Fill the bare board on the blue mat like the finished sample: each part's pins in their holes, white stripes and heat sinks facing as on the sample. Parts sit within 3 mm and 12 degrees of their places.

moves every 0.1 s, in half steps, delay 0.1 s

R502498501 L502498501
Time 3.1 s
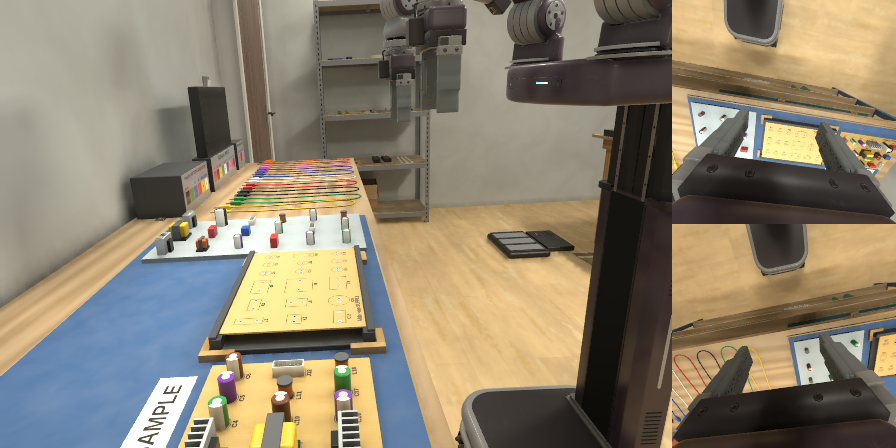C516 R534516500500600500500500400094e576406519 L537507419500600500500500400094e583399433

B501501504
B504502514
L502498501 B509504528
B513506542
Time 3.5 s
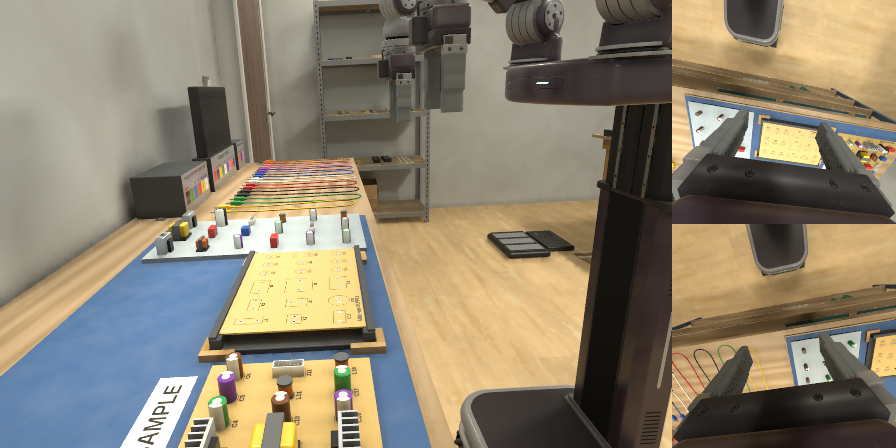C516 R533516497500600500502500400094e575406517 L538507416500600500502500400094e583399431

B517509554
B520510563
B522511570
B523512574
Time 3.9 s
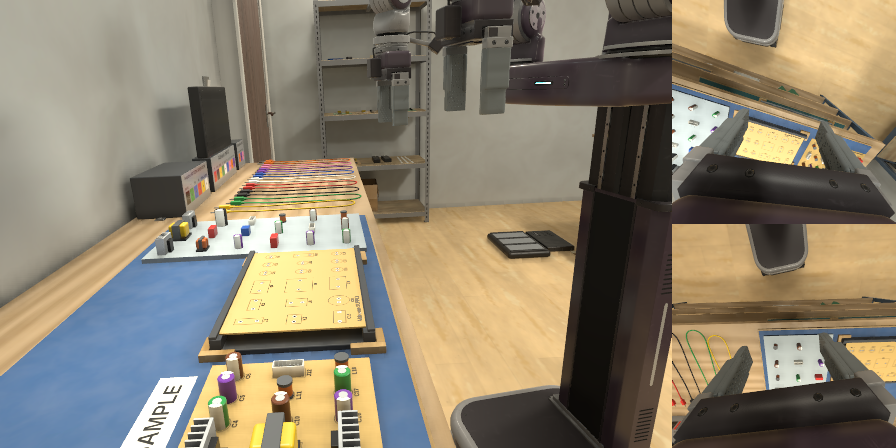C516 R526516476500600500519500402094e565406504 L544507396500600500519500402094e586399420

R505498503 B523513577
B523513577
B522512571
B520510563
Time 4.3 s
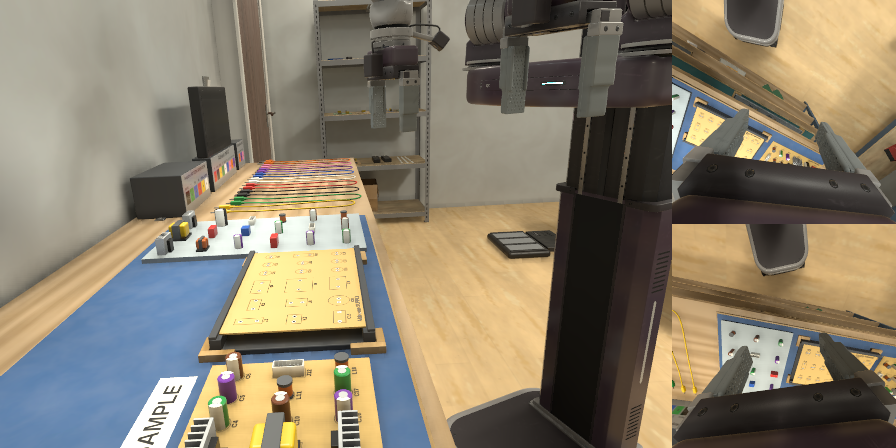C516 R524516446500600500540500408094e555406482 L559507372500600500540500408094e594399405

B517508554
B513507543
B509505531
B504502516
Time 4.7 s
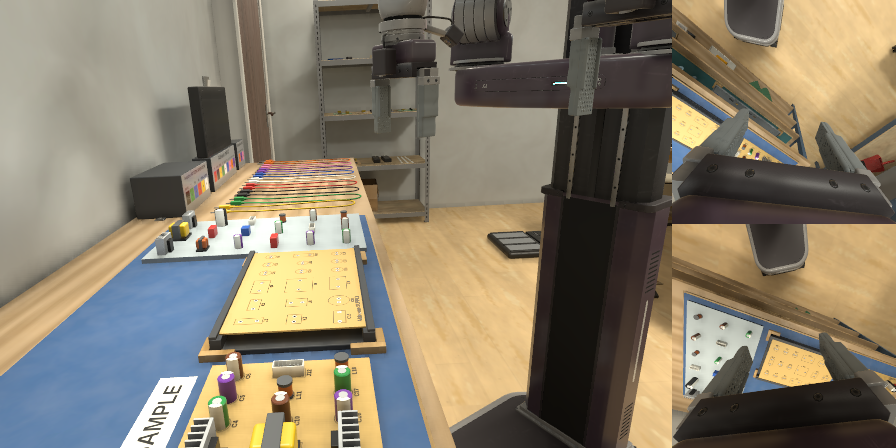C516 R526516425500600500553500415094e551405465 L571507358500600500553500415094e602399395

B503500508
B505499513
B510499527
B514498542
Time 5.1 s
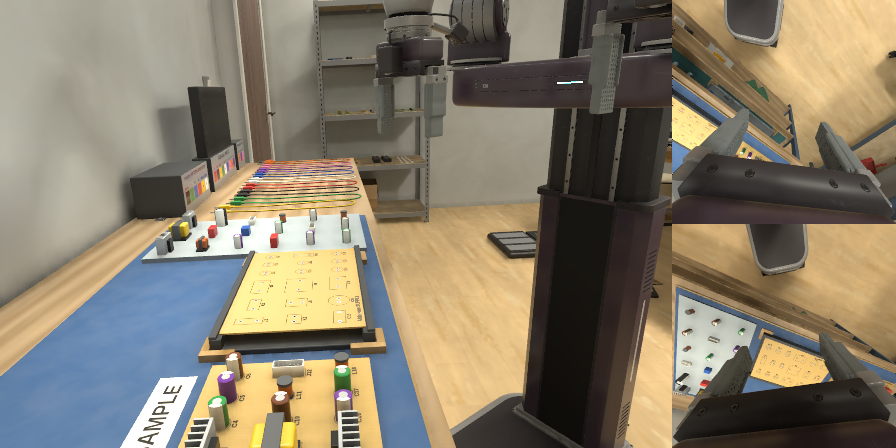C516 R527516421500600500557500418094e550405460 L575507356500600500557500418094e604399393

B519498555
B522498564
B525498570
B526498575
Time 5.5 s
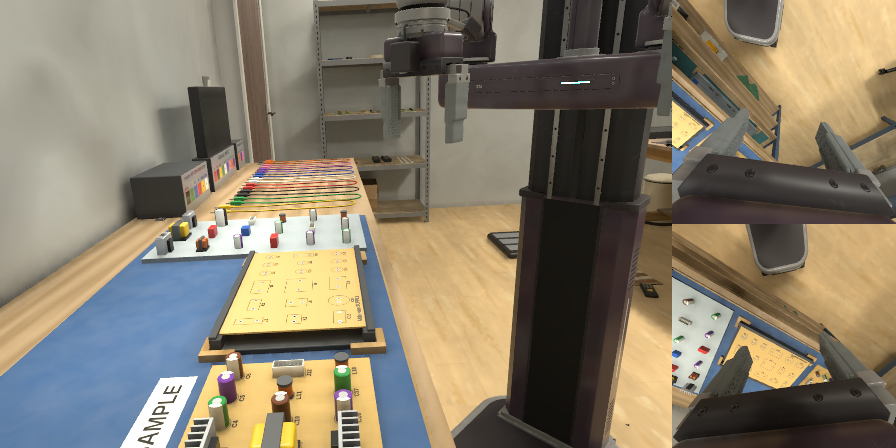C516 R529516402500600500569500428094e546406447 L587507346500600500569500428094e609399388

B527498577
B526498575
B525498571
B522498564
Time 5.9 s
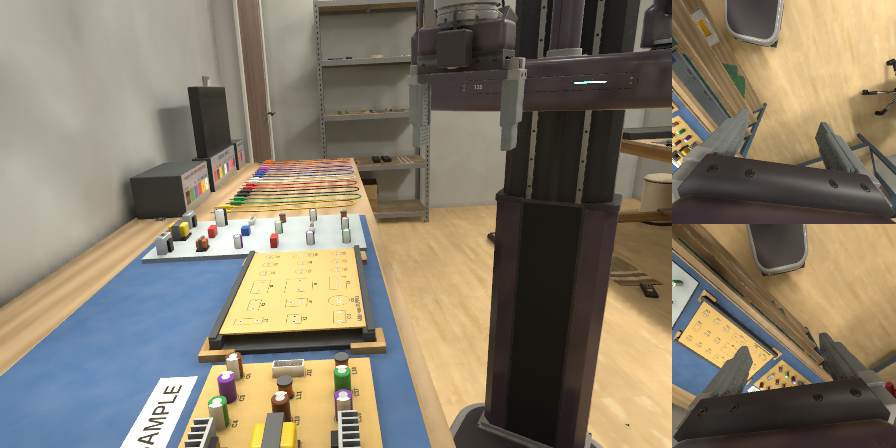C516 R537516379500600500584500445094e544406426 L607507337500600500584500445094e619399383

B518498554
B514498543
B510499528
B505500514
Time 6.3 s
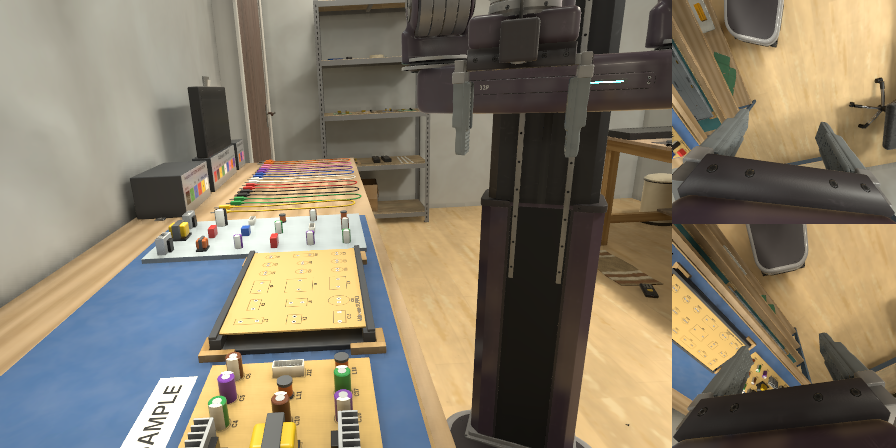C516 R546516365500600500591500458094e546405412 L621507333500600500591500458094e627399381

hold
hold
B500500500
E490501
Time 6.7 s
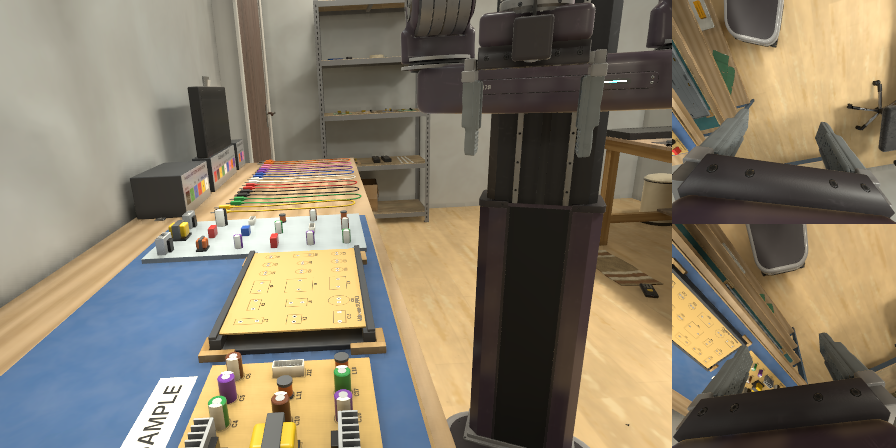C516 R547516364500600500591500459094e547405409 L623507333500600500591500459094e628399381

E467503
E434507
E400511
E373513
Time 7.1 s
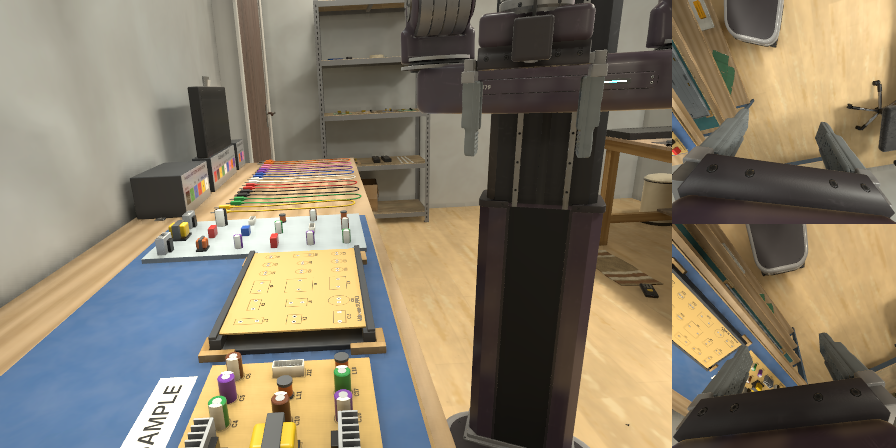C516 R547516364500600500591500459094e547406409 L623507333500600500591500459094e628399381

E355515
E350516
E357515
E377513
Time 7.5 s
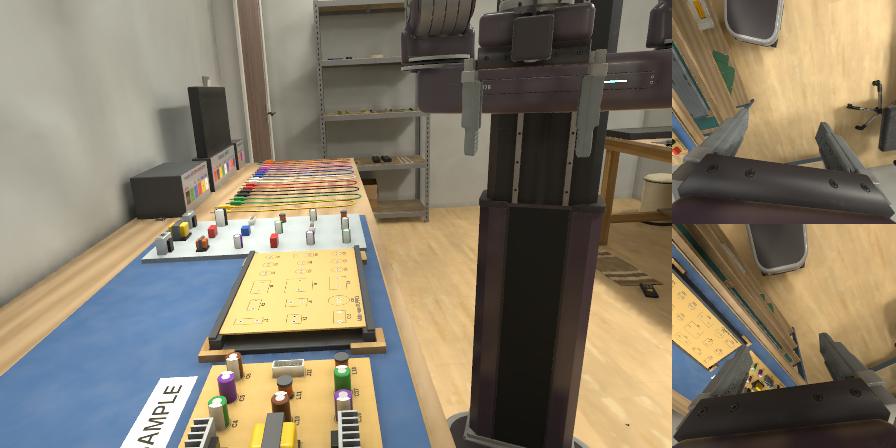C516 R547516364500600500591500459094e547406409 L623507333500600500591500459094e628399381

E408509
E444506
hold
hold
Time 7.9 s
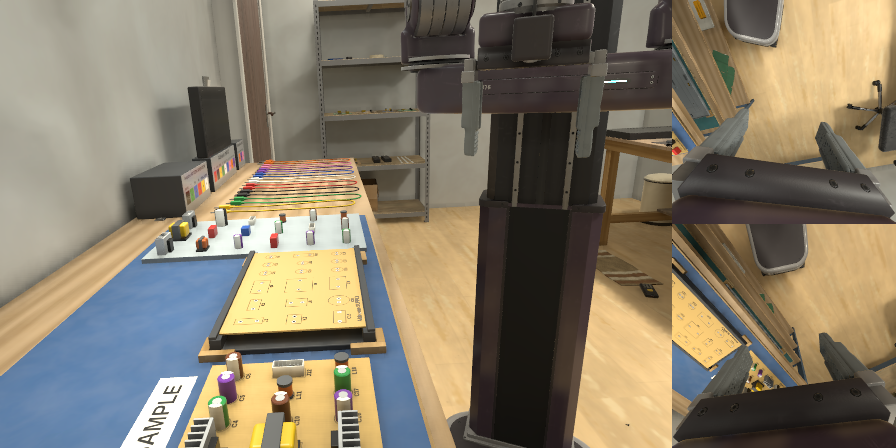C516 R547516364500600500591500459094e547406409 L623507333500600500591500459094e628399381

hold
hold
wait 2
R490498520500498500500 L484500502499504502500
R478498539500496500500 L463502500497512503500
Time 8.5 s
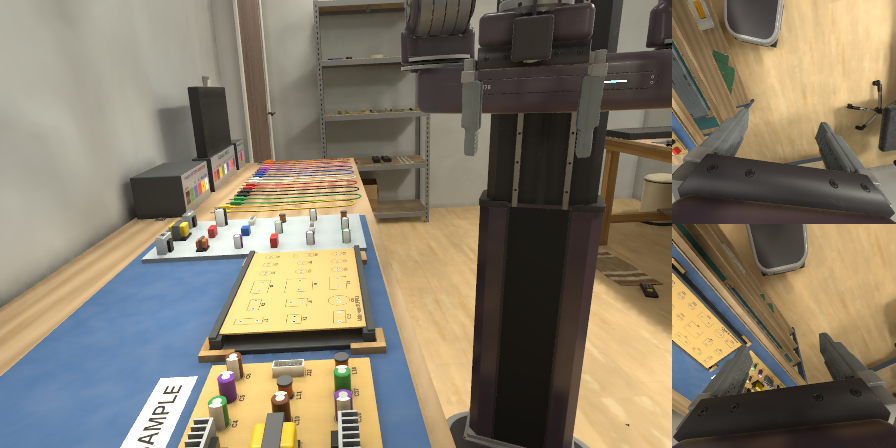C516 R547516364500600500591500459094e547406409 L623507333500600500591500459094e628399381

R460498568500492500500 L430504498493520506500
R445498594500490500460 L403504496493528508500
R434498612500488500460 L384506495492534510500
R433500615500486500460 L379508495491536512500
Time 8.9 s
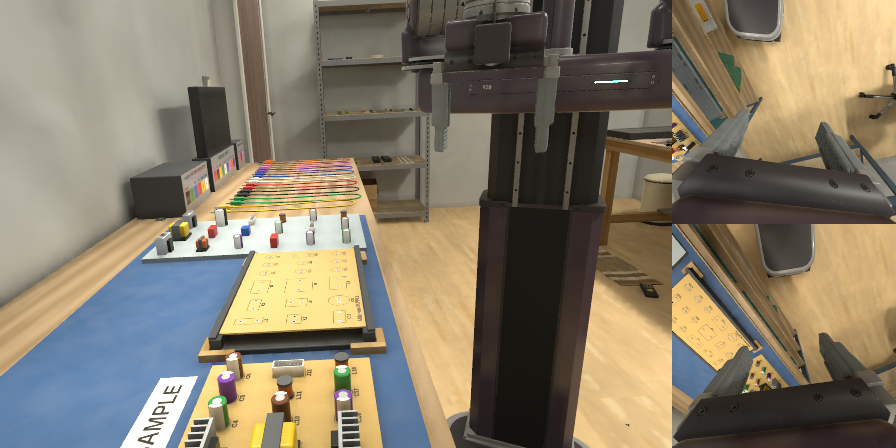C516 R540516376500600500593500464080e543401416 L609508332496600497585501447094e623400380

R434504618502486501472 L377508494490536513500
R434510618502486501500 L379510495490536513500
R434528618502486501500 L380510493489538513500
R434548618501486503500 L380508493489536513500
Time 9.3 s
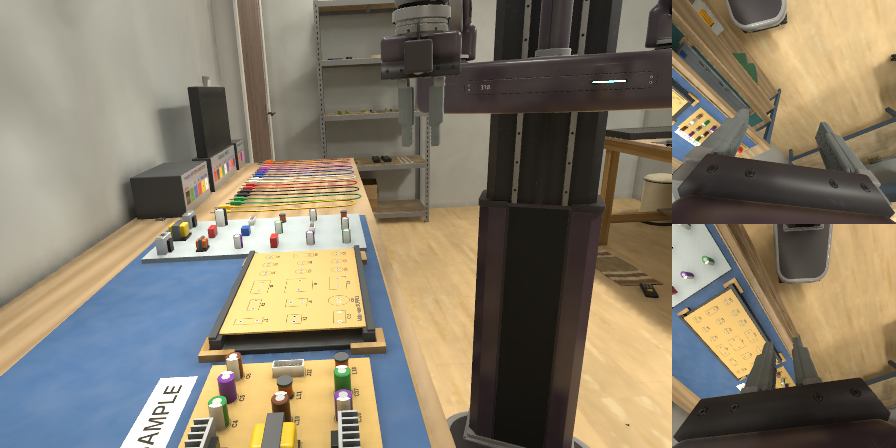C516 R525517400501600499596499473026e534396427 L584511330488599493568503427094e612404378

R434560618501486503500e424538519 L377508494490536513500e472514495
R433566620502488501500e412550532 L376508494490538513500e472514495
R432566617502488501500 L378508493491538512500
R435564614500486500500 L380508493491536512500
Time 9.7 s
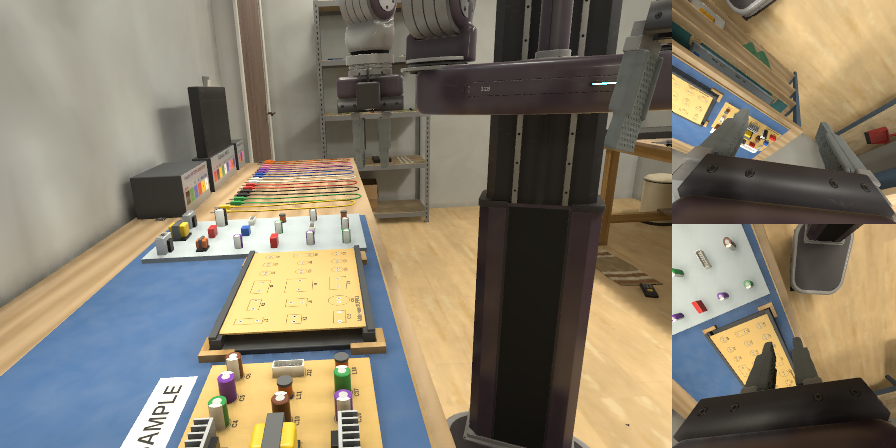C516 R511529424500600500599500483026e518403432 L559513328477597490546502411094e601410376

R432560613500486500500 L379508495491536512500
R433558615501486503500 L381506496490536513500
R432558613501486503500 L381508496490536513500
R435560603503488503500 L384508495490536513500
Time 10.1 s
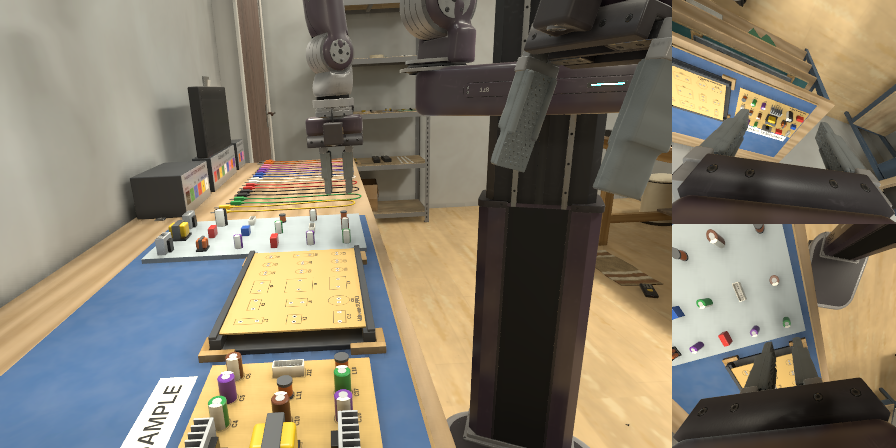C516 R497544448501600499600499493026e500417450 L533515327468595492522499402094e590420374

R448558583503490503500 L399508494491532512500
R465552557503494503500 L421506494492524510500
R480534533 L449502497494516509500
R492518514 L475500499498508506500
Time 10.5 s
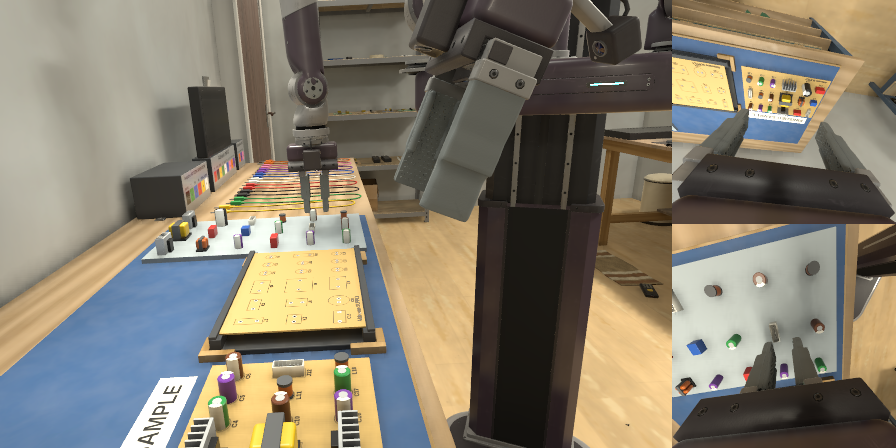C516 R487557465501600499600499500026e493430465 L512517326461592494500493400094e580433372

hold
R499500502502498501500
hold
hold
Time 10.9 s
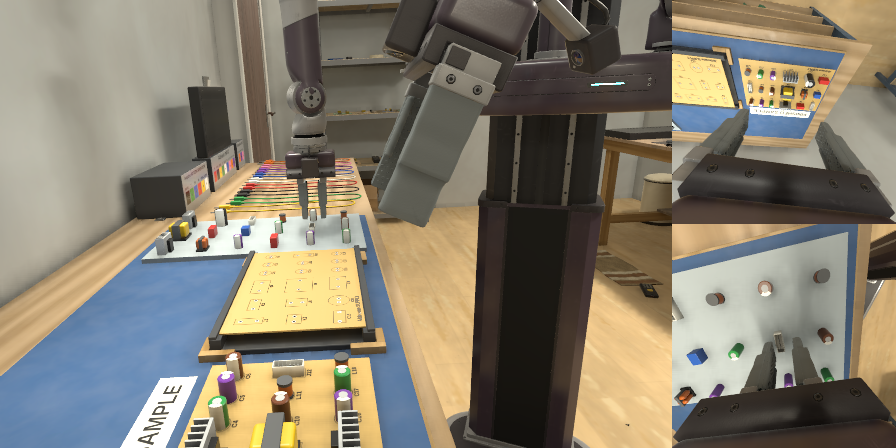C516 R485560467500600500600500500026e494433466 L508517325459591495496493400094e579436372

hold
hold
hold
hold
R504498501
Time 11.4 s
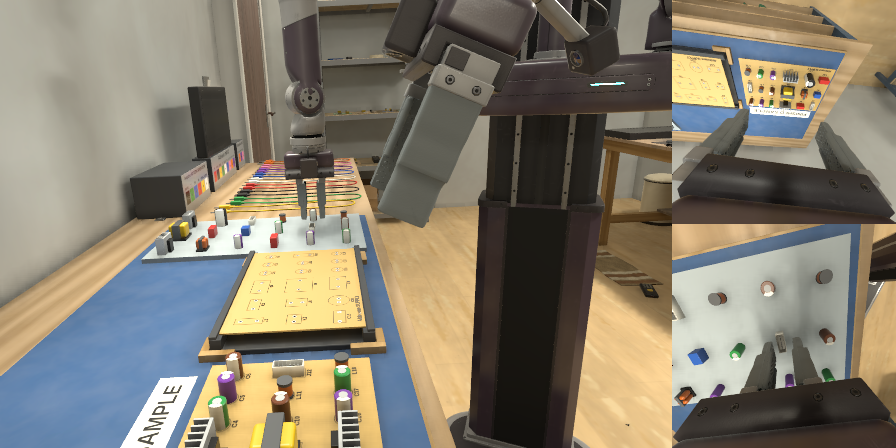C516 R485560467500600500600500501026e494433466 L508517326458591495496493400094e579436372

R506496502 L504496501
L506494502
hold
hold
hold
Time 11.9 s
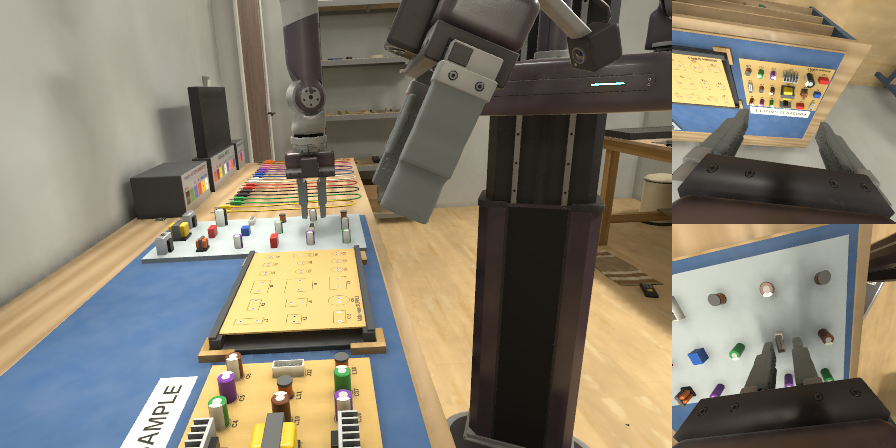C516 R485560467500600500600500501026e495433466 L508516326458591495496492400094e579436372

R496512499
R492524499
R494528500
R500526500
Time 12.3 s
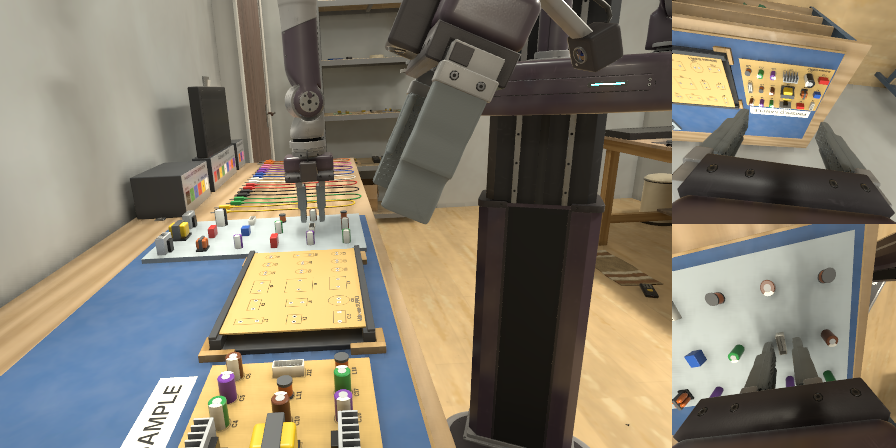C516 R485562467500600500600500501026e493436466 L508516326458591495496493400094e579436372

R504516501
R502506501499500502474
hold
hold
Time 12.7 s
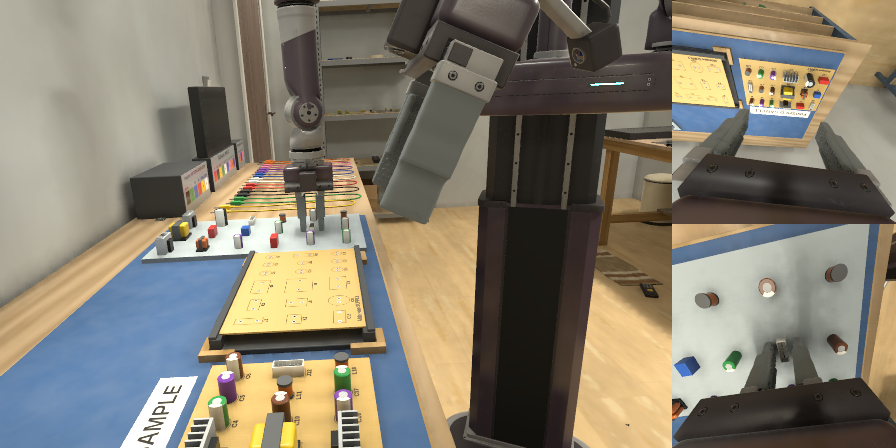C516 R484566467500600500600500501026e493440466 L508516326458591495496492400094e579436372

hold
R502496501
R502480501
R503462499
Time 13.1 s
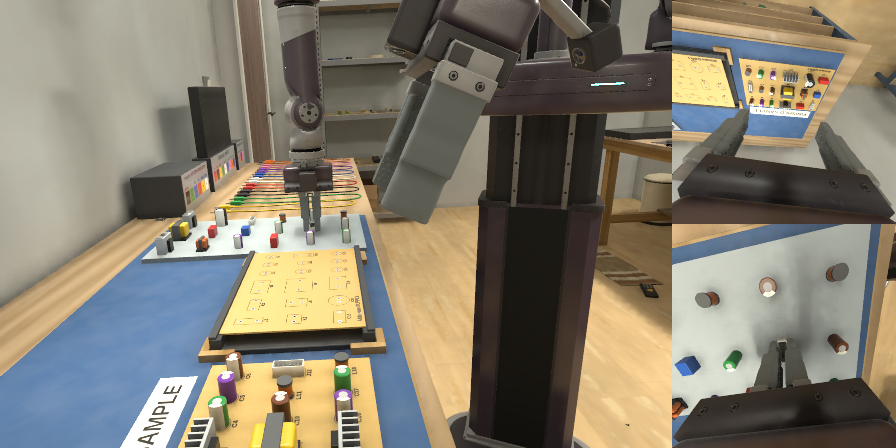C516 R484566467500600500600500501011e493440466 L508516326458591495496493400094e579436372

R502448484500492500500
R498444462500482500500
R490460427501466498500
R486480395498452499500
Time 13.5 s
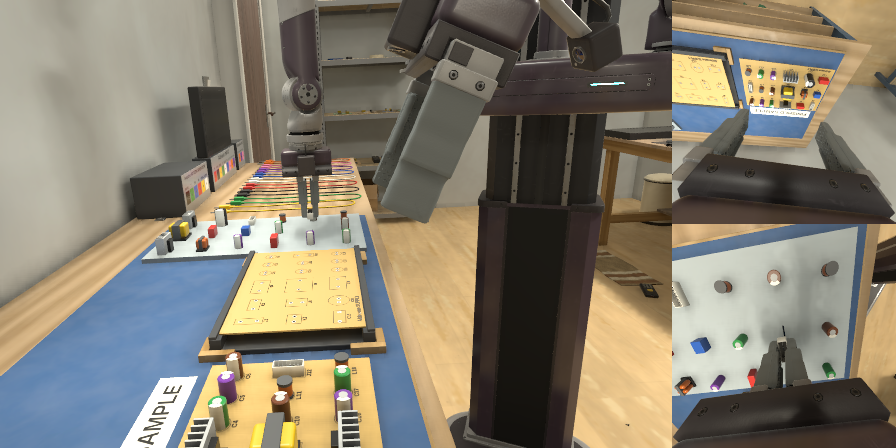C516 R483557463499600500600501507011e494430463 L508516326458591495496492400094e579436372

R485494376498442499500
R485500376498442499500
R490500395498450499500
R493500420498460499500
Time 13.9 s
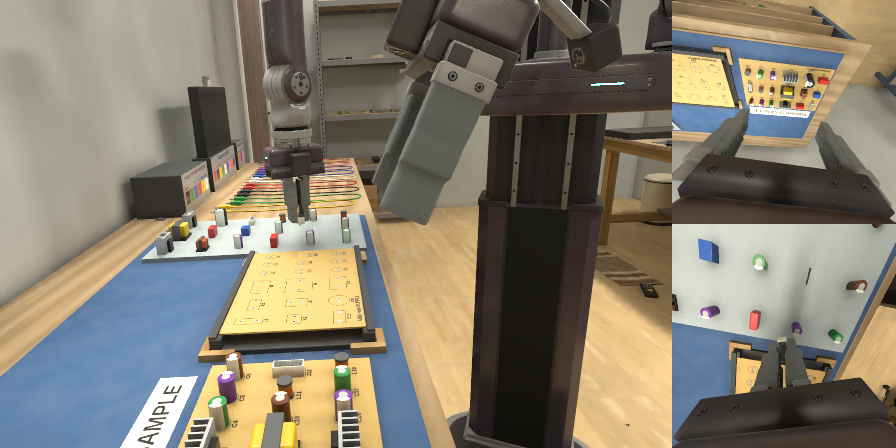C516 R479554439500600501590499543011e489428442 L508516325459591495496492400094e579436372

R494500433497466501500
R493500437497468501500
R494500444497474501500
R498502456498480499500
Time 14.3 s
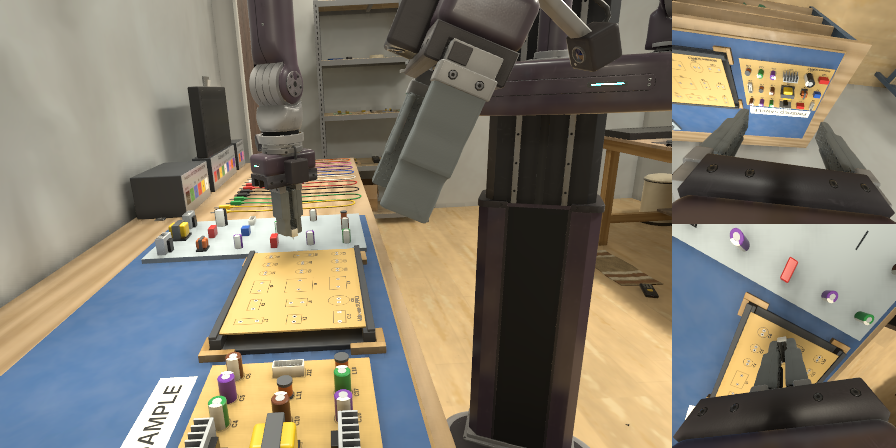C516 R477554423500600501576500565011e486427428 L508516326458591495496492400094e579435372

R497500460498482499500
R496498462498482499500
R497496460499480497500 L504498501
R497498460499480497500
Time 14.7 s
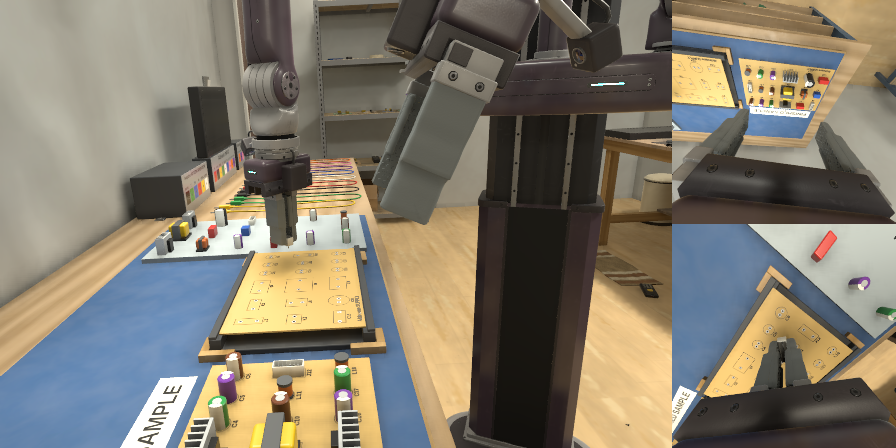C516 R476554414499600501566500575011e487428421 L508516326458591495496492400094e579435372

R493498437498470499500
R485498402498454499500
R482498377498444499500
R482498372498440499500
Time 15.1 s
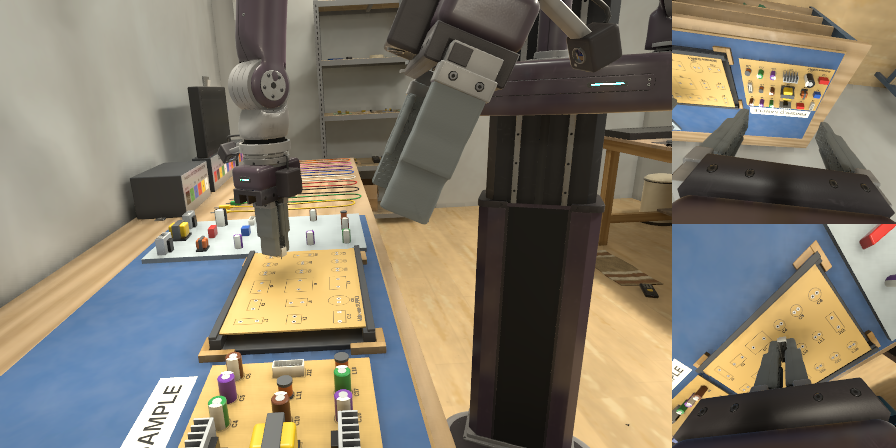C516 R474554400500600500546500589011e491431414 L508516326459591495496492400094e579436372

R483498381497444501500
R486498400497452501500
R489496429497466501500
R494496461499482502500
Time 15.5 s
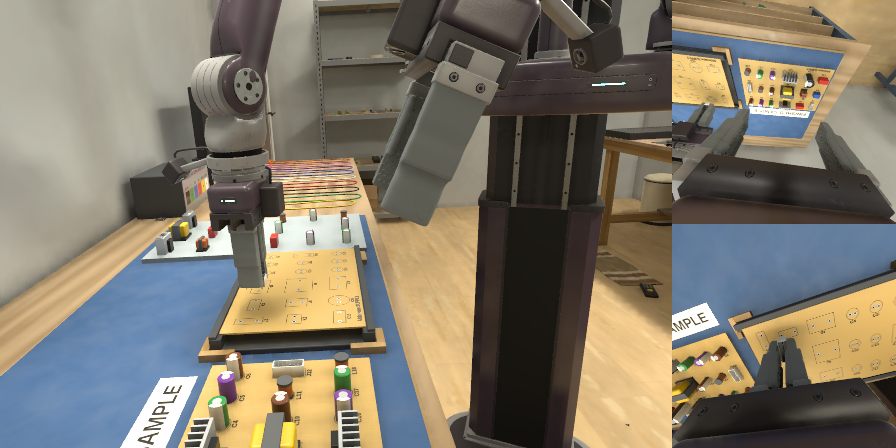C516 R470555376501600501509499600011e496439404 L508517325458591495496493400094e579436372

R500504485499492502500
R501516496
R502520501
R501516503
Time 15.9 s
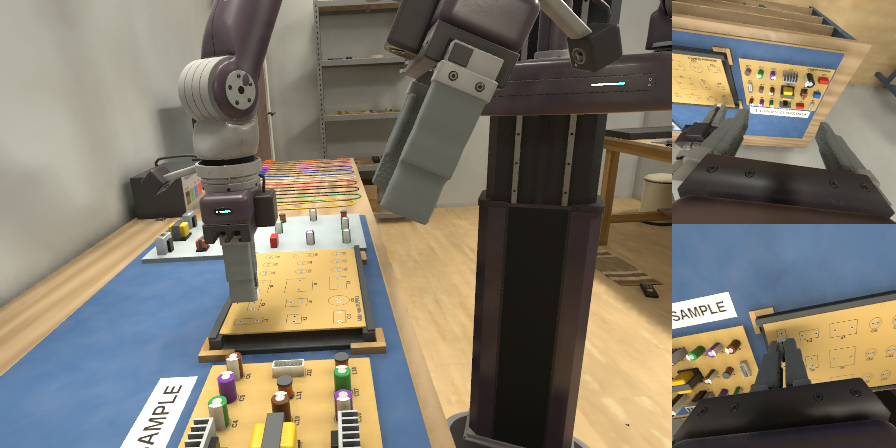C516 R469556370500600500499500600011e497443402 L508516326458591495496492400094e579435372

R501510503
hold
hold
hold
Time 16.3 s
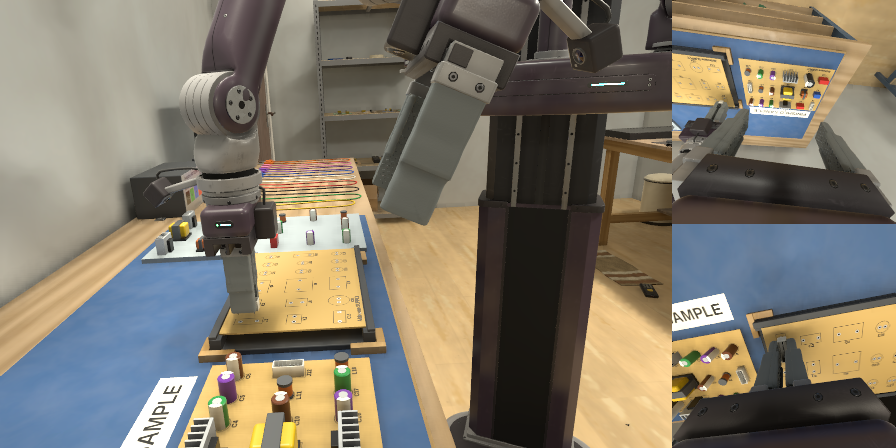C516 R469559370500600500499500600011e496445401 L508516325458591495496493400094e579436372

hold
R504498500
R505502498
R506506496
R505506498
R504506500
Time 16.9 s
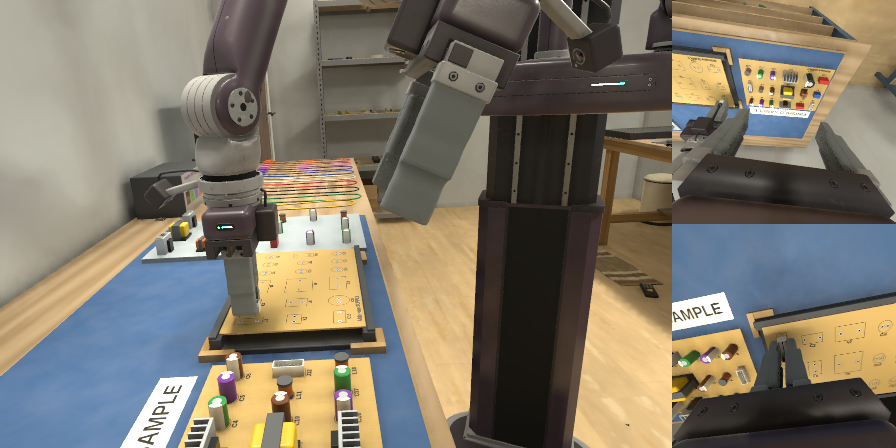C516 R470560369500600500499500600011e496446401 L508516325458591495496493400094e579436372

R504508501
R503508503
R502498501
hold
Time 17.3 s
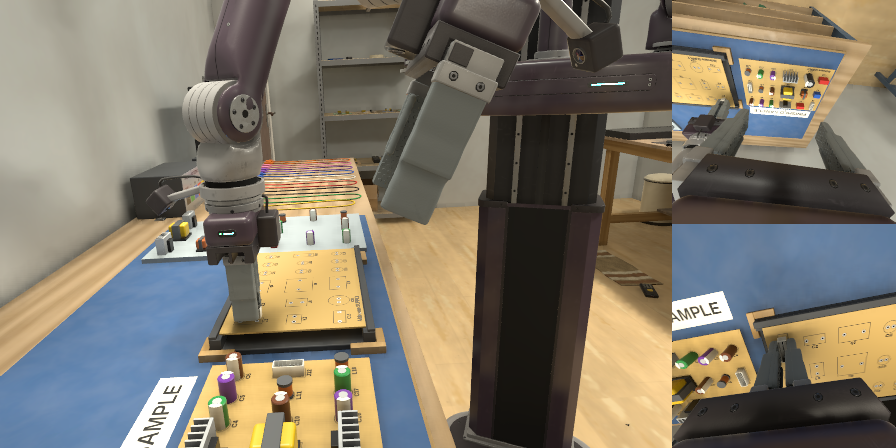C516 R470561369500600500499500600011e496447401 L508516326458591495496492400094e579435372

R502498501
hold
hold
hold
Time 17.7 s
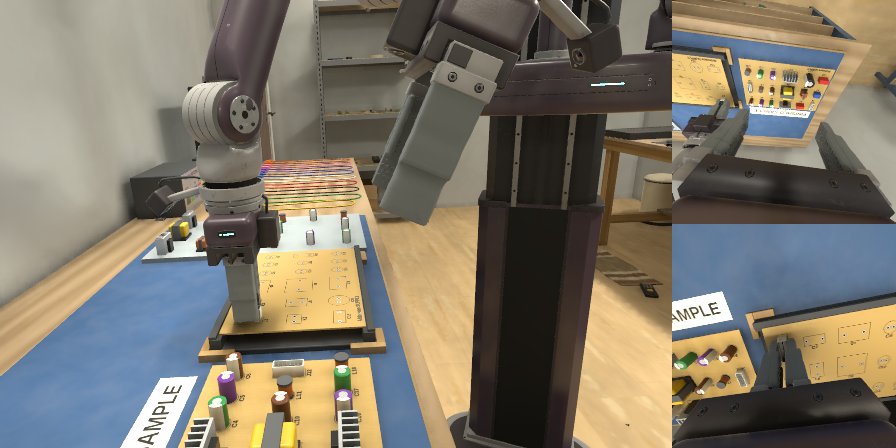C516 R470561369500600500500500600011e496447400 L508516325458591495496493400094e579436372

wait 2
R501498503
hold
R502498501
R504498500
hold
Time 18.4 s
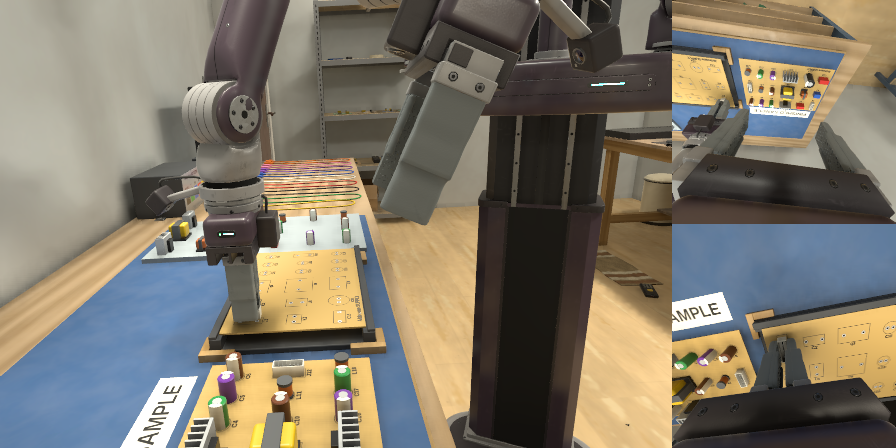C516 R470561369500600500500500600011e496447401 L508516325458591495496493400094e579436372

R506498502
hold
R503498503
hold
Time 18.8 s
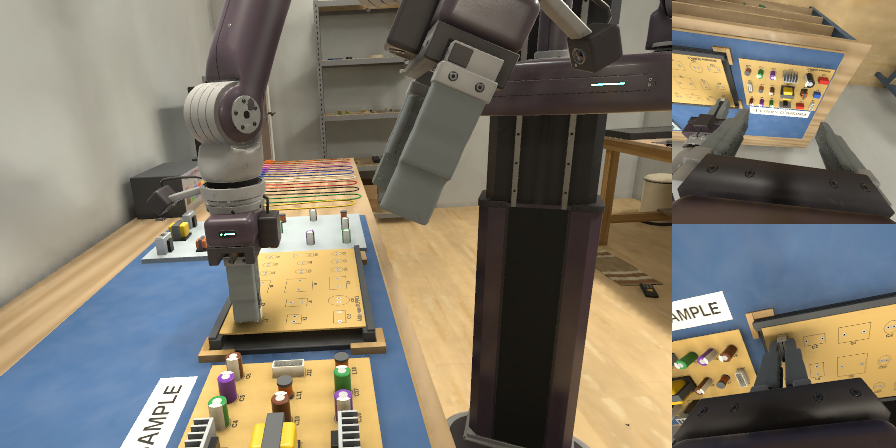C516 R470561369500600500500500600011e496447400 L508517325458591495496493400094e579436372

hold
R502498501
hold
R502502501
R502504501
R502504501
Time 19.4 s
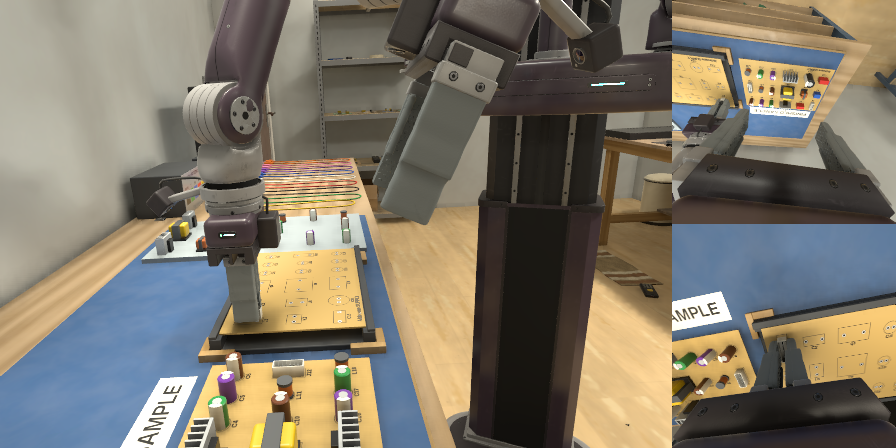C516 R470562369500600500499500600011e496447400 L508516325458591495496493400094e579435372

hold
R504500501
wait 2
R502498501500500500510
R502498501500500500509
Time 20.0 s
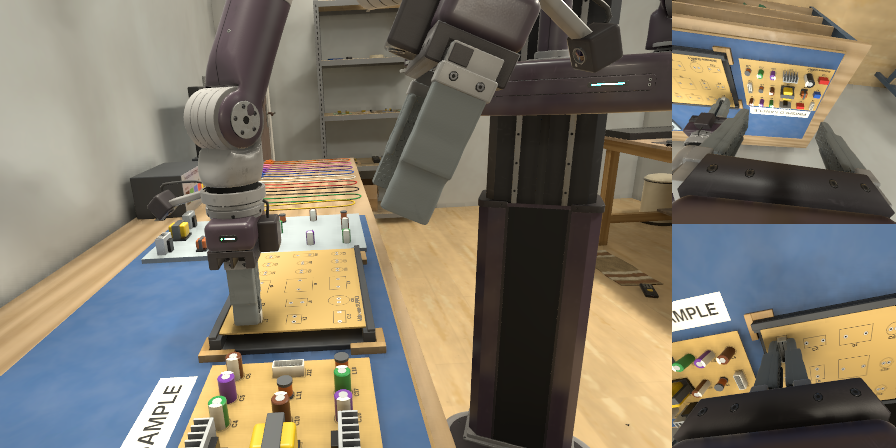C516 R470563369500600500500500600011e496448400 L508516326458591495496492400094e579436372

hold
R504498501
hold
R504486501
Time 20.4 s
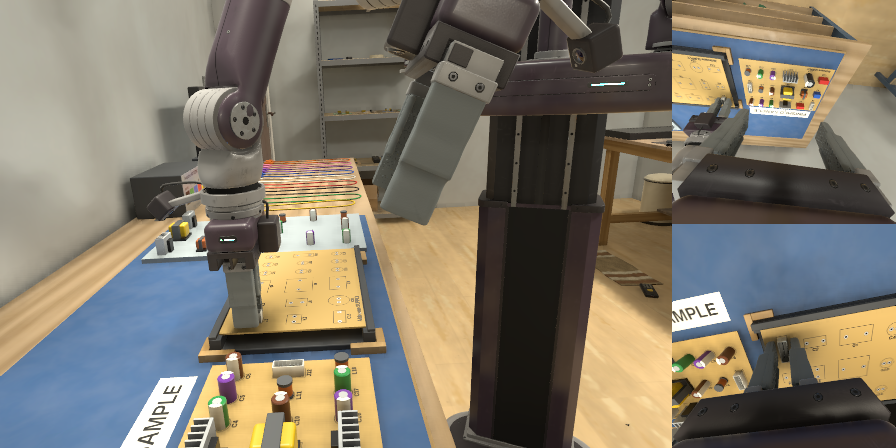C516 R470563369500600500500500600020e496448400 L508516325458591495496493400094e579436372

R502468501
R500462511500508500500
R499468530500522500526
R493480560500546500500
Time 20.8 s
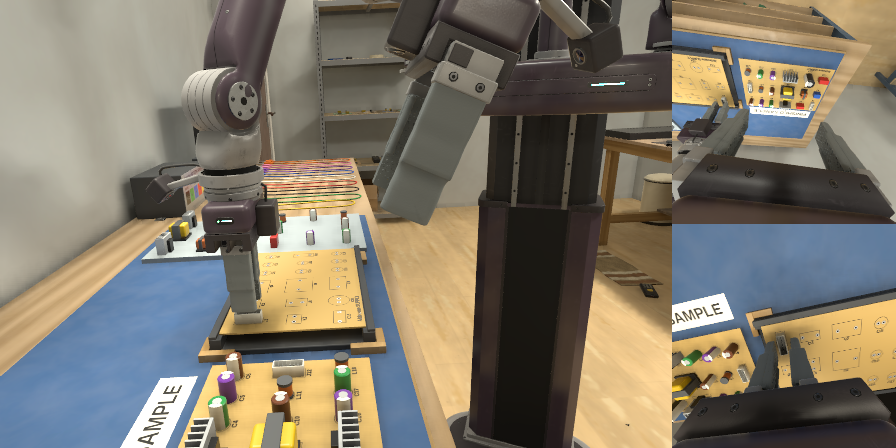C516 R470557371500600500504500600020e496444401 L508517325458591495496493400094e579435372

R487490594500570500500
R484496616500588500500
R482498626500596500500
R482498633503600499500
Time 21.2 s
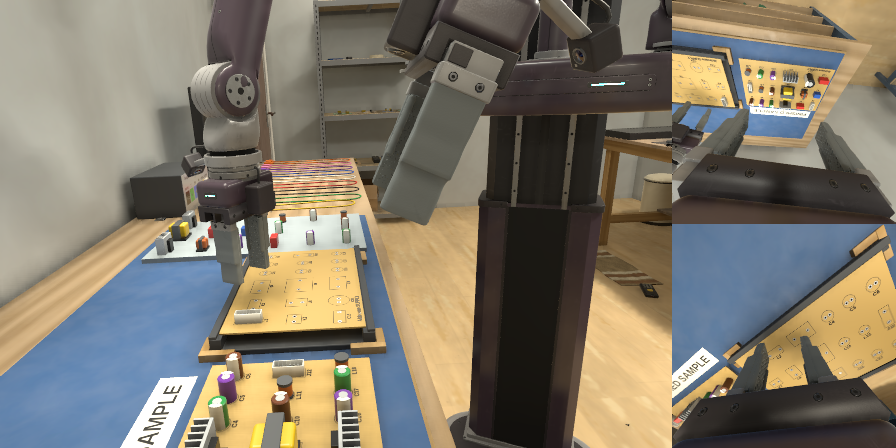C516 R466556391500600499554501584046e491436410 L508516326458591495496493400094e579436372

R484498633503602499500
R483498631502600501500
R483498631502602501500
R482498633502602501500
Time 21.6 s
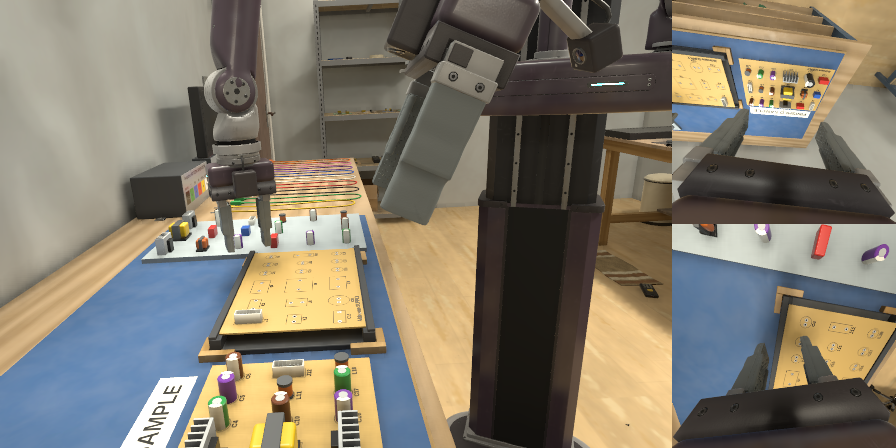C516 R462556418500600499596500527046e482432426 L508516325458591495496493400094e579436372

R482500633502600501500
R483500631502598501500
R483498631500600500500
R481498630501602498500
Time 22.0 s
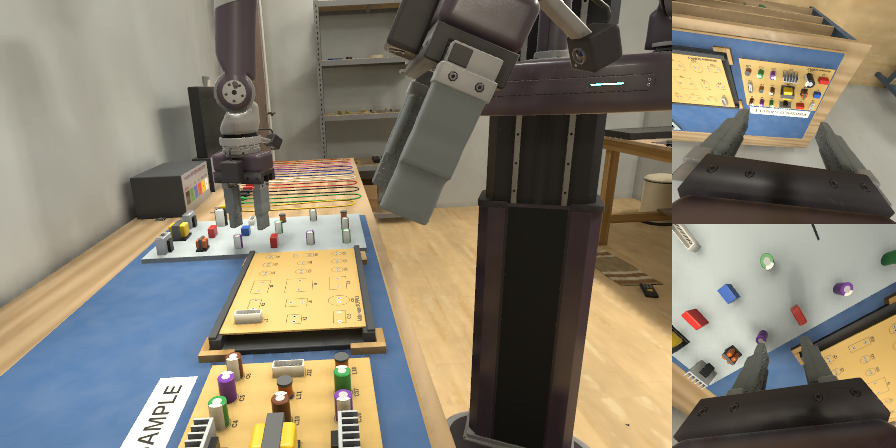C516 R457556445500600499589500455046e475431446 L508516326458591495496493400094e579436372

R480498632503600499500
R481500628503598499500
R483500624502594501500
R487510604502578501500
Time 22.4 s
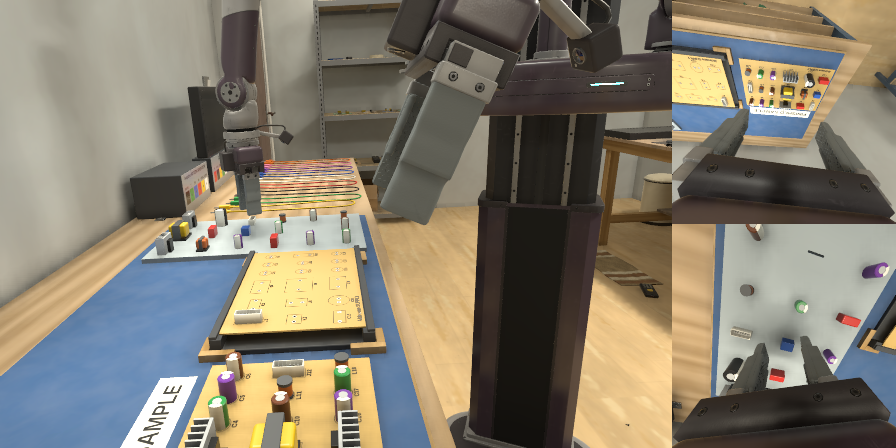C516 R452556472500600499537499407046e474432467 L508516326458591495496493400094e579436372

R491522578502558501500
R494526547502536501500
R496518520502516501500
R500510506
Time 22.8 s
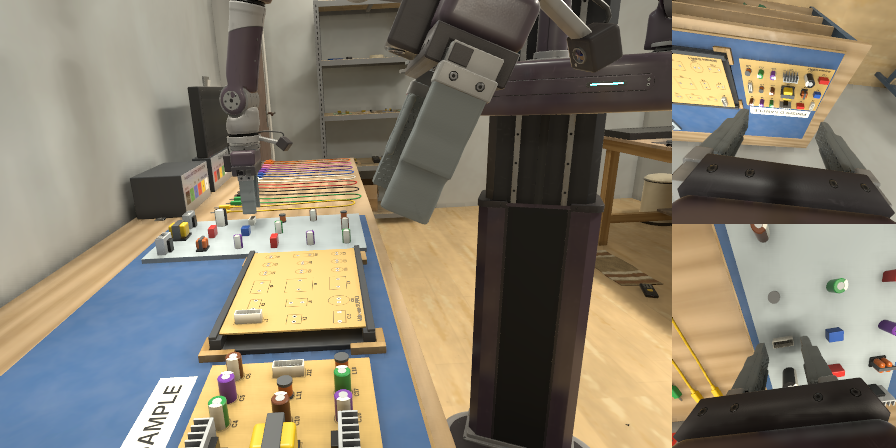C516 R450560486500600499501499400046e474436480 L508516326458591495496492400094e579436372

hold
R504500501
hold
hold
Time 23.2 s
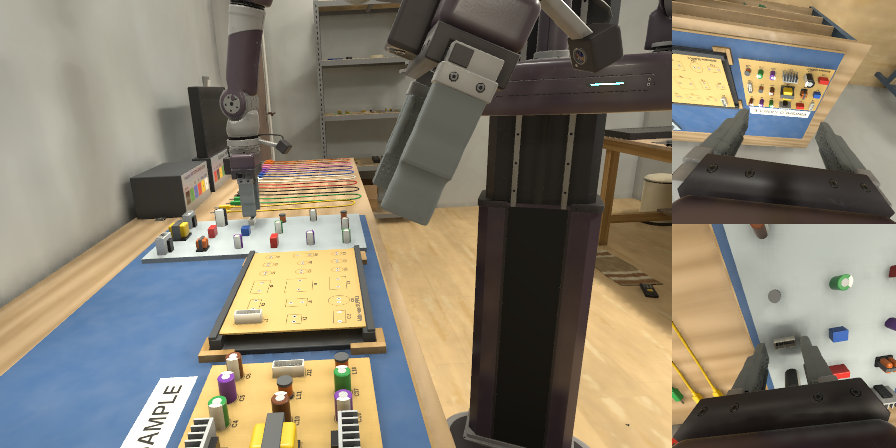C516 R450561486500600500500500400046e473438480 L508516325458591495496493400094e579436372

hold
hold
R503508499
R503518499
R502522501
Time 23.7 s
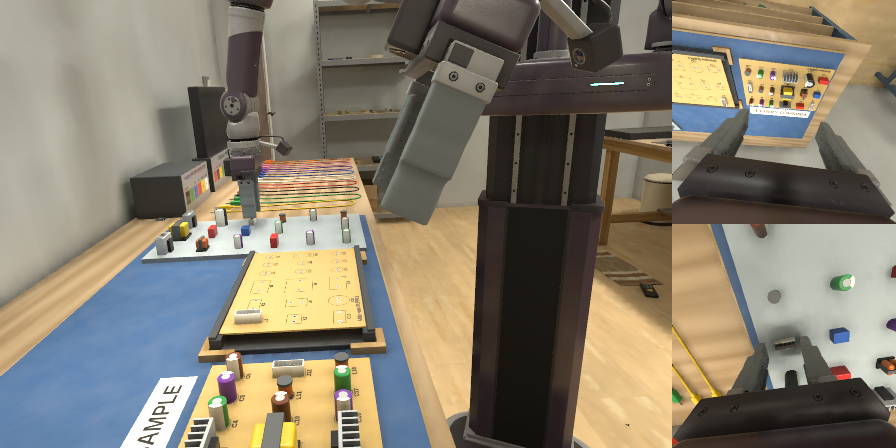C516 R450563486500600500500500400046e473439480 L508516325458591495496493400094e579436372

R500518500
R502512501
R502504501500500500460
R502500501500500500460
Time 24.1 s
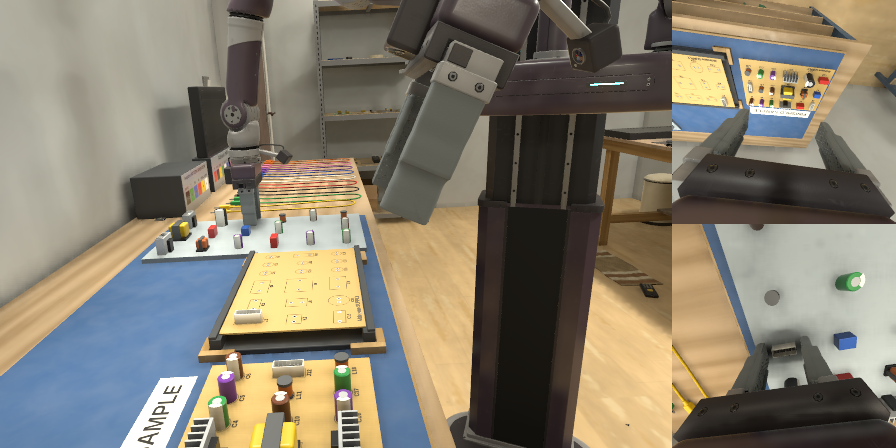C516 R450566486500600500500500400046e472443480 L508516326458591495496493400094e579436372

R502498501500500500460
hold
R502496501
R502480501
R504462500499498502500
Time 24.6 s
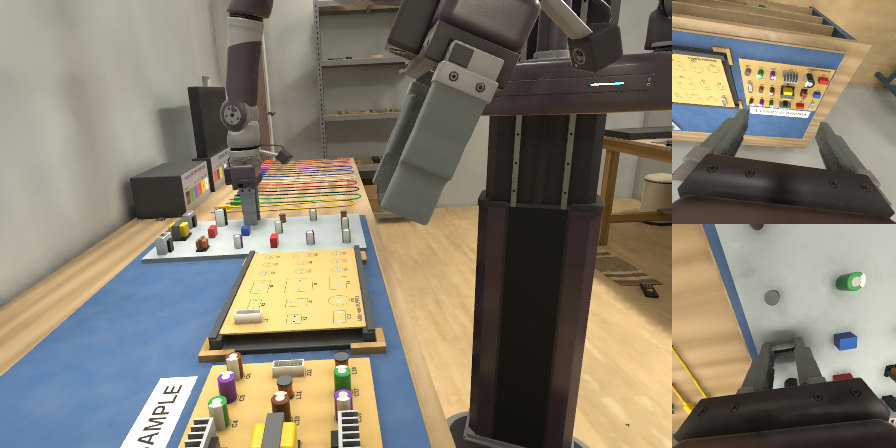C516 R450566486500600500500500400031e472443480 L508516326458591495496493400094e579436372

R512446485500488500500
R522442466500474500500
R535456432500452500500
R550478406500434500500
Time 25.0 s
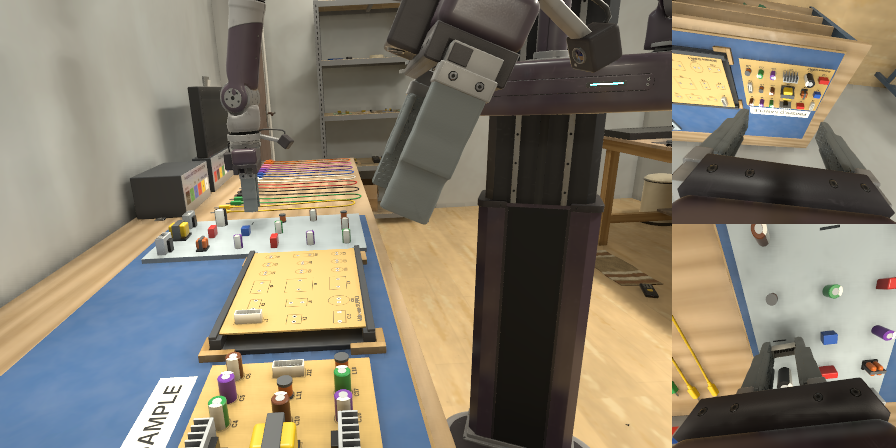C516 R452557483500600500509500400031e474433477 L508516326458591495496492400094e579436372

R559492388500422500500
R562498382498416499500
R566498382499414497500
R566498382499414497500
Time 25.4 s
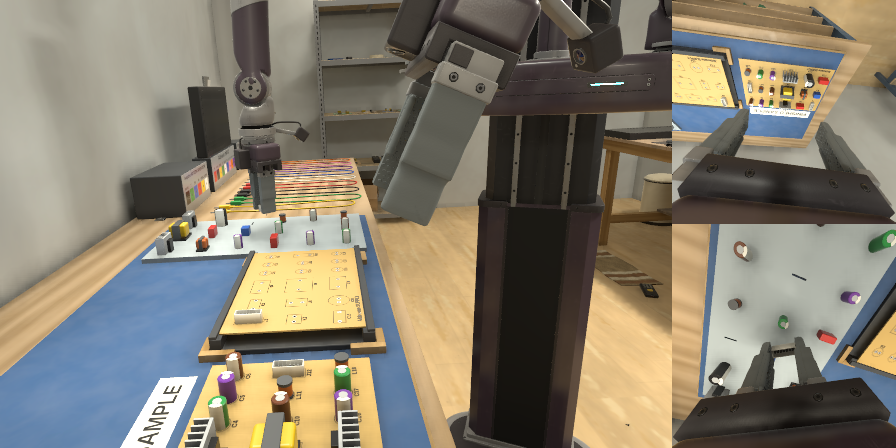C516 R463554461499600500558501419031e476428461 L508517325459591495496493400094e579436372

R566498382500414500500
R567502385500416500500
R560502399500426500500
R548500418498438499500
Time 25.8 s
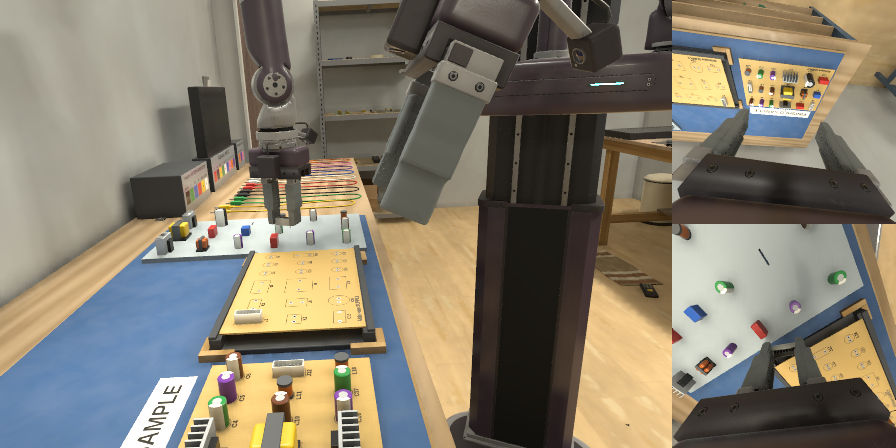C516 R476554436500600500595500468031e481427437 L508516325458591495496492400094e579436372

R532498446498458499500
R518502471498476499500
R508514490
R503522497
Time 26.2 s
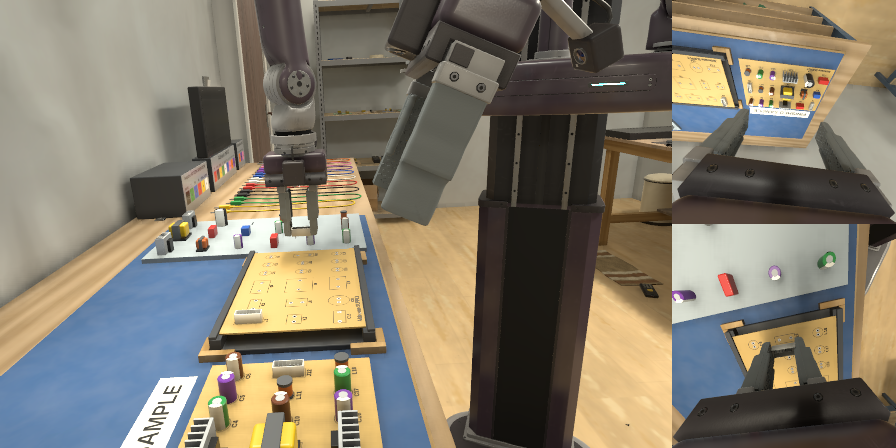C516 R483554423500600500600500499031e486427426 L508516325458591495496493400094e579436372

R502522501
R502514501
R504506501
R504500501
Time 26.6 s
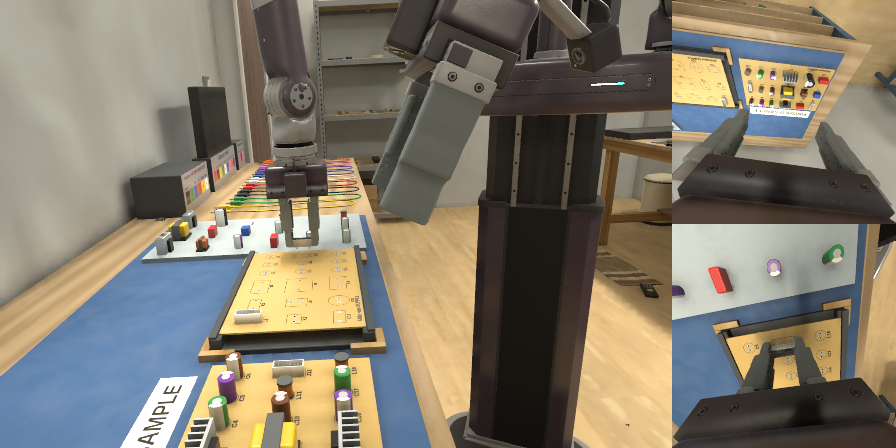C516 R483559423501600500600499500031e485432424 L508517325459591495496493400094e579436372

hold
hold
hold
R502500501
R502506501
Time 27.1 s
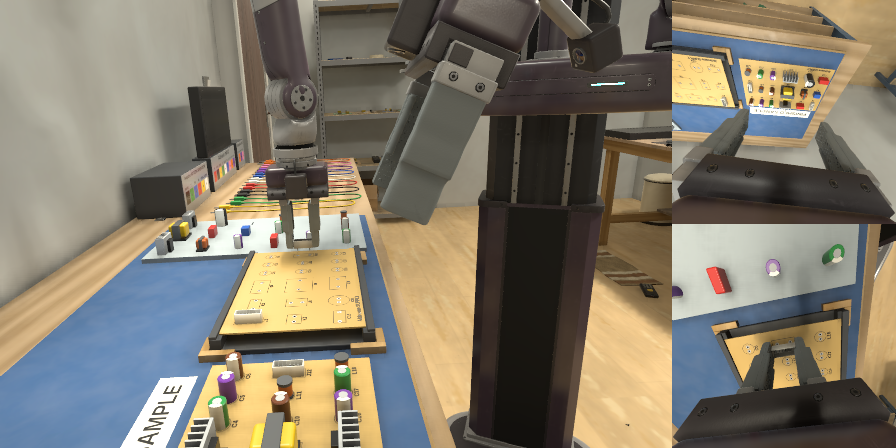C516 R483559423500600500600500500031e485432424 L508516325458591495496493400094e579436372

R502510501
R502510501
R502508501
R504510501
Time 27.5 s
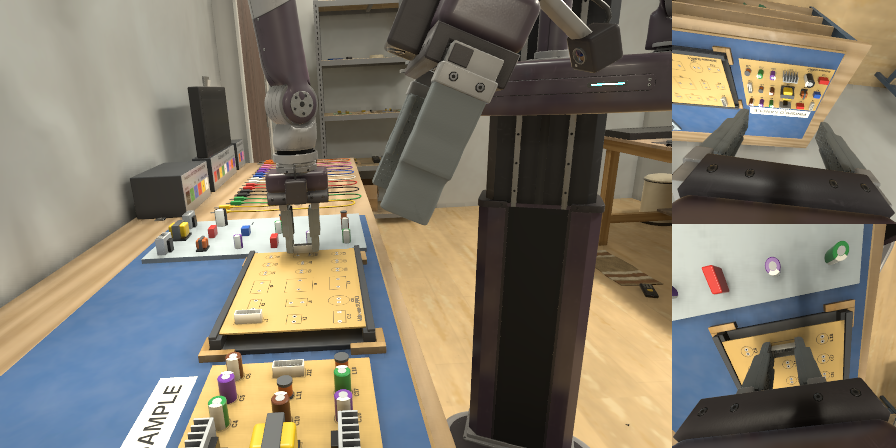C516 R483561423501600500600499500031e484434424 L508516325458591495496493400094e579436372

R504508501
hold
hold
R502500501500500500510
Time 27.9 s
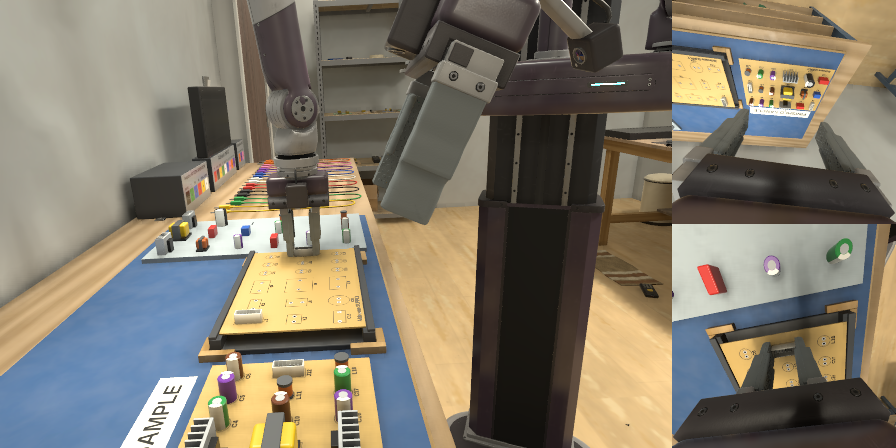C516 R483563423500600500600500500031e483436423 L508516326458591495496492400094e579436372

R502500501500500500509
hold
hold
R504488501
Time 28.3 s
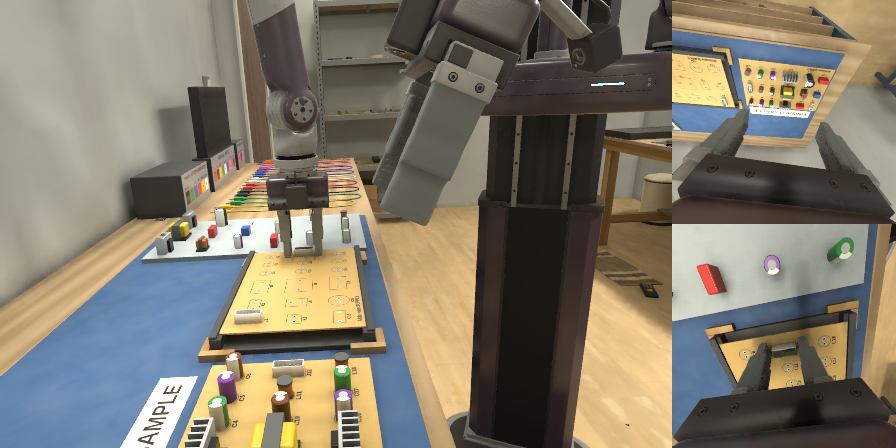C516 R483563423500600500600500500040e483436423 L508517325458591495496493400094e579436372

R504470501
R500462504
R493468512
R476478533500500500490
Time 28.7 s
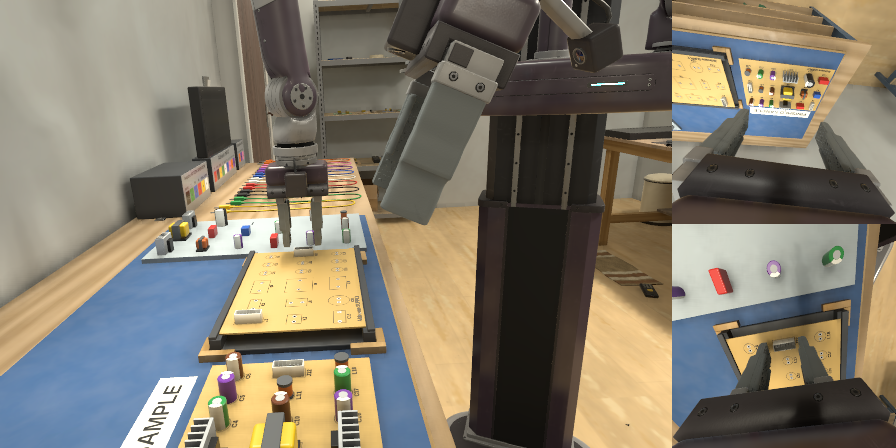C516 R482558424500600500600500500040e485431424 L508516325458591495496493400094e579436372

R456490562
R438496585
R430498601
R424498605
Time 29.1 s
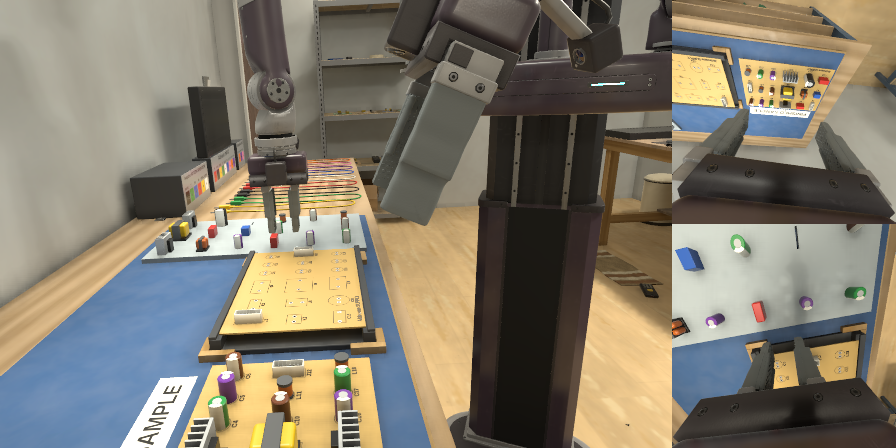C516 R472556438500600500600500500030e480429437 L508517326458591495496493400094e579436372

R421496606
R424496599
R434496590
R453504570
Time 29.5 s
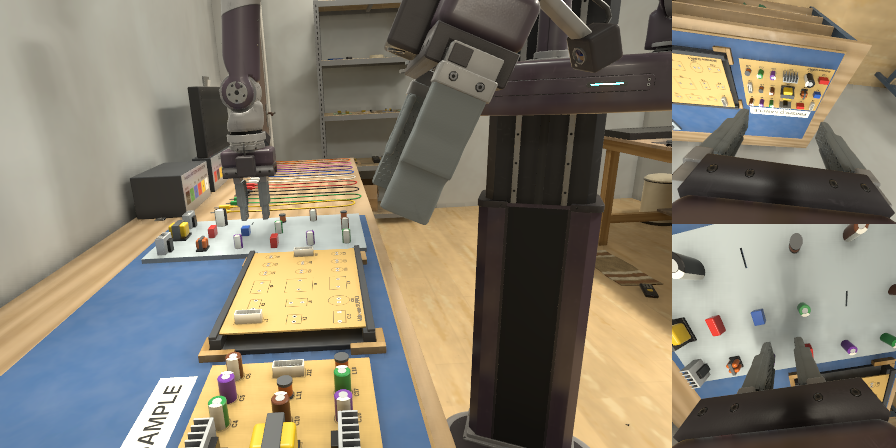C516 R456556459501600499600499500030e474431457 L508516326458591495496493400094e579436372

R470514544
R487520521
R497516507
R501510503
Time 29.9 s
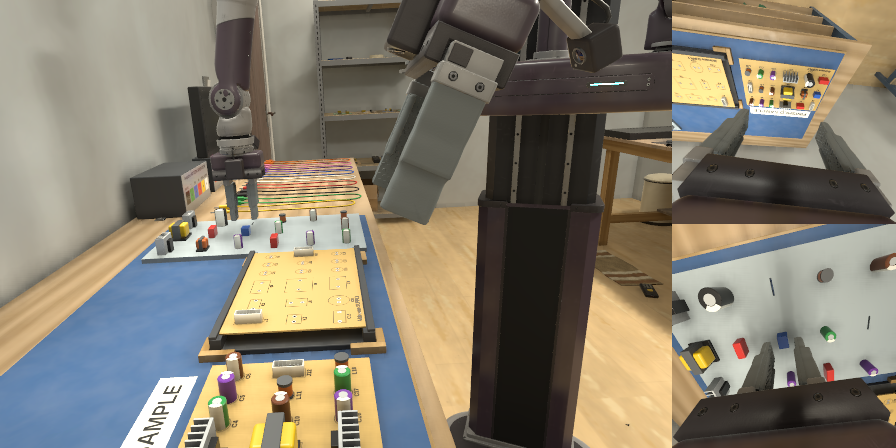C516 R450559467501600500600499500030e472435465 L508516326458591495496493400094e579436372

R502504501
hold
hold
hold
hold
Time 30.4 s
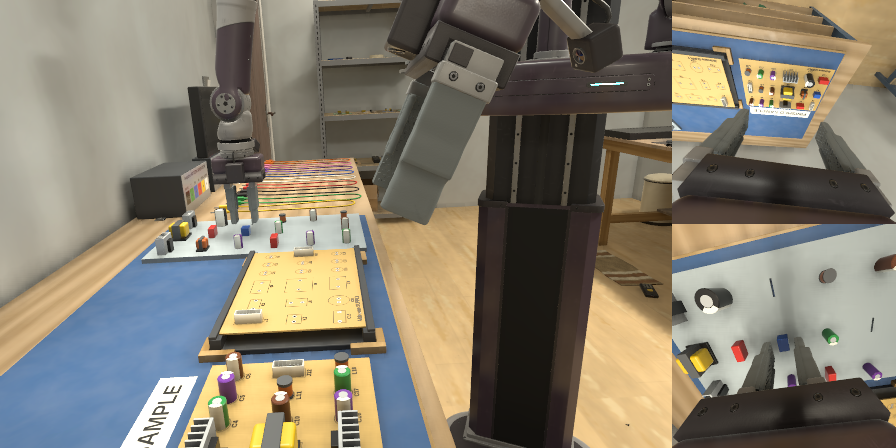C516 R450560467500600500600500500030e472437465 L508516326458591495496492400094e579436372

R502508501
R502520501
R503526499
R503522499
R502514501
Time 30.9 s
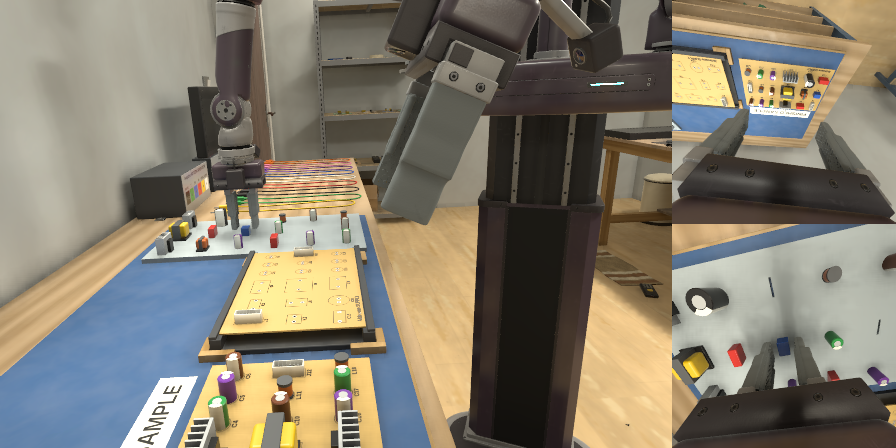C516 R450564467500600500600500500030e471440465 L508516326458591495496493400094e579436372

R502504501499498502470
R504500501
R504498501500500500500
hold
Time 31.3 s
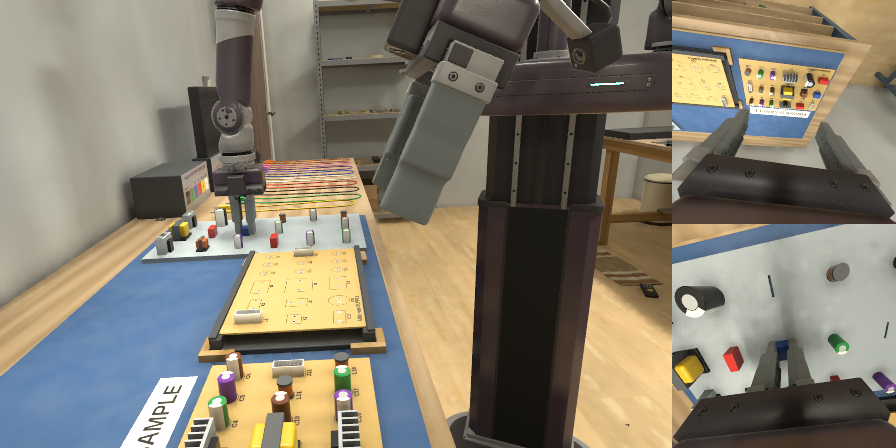C516 R450566466500600500600500501015e470442465 L508516325458591495496493400094e579436372

R502496501
R503480499
R504460495
R510444474
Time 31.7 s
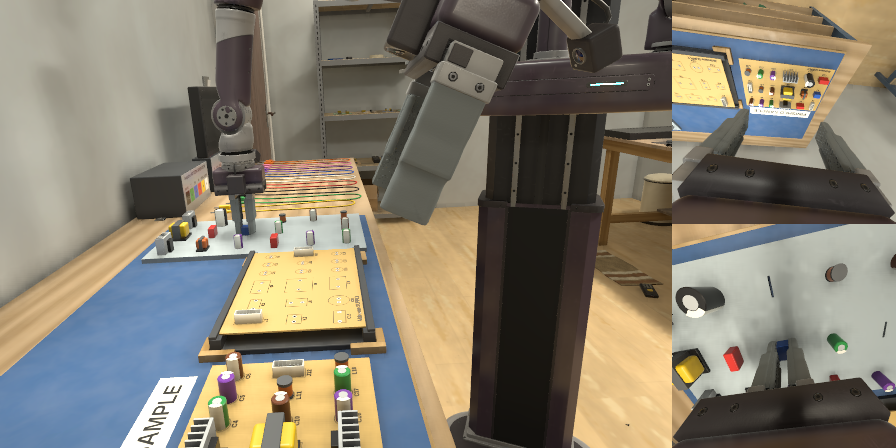C516 R450565466500600500600500501015e470441465 L508517326459591495496493400094e579436372

R521440448
R532454414
R540474389
R544490378
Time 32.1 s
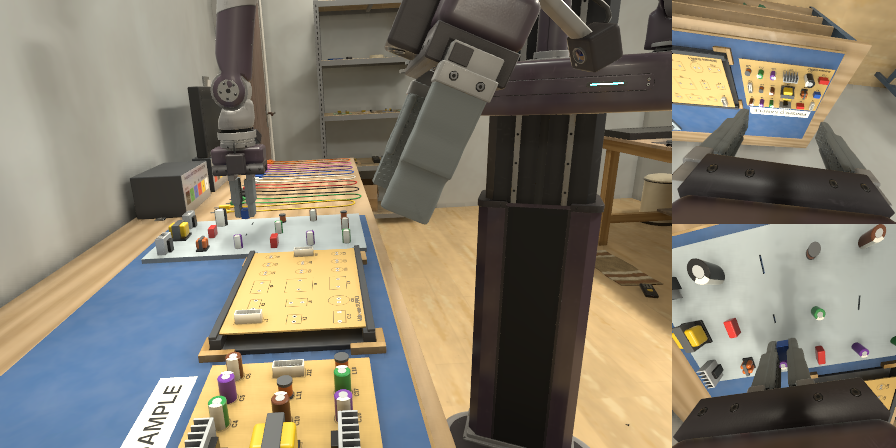C516 R454554456500600500600500501015e475430457 L508516326458591495496492400094e579436372

R546496372
R546498372
R546498374
R546498372
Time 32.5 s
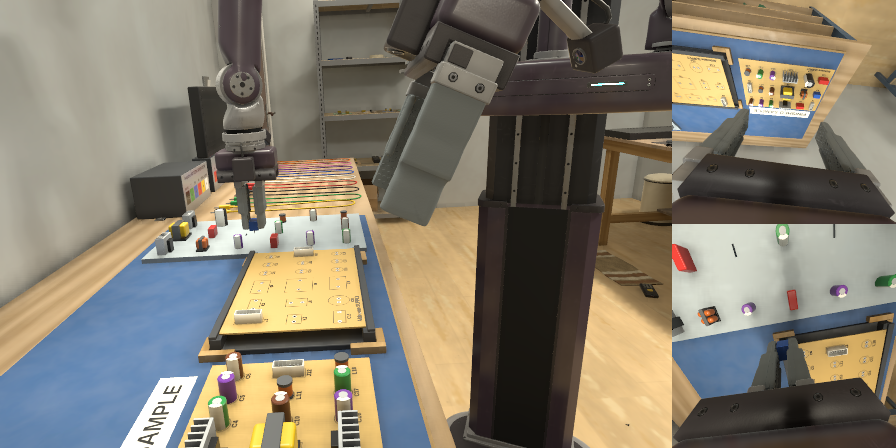C516 R463553430500600501600500501015e480428436 L508517325459591495496493400094e579436372

R545498371
R545498371
R545500371
R546500372
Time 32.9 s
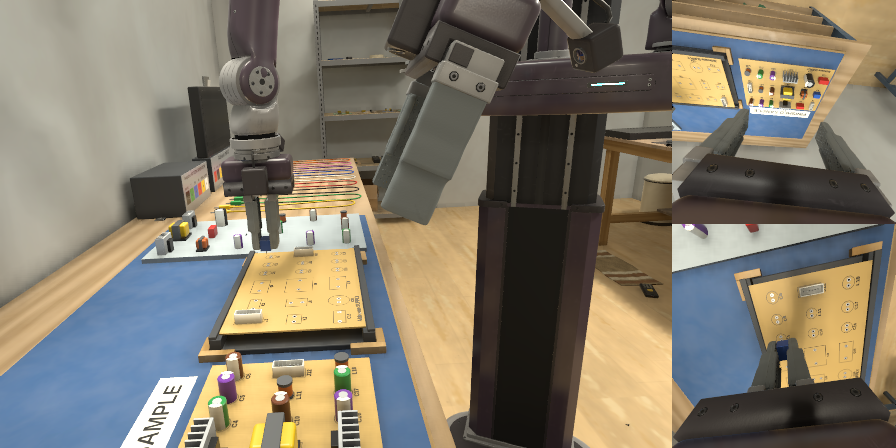C516 R472553403500600501600500501015e490430417 L508516325458591495496492400094e579436372

R545498376
R539498391
R534498408
R522500440
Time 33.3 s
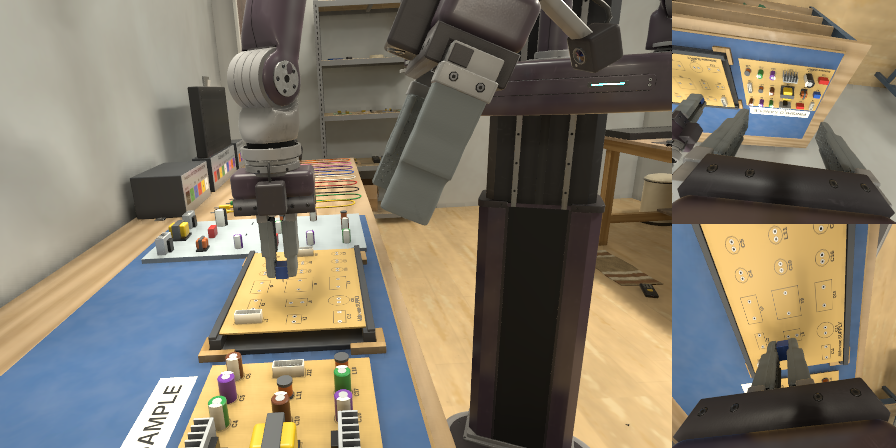C516 R481553378500600501600500501015e501434403 L508516325458591495496492400094e579436372

R513504468
R507516488
R503526497
R502524501
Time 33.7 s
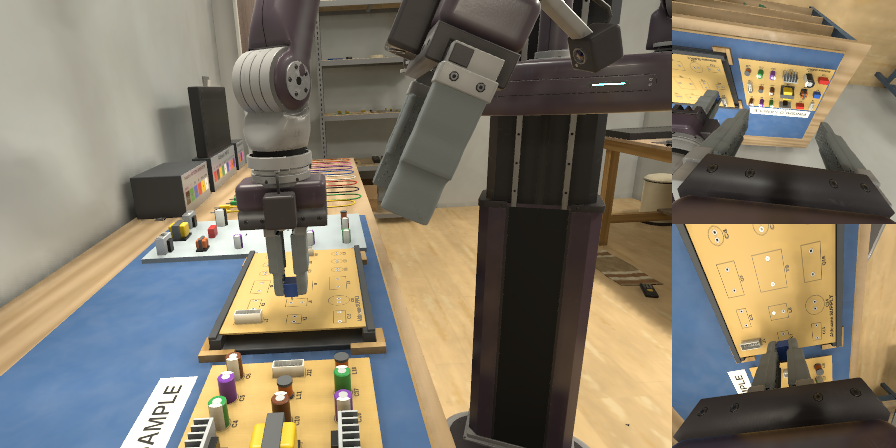C516 R484555370500600500600500501015e504437399 L508516325458591495496492400094e579435372

R501516503
R502506501
hold
R504498501
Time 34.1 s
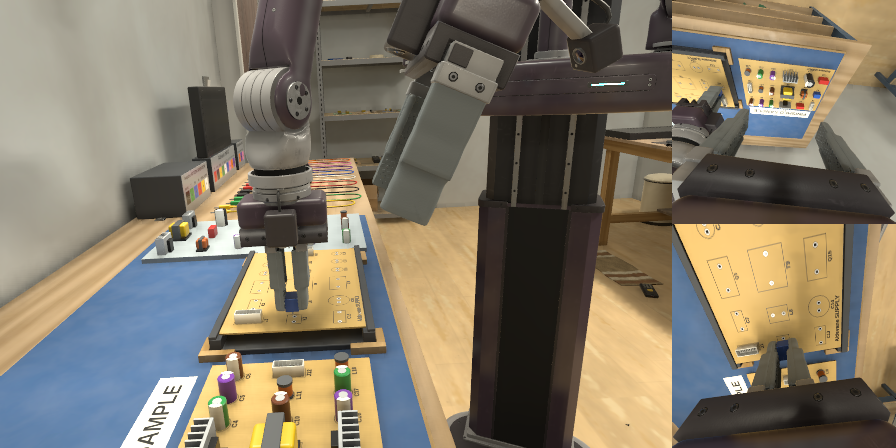C516 R483559369501600500600499501015e503441398 L508517325458591495496493400094e579436372

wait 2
R502498501
R502502501
R504508501
R504510501
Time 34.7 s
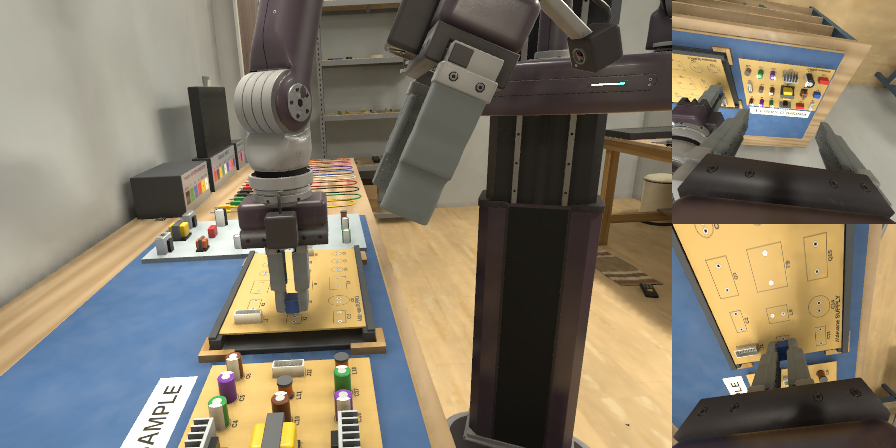C516 R484559369500600500600500501015e503441398 L508516325458591495496493400094e579436372

R502510501
R501508503
R503508503
R504504501
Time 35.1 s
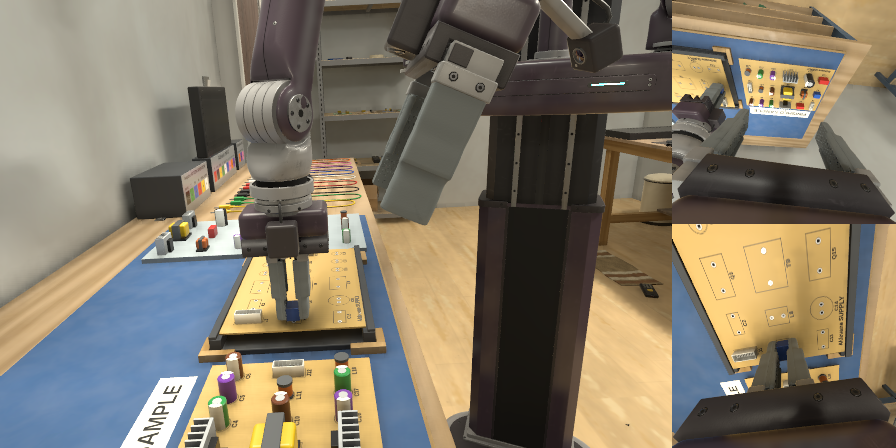C516 R483562369500600499600500501015e503443398 L508516325458591495496493400094e579436372

hold
R502498501502500501500
hold
hold
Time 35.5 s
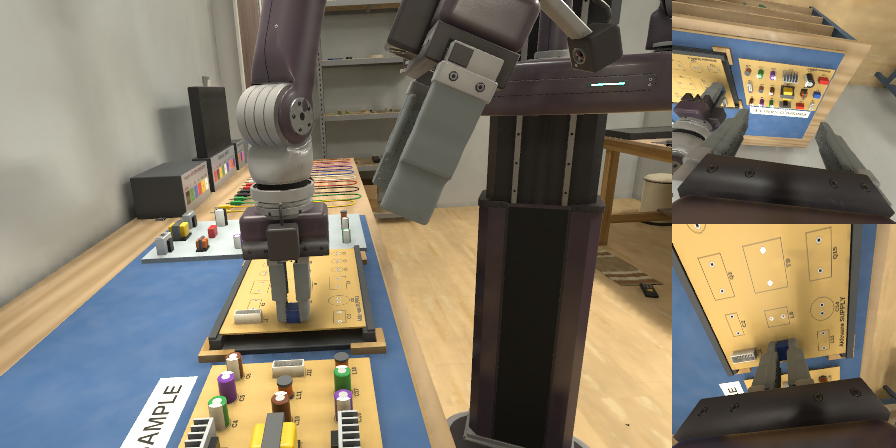C516 R484562369500600500600500501015e503444397 L508516325458591495496493400094e579436372

R502498501499500502510
R502498501500500500509
hold
hold
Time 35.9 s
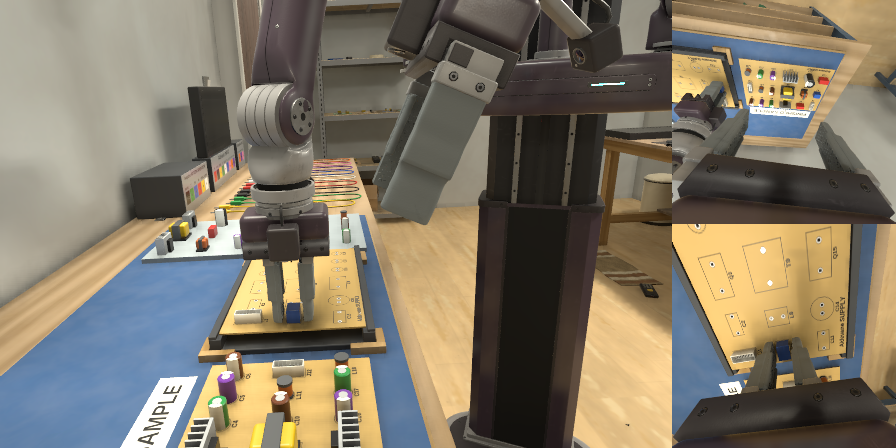C516 R484562369500600500600500501024e503444397 L508516325458591495496493400094e579436372

R504496501
R503480503499502502500
R503464508499506502500
R507460531500520500500
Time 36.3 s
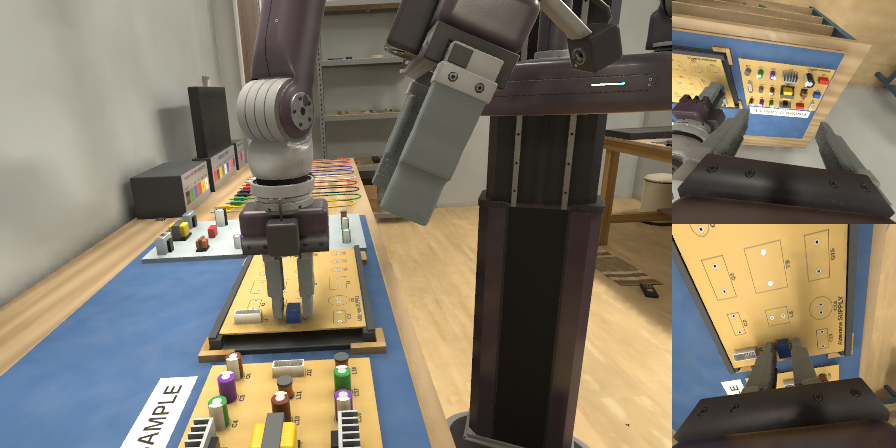C516 R483560370500600500600500500024e503443397 L508517325458591495496493400094e579436372

R511468558500538500500
R516480590500562500500
R521492616500582500505
R524498630500592500500
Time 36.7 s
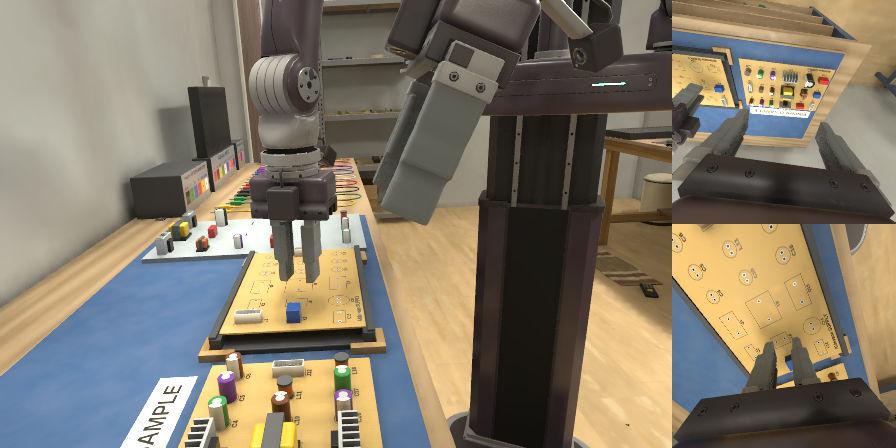C516 R486555384500600500594500466024e502433403 L508516325458591495496493400094e579436372

R524498634501594498500
R524498634501594498500
R524498634503594499500
R526500635500594500500
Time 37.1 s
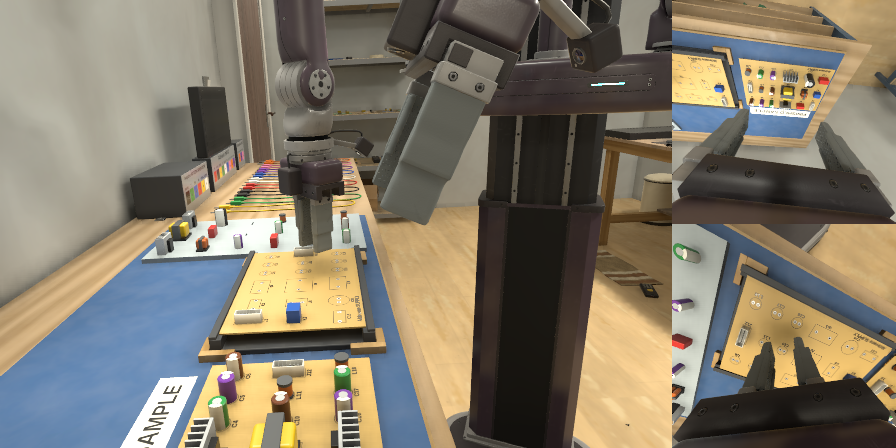C516 R489555411500600500552500415029e496428414 L508517326458591495496493400094e579436372

R527500633500594500500
R525498633502594501500e443510594 Le498506499
R523498632503594499500
R524500634503594499500
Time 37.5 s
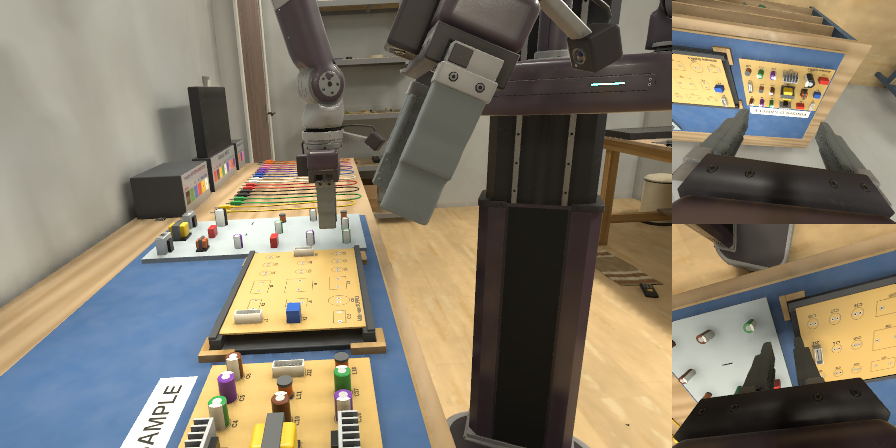C516 R494555439500600499486499401029e485428432 L508516325458591495496493400094e579436372

R523500632502594501500
R523500632504594501500
R523500632504592500500
R521500620503584499500
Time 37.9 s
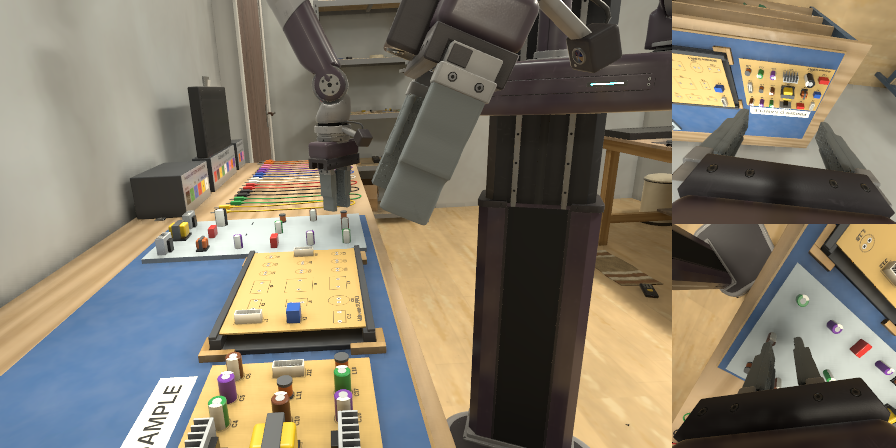C516 R498555467500600499427500432029e478431465 L508516326459591495496493400094e579436372

R520502602502572501500
R513514570502550501500
R507524542503528499500
R502524518503512499500
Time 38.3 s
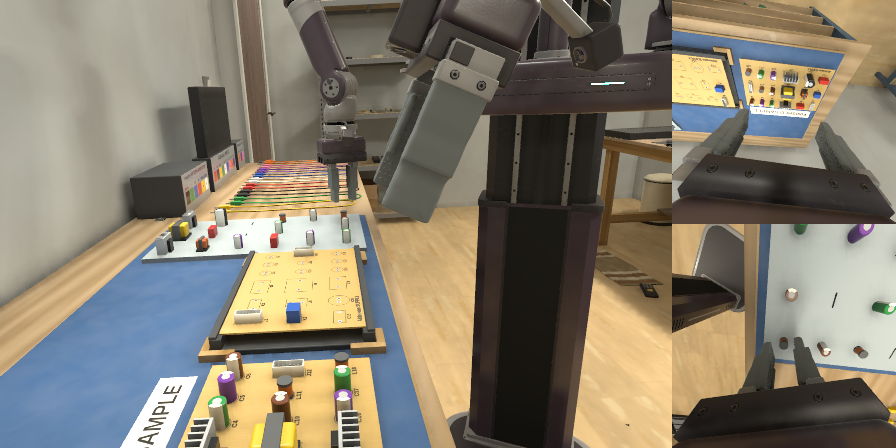C516 R501557485500600499404500471029e486432493 L509516326458591495496492400094e579436372

R500516506
hold
R504500501
hold
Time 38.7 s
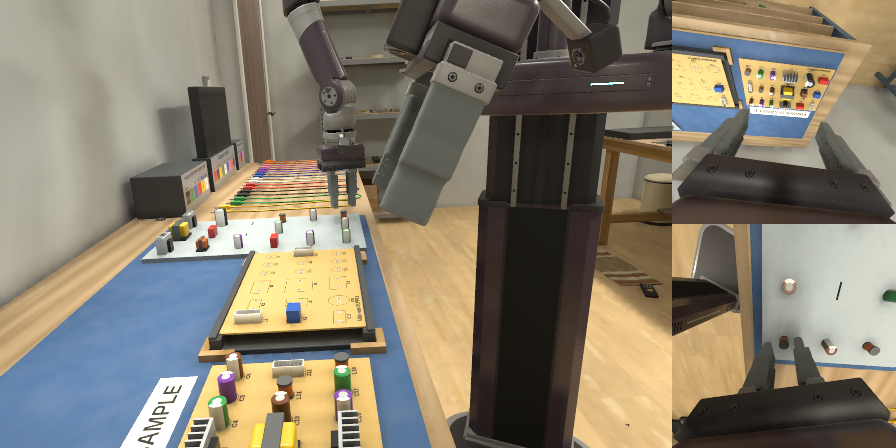C516 R501560487500600500404500473029e485435496 L508517325459591495496493400094e579436372

hold
hold
R502512501
R502522501
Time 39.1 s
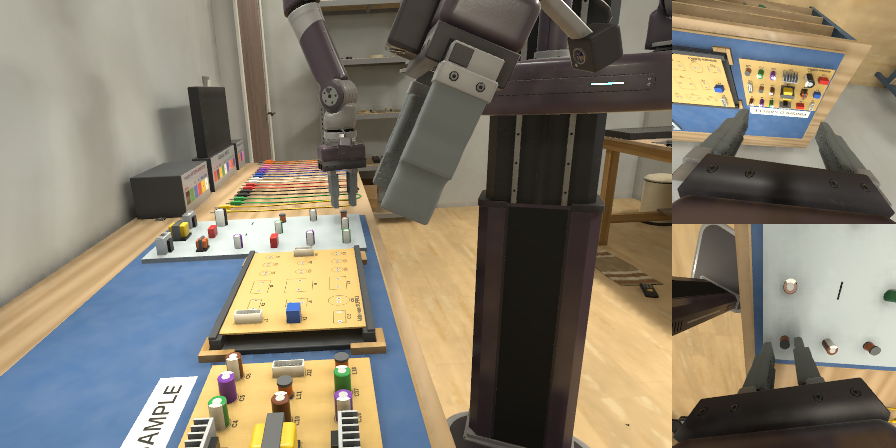C516 R501560487500600500404500473029e485436496 L508516326458591495496493400094e579436372

R504526501
R504524501
R502516501
R502508501500500500471
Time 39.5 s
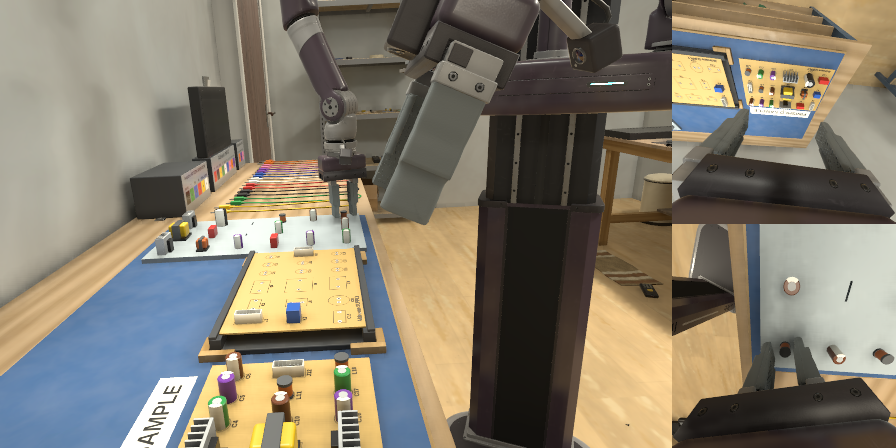C516 R501566487500600500404500473029e484441497 L508516326458591495496492400094e579436372

hold
hold
hold
R502496501
R502480501
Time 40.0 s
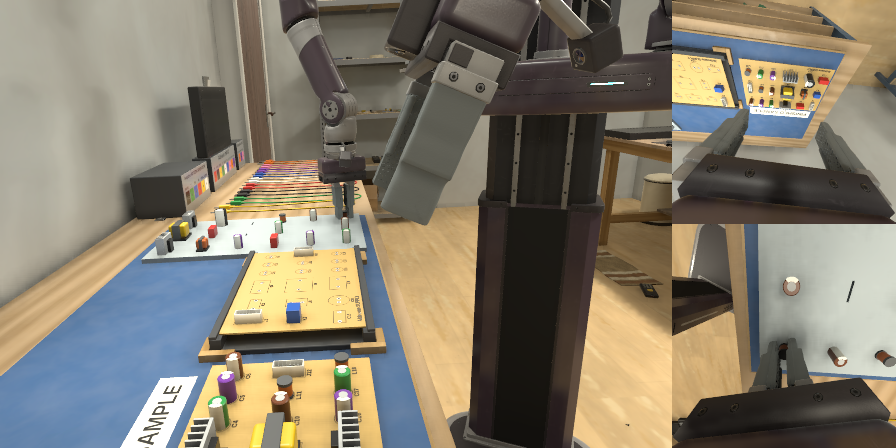C516 R501566487501600500404501473013e483443497 L508517326458591495496493400094e579436372

R500462496
R496446473
R489440446
R479454412
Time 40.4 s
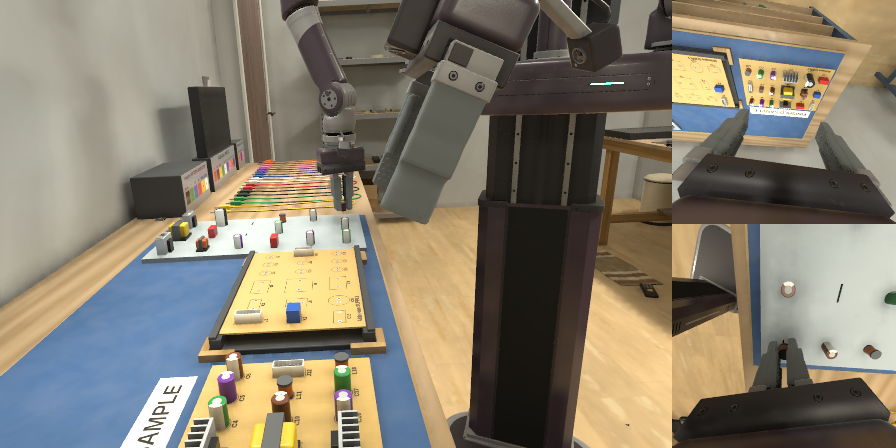C516 R500560484500600500404500473013e484435493 L508516326458591495496492400094e579436372

R472476386
R471490372
R469496372
R470498370497500501500
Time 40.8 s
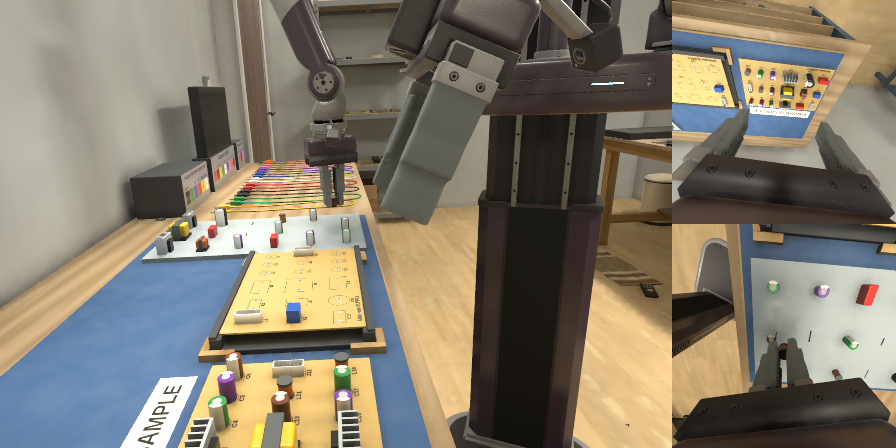C516 R495553463501600501404501473013e479428462 L508517325459591495496492400094e579436372

R471498372
R471498372
R470500376
R473500390
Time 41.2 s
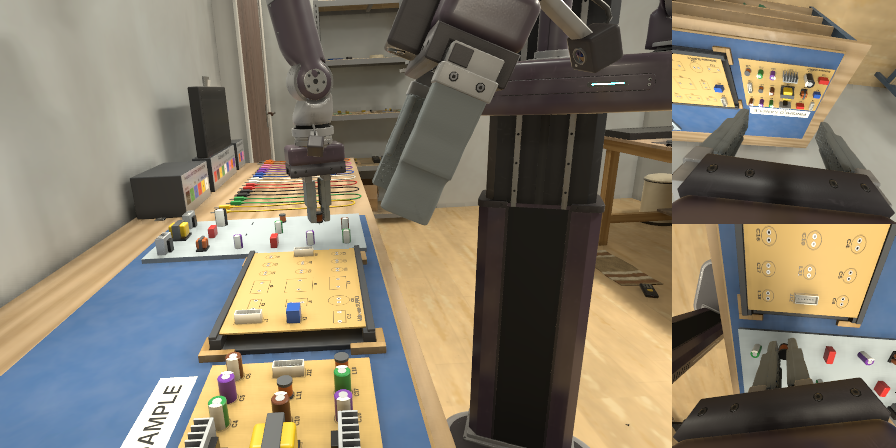C516 R489553435500600501404501474013e486426433 L508516325458591495496492400094e579436372

R478498409
R485500440e507504460 Le498506499
R493504469
R497516490
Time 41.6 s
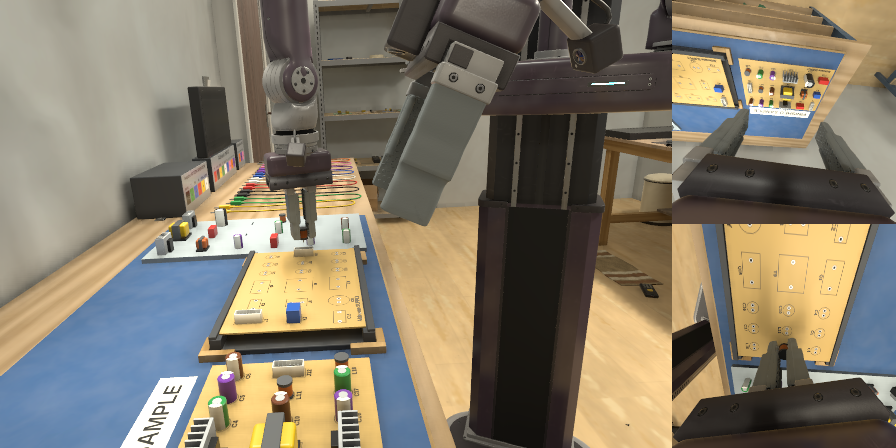C516 R484553416501600500404501474013e491427421 L508517325459591495496493400094e579436372

R501528498
R502526501500500500500
R504516501
hold
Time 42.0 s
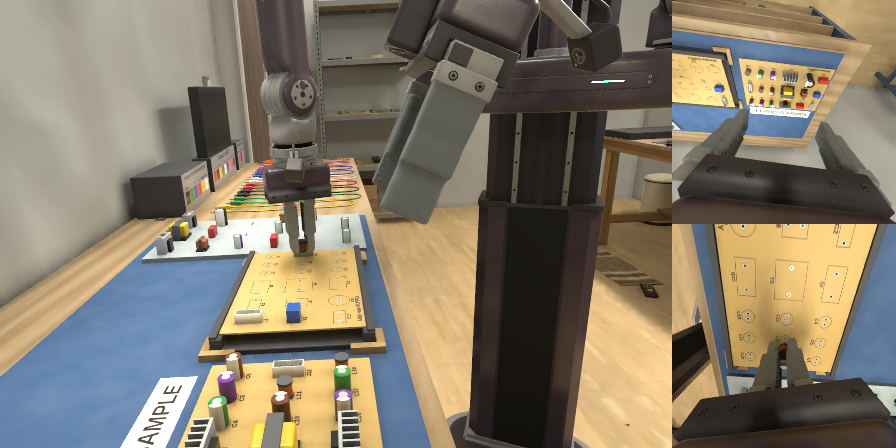C516 R483558414501600500404501473013e489431418 L508516326458591495496492400094e579436372

R504500501
hold
R502498501
hold
hold
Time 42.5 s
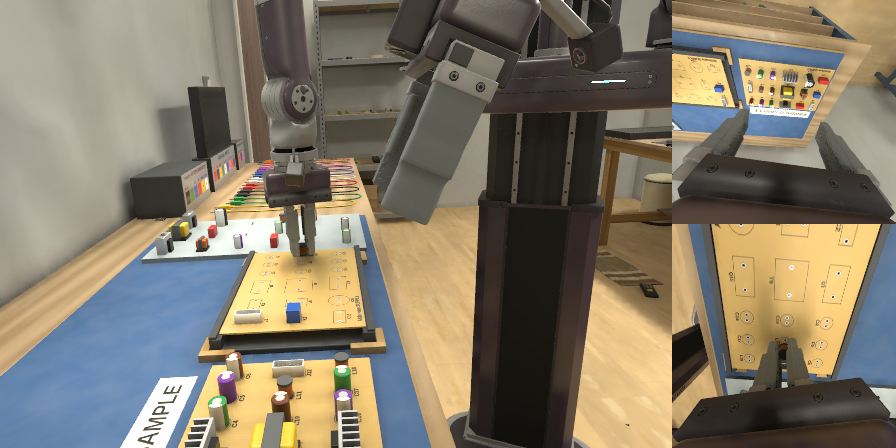C516 R483559414500600500404501474013e489432418 L508516326458591495496492400094e579436372

hold
R502500501
R502504501
R500508500
R500510500
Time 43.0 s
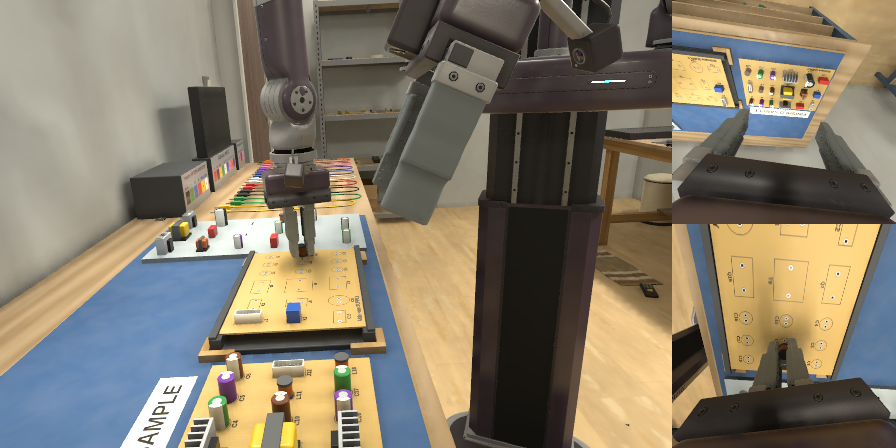C516 R483560414501600500404501474013e488433418 L508516325458591495496493400094e579436372

R502510501
R504510501
R504498501
hold
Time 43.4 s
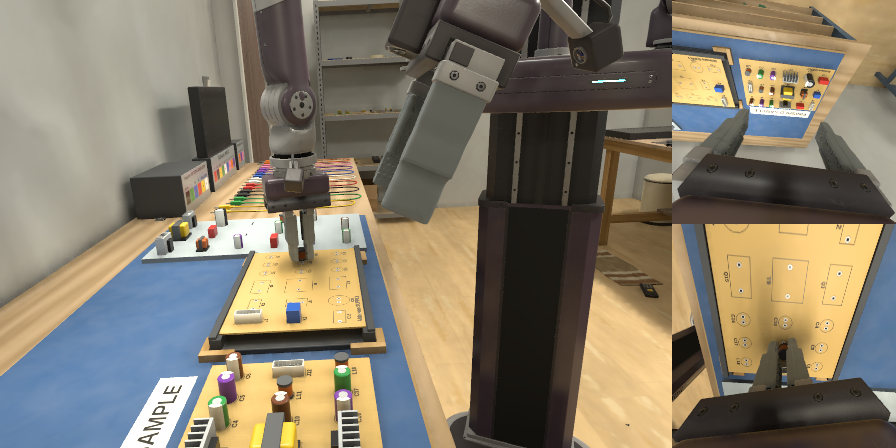C516 R483561414500600500404500473013e488434418 L508516326458591495496492400094e579436372

hold
hold
hold
hold
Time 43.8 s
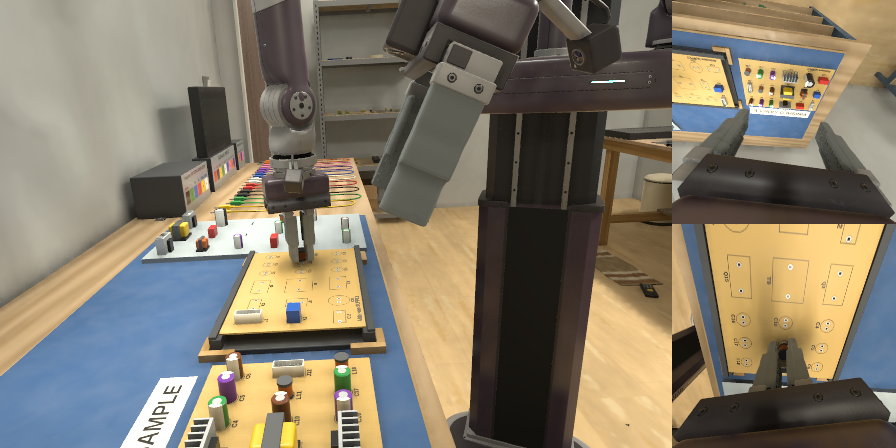C516 R483561414501600500404501474013e488434418 L508517325459591495496493400094e579436372

R502498501
hold
R500500500
R503500499
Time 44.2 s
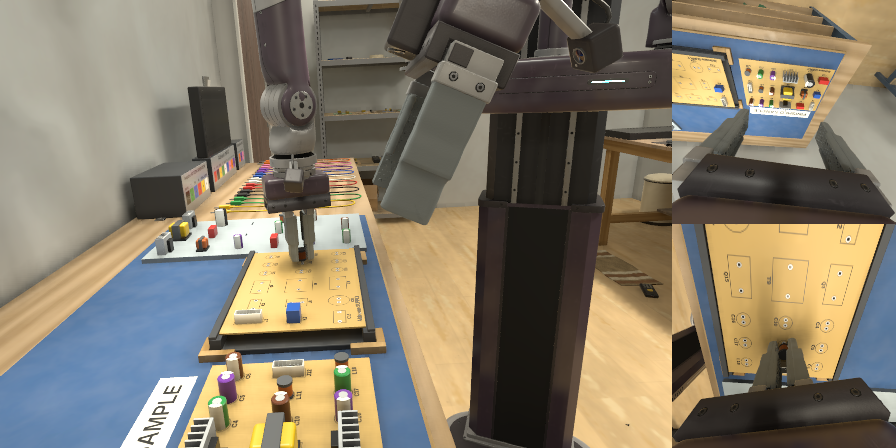C516 R483561414501600500404501474013e488434418 L508516325458591495496493400094e579436372

R503498497
hold
R504498501
hold
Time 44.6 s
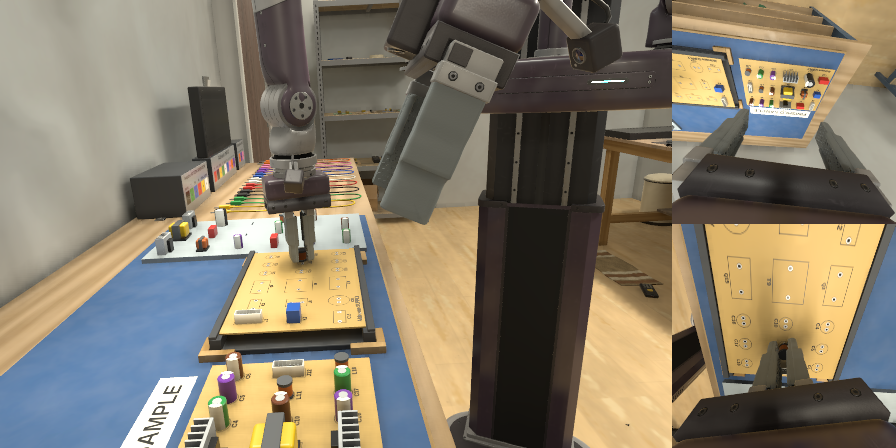C516 R483561414501600500404501474013e488435417 L508516326458591495496492400094e579436372

R503498503
hold
hold
R502498501
hold
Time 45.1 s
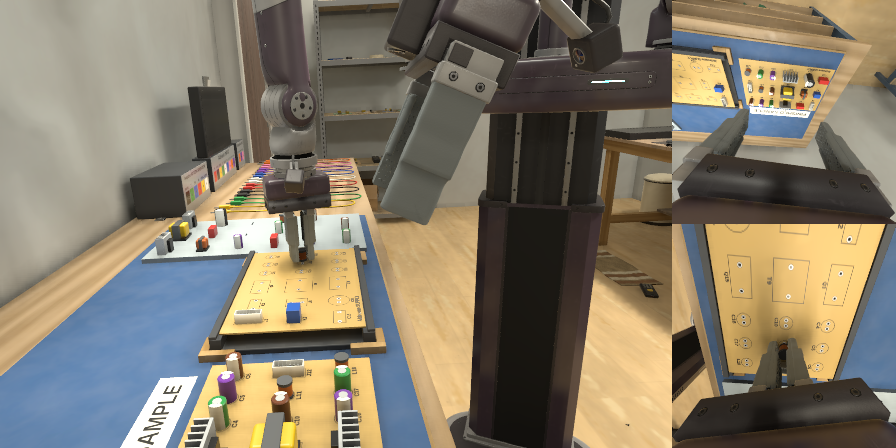C516 R483561414500600500404501474013e488434418 L508516326458591495496492400094e579436372

R503502499
R502504501
R502504501
R502502501
hold
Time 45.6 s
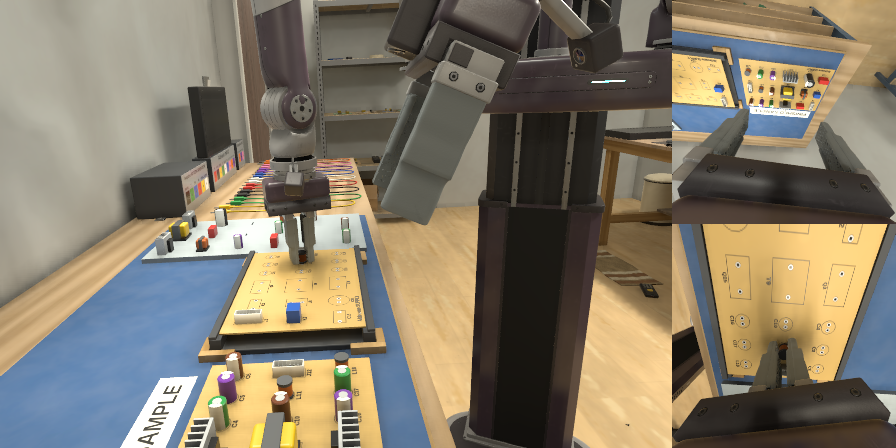C516 R483562414501600500404501474013e488435417 L508516325458591495496493400094e579436372

hold
R502498501499500502510
hold
R504498501500500500500
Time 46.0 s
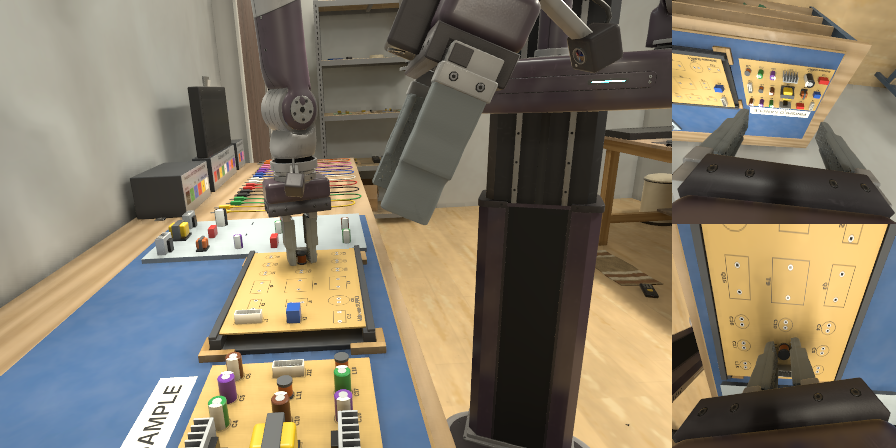C516 R483563414500600500404500474023e488436417 L508516325458591495496493400094e579436372

hold
hold
R502482501
R501464503
R500460517
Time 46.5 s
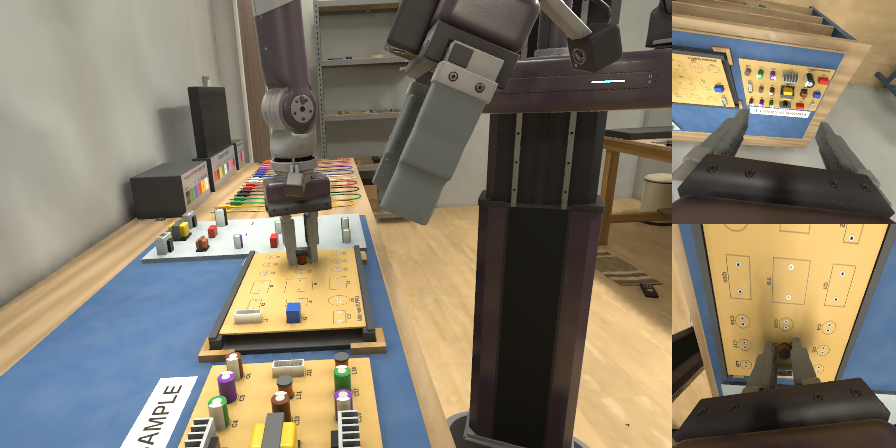C516 R483561414500600500404500474023e488435417 L508517325458591495496493400094e579436372

R496464537
R487478570
R481490602500500500506
R477498622
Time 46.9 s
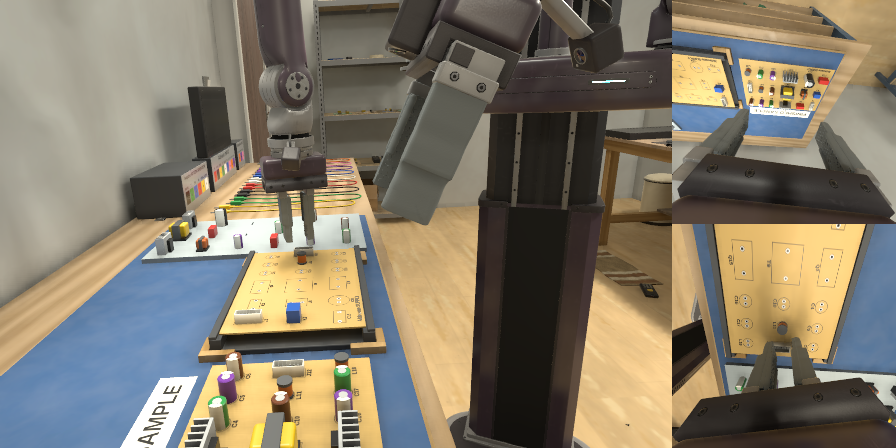C516 R481555422500600500404500473023e487428425 L508516325458591495496493400094e579436372

R475498628
R476500630
R476500630
R477498629
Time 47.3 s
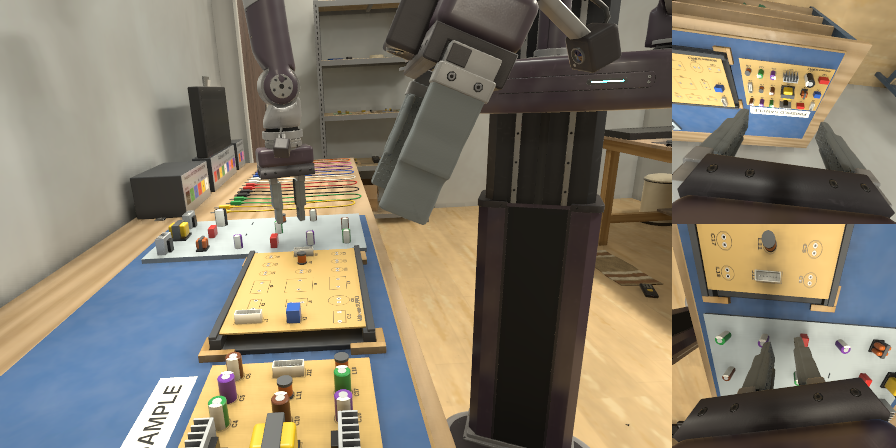C516 R475555448500600500404500473029e479427449 L508516326458591495496493400094e579436372

R477498629
R479500619
R482504605
R488514575
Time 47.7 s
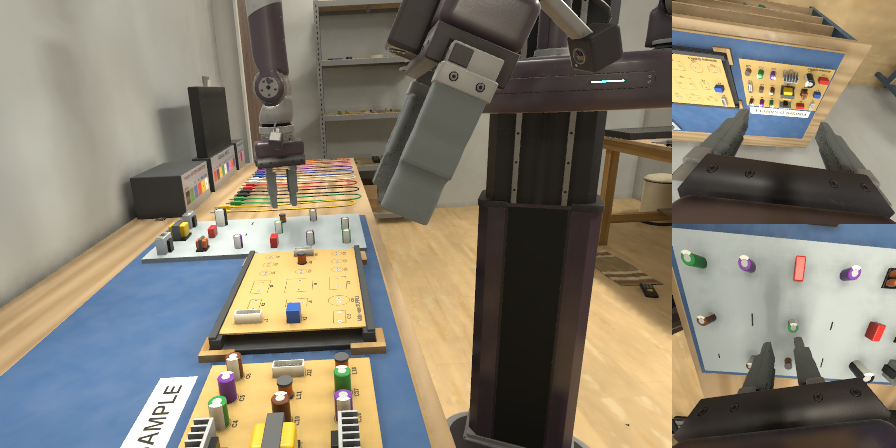C516 R469554475500600500404500473029e478428473 L508516326458591495496493400094e579436372

R492524548
R495524524
R498516510
R501506503
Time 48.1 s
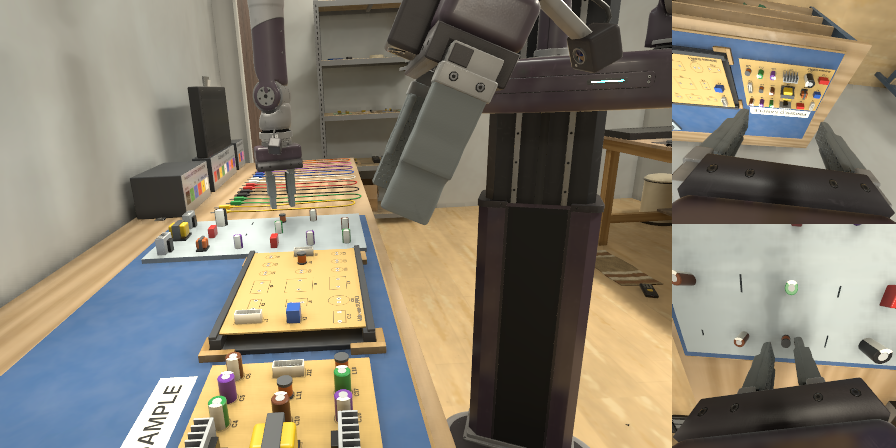C516 R467559486500600500404500473029e478433482 L508516326458591495496493400094e579436372

hold
hold
R502498501
hold
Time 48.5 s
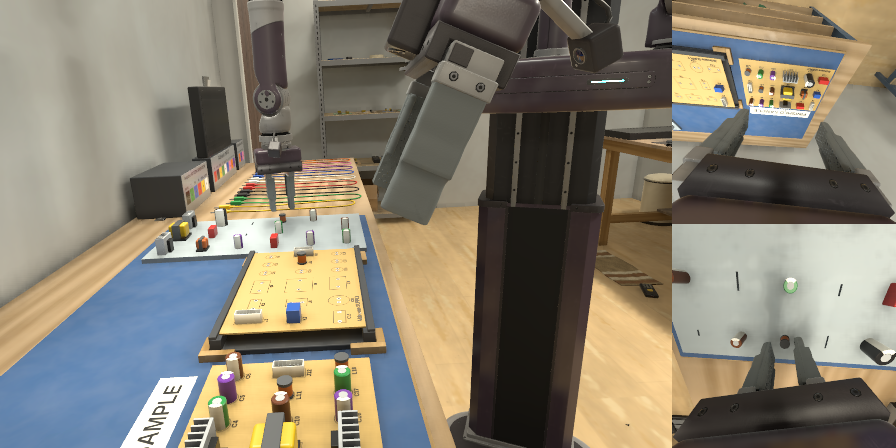C516 R467560486500600500404500473029e478434483 L508516326458591495496493400094e579436372

hold
R502510501
R502522501
R502528501
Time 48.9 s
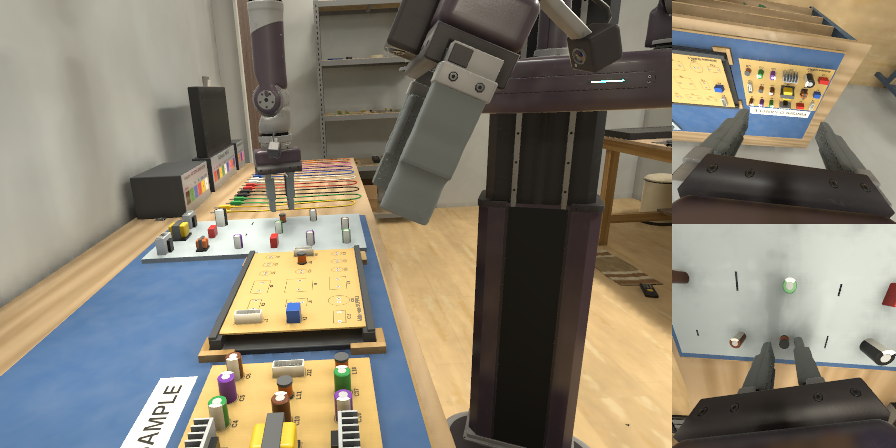C516 R467561486500600500404500473029e477434483 L508516326458591495496493400094e579436372

R502526501
R502518501
R502506501499500502471
hold
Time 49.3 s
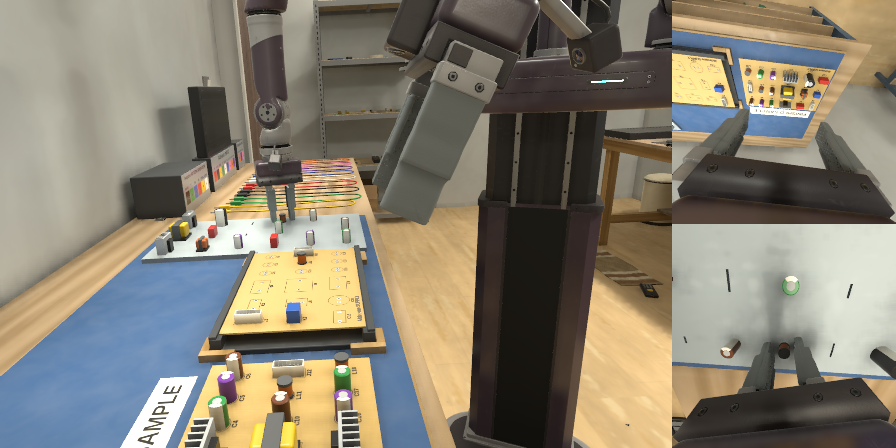C516 R467566486500600500404501473029e476440483 L508516326458591495496492400094e579436372

hold
hold
R504496501
R502480501
R504462495
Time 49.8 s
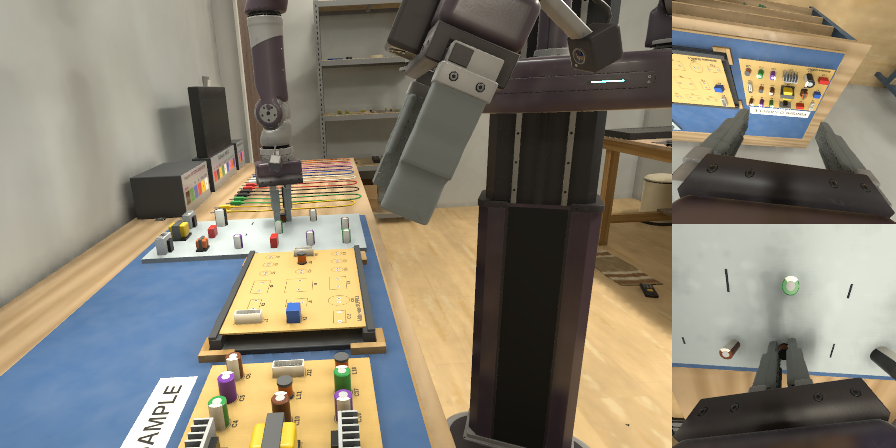C516 R467566486500600500404500473013e476440483 L508516326458591495496493400094e579436372

R515446474500500500500
R527440448e525444454 Le498500499
R542454416
R555474393
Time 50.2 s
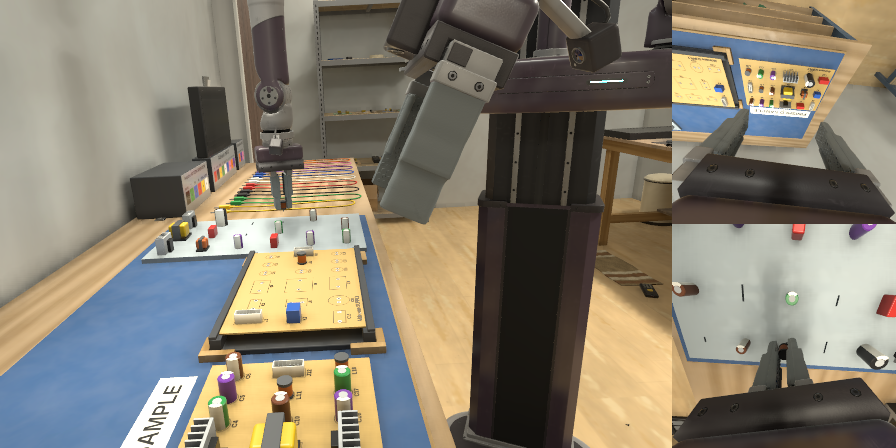C516 R469557481499600500404499473013e479430478 L508516326459591495496492400094e579436372

R562490382
R561498380
R558500381
R560500382
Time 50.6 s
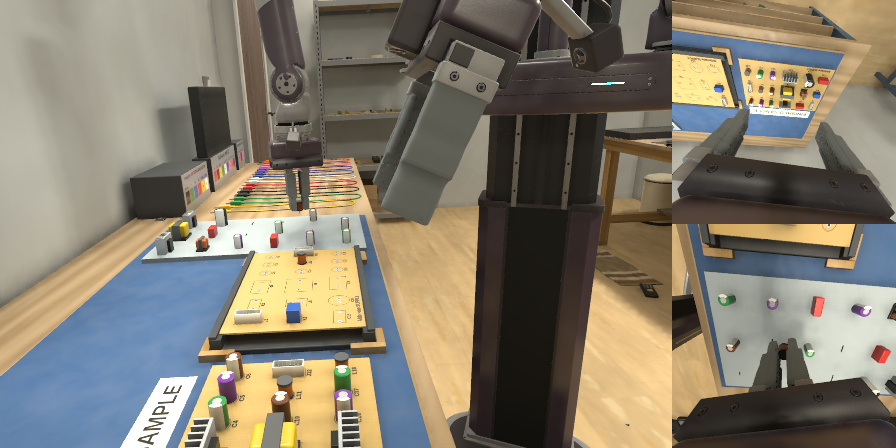C516 R480553457499600501404500473013e481426456 L508517325459591495496493400094e579436372

R559498384
R558498387
R548502407
R533506433
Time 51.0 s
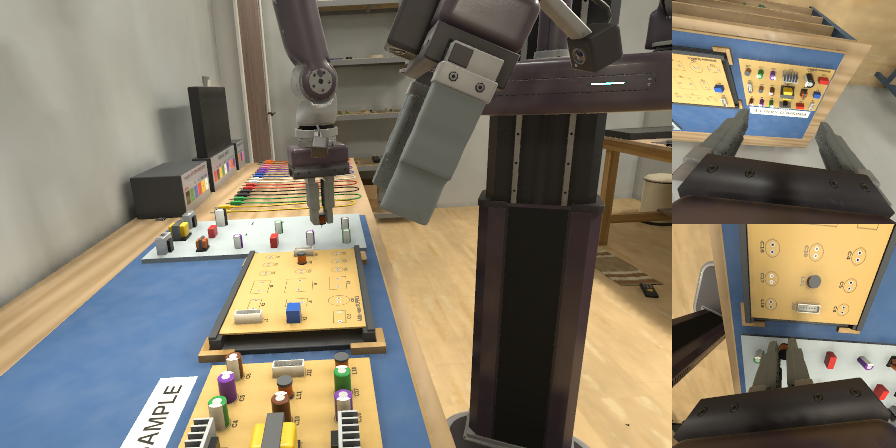C516 R492553433499600501404500473013e489426430 L508516325458591495496492400094e579436372

R519518462
R508528484
R503526497
R504516500
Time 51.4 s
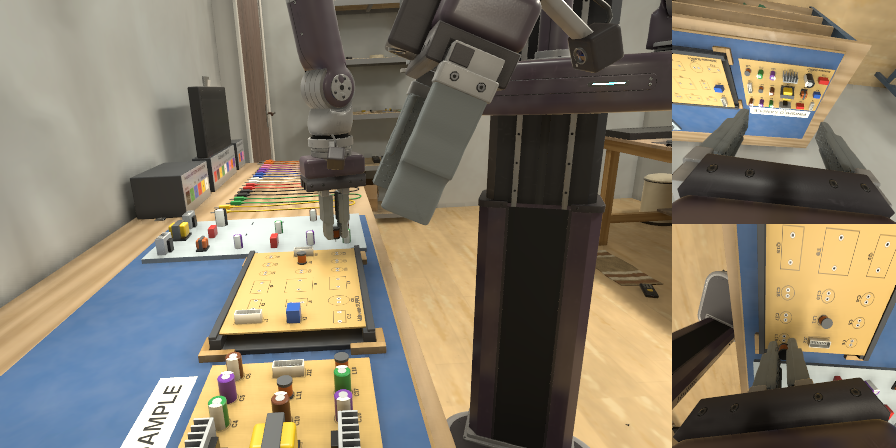C516 R496557423500600500404500473013e493430420 L508516326458591495496492400094e579436372

R504506500
hold
R502498501
hold
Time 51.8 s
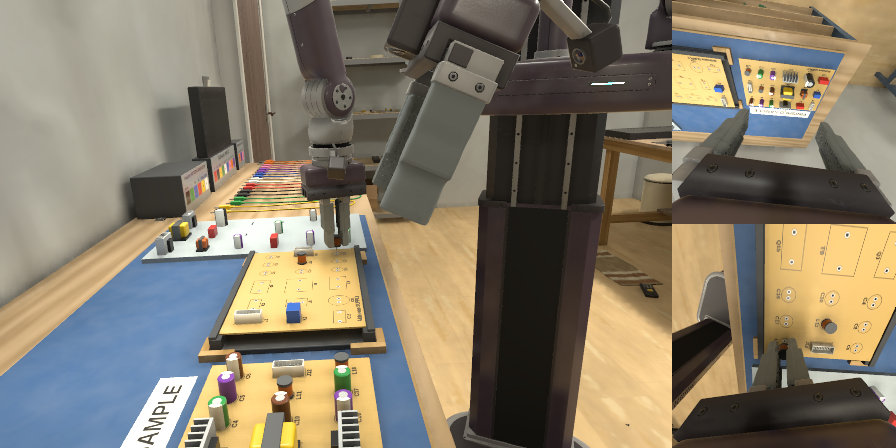C516 R497559423500600500404500473013e493433419 L508516325458591495496493400094e579436372

hold
hold
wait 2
R502502501
R502508501
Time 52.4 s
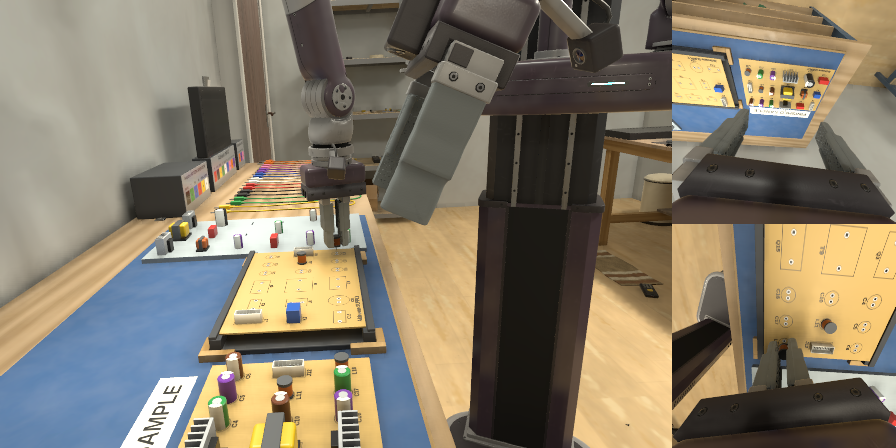C516 R497559423500600500404500473013e493433419 L508516325458591495496493400094e579436372

R502510501
R504508501
R504508501
R502508501
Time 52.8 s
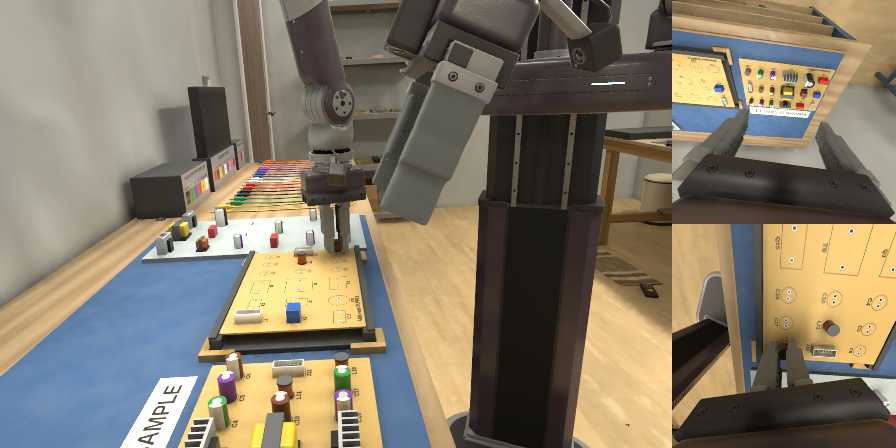C516 R497562423500600500404500473013e492435419 L508516325458591495496493400094e579436372

hold
hold
hold
R504498501500500500510
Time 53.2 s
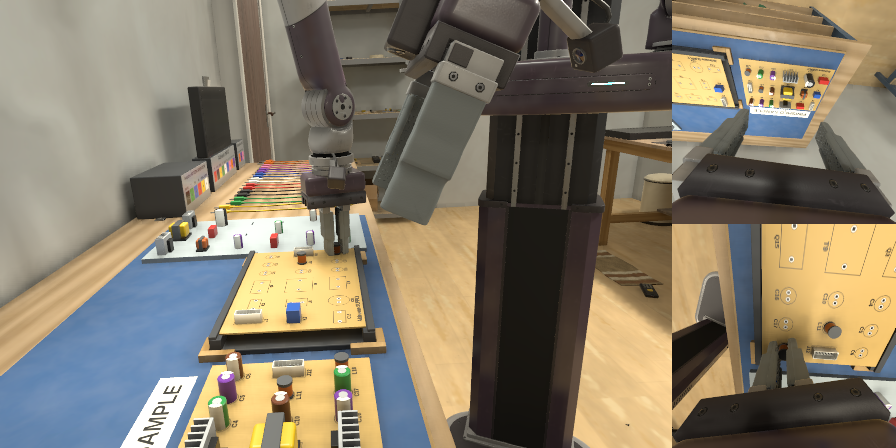C516 R496563423500600500404500473013e491436419 L508516325458591495496493400094e579436372

hold
hold
hold
R502488501
R502472501
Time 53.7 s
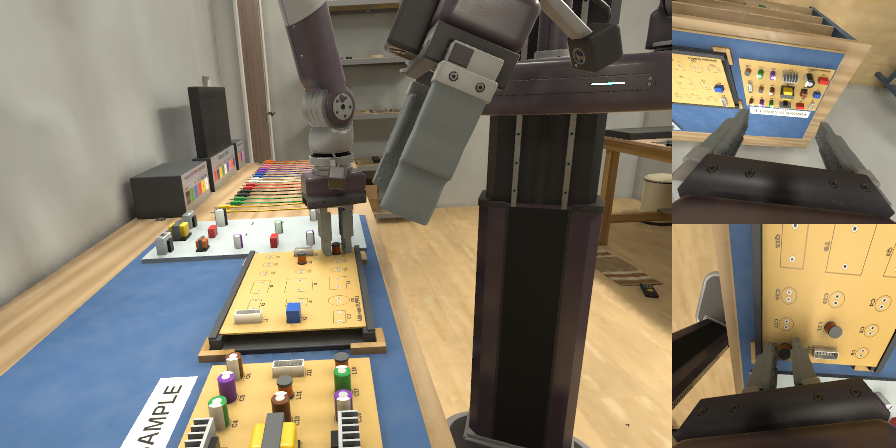C516 R497563423500600500404500473023e491436419 L508516325458591495496493400094e579436372

R499462502
R498460506500502500500
R482472519500506500500
R459486539500512500500
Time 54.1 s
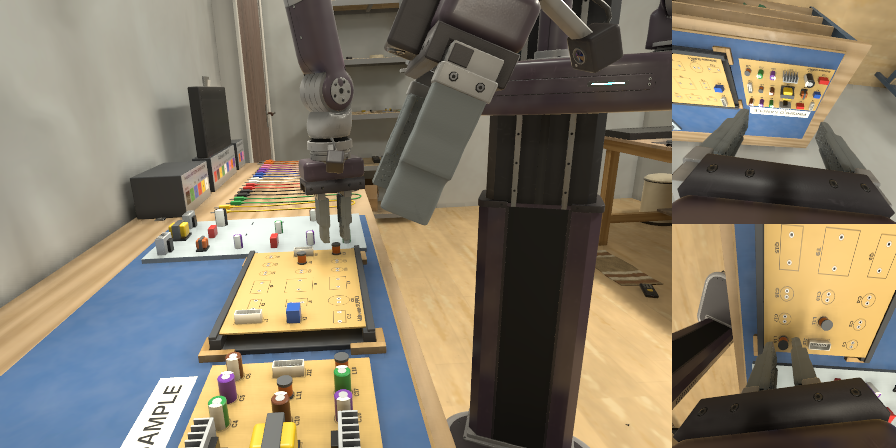C516 R496556423500600500403500474023e493429421 L508516325458591495496493400094e579436372

R431496559500518500504
R412500575502522501500
R406500579502524501500
R416498572500524500500e455504577 Le498504499
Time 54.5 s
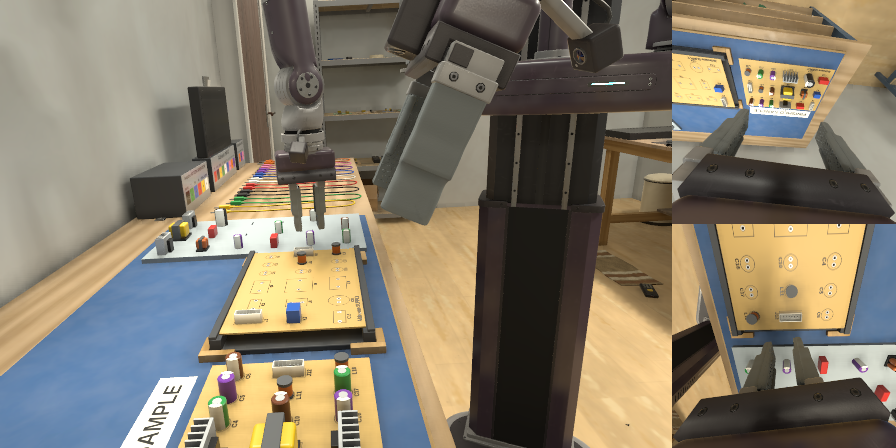C516 R483555434500600500401500485027e485428435 L508516325458591495496493400094e579436372

R437504555499518502500
R464518535499510502500
R484524519499506502500
R497520507
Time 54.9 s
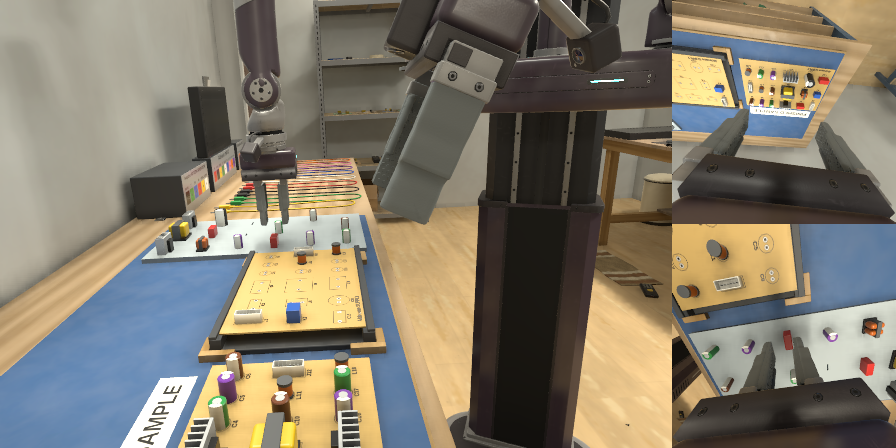C516 R468556446500600500400500498027e478430448 L508517326458591495496492400094e579436372

R502512501
R504504501500500500500
hold
hold
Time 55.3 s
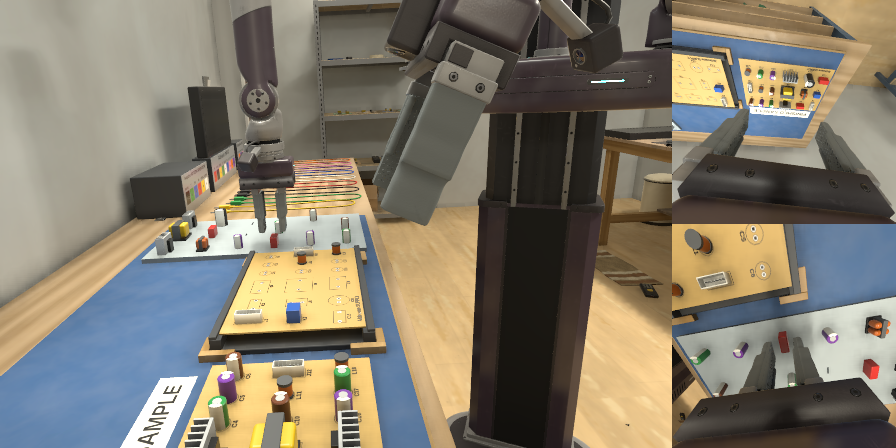C516 R467559447500600500400500500027e477433449 L508517325458591495496493400094e579436372

Re485500494
hold
hold
hold
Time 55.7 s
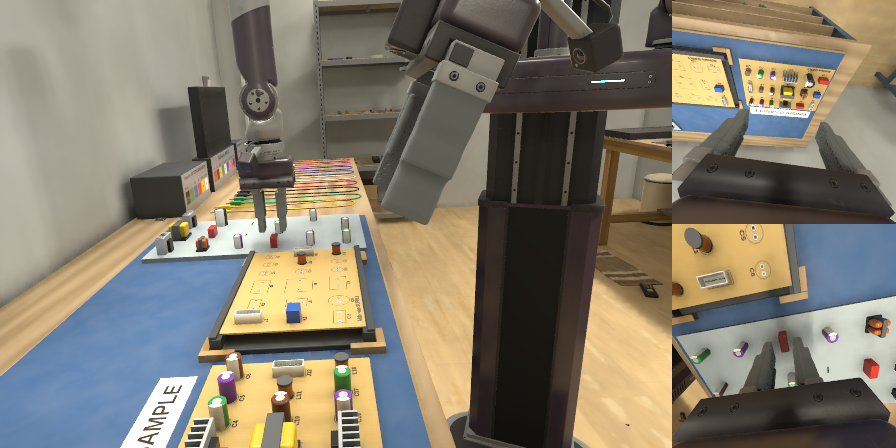C516 R467559447500600500400500500027e475433448 L508516326458591495496492400094e579436372

hold
R504508501
R502522501
R503528499
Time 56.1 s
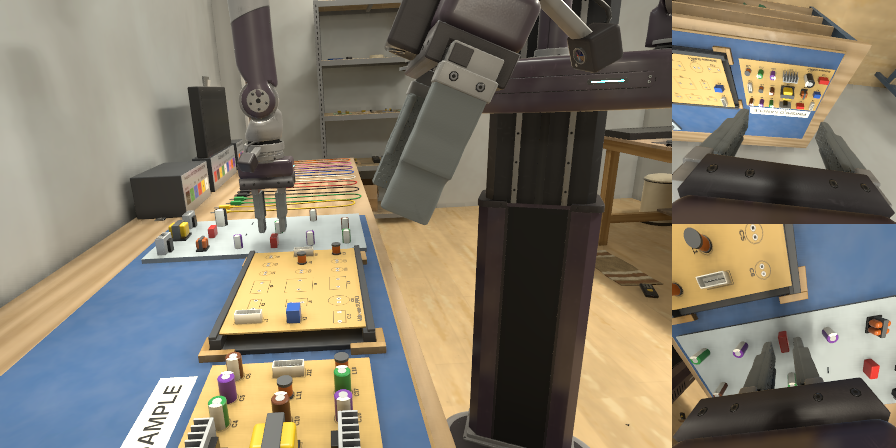C516 R467560447500600500400500500027e475433448 L508516326458591495496492400094e579436372

R503524499
R504514501
R504506501499500502473
hold
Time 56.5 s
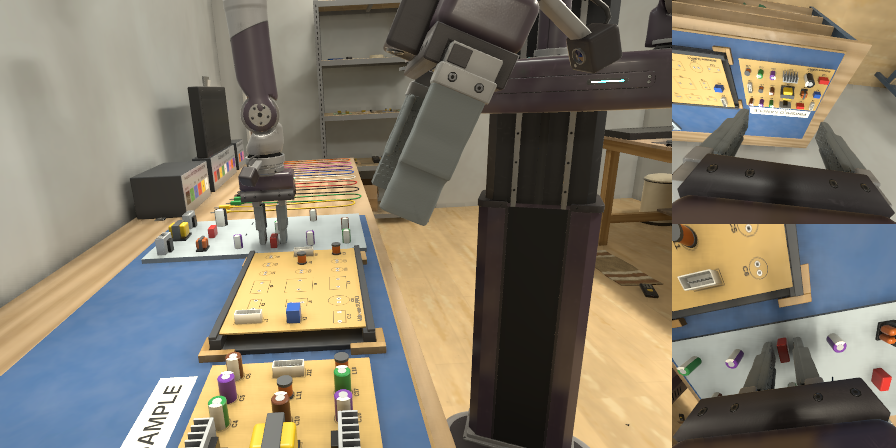C516 R467565447500600500400500499027e474439448 L508517325459591495496493400094e579436372

hold
R502498501
hold
hold
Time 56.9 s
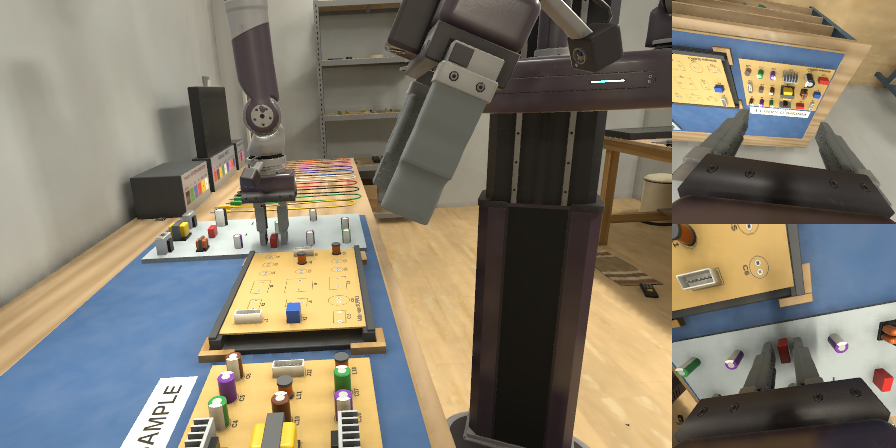C516 R467566447500600500400500500027e474439448 L508516326458591495496493400094e579436372

hold
hold
R504494501
R503480499
R502462494
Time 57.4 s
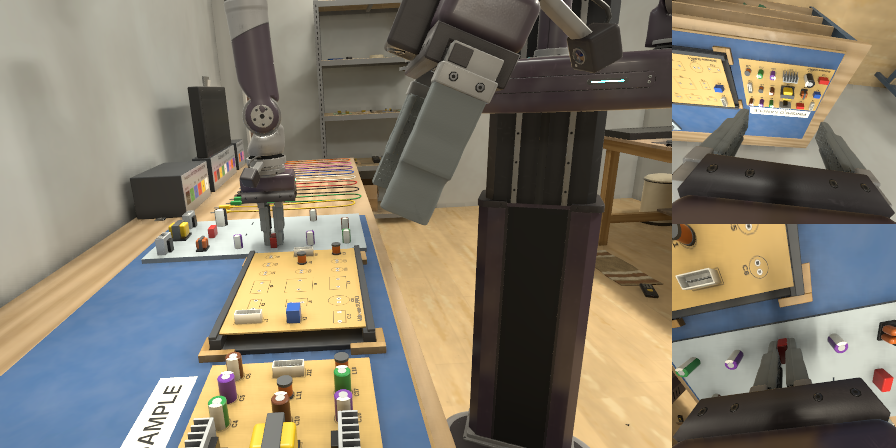C516 R467566447500600500400500499012e474439448 L508516325458591495496493400094e579436372

R502446473e532454480 Le498502499
R504440446e540450458
R506454410e540464432
R505474384e535486413
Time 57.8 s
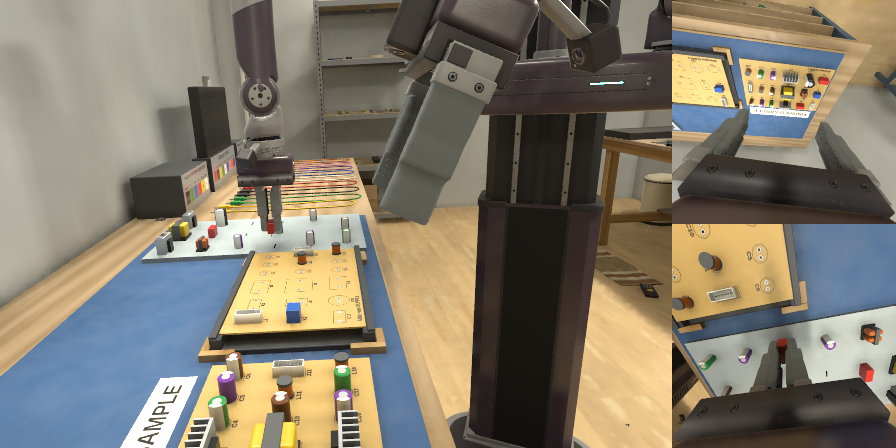C516 R467556441499600500400499500012e479430444 L508517326459591495496492400094e579436372

R505490369e532504407
R504496364e534512410
R506498365e533518416
R507498369498500499500e533524423
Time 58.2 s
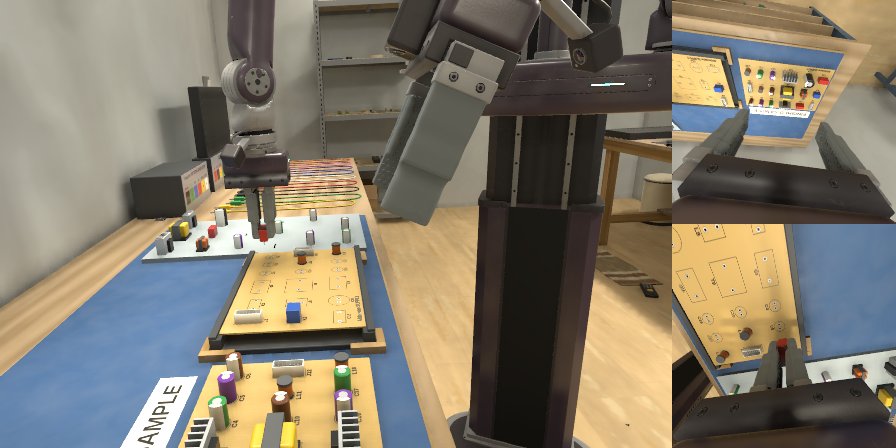C516 R468553415500600501400500500012e487429425 L508517325459591495496493400094e579436372

R508498372e532528429
R508500383
R506500408
R504504437
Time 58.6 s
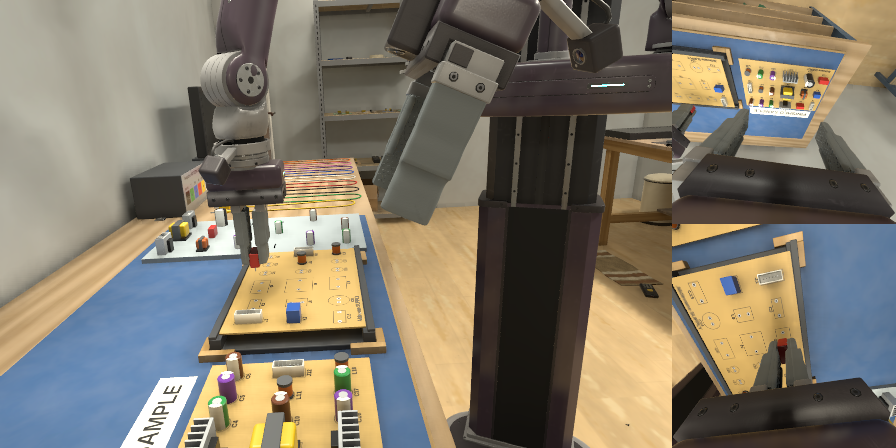C516 R469553389500600501400500500012e494434411 L508517325458591495496492400094e579436372

R503516467
R503528488
R503526499
R502516501
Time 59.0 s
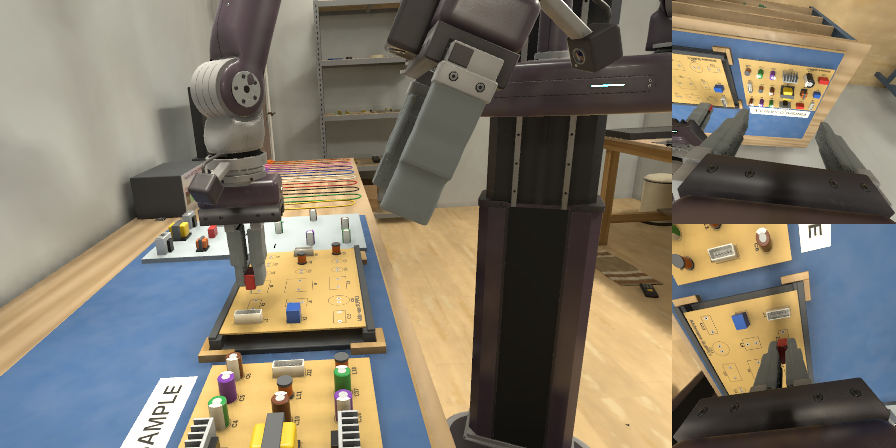C516 R470556380501600500400501499012e495439406 L508516326458591495496492400094e579436372

hold
R504500501
hold
hold
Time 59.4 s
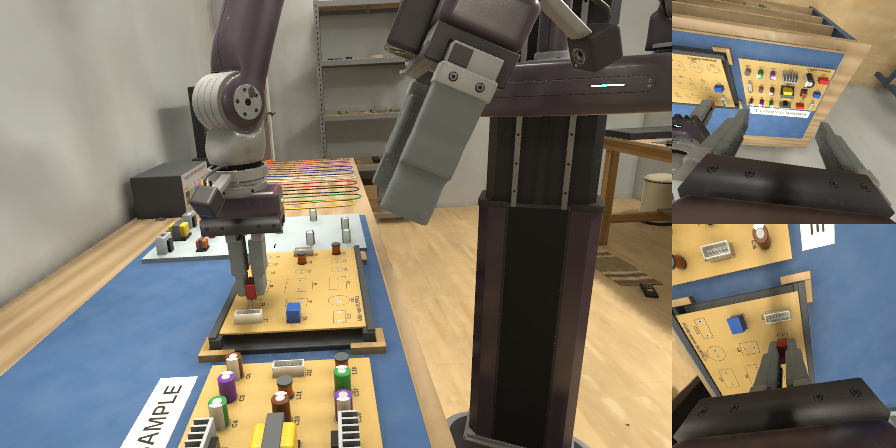C516 R470559380500600500400500499012e495441406 L508516325458591495496493400094e579436372

hold
R502500501
R502506501
R502508501
R502508501
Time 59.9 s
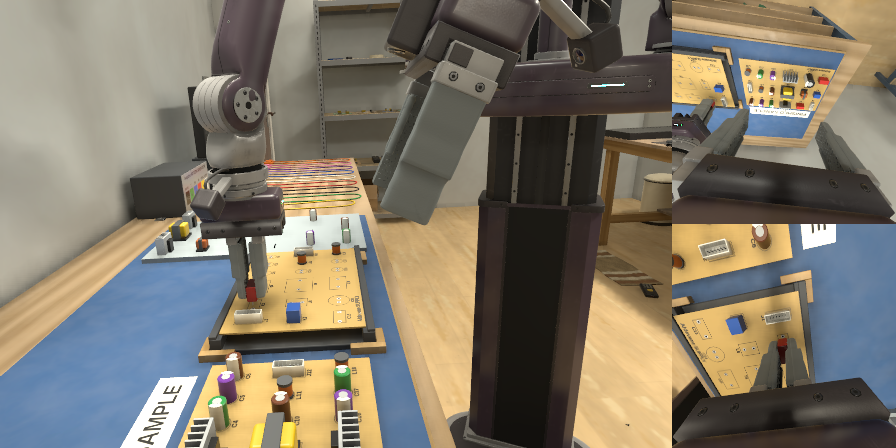C516 R470560380501600500400501499012e494442406 L508516325458591495496493400094e579436372

R502508501
R504508501
R504506501
hold
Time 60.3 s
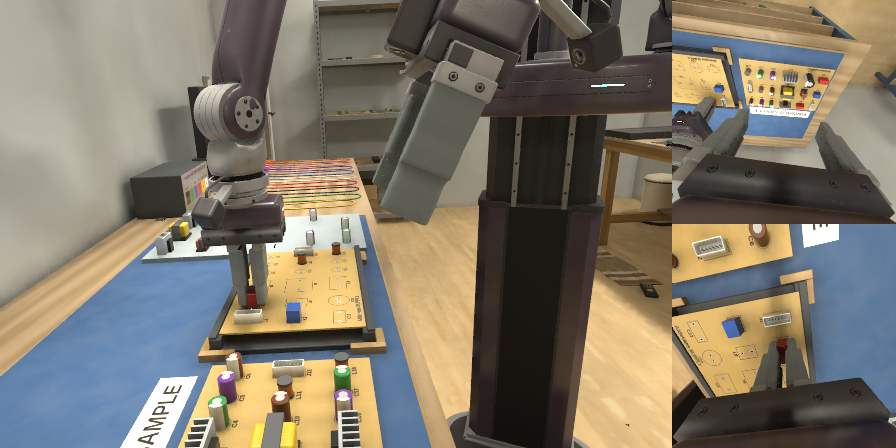C516 R470562380500600500400500499012e494444405 L508516325458591495496493400094e579436372

hold
R503500503500500500510
R503500503500500500509
R502498501
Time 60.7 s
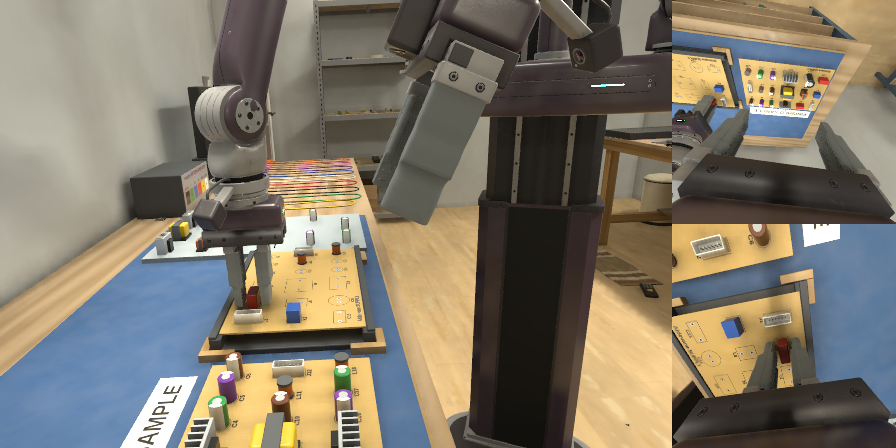C516 R470562380500600500400500499022e494444405 L508516325458591495496493400094e579436372

hold
R502494501
R504480501
R503464503
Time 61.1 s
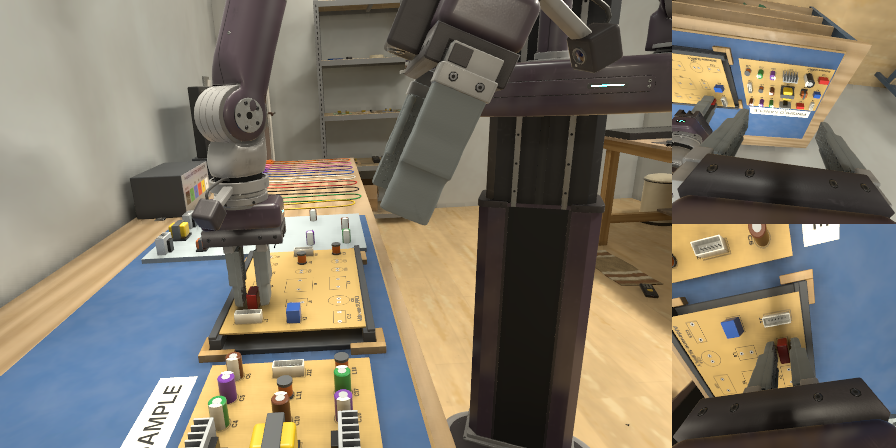C516 R470562380500600500400500499021e494444405 L508516325458591495496493400094e579436372

R498458510
R492462525
R480476555
R468490586500500500506
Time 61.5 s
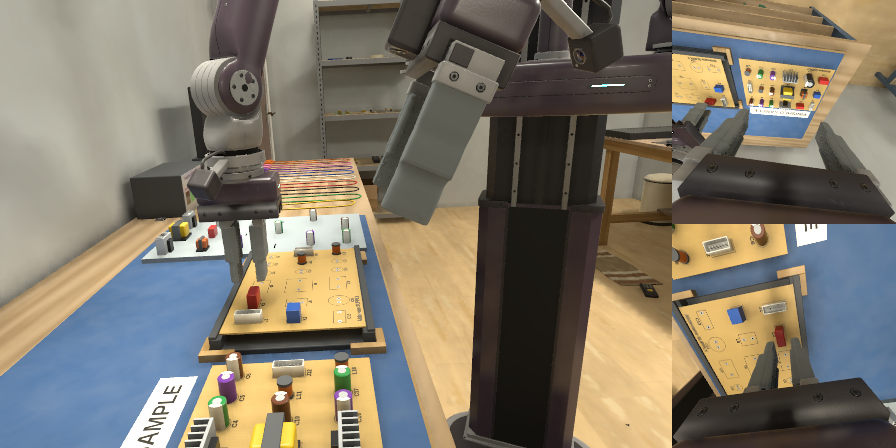C516 R468554384500600500400500499021e494438408 L508516325458591495496493400094e579436372

R458498610
R453498619
R451498625
R451498623
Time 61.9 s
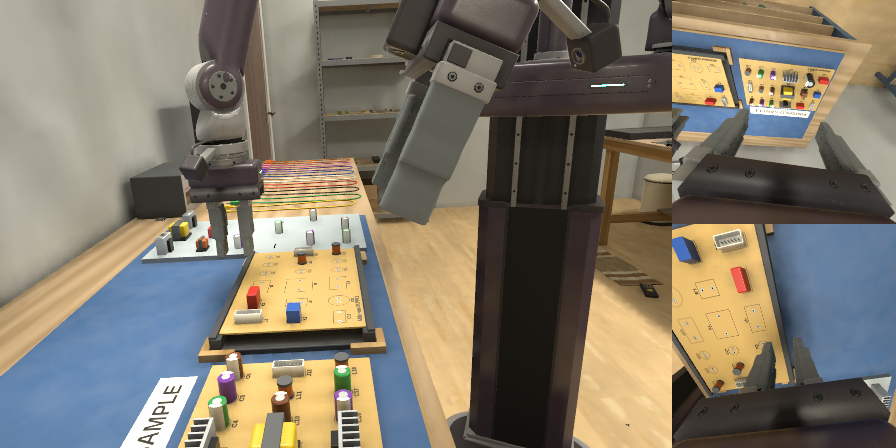C516 R458554406500600499400500499027e486434421 L508516326458591495496493400094e579436372

R453498623
R452498625
R450498626
R451498625
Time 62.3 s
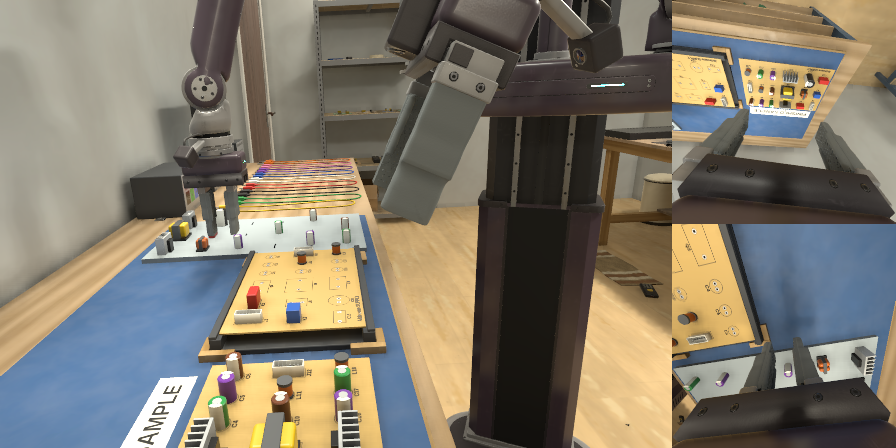C516 R448554432501600499400501499027e478434439 L508516325458591495496493400094e579436372

R451498623
R453500619
R459500602
R468502582
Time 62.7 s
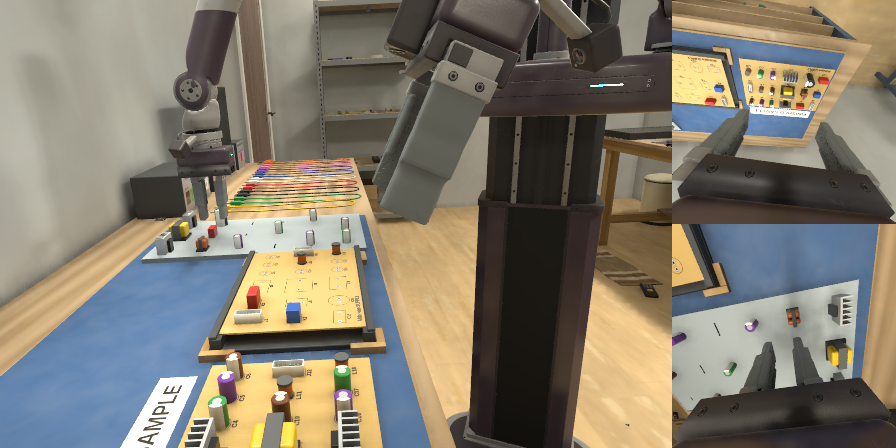C516 R437554457500600499400500500027e473436457 L508516326458591495496493400094e579436372

R480512550
R492524525
R498522510
R501514503
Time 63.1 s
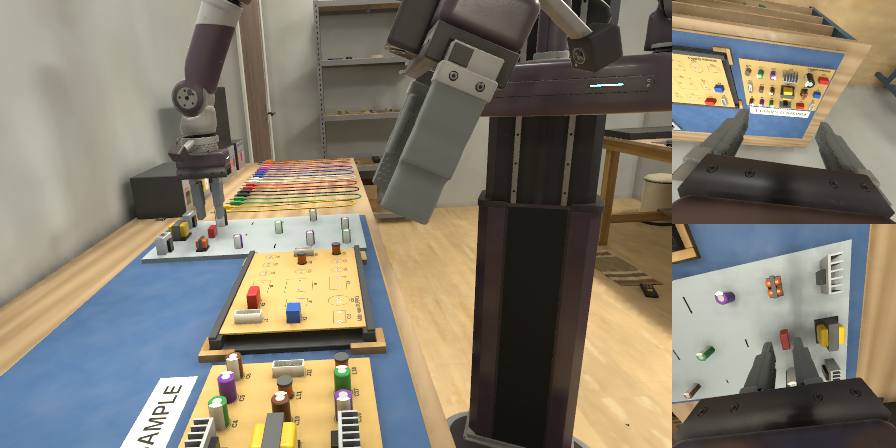C516 R433558466501600500400501499027e471441464 L508516326458591495496493400094e579436372

R502506501
hold
hold
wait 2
R502510501
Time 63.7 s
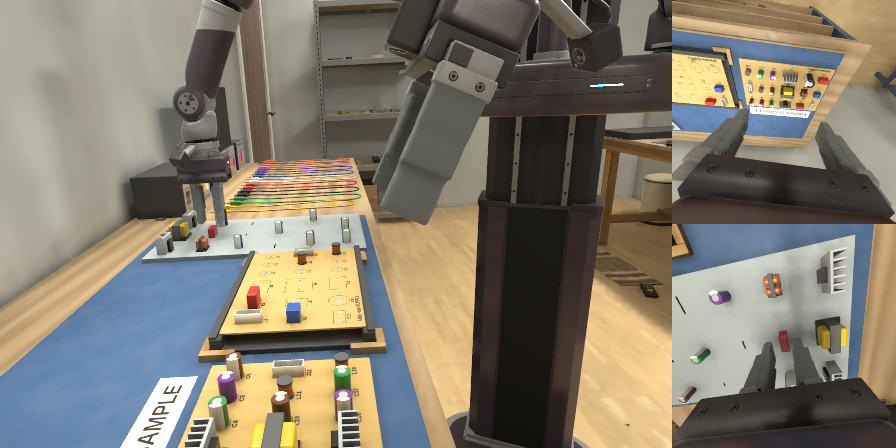C516 R433559466500600500400500499027e471443464 L508516326458591495496492400094e579436372

R502522501
R502526501
R502524501
R504514501
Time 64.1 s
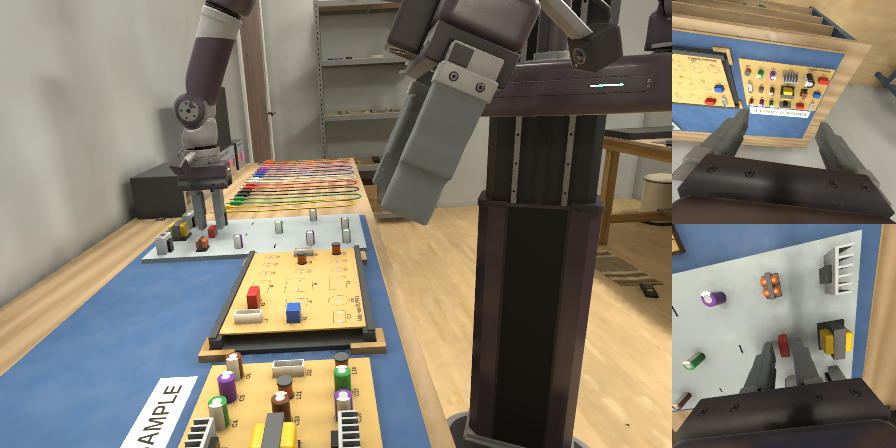C516 R433563466500600500400500499027e470446464 L508516325458591495496493400094e579436372

R504506501500500500473
hold
hold
hold
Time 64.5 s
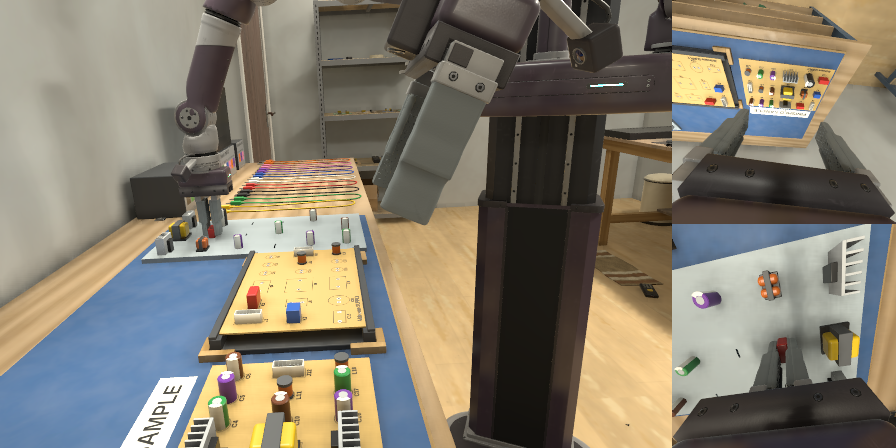C516 R433566466501600500400501499012e469449465 L508516325458591495496493400094e579436372

R502494501
R502480501
R505462498
R512444485
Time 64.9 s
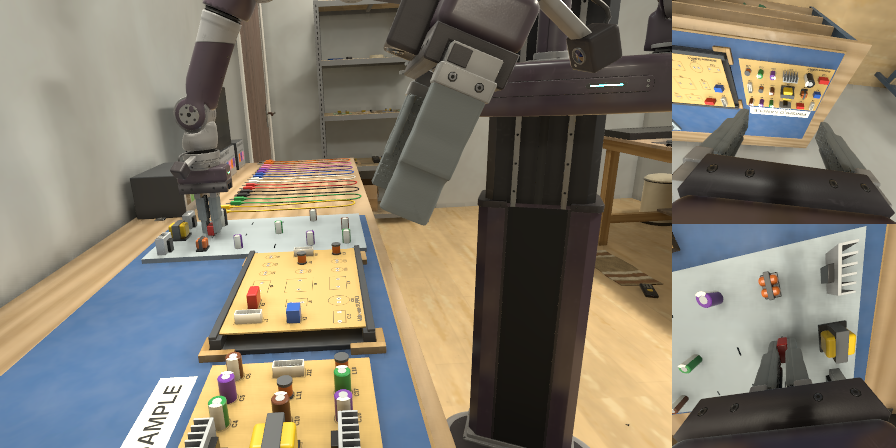C516 R433563466500600500400500499012e469447464 L508517326459591495496493400094e579436372

R526436467
R544448438
R561468412
R572484395
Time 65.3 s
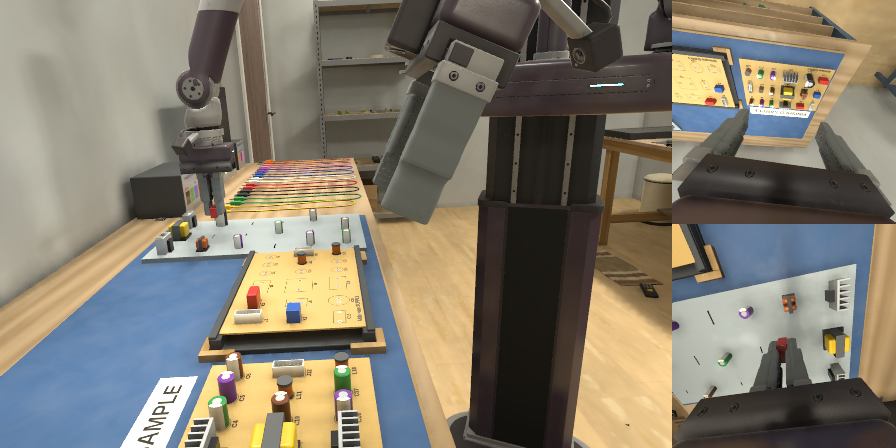C516 R439552457500600500400500500012e473436460 L508516326459591495496492400094e579436372

R574494390
R577498388
R577498388
R577498388
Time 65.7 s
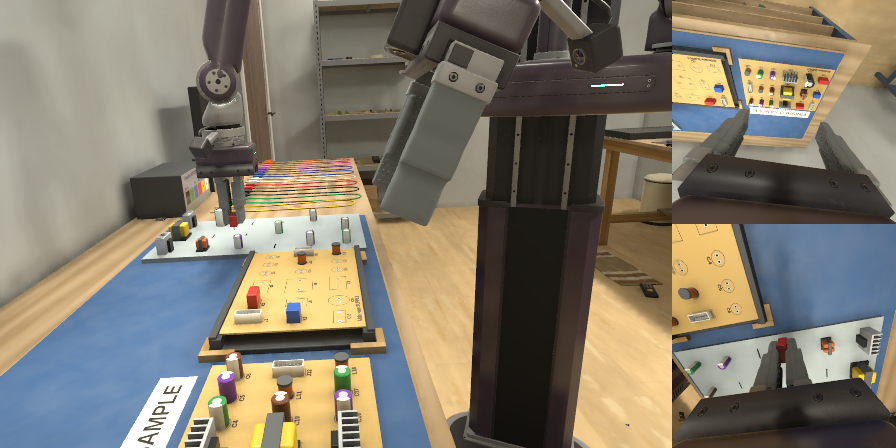C516 R454551434500600501400500499012e479430443 L508517325459591495496493400094e579436372

R578498389
R577498388
R577500388
R577500388
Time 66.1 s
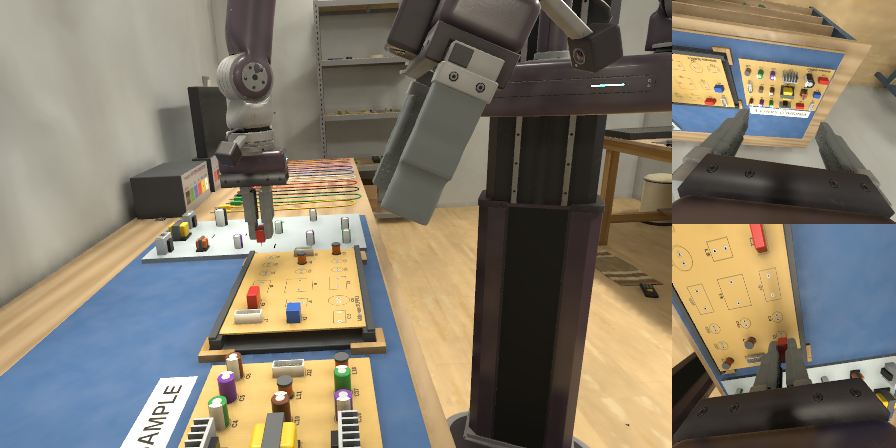C516 R470551411500600501400500499012e488428425 L508516325459591495496493400094e579436372

R577498388
R577498387
R574500389
R569500396
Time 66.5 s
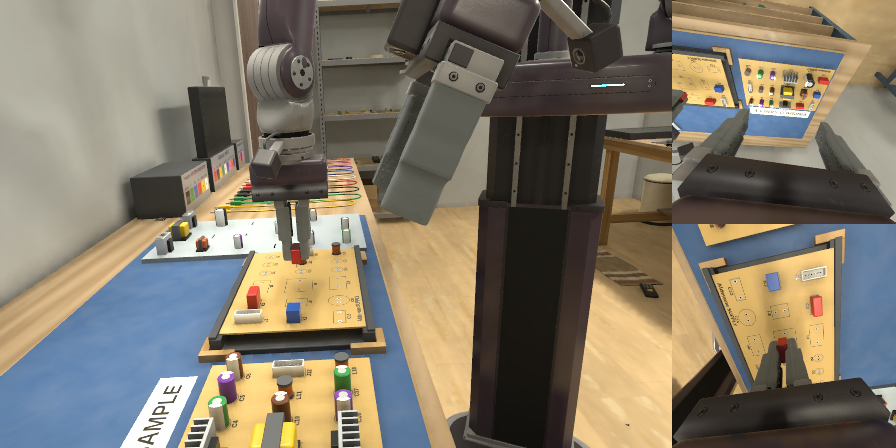C516 R485551387500600501400500499012e501429409 L508516325459591495496492400094e579436372

R561500410
R545502436
R528508462500500500500
R514522482
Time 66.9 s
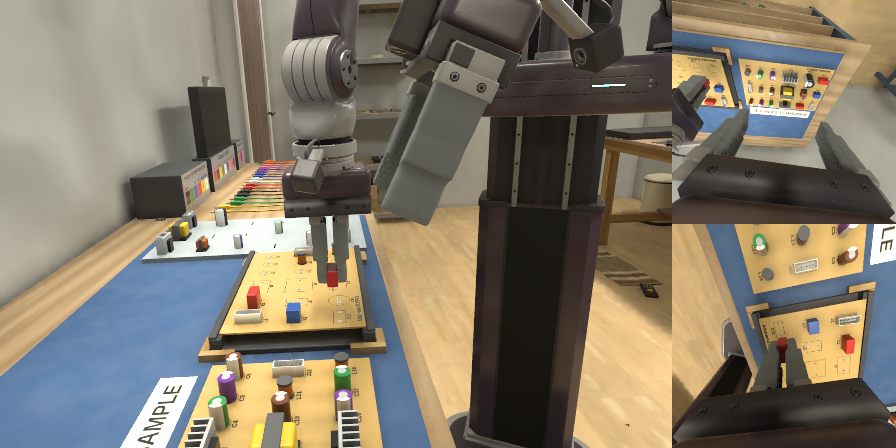C516 R496552371500600500400500499012e512432399 L508517325458591495496493400094e579436372

R506534496
R502530501
R500516500
R502506501
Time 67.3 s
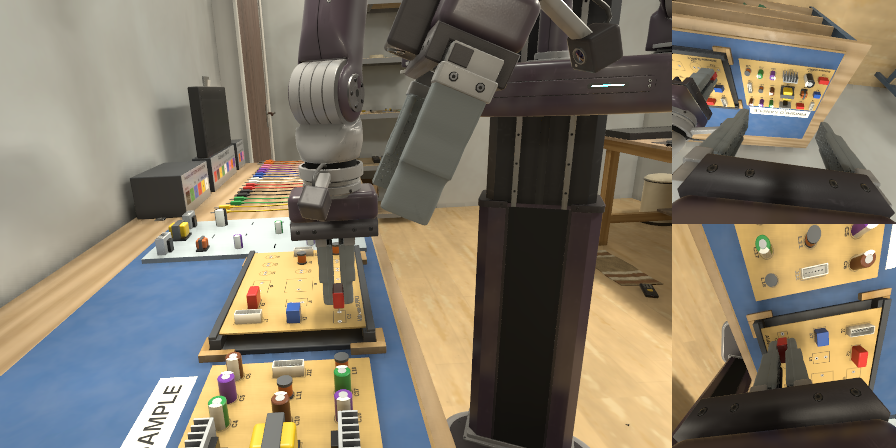C516 R497558370500600501400500499012e512438396 L508517325458591495496493400094e579436372

hold
hold
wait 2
R502500501
R504504501
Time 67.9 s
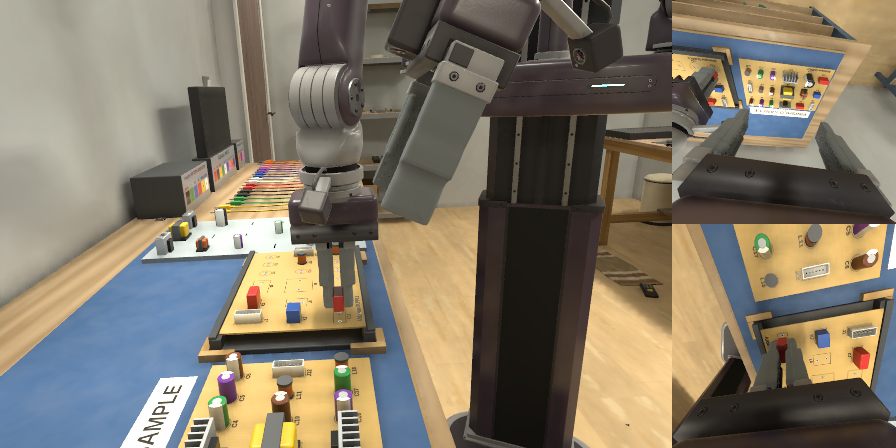C516 R497559370500600501400500499012e512438396 L508516325458591495496493400094e579436372

R504508501
R502510501
R502510501
R502508501
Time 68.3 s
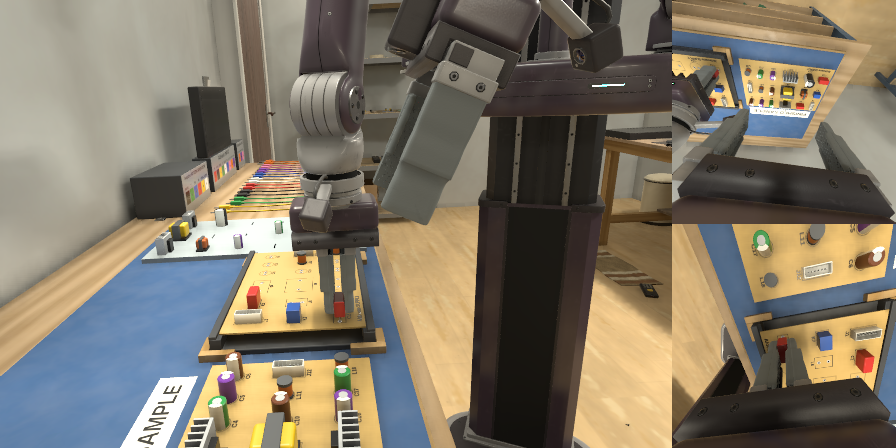C516 R497561370500600501400500499012e512440396 L508516325458591495496493400094e579436372

R502506501
hold
hold
hold
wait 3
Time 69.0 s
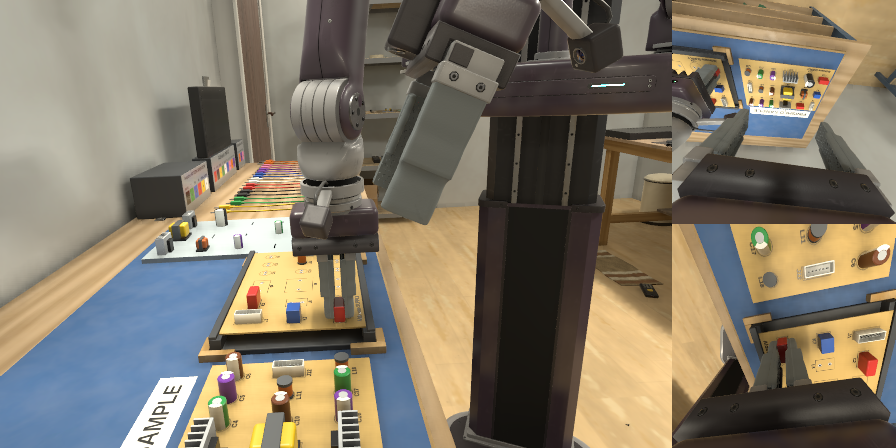C516 R497562370500600501400500499012e512441395 L508516325458591495496493400094e579436372

hold
hold
R502498501499500502510
R502498501499500502509
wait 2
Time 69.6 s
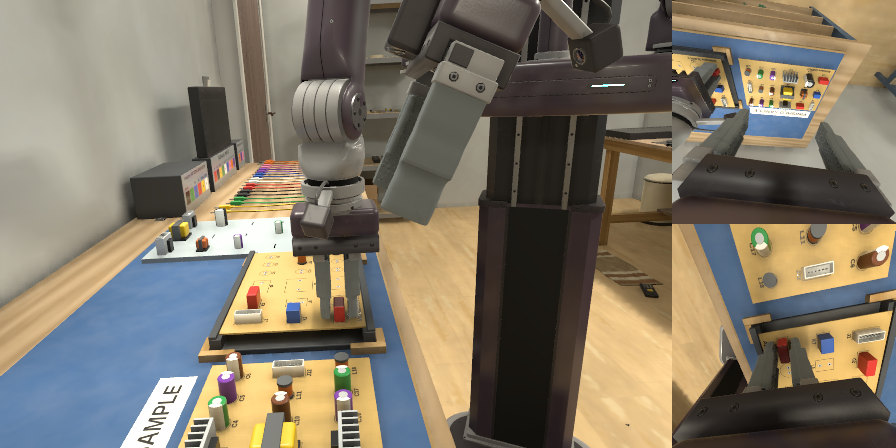C516 R497562369500600500400500499021e512441395 L508517325458591495496493400094e579436372

R503490503
R501472503
R501460503498498499500
R498460506
R487470521500490500500
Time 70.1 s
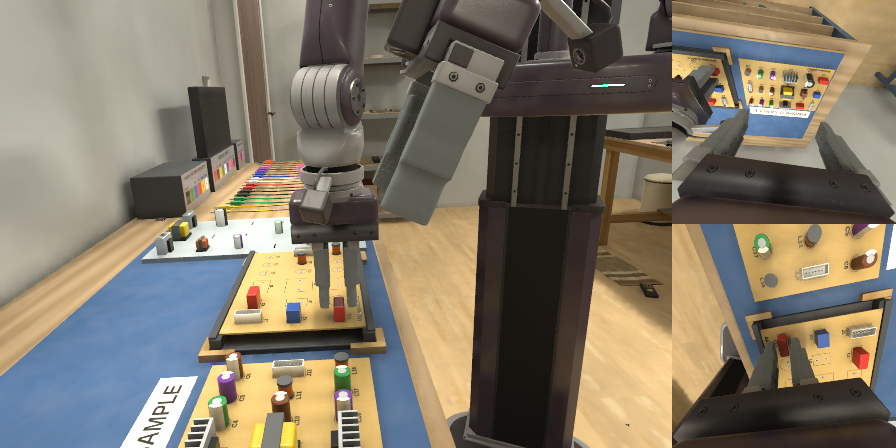C516 R497558370500600500400500499021e512437397 L508516325458591495496493400094e579436372

R468484543500474500500
R447494569500460500519
R430500590502450501500
R419498601502442501500
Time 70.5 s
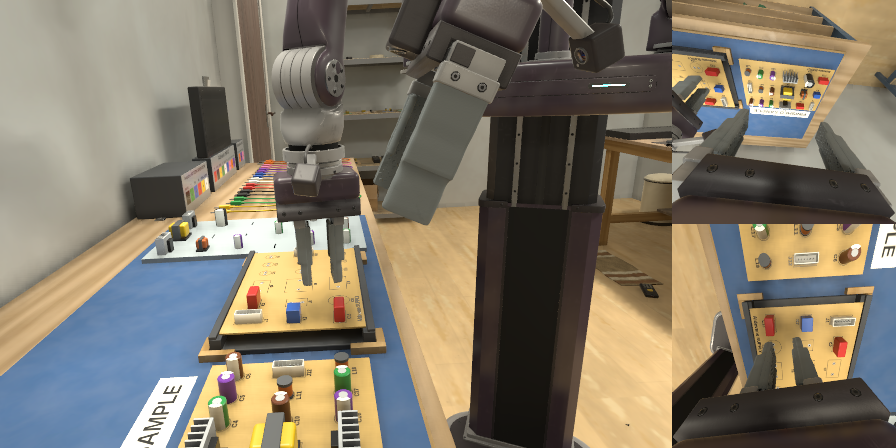C516 R491554378500600499402500482040e507433402 L508516325458591495496493400094e579436372

R417498605500440500500
R419498606500440500500
R419498606502438501500
R417498605502440501500
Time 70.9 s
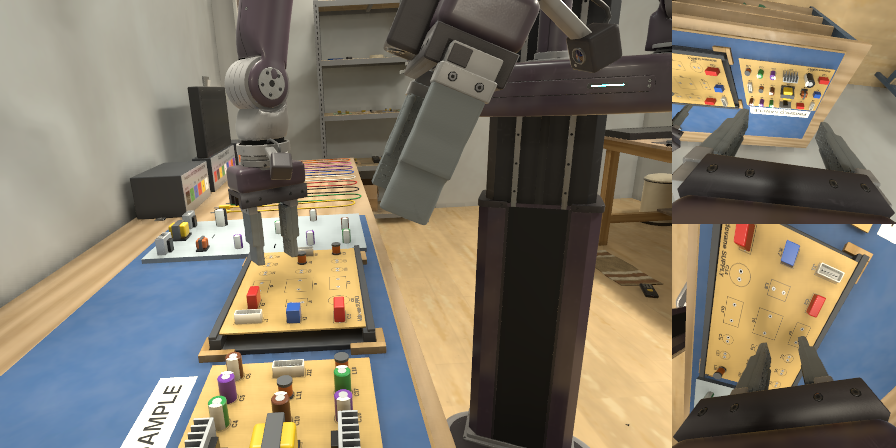C516 R473554399500600499418500443040e493432416 L508516326458591495496493400094e579436372

R417498605502440501500
R417498605501440503500
R417500605501440503500
R417500605502440501500
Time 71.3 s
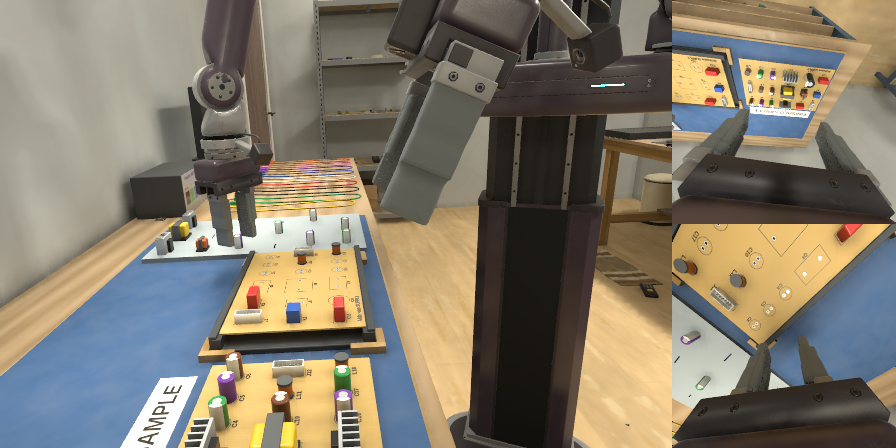C516 R455554421500600499450500414040e482433433 L508516325458591495496493400094e579436372

R420498599502442501500
R430504589501448503500
R447514569501460503500
R467520545502476501500
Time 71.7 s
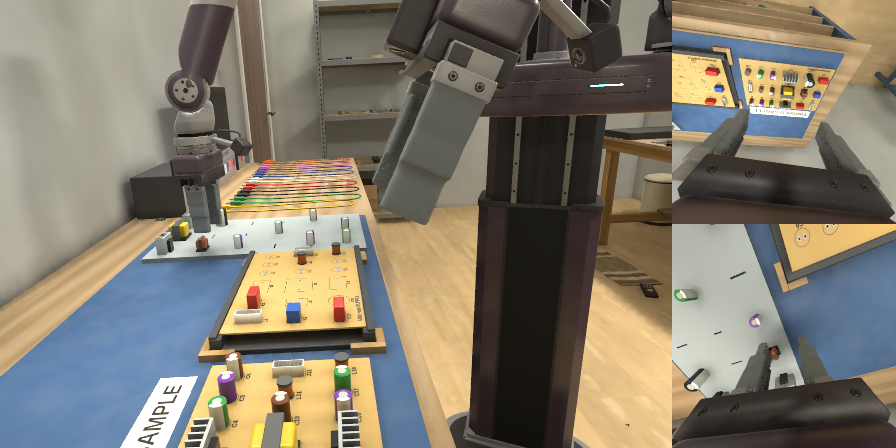C516 R438554441500600499489499401040e474438448 L508516326458591495496492400094e579436372

R482518523502488501500
R497512507
hold
hold
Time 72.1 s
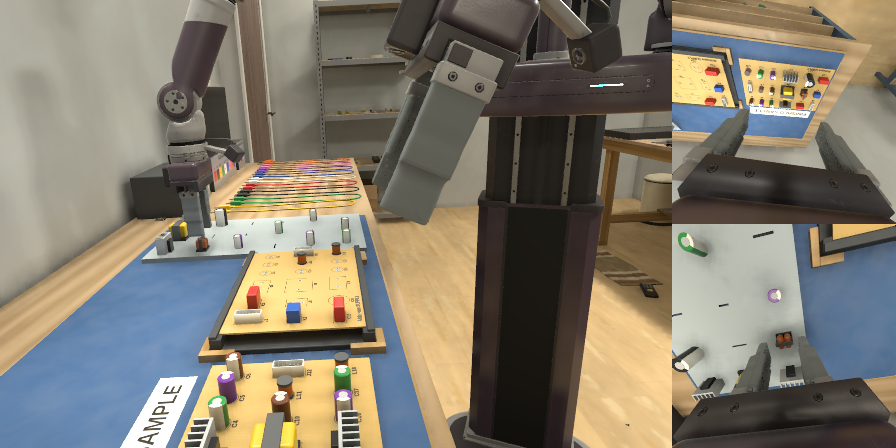C516 R433558447500600500501500400040e472443452 L508517325458591495496493400094e579436372

hold
hold
hold
R500510500500498500500
R500522500
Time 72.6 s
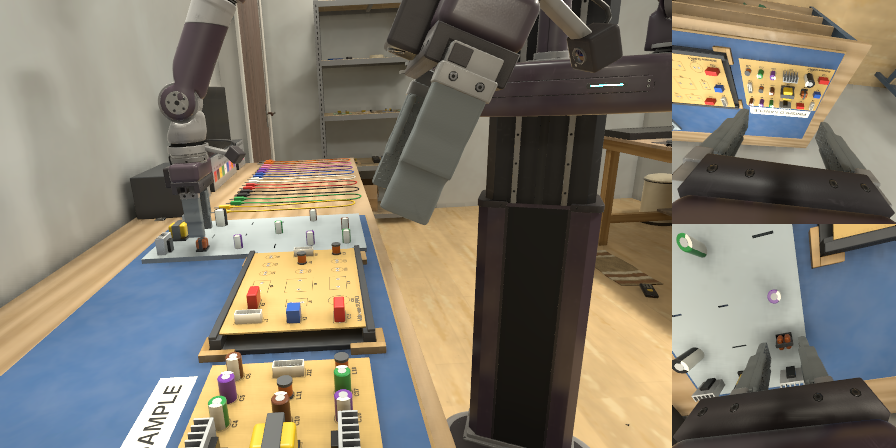C516 R433559447500600500500500400040e472443451 L508516326458591495496492400094e579436372

R502528501
R504526501
R504516501
R502506501499500502460
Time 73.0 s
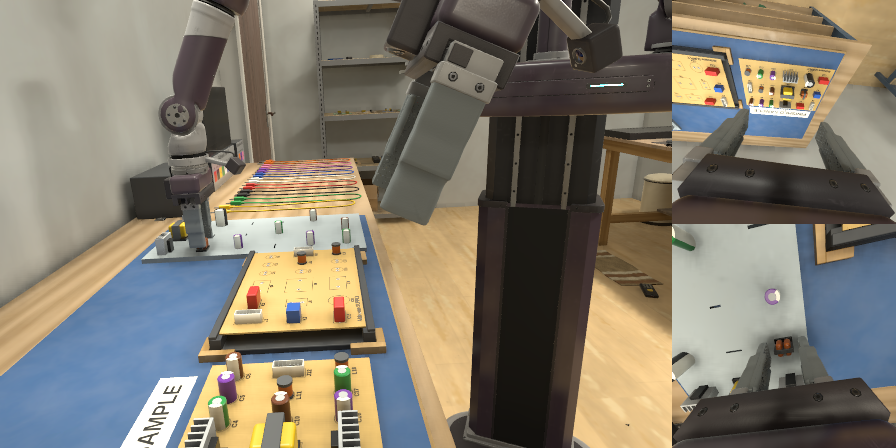C516 R433564447501600500501500400040e470448451 L508517325458591495496493400094e579436372

hold
R504498501
hold
R502496501
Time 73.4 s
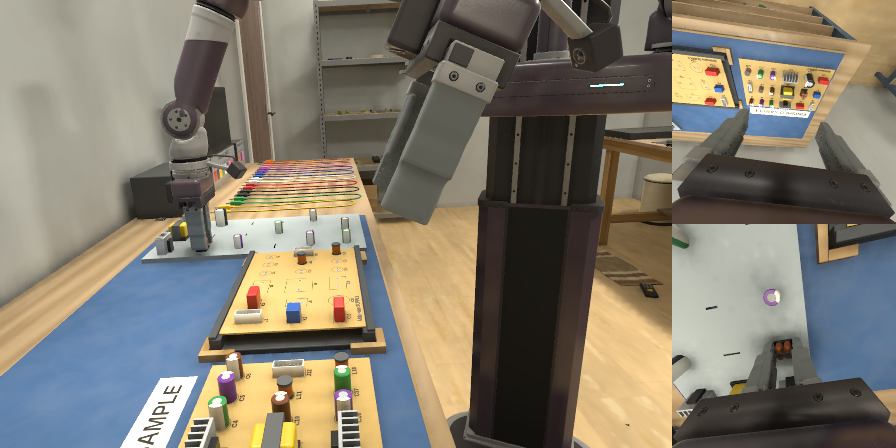C516 R433565447500600500501500400025e470449451 L508516325458591495496493400094e579436372

R502480501
R506460496500498500500
R521442478500484500500
R537434455500468500500
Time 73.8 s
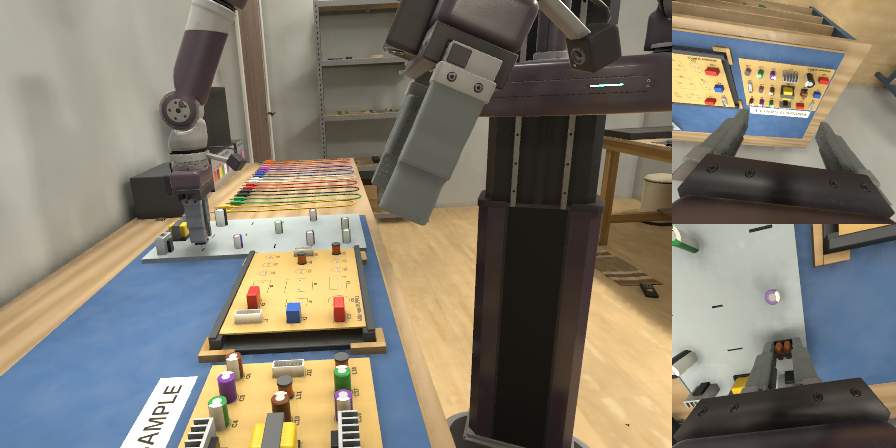C516 R434560446500600500503500400025e471445451 L508516326459591495496492400094e579436372

R557444426501450498500
R574464407501438498500
R580482396498430499500
R583492393499426497500
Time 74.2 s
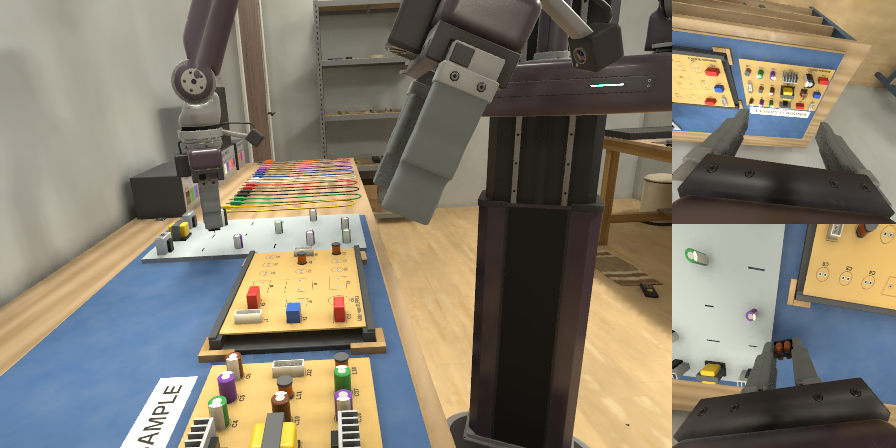C516 R446551430499600501540501408025e478433441 L508516325459591495496493400094e579436372

R583498393499426497500
R583498393498426499500
R583498393498426499500
R581498392498428499500
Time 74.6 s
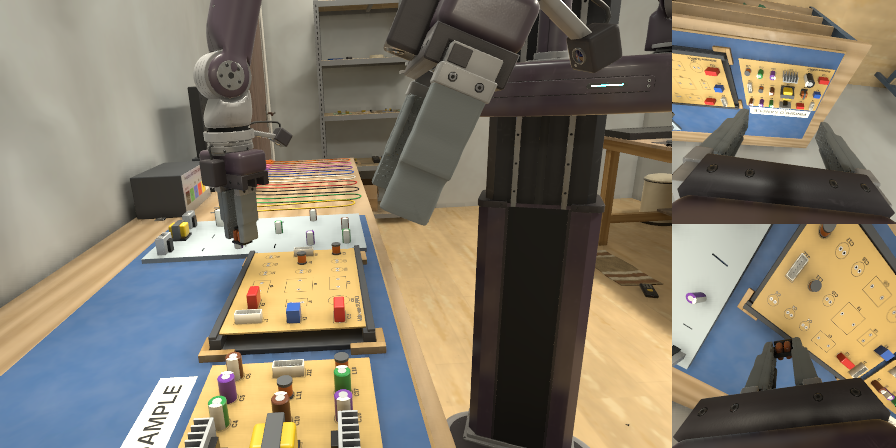C516 R463550407499600501581501441025e487430425 L508517325459591495496493400094e579436372

R583500395499428497500
R577500404499432497500
R561506421498446499500
R546514443498462499500
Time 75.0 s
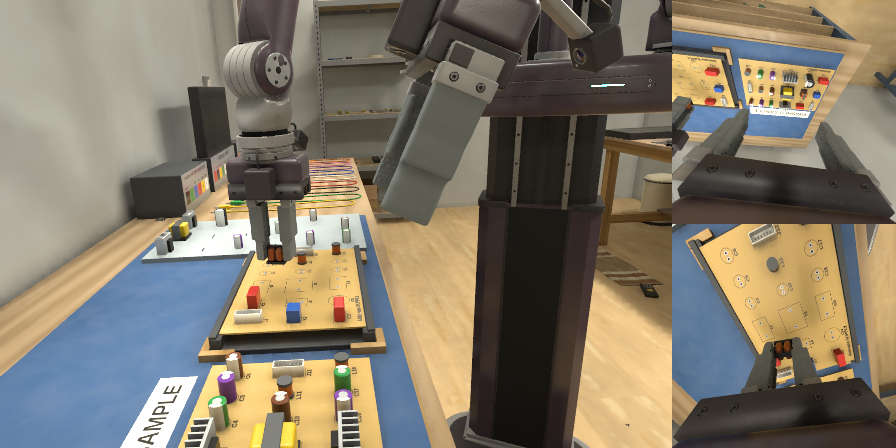C516 R479550386500600501599500487025e499431411 L508517325459591495496493400094e579436372

R528528468498478499500
R511536487498490499500
R505530498
R504516501
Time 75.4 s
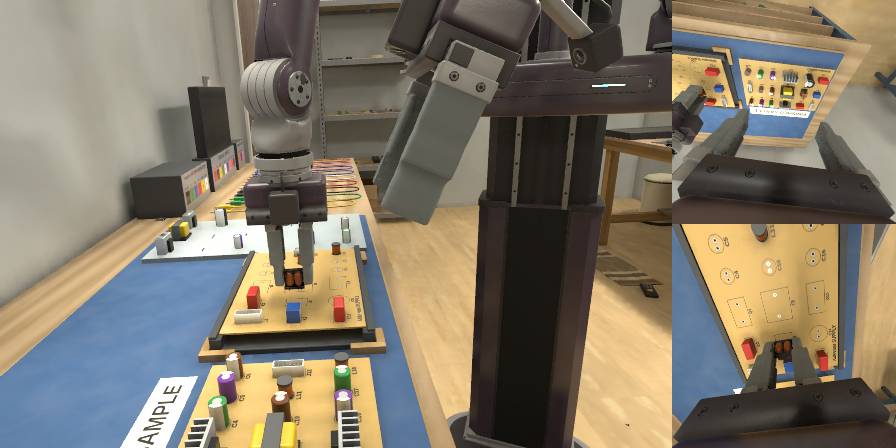C516 R483557380501600500600499501025e502436405 L508516325458591495496492400094e579436372

hold
R502500501
hold
R502498501
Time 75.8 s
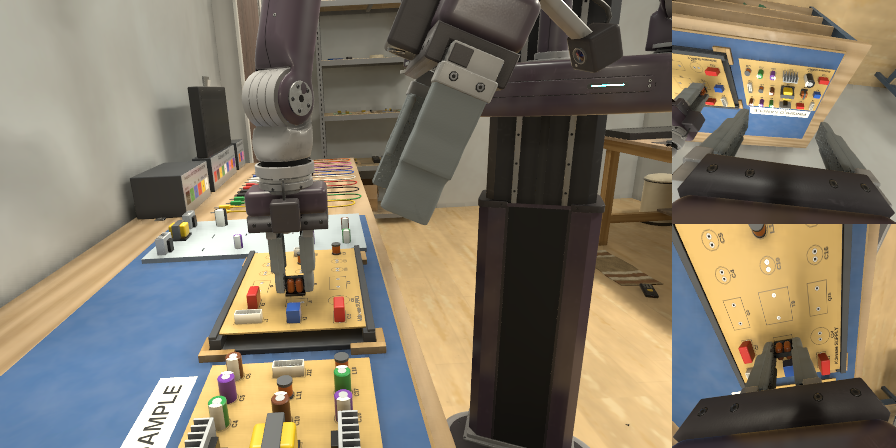C516 R483558380500600500600500501025e502438404 L508516325458591495496492400094e579436372

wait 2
R504500501
R503504499
R503508499
R502508501
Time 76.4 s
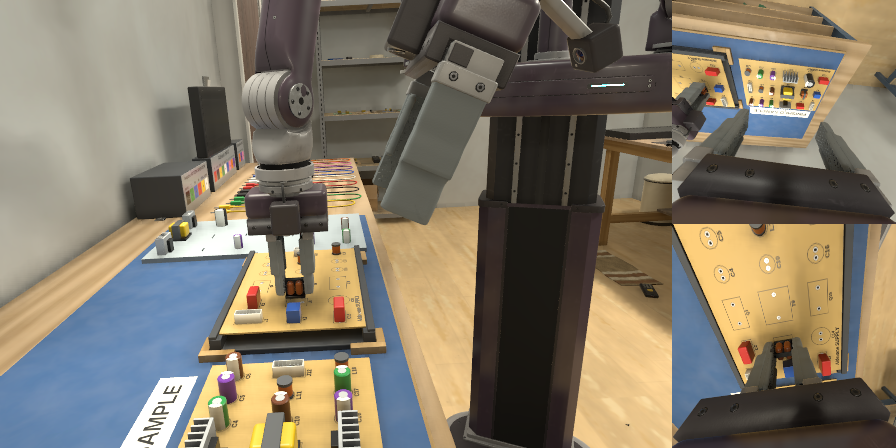C516 R483559380500600500600500501025e502438404 L508516326458591495496492400094e579436372

R502508501
R502508501
R504506501
hold
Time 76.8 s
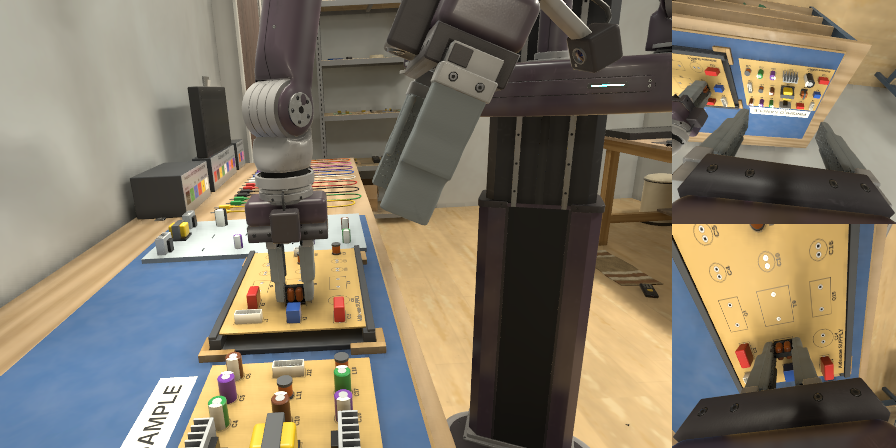C516 R483562380500600500600500501025e501440403 L508516325458591495496493400094e579436372

hold
R502500501500498500510
R502500501500498500509
R502498501500500500500
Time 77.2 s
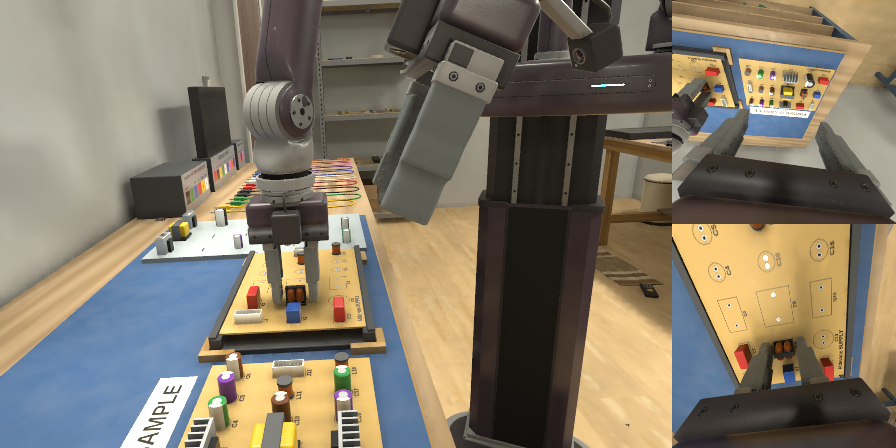C516 R483562380500600500600500501035e501441403 L508516325458591495496493400094e579436372

hold
R504488501
R504470501
R504458510
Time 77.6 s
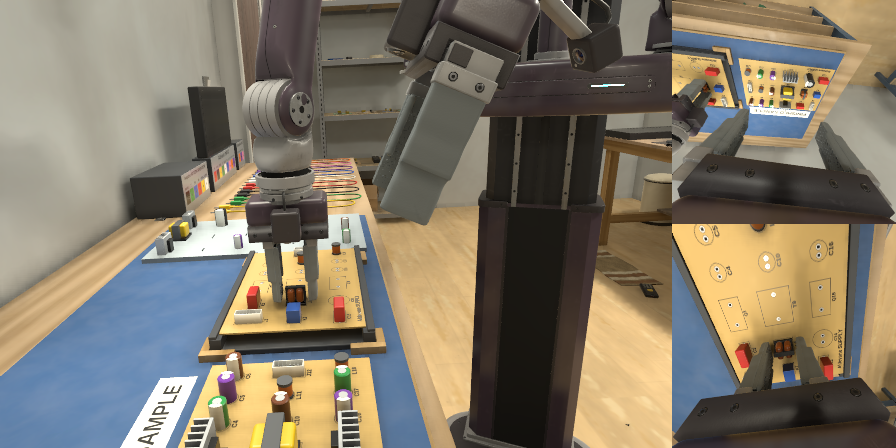C516 R483561380500600500600500501034e502440403 L508517325458591495496493400094e579436372

R509456527500498500500
R518468557500494500500
R527482590500490500500
R532494614500486500496e483470538 Le499506497
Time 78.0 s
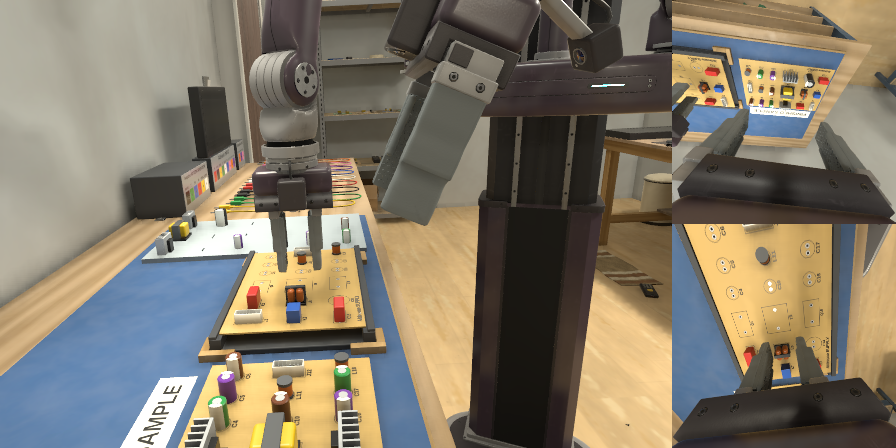C516 R486553388500600500600500504034e503432407 L508517325458591495496493400094e579436372

R537498624500486500500
R539500630502486501500
R539500630502486501500
R540498628501486498500
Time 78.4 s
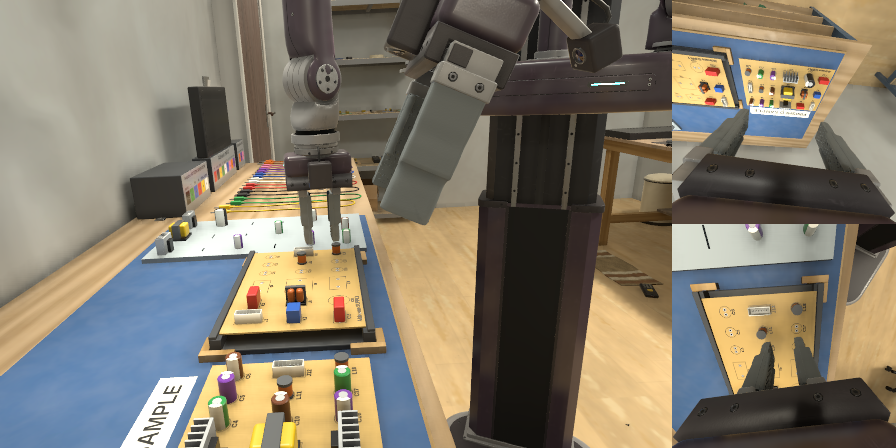C516 R492553415500600500599500514030e498426417 L508517326459591495496493400094e579436372

R538498627500486500500
R535500617502486501500
R530500598502490501500
R523506572502492501500
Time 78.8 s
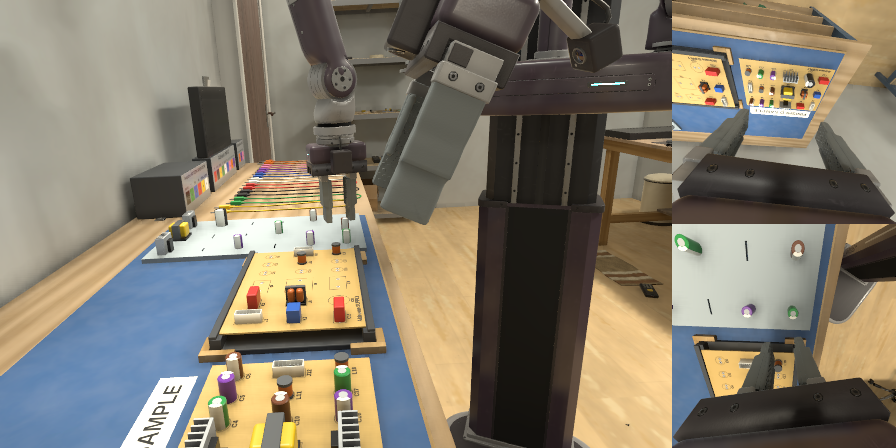C516 R499553440500600499597500524030e490427434 L508516326458591495496493400094e579436372

R514520540
R508526518
R502520505
R501510503
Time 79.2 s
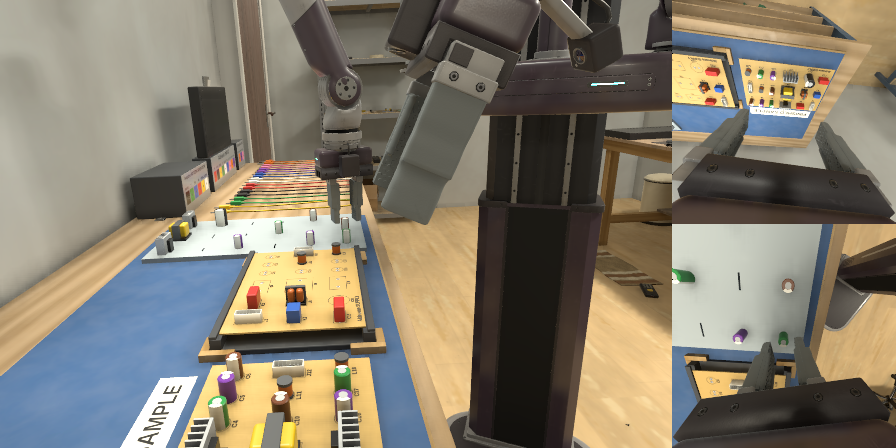C516 R501557447500600500596500527030e485432443 L508517325458591495496493400094e579437372

hold
R504500501500500500500
R502498501
hold
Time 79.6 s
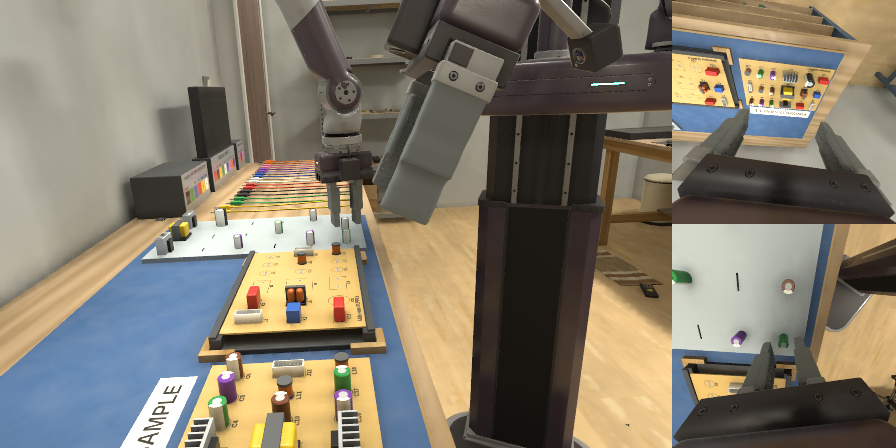C516 R501558448500600500596500527030e485434443 L508516326458591495496492400094e579436372

hold
hold
R502512501
R503524499
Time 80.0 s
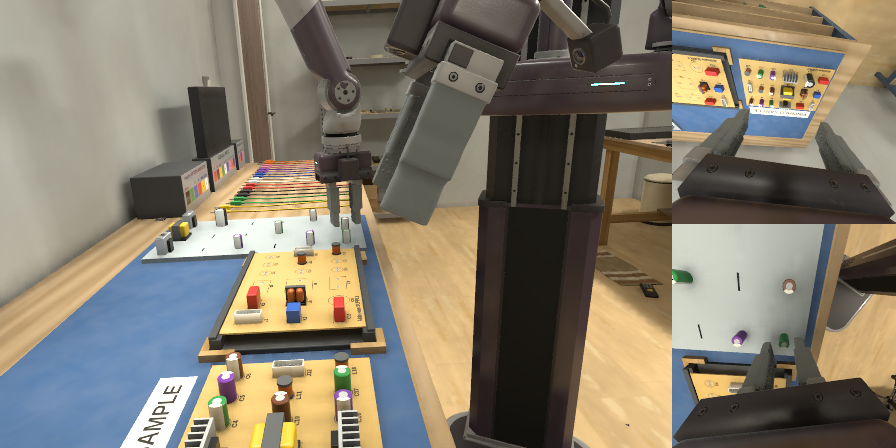C516 R501558448500600500596500527030e485433443 L508517325458591495496493400094e579436372

R503528499
R502526501
R504516501
R504508501500500500470
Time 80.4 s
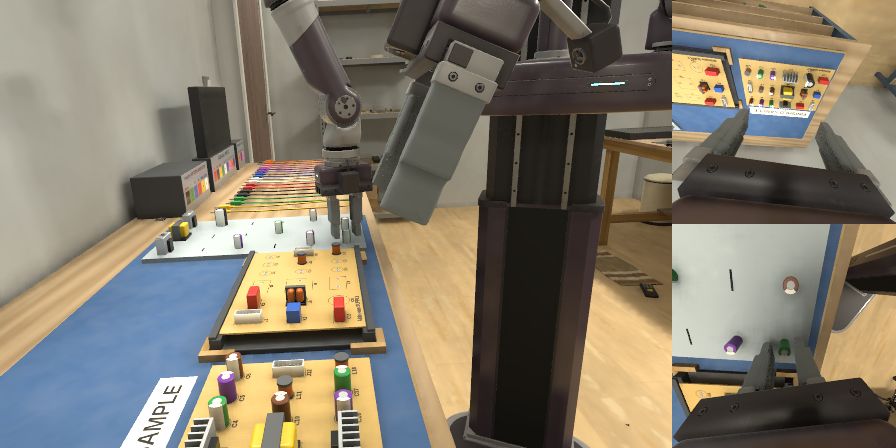C516 R501565447500600500596500527030e483440442 L508517325458591495496493400094e579436372

hold
hold
hold
hold
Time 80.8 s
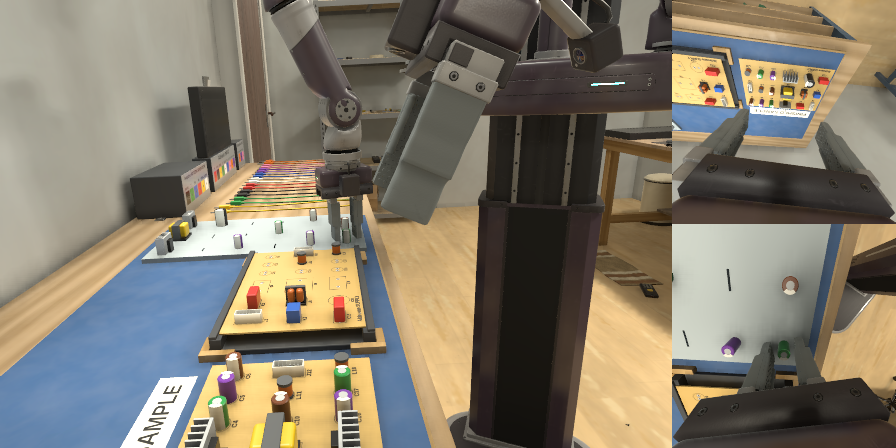C516 R501565447500600500596500527019e482441442 L508516326458591495496493400094e579436372

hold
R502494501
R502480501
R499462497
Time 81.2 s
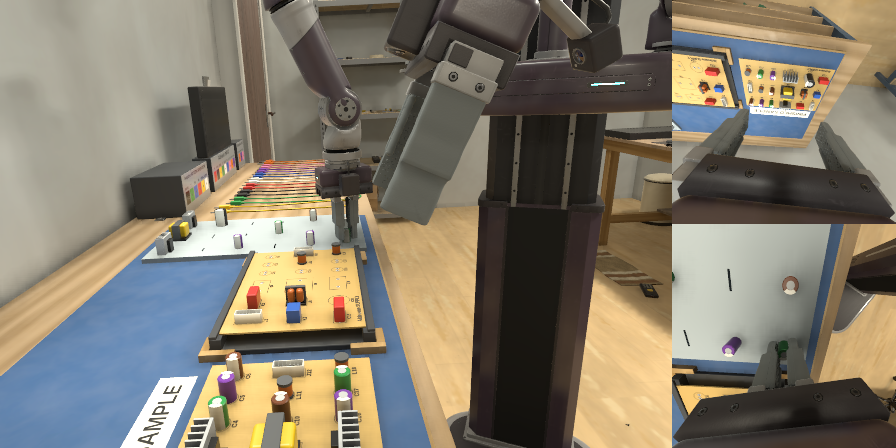C516 R501564447500600500596500527014e482441442 L508517325458591495496493400094e579436372

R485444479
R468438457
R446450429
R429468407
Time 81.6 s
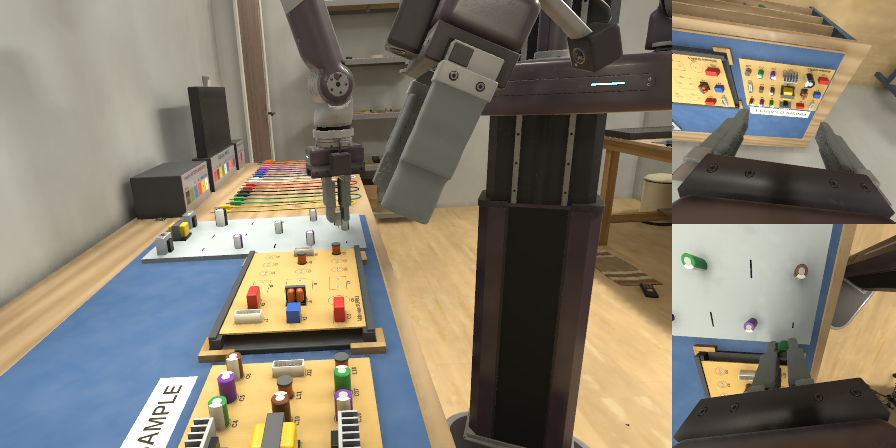C516 R496553441500600500596500526015e488429439 L508516326458591495496492400094e579436372

R419484395
R418494397
R421498402
R431500408
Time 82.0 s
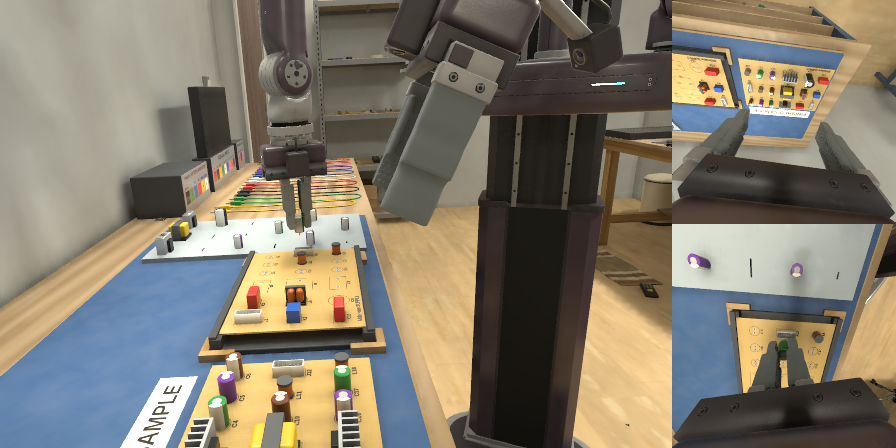C516 R480551420501600501596499526014e492424428 L508517325458591495496492400094e579436372

R449502428
R465508452
R482522476499500502500
R495534491
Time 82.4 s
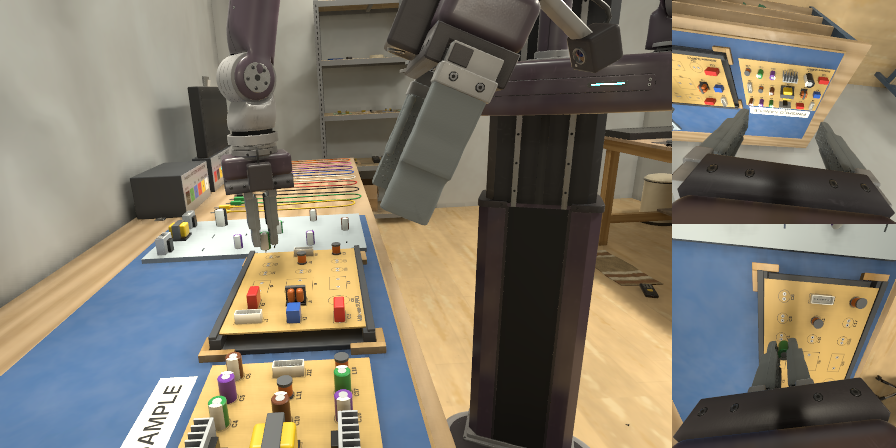C516 R470552406501600500596499527014e491429421 L508516325458591495496492400094e579436372

R500530500
R504516501
R504504501
R504500501
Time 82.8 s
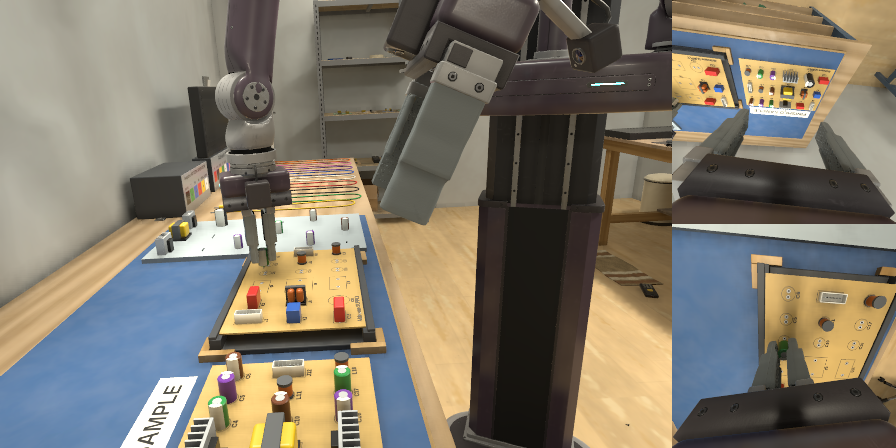C516 R469558406500600500596500527014e489435420 L508516325458591495496492400094e579436372

hold
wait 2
R504500501
R504506501
R502508501
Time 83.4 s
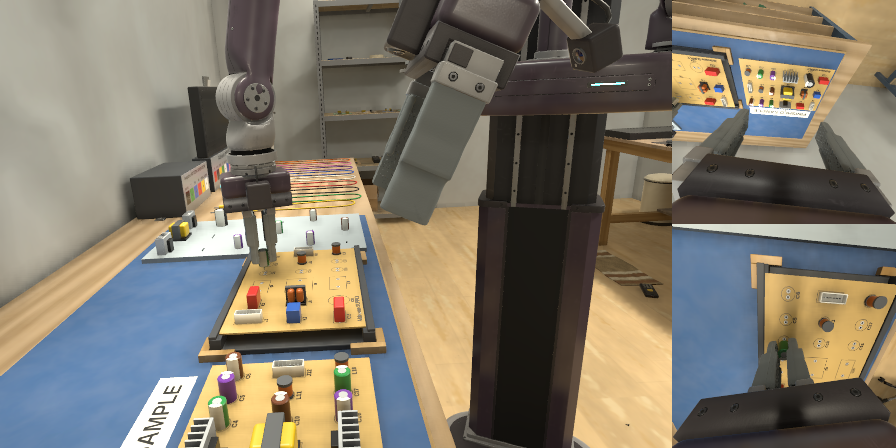C516 R469558406500600500596500527014e489435419 L508516325458591495496493400094e579436372

R502508501
R502508501
R502508501
R504506501
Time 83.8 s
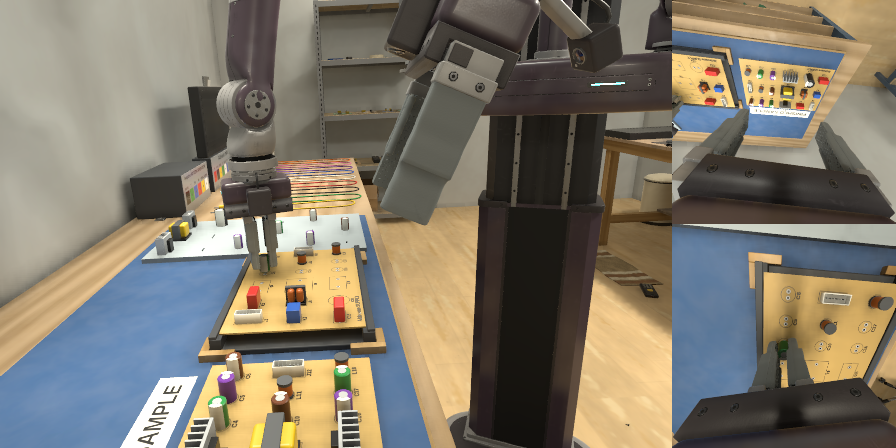C516 R469560406500600500596500527014e488437419 L508516325458591495496493400094e579436372

R504502501
hold
hold
R502500501500500500510
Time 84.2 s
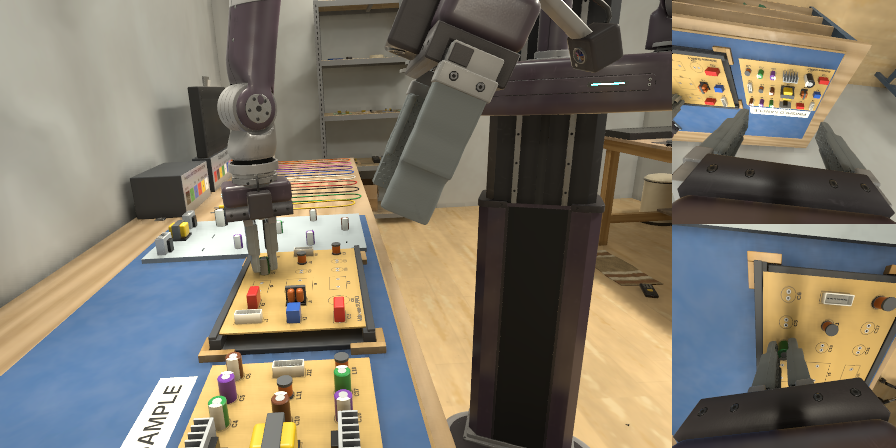C516 R469561406500600500596500527014e488438419 L508516326458591495496492400094e579436372

hold
hold
hold
R504486501
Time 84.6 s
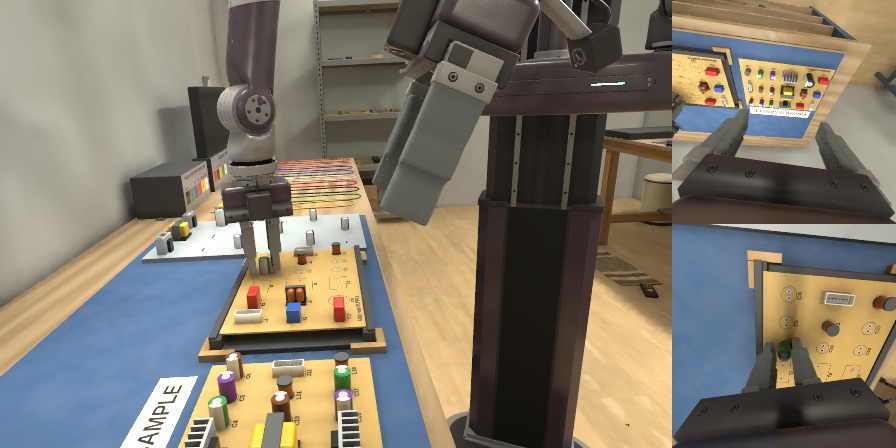C516 R469562406500600500596500527024e488438419 L508517325458591495496493400094e579436372

R504470501
R504460506
R507458516
R517468539
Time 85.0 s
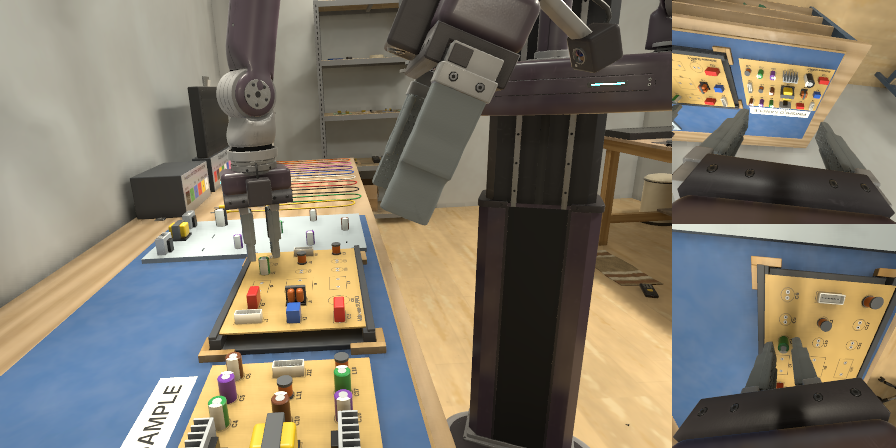C516 R469556406500600500596500527024e489434420 L508516325458591495496493400094e579436372

R530484572
R539496602500500500506
R546498617
R547498620
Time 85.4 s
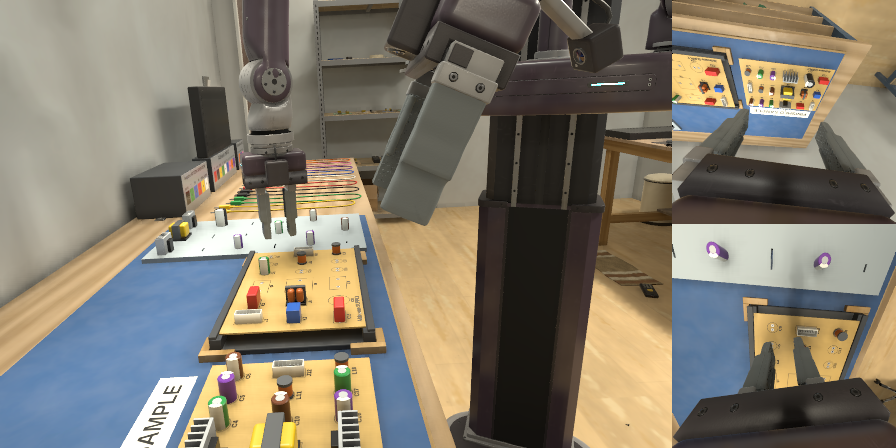C516 R475553422500600500596500527030e489428428 L508516325458591495496493400094e579436372

R545500615e477496575 Le498506499
R537508590
R526520564
R518526537
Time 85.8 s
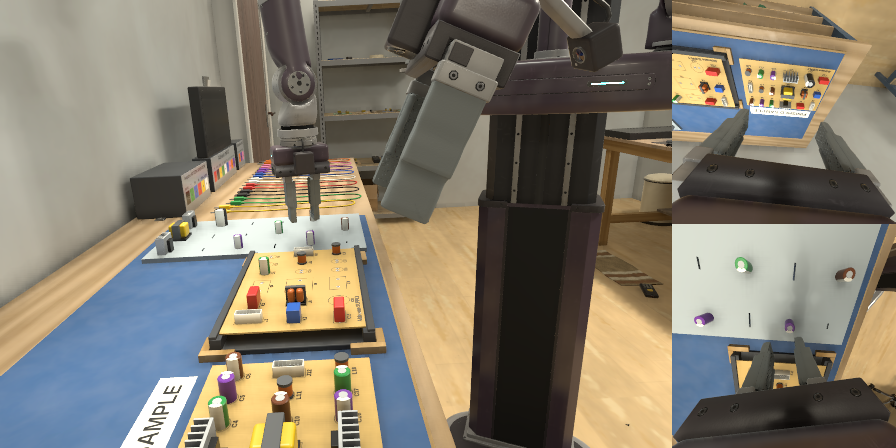C516 R483554444500600499596500527030e485427443 L508516326458591495496493400094e579437372

R507520516
R504510506
R502502501
R502500501
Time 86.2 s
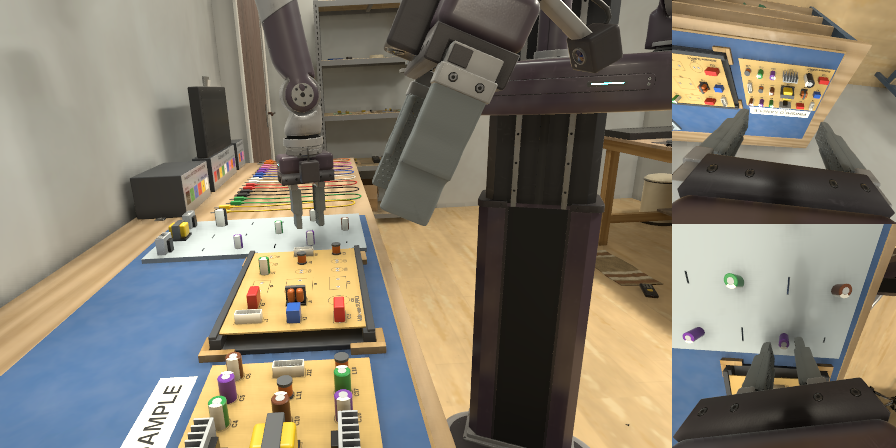C516 R484558447500600500596500527030e482431447 L508517325458591495496493400094e579437372

hold
hold
hold
R502510501
R502522501
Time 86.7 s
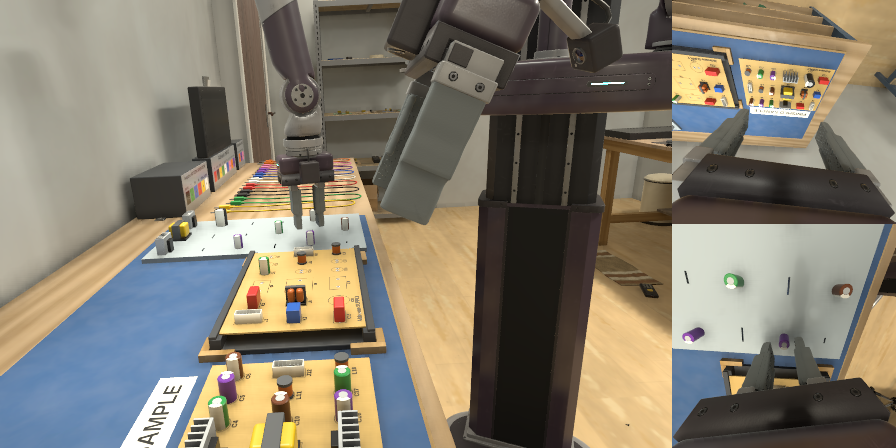C516 R484559447500600500596500527030e482431447 L508516326458591495496493400094e579437372

R504528501
R504526501
R502516501
R503506499500500500470
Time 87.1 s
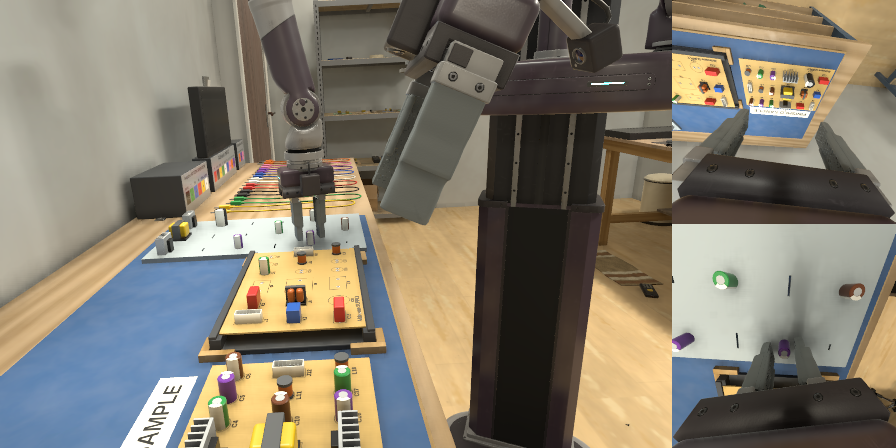C516 R484565447500600500596500527030e479437446 L508516325458591495496492400094e579437372

R503500499
hold
hold
R501496503
R502480501
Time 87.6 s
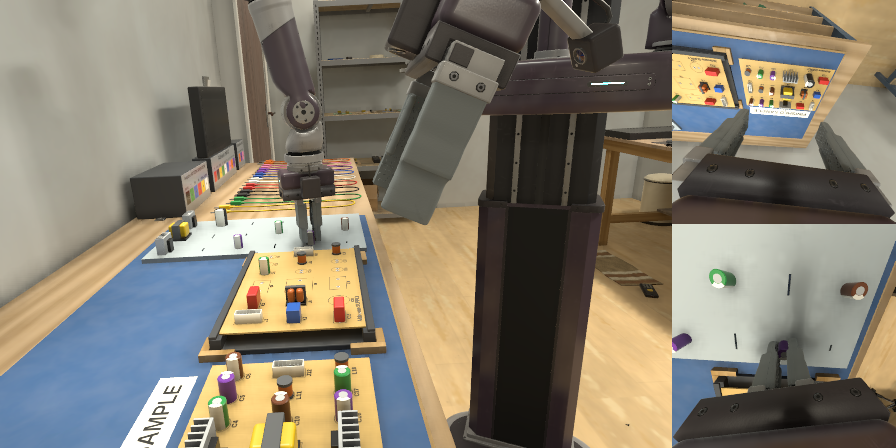C516 R484565447500600500596500527014e479438446 L508516325458591495496493400094e579437372

R503462499500506500500
R500444494500522500500
R495436485500542500500
R490442477500568500500
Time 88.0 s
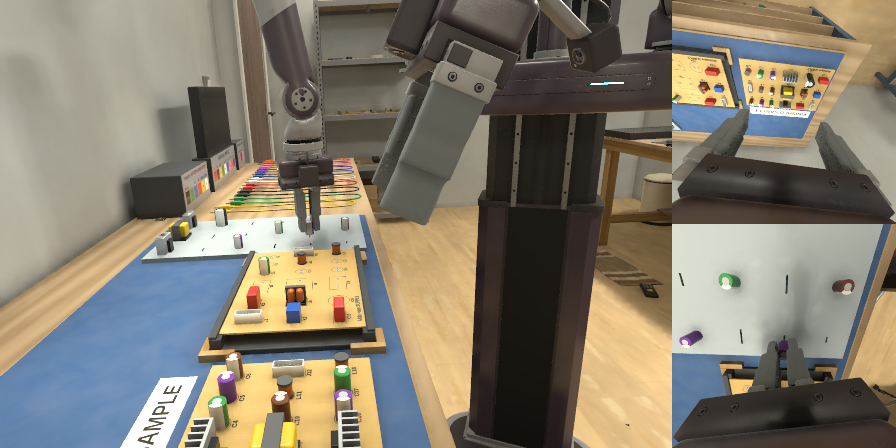C516 R484558447500600500598500520014e482431446 L508516326459591495496493400094e579437372

R487458469500586500500
R484476466500598500500
R484492464500600500500
R484498464500598500500e516504481 Le500500500
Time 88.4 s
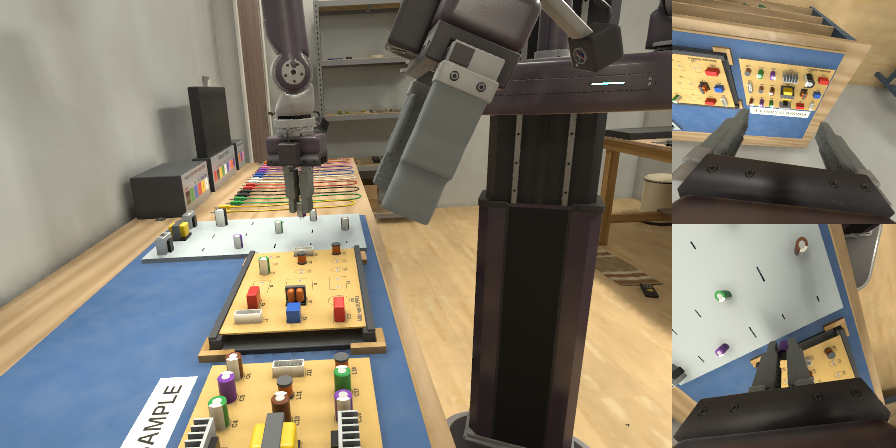C516 R481549440500600501593500462014e487422442 L508516325458591495496493400094e579437372

R484498466500598500500e517504483
R485494468500602500500e514502482
R486496464499604502500e503502477
R486498464499602502500e501506477
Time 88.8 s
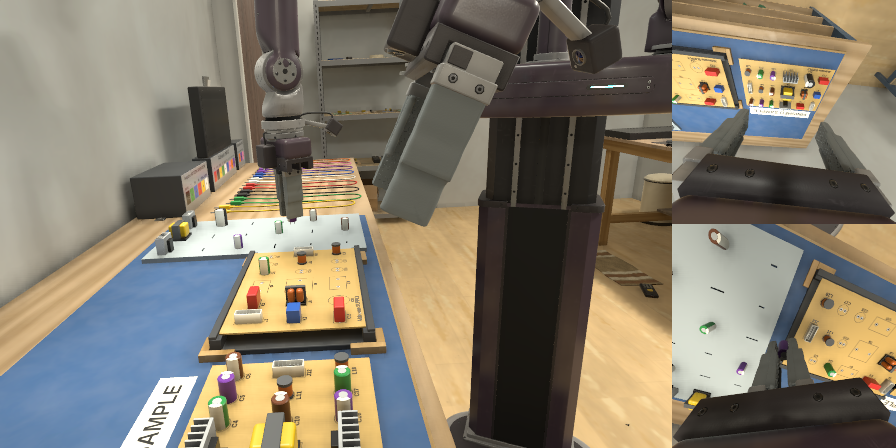C516 R477549433500600500545500411014e490423438 L508516326458591495496492400094e579436372

R484498464500602500500e503506477
R486498464500602500500e503508477
R484498464500602500500e504508480 Le500500500
R486498464499602502500
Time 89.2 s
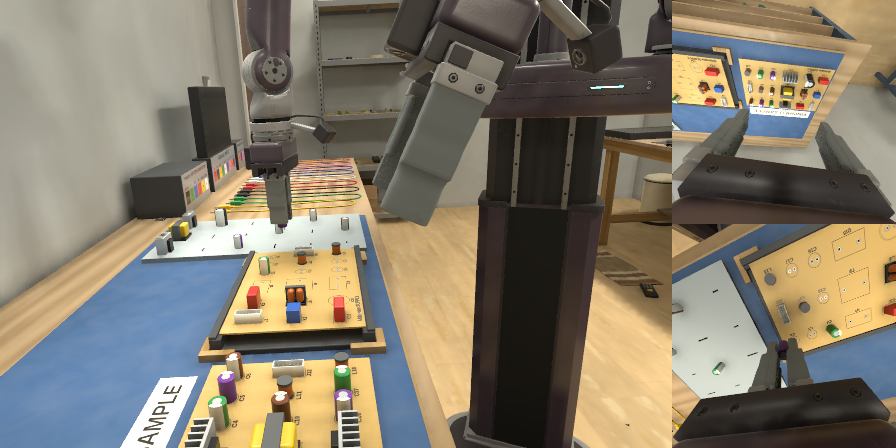C516 R474549425500600500473501404014e491424433 L508517325459591495496493400094e579437372

R487498467499598502500
R487498467499592502500
R488498471500582500500
R493508480500560500500
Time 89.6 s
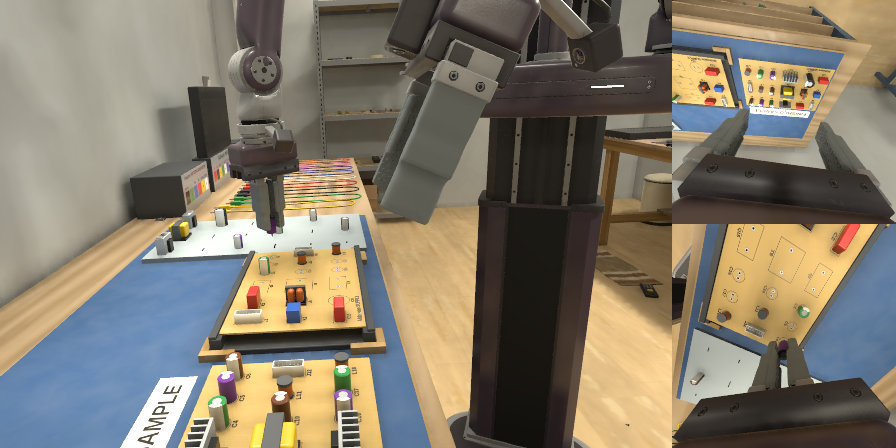C516 R471549417500600500417500444014e491426429 L508516325458591495496492400094e579436372

R496518488499538502500
R500532496499518502500
R503538499
R504530501
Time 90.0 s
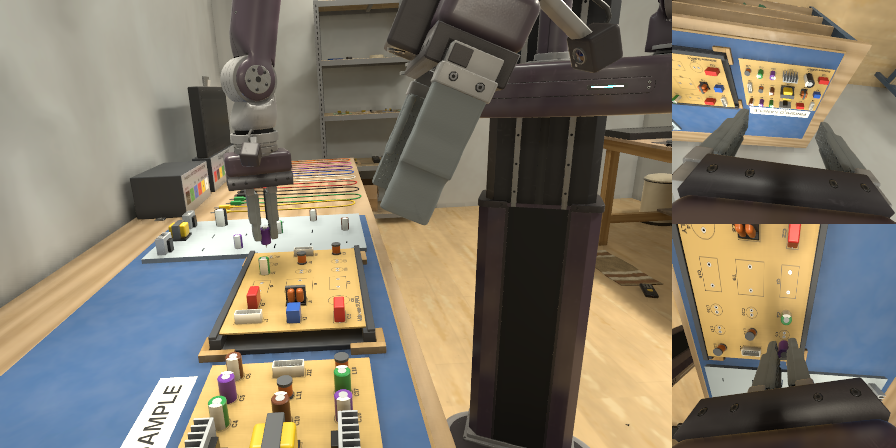C516 R469553414500600500404500473014e490430426 L508516325458591495496492400094e579436372

R502516501
hold
hold
R504498501
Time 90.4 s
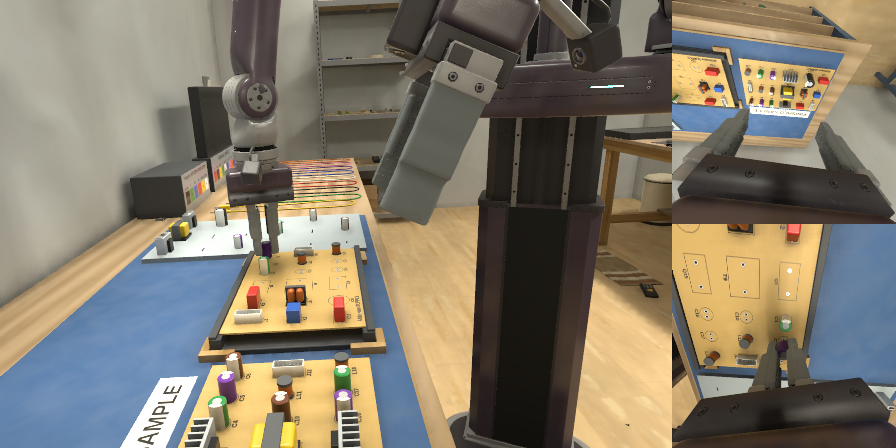C516 R469558414500600500404500473014e488434425 L508517325458591495496493400094e579436372

hold
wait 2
R504500501
R503504503
R501508503
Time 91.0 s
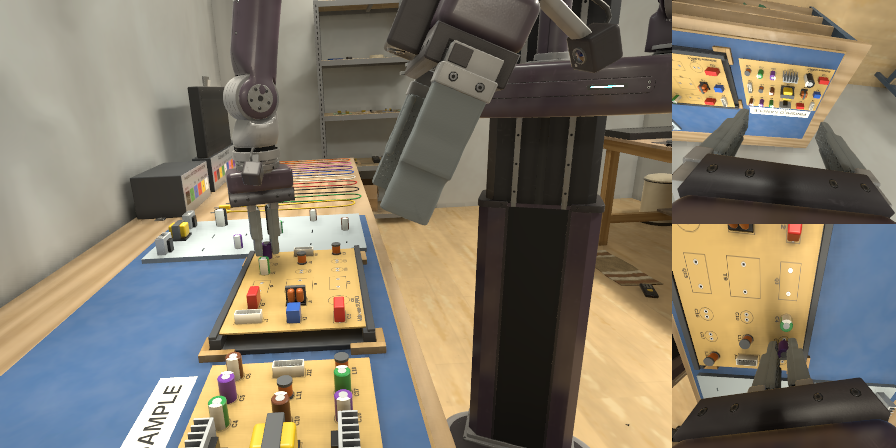C516 R469558414500600500404500473014e488434425 L508516325458591495496493400094e579436372

R502508501
R502508501
R502508501
R502506501
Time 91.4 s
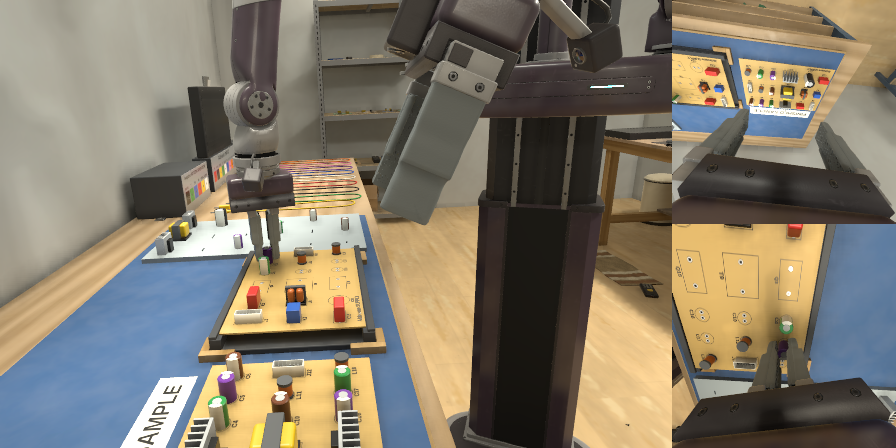C516 R469561414500600500404500473014e487436425 L508516325458591495496493400094e579436372

hold
hold
R504500501500500500510
hold
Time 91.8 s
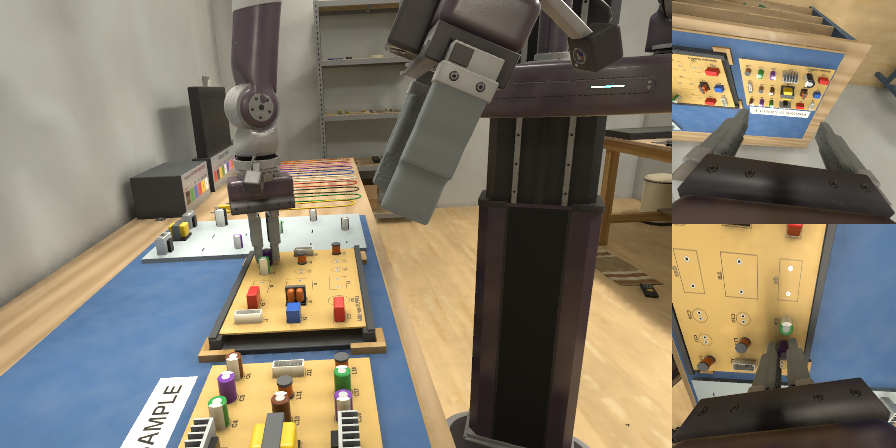C516 R469561414500600500404500473014e487437425 L508516326458591495496492400094e579436372

hold
hold
R502486501
R502470501
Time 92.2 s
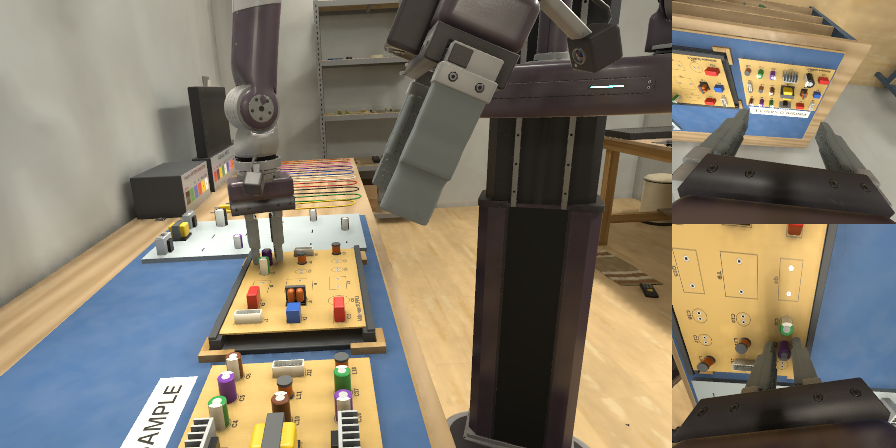C516 R469561414500600500404500473024e487437425 L508517325458591495496493400094e579436372

R503460503
R506460507
R516468524
R534484550
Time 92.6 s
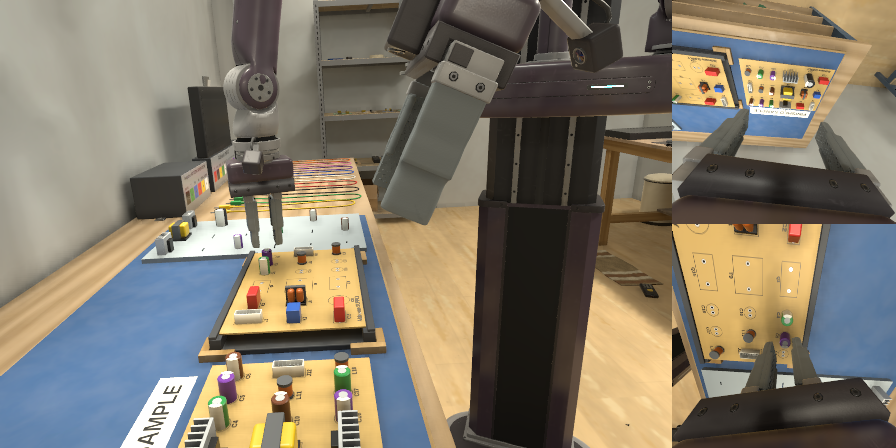C516 R470554415500600500404500473024e489431426 L508516325458591495496493400094e579436372

R551494578500500500506
R563498600
R570498612
R575498616
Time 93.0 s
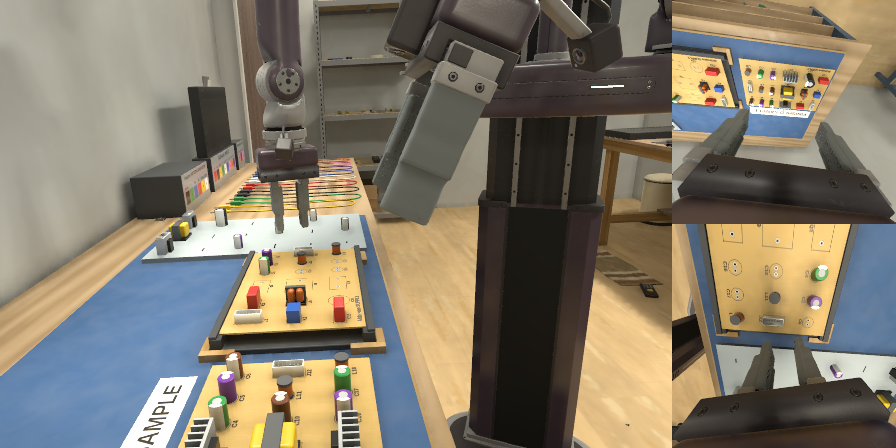C516 R480553433499600500404499473030e490427435 L508516326458591495496493400094e579436372

R572498610
R572498610
R565500601
R555500584
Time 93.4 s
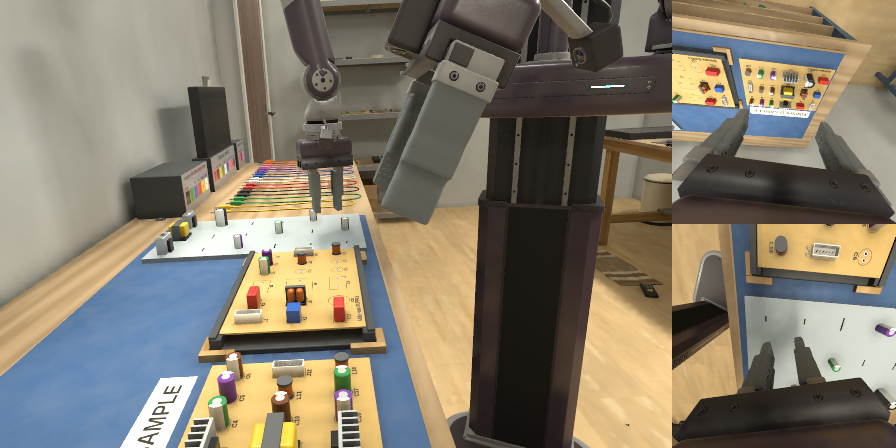C516 R494553456500600499404499473030e489426453 L508516326458591495496493400094e579436372

R539508559
R522522532
R509526514
R503520503
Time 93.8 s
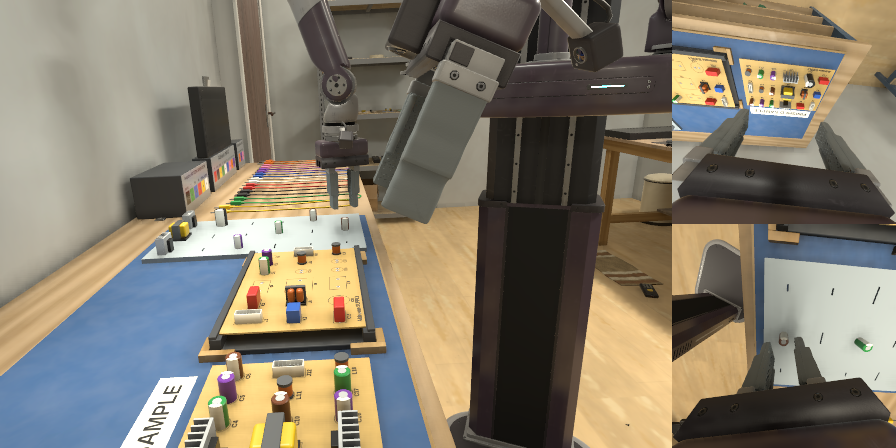C516 R501556467500600500404500473030e489429468 L508516326458591495496493400094e579437372

R502512501500500500500
hold
hold
hold
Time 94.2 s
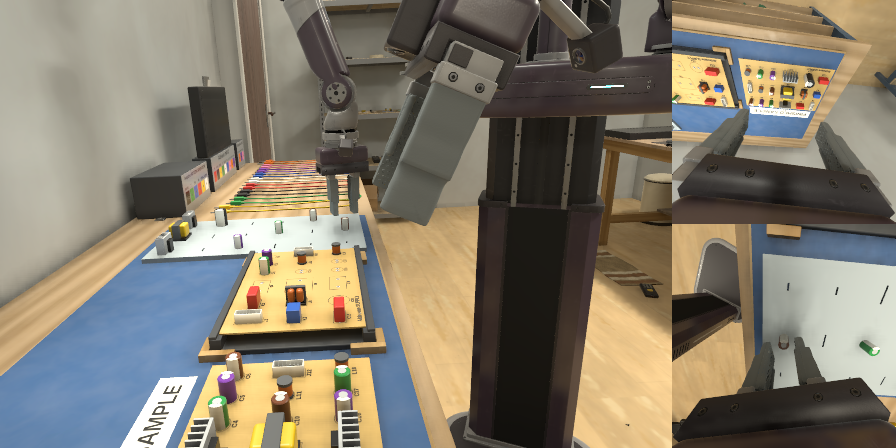C516 R501558467500600500404500473030e487433469 L508516325458591495496493400094e579437372

R504498501
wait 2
R502510501
R502522501
R502528501
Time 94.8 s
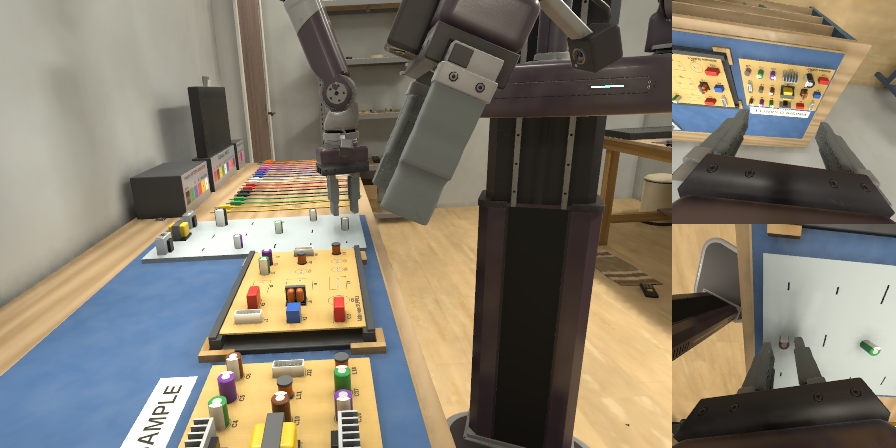C516 R501559467500600500404500473030e487434469 L508516325458591495496493400094e579437372

R504526501
R502518501
R502508501500502500470
hold
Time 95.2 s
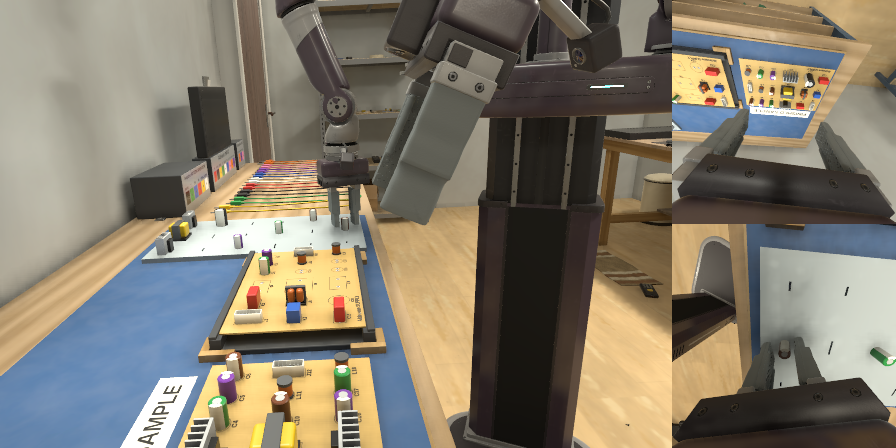C516 R501565467500600500404500473030e485440469 L508517326458591495496492400094e579437372

R504498501500500500500
hold
R502494501
R502480501
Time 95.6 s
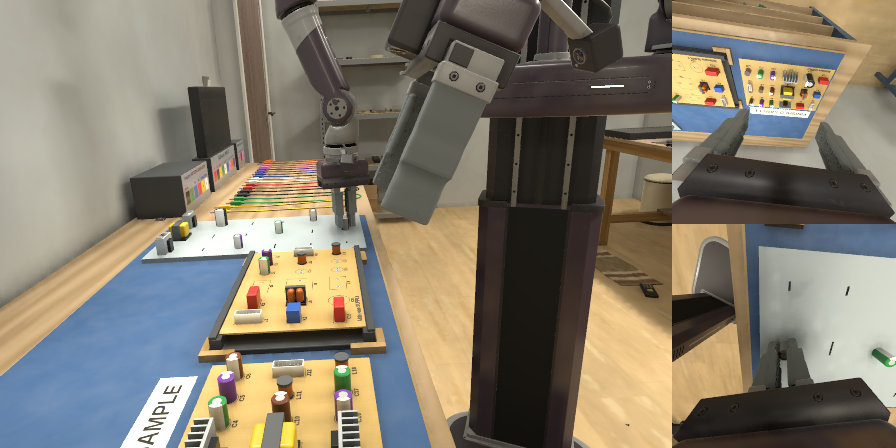C516 R501565467500600500404500474014e485440469 L508516326458591495496493400094e579437372

R498462495
R485444479
R468436455
R447442427
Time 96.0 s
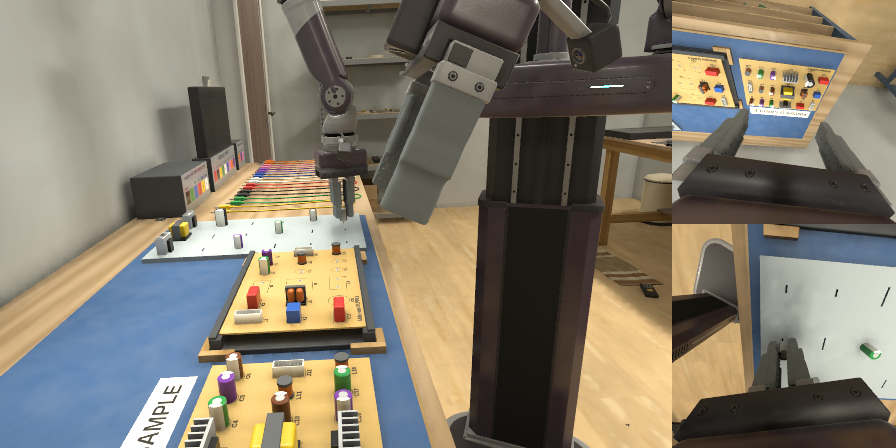C516 R500558465500600500404500474014e487432466 L508516326459591495496492400094e579437372

R432458406
R423476396e499478409 Le498502499
R420490393e492496417
R424500399
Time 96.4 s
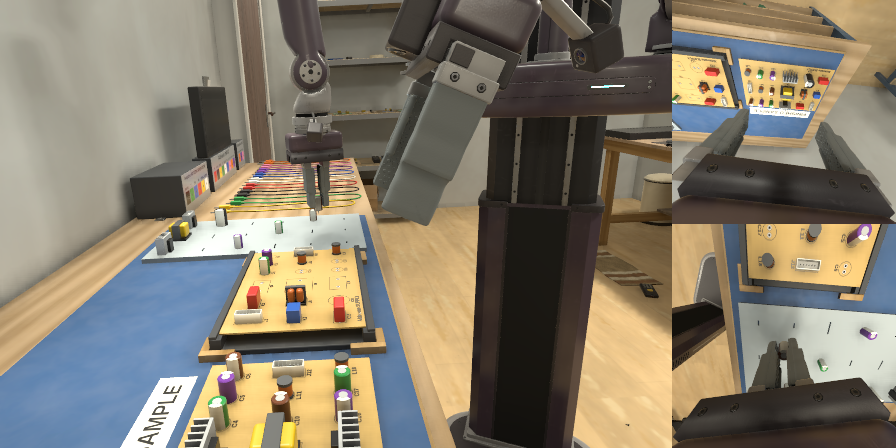C516 R487549447500600501404501474014e491422447 L508517325459591495496493400094e579437372

R430502405
R443508421
R461518441
R478532468
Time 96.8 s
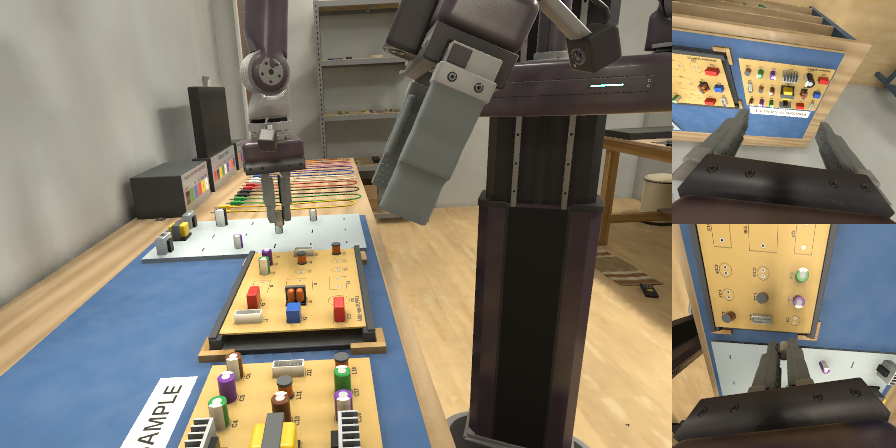C516 R472550427501600501404501474014e489425435 L508517325458591495496492400094e579436372

R492538488
R501532498
R502518501
hold
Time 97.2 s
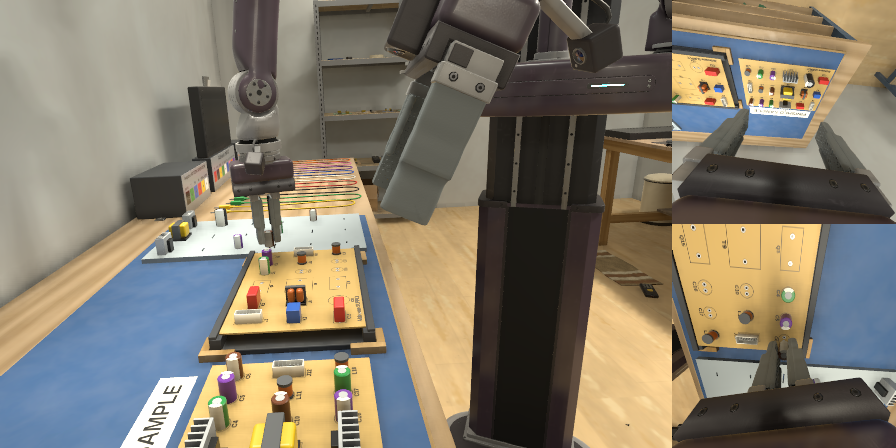C516 R469557423501600500404501474014e486432431 L508516326458591495496492400094e579436372

hold
hold
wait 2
R502500501
R503506499
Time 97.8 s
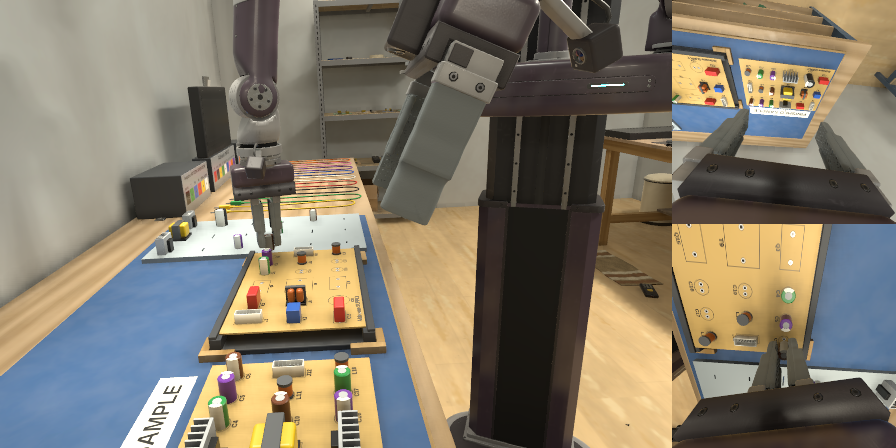C516 R469558423500600500404500474014e486433431 L508516325458591495496493400094e579436372

R503508499
R504508500
R504508501
R502508501
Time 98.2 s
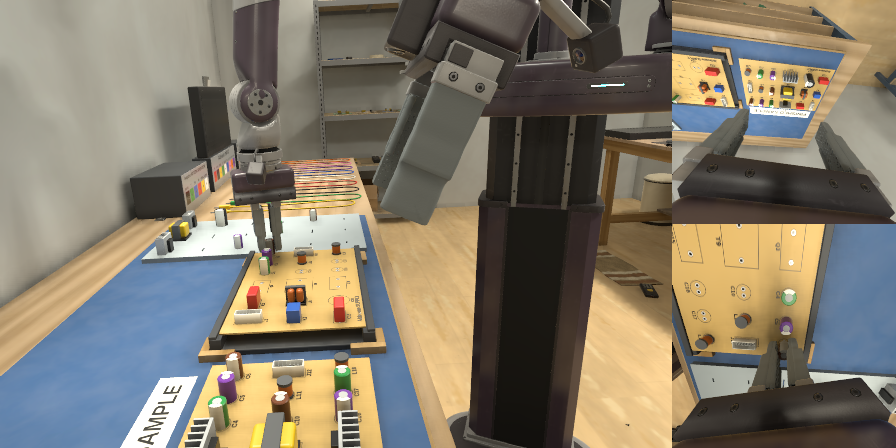C516 R469560422500600500404500474014e485435431 L508516325458591495496493400094e579436372

R502506501
R502502501
hold
R502498501
hold
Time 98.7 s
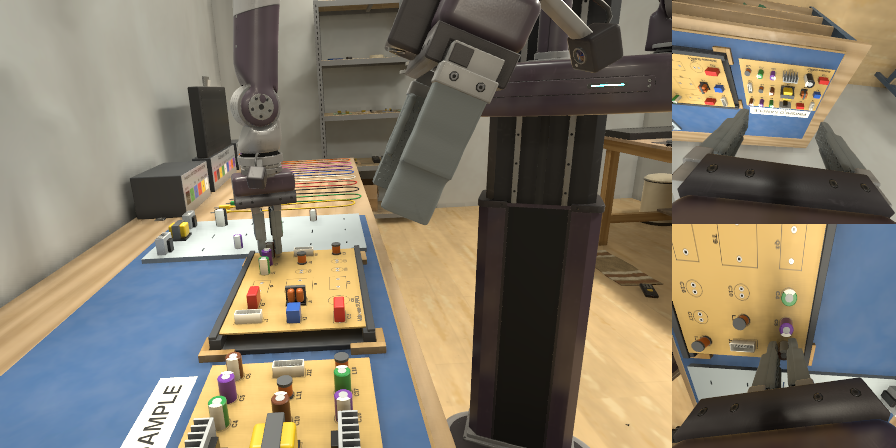C516 R469561422500600500404500474014e485436430 L508516325458591495496493400094e579436372

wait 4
R502498501500500500510
hold
hold
hold
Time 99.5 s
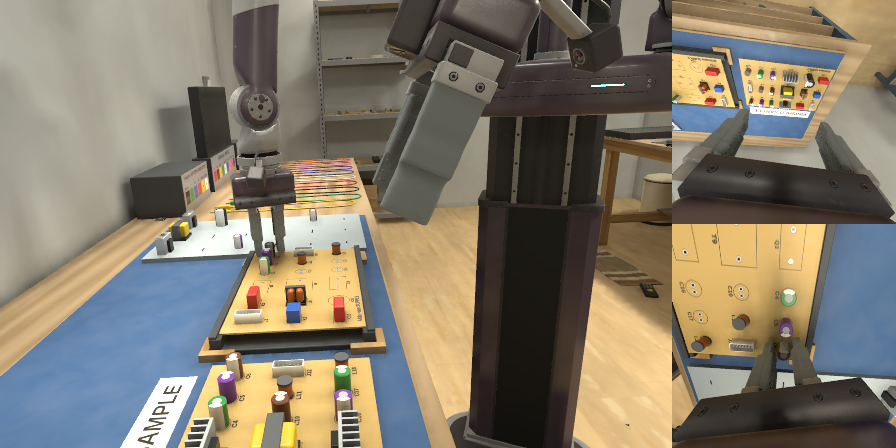C516 R469561422500600500404500474024e485436430 L508517325458591495496493400094e579436372

R504488501
R504470501
R504460510
R509460527
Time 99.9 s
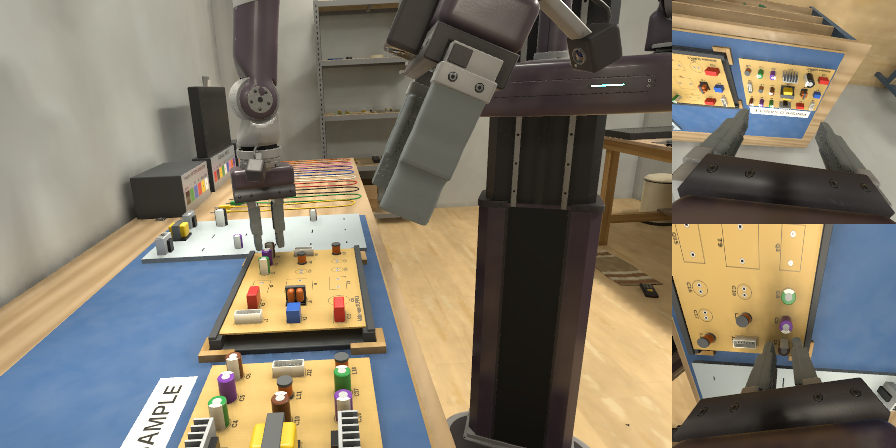C516 R469558423500600500404500474024e486434431 L508517325459591495496493400094e579436372

R516472556
R524484591
R530494615502500501506
R533498627
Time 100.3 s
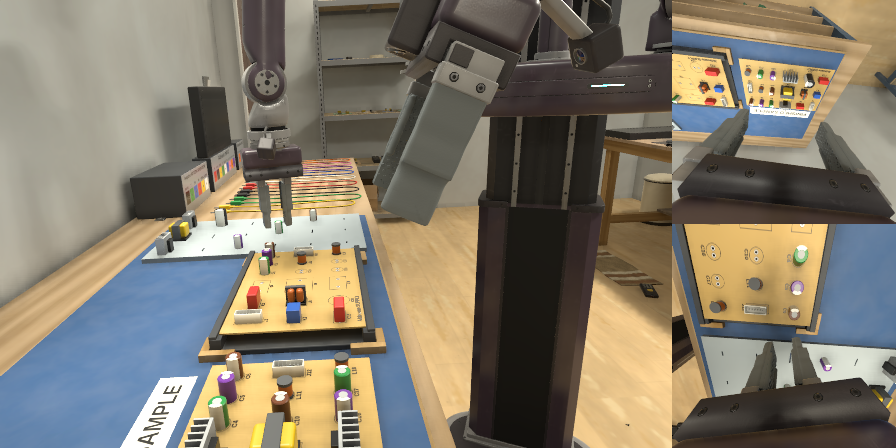C516 R472553437500600500404500474024e486428439 L508517325458591495496493400094e579436372

R535500628500500500500
R534498632
R531496628
R530498626
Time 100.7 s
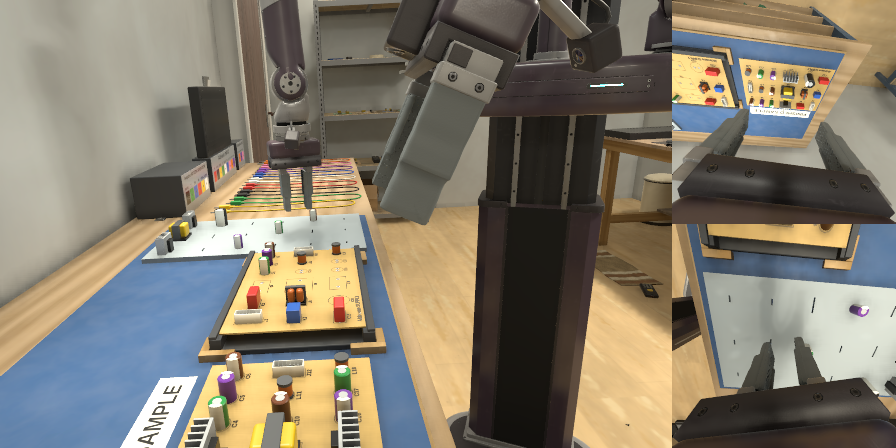C516 R479553464500600499404499473030e485426461 L508517326459591495496493400094e579436372

R525506611
R519518587
R510522556
R504518527
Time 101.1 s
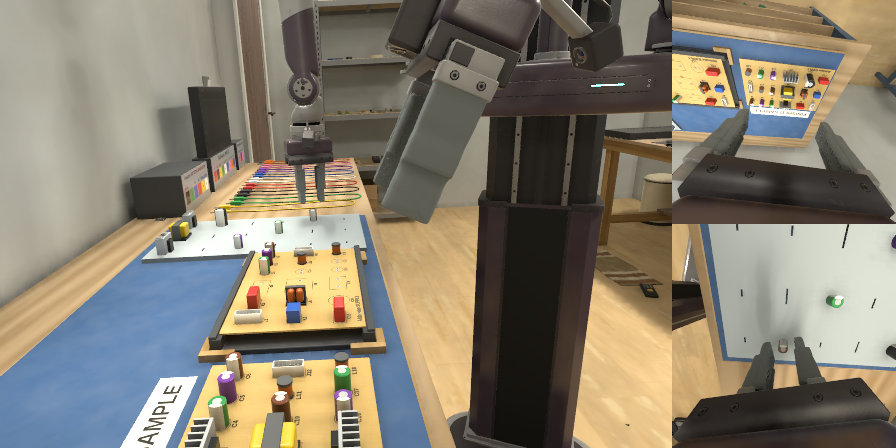C516 R484556484500600499404500473030e491429481 L508516326458591495496493400094e579437372

R500508511
R500502504
hold
hold
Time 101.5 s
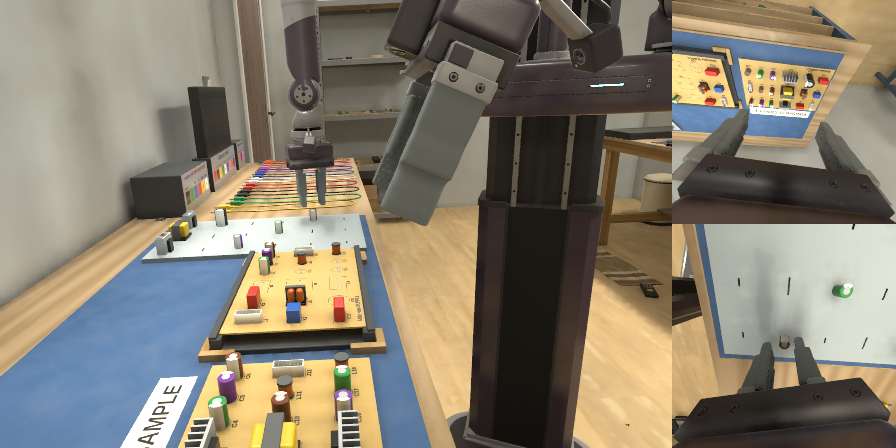C516 R484558486500600500404500474030e492432483 L508517325458591495496493400094e579437372

hold
hold
hold
R502510501
R502522501
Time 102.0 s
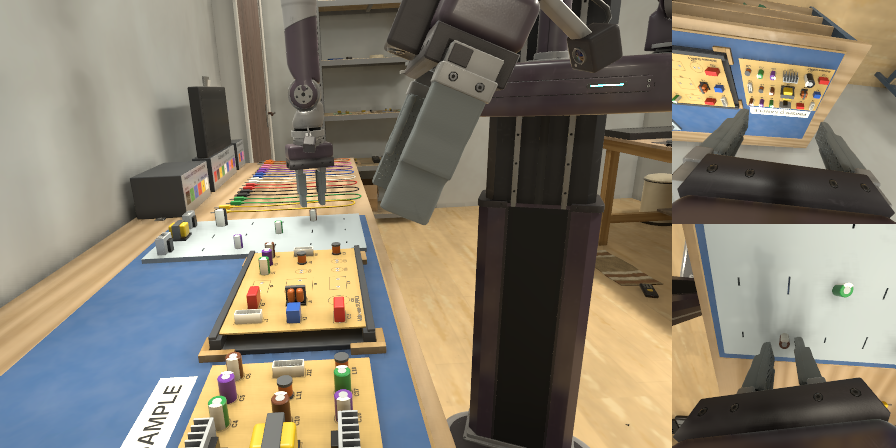C516 R484558487500600500404500474030e493432483 L508516326458591495496493400094e579437372

R502528501
R502526501
R502516501
R502508501500500500470
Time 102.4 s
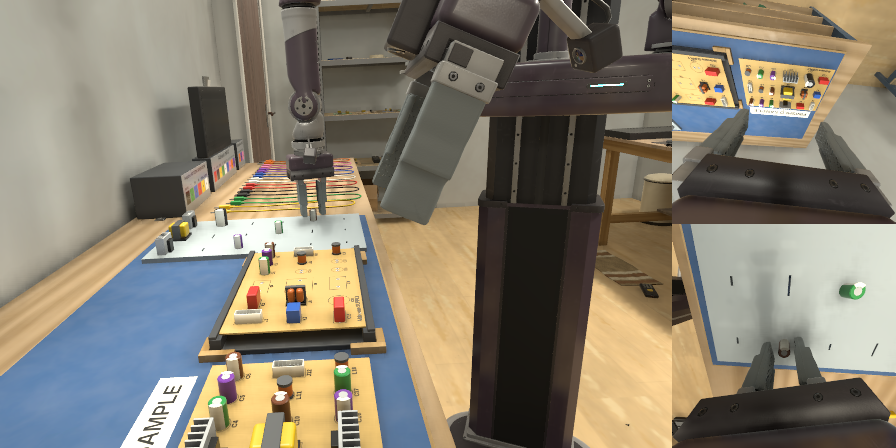C516 R484564487500600500404500474030e492437483 L508516326458591495496492400094e579437372

hold
hold
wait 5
R504492501
R504474500e511478494
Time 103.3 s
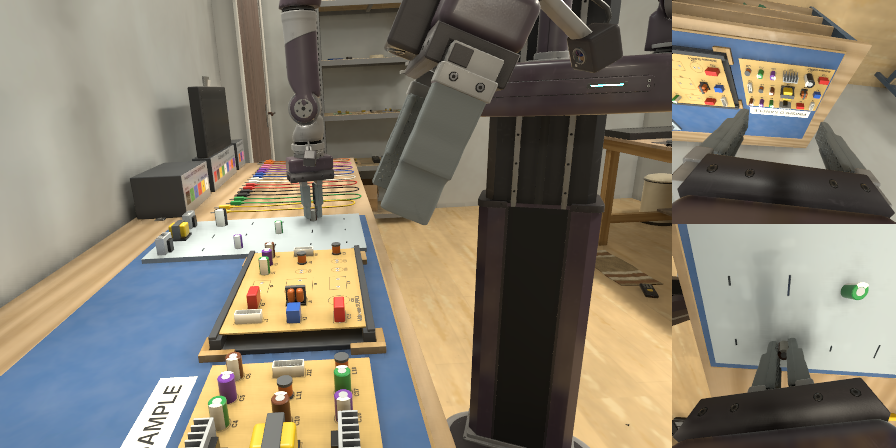C516 R484565487500600500404500474014e492439483 L508516326458591495496493400094e579437372

R503456493500490500500e511460487 Le500502500
R501440475500472500500e512444475 Le500504500
R501436455500450500500e512442459 Le500506500
R501446434498426499500e511452444
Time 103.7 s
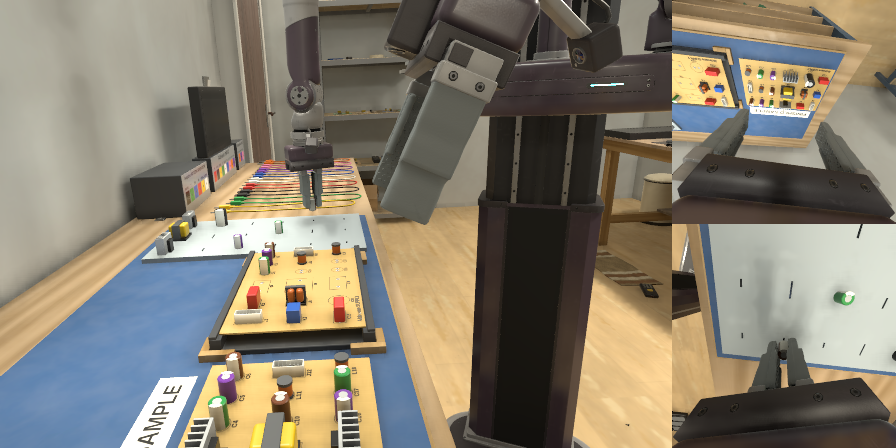C516 R484557484500600501406500465014e495431480 L508516326459591495496493400094e579437372

R500464418498408499500e504466435
R502484413498400499500
R501494412498400499500
R501500410498398499500
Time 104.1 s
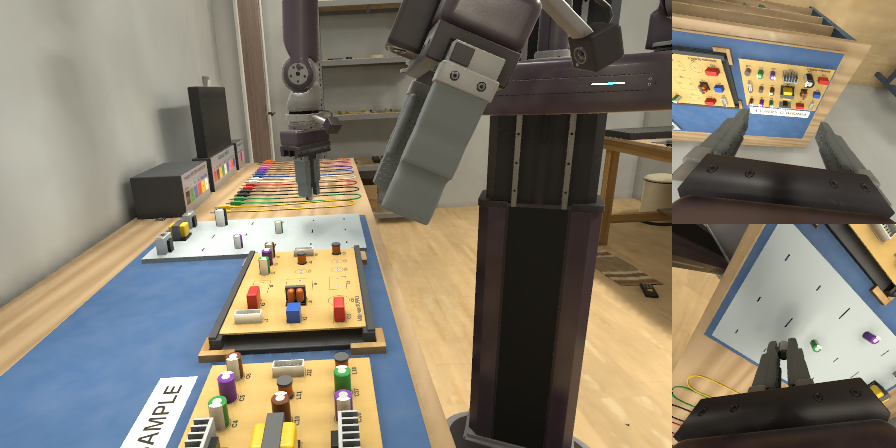C516 R483549469500600501443500418014e497423467 L508516325458591495496492400094e579437372

R501500410498398499500e499500426
R501498410498398499500e506502429
R501498410498398499500e508502430
R502498408497398501500e509504433
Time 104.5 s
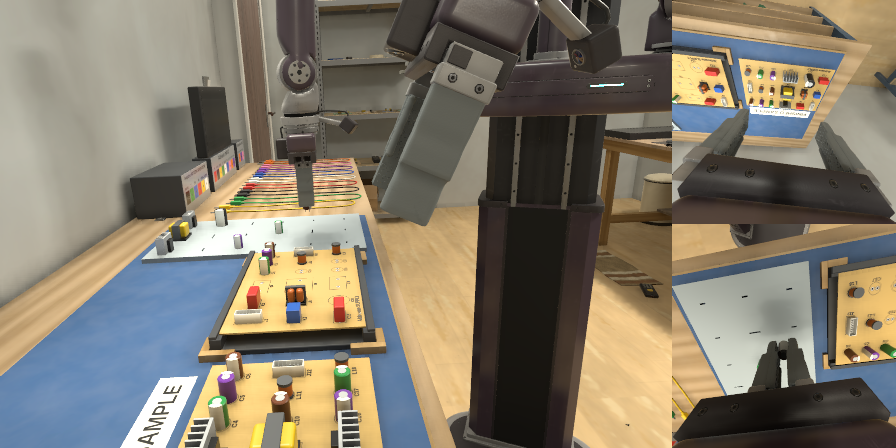C516 R483549450500600501513501401014e497423452 L508517326459591495496492400094e579437372

R499498409497400501500e511504435
R499498409498398499500e514508437
R499500409498398499500 Le499498497
R501500410498398499500
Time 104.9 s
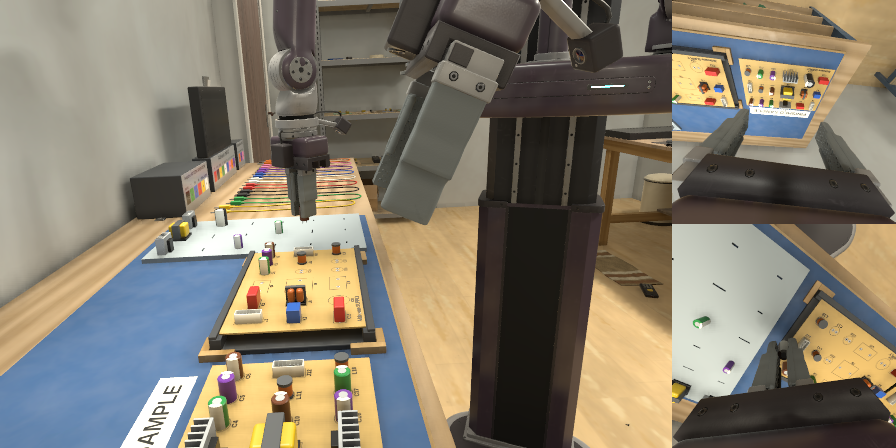C516 R483549431500600500576500435014e499424438 L508516325458591495496492400094e579437372

R502498413498400499500
R502500419498406499500
R501502432497424501500
R501512453497446501500
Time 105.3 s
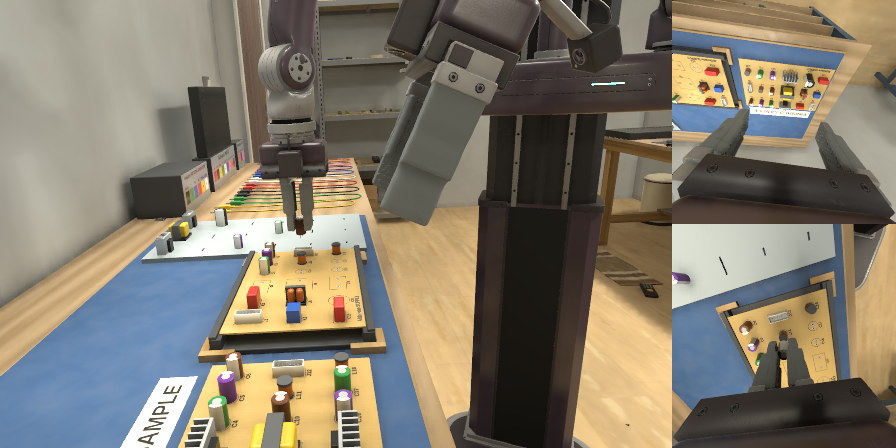C516 R483549413501600501600499499014e502426427 L508517325458591495496492400094e579437372

R500522474499470502500
R502534490500486500500
R503538497
R502528501
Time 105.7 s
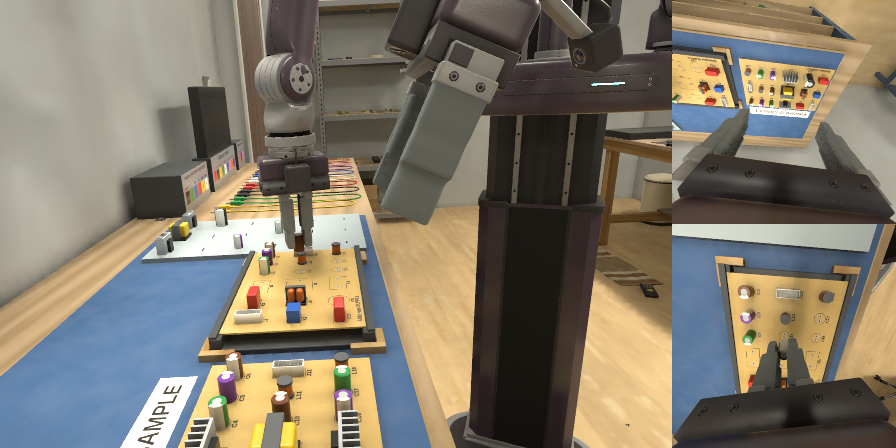C516 R483554406500600500596500526014e502431422 L508516326458591495496492400094e579436372

R502512501
hold
hold
hold
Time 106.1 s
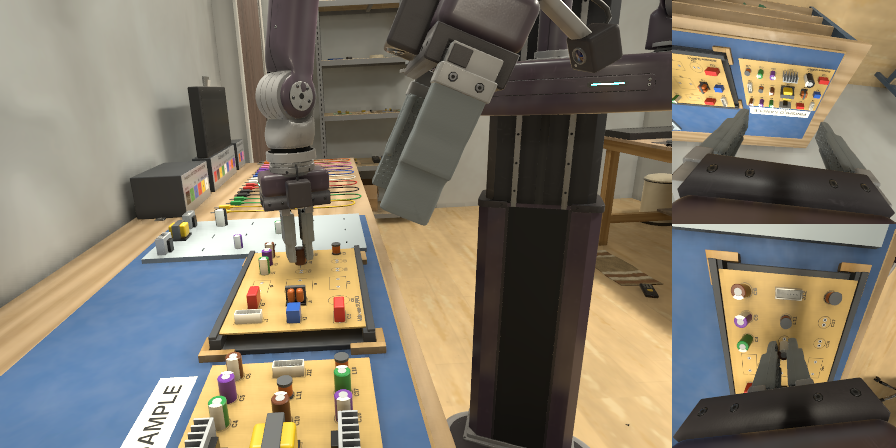C516 R483558406500600500596500527014e500435421 L508516325458591495496493400094e579436372

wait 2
R502500501
R502504501
R504508501
R504510501
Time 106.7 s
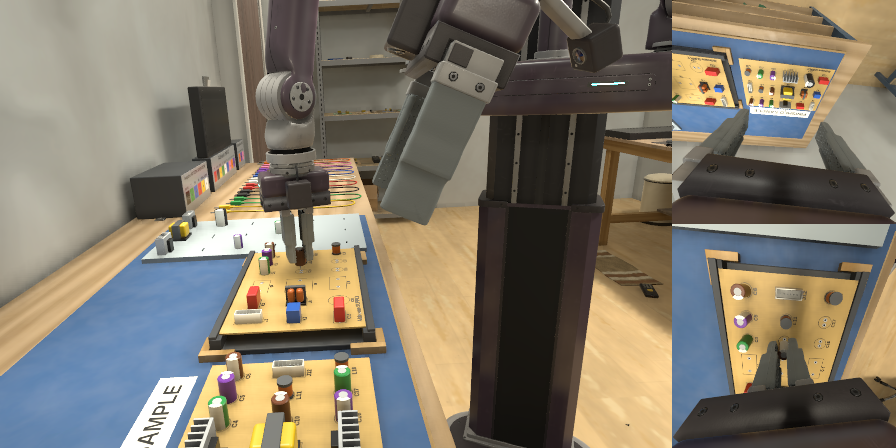C516 R483559406500600500596500526014e500435420 L508516325458591495496493400094e579437372

R502508501
R502508501
R502506501
hold
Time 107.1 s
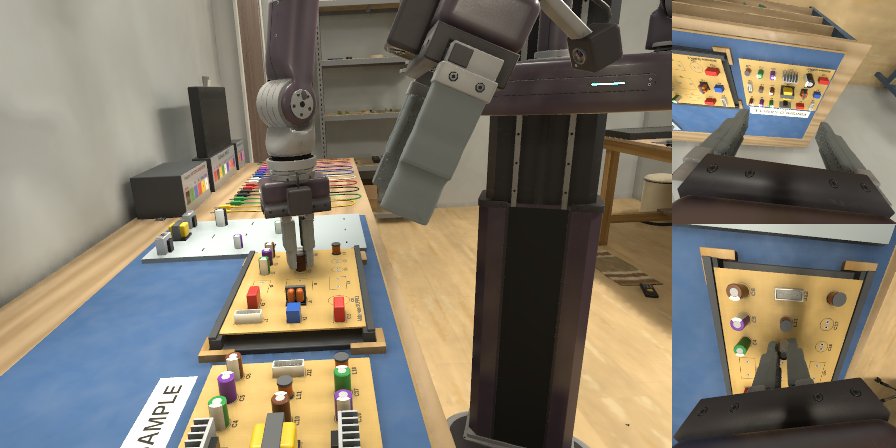C516 R483561406500600500596500526014e499437420 L508516325458591495496493400094e579437372

hold
R502500501500500500510
hold
hold
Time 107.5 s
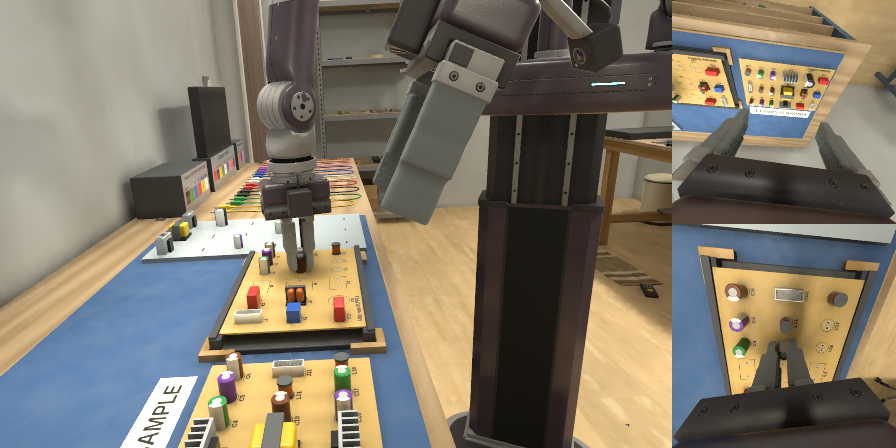C516 R483561406500600500596500526024e499438420 L508516326458591495496492400094e579437372

hold
R504490501
R504474501
R500460504
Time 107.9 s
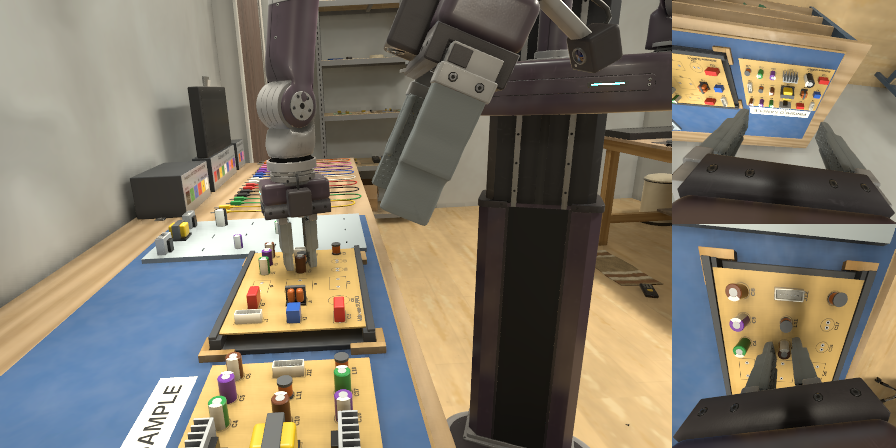C516 R483560406500600500596500526024e499437420 L508517325459591495496493400094e579437372

R493458512
R482468529
R461482555500500500500
R441494578500500500506
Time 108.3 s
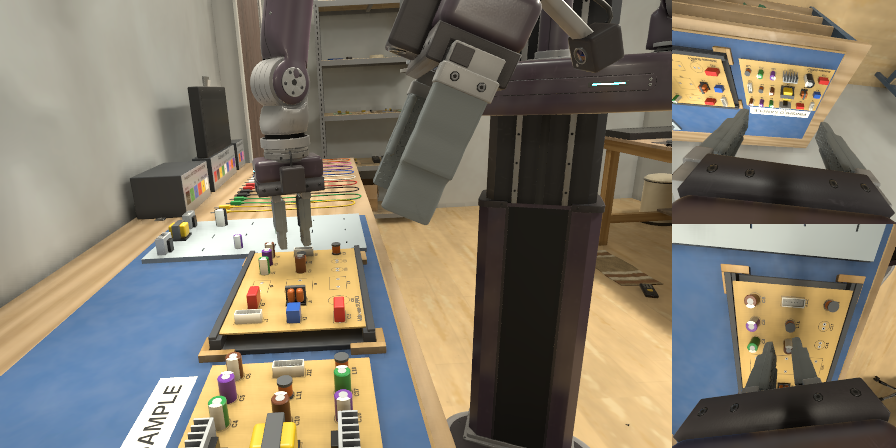C516 R480553410500600500596500527024e500431424 L508516325458591495496493400094e579437372

R427498596
R422500605
R419498608
R426498600
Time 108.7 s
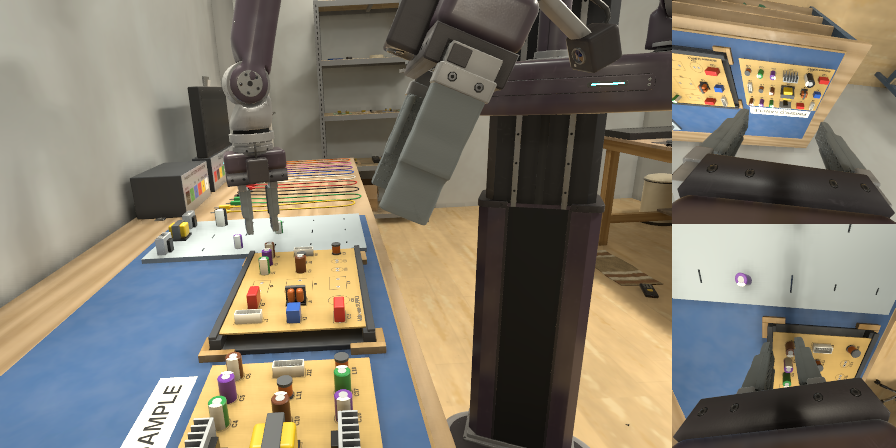C516 R464553429501600499596499527030e491431438 L508516326458591495496492400094e579437372

R437498587
R454506566
R471518540
R486526518
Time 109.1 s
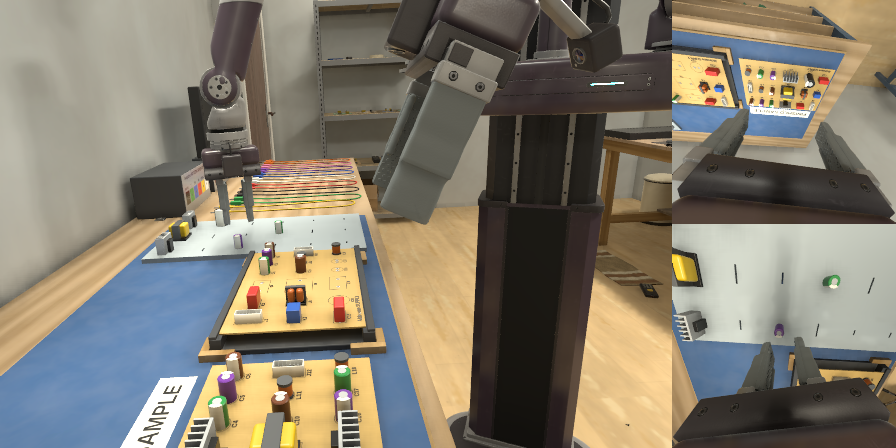C516 R451554446501600499596499526030e484434450 L508516326458591495496492400094e579437372

R497520507
R501512503
hold
hold
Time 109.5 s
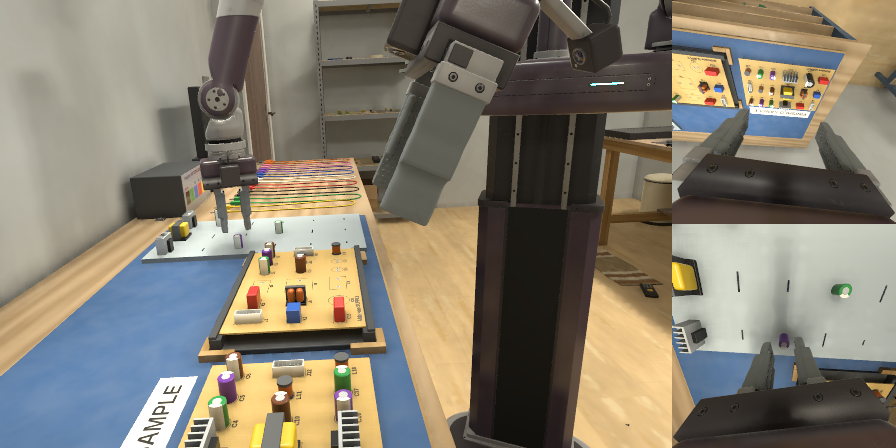C516 R450558447500600500596500526030e482438451 L508517325458591495496493400094e579437372

hold
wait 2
R503510499
R504524500
R504528501
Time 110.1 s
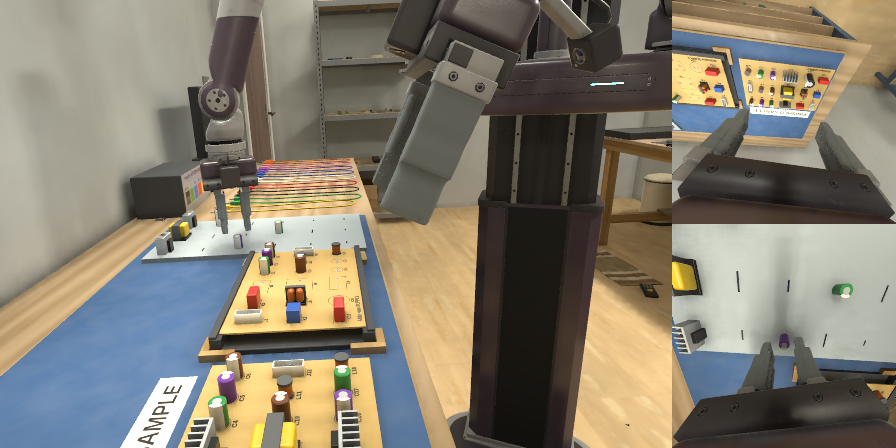C516 R450559447500600500596500526030e481439451 L508516325458591495496493400094e579437372

R502526501
R502516501
R504506501499500502470
hold
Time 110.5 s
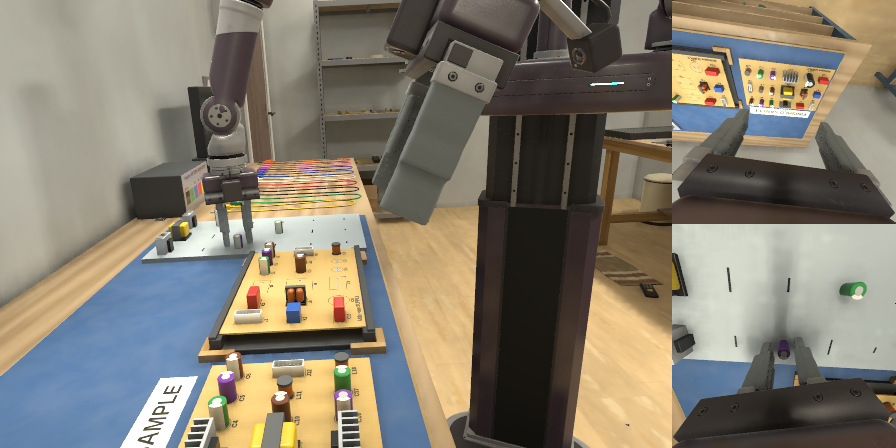C516 R450565447500600500596499527030e480444451 L508517326458591495496493400094e579437372

hold
R502498501
R502496501
R503480499
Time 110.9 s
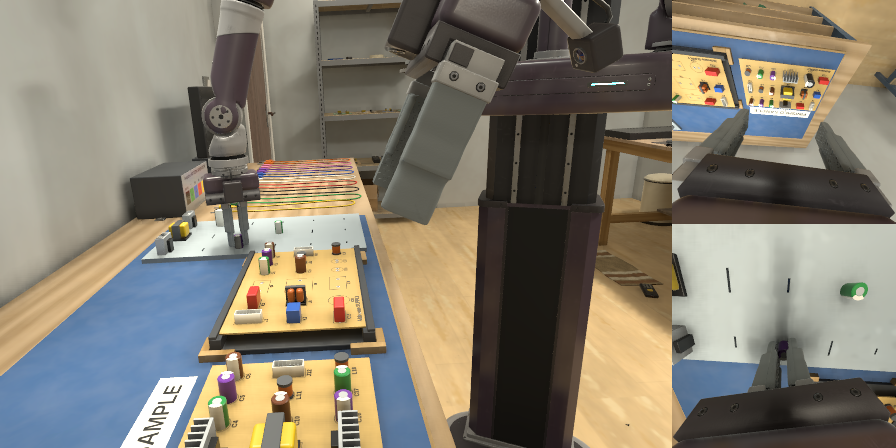C516 R450565447500600500596500527014e480444451 L508516326458591495496493400094e579437372

R508460497
R524442482
R544434464
R571440440
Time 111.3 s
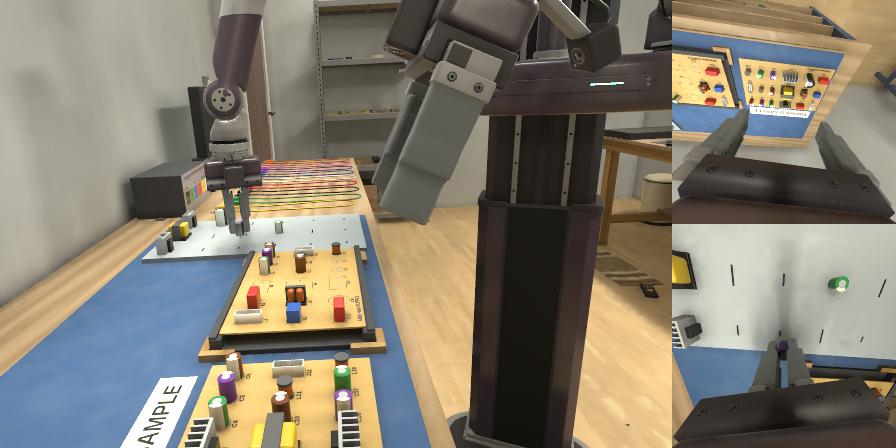C516 R453557444499600500596501526014e482438450 L508516326459591495496493400094e579437372

R591456422e557454447
R601476413
R604492412
R602498411
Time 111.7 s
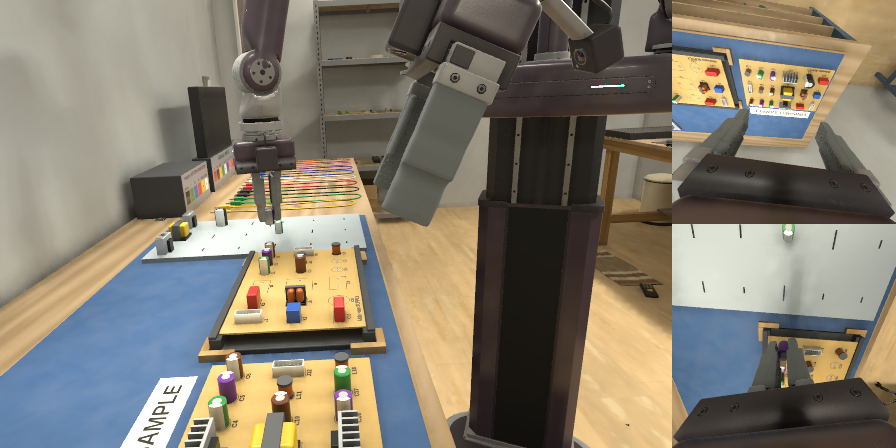C516 R471549428499600501596501526014e494427440 L508517325459591495496493400094e579437372

R601500413
R592498420
R580500433
R556510456
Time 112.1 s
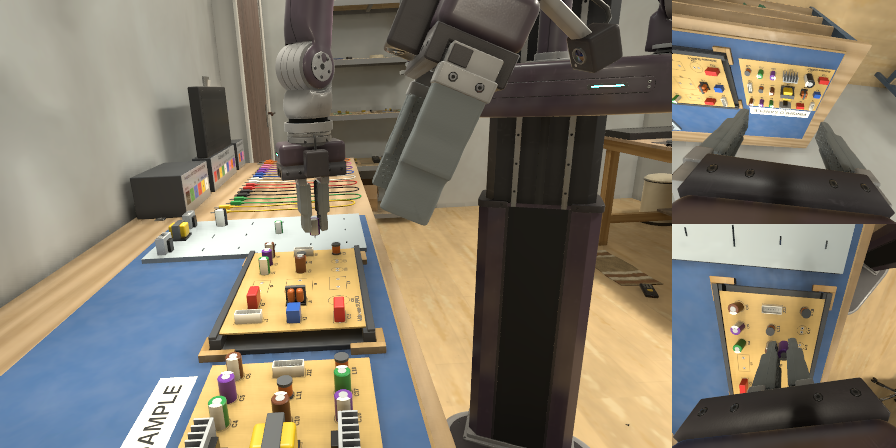C516 R491549411499600501596501527014e506425426 L508517325459591495496493400094e579437372

R534520475
R513532488
R505540498
R502532501
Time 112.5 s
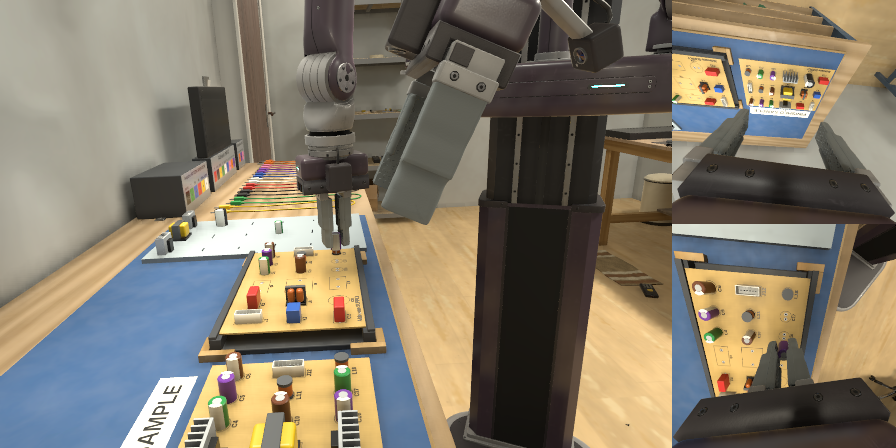C516 R497554406500600500596500526014e509429420 L508516326458591495496492400094e579437372

R504516501
R504504501
hold
R502498501
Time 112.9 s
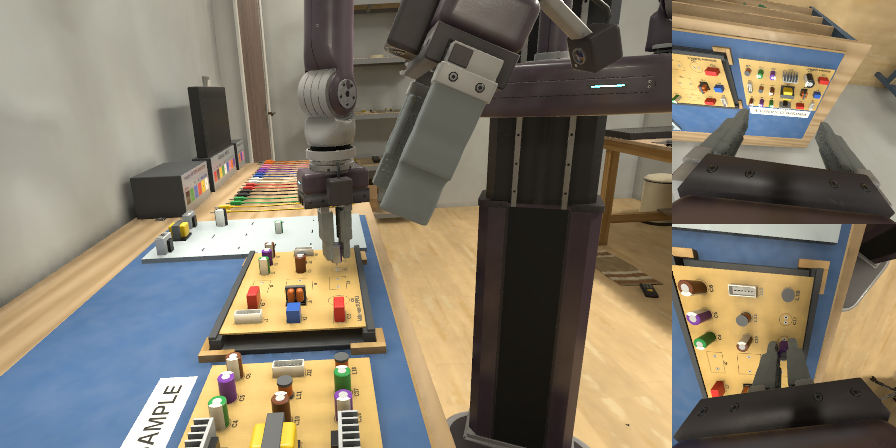C516 R497558406500600500596500526014e508433418 L508516325458591495496493400094e579437372

hold
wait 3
R502502501
R502508501
R502510501
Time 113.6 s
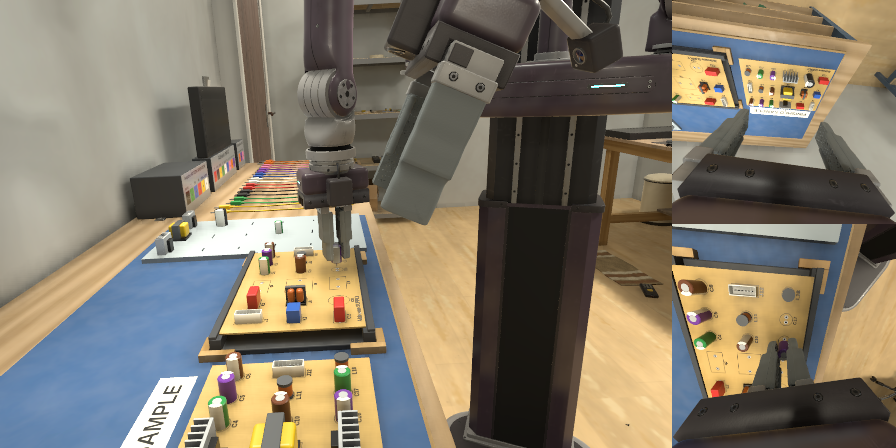C516 R497558406500600500596500527014e508433418 L508516326458591495496493400094e579437372

R502508501
R502508501
R502508501
hold
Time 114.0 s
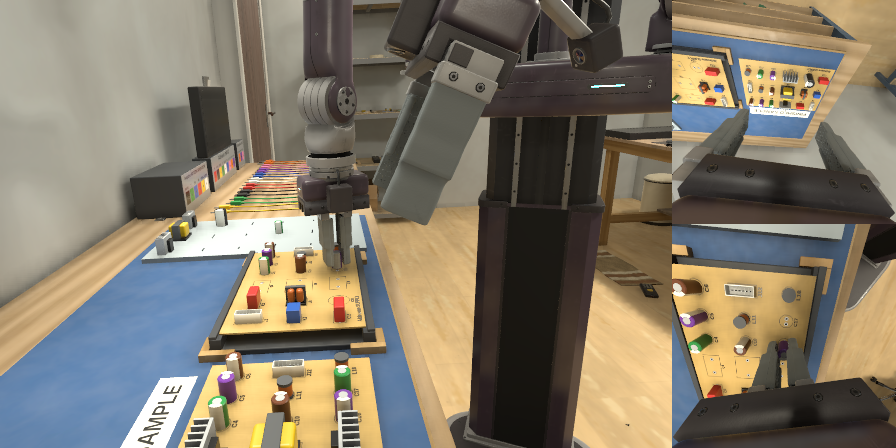C516 R497561406500600500596500527014e507435417 L508516325458591495496493400094e579437372

hold
hold
R502498501500500500510
hold
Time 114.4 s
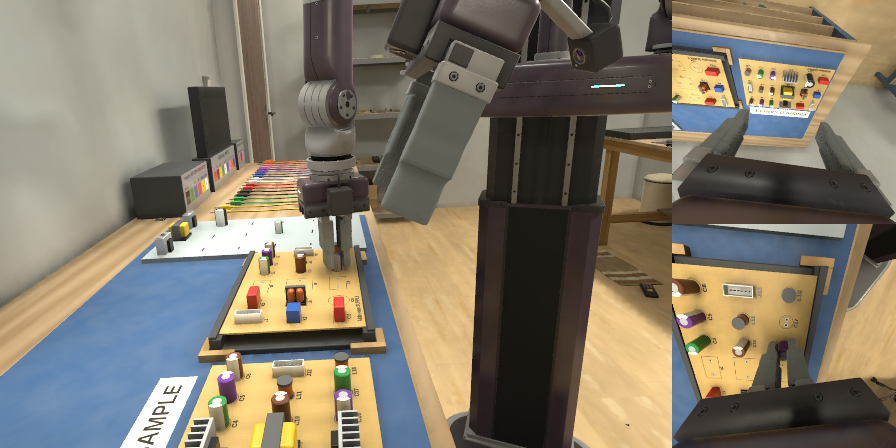C516 R497561406500600500596500527016e507436417 L508516325458591495496493400094e579437372

hold
hold
R504488501
R504472501
R500460506
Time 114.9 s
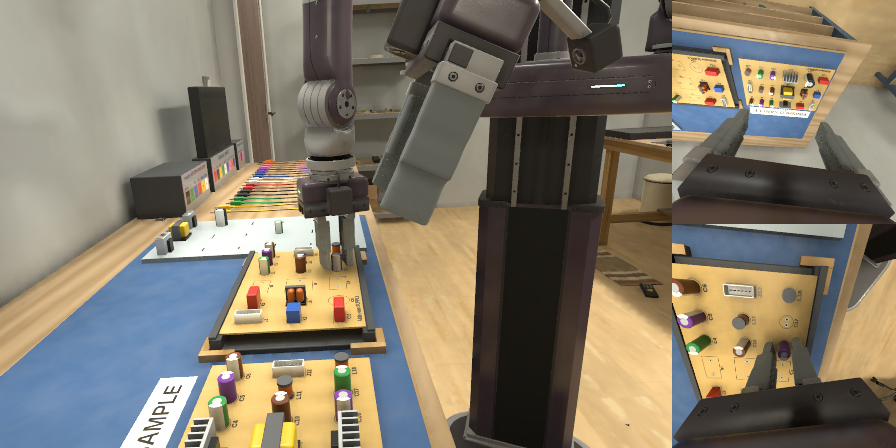C516 R497561406500600500596500526024e507435417 L508517325458591495496493400094e579437372

R496460516
R485470539
R470484570
R455496596500500500506
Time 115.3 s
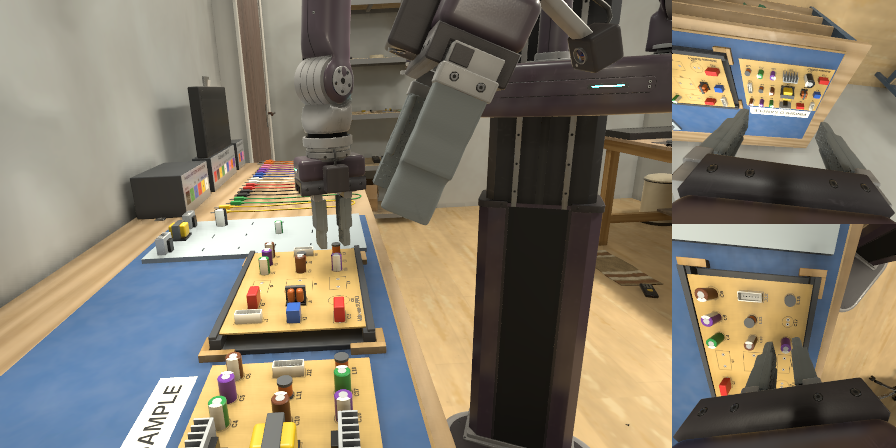C516 R495553409500600500596500527024e507429422 L508516325458591495496493400094e579437372

R449500613
R446498620
R445498622
R445500622
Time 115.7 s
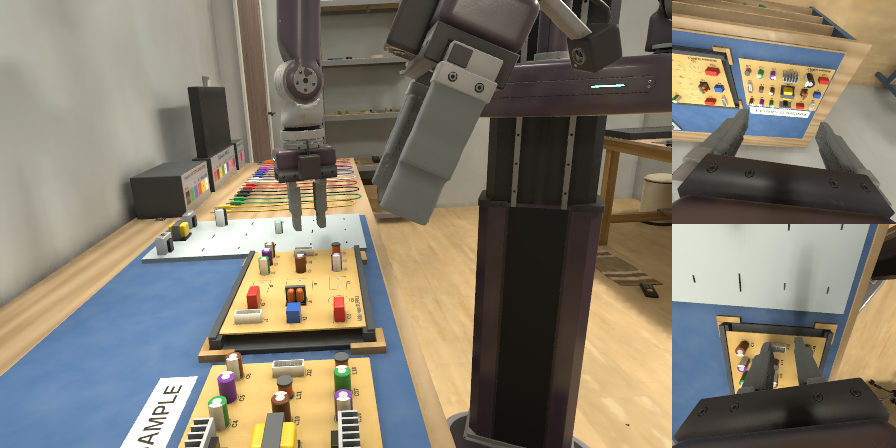C516 R484553431500600499596500527030e498427438 L508516326458591495496493400094e579437372

R445500622
R450500616
R458500602
R468506575
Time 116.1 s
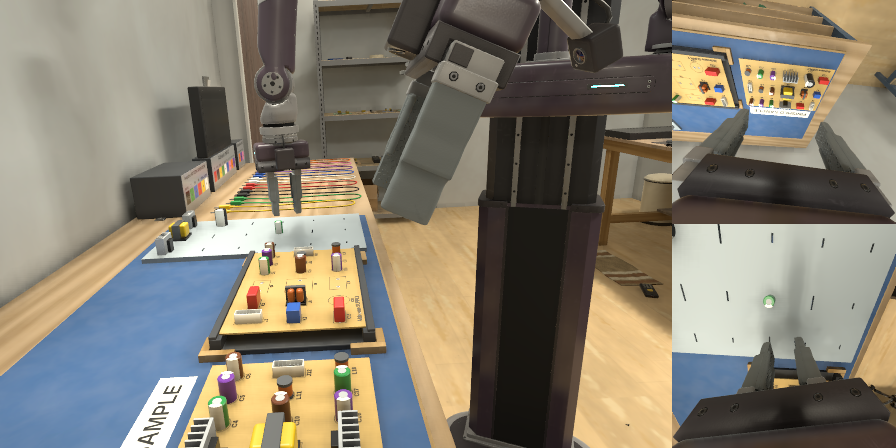C516 R472553456501600499596500527030e491429457 L508516326458591495496493400094e579437372

R482520546
R491526522
R497520507
R501510503
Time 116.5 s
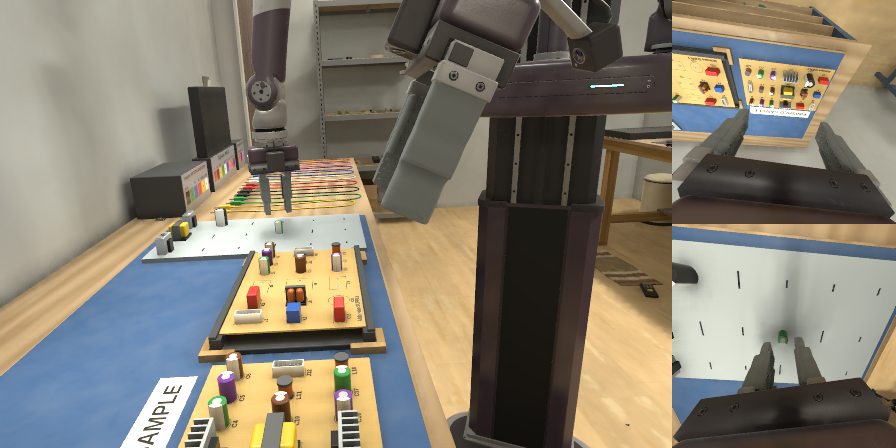C516 R467557466500600499596500527030e487433465 L508516326458591495496492400094e579437372

hold
hold
R502498501
hold
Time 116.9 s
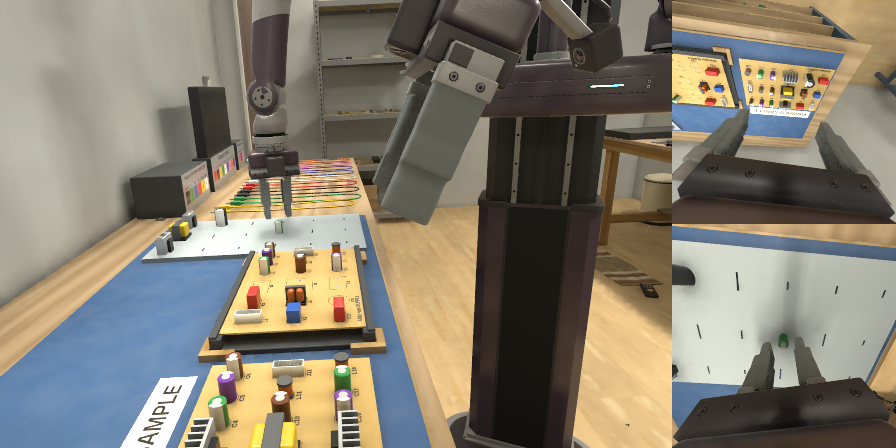C516 R467558467500600500596500527030e487434465 L508516326458591495496492400094e579437372

hold
hold
R502510501
R502522501
R504528501
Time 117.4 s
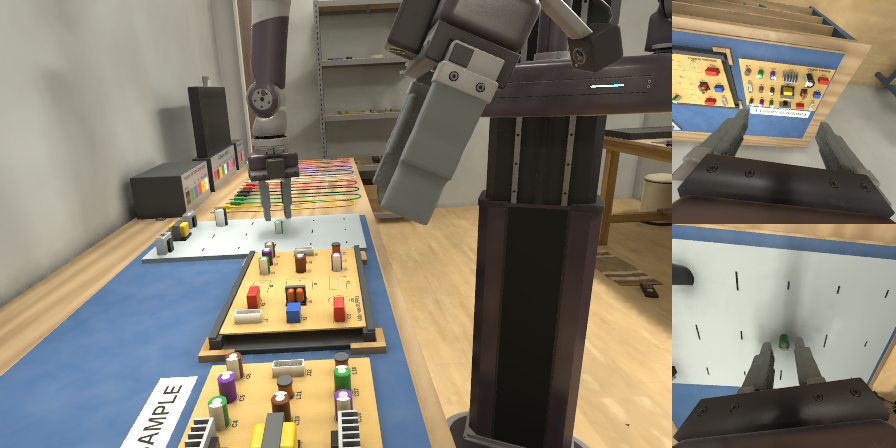C516 R467560467500600500596500527030e486435465 L508516325458591495496493400094e579437372

R502526501
R504518501
R502506501500500500470
R504500501
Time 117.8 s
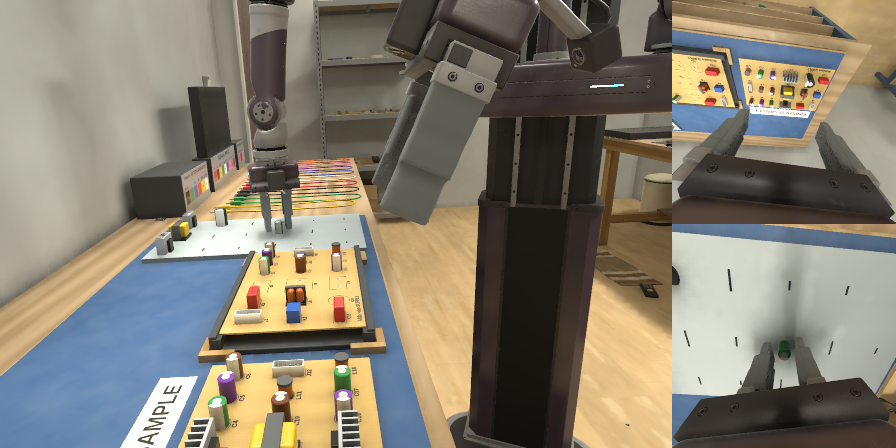C516 R467565467500600500596500527030e484440465 L508517326458591495496493400094e579437372

hold
hold
R502496501
R502480501
R503460497500504500500
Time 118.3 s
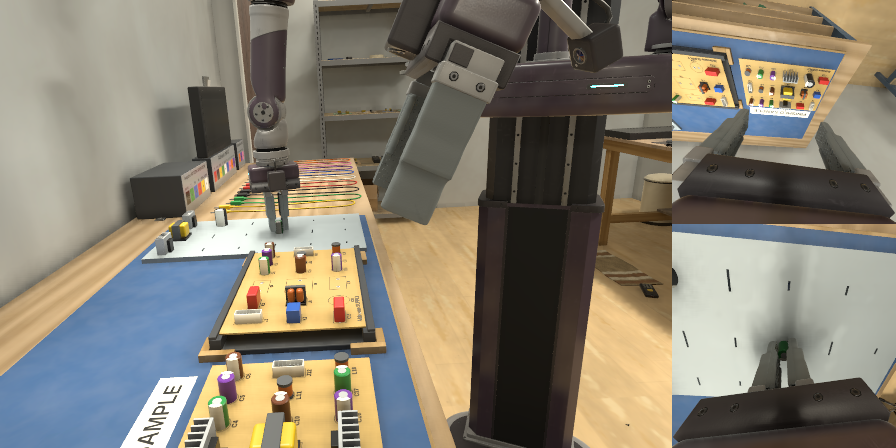C516 R467565467500600500596500527014e484440465 L508516326458591495496493400094e579437372

R509444488500522500500
R518436477500542500500
R526440461500568500500
R531456450500588500500
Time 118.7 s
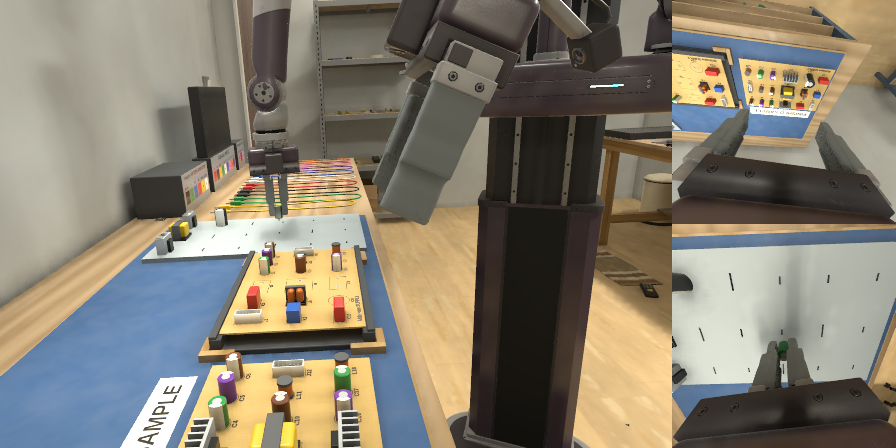C516 R468555464500600500599500511014e489430463 L508516326459591495496493400094e579437372

R533478444500598500500
R534492442498600499500
R535498443498600499500
R535498443498600499500
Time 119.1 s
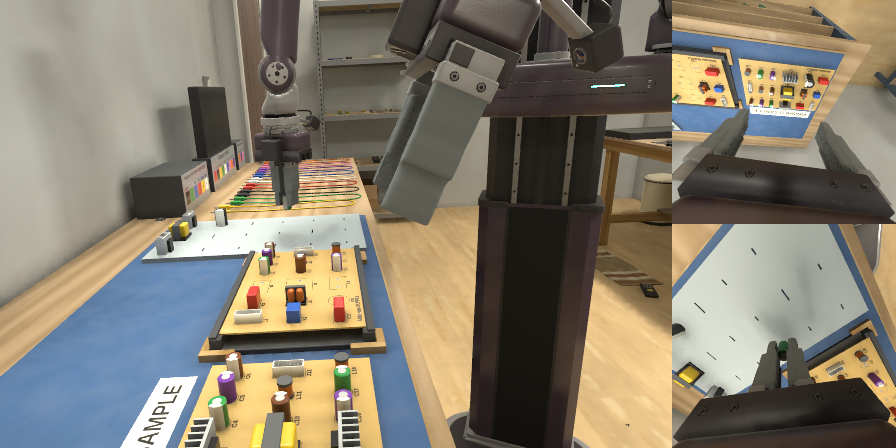C516 R475549453500600501585501447014e494425455 L508517325458591495496493400094e579437372

R536500441498602499500e520500454 Le500500500
R536500441500602500500e520502454
R536498441500602500500e520500454
R536498441498602499500e520500454
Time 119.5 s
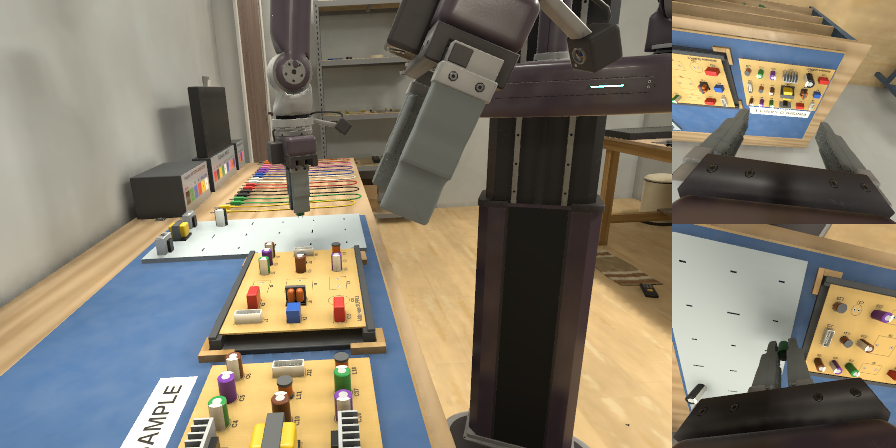C516 R482549441500600501528501404014e498424445 L508516326459591495496492400094e579437372

R536500441498602499500e520500454
R534500442500602500500e522500455
R534498440500602500500e524500456
R536498441499602502500e526500456
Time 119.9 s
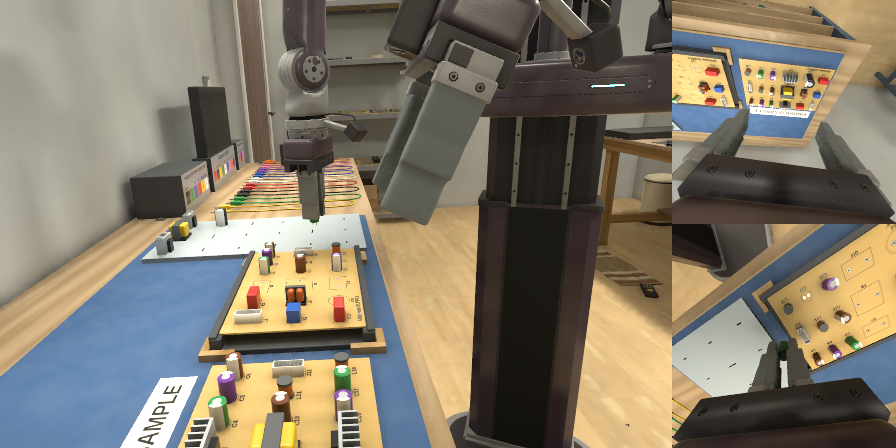C516 R488549429500600501457501410014e502424436 L508516325459591495496492400094e579437372

R534498447499594502500e524500462
R529502453497582501500e522506466
R522510466498560499500e512512475 Le500502500
R514520480498538499500
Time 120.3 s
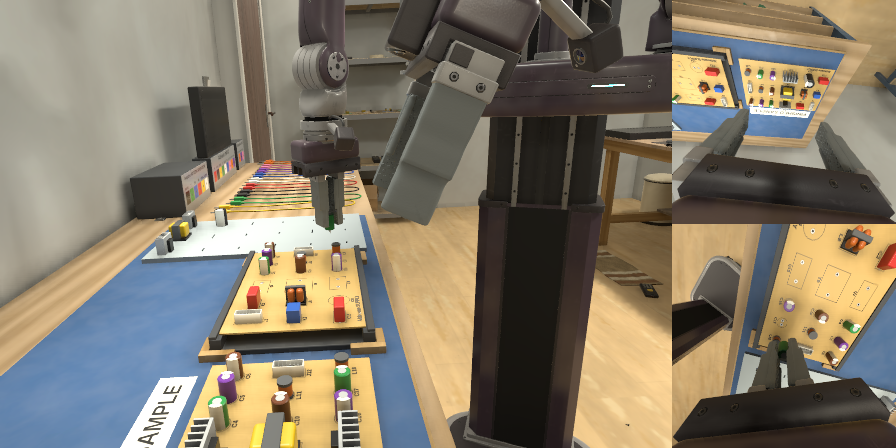C516 R495549417500600500410500457014e508424428 L508517325458591495496493400094e579437372

R508532490500520500500
R503540497
R502530501
R502516501
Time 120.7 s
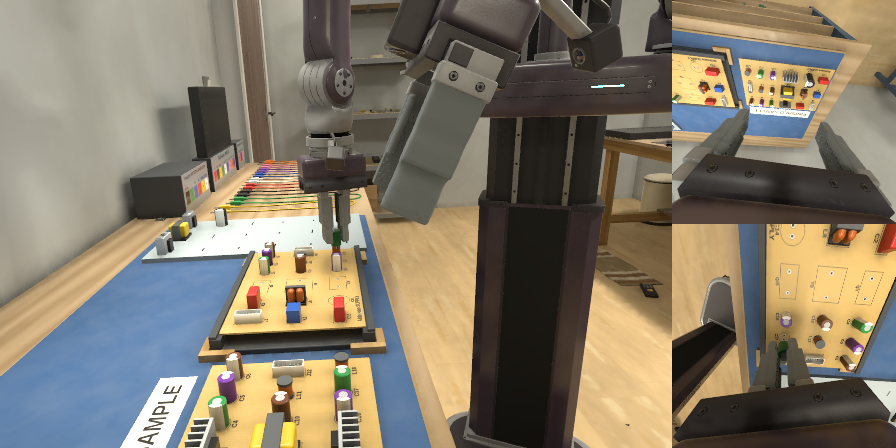C516 R497556414500600501404501474014e507430423 L508516326458591495496492400094e579437372

Re503508503 Le500500500
hold
hold
hold
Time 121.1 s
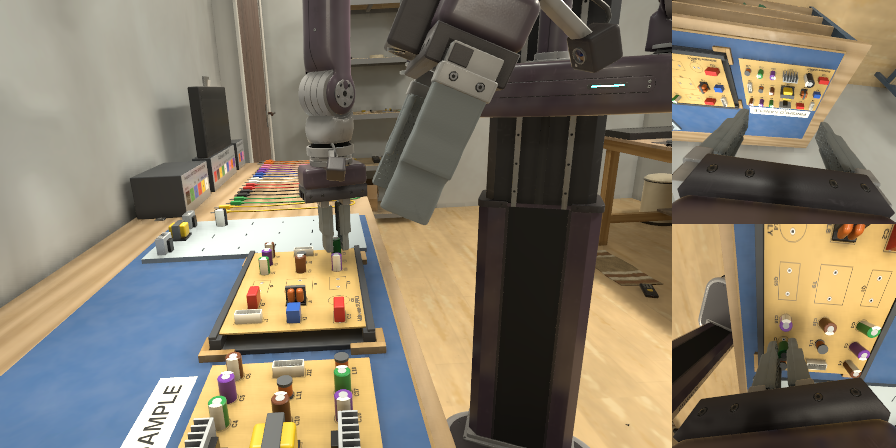C516 R497558414500600500404500474014e507432424 L508516326458591495496492400094e579436372

hold
hold
R504500501
R504504501
R502506501
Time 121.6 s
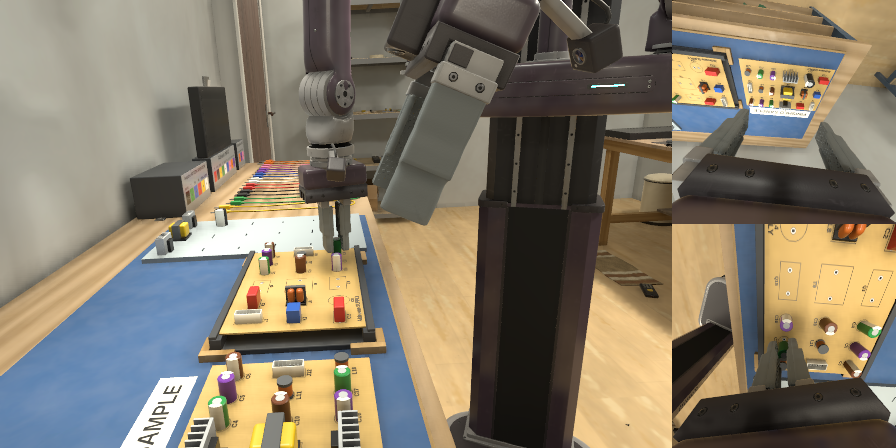C516 R497558414500600500404500474014e507432423 L508517326458591495496493400094e579436372

R502508501
R502508501
R502508501e505512504 Le500500500
R504508501e505512504
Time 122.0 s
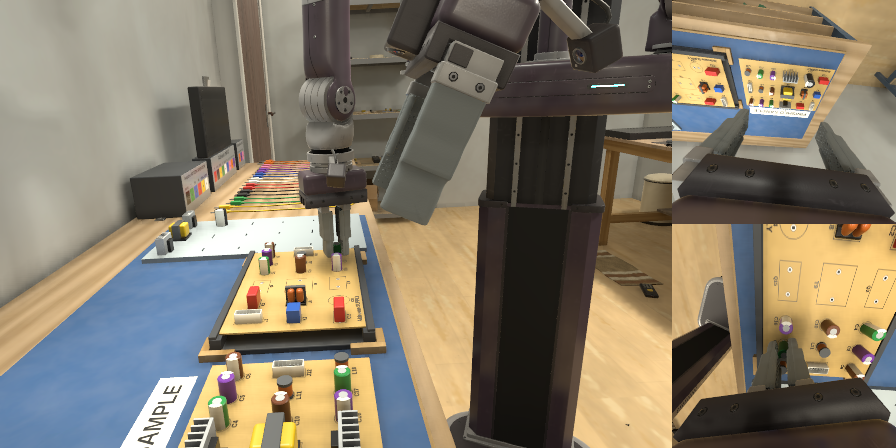C516 R496560414500600500404500473014e506434423 L508517325458591495496493400094e579436372

Re502508501
hold
hold
R502500501500500500510
hold
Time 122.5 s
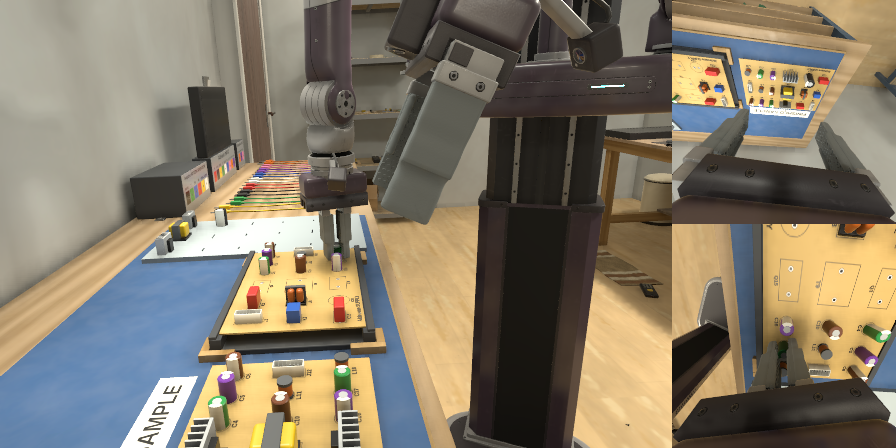C516 R497561414500600500404500474014e507436423 L508516326458591495496492400094e579436372

hold
hold
R502494501
R502478501
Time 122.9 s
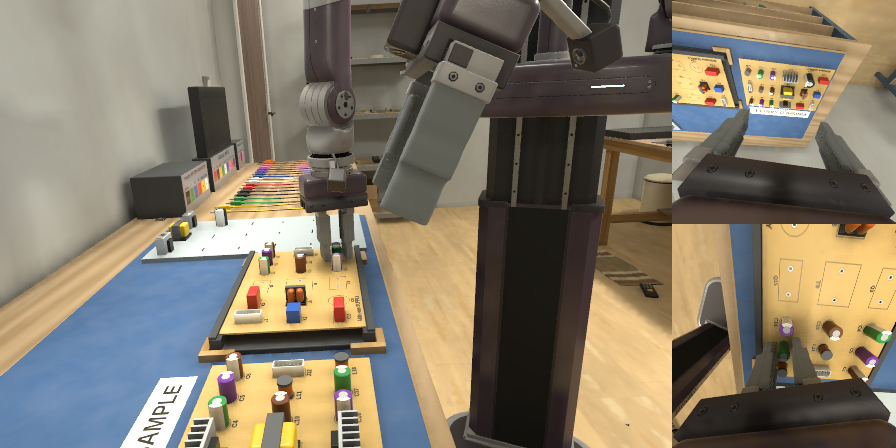C516 R497562414500600500404500474024e507436423 L508516325458591495496493400094e579436372

R502464501
R499458502500498500500
R491464507500494500500
R463478518500480500500
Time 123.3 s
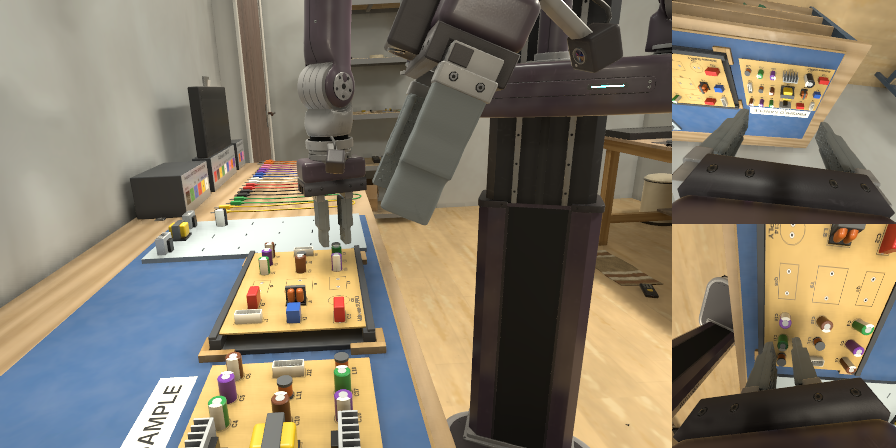C516 R496555415500600500404500473024e508430425 L508516326458591495496493400094e579436372

R432490529500466500530
R404498541500454500500
R386500547500448500500
R381498552500444500500
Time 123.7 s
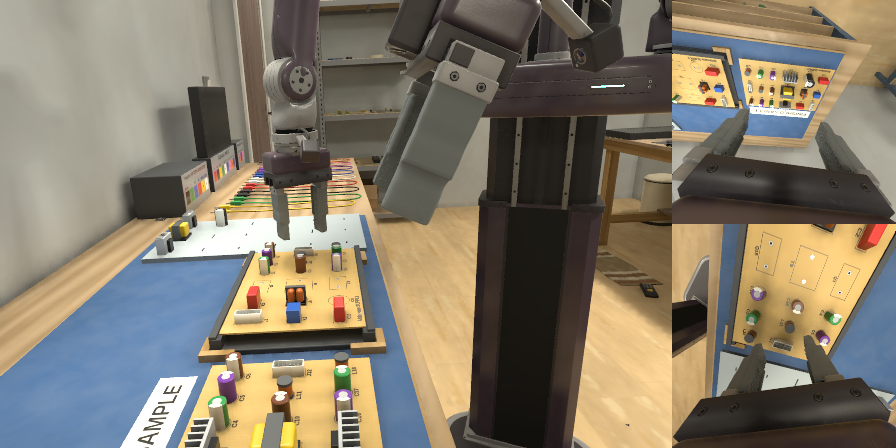C516 R480553421500600500414500448054e502429432 L508516325458591495496493400094e579436372

R380498553499442502500
R380498553501442503500
R376498552501440503500
R376498552501440503500
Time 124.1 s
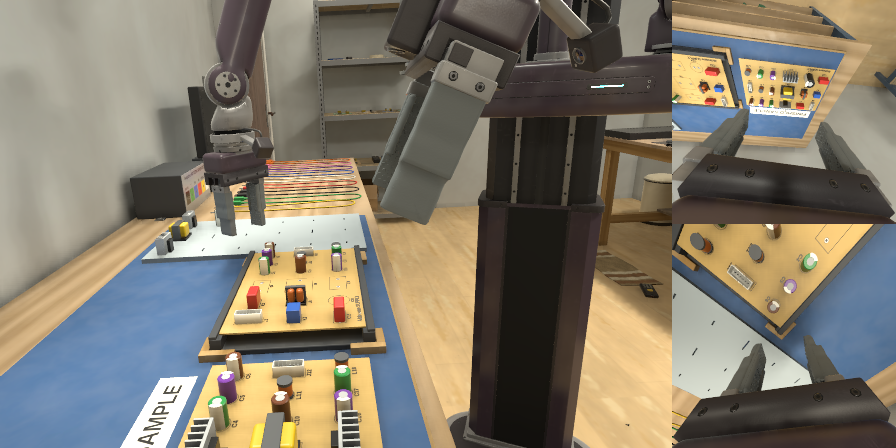C516 R454553431501600499443500418054e489434441 L508516326458591495496492400094e579436372

R378498553501442503500
R382498552501444503500
R388498548501446503500
R411506540501456503500
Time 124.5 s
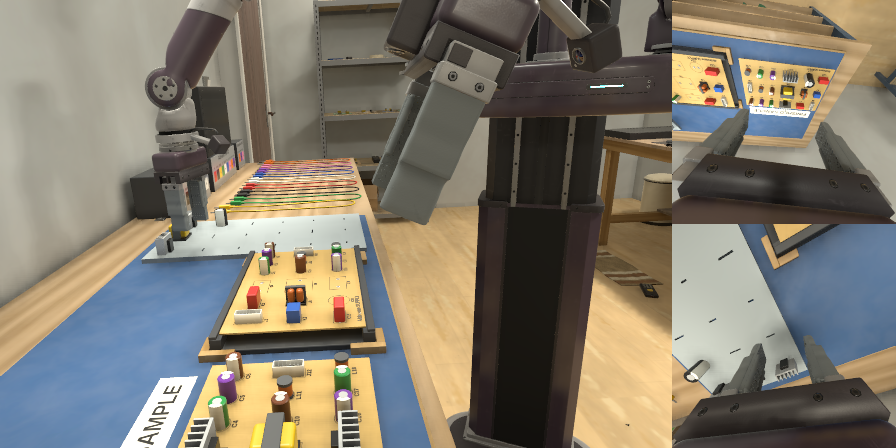C516 R429553442501600499480500402054e478444449 L508516326458591495496492400094e579436372

R434512530501468503500
R466516516501482503500
R487514506
hold
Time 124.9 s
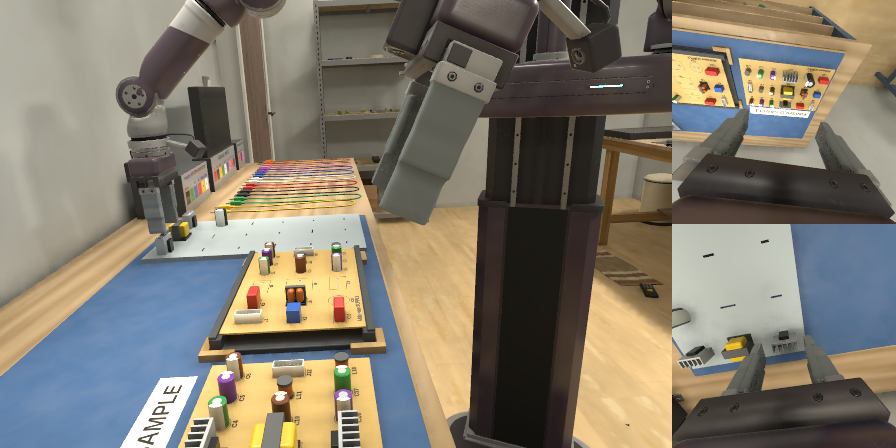C516 R417556447501600500500500400054e472455453 L508516326458591495496492400094e579436372

hold
R502498501500500500500
hold
hold
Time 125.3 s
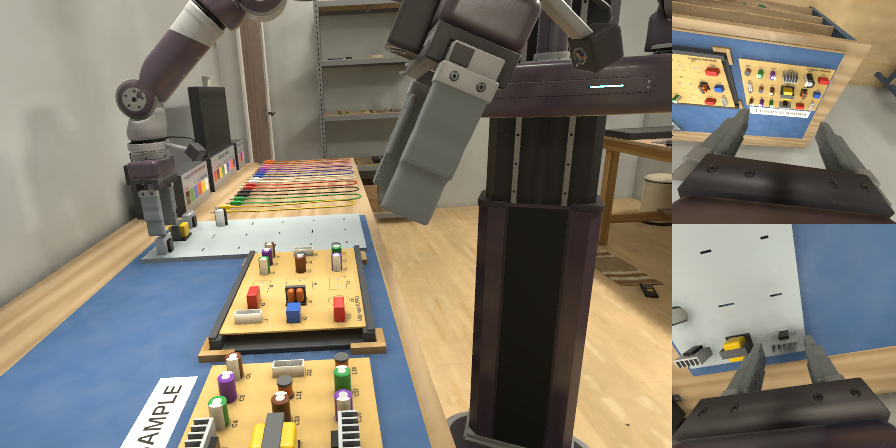C516 R416556447500600500501500400054e472457453 L508516325458591495496493400094e579436372

hold
hold
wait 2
R504510501
R503524499
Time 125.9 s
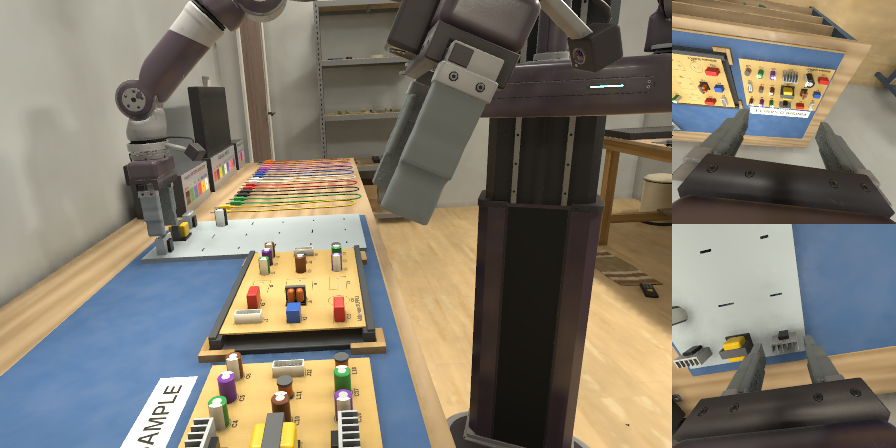C516 R416557447500600500501500400054e472457453 L508516325458591495496493400094e579436372

R503530499
R502526501
R504516501
R504506501499498502460
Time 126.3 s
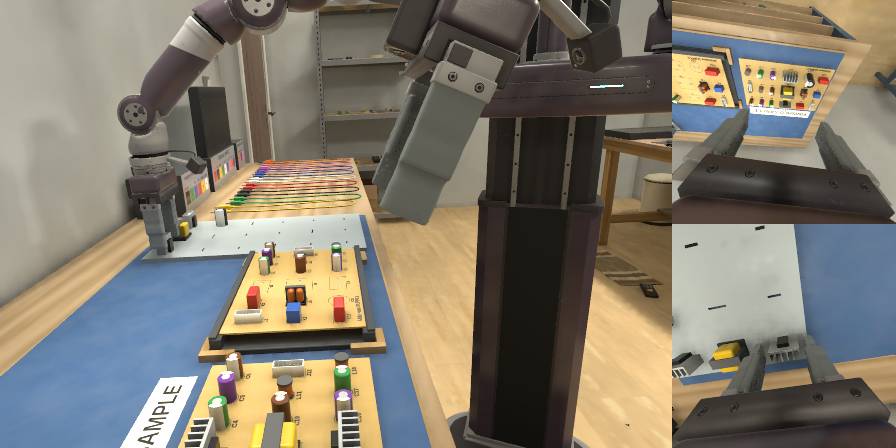C516 R416563447501600500501500400054e471462452 L508517325458591495496493400094e579436372

R504500501499498502460
R502498501500500500460
R502498501500500500490
R502494501500500500490
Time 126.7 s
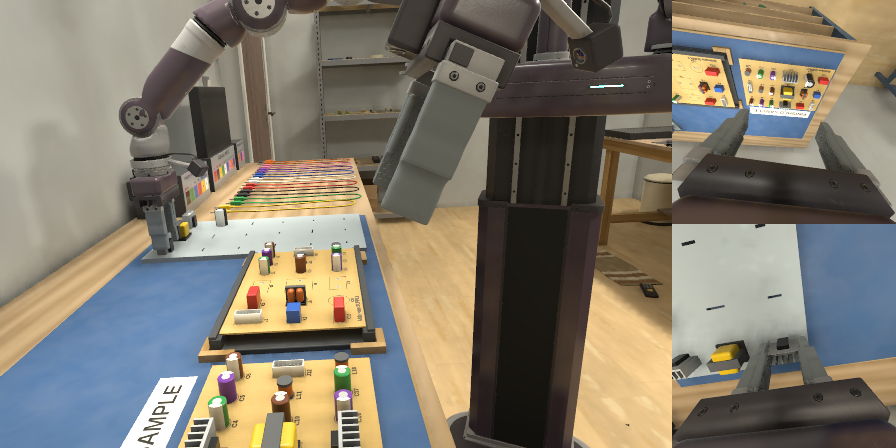C516 R416564447500600500501500400039e471463452 L508516326458591495496492400094e579436372

R504480500500500500490
R508460497
R523442481
R544432459
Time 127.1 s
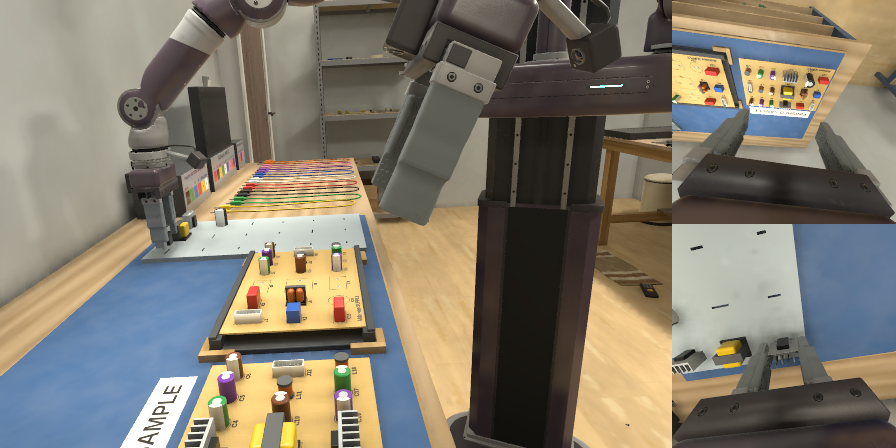C516 R417559446500600500501500400039e471459452 L508517325459591495496493400094e579436372

R569440435
R587454416
R596476409
R597490407e550468445 Le498502499
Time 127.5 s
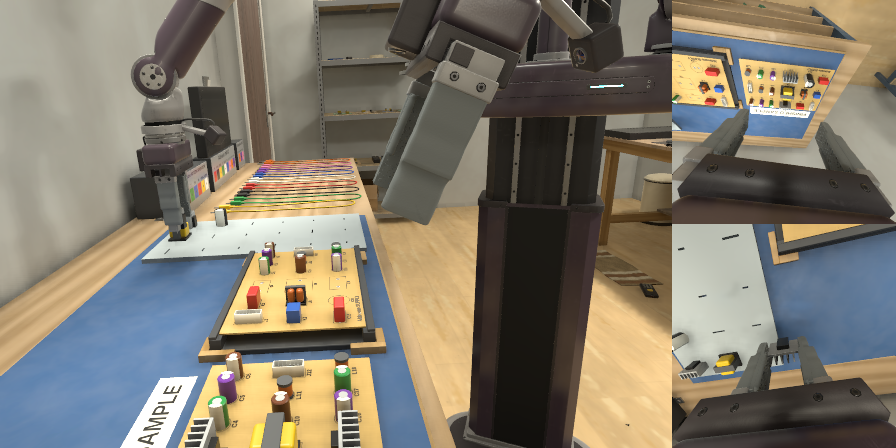C516 R431548431499600500501500400039e479443445 L508516325459591495496493400094e579436372

R597498407
R600498406
R600500406
R597500407
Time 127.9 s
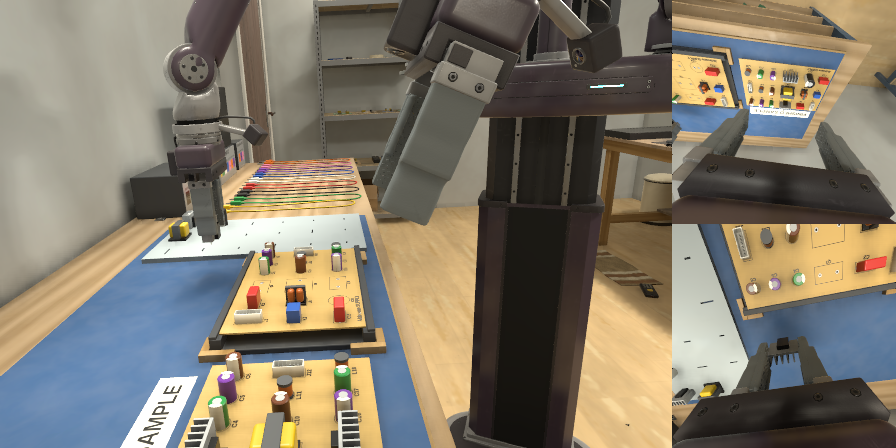C516 R451547412500600500501500400039e489436433 L508517326459591495496493400094e579436372

R586498418
R572500432
R548508455
R527518474
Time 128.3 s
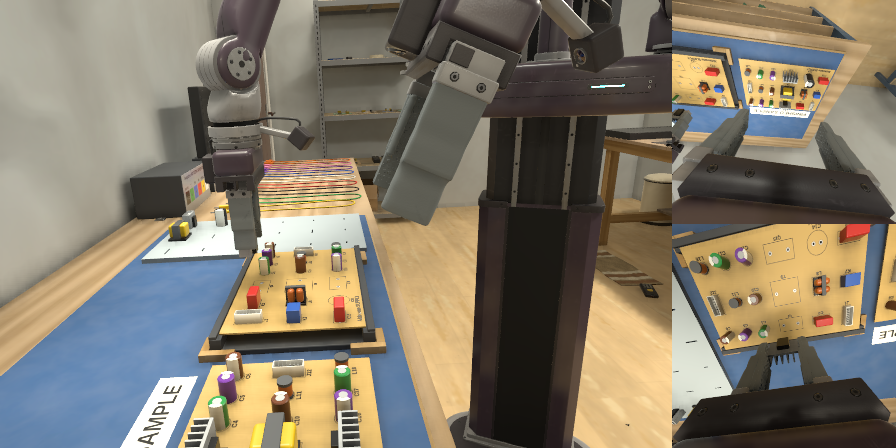C516 R468548396500600500501500400039e499434423 L508517325458591495496493400094e579436372

R513532490
R505540498
R504532501
R502516501
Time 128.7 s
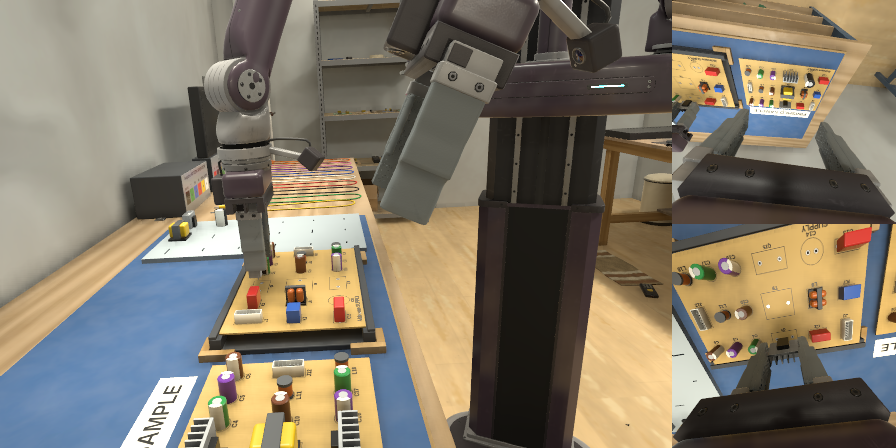C516 R470555394501600500501500400039e499439419 L508516326459591495496492400094e579436372

hold
hold
R504498501
hold
hold
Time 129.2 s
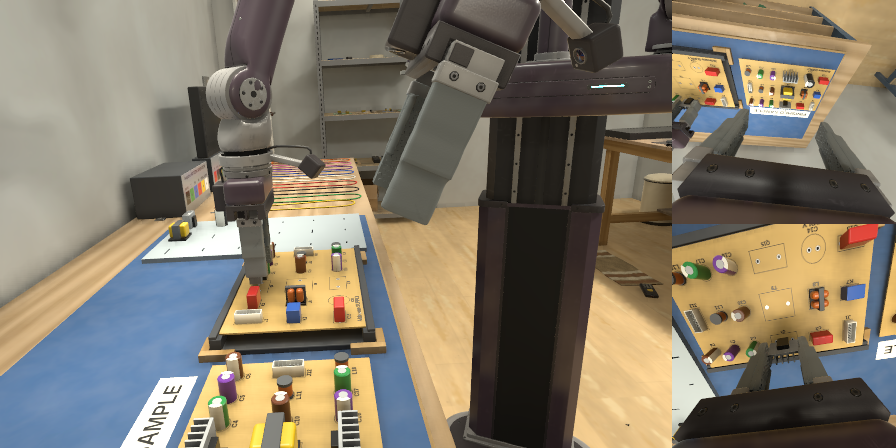C516 R470557394501600500501500400039e498441419 L508516326458591495496493400094e579436372

hold
R502500501
R502504501
R502508501
R502508501
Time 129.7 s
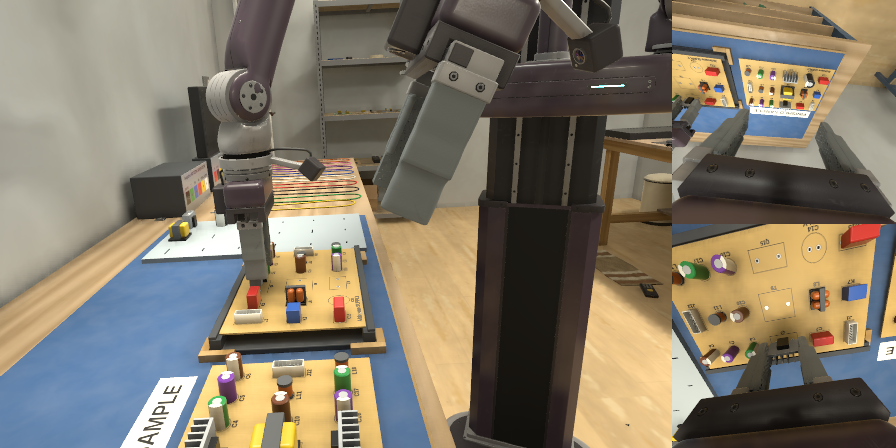C516 R470558394501600500501500400039e498441419 L508516325458591495496493400094e579436372

R502508501
R502508501
R504506501
hold
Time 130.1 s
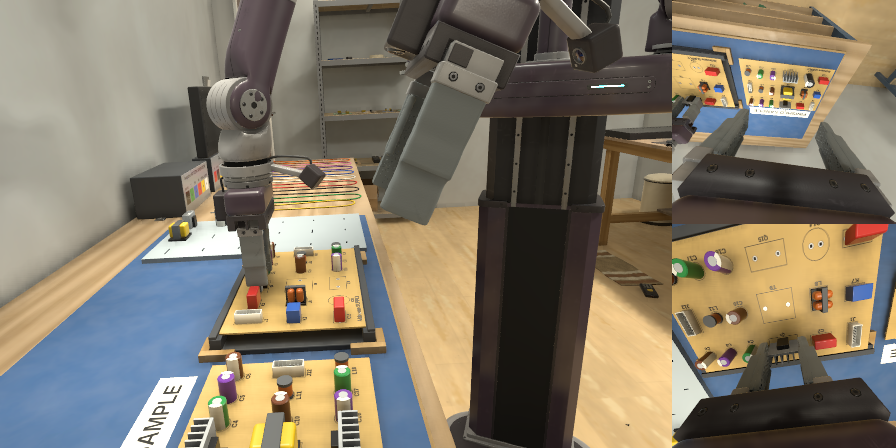C516 R469560394501600500501500400039e498443418 L508516325458591495496493400094e579436372

hold
R504500501500502500510
R504500501500502500507
hold
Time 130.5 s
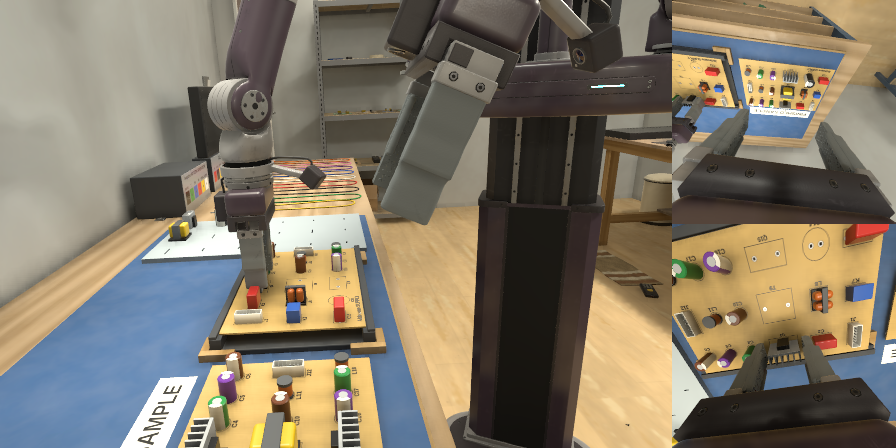C516 R470560394500600500501500400048e498443418 L508517325458591495496493400094e579436372

hold
R502486501
R502470501
R500458506
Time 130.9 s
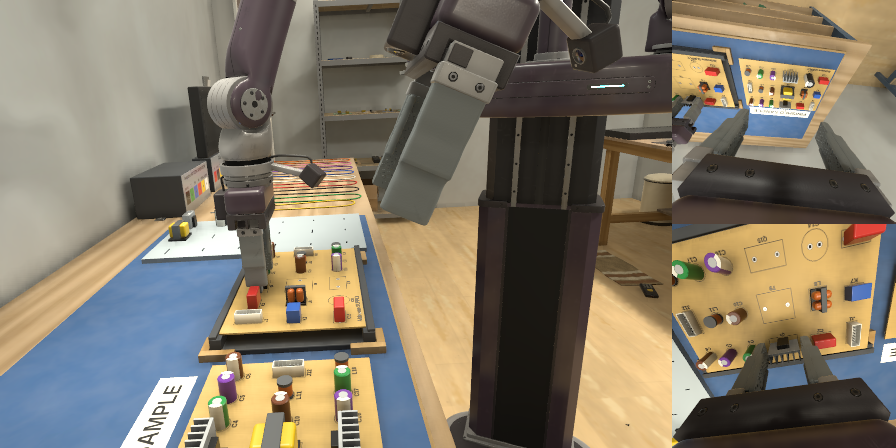C516 R470559394500600500500500400046e498443418 L508517325458591495496493400094e579436372

R494456515
R483466536
R467482567
R450494592500500500508
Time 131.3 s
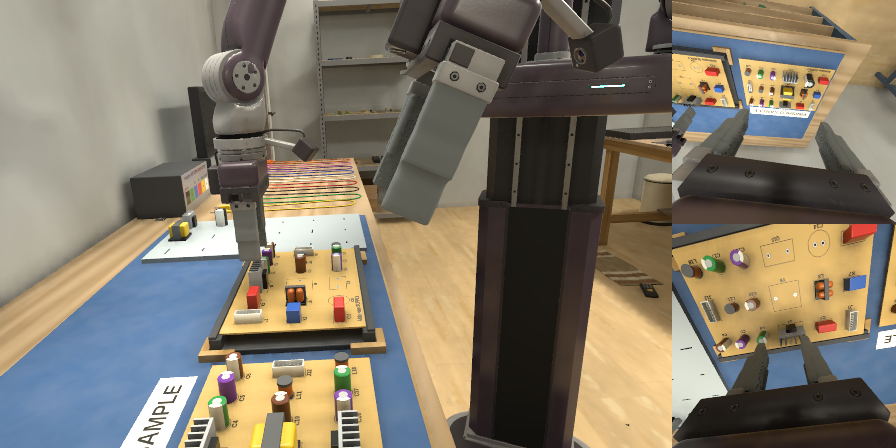C516 R467551399500600500501500400046e498436422 L508516325458591495496493400094e579436372

R439498609
R436500617
R436498617
R436498617
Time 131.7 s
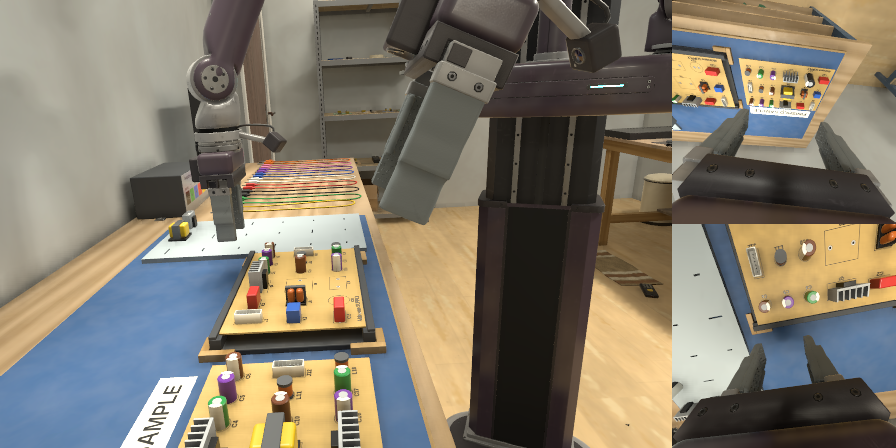C516 R453551421501600499500499400054e490436435 L508516326458591495496492400094e579436372

R436498617
R436498619
R436498619
R435498621
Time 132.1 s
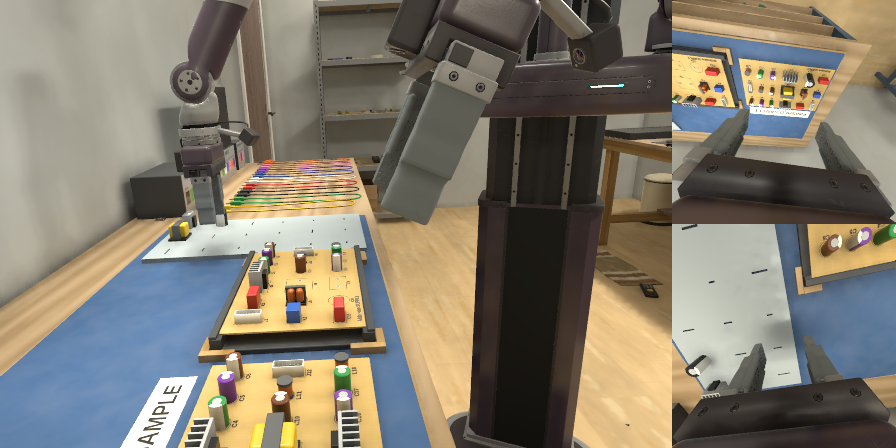C516 R439551445501600499500499400054e483438450 L508516325458591495496493400094e579436372

R436498617
R437498615
R436498617
R442500604
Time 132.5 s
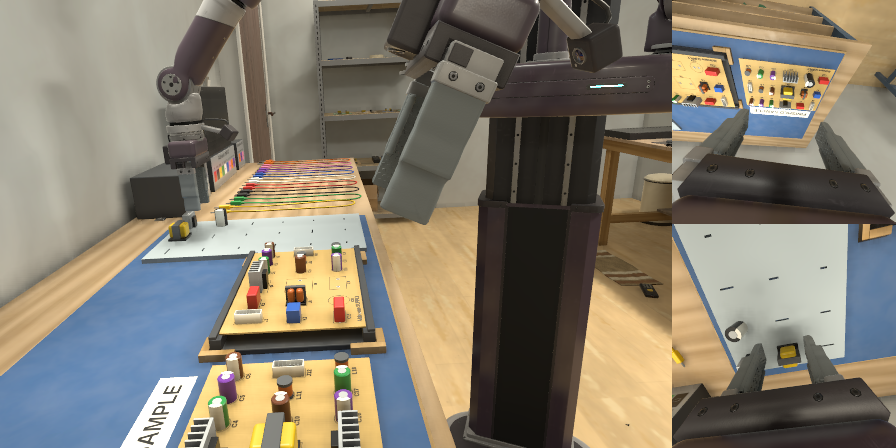C516 R426551470501600499500499400054e477445464 L508516326458591495496492400094e579436372

R453500585
R471508557
R485520533
R495524513
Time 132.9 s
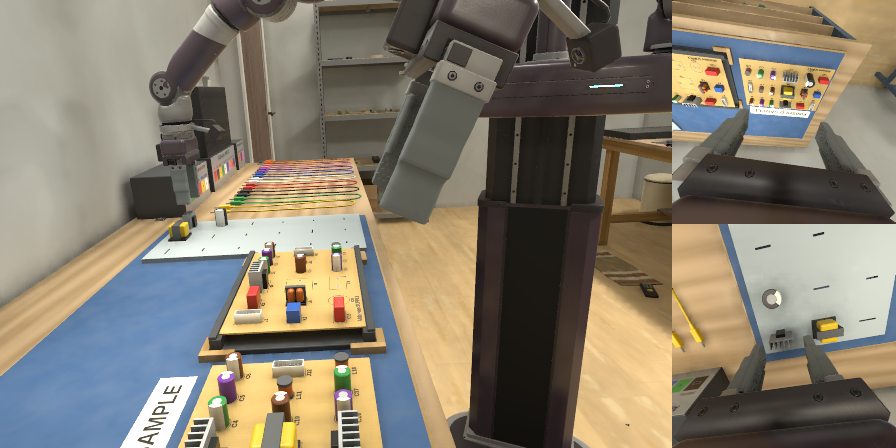C516 R417552485501600499501499400054e473454474 L508516326458591495496492400094e579436372

R499520504
R500510500
hold
hold
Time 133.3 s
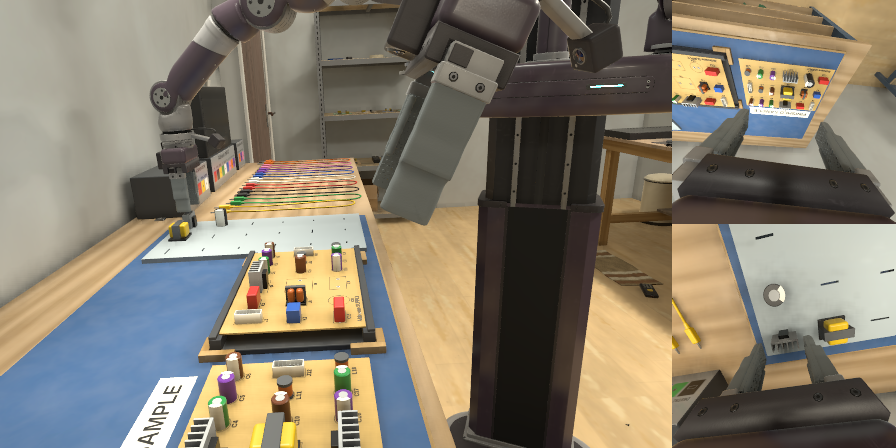C516 R416556486500600500501500400054e472459475 L508517325458591495496493400094e579436372

hold
hold
R504498501
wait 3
R503510499
R503524499
R504532500
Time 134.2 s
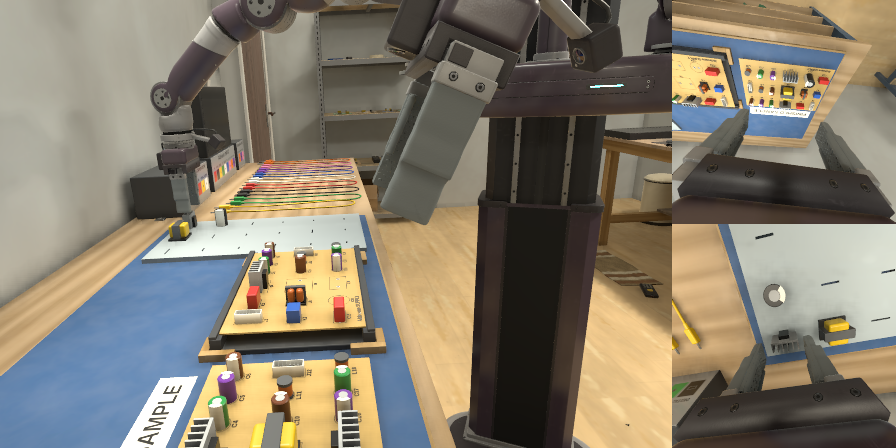C516 R416557486500600500500500400054e472460475 L508516326458591495496493400094e579436372

R502528501
R502516501
R502506501499500502460
R504500501499500502460
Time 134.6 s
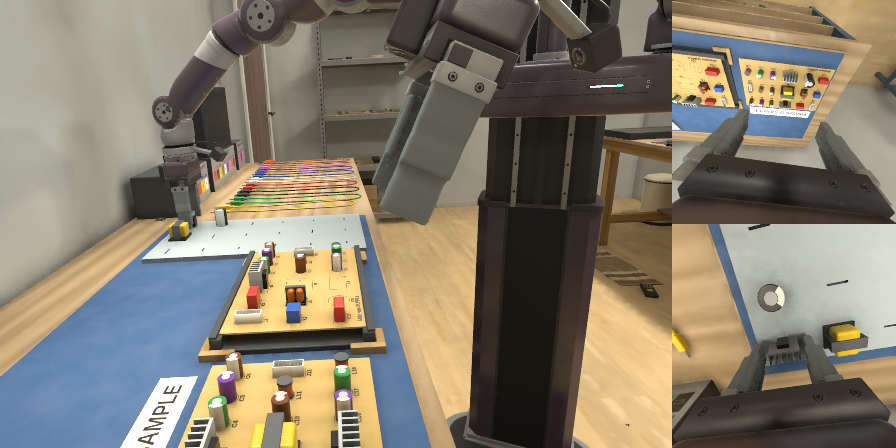C516 R416563486500600500501500400054e471465475 L508517326459591495496493400094e579436372

R504498501500500500460
R504498501500500500490
R502494501500498500490
R504480500500498500490
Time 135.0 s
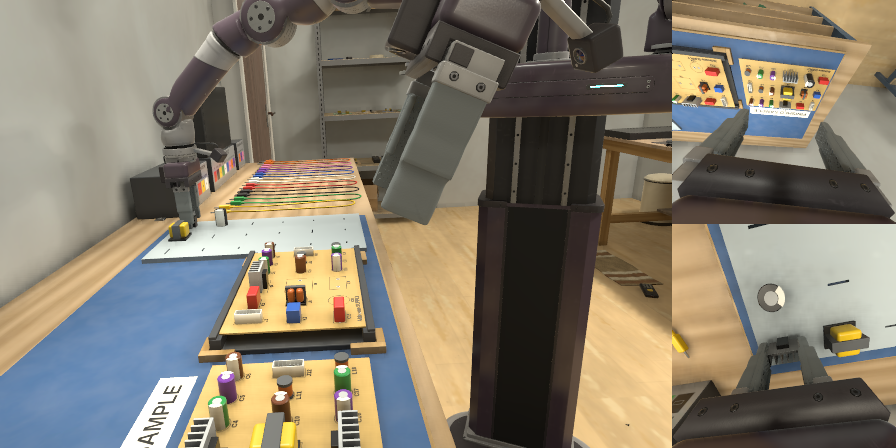C516 R416564486500600500501500400039e471465475 L508516325458591495496493400094e579436372

R509460495502496501500
R521442478500480500500
R540432458500458500500
R564438431500432500500
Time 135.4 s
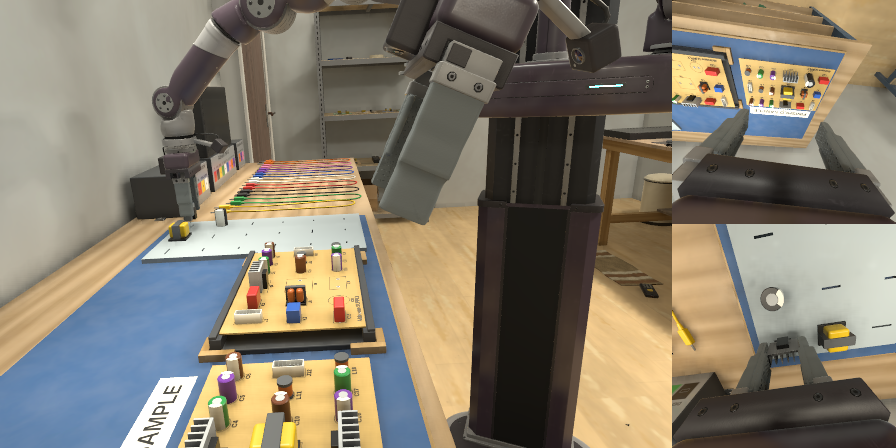C516 R417557484500600500507500400039e472457474 L508516326459591495496492400094e579436372

R580454411499414497500
R589474400499404497500
R592490399499400497500
R592498399499400497500
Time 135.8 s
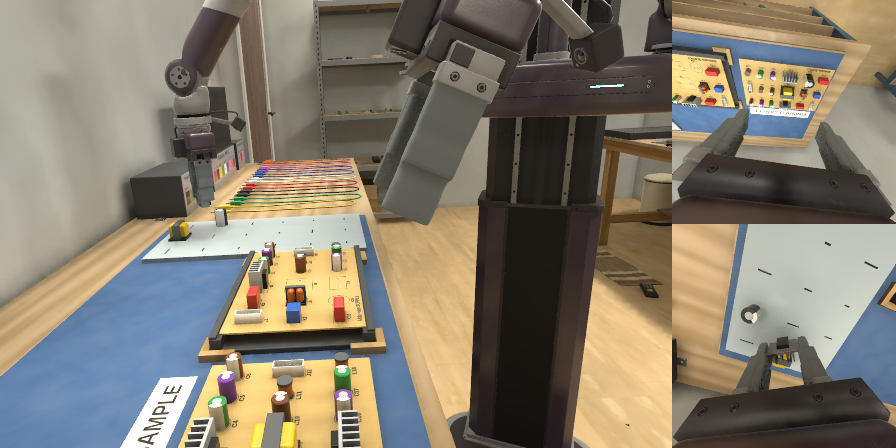C516 R432547467499600500559501420039e480439464 L508516325458591495496493400094e579436372

R591500401499400497500e541474441 Le498500499
R591498401499400497500
R592498399498400499500
R591498401498402499500
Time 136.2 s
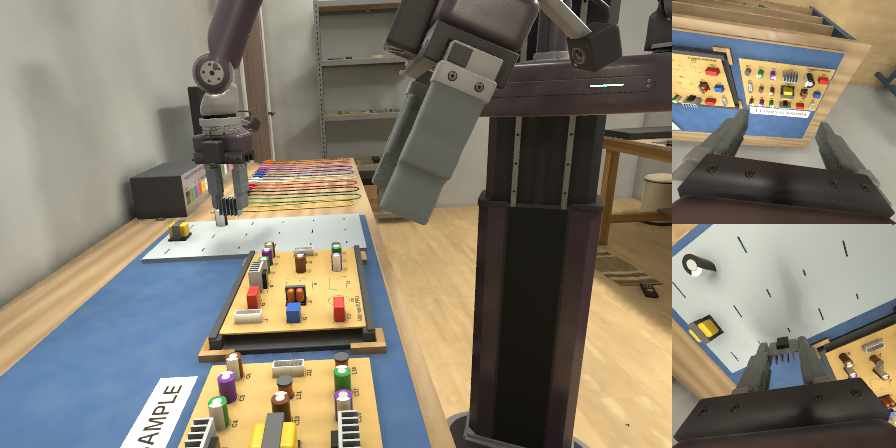C516 R451548446500600501598501480039e489432451 L508516326459591495496493400094e579436372

R591498401499400497500
R591498401499400497500
R592498399499400497500
R592498399498400499500
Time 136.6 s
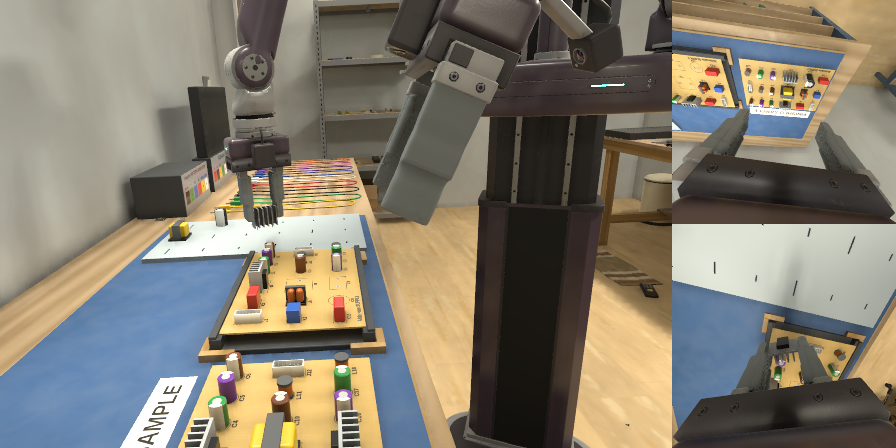C516 R469548425499600501587500549039e498428438 L508517325459591495496493400094e579436372

R590498398496400499500
R586500407497406497500
R580500413499414497500
R561508434499434497500
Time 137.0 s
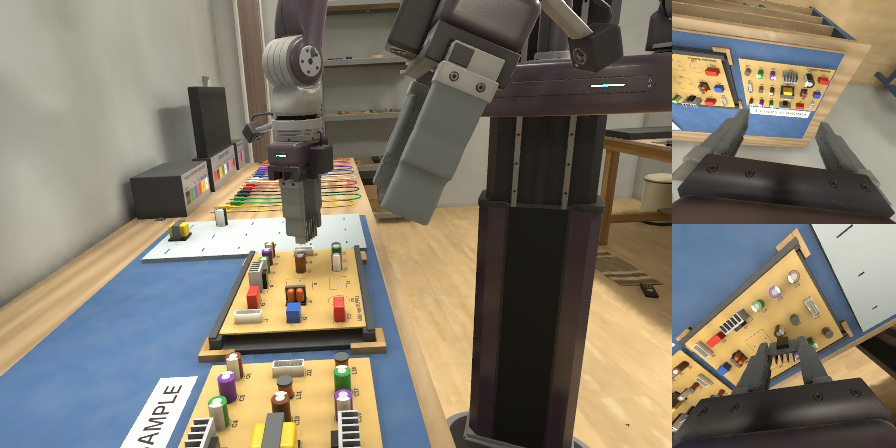C516 R487548404499600501535500594039e509427424 L508516325458591495496493400094e579436372

R542520454499456497500
R522532477498476499500
R510538491
R504532500
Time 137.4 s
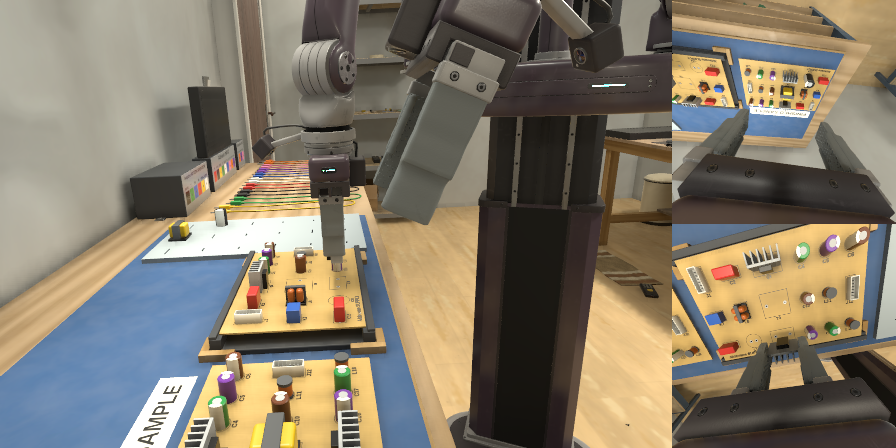C516 R497552394500600501501499600039e514430417 L508516325458591495496492400094e579436372

R504518501
hold
R502500501
R502498501
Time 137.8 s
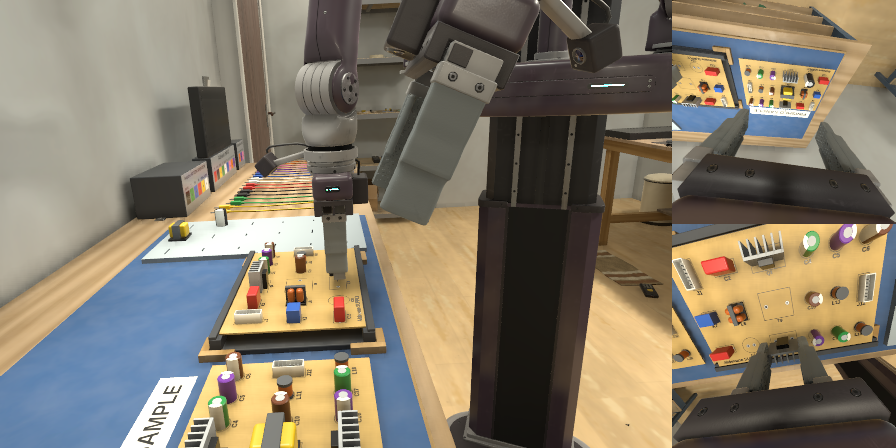C516 R497556394500600500500500600039e513434415 L508516325458591495496492400094e579436372

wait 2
R502500501
R502504501
R502508501
R504510501500498500500
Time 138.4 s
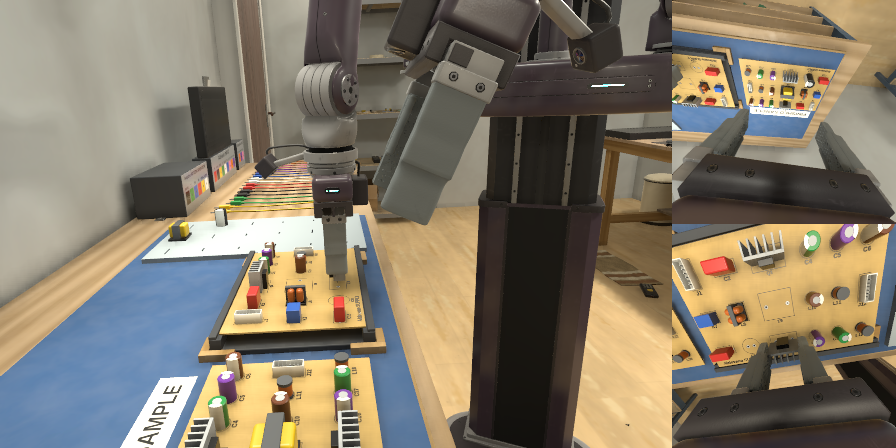C516 R497557394500600500500500600039e513435415 L508516325458591495496493400094e579436372

R504510501
R504508501
R502506501
hold
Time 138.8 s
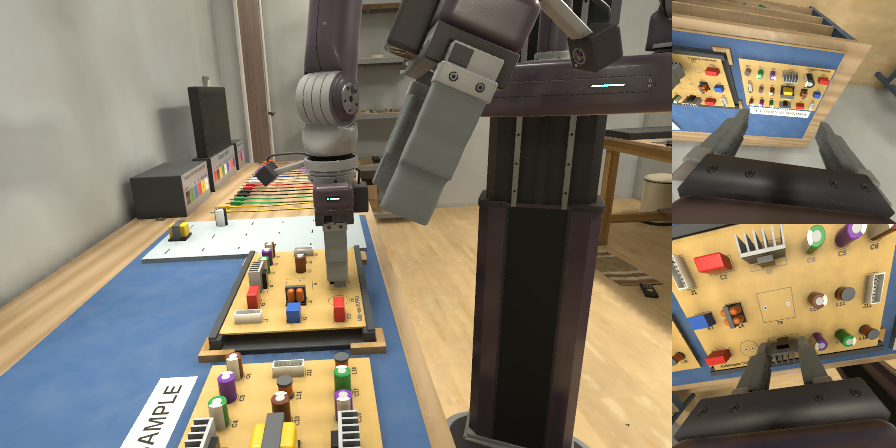C516 R497560394500600500499500600039e512437414 L508516325458591495496493400094e579436372

hold
R502498501500500500510
R502498501500500500507
hold
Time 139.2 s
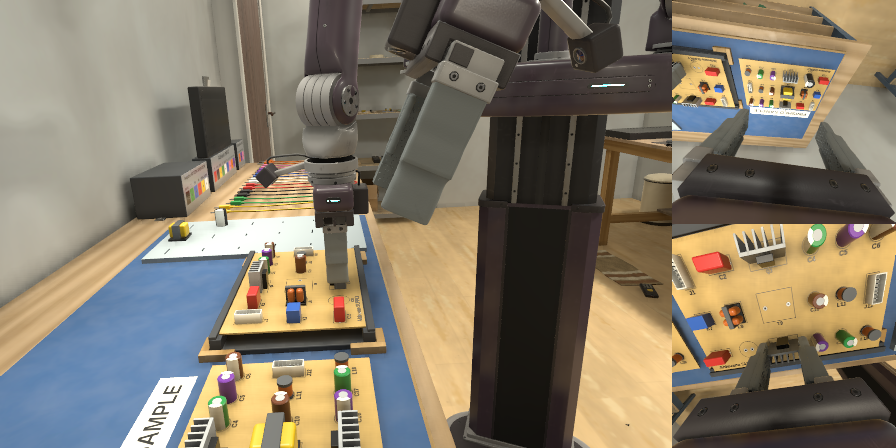C516 R497560394500600500499500600049e512437414 L508516325458591495496493400094e579436372

hold
R503496503
R503480503
R501464503500502500500
R495456507500508500500
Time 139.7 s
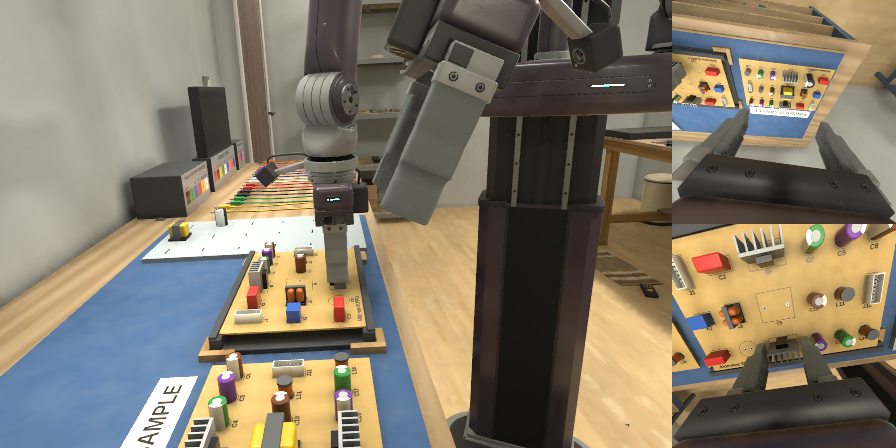C516 R497559394500600500499500600046e512436414 L508517325458591495496493400094e579436372

R485460516500520500500
R464474535500544500500
R441488556500568500510
R424498571500586500500
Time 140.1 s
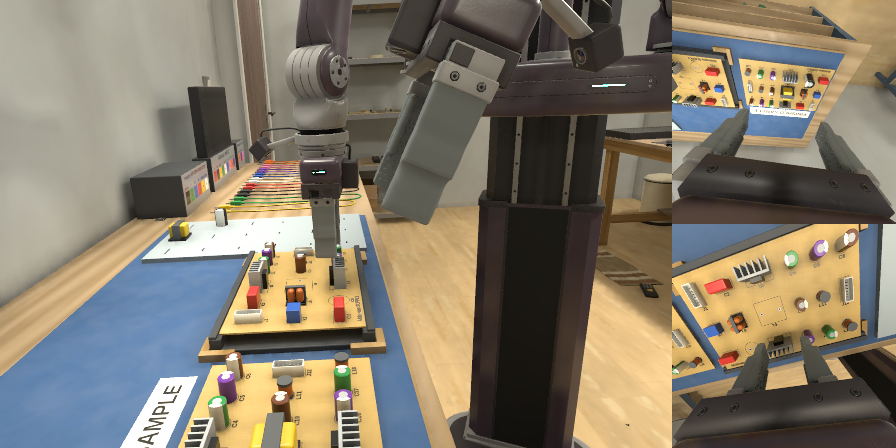C516 R493551397500600500516500599046e511430419 L508516325458591495496493400094e579436372

R415500578502596501500
R414498582502600501500
R414498582501602503500
R413498584501602503500e457516558 Le498502499
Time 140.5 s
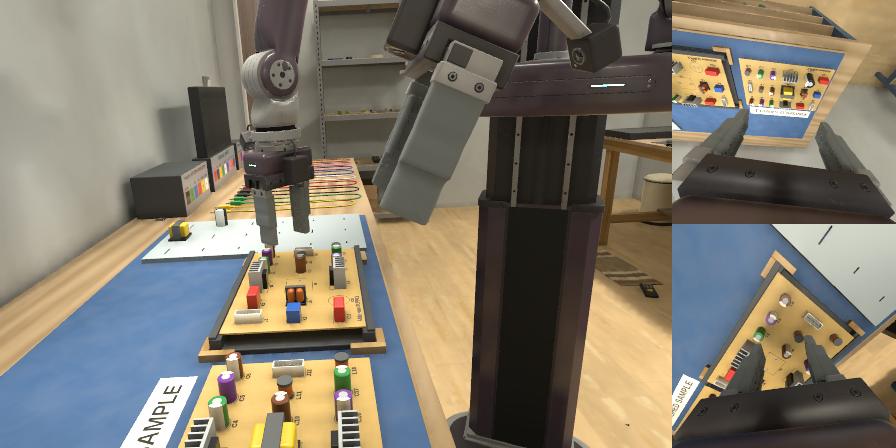C516 R475551413501600499573500569056e500430430 L508517326458591495496493400094e579436372

R414498582502600501500
R413498584502602501500
R411498583504602501500
R411498583504600501500
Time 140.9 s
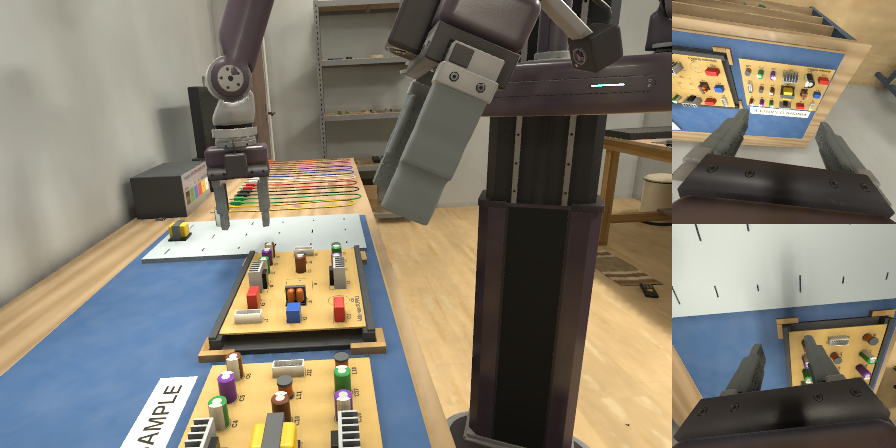C516 R457551430501600499600499502056e491434442 L508516326458591495496493400094e579436372

R414500582502600501500
R413500584502602501500
R414498582504600501500
R411498583503600503500
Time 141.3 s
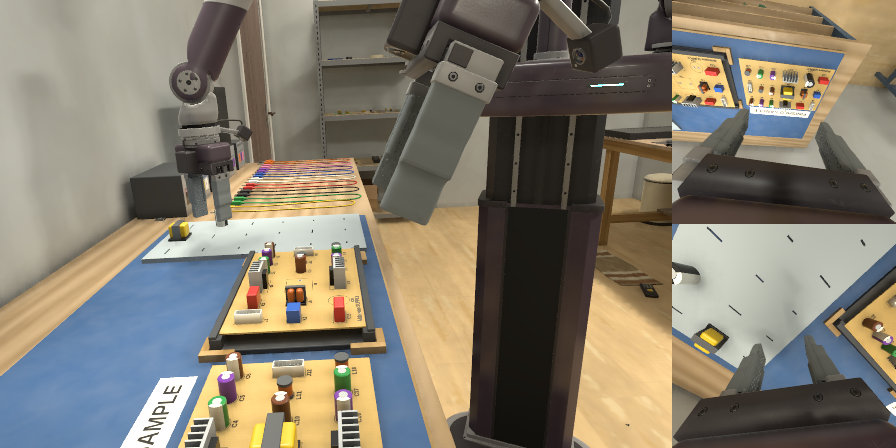C516 R438551446501600499576499435056e482440452 L508516326458591495496492400094e579436372

R418498577501594503500
R431498565501580503500
R447502552502562501500
R469512531502538501500
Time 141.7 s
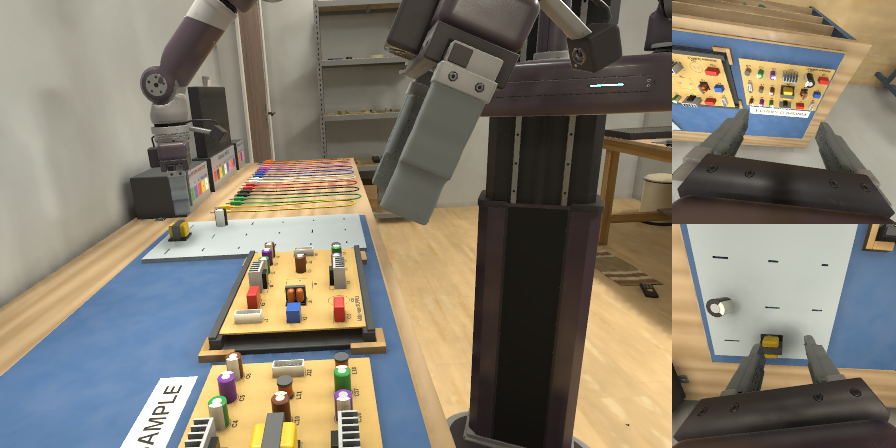C516 R421551462501600500519499402056e474449461 L508516326458591495496492400094e579436372

R488522515501518503500
R499522504
R501516503
hold
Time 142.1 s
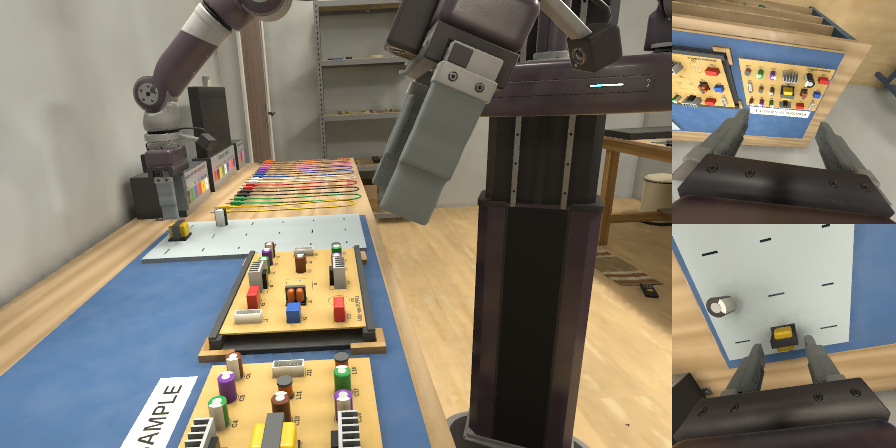C516 R416555466500600500501500400056e472456464 L508516325458591495496493400094e579436372

hold
R503498499500500500500
hold
hold
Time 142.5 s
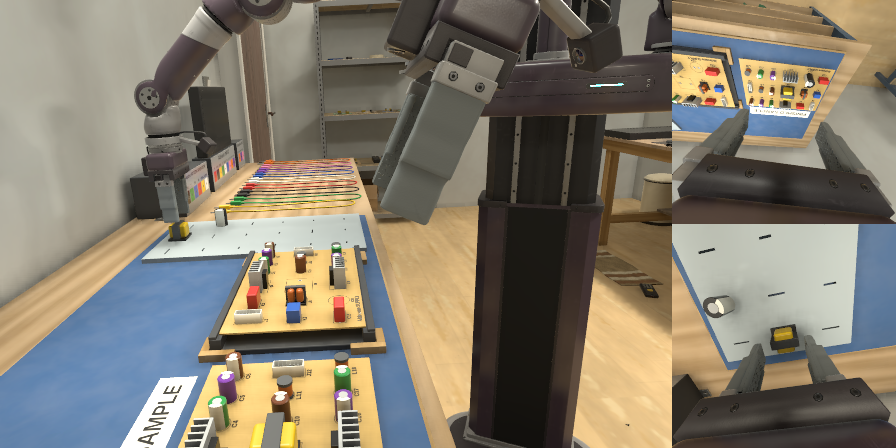C516 R416556466500600500501500400056e472457464 L508516326458591495496492400094e579436372

hold
R504512501
R504524501
R504530501
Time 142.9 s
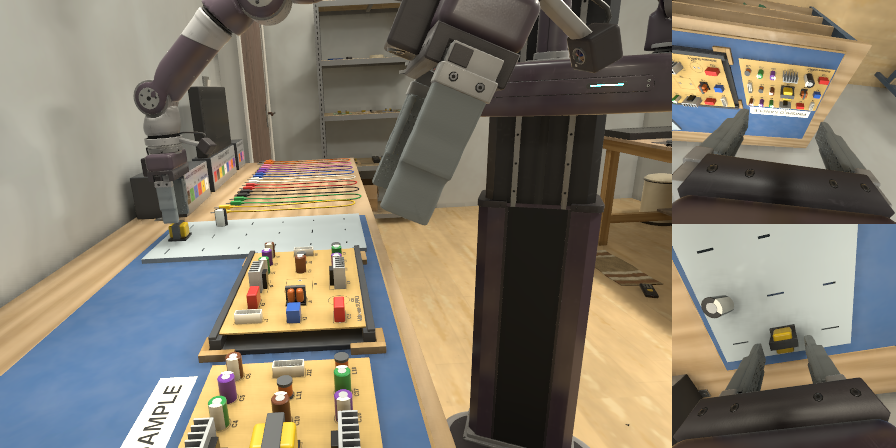C516 R416557466500600500501500400056e472458464 L508516325458591495496493400094e579436372

R502528501
R502520501
R502508501499500502460
R504500501499500502460
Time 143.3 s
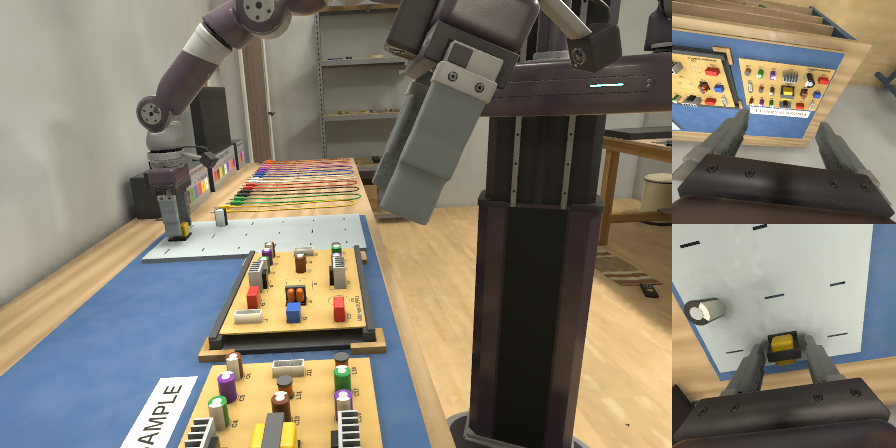C516 R416563466501600500501500400056e471463464 L508517326458591495496493400094e579436372

R504498501500500500460
R504496500500500500490
R503494499500500500490
R502478501500500500490
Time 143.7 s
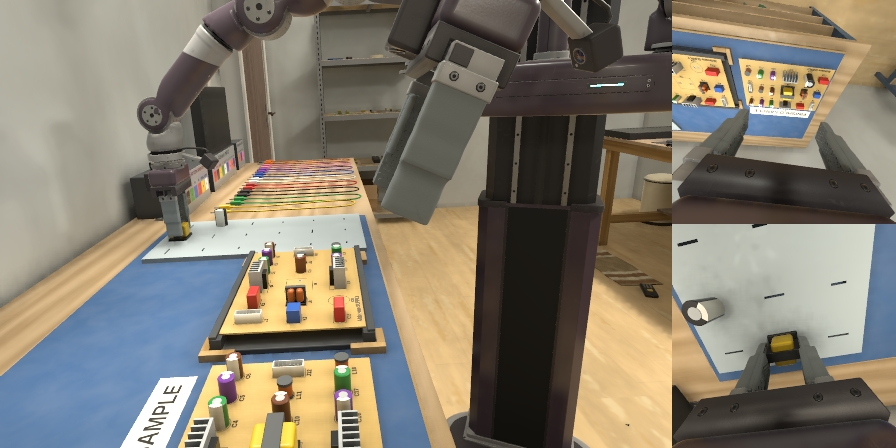C516 R416564466500600500501500400041e471463464 L508516326458591495496493400094e579436372

R504460500
R515442489
R531432471
R554432444
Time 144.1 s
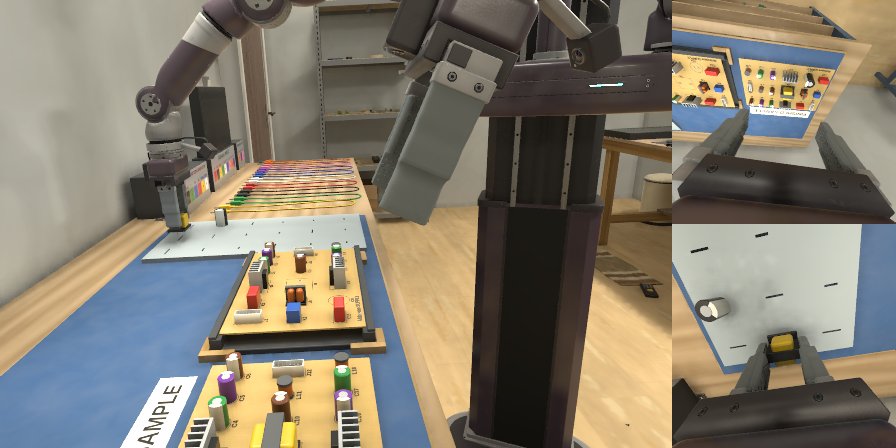C516 R417557465500600500501500400041e472456463 L508516326459591495496492400094e579436372

R576444423
R588464408
R592482403
R595496402
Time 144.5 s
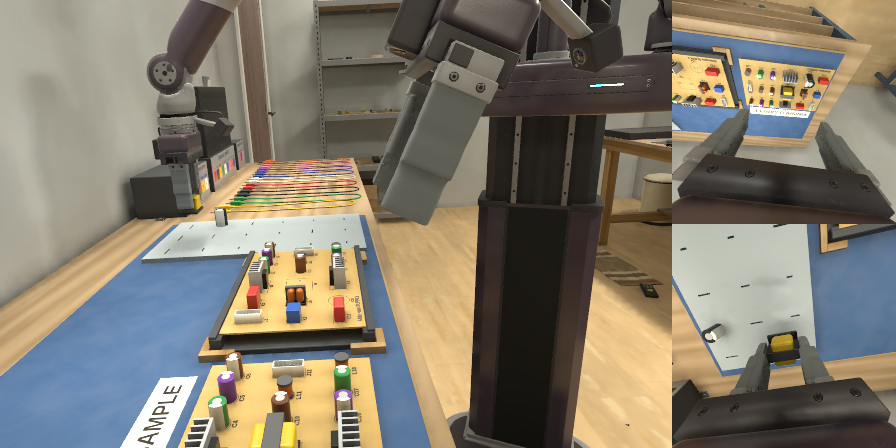C516 R430546450499600501501501400041e480439455 L508517325459591495496493400094e579436372

R595498402
R595498402
R595498402
R595498402e550490440 Le497502501
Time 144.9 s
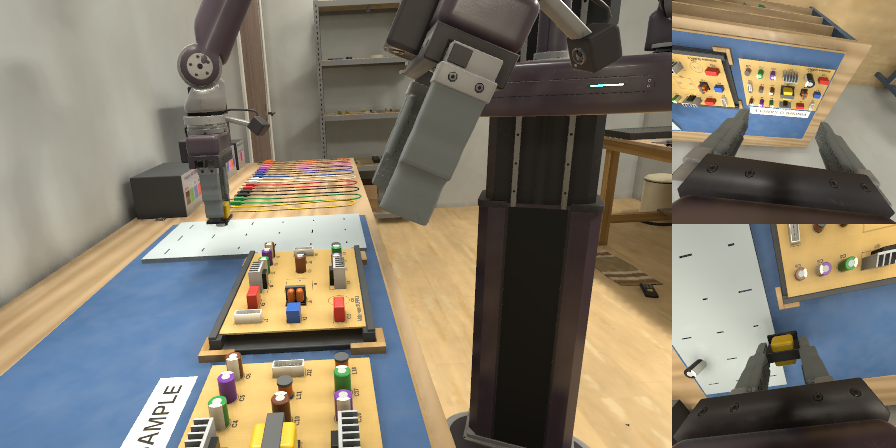C516 R449546430500600501501501400041e489432442 L508517325459591495496493400094e579436372

R596498400
R593498401
R590498404
R582500418
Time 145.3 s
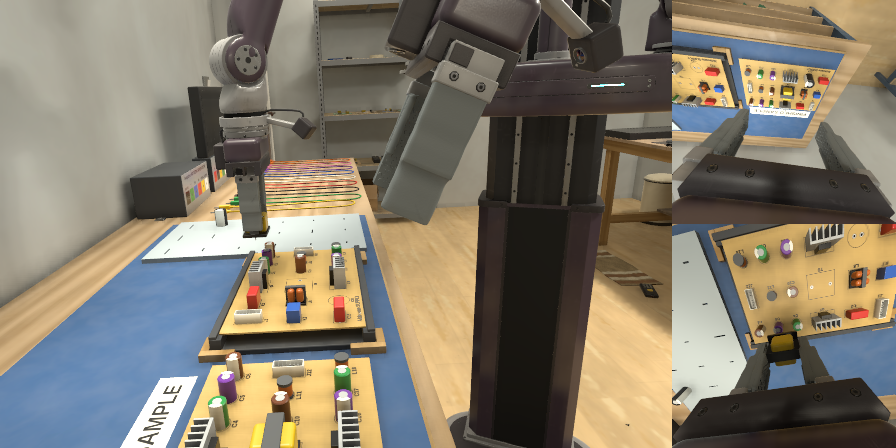C516 R469546409499600501501501400041e500429430 L508516325459591495496493400094e579436372

R569502430
R546514456
R525528475
R512542492
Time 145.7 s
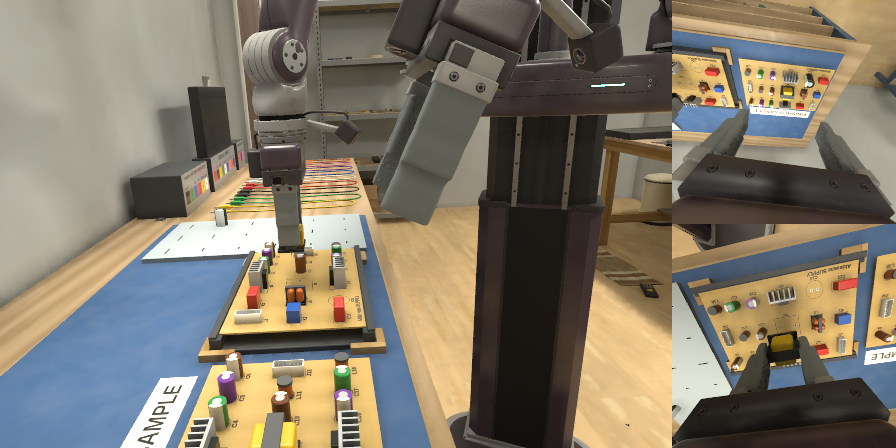C516 R482547395500600501501501400041e507430421 L508516325458591495496493400094e579436372

R505544498
R502530501
R502514501
R502504501
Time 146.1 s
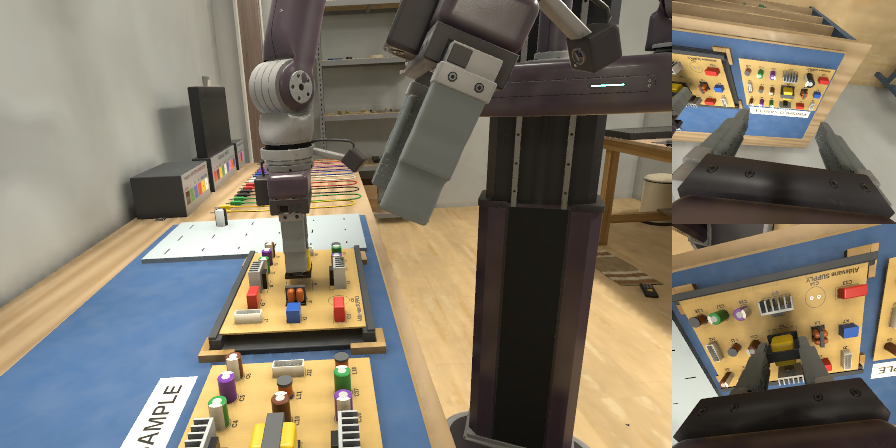C516 R483556394501600500501500400041e506437417 L508517325459591495496492400094e579436372

hold
hold
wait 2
R502500501
R502504501
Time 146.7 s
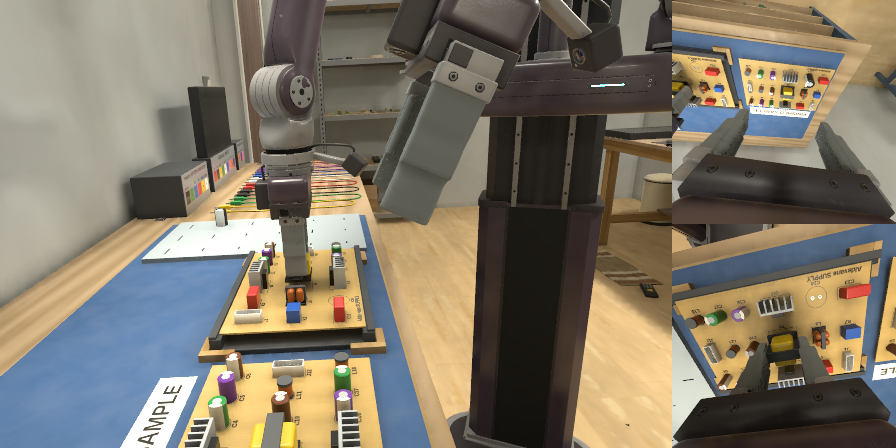C516 R483557394500600500501500400041e505437417 L508516325458591495496493400094e579436372

R502508501
R502508501
R502508501
R504508501
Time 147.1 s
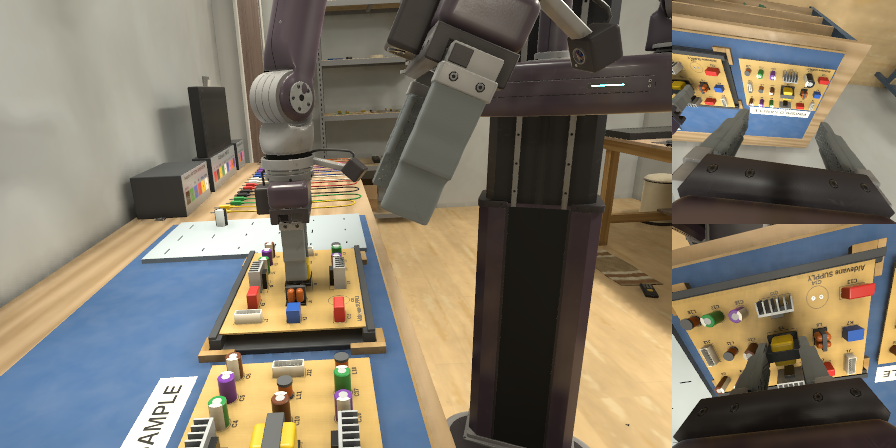C516 R483559394500600500501500400041e505439417 L508516325458591495496493400094e579436372

R504504501
hold
R502498501
hold
hold
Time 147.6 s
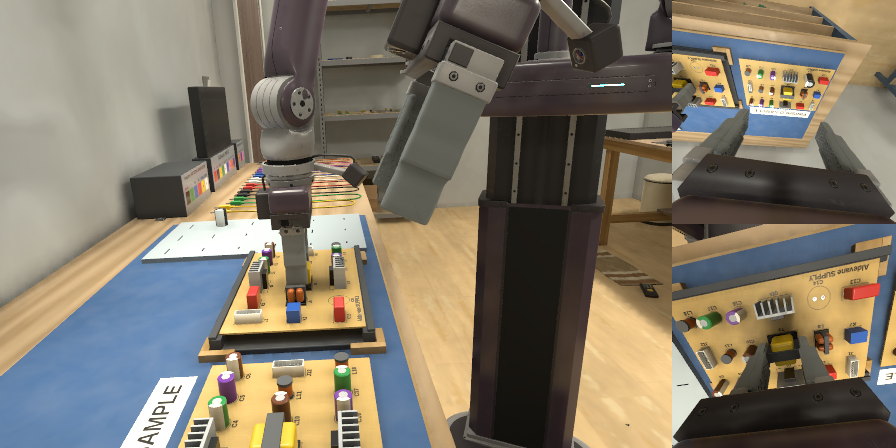C516 R483560394500600500501500400041e505440416 L508516326458591495496492400094e579436372

R502498501500500500510
R502498501500500500507
hold
R504498501
R504488501
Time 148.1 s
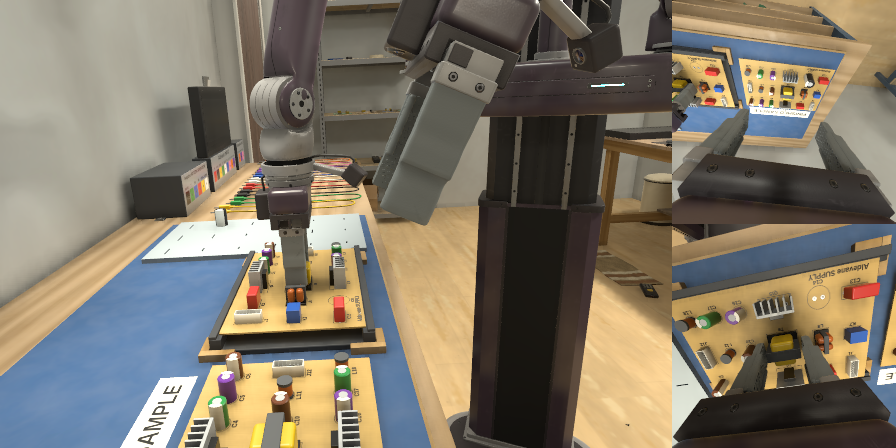C516 R483560394501600500501500400048e504440416 L508517325458591495496493400094e579436372

R504470501
R501458503
R499456508502502501500
R490464526502510501500
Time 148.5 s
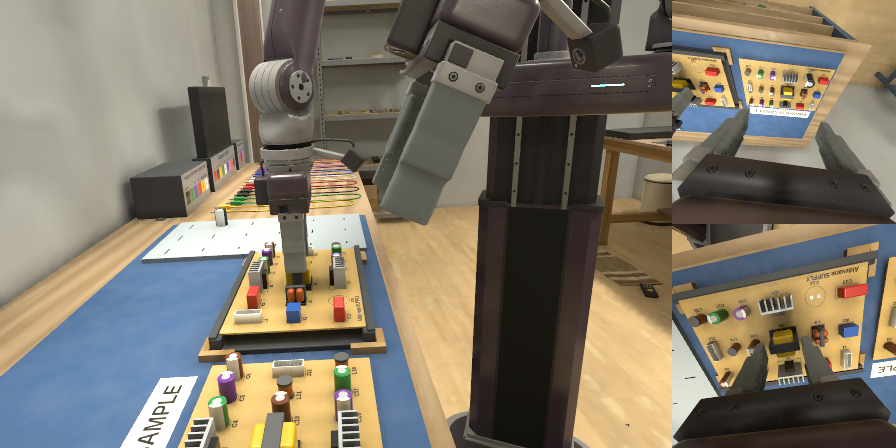C516 R483554394500600500501500400048e506436418 L508516325458591495496493400094e579436372

R475482552500522500500
R459496581500532500492
R446498603500542500500
R441498616500548500500
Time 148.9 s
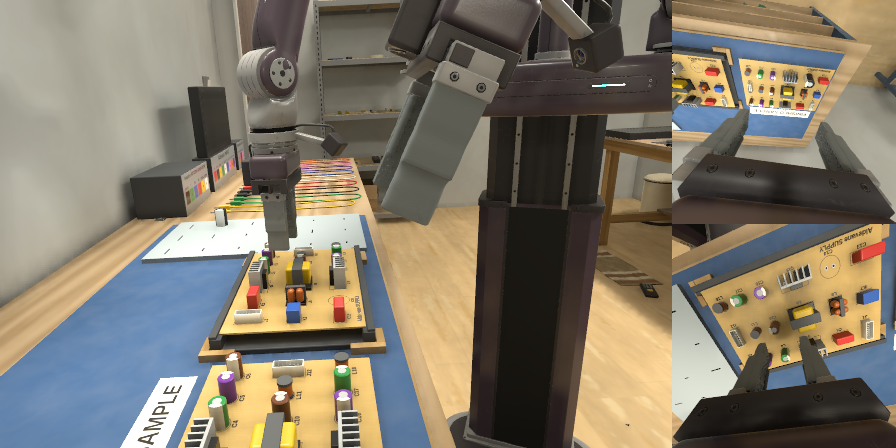C516 R476551406500600500483500401040e503432425 L508516325458591495496493400094e579436372

R439498620502548501500
R441498621502548501500
R442498619502548501500
R440498618502548501500
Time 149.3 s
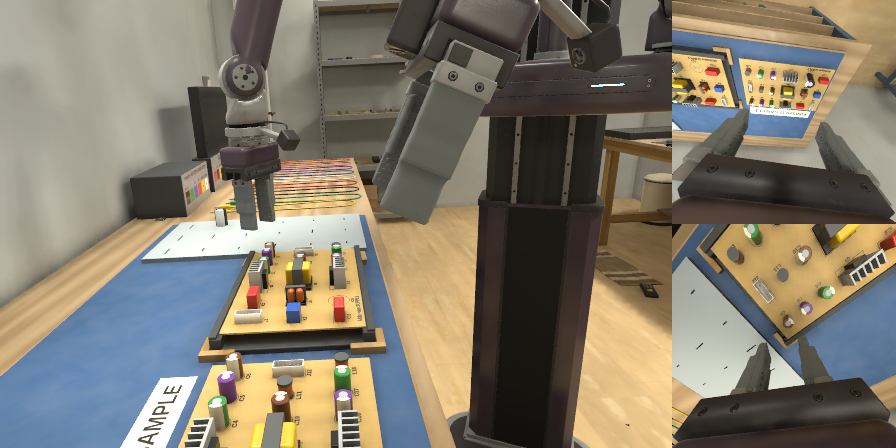C516 R463551431501600499450500413040e494431440 L508516326458591495496493400094e579436372

R438500619504548501500
R439500622504550501500
R439498622504550501500
R440498618502548501500
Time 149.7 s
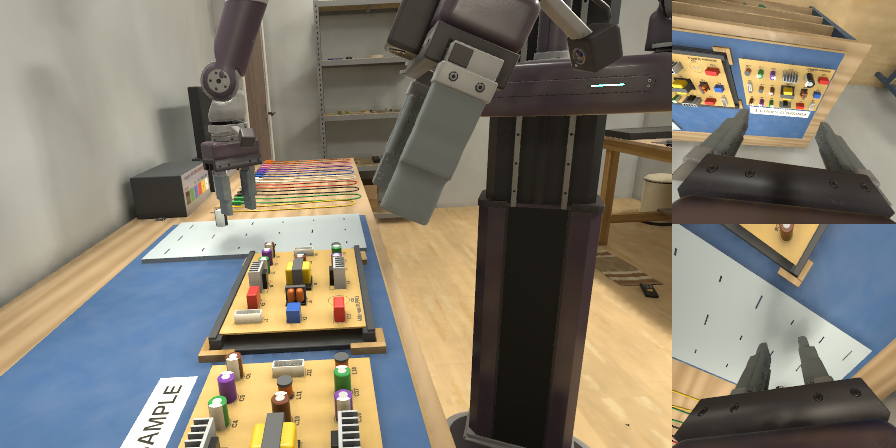C516 R450551456501600499423500436040e487434456 L508516326458591495496493400094e579436372

R439498620502548501500
R444500609502544501500
R453500591504536501500
R467504567503526503500
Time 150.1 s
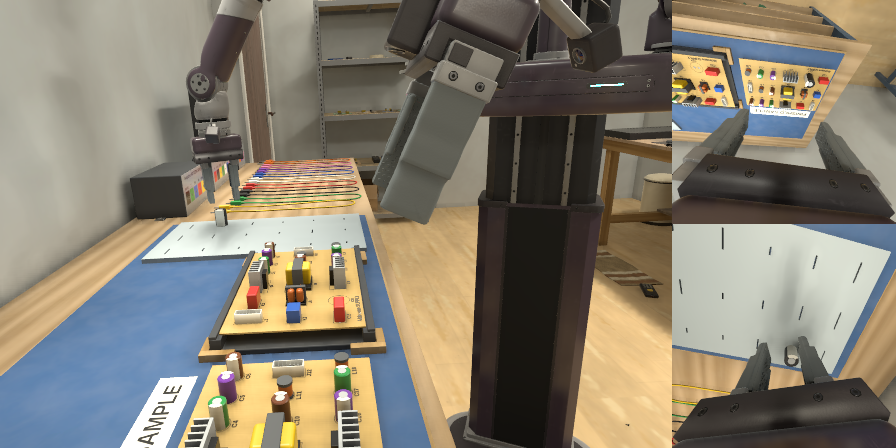C516 R437551479501600499407501464040e481440470 L508516326458591495496492400094e579436372

R482514540501516503500
R493520517
R500520506502502501500
R501512503
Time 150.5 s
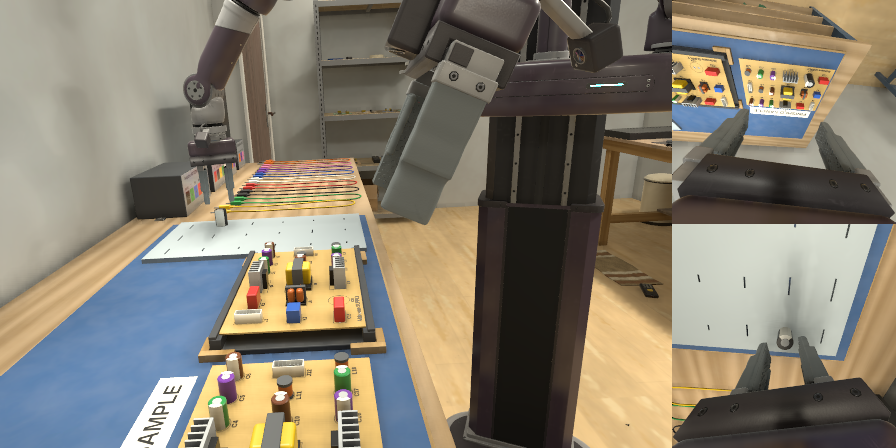C516 R433554486501600500404500473040e479445476 L508516325458591495496492400094e579436372

hold
hold
hold
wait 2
R502512501
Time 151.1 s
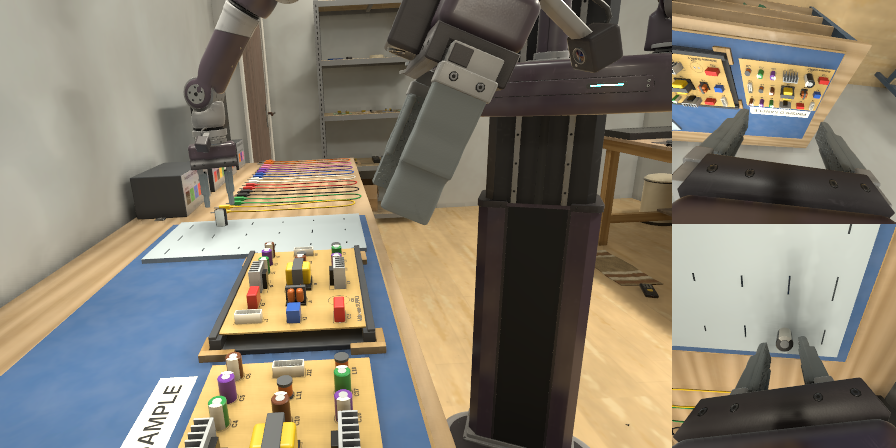C516 R433555486500600500404500473040e479446476 L508516326458591495496493400094e579436372

R503526499
R503532499
R502528501
R502518501
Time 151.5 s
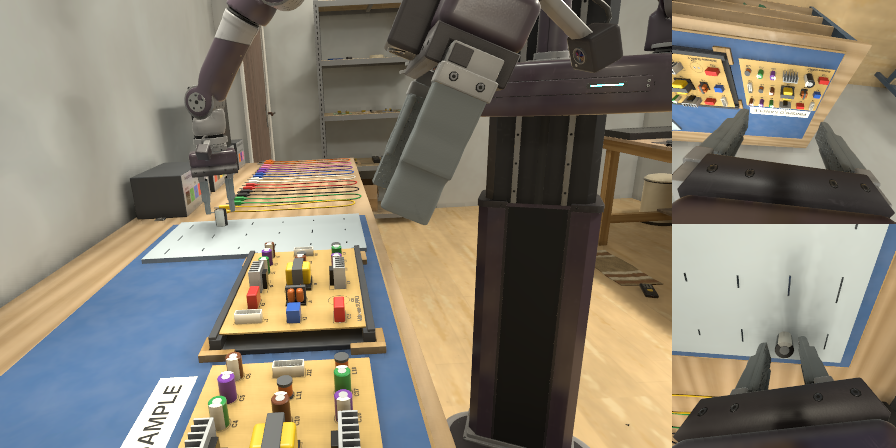C516 R433560486501600500404501473040e478450476 L508516326458591495496493400094e579436372

R502506501499500502460
hold
R504498501
hold
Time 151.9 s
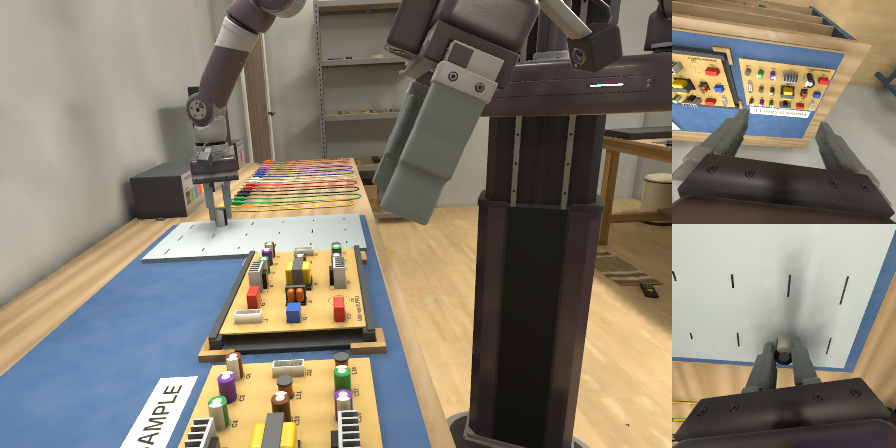C516 R433563486500600500404500473024e477452476 L508516326458591495496493400094e579436372

R502496501
R502480501
R506460496500496500500
R518442477500480500500
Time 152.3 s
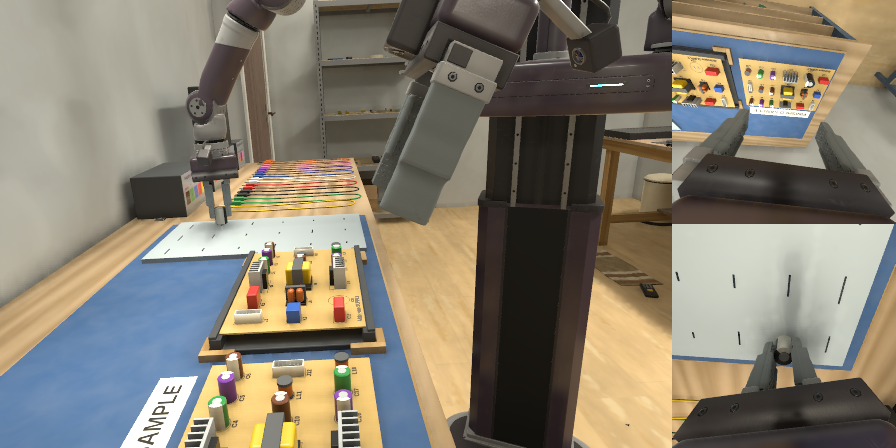C516 R433561486500600500404500473024e477451476 L508517326459591495496493400094e579436372

R534432451501458498500
R551434421501434498500
R564444398499414497500e541434439
R570466388499404497500e541452435
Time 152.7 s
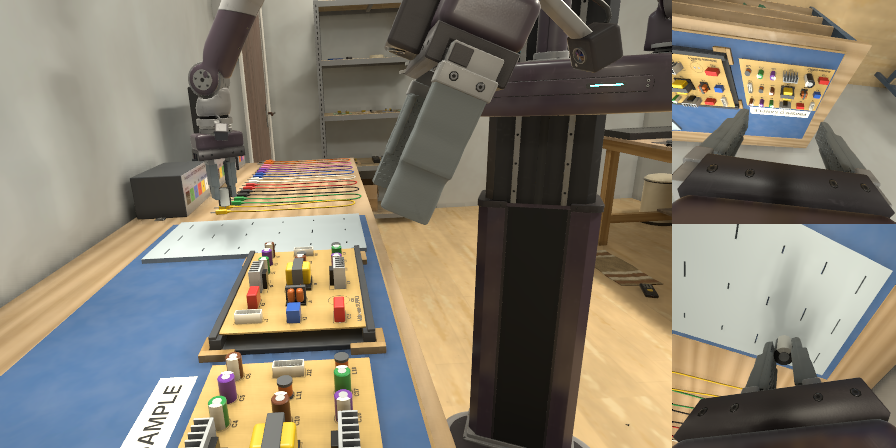C516 R440548473499600501420500441024e483437470 L508516326459591495496493400094e579436372

R571486386499402497500
R571496386496402499500
R571498386496402499500
R571498386499402497500
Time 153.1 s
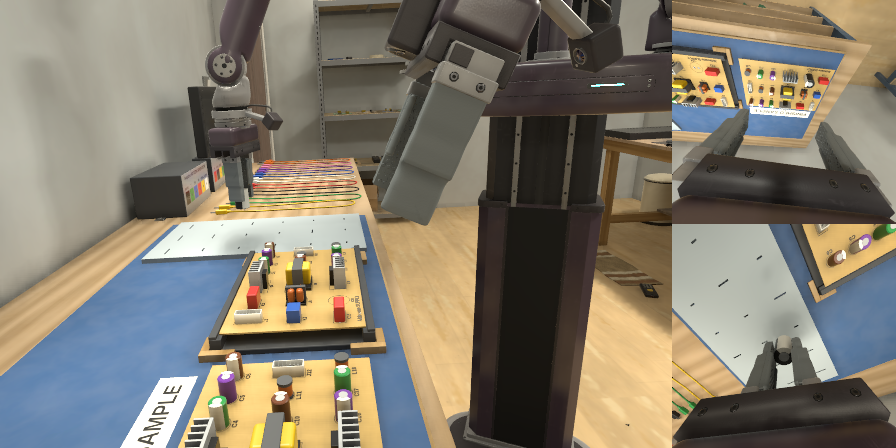C516 R455545450499600501477500403024e491429455 L508517325459591495496493400094e579436372

R574498385499400497500
R574498383498400499500
R574498385498400499500
R574500385499400497500
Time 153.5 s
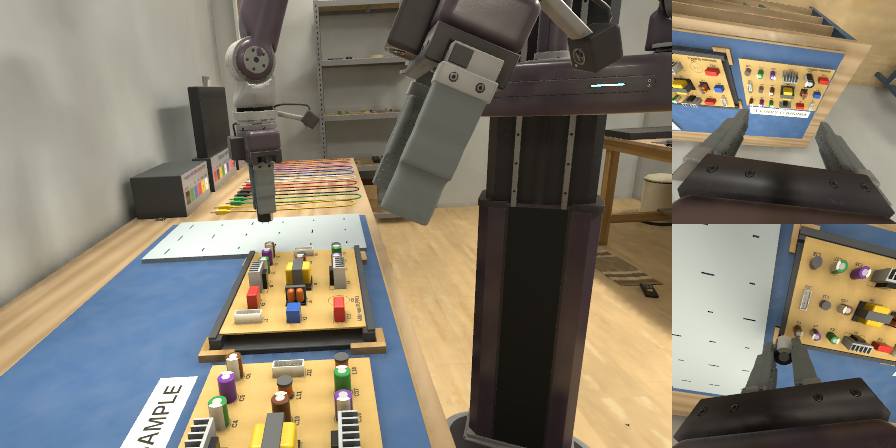C516 R469545426499600501546501411024e498426441 L508517325459591495496493400094e579436372

R572500384497400497500
R571498386496402499500
R572498384498402499500
R570500390498406499500
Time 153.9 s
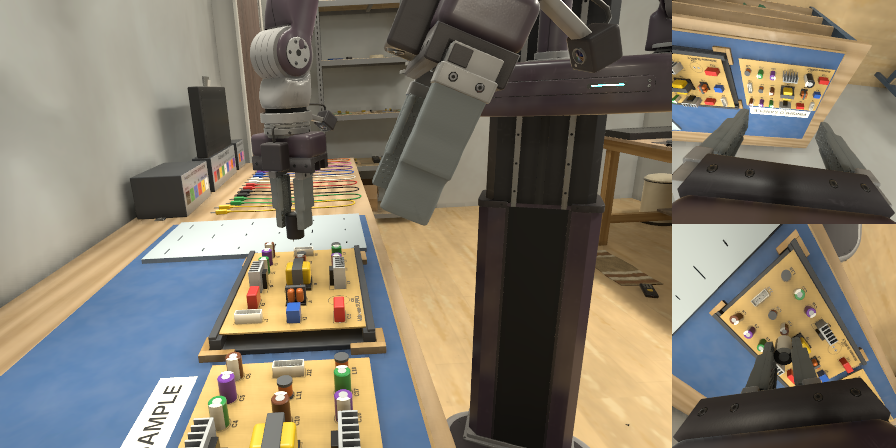C516 R484545402499600501593501463024e507426426 L508517325459591495496493400094e579436372

R565504397499412497500
R551516421499432497500
R537532446498452499500
R520542471496474499500
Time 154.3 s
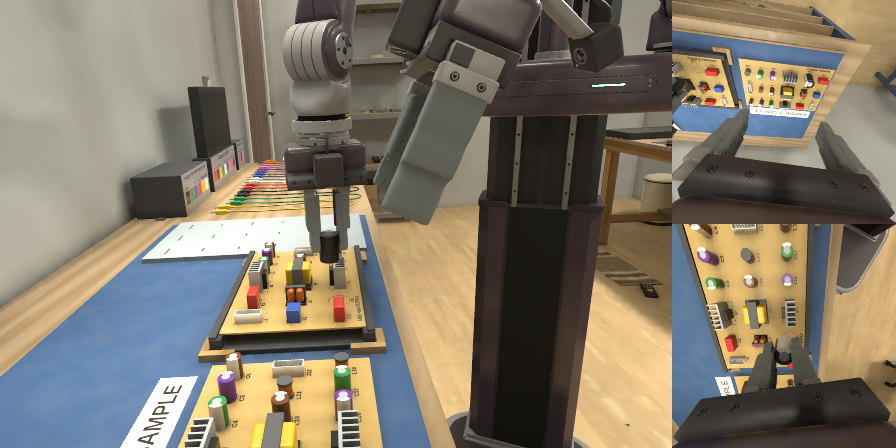C516 R496547383500600501598500518024e515429414 L508517325458591495496493400094e579436372

R509542488498488499500
R503532497
R502518501
R502506501
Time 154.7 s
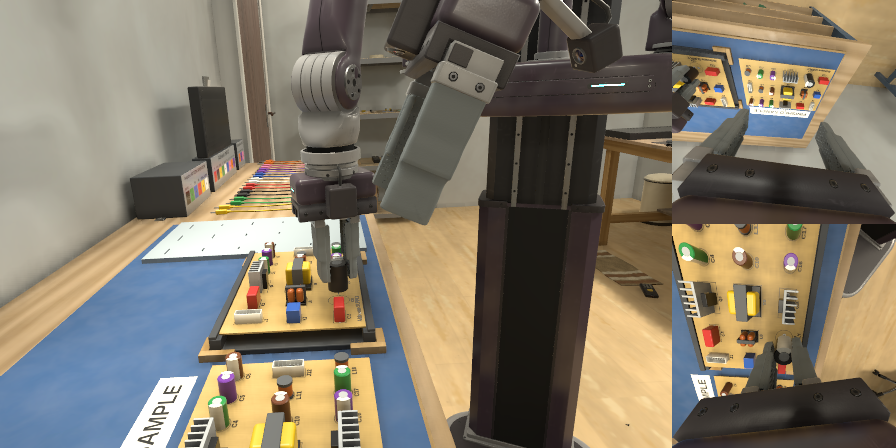C516 R497555380500600500596500527024e515436409 L508517325458591495496492400094e579436372

hold
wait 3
R504500501
R504504501
R504508501
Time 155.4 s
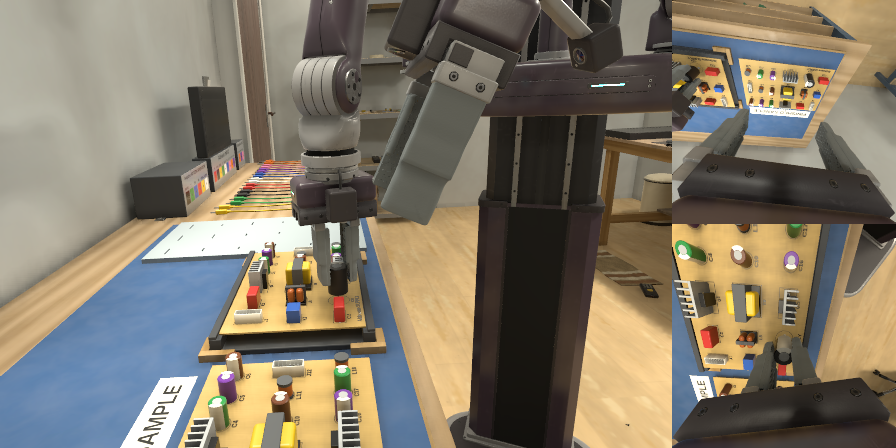C516 R497556380500600500596500527024e515437409 L508516325458591495496493400094e579436372

R502510501
R502508501
R502508501
R502506501
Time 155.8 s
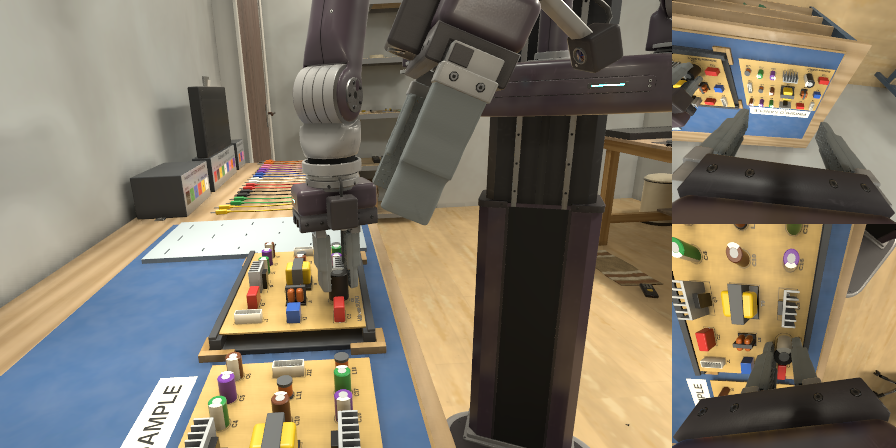C516 R497558380500600500596500527024e515439408 L508516325458591495496493400094e579436372

hold
R502498501
hold
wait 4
R502498501500500500510
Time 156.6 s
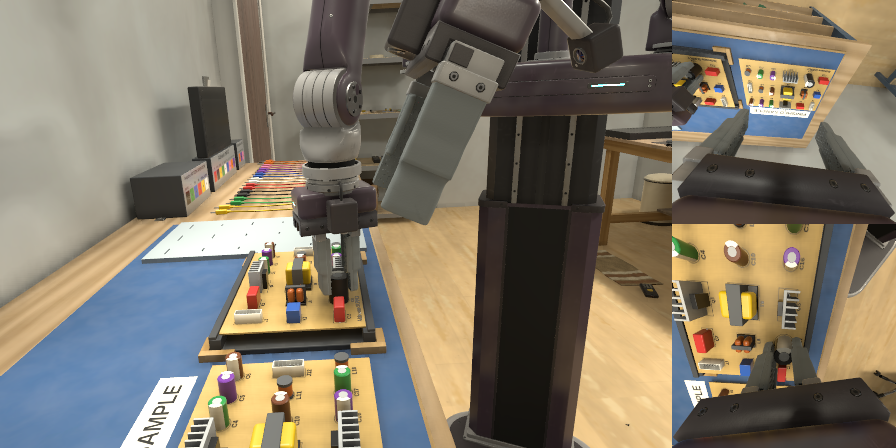C516 R497559380500600500596500527024e514440408 L508516325458591495496493400094e579436372

hold
hold
hold
R504496501
R504486501
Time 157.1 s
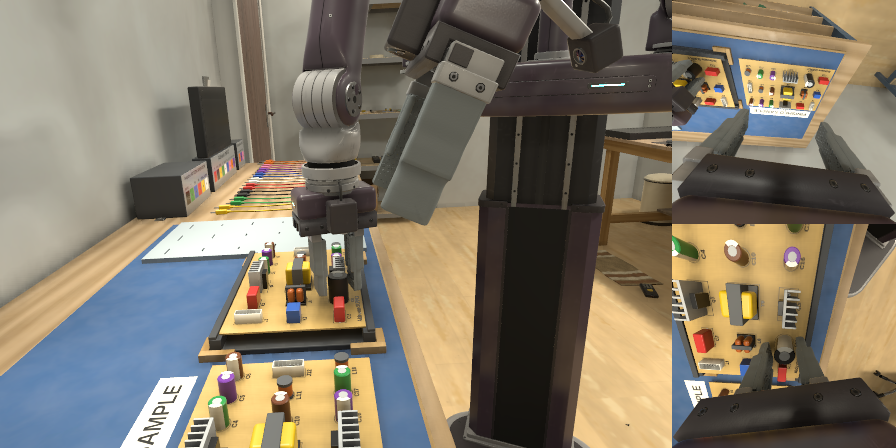C516 R497559380500600500596500527034e514440408 L508516325458591495496493400094e579436372

R504474501
R501452503500502500500
R500432504500508500500
R499418508499526502500
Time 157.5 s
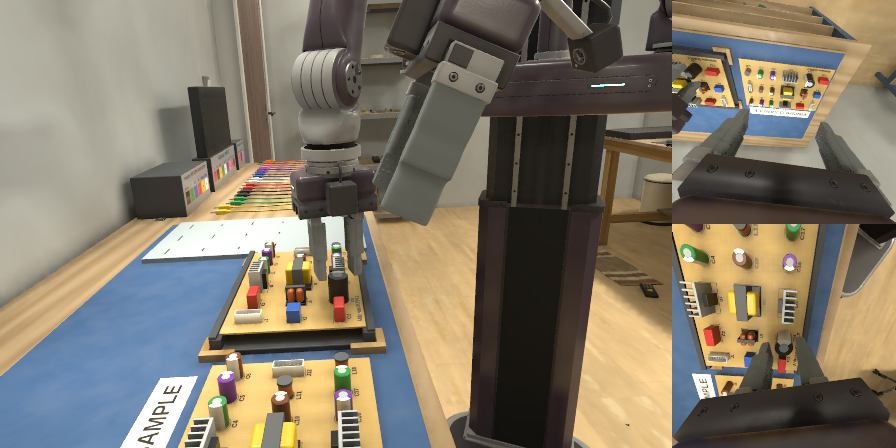C516 R497552380500600500597500525034e515436409 L508517325458591495496493400094e579436372

R500414515500544500500
R498410521500562500500
R496412526500576500540
R495412528501584498540
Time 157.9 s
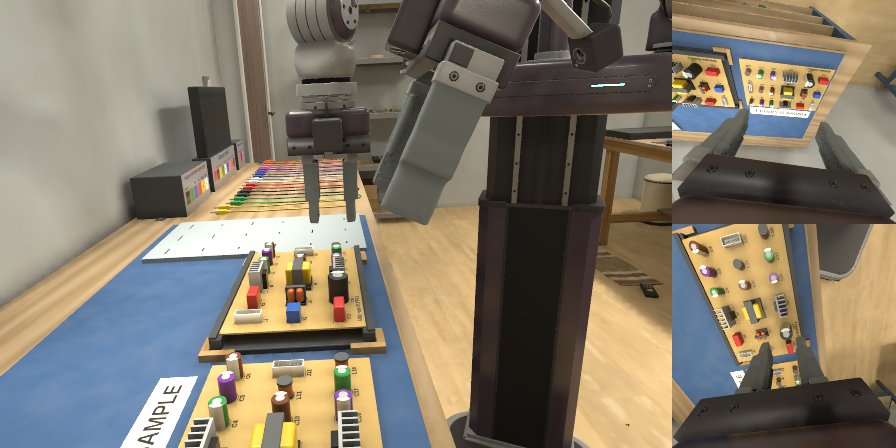C516 R496534384499600499600501491039e519422417 L508516326458591495496493400094e579436372

R495414528503584499540
R495422528503584499500
R495436528502584501500
R495460528500584500500
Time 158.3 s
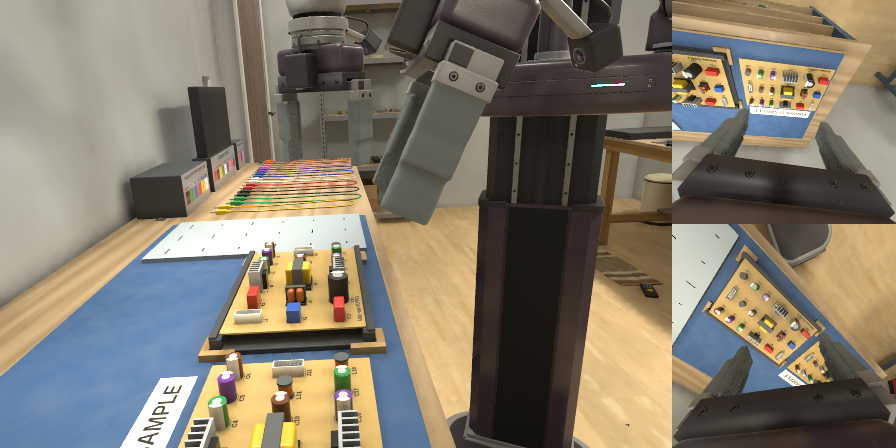C516 R495518389500600500577500436094e522410427 L508516326458591495496493400094e579436372

R495478528500582500500
R497490525503570499500
R497494518502558501500
R499498513500538500500
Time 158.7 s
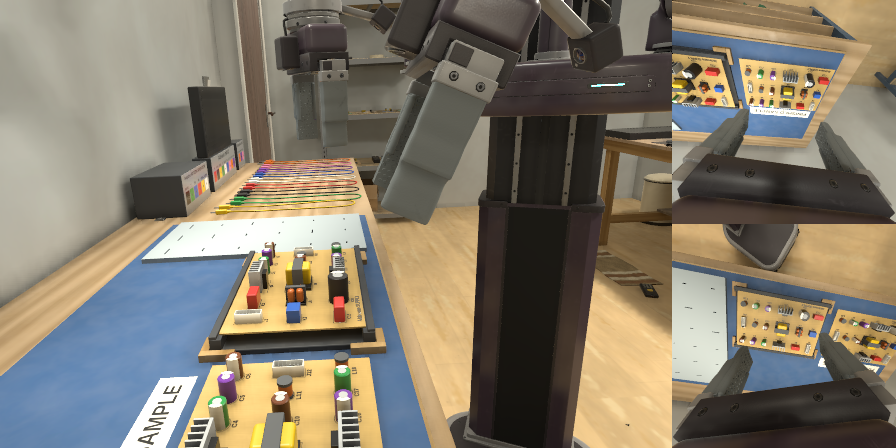C516 R494514394500600500532500405094e524406432 L508516326458591495496493400094e579436372

R501498509500520500500
R502498505500508500500
hold
hold
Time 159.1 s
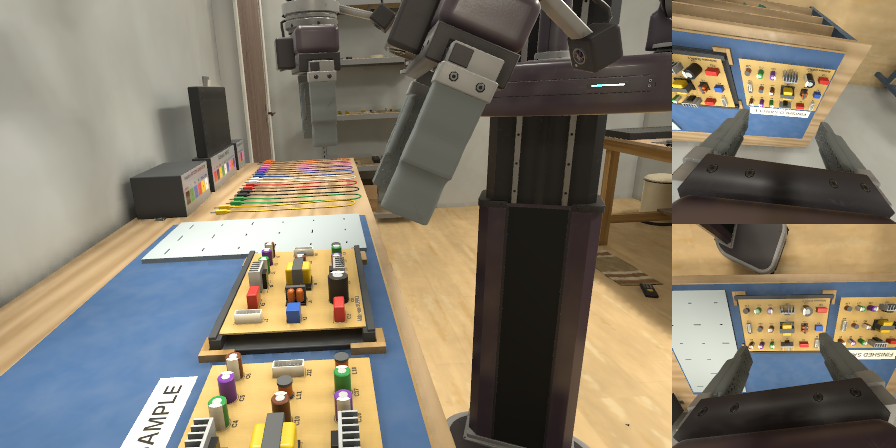C516 R493514396500600500518500402094e524406433 L508516326458591495496493400094e579436372

hold
hold
hold
hold
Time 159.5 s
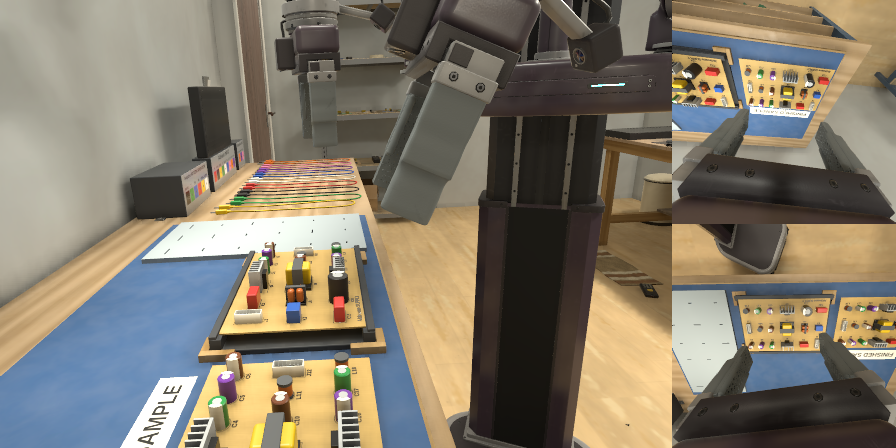C516 R493514396500600500518500402094e524406433 L508516325458591495496493400094e579436372

hold
hold
hold
hold
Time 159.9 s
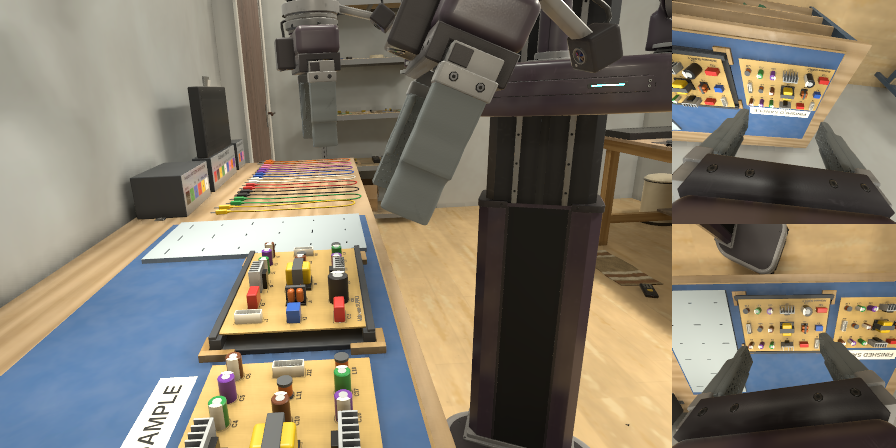C516 R493514396500600500518500402094e524406433 L508516326458591495496493400094e579436372

done
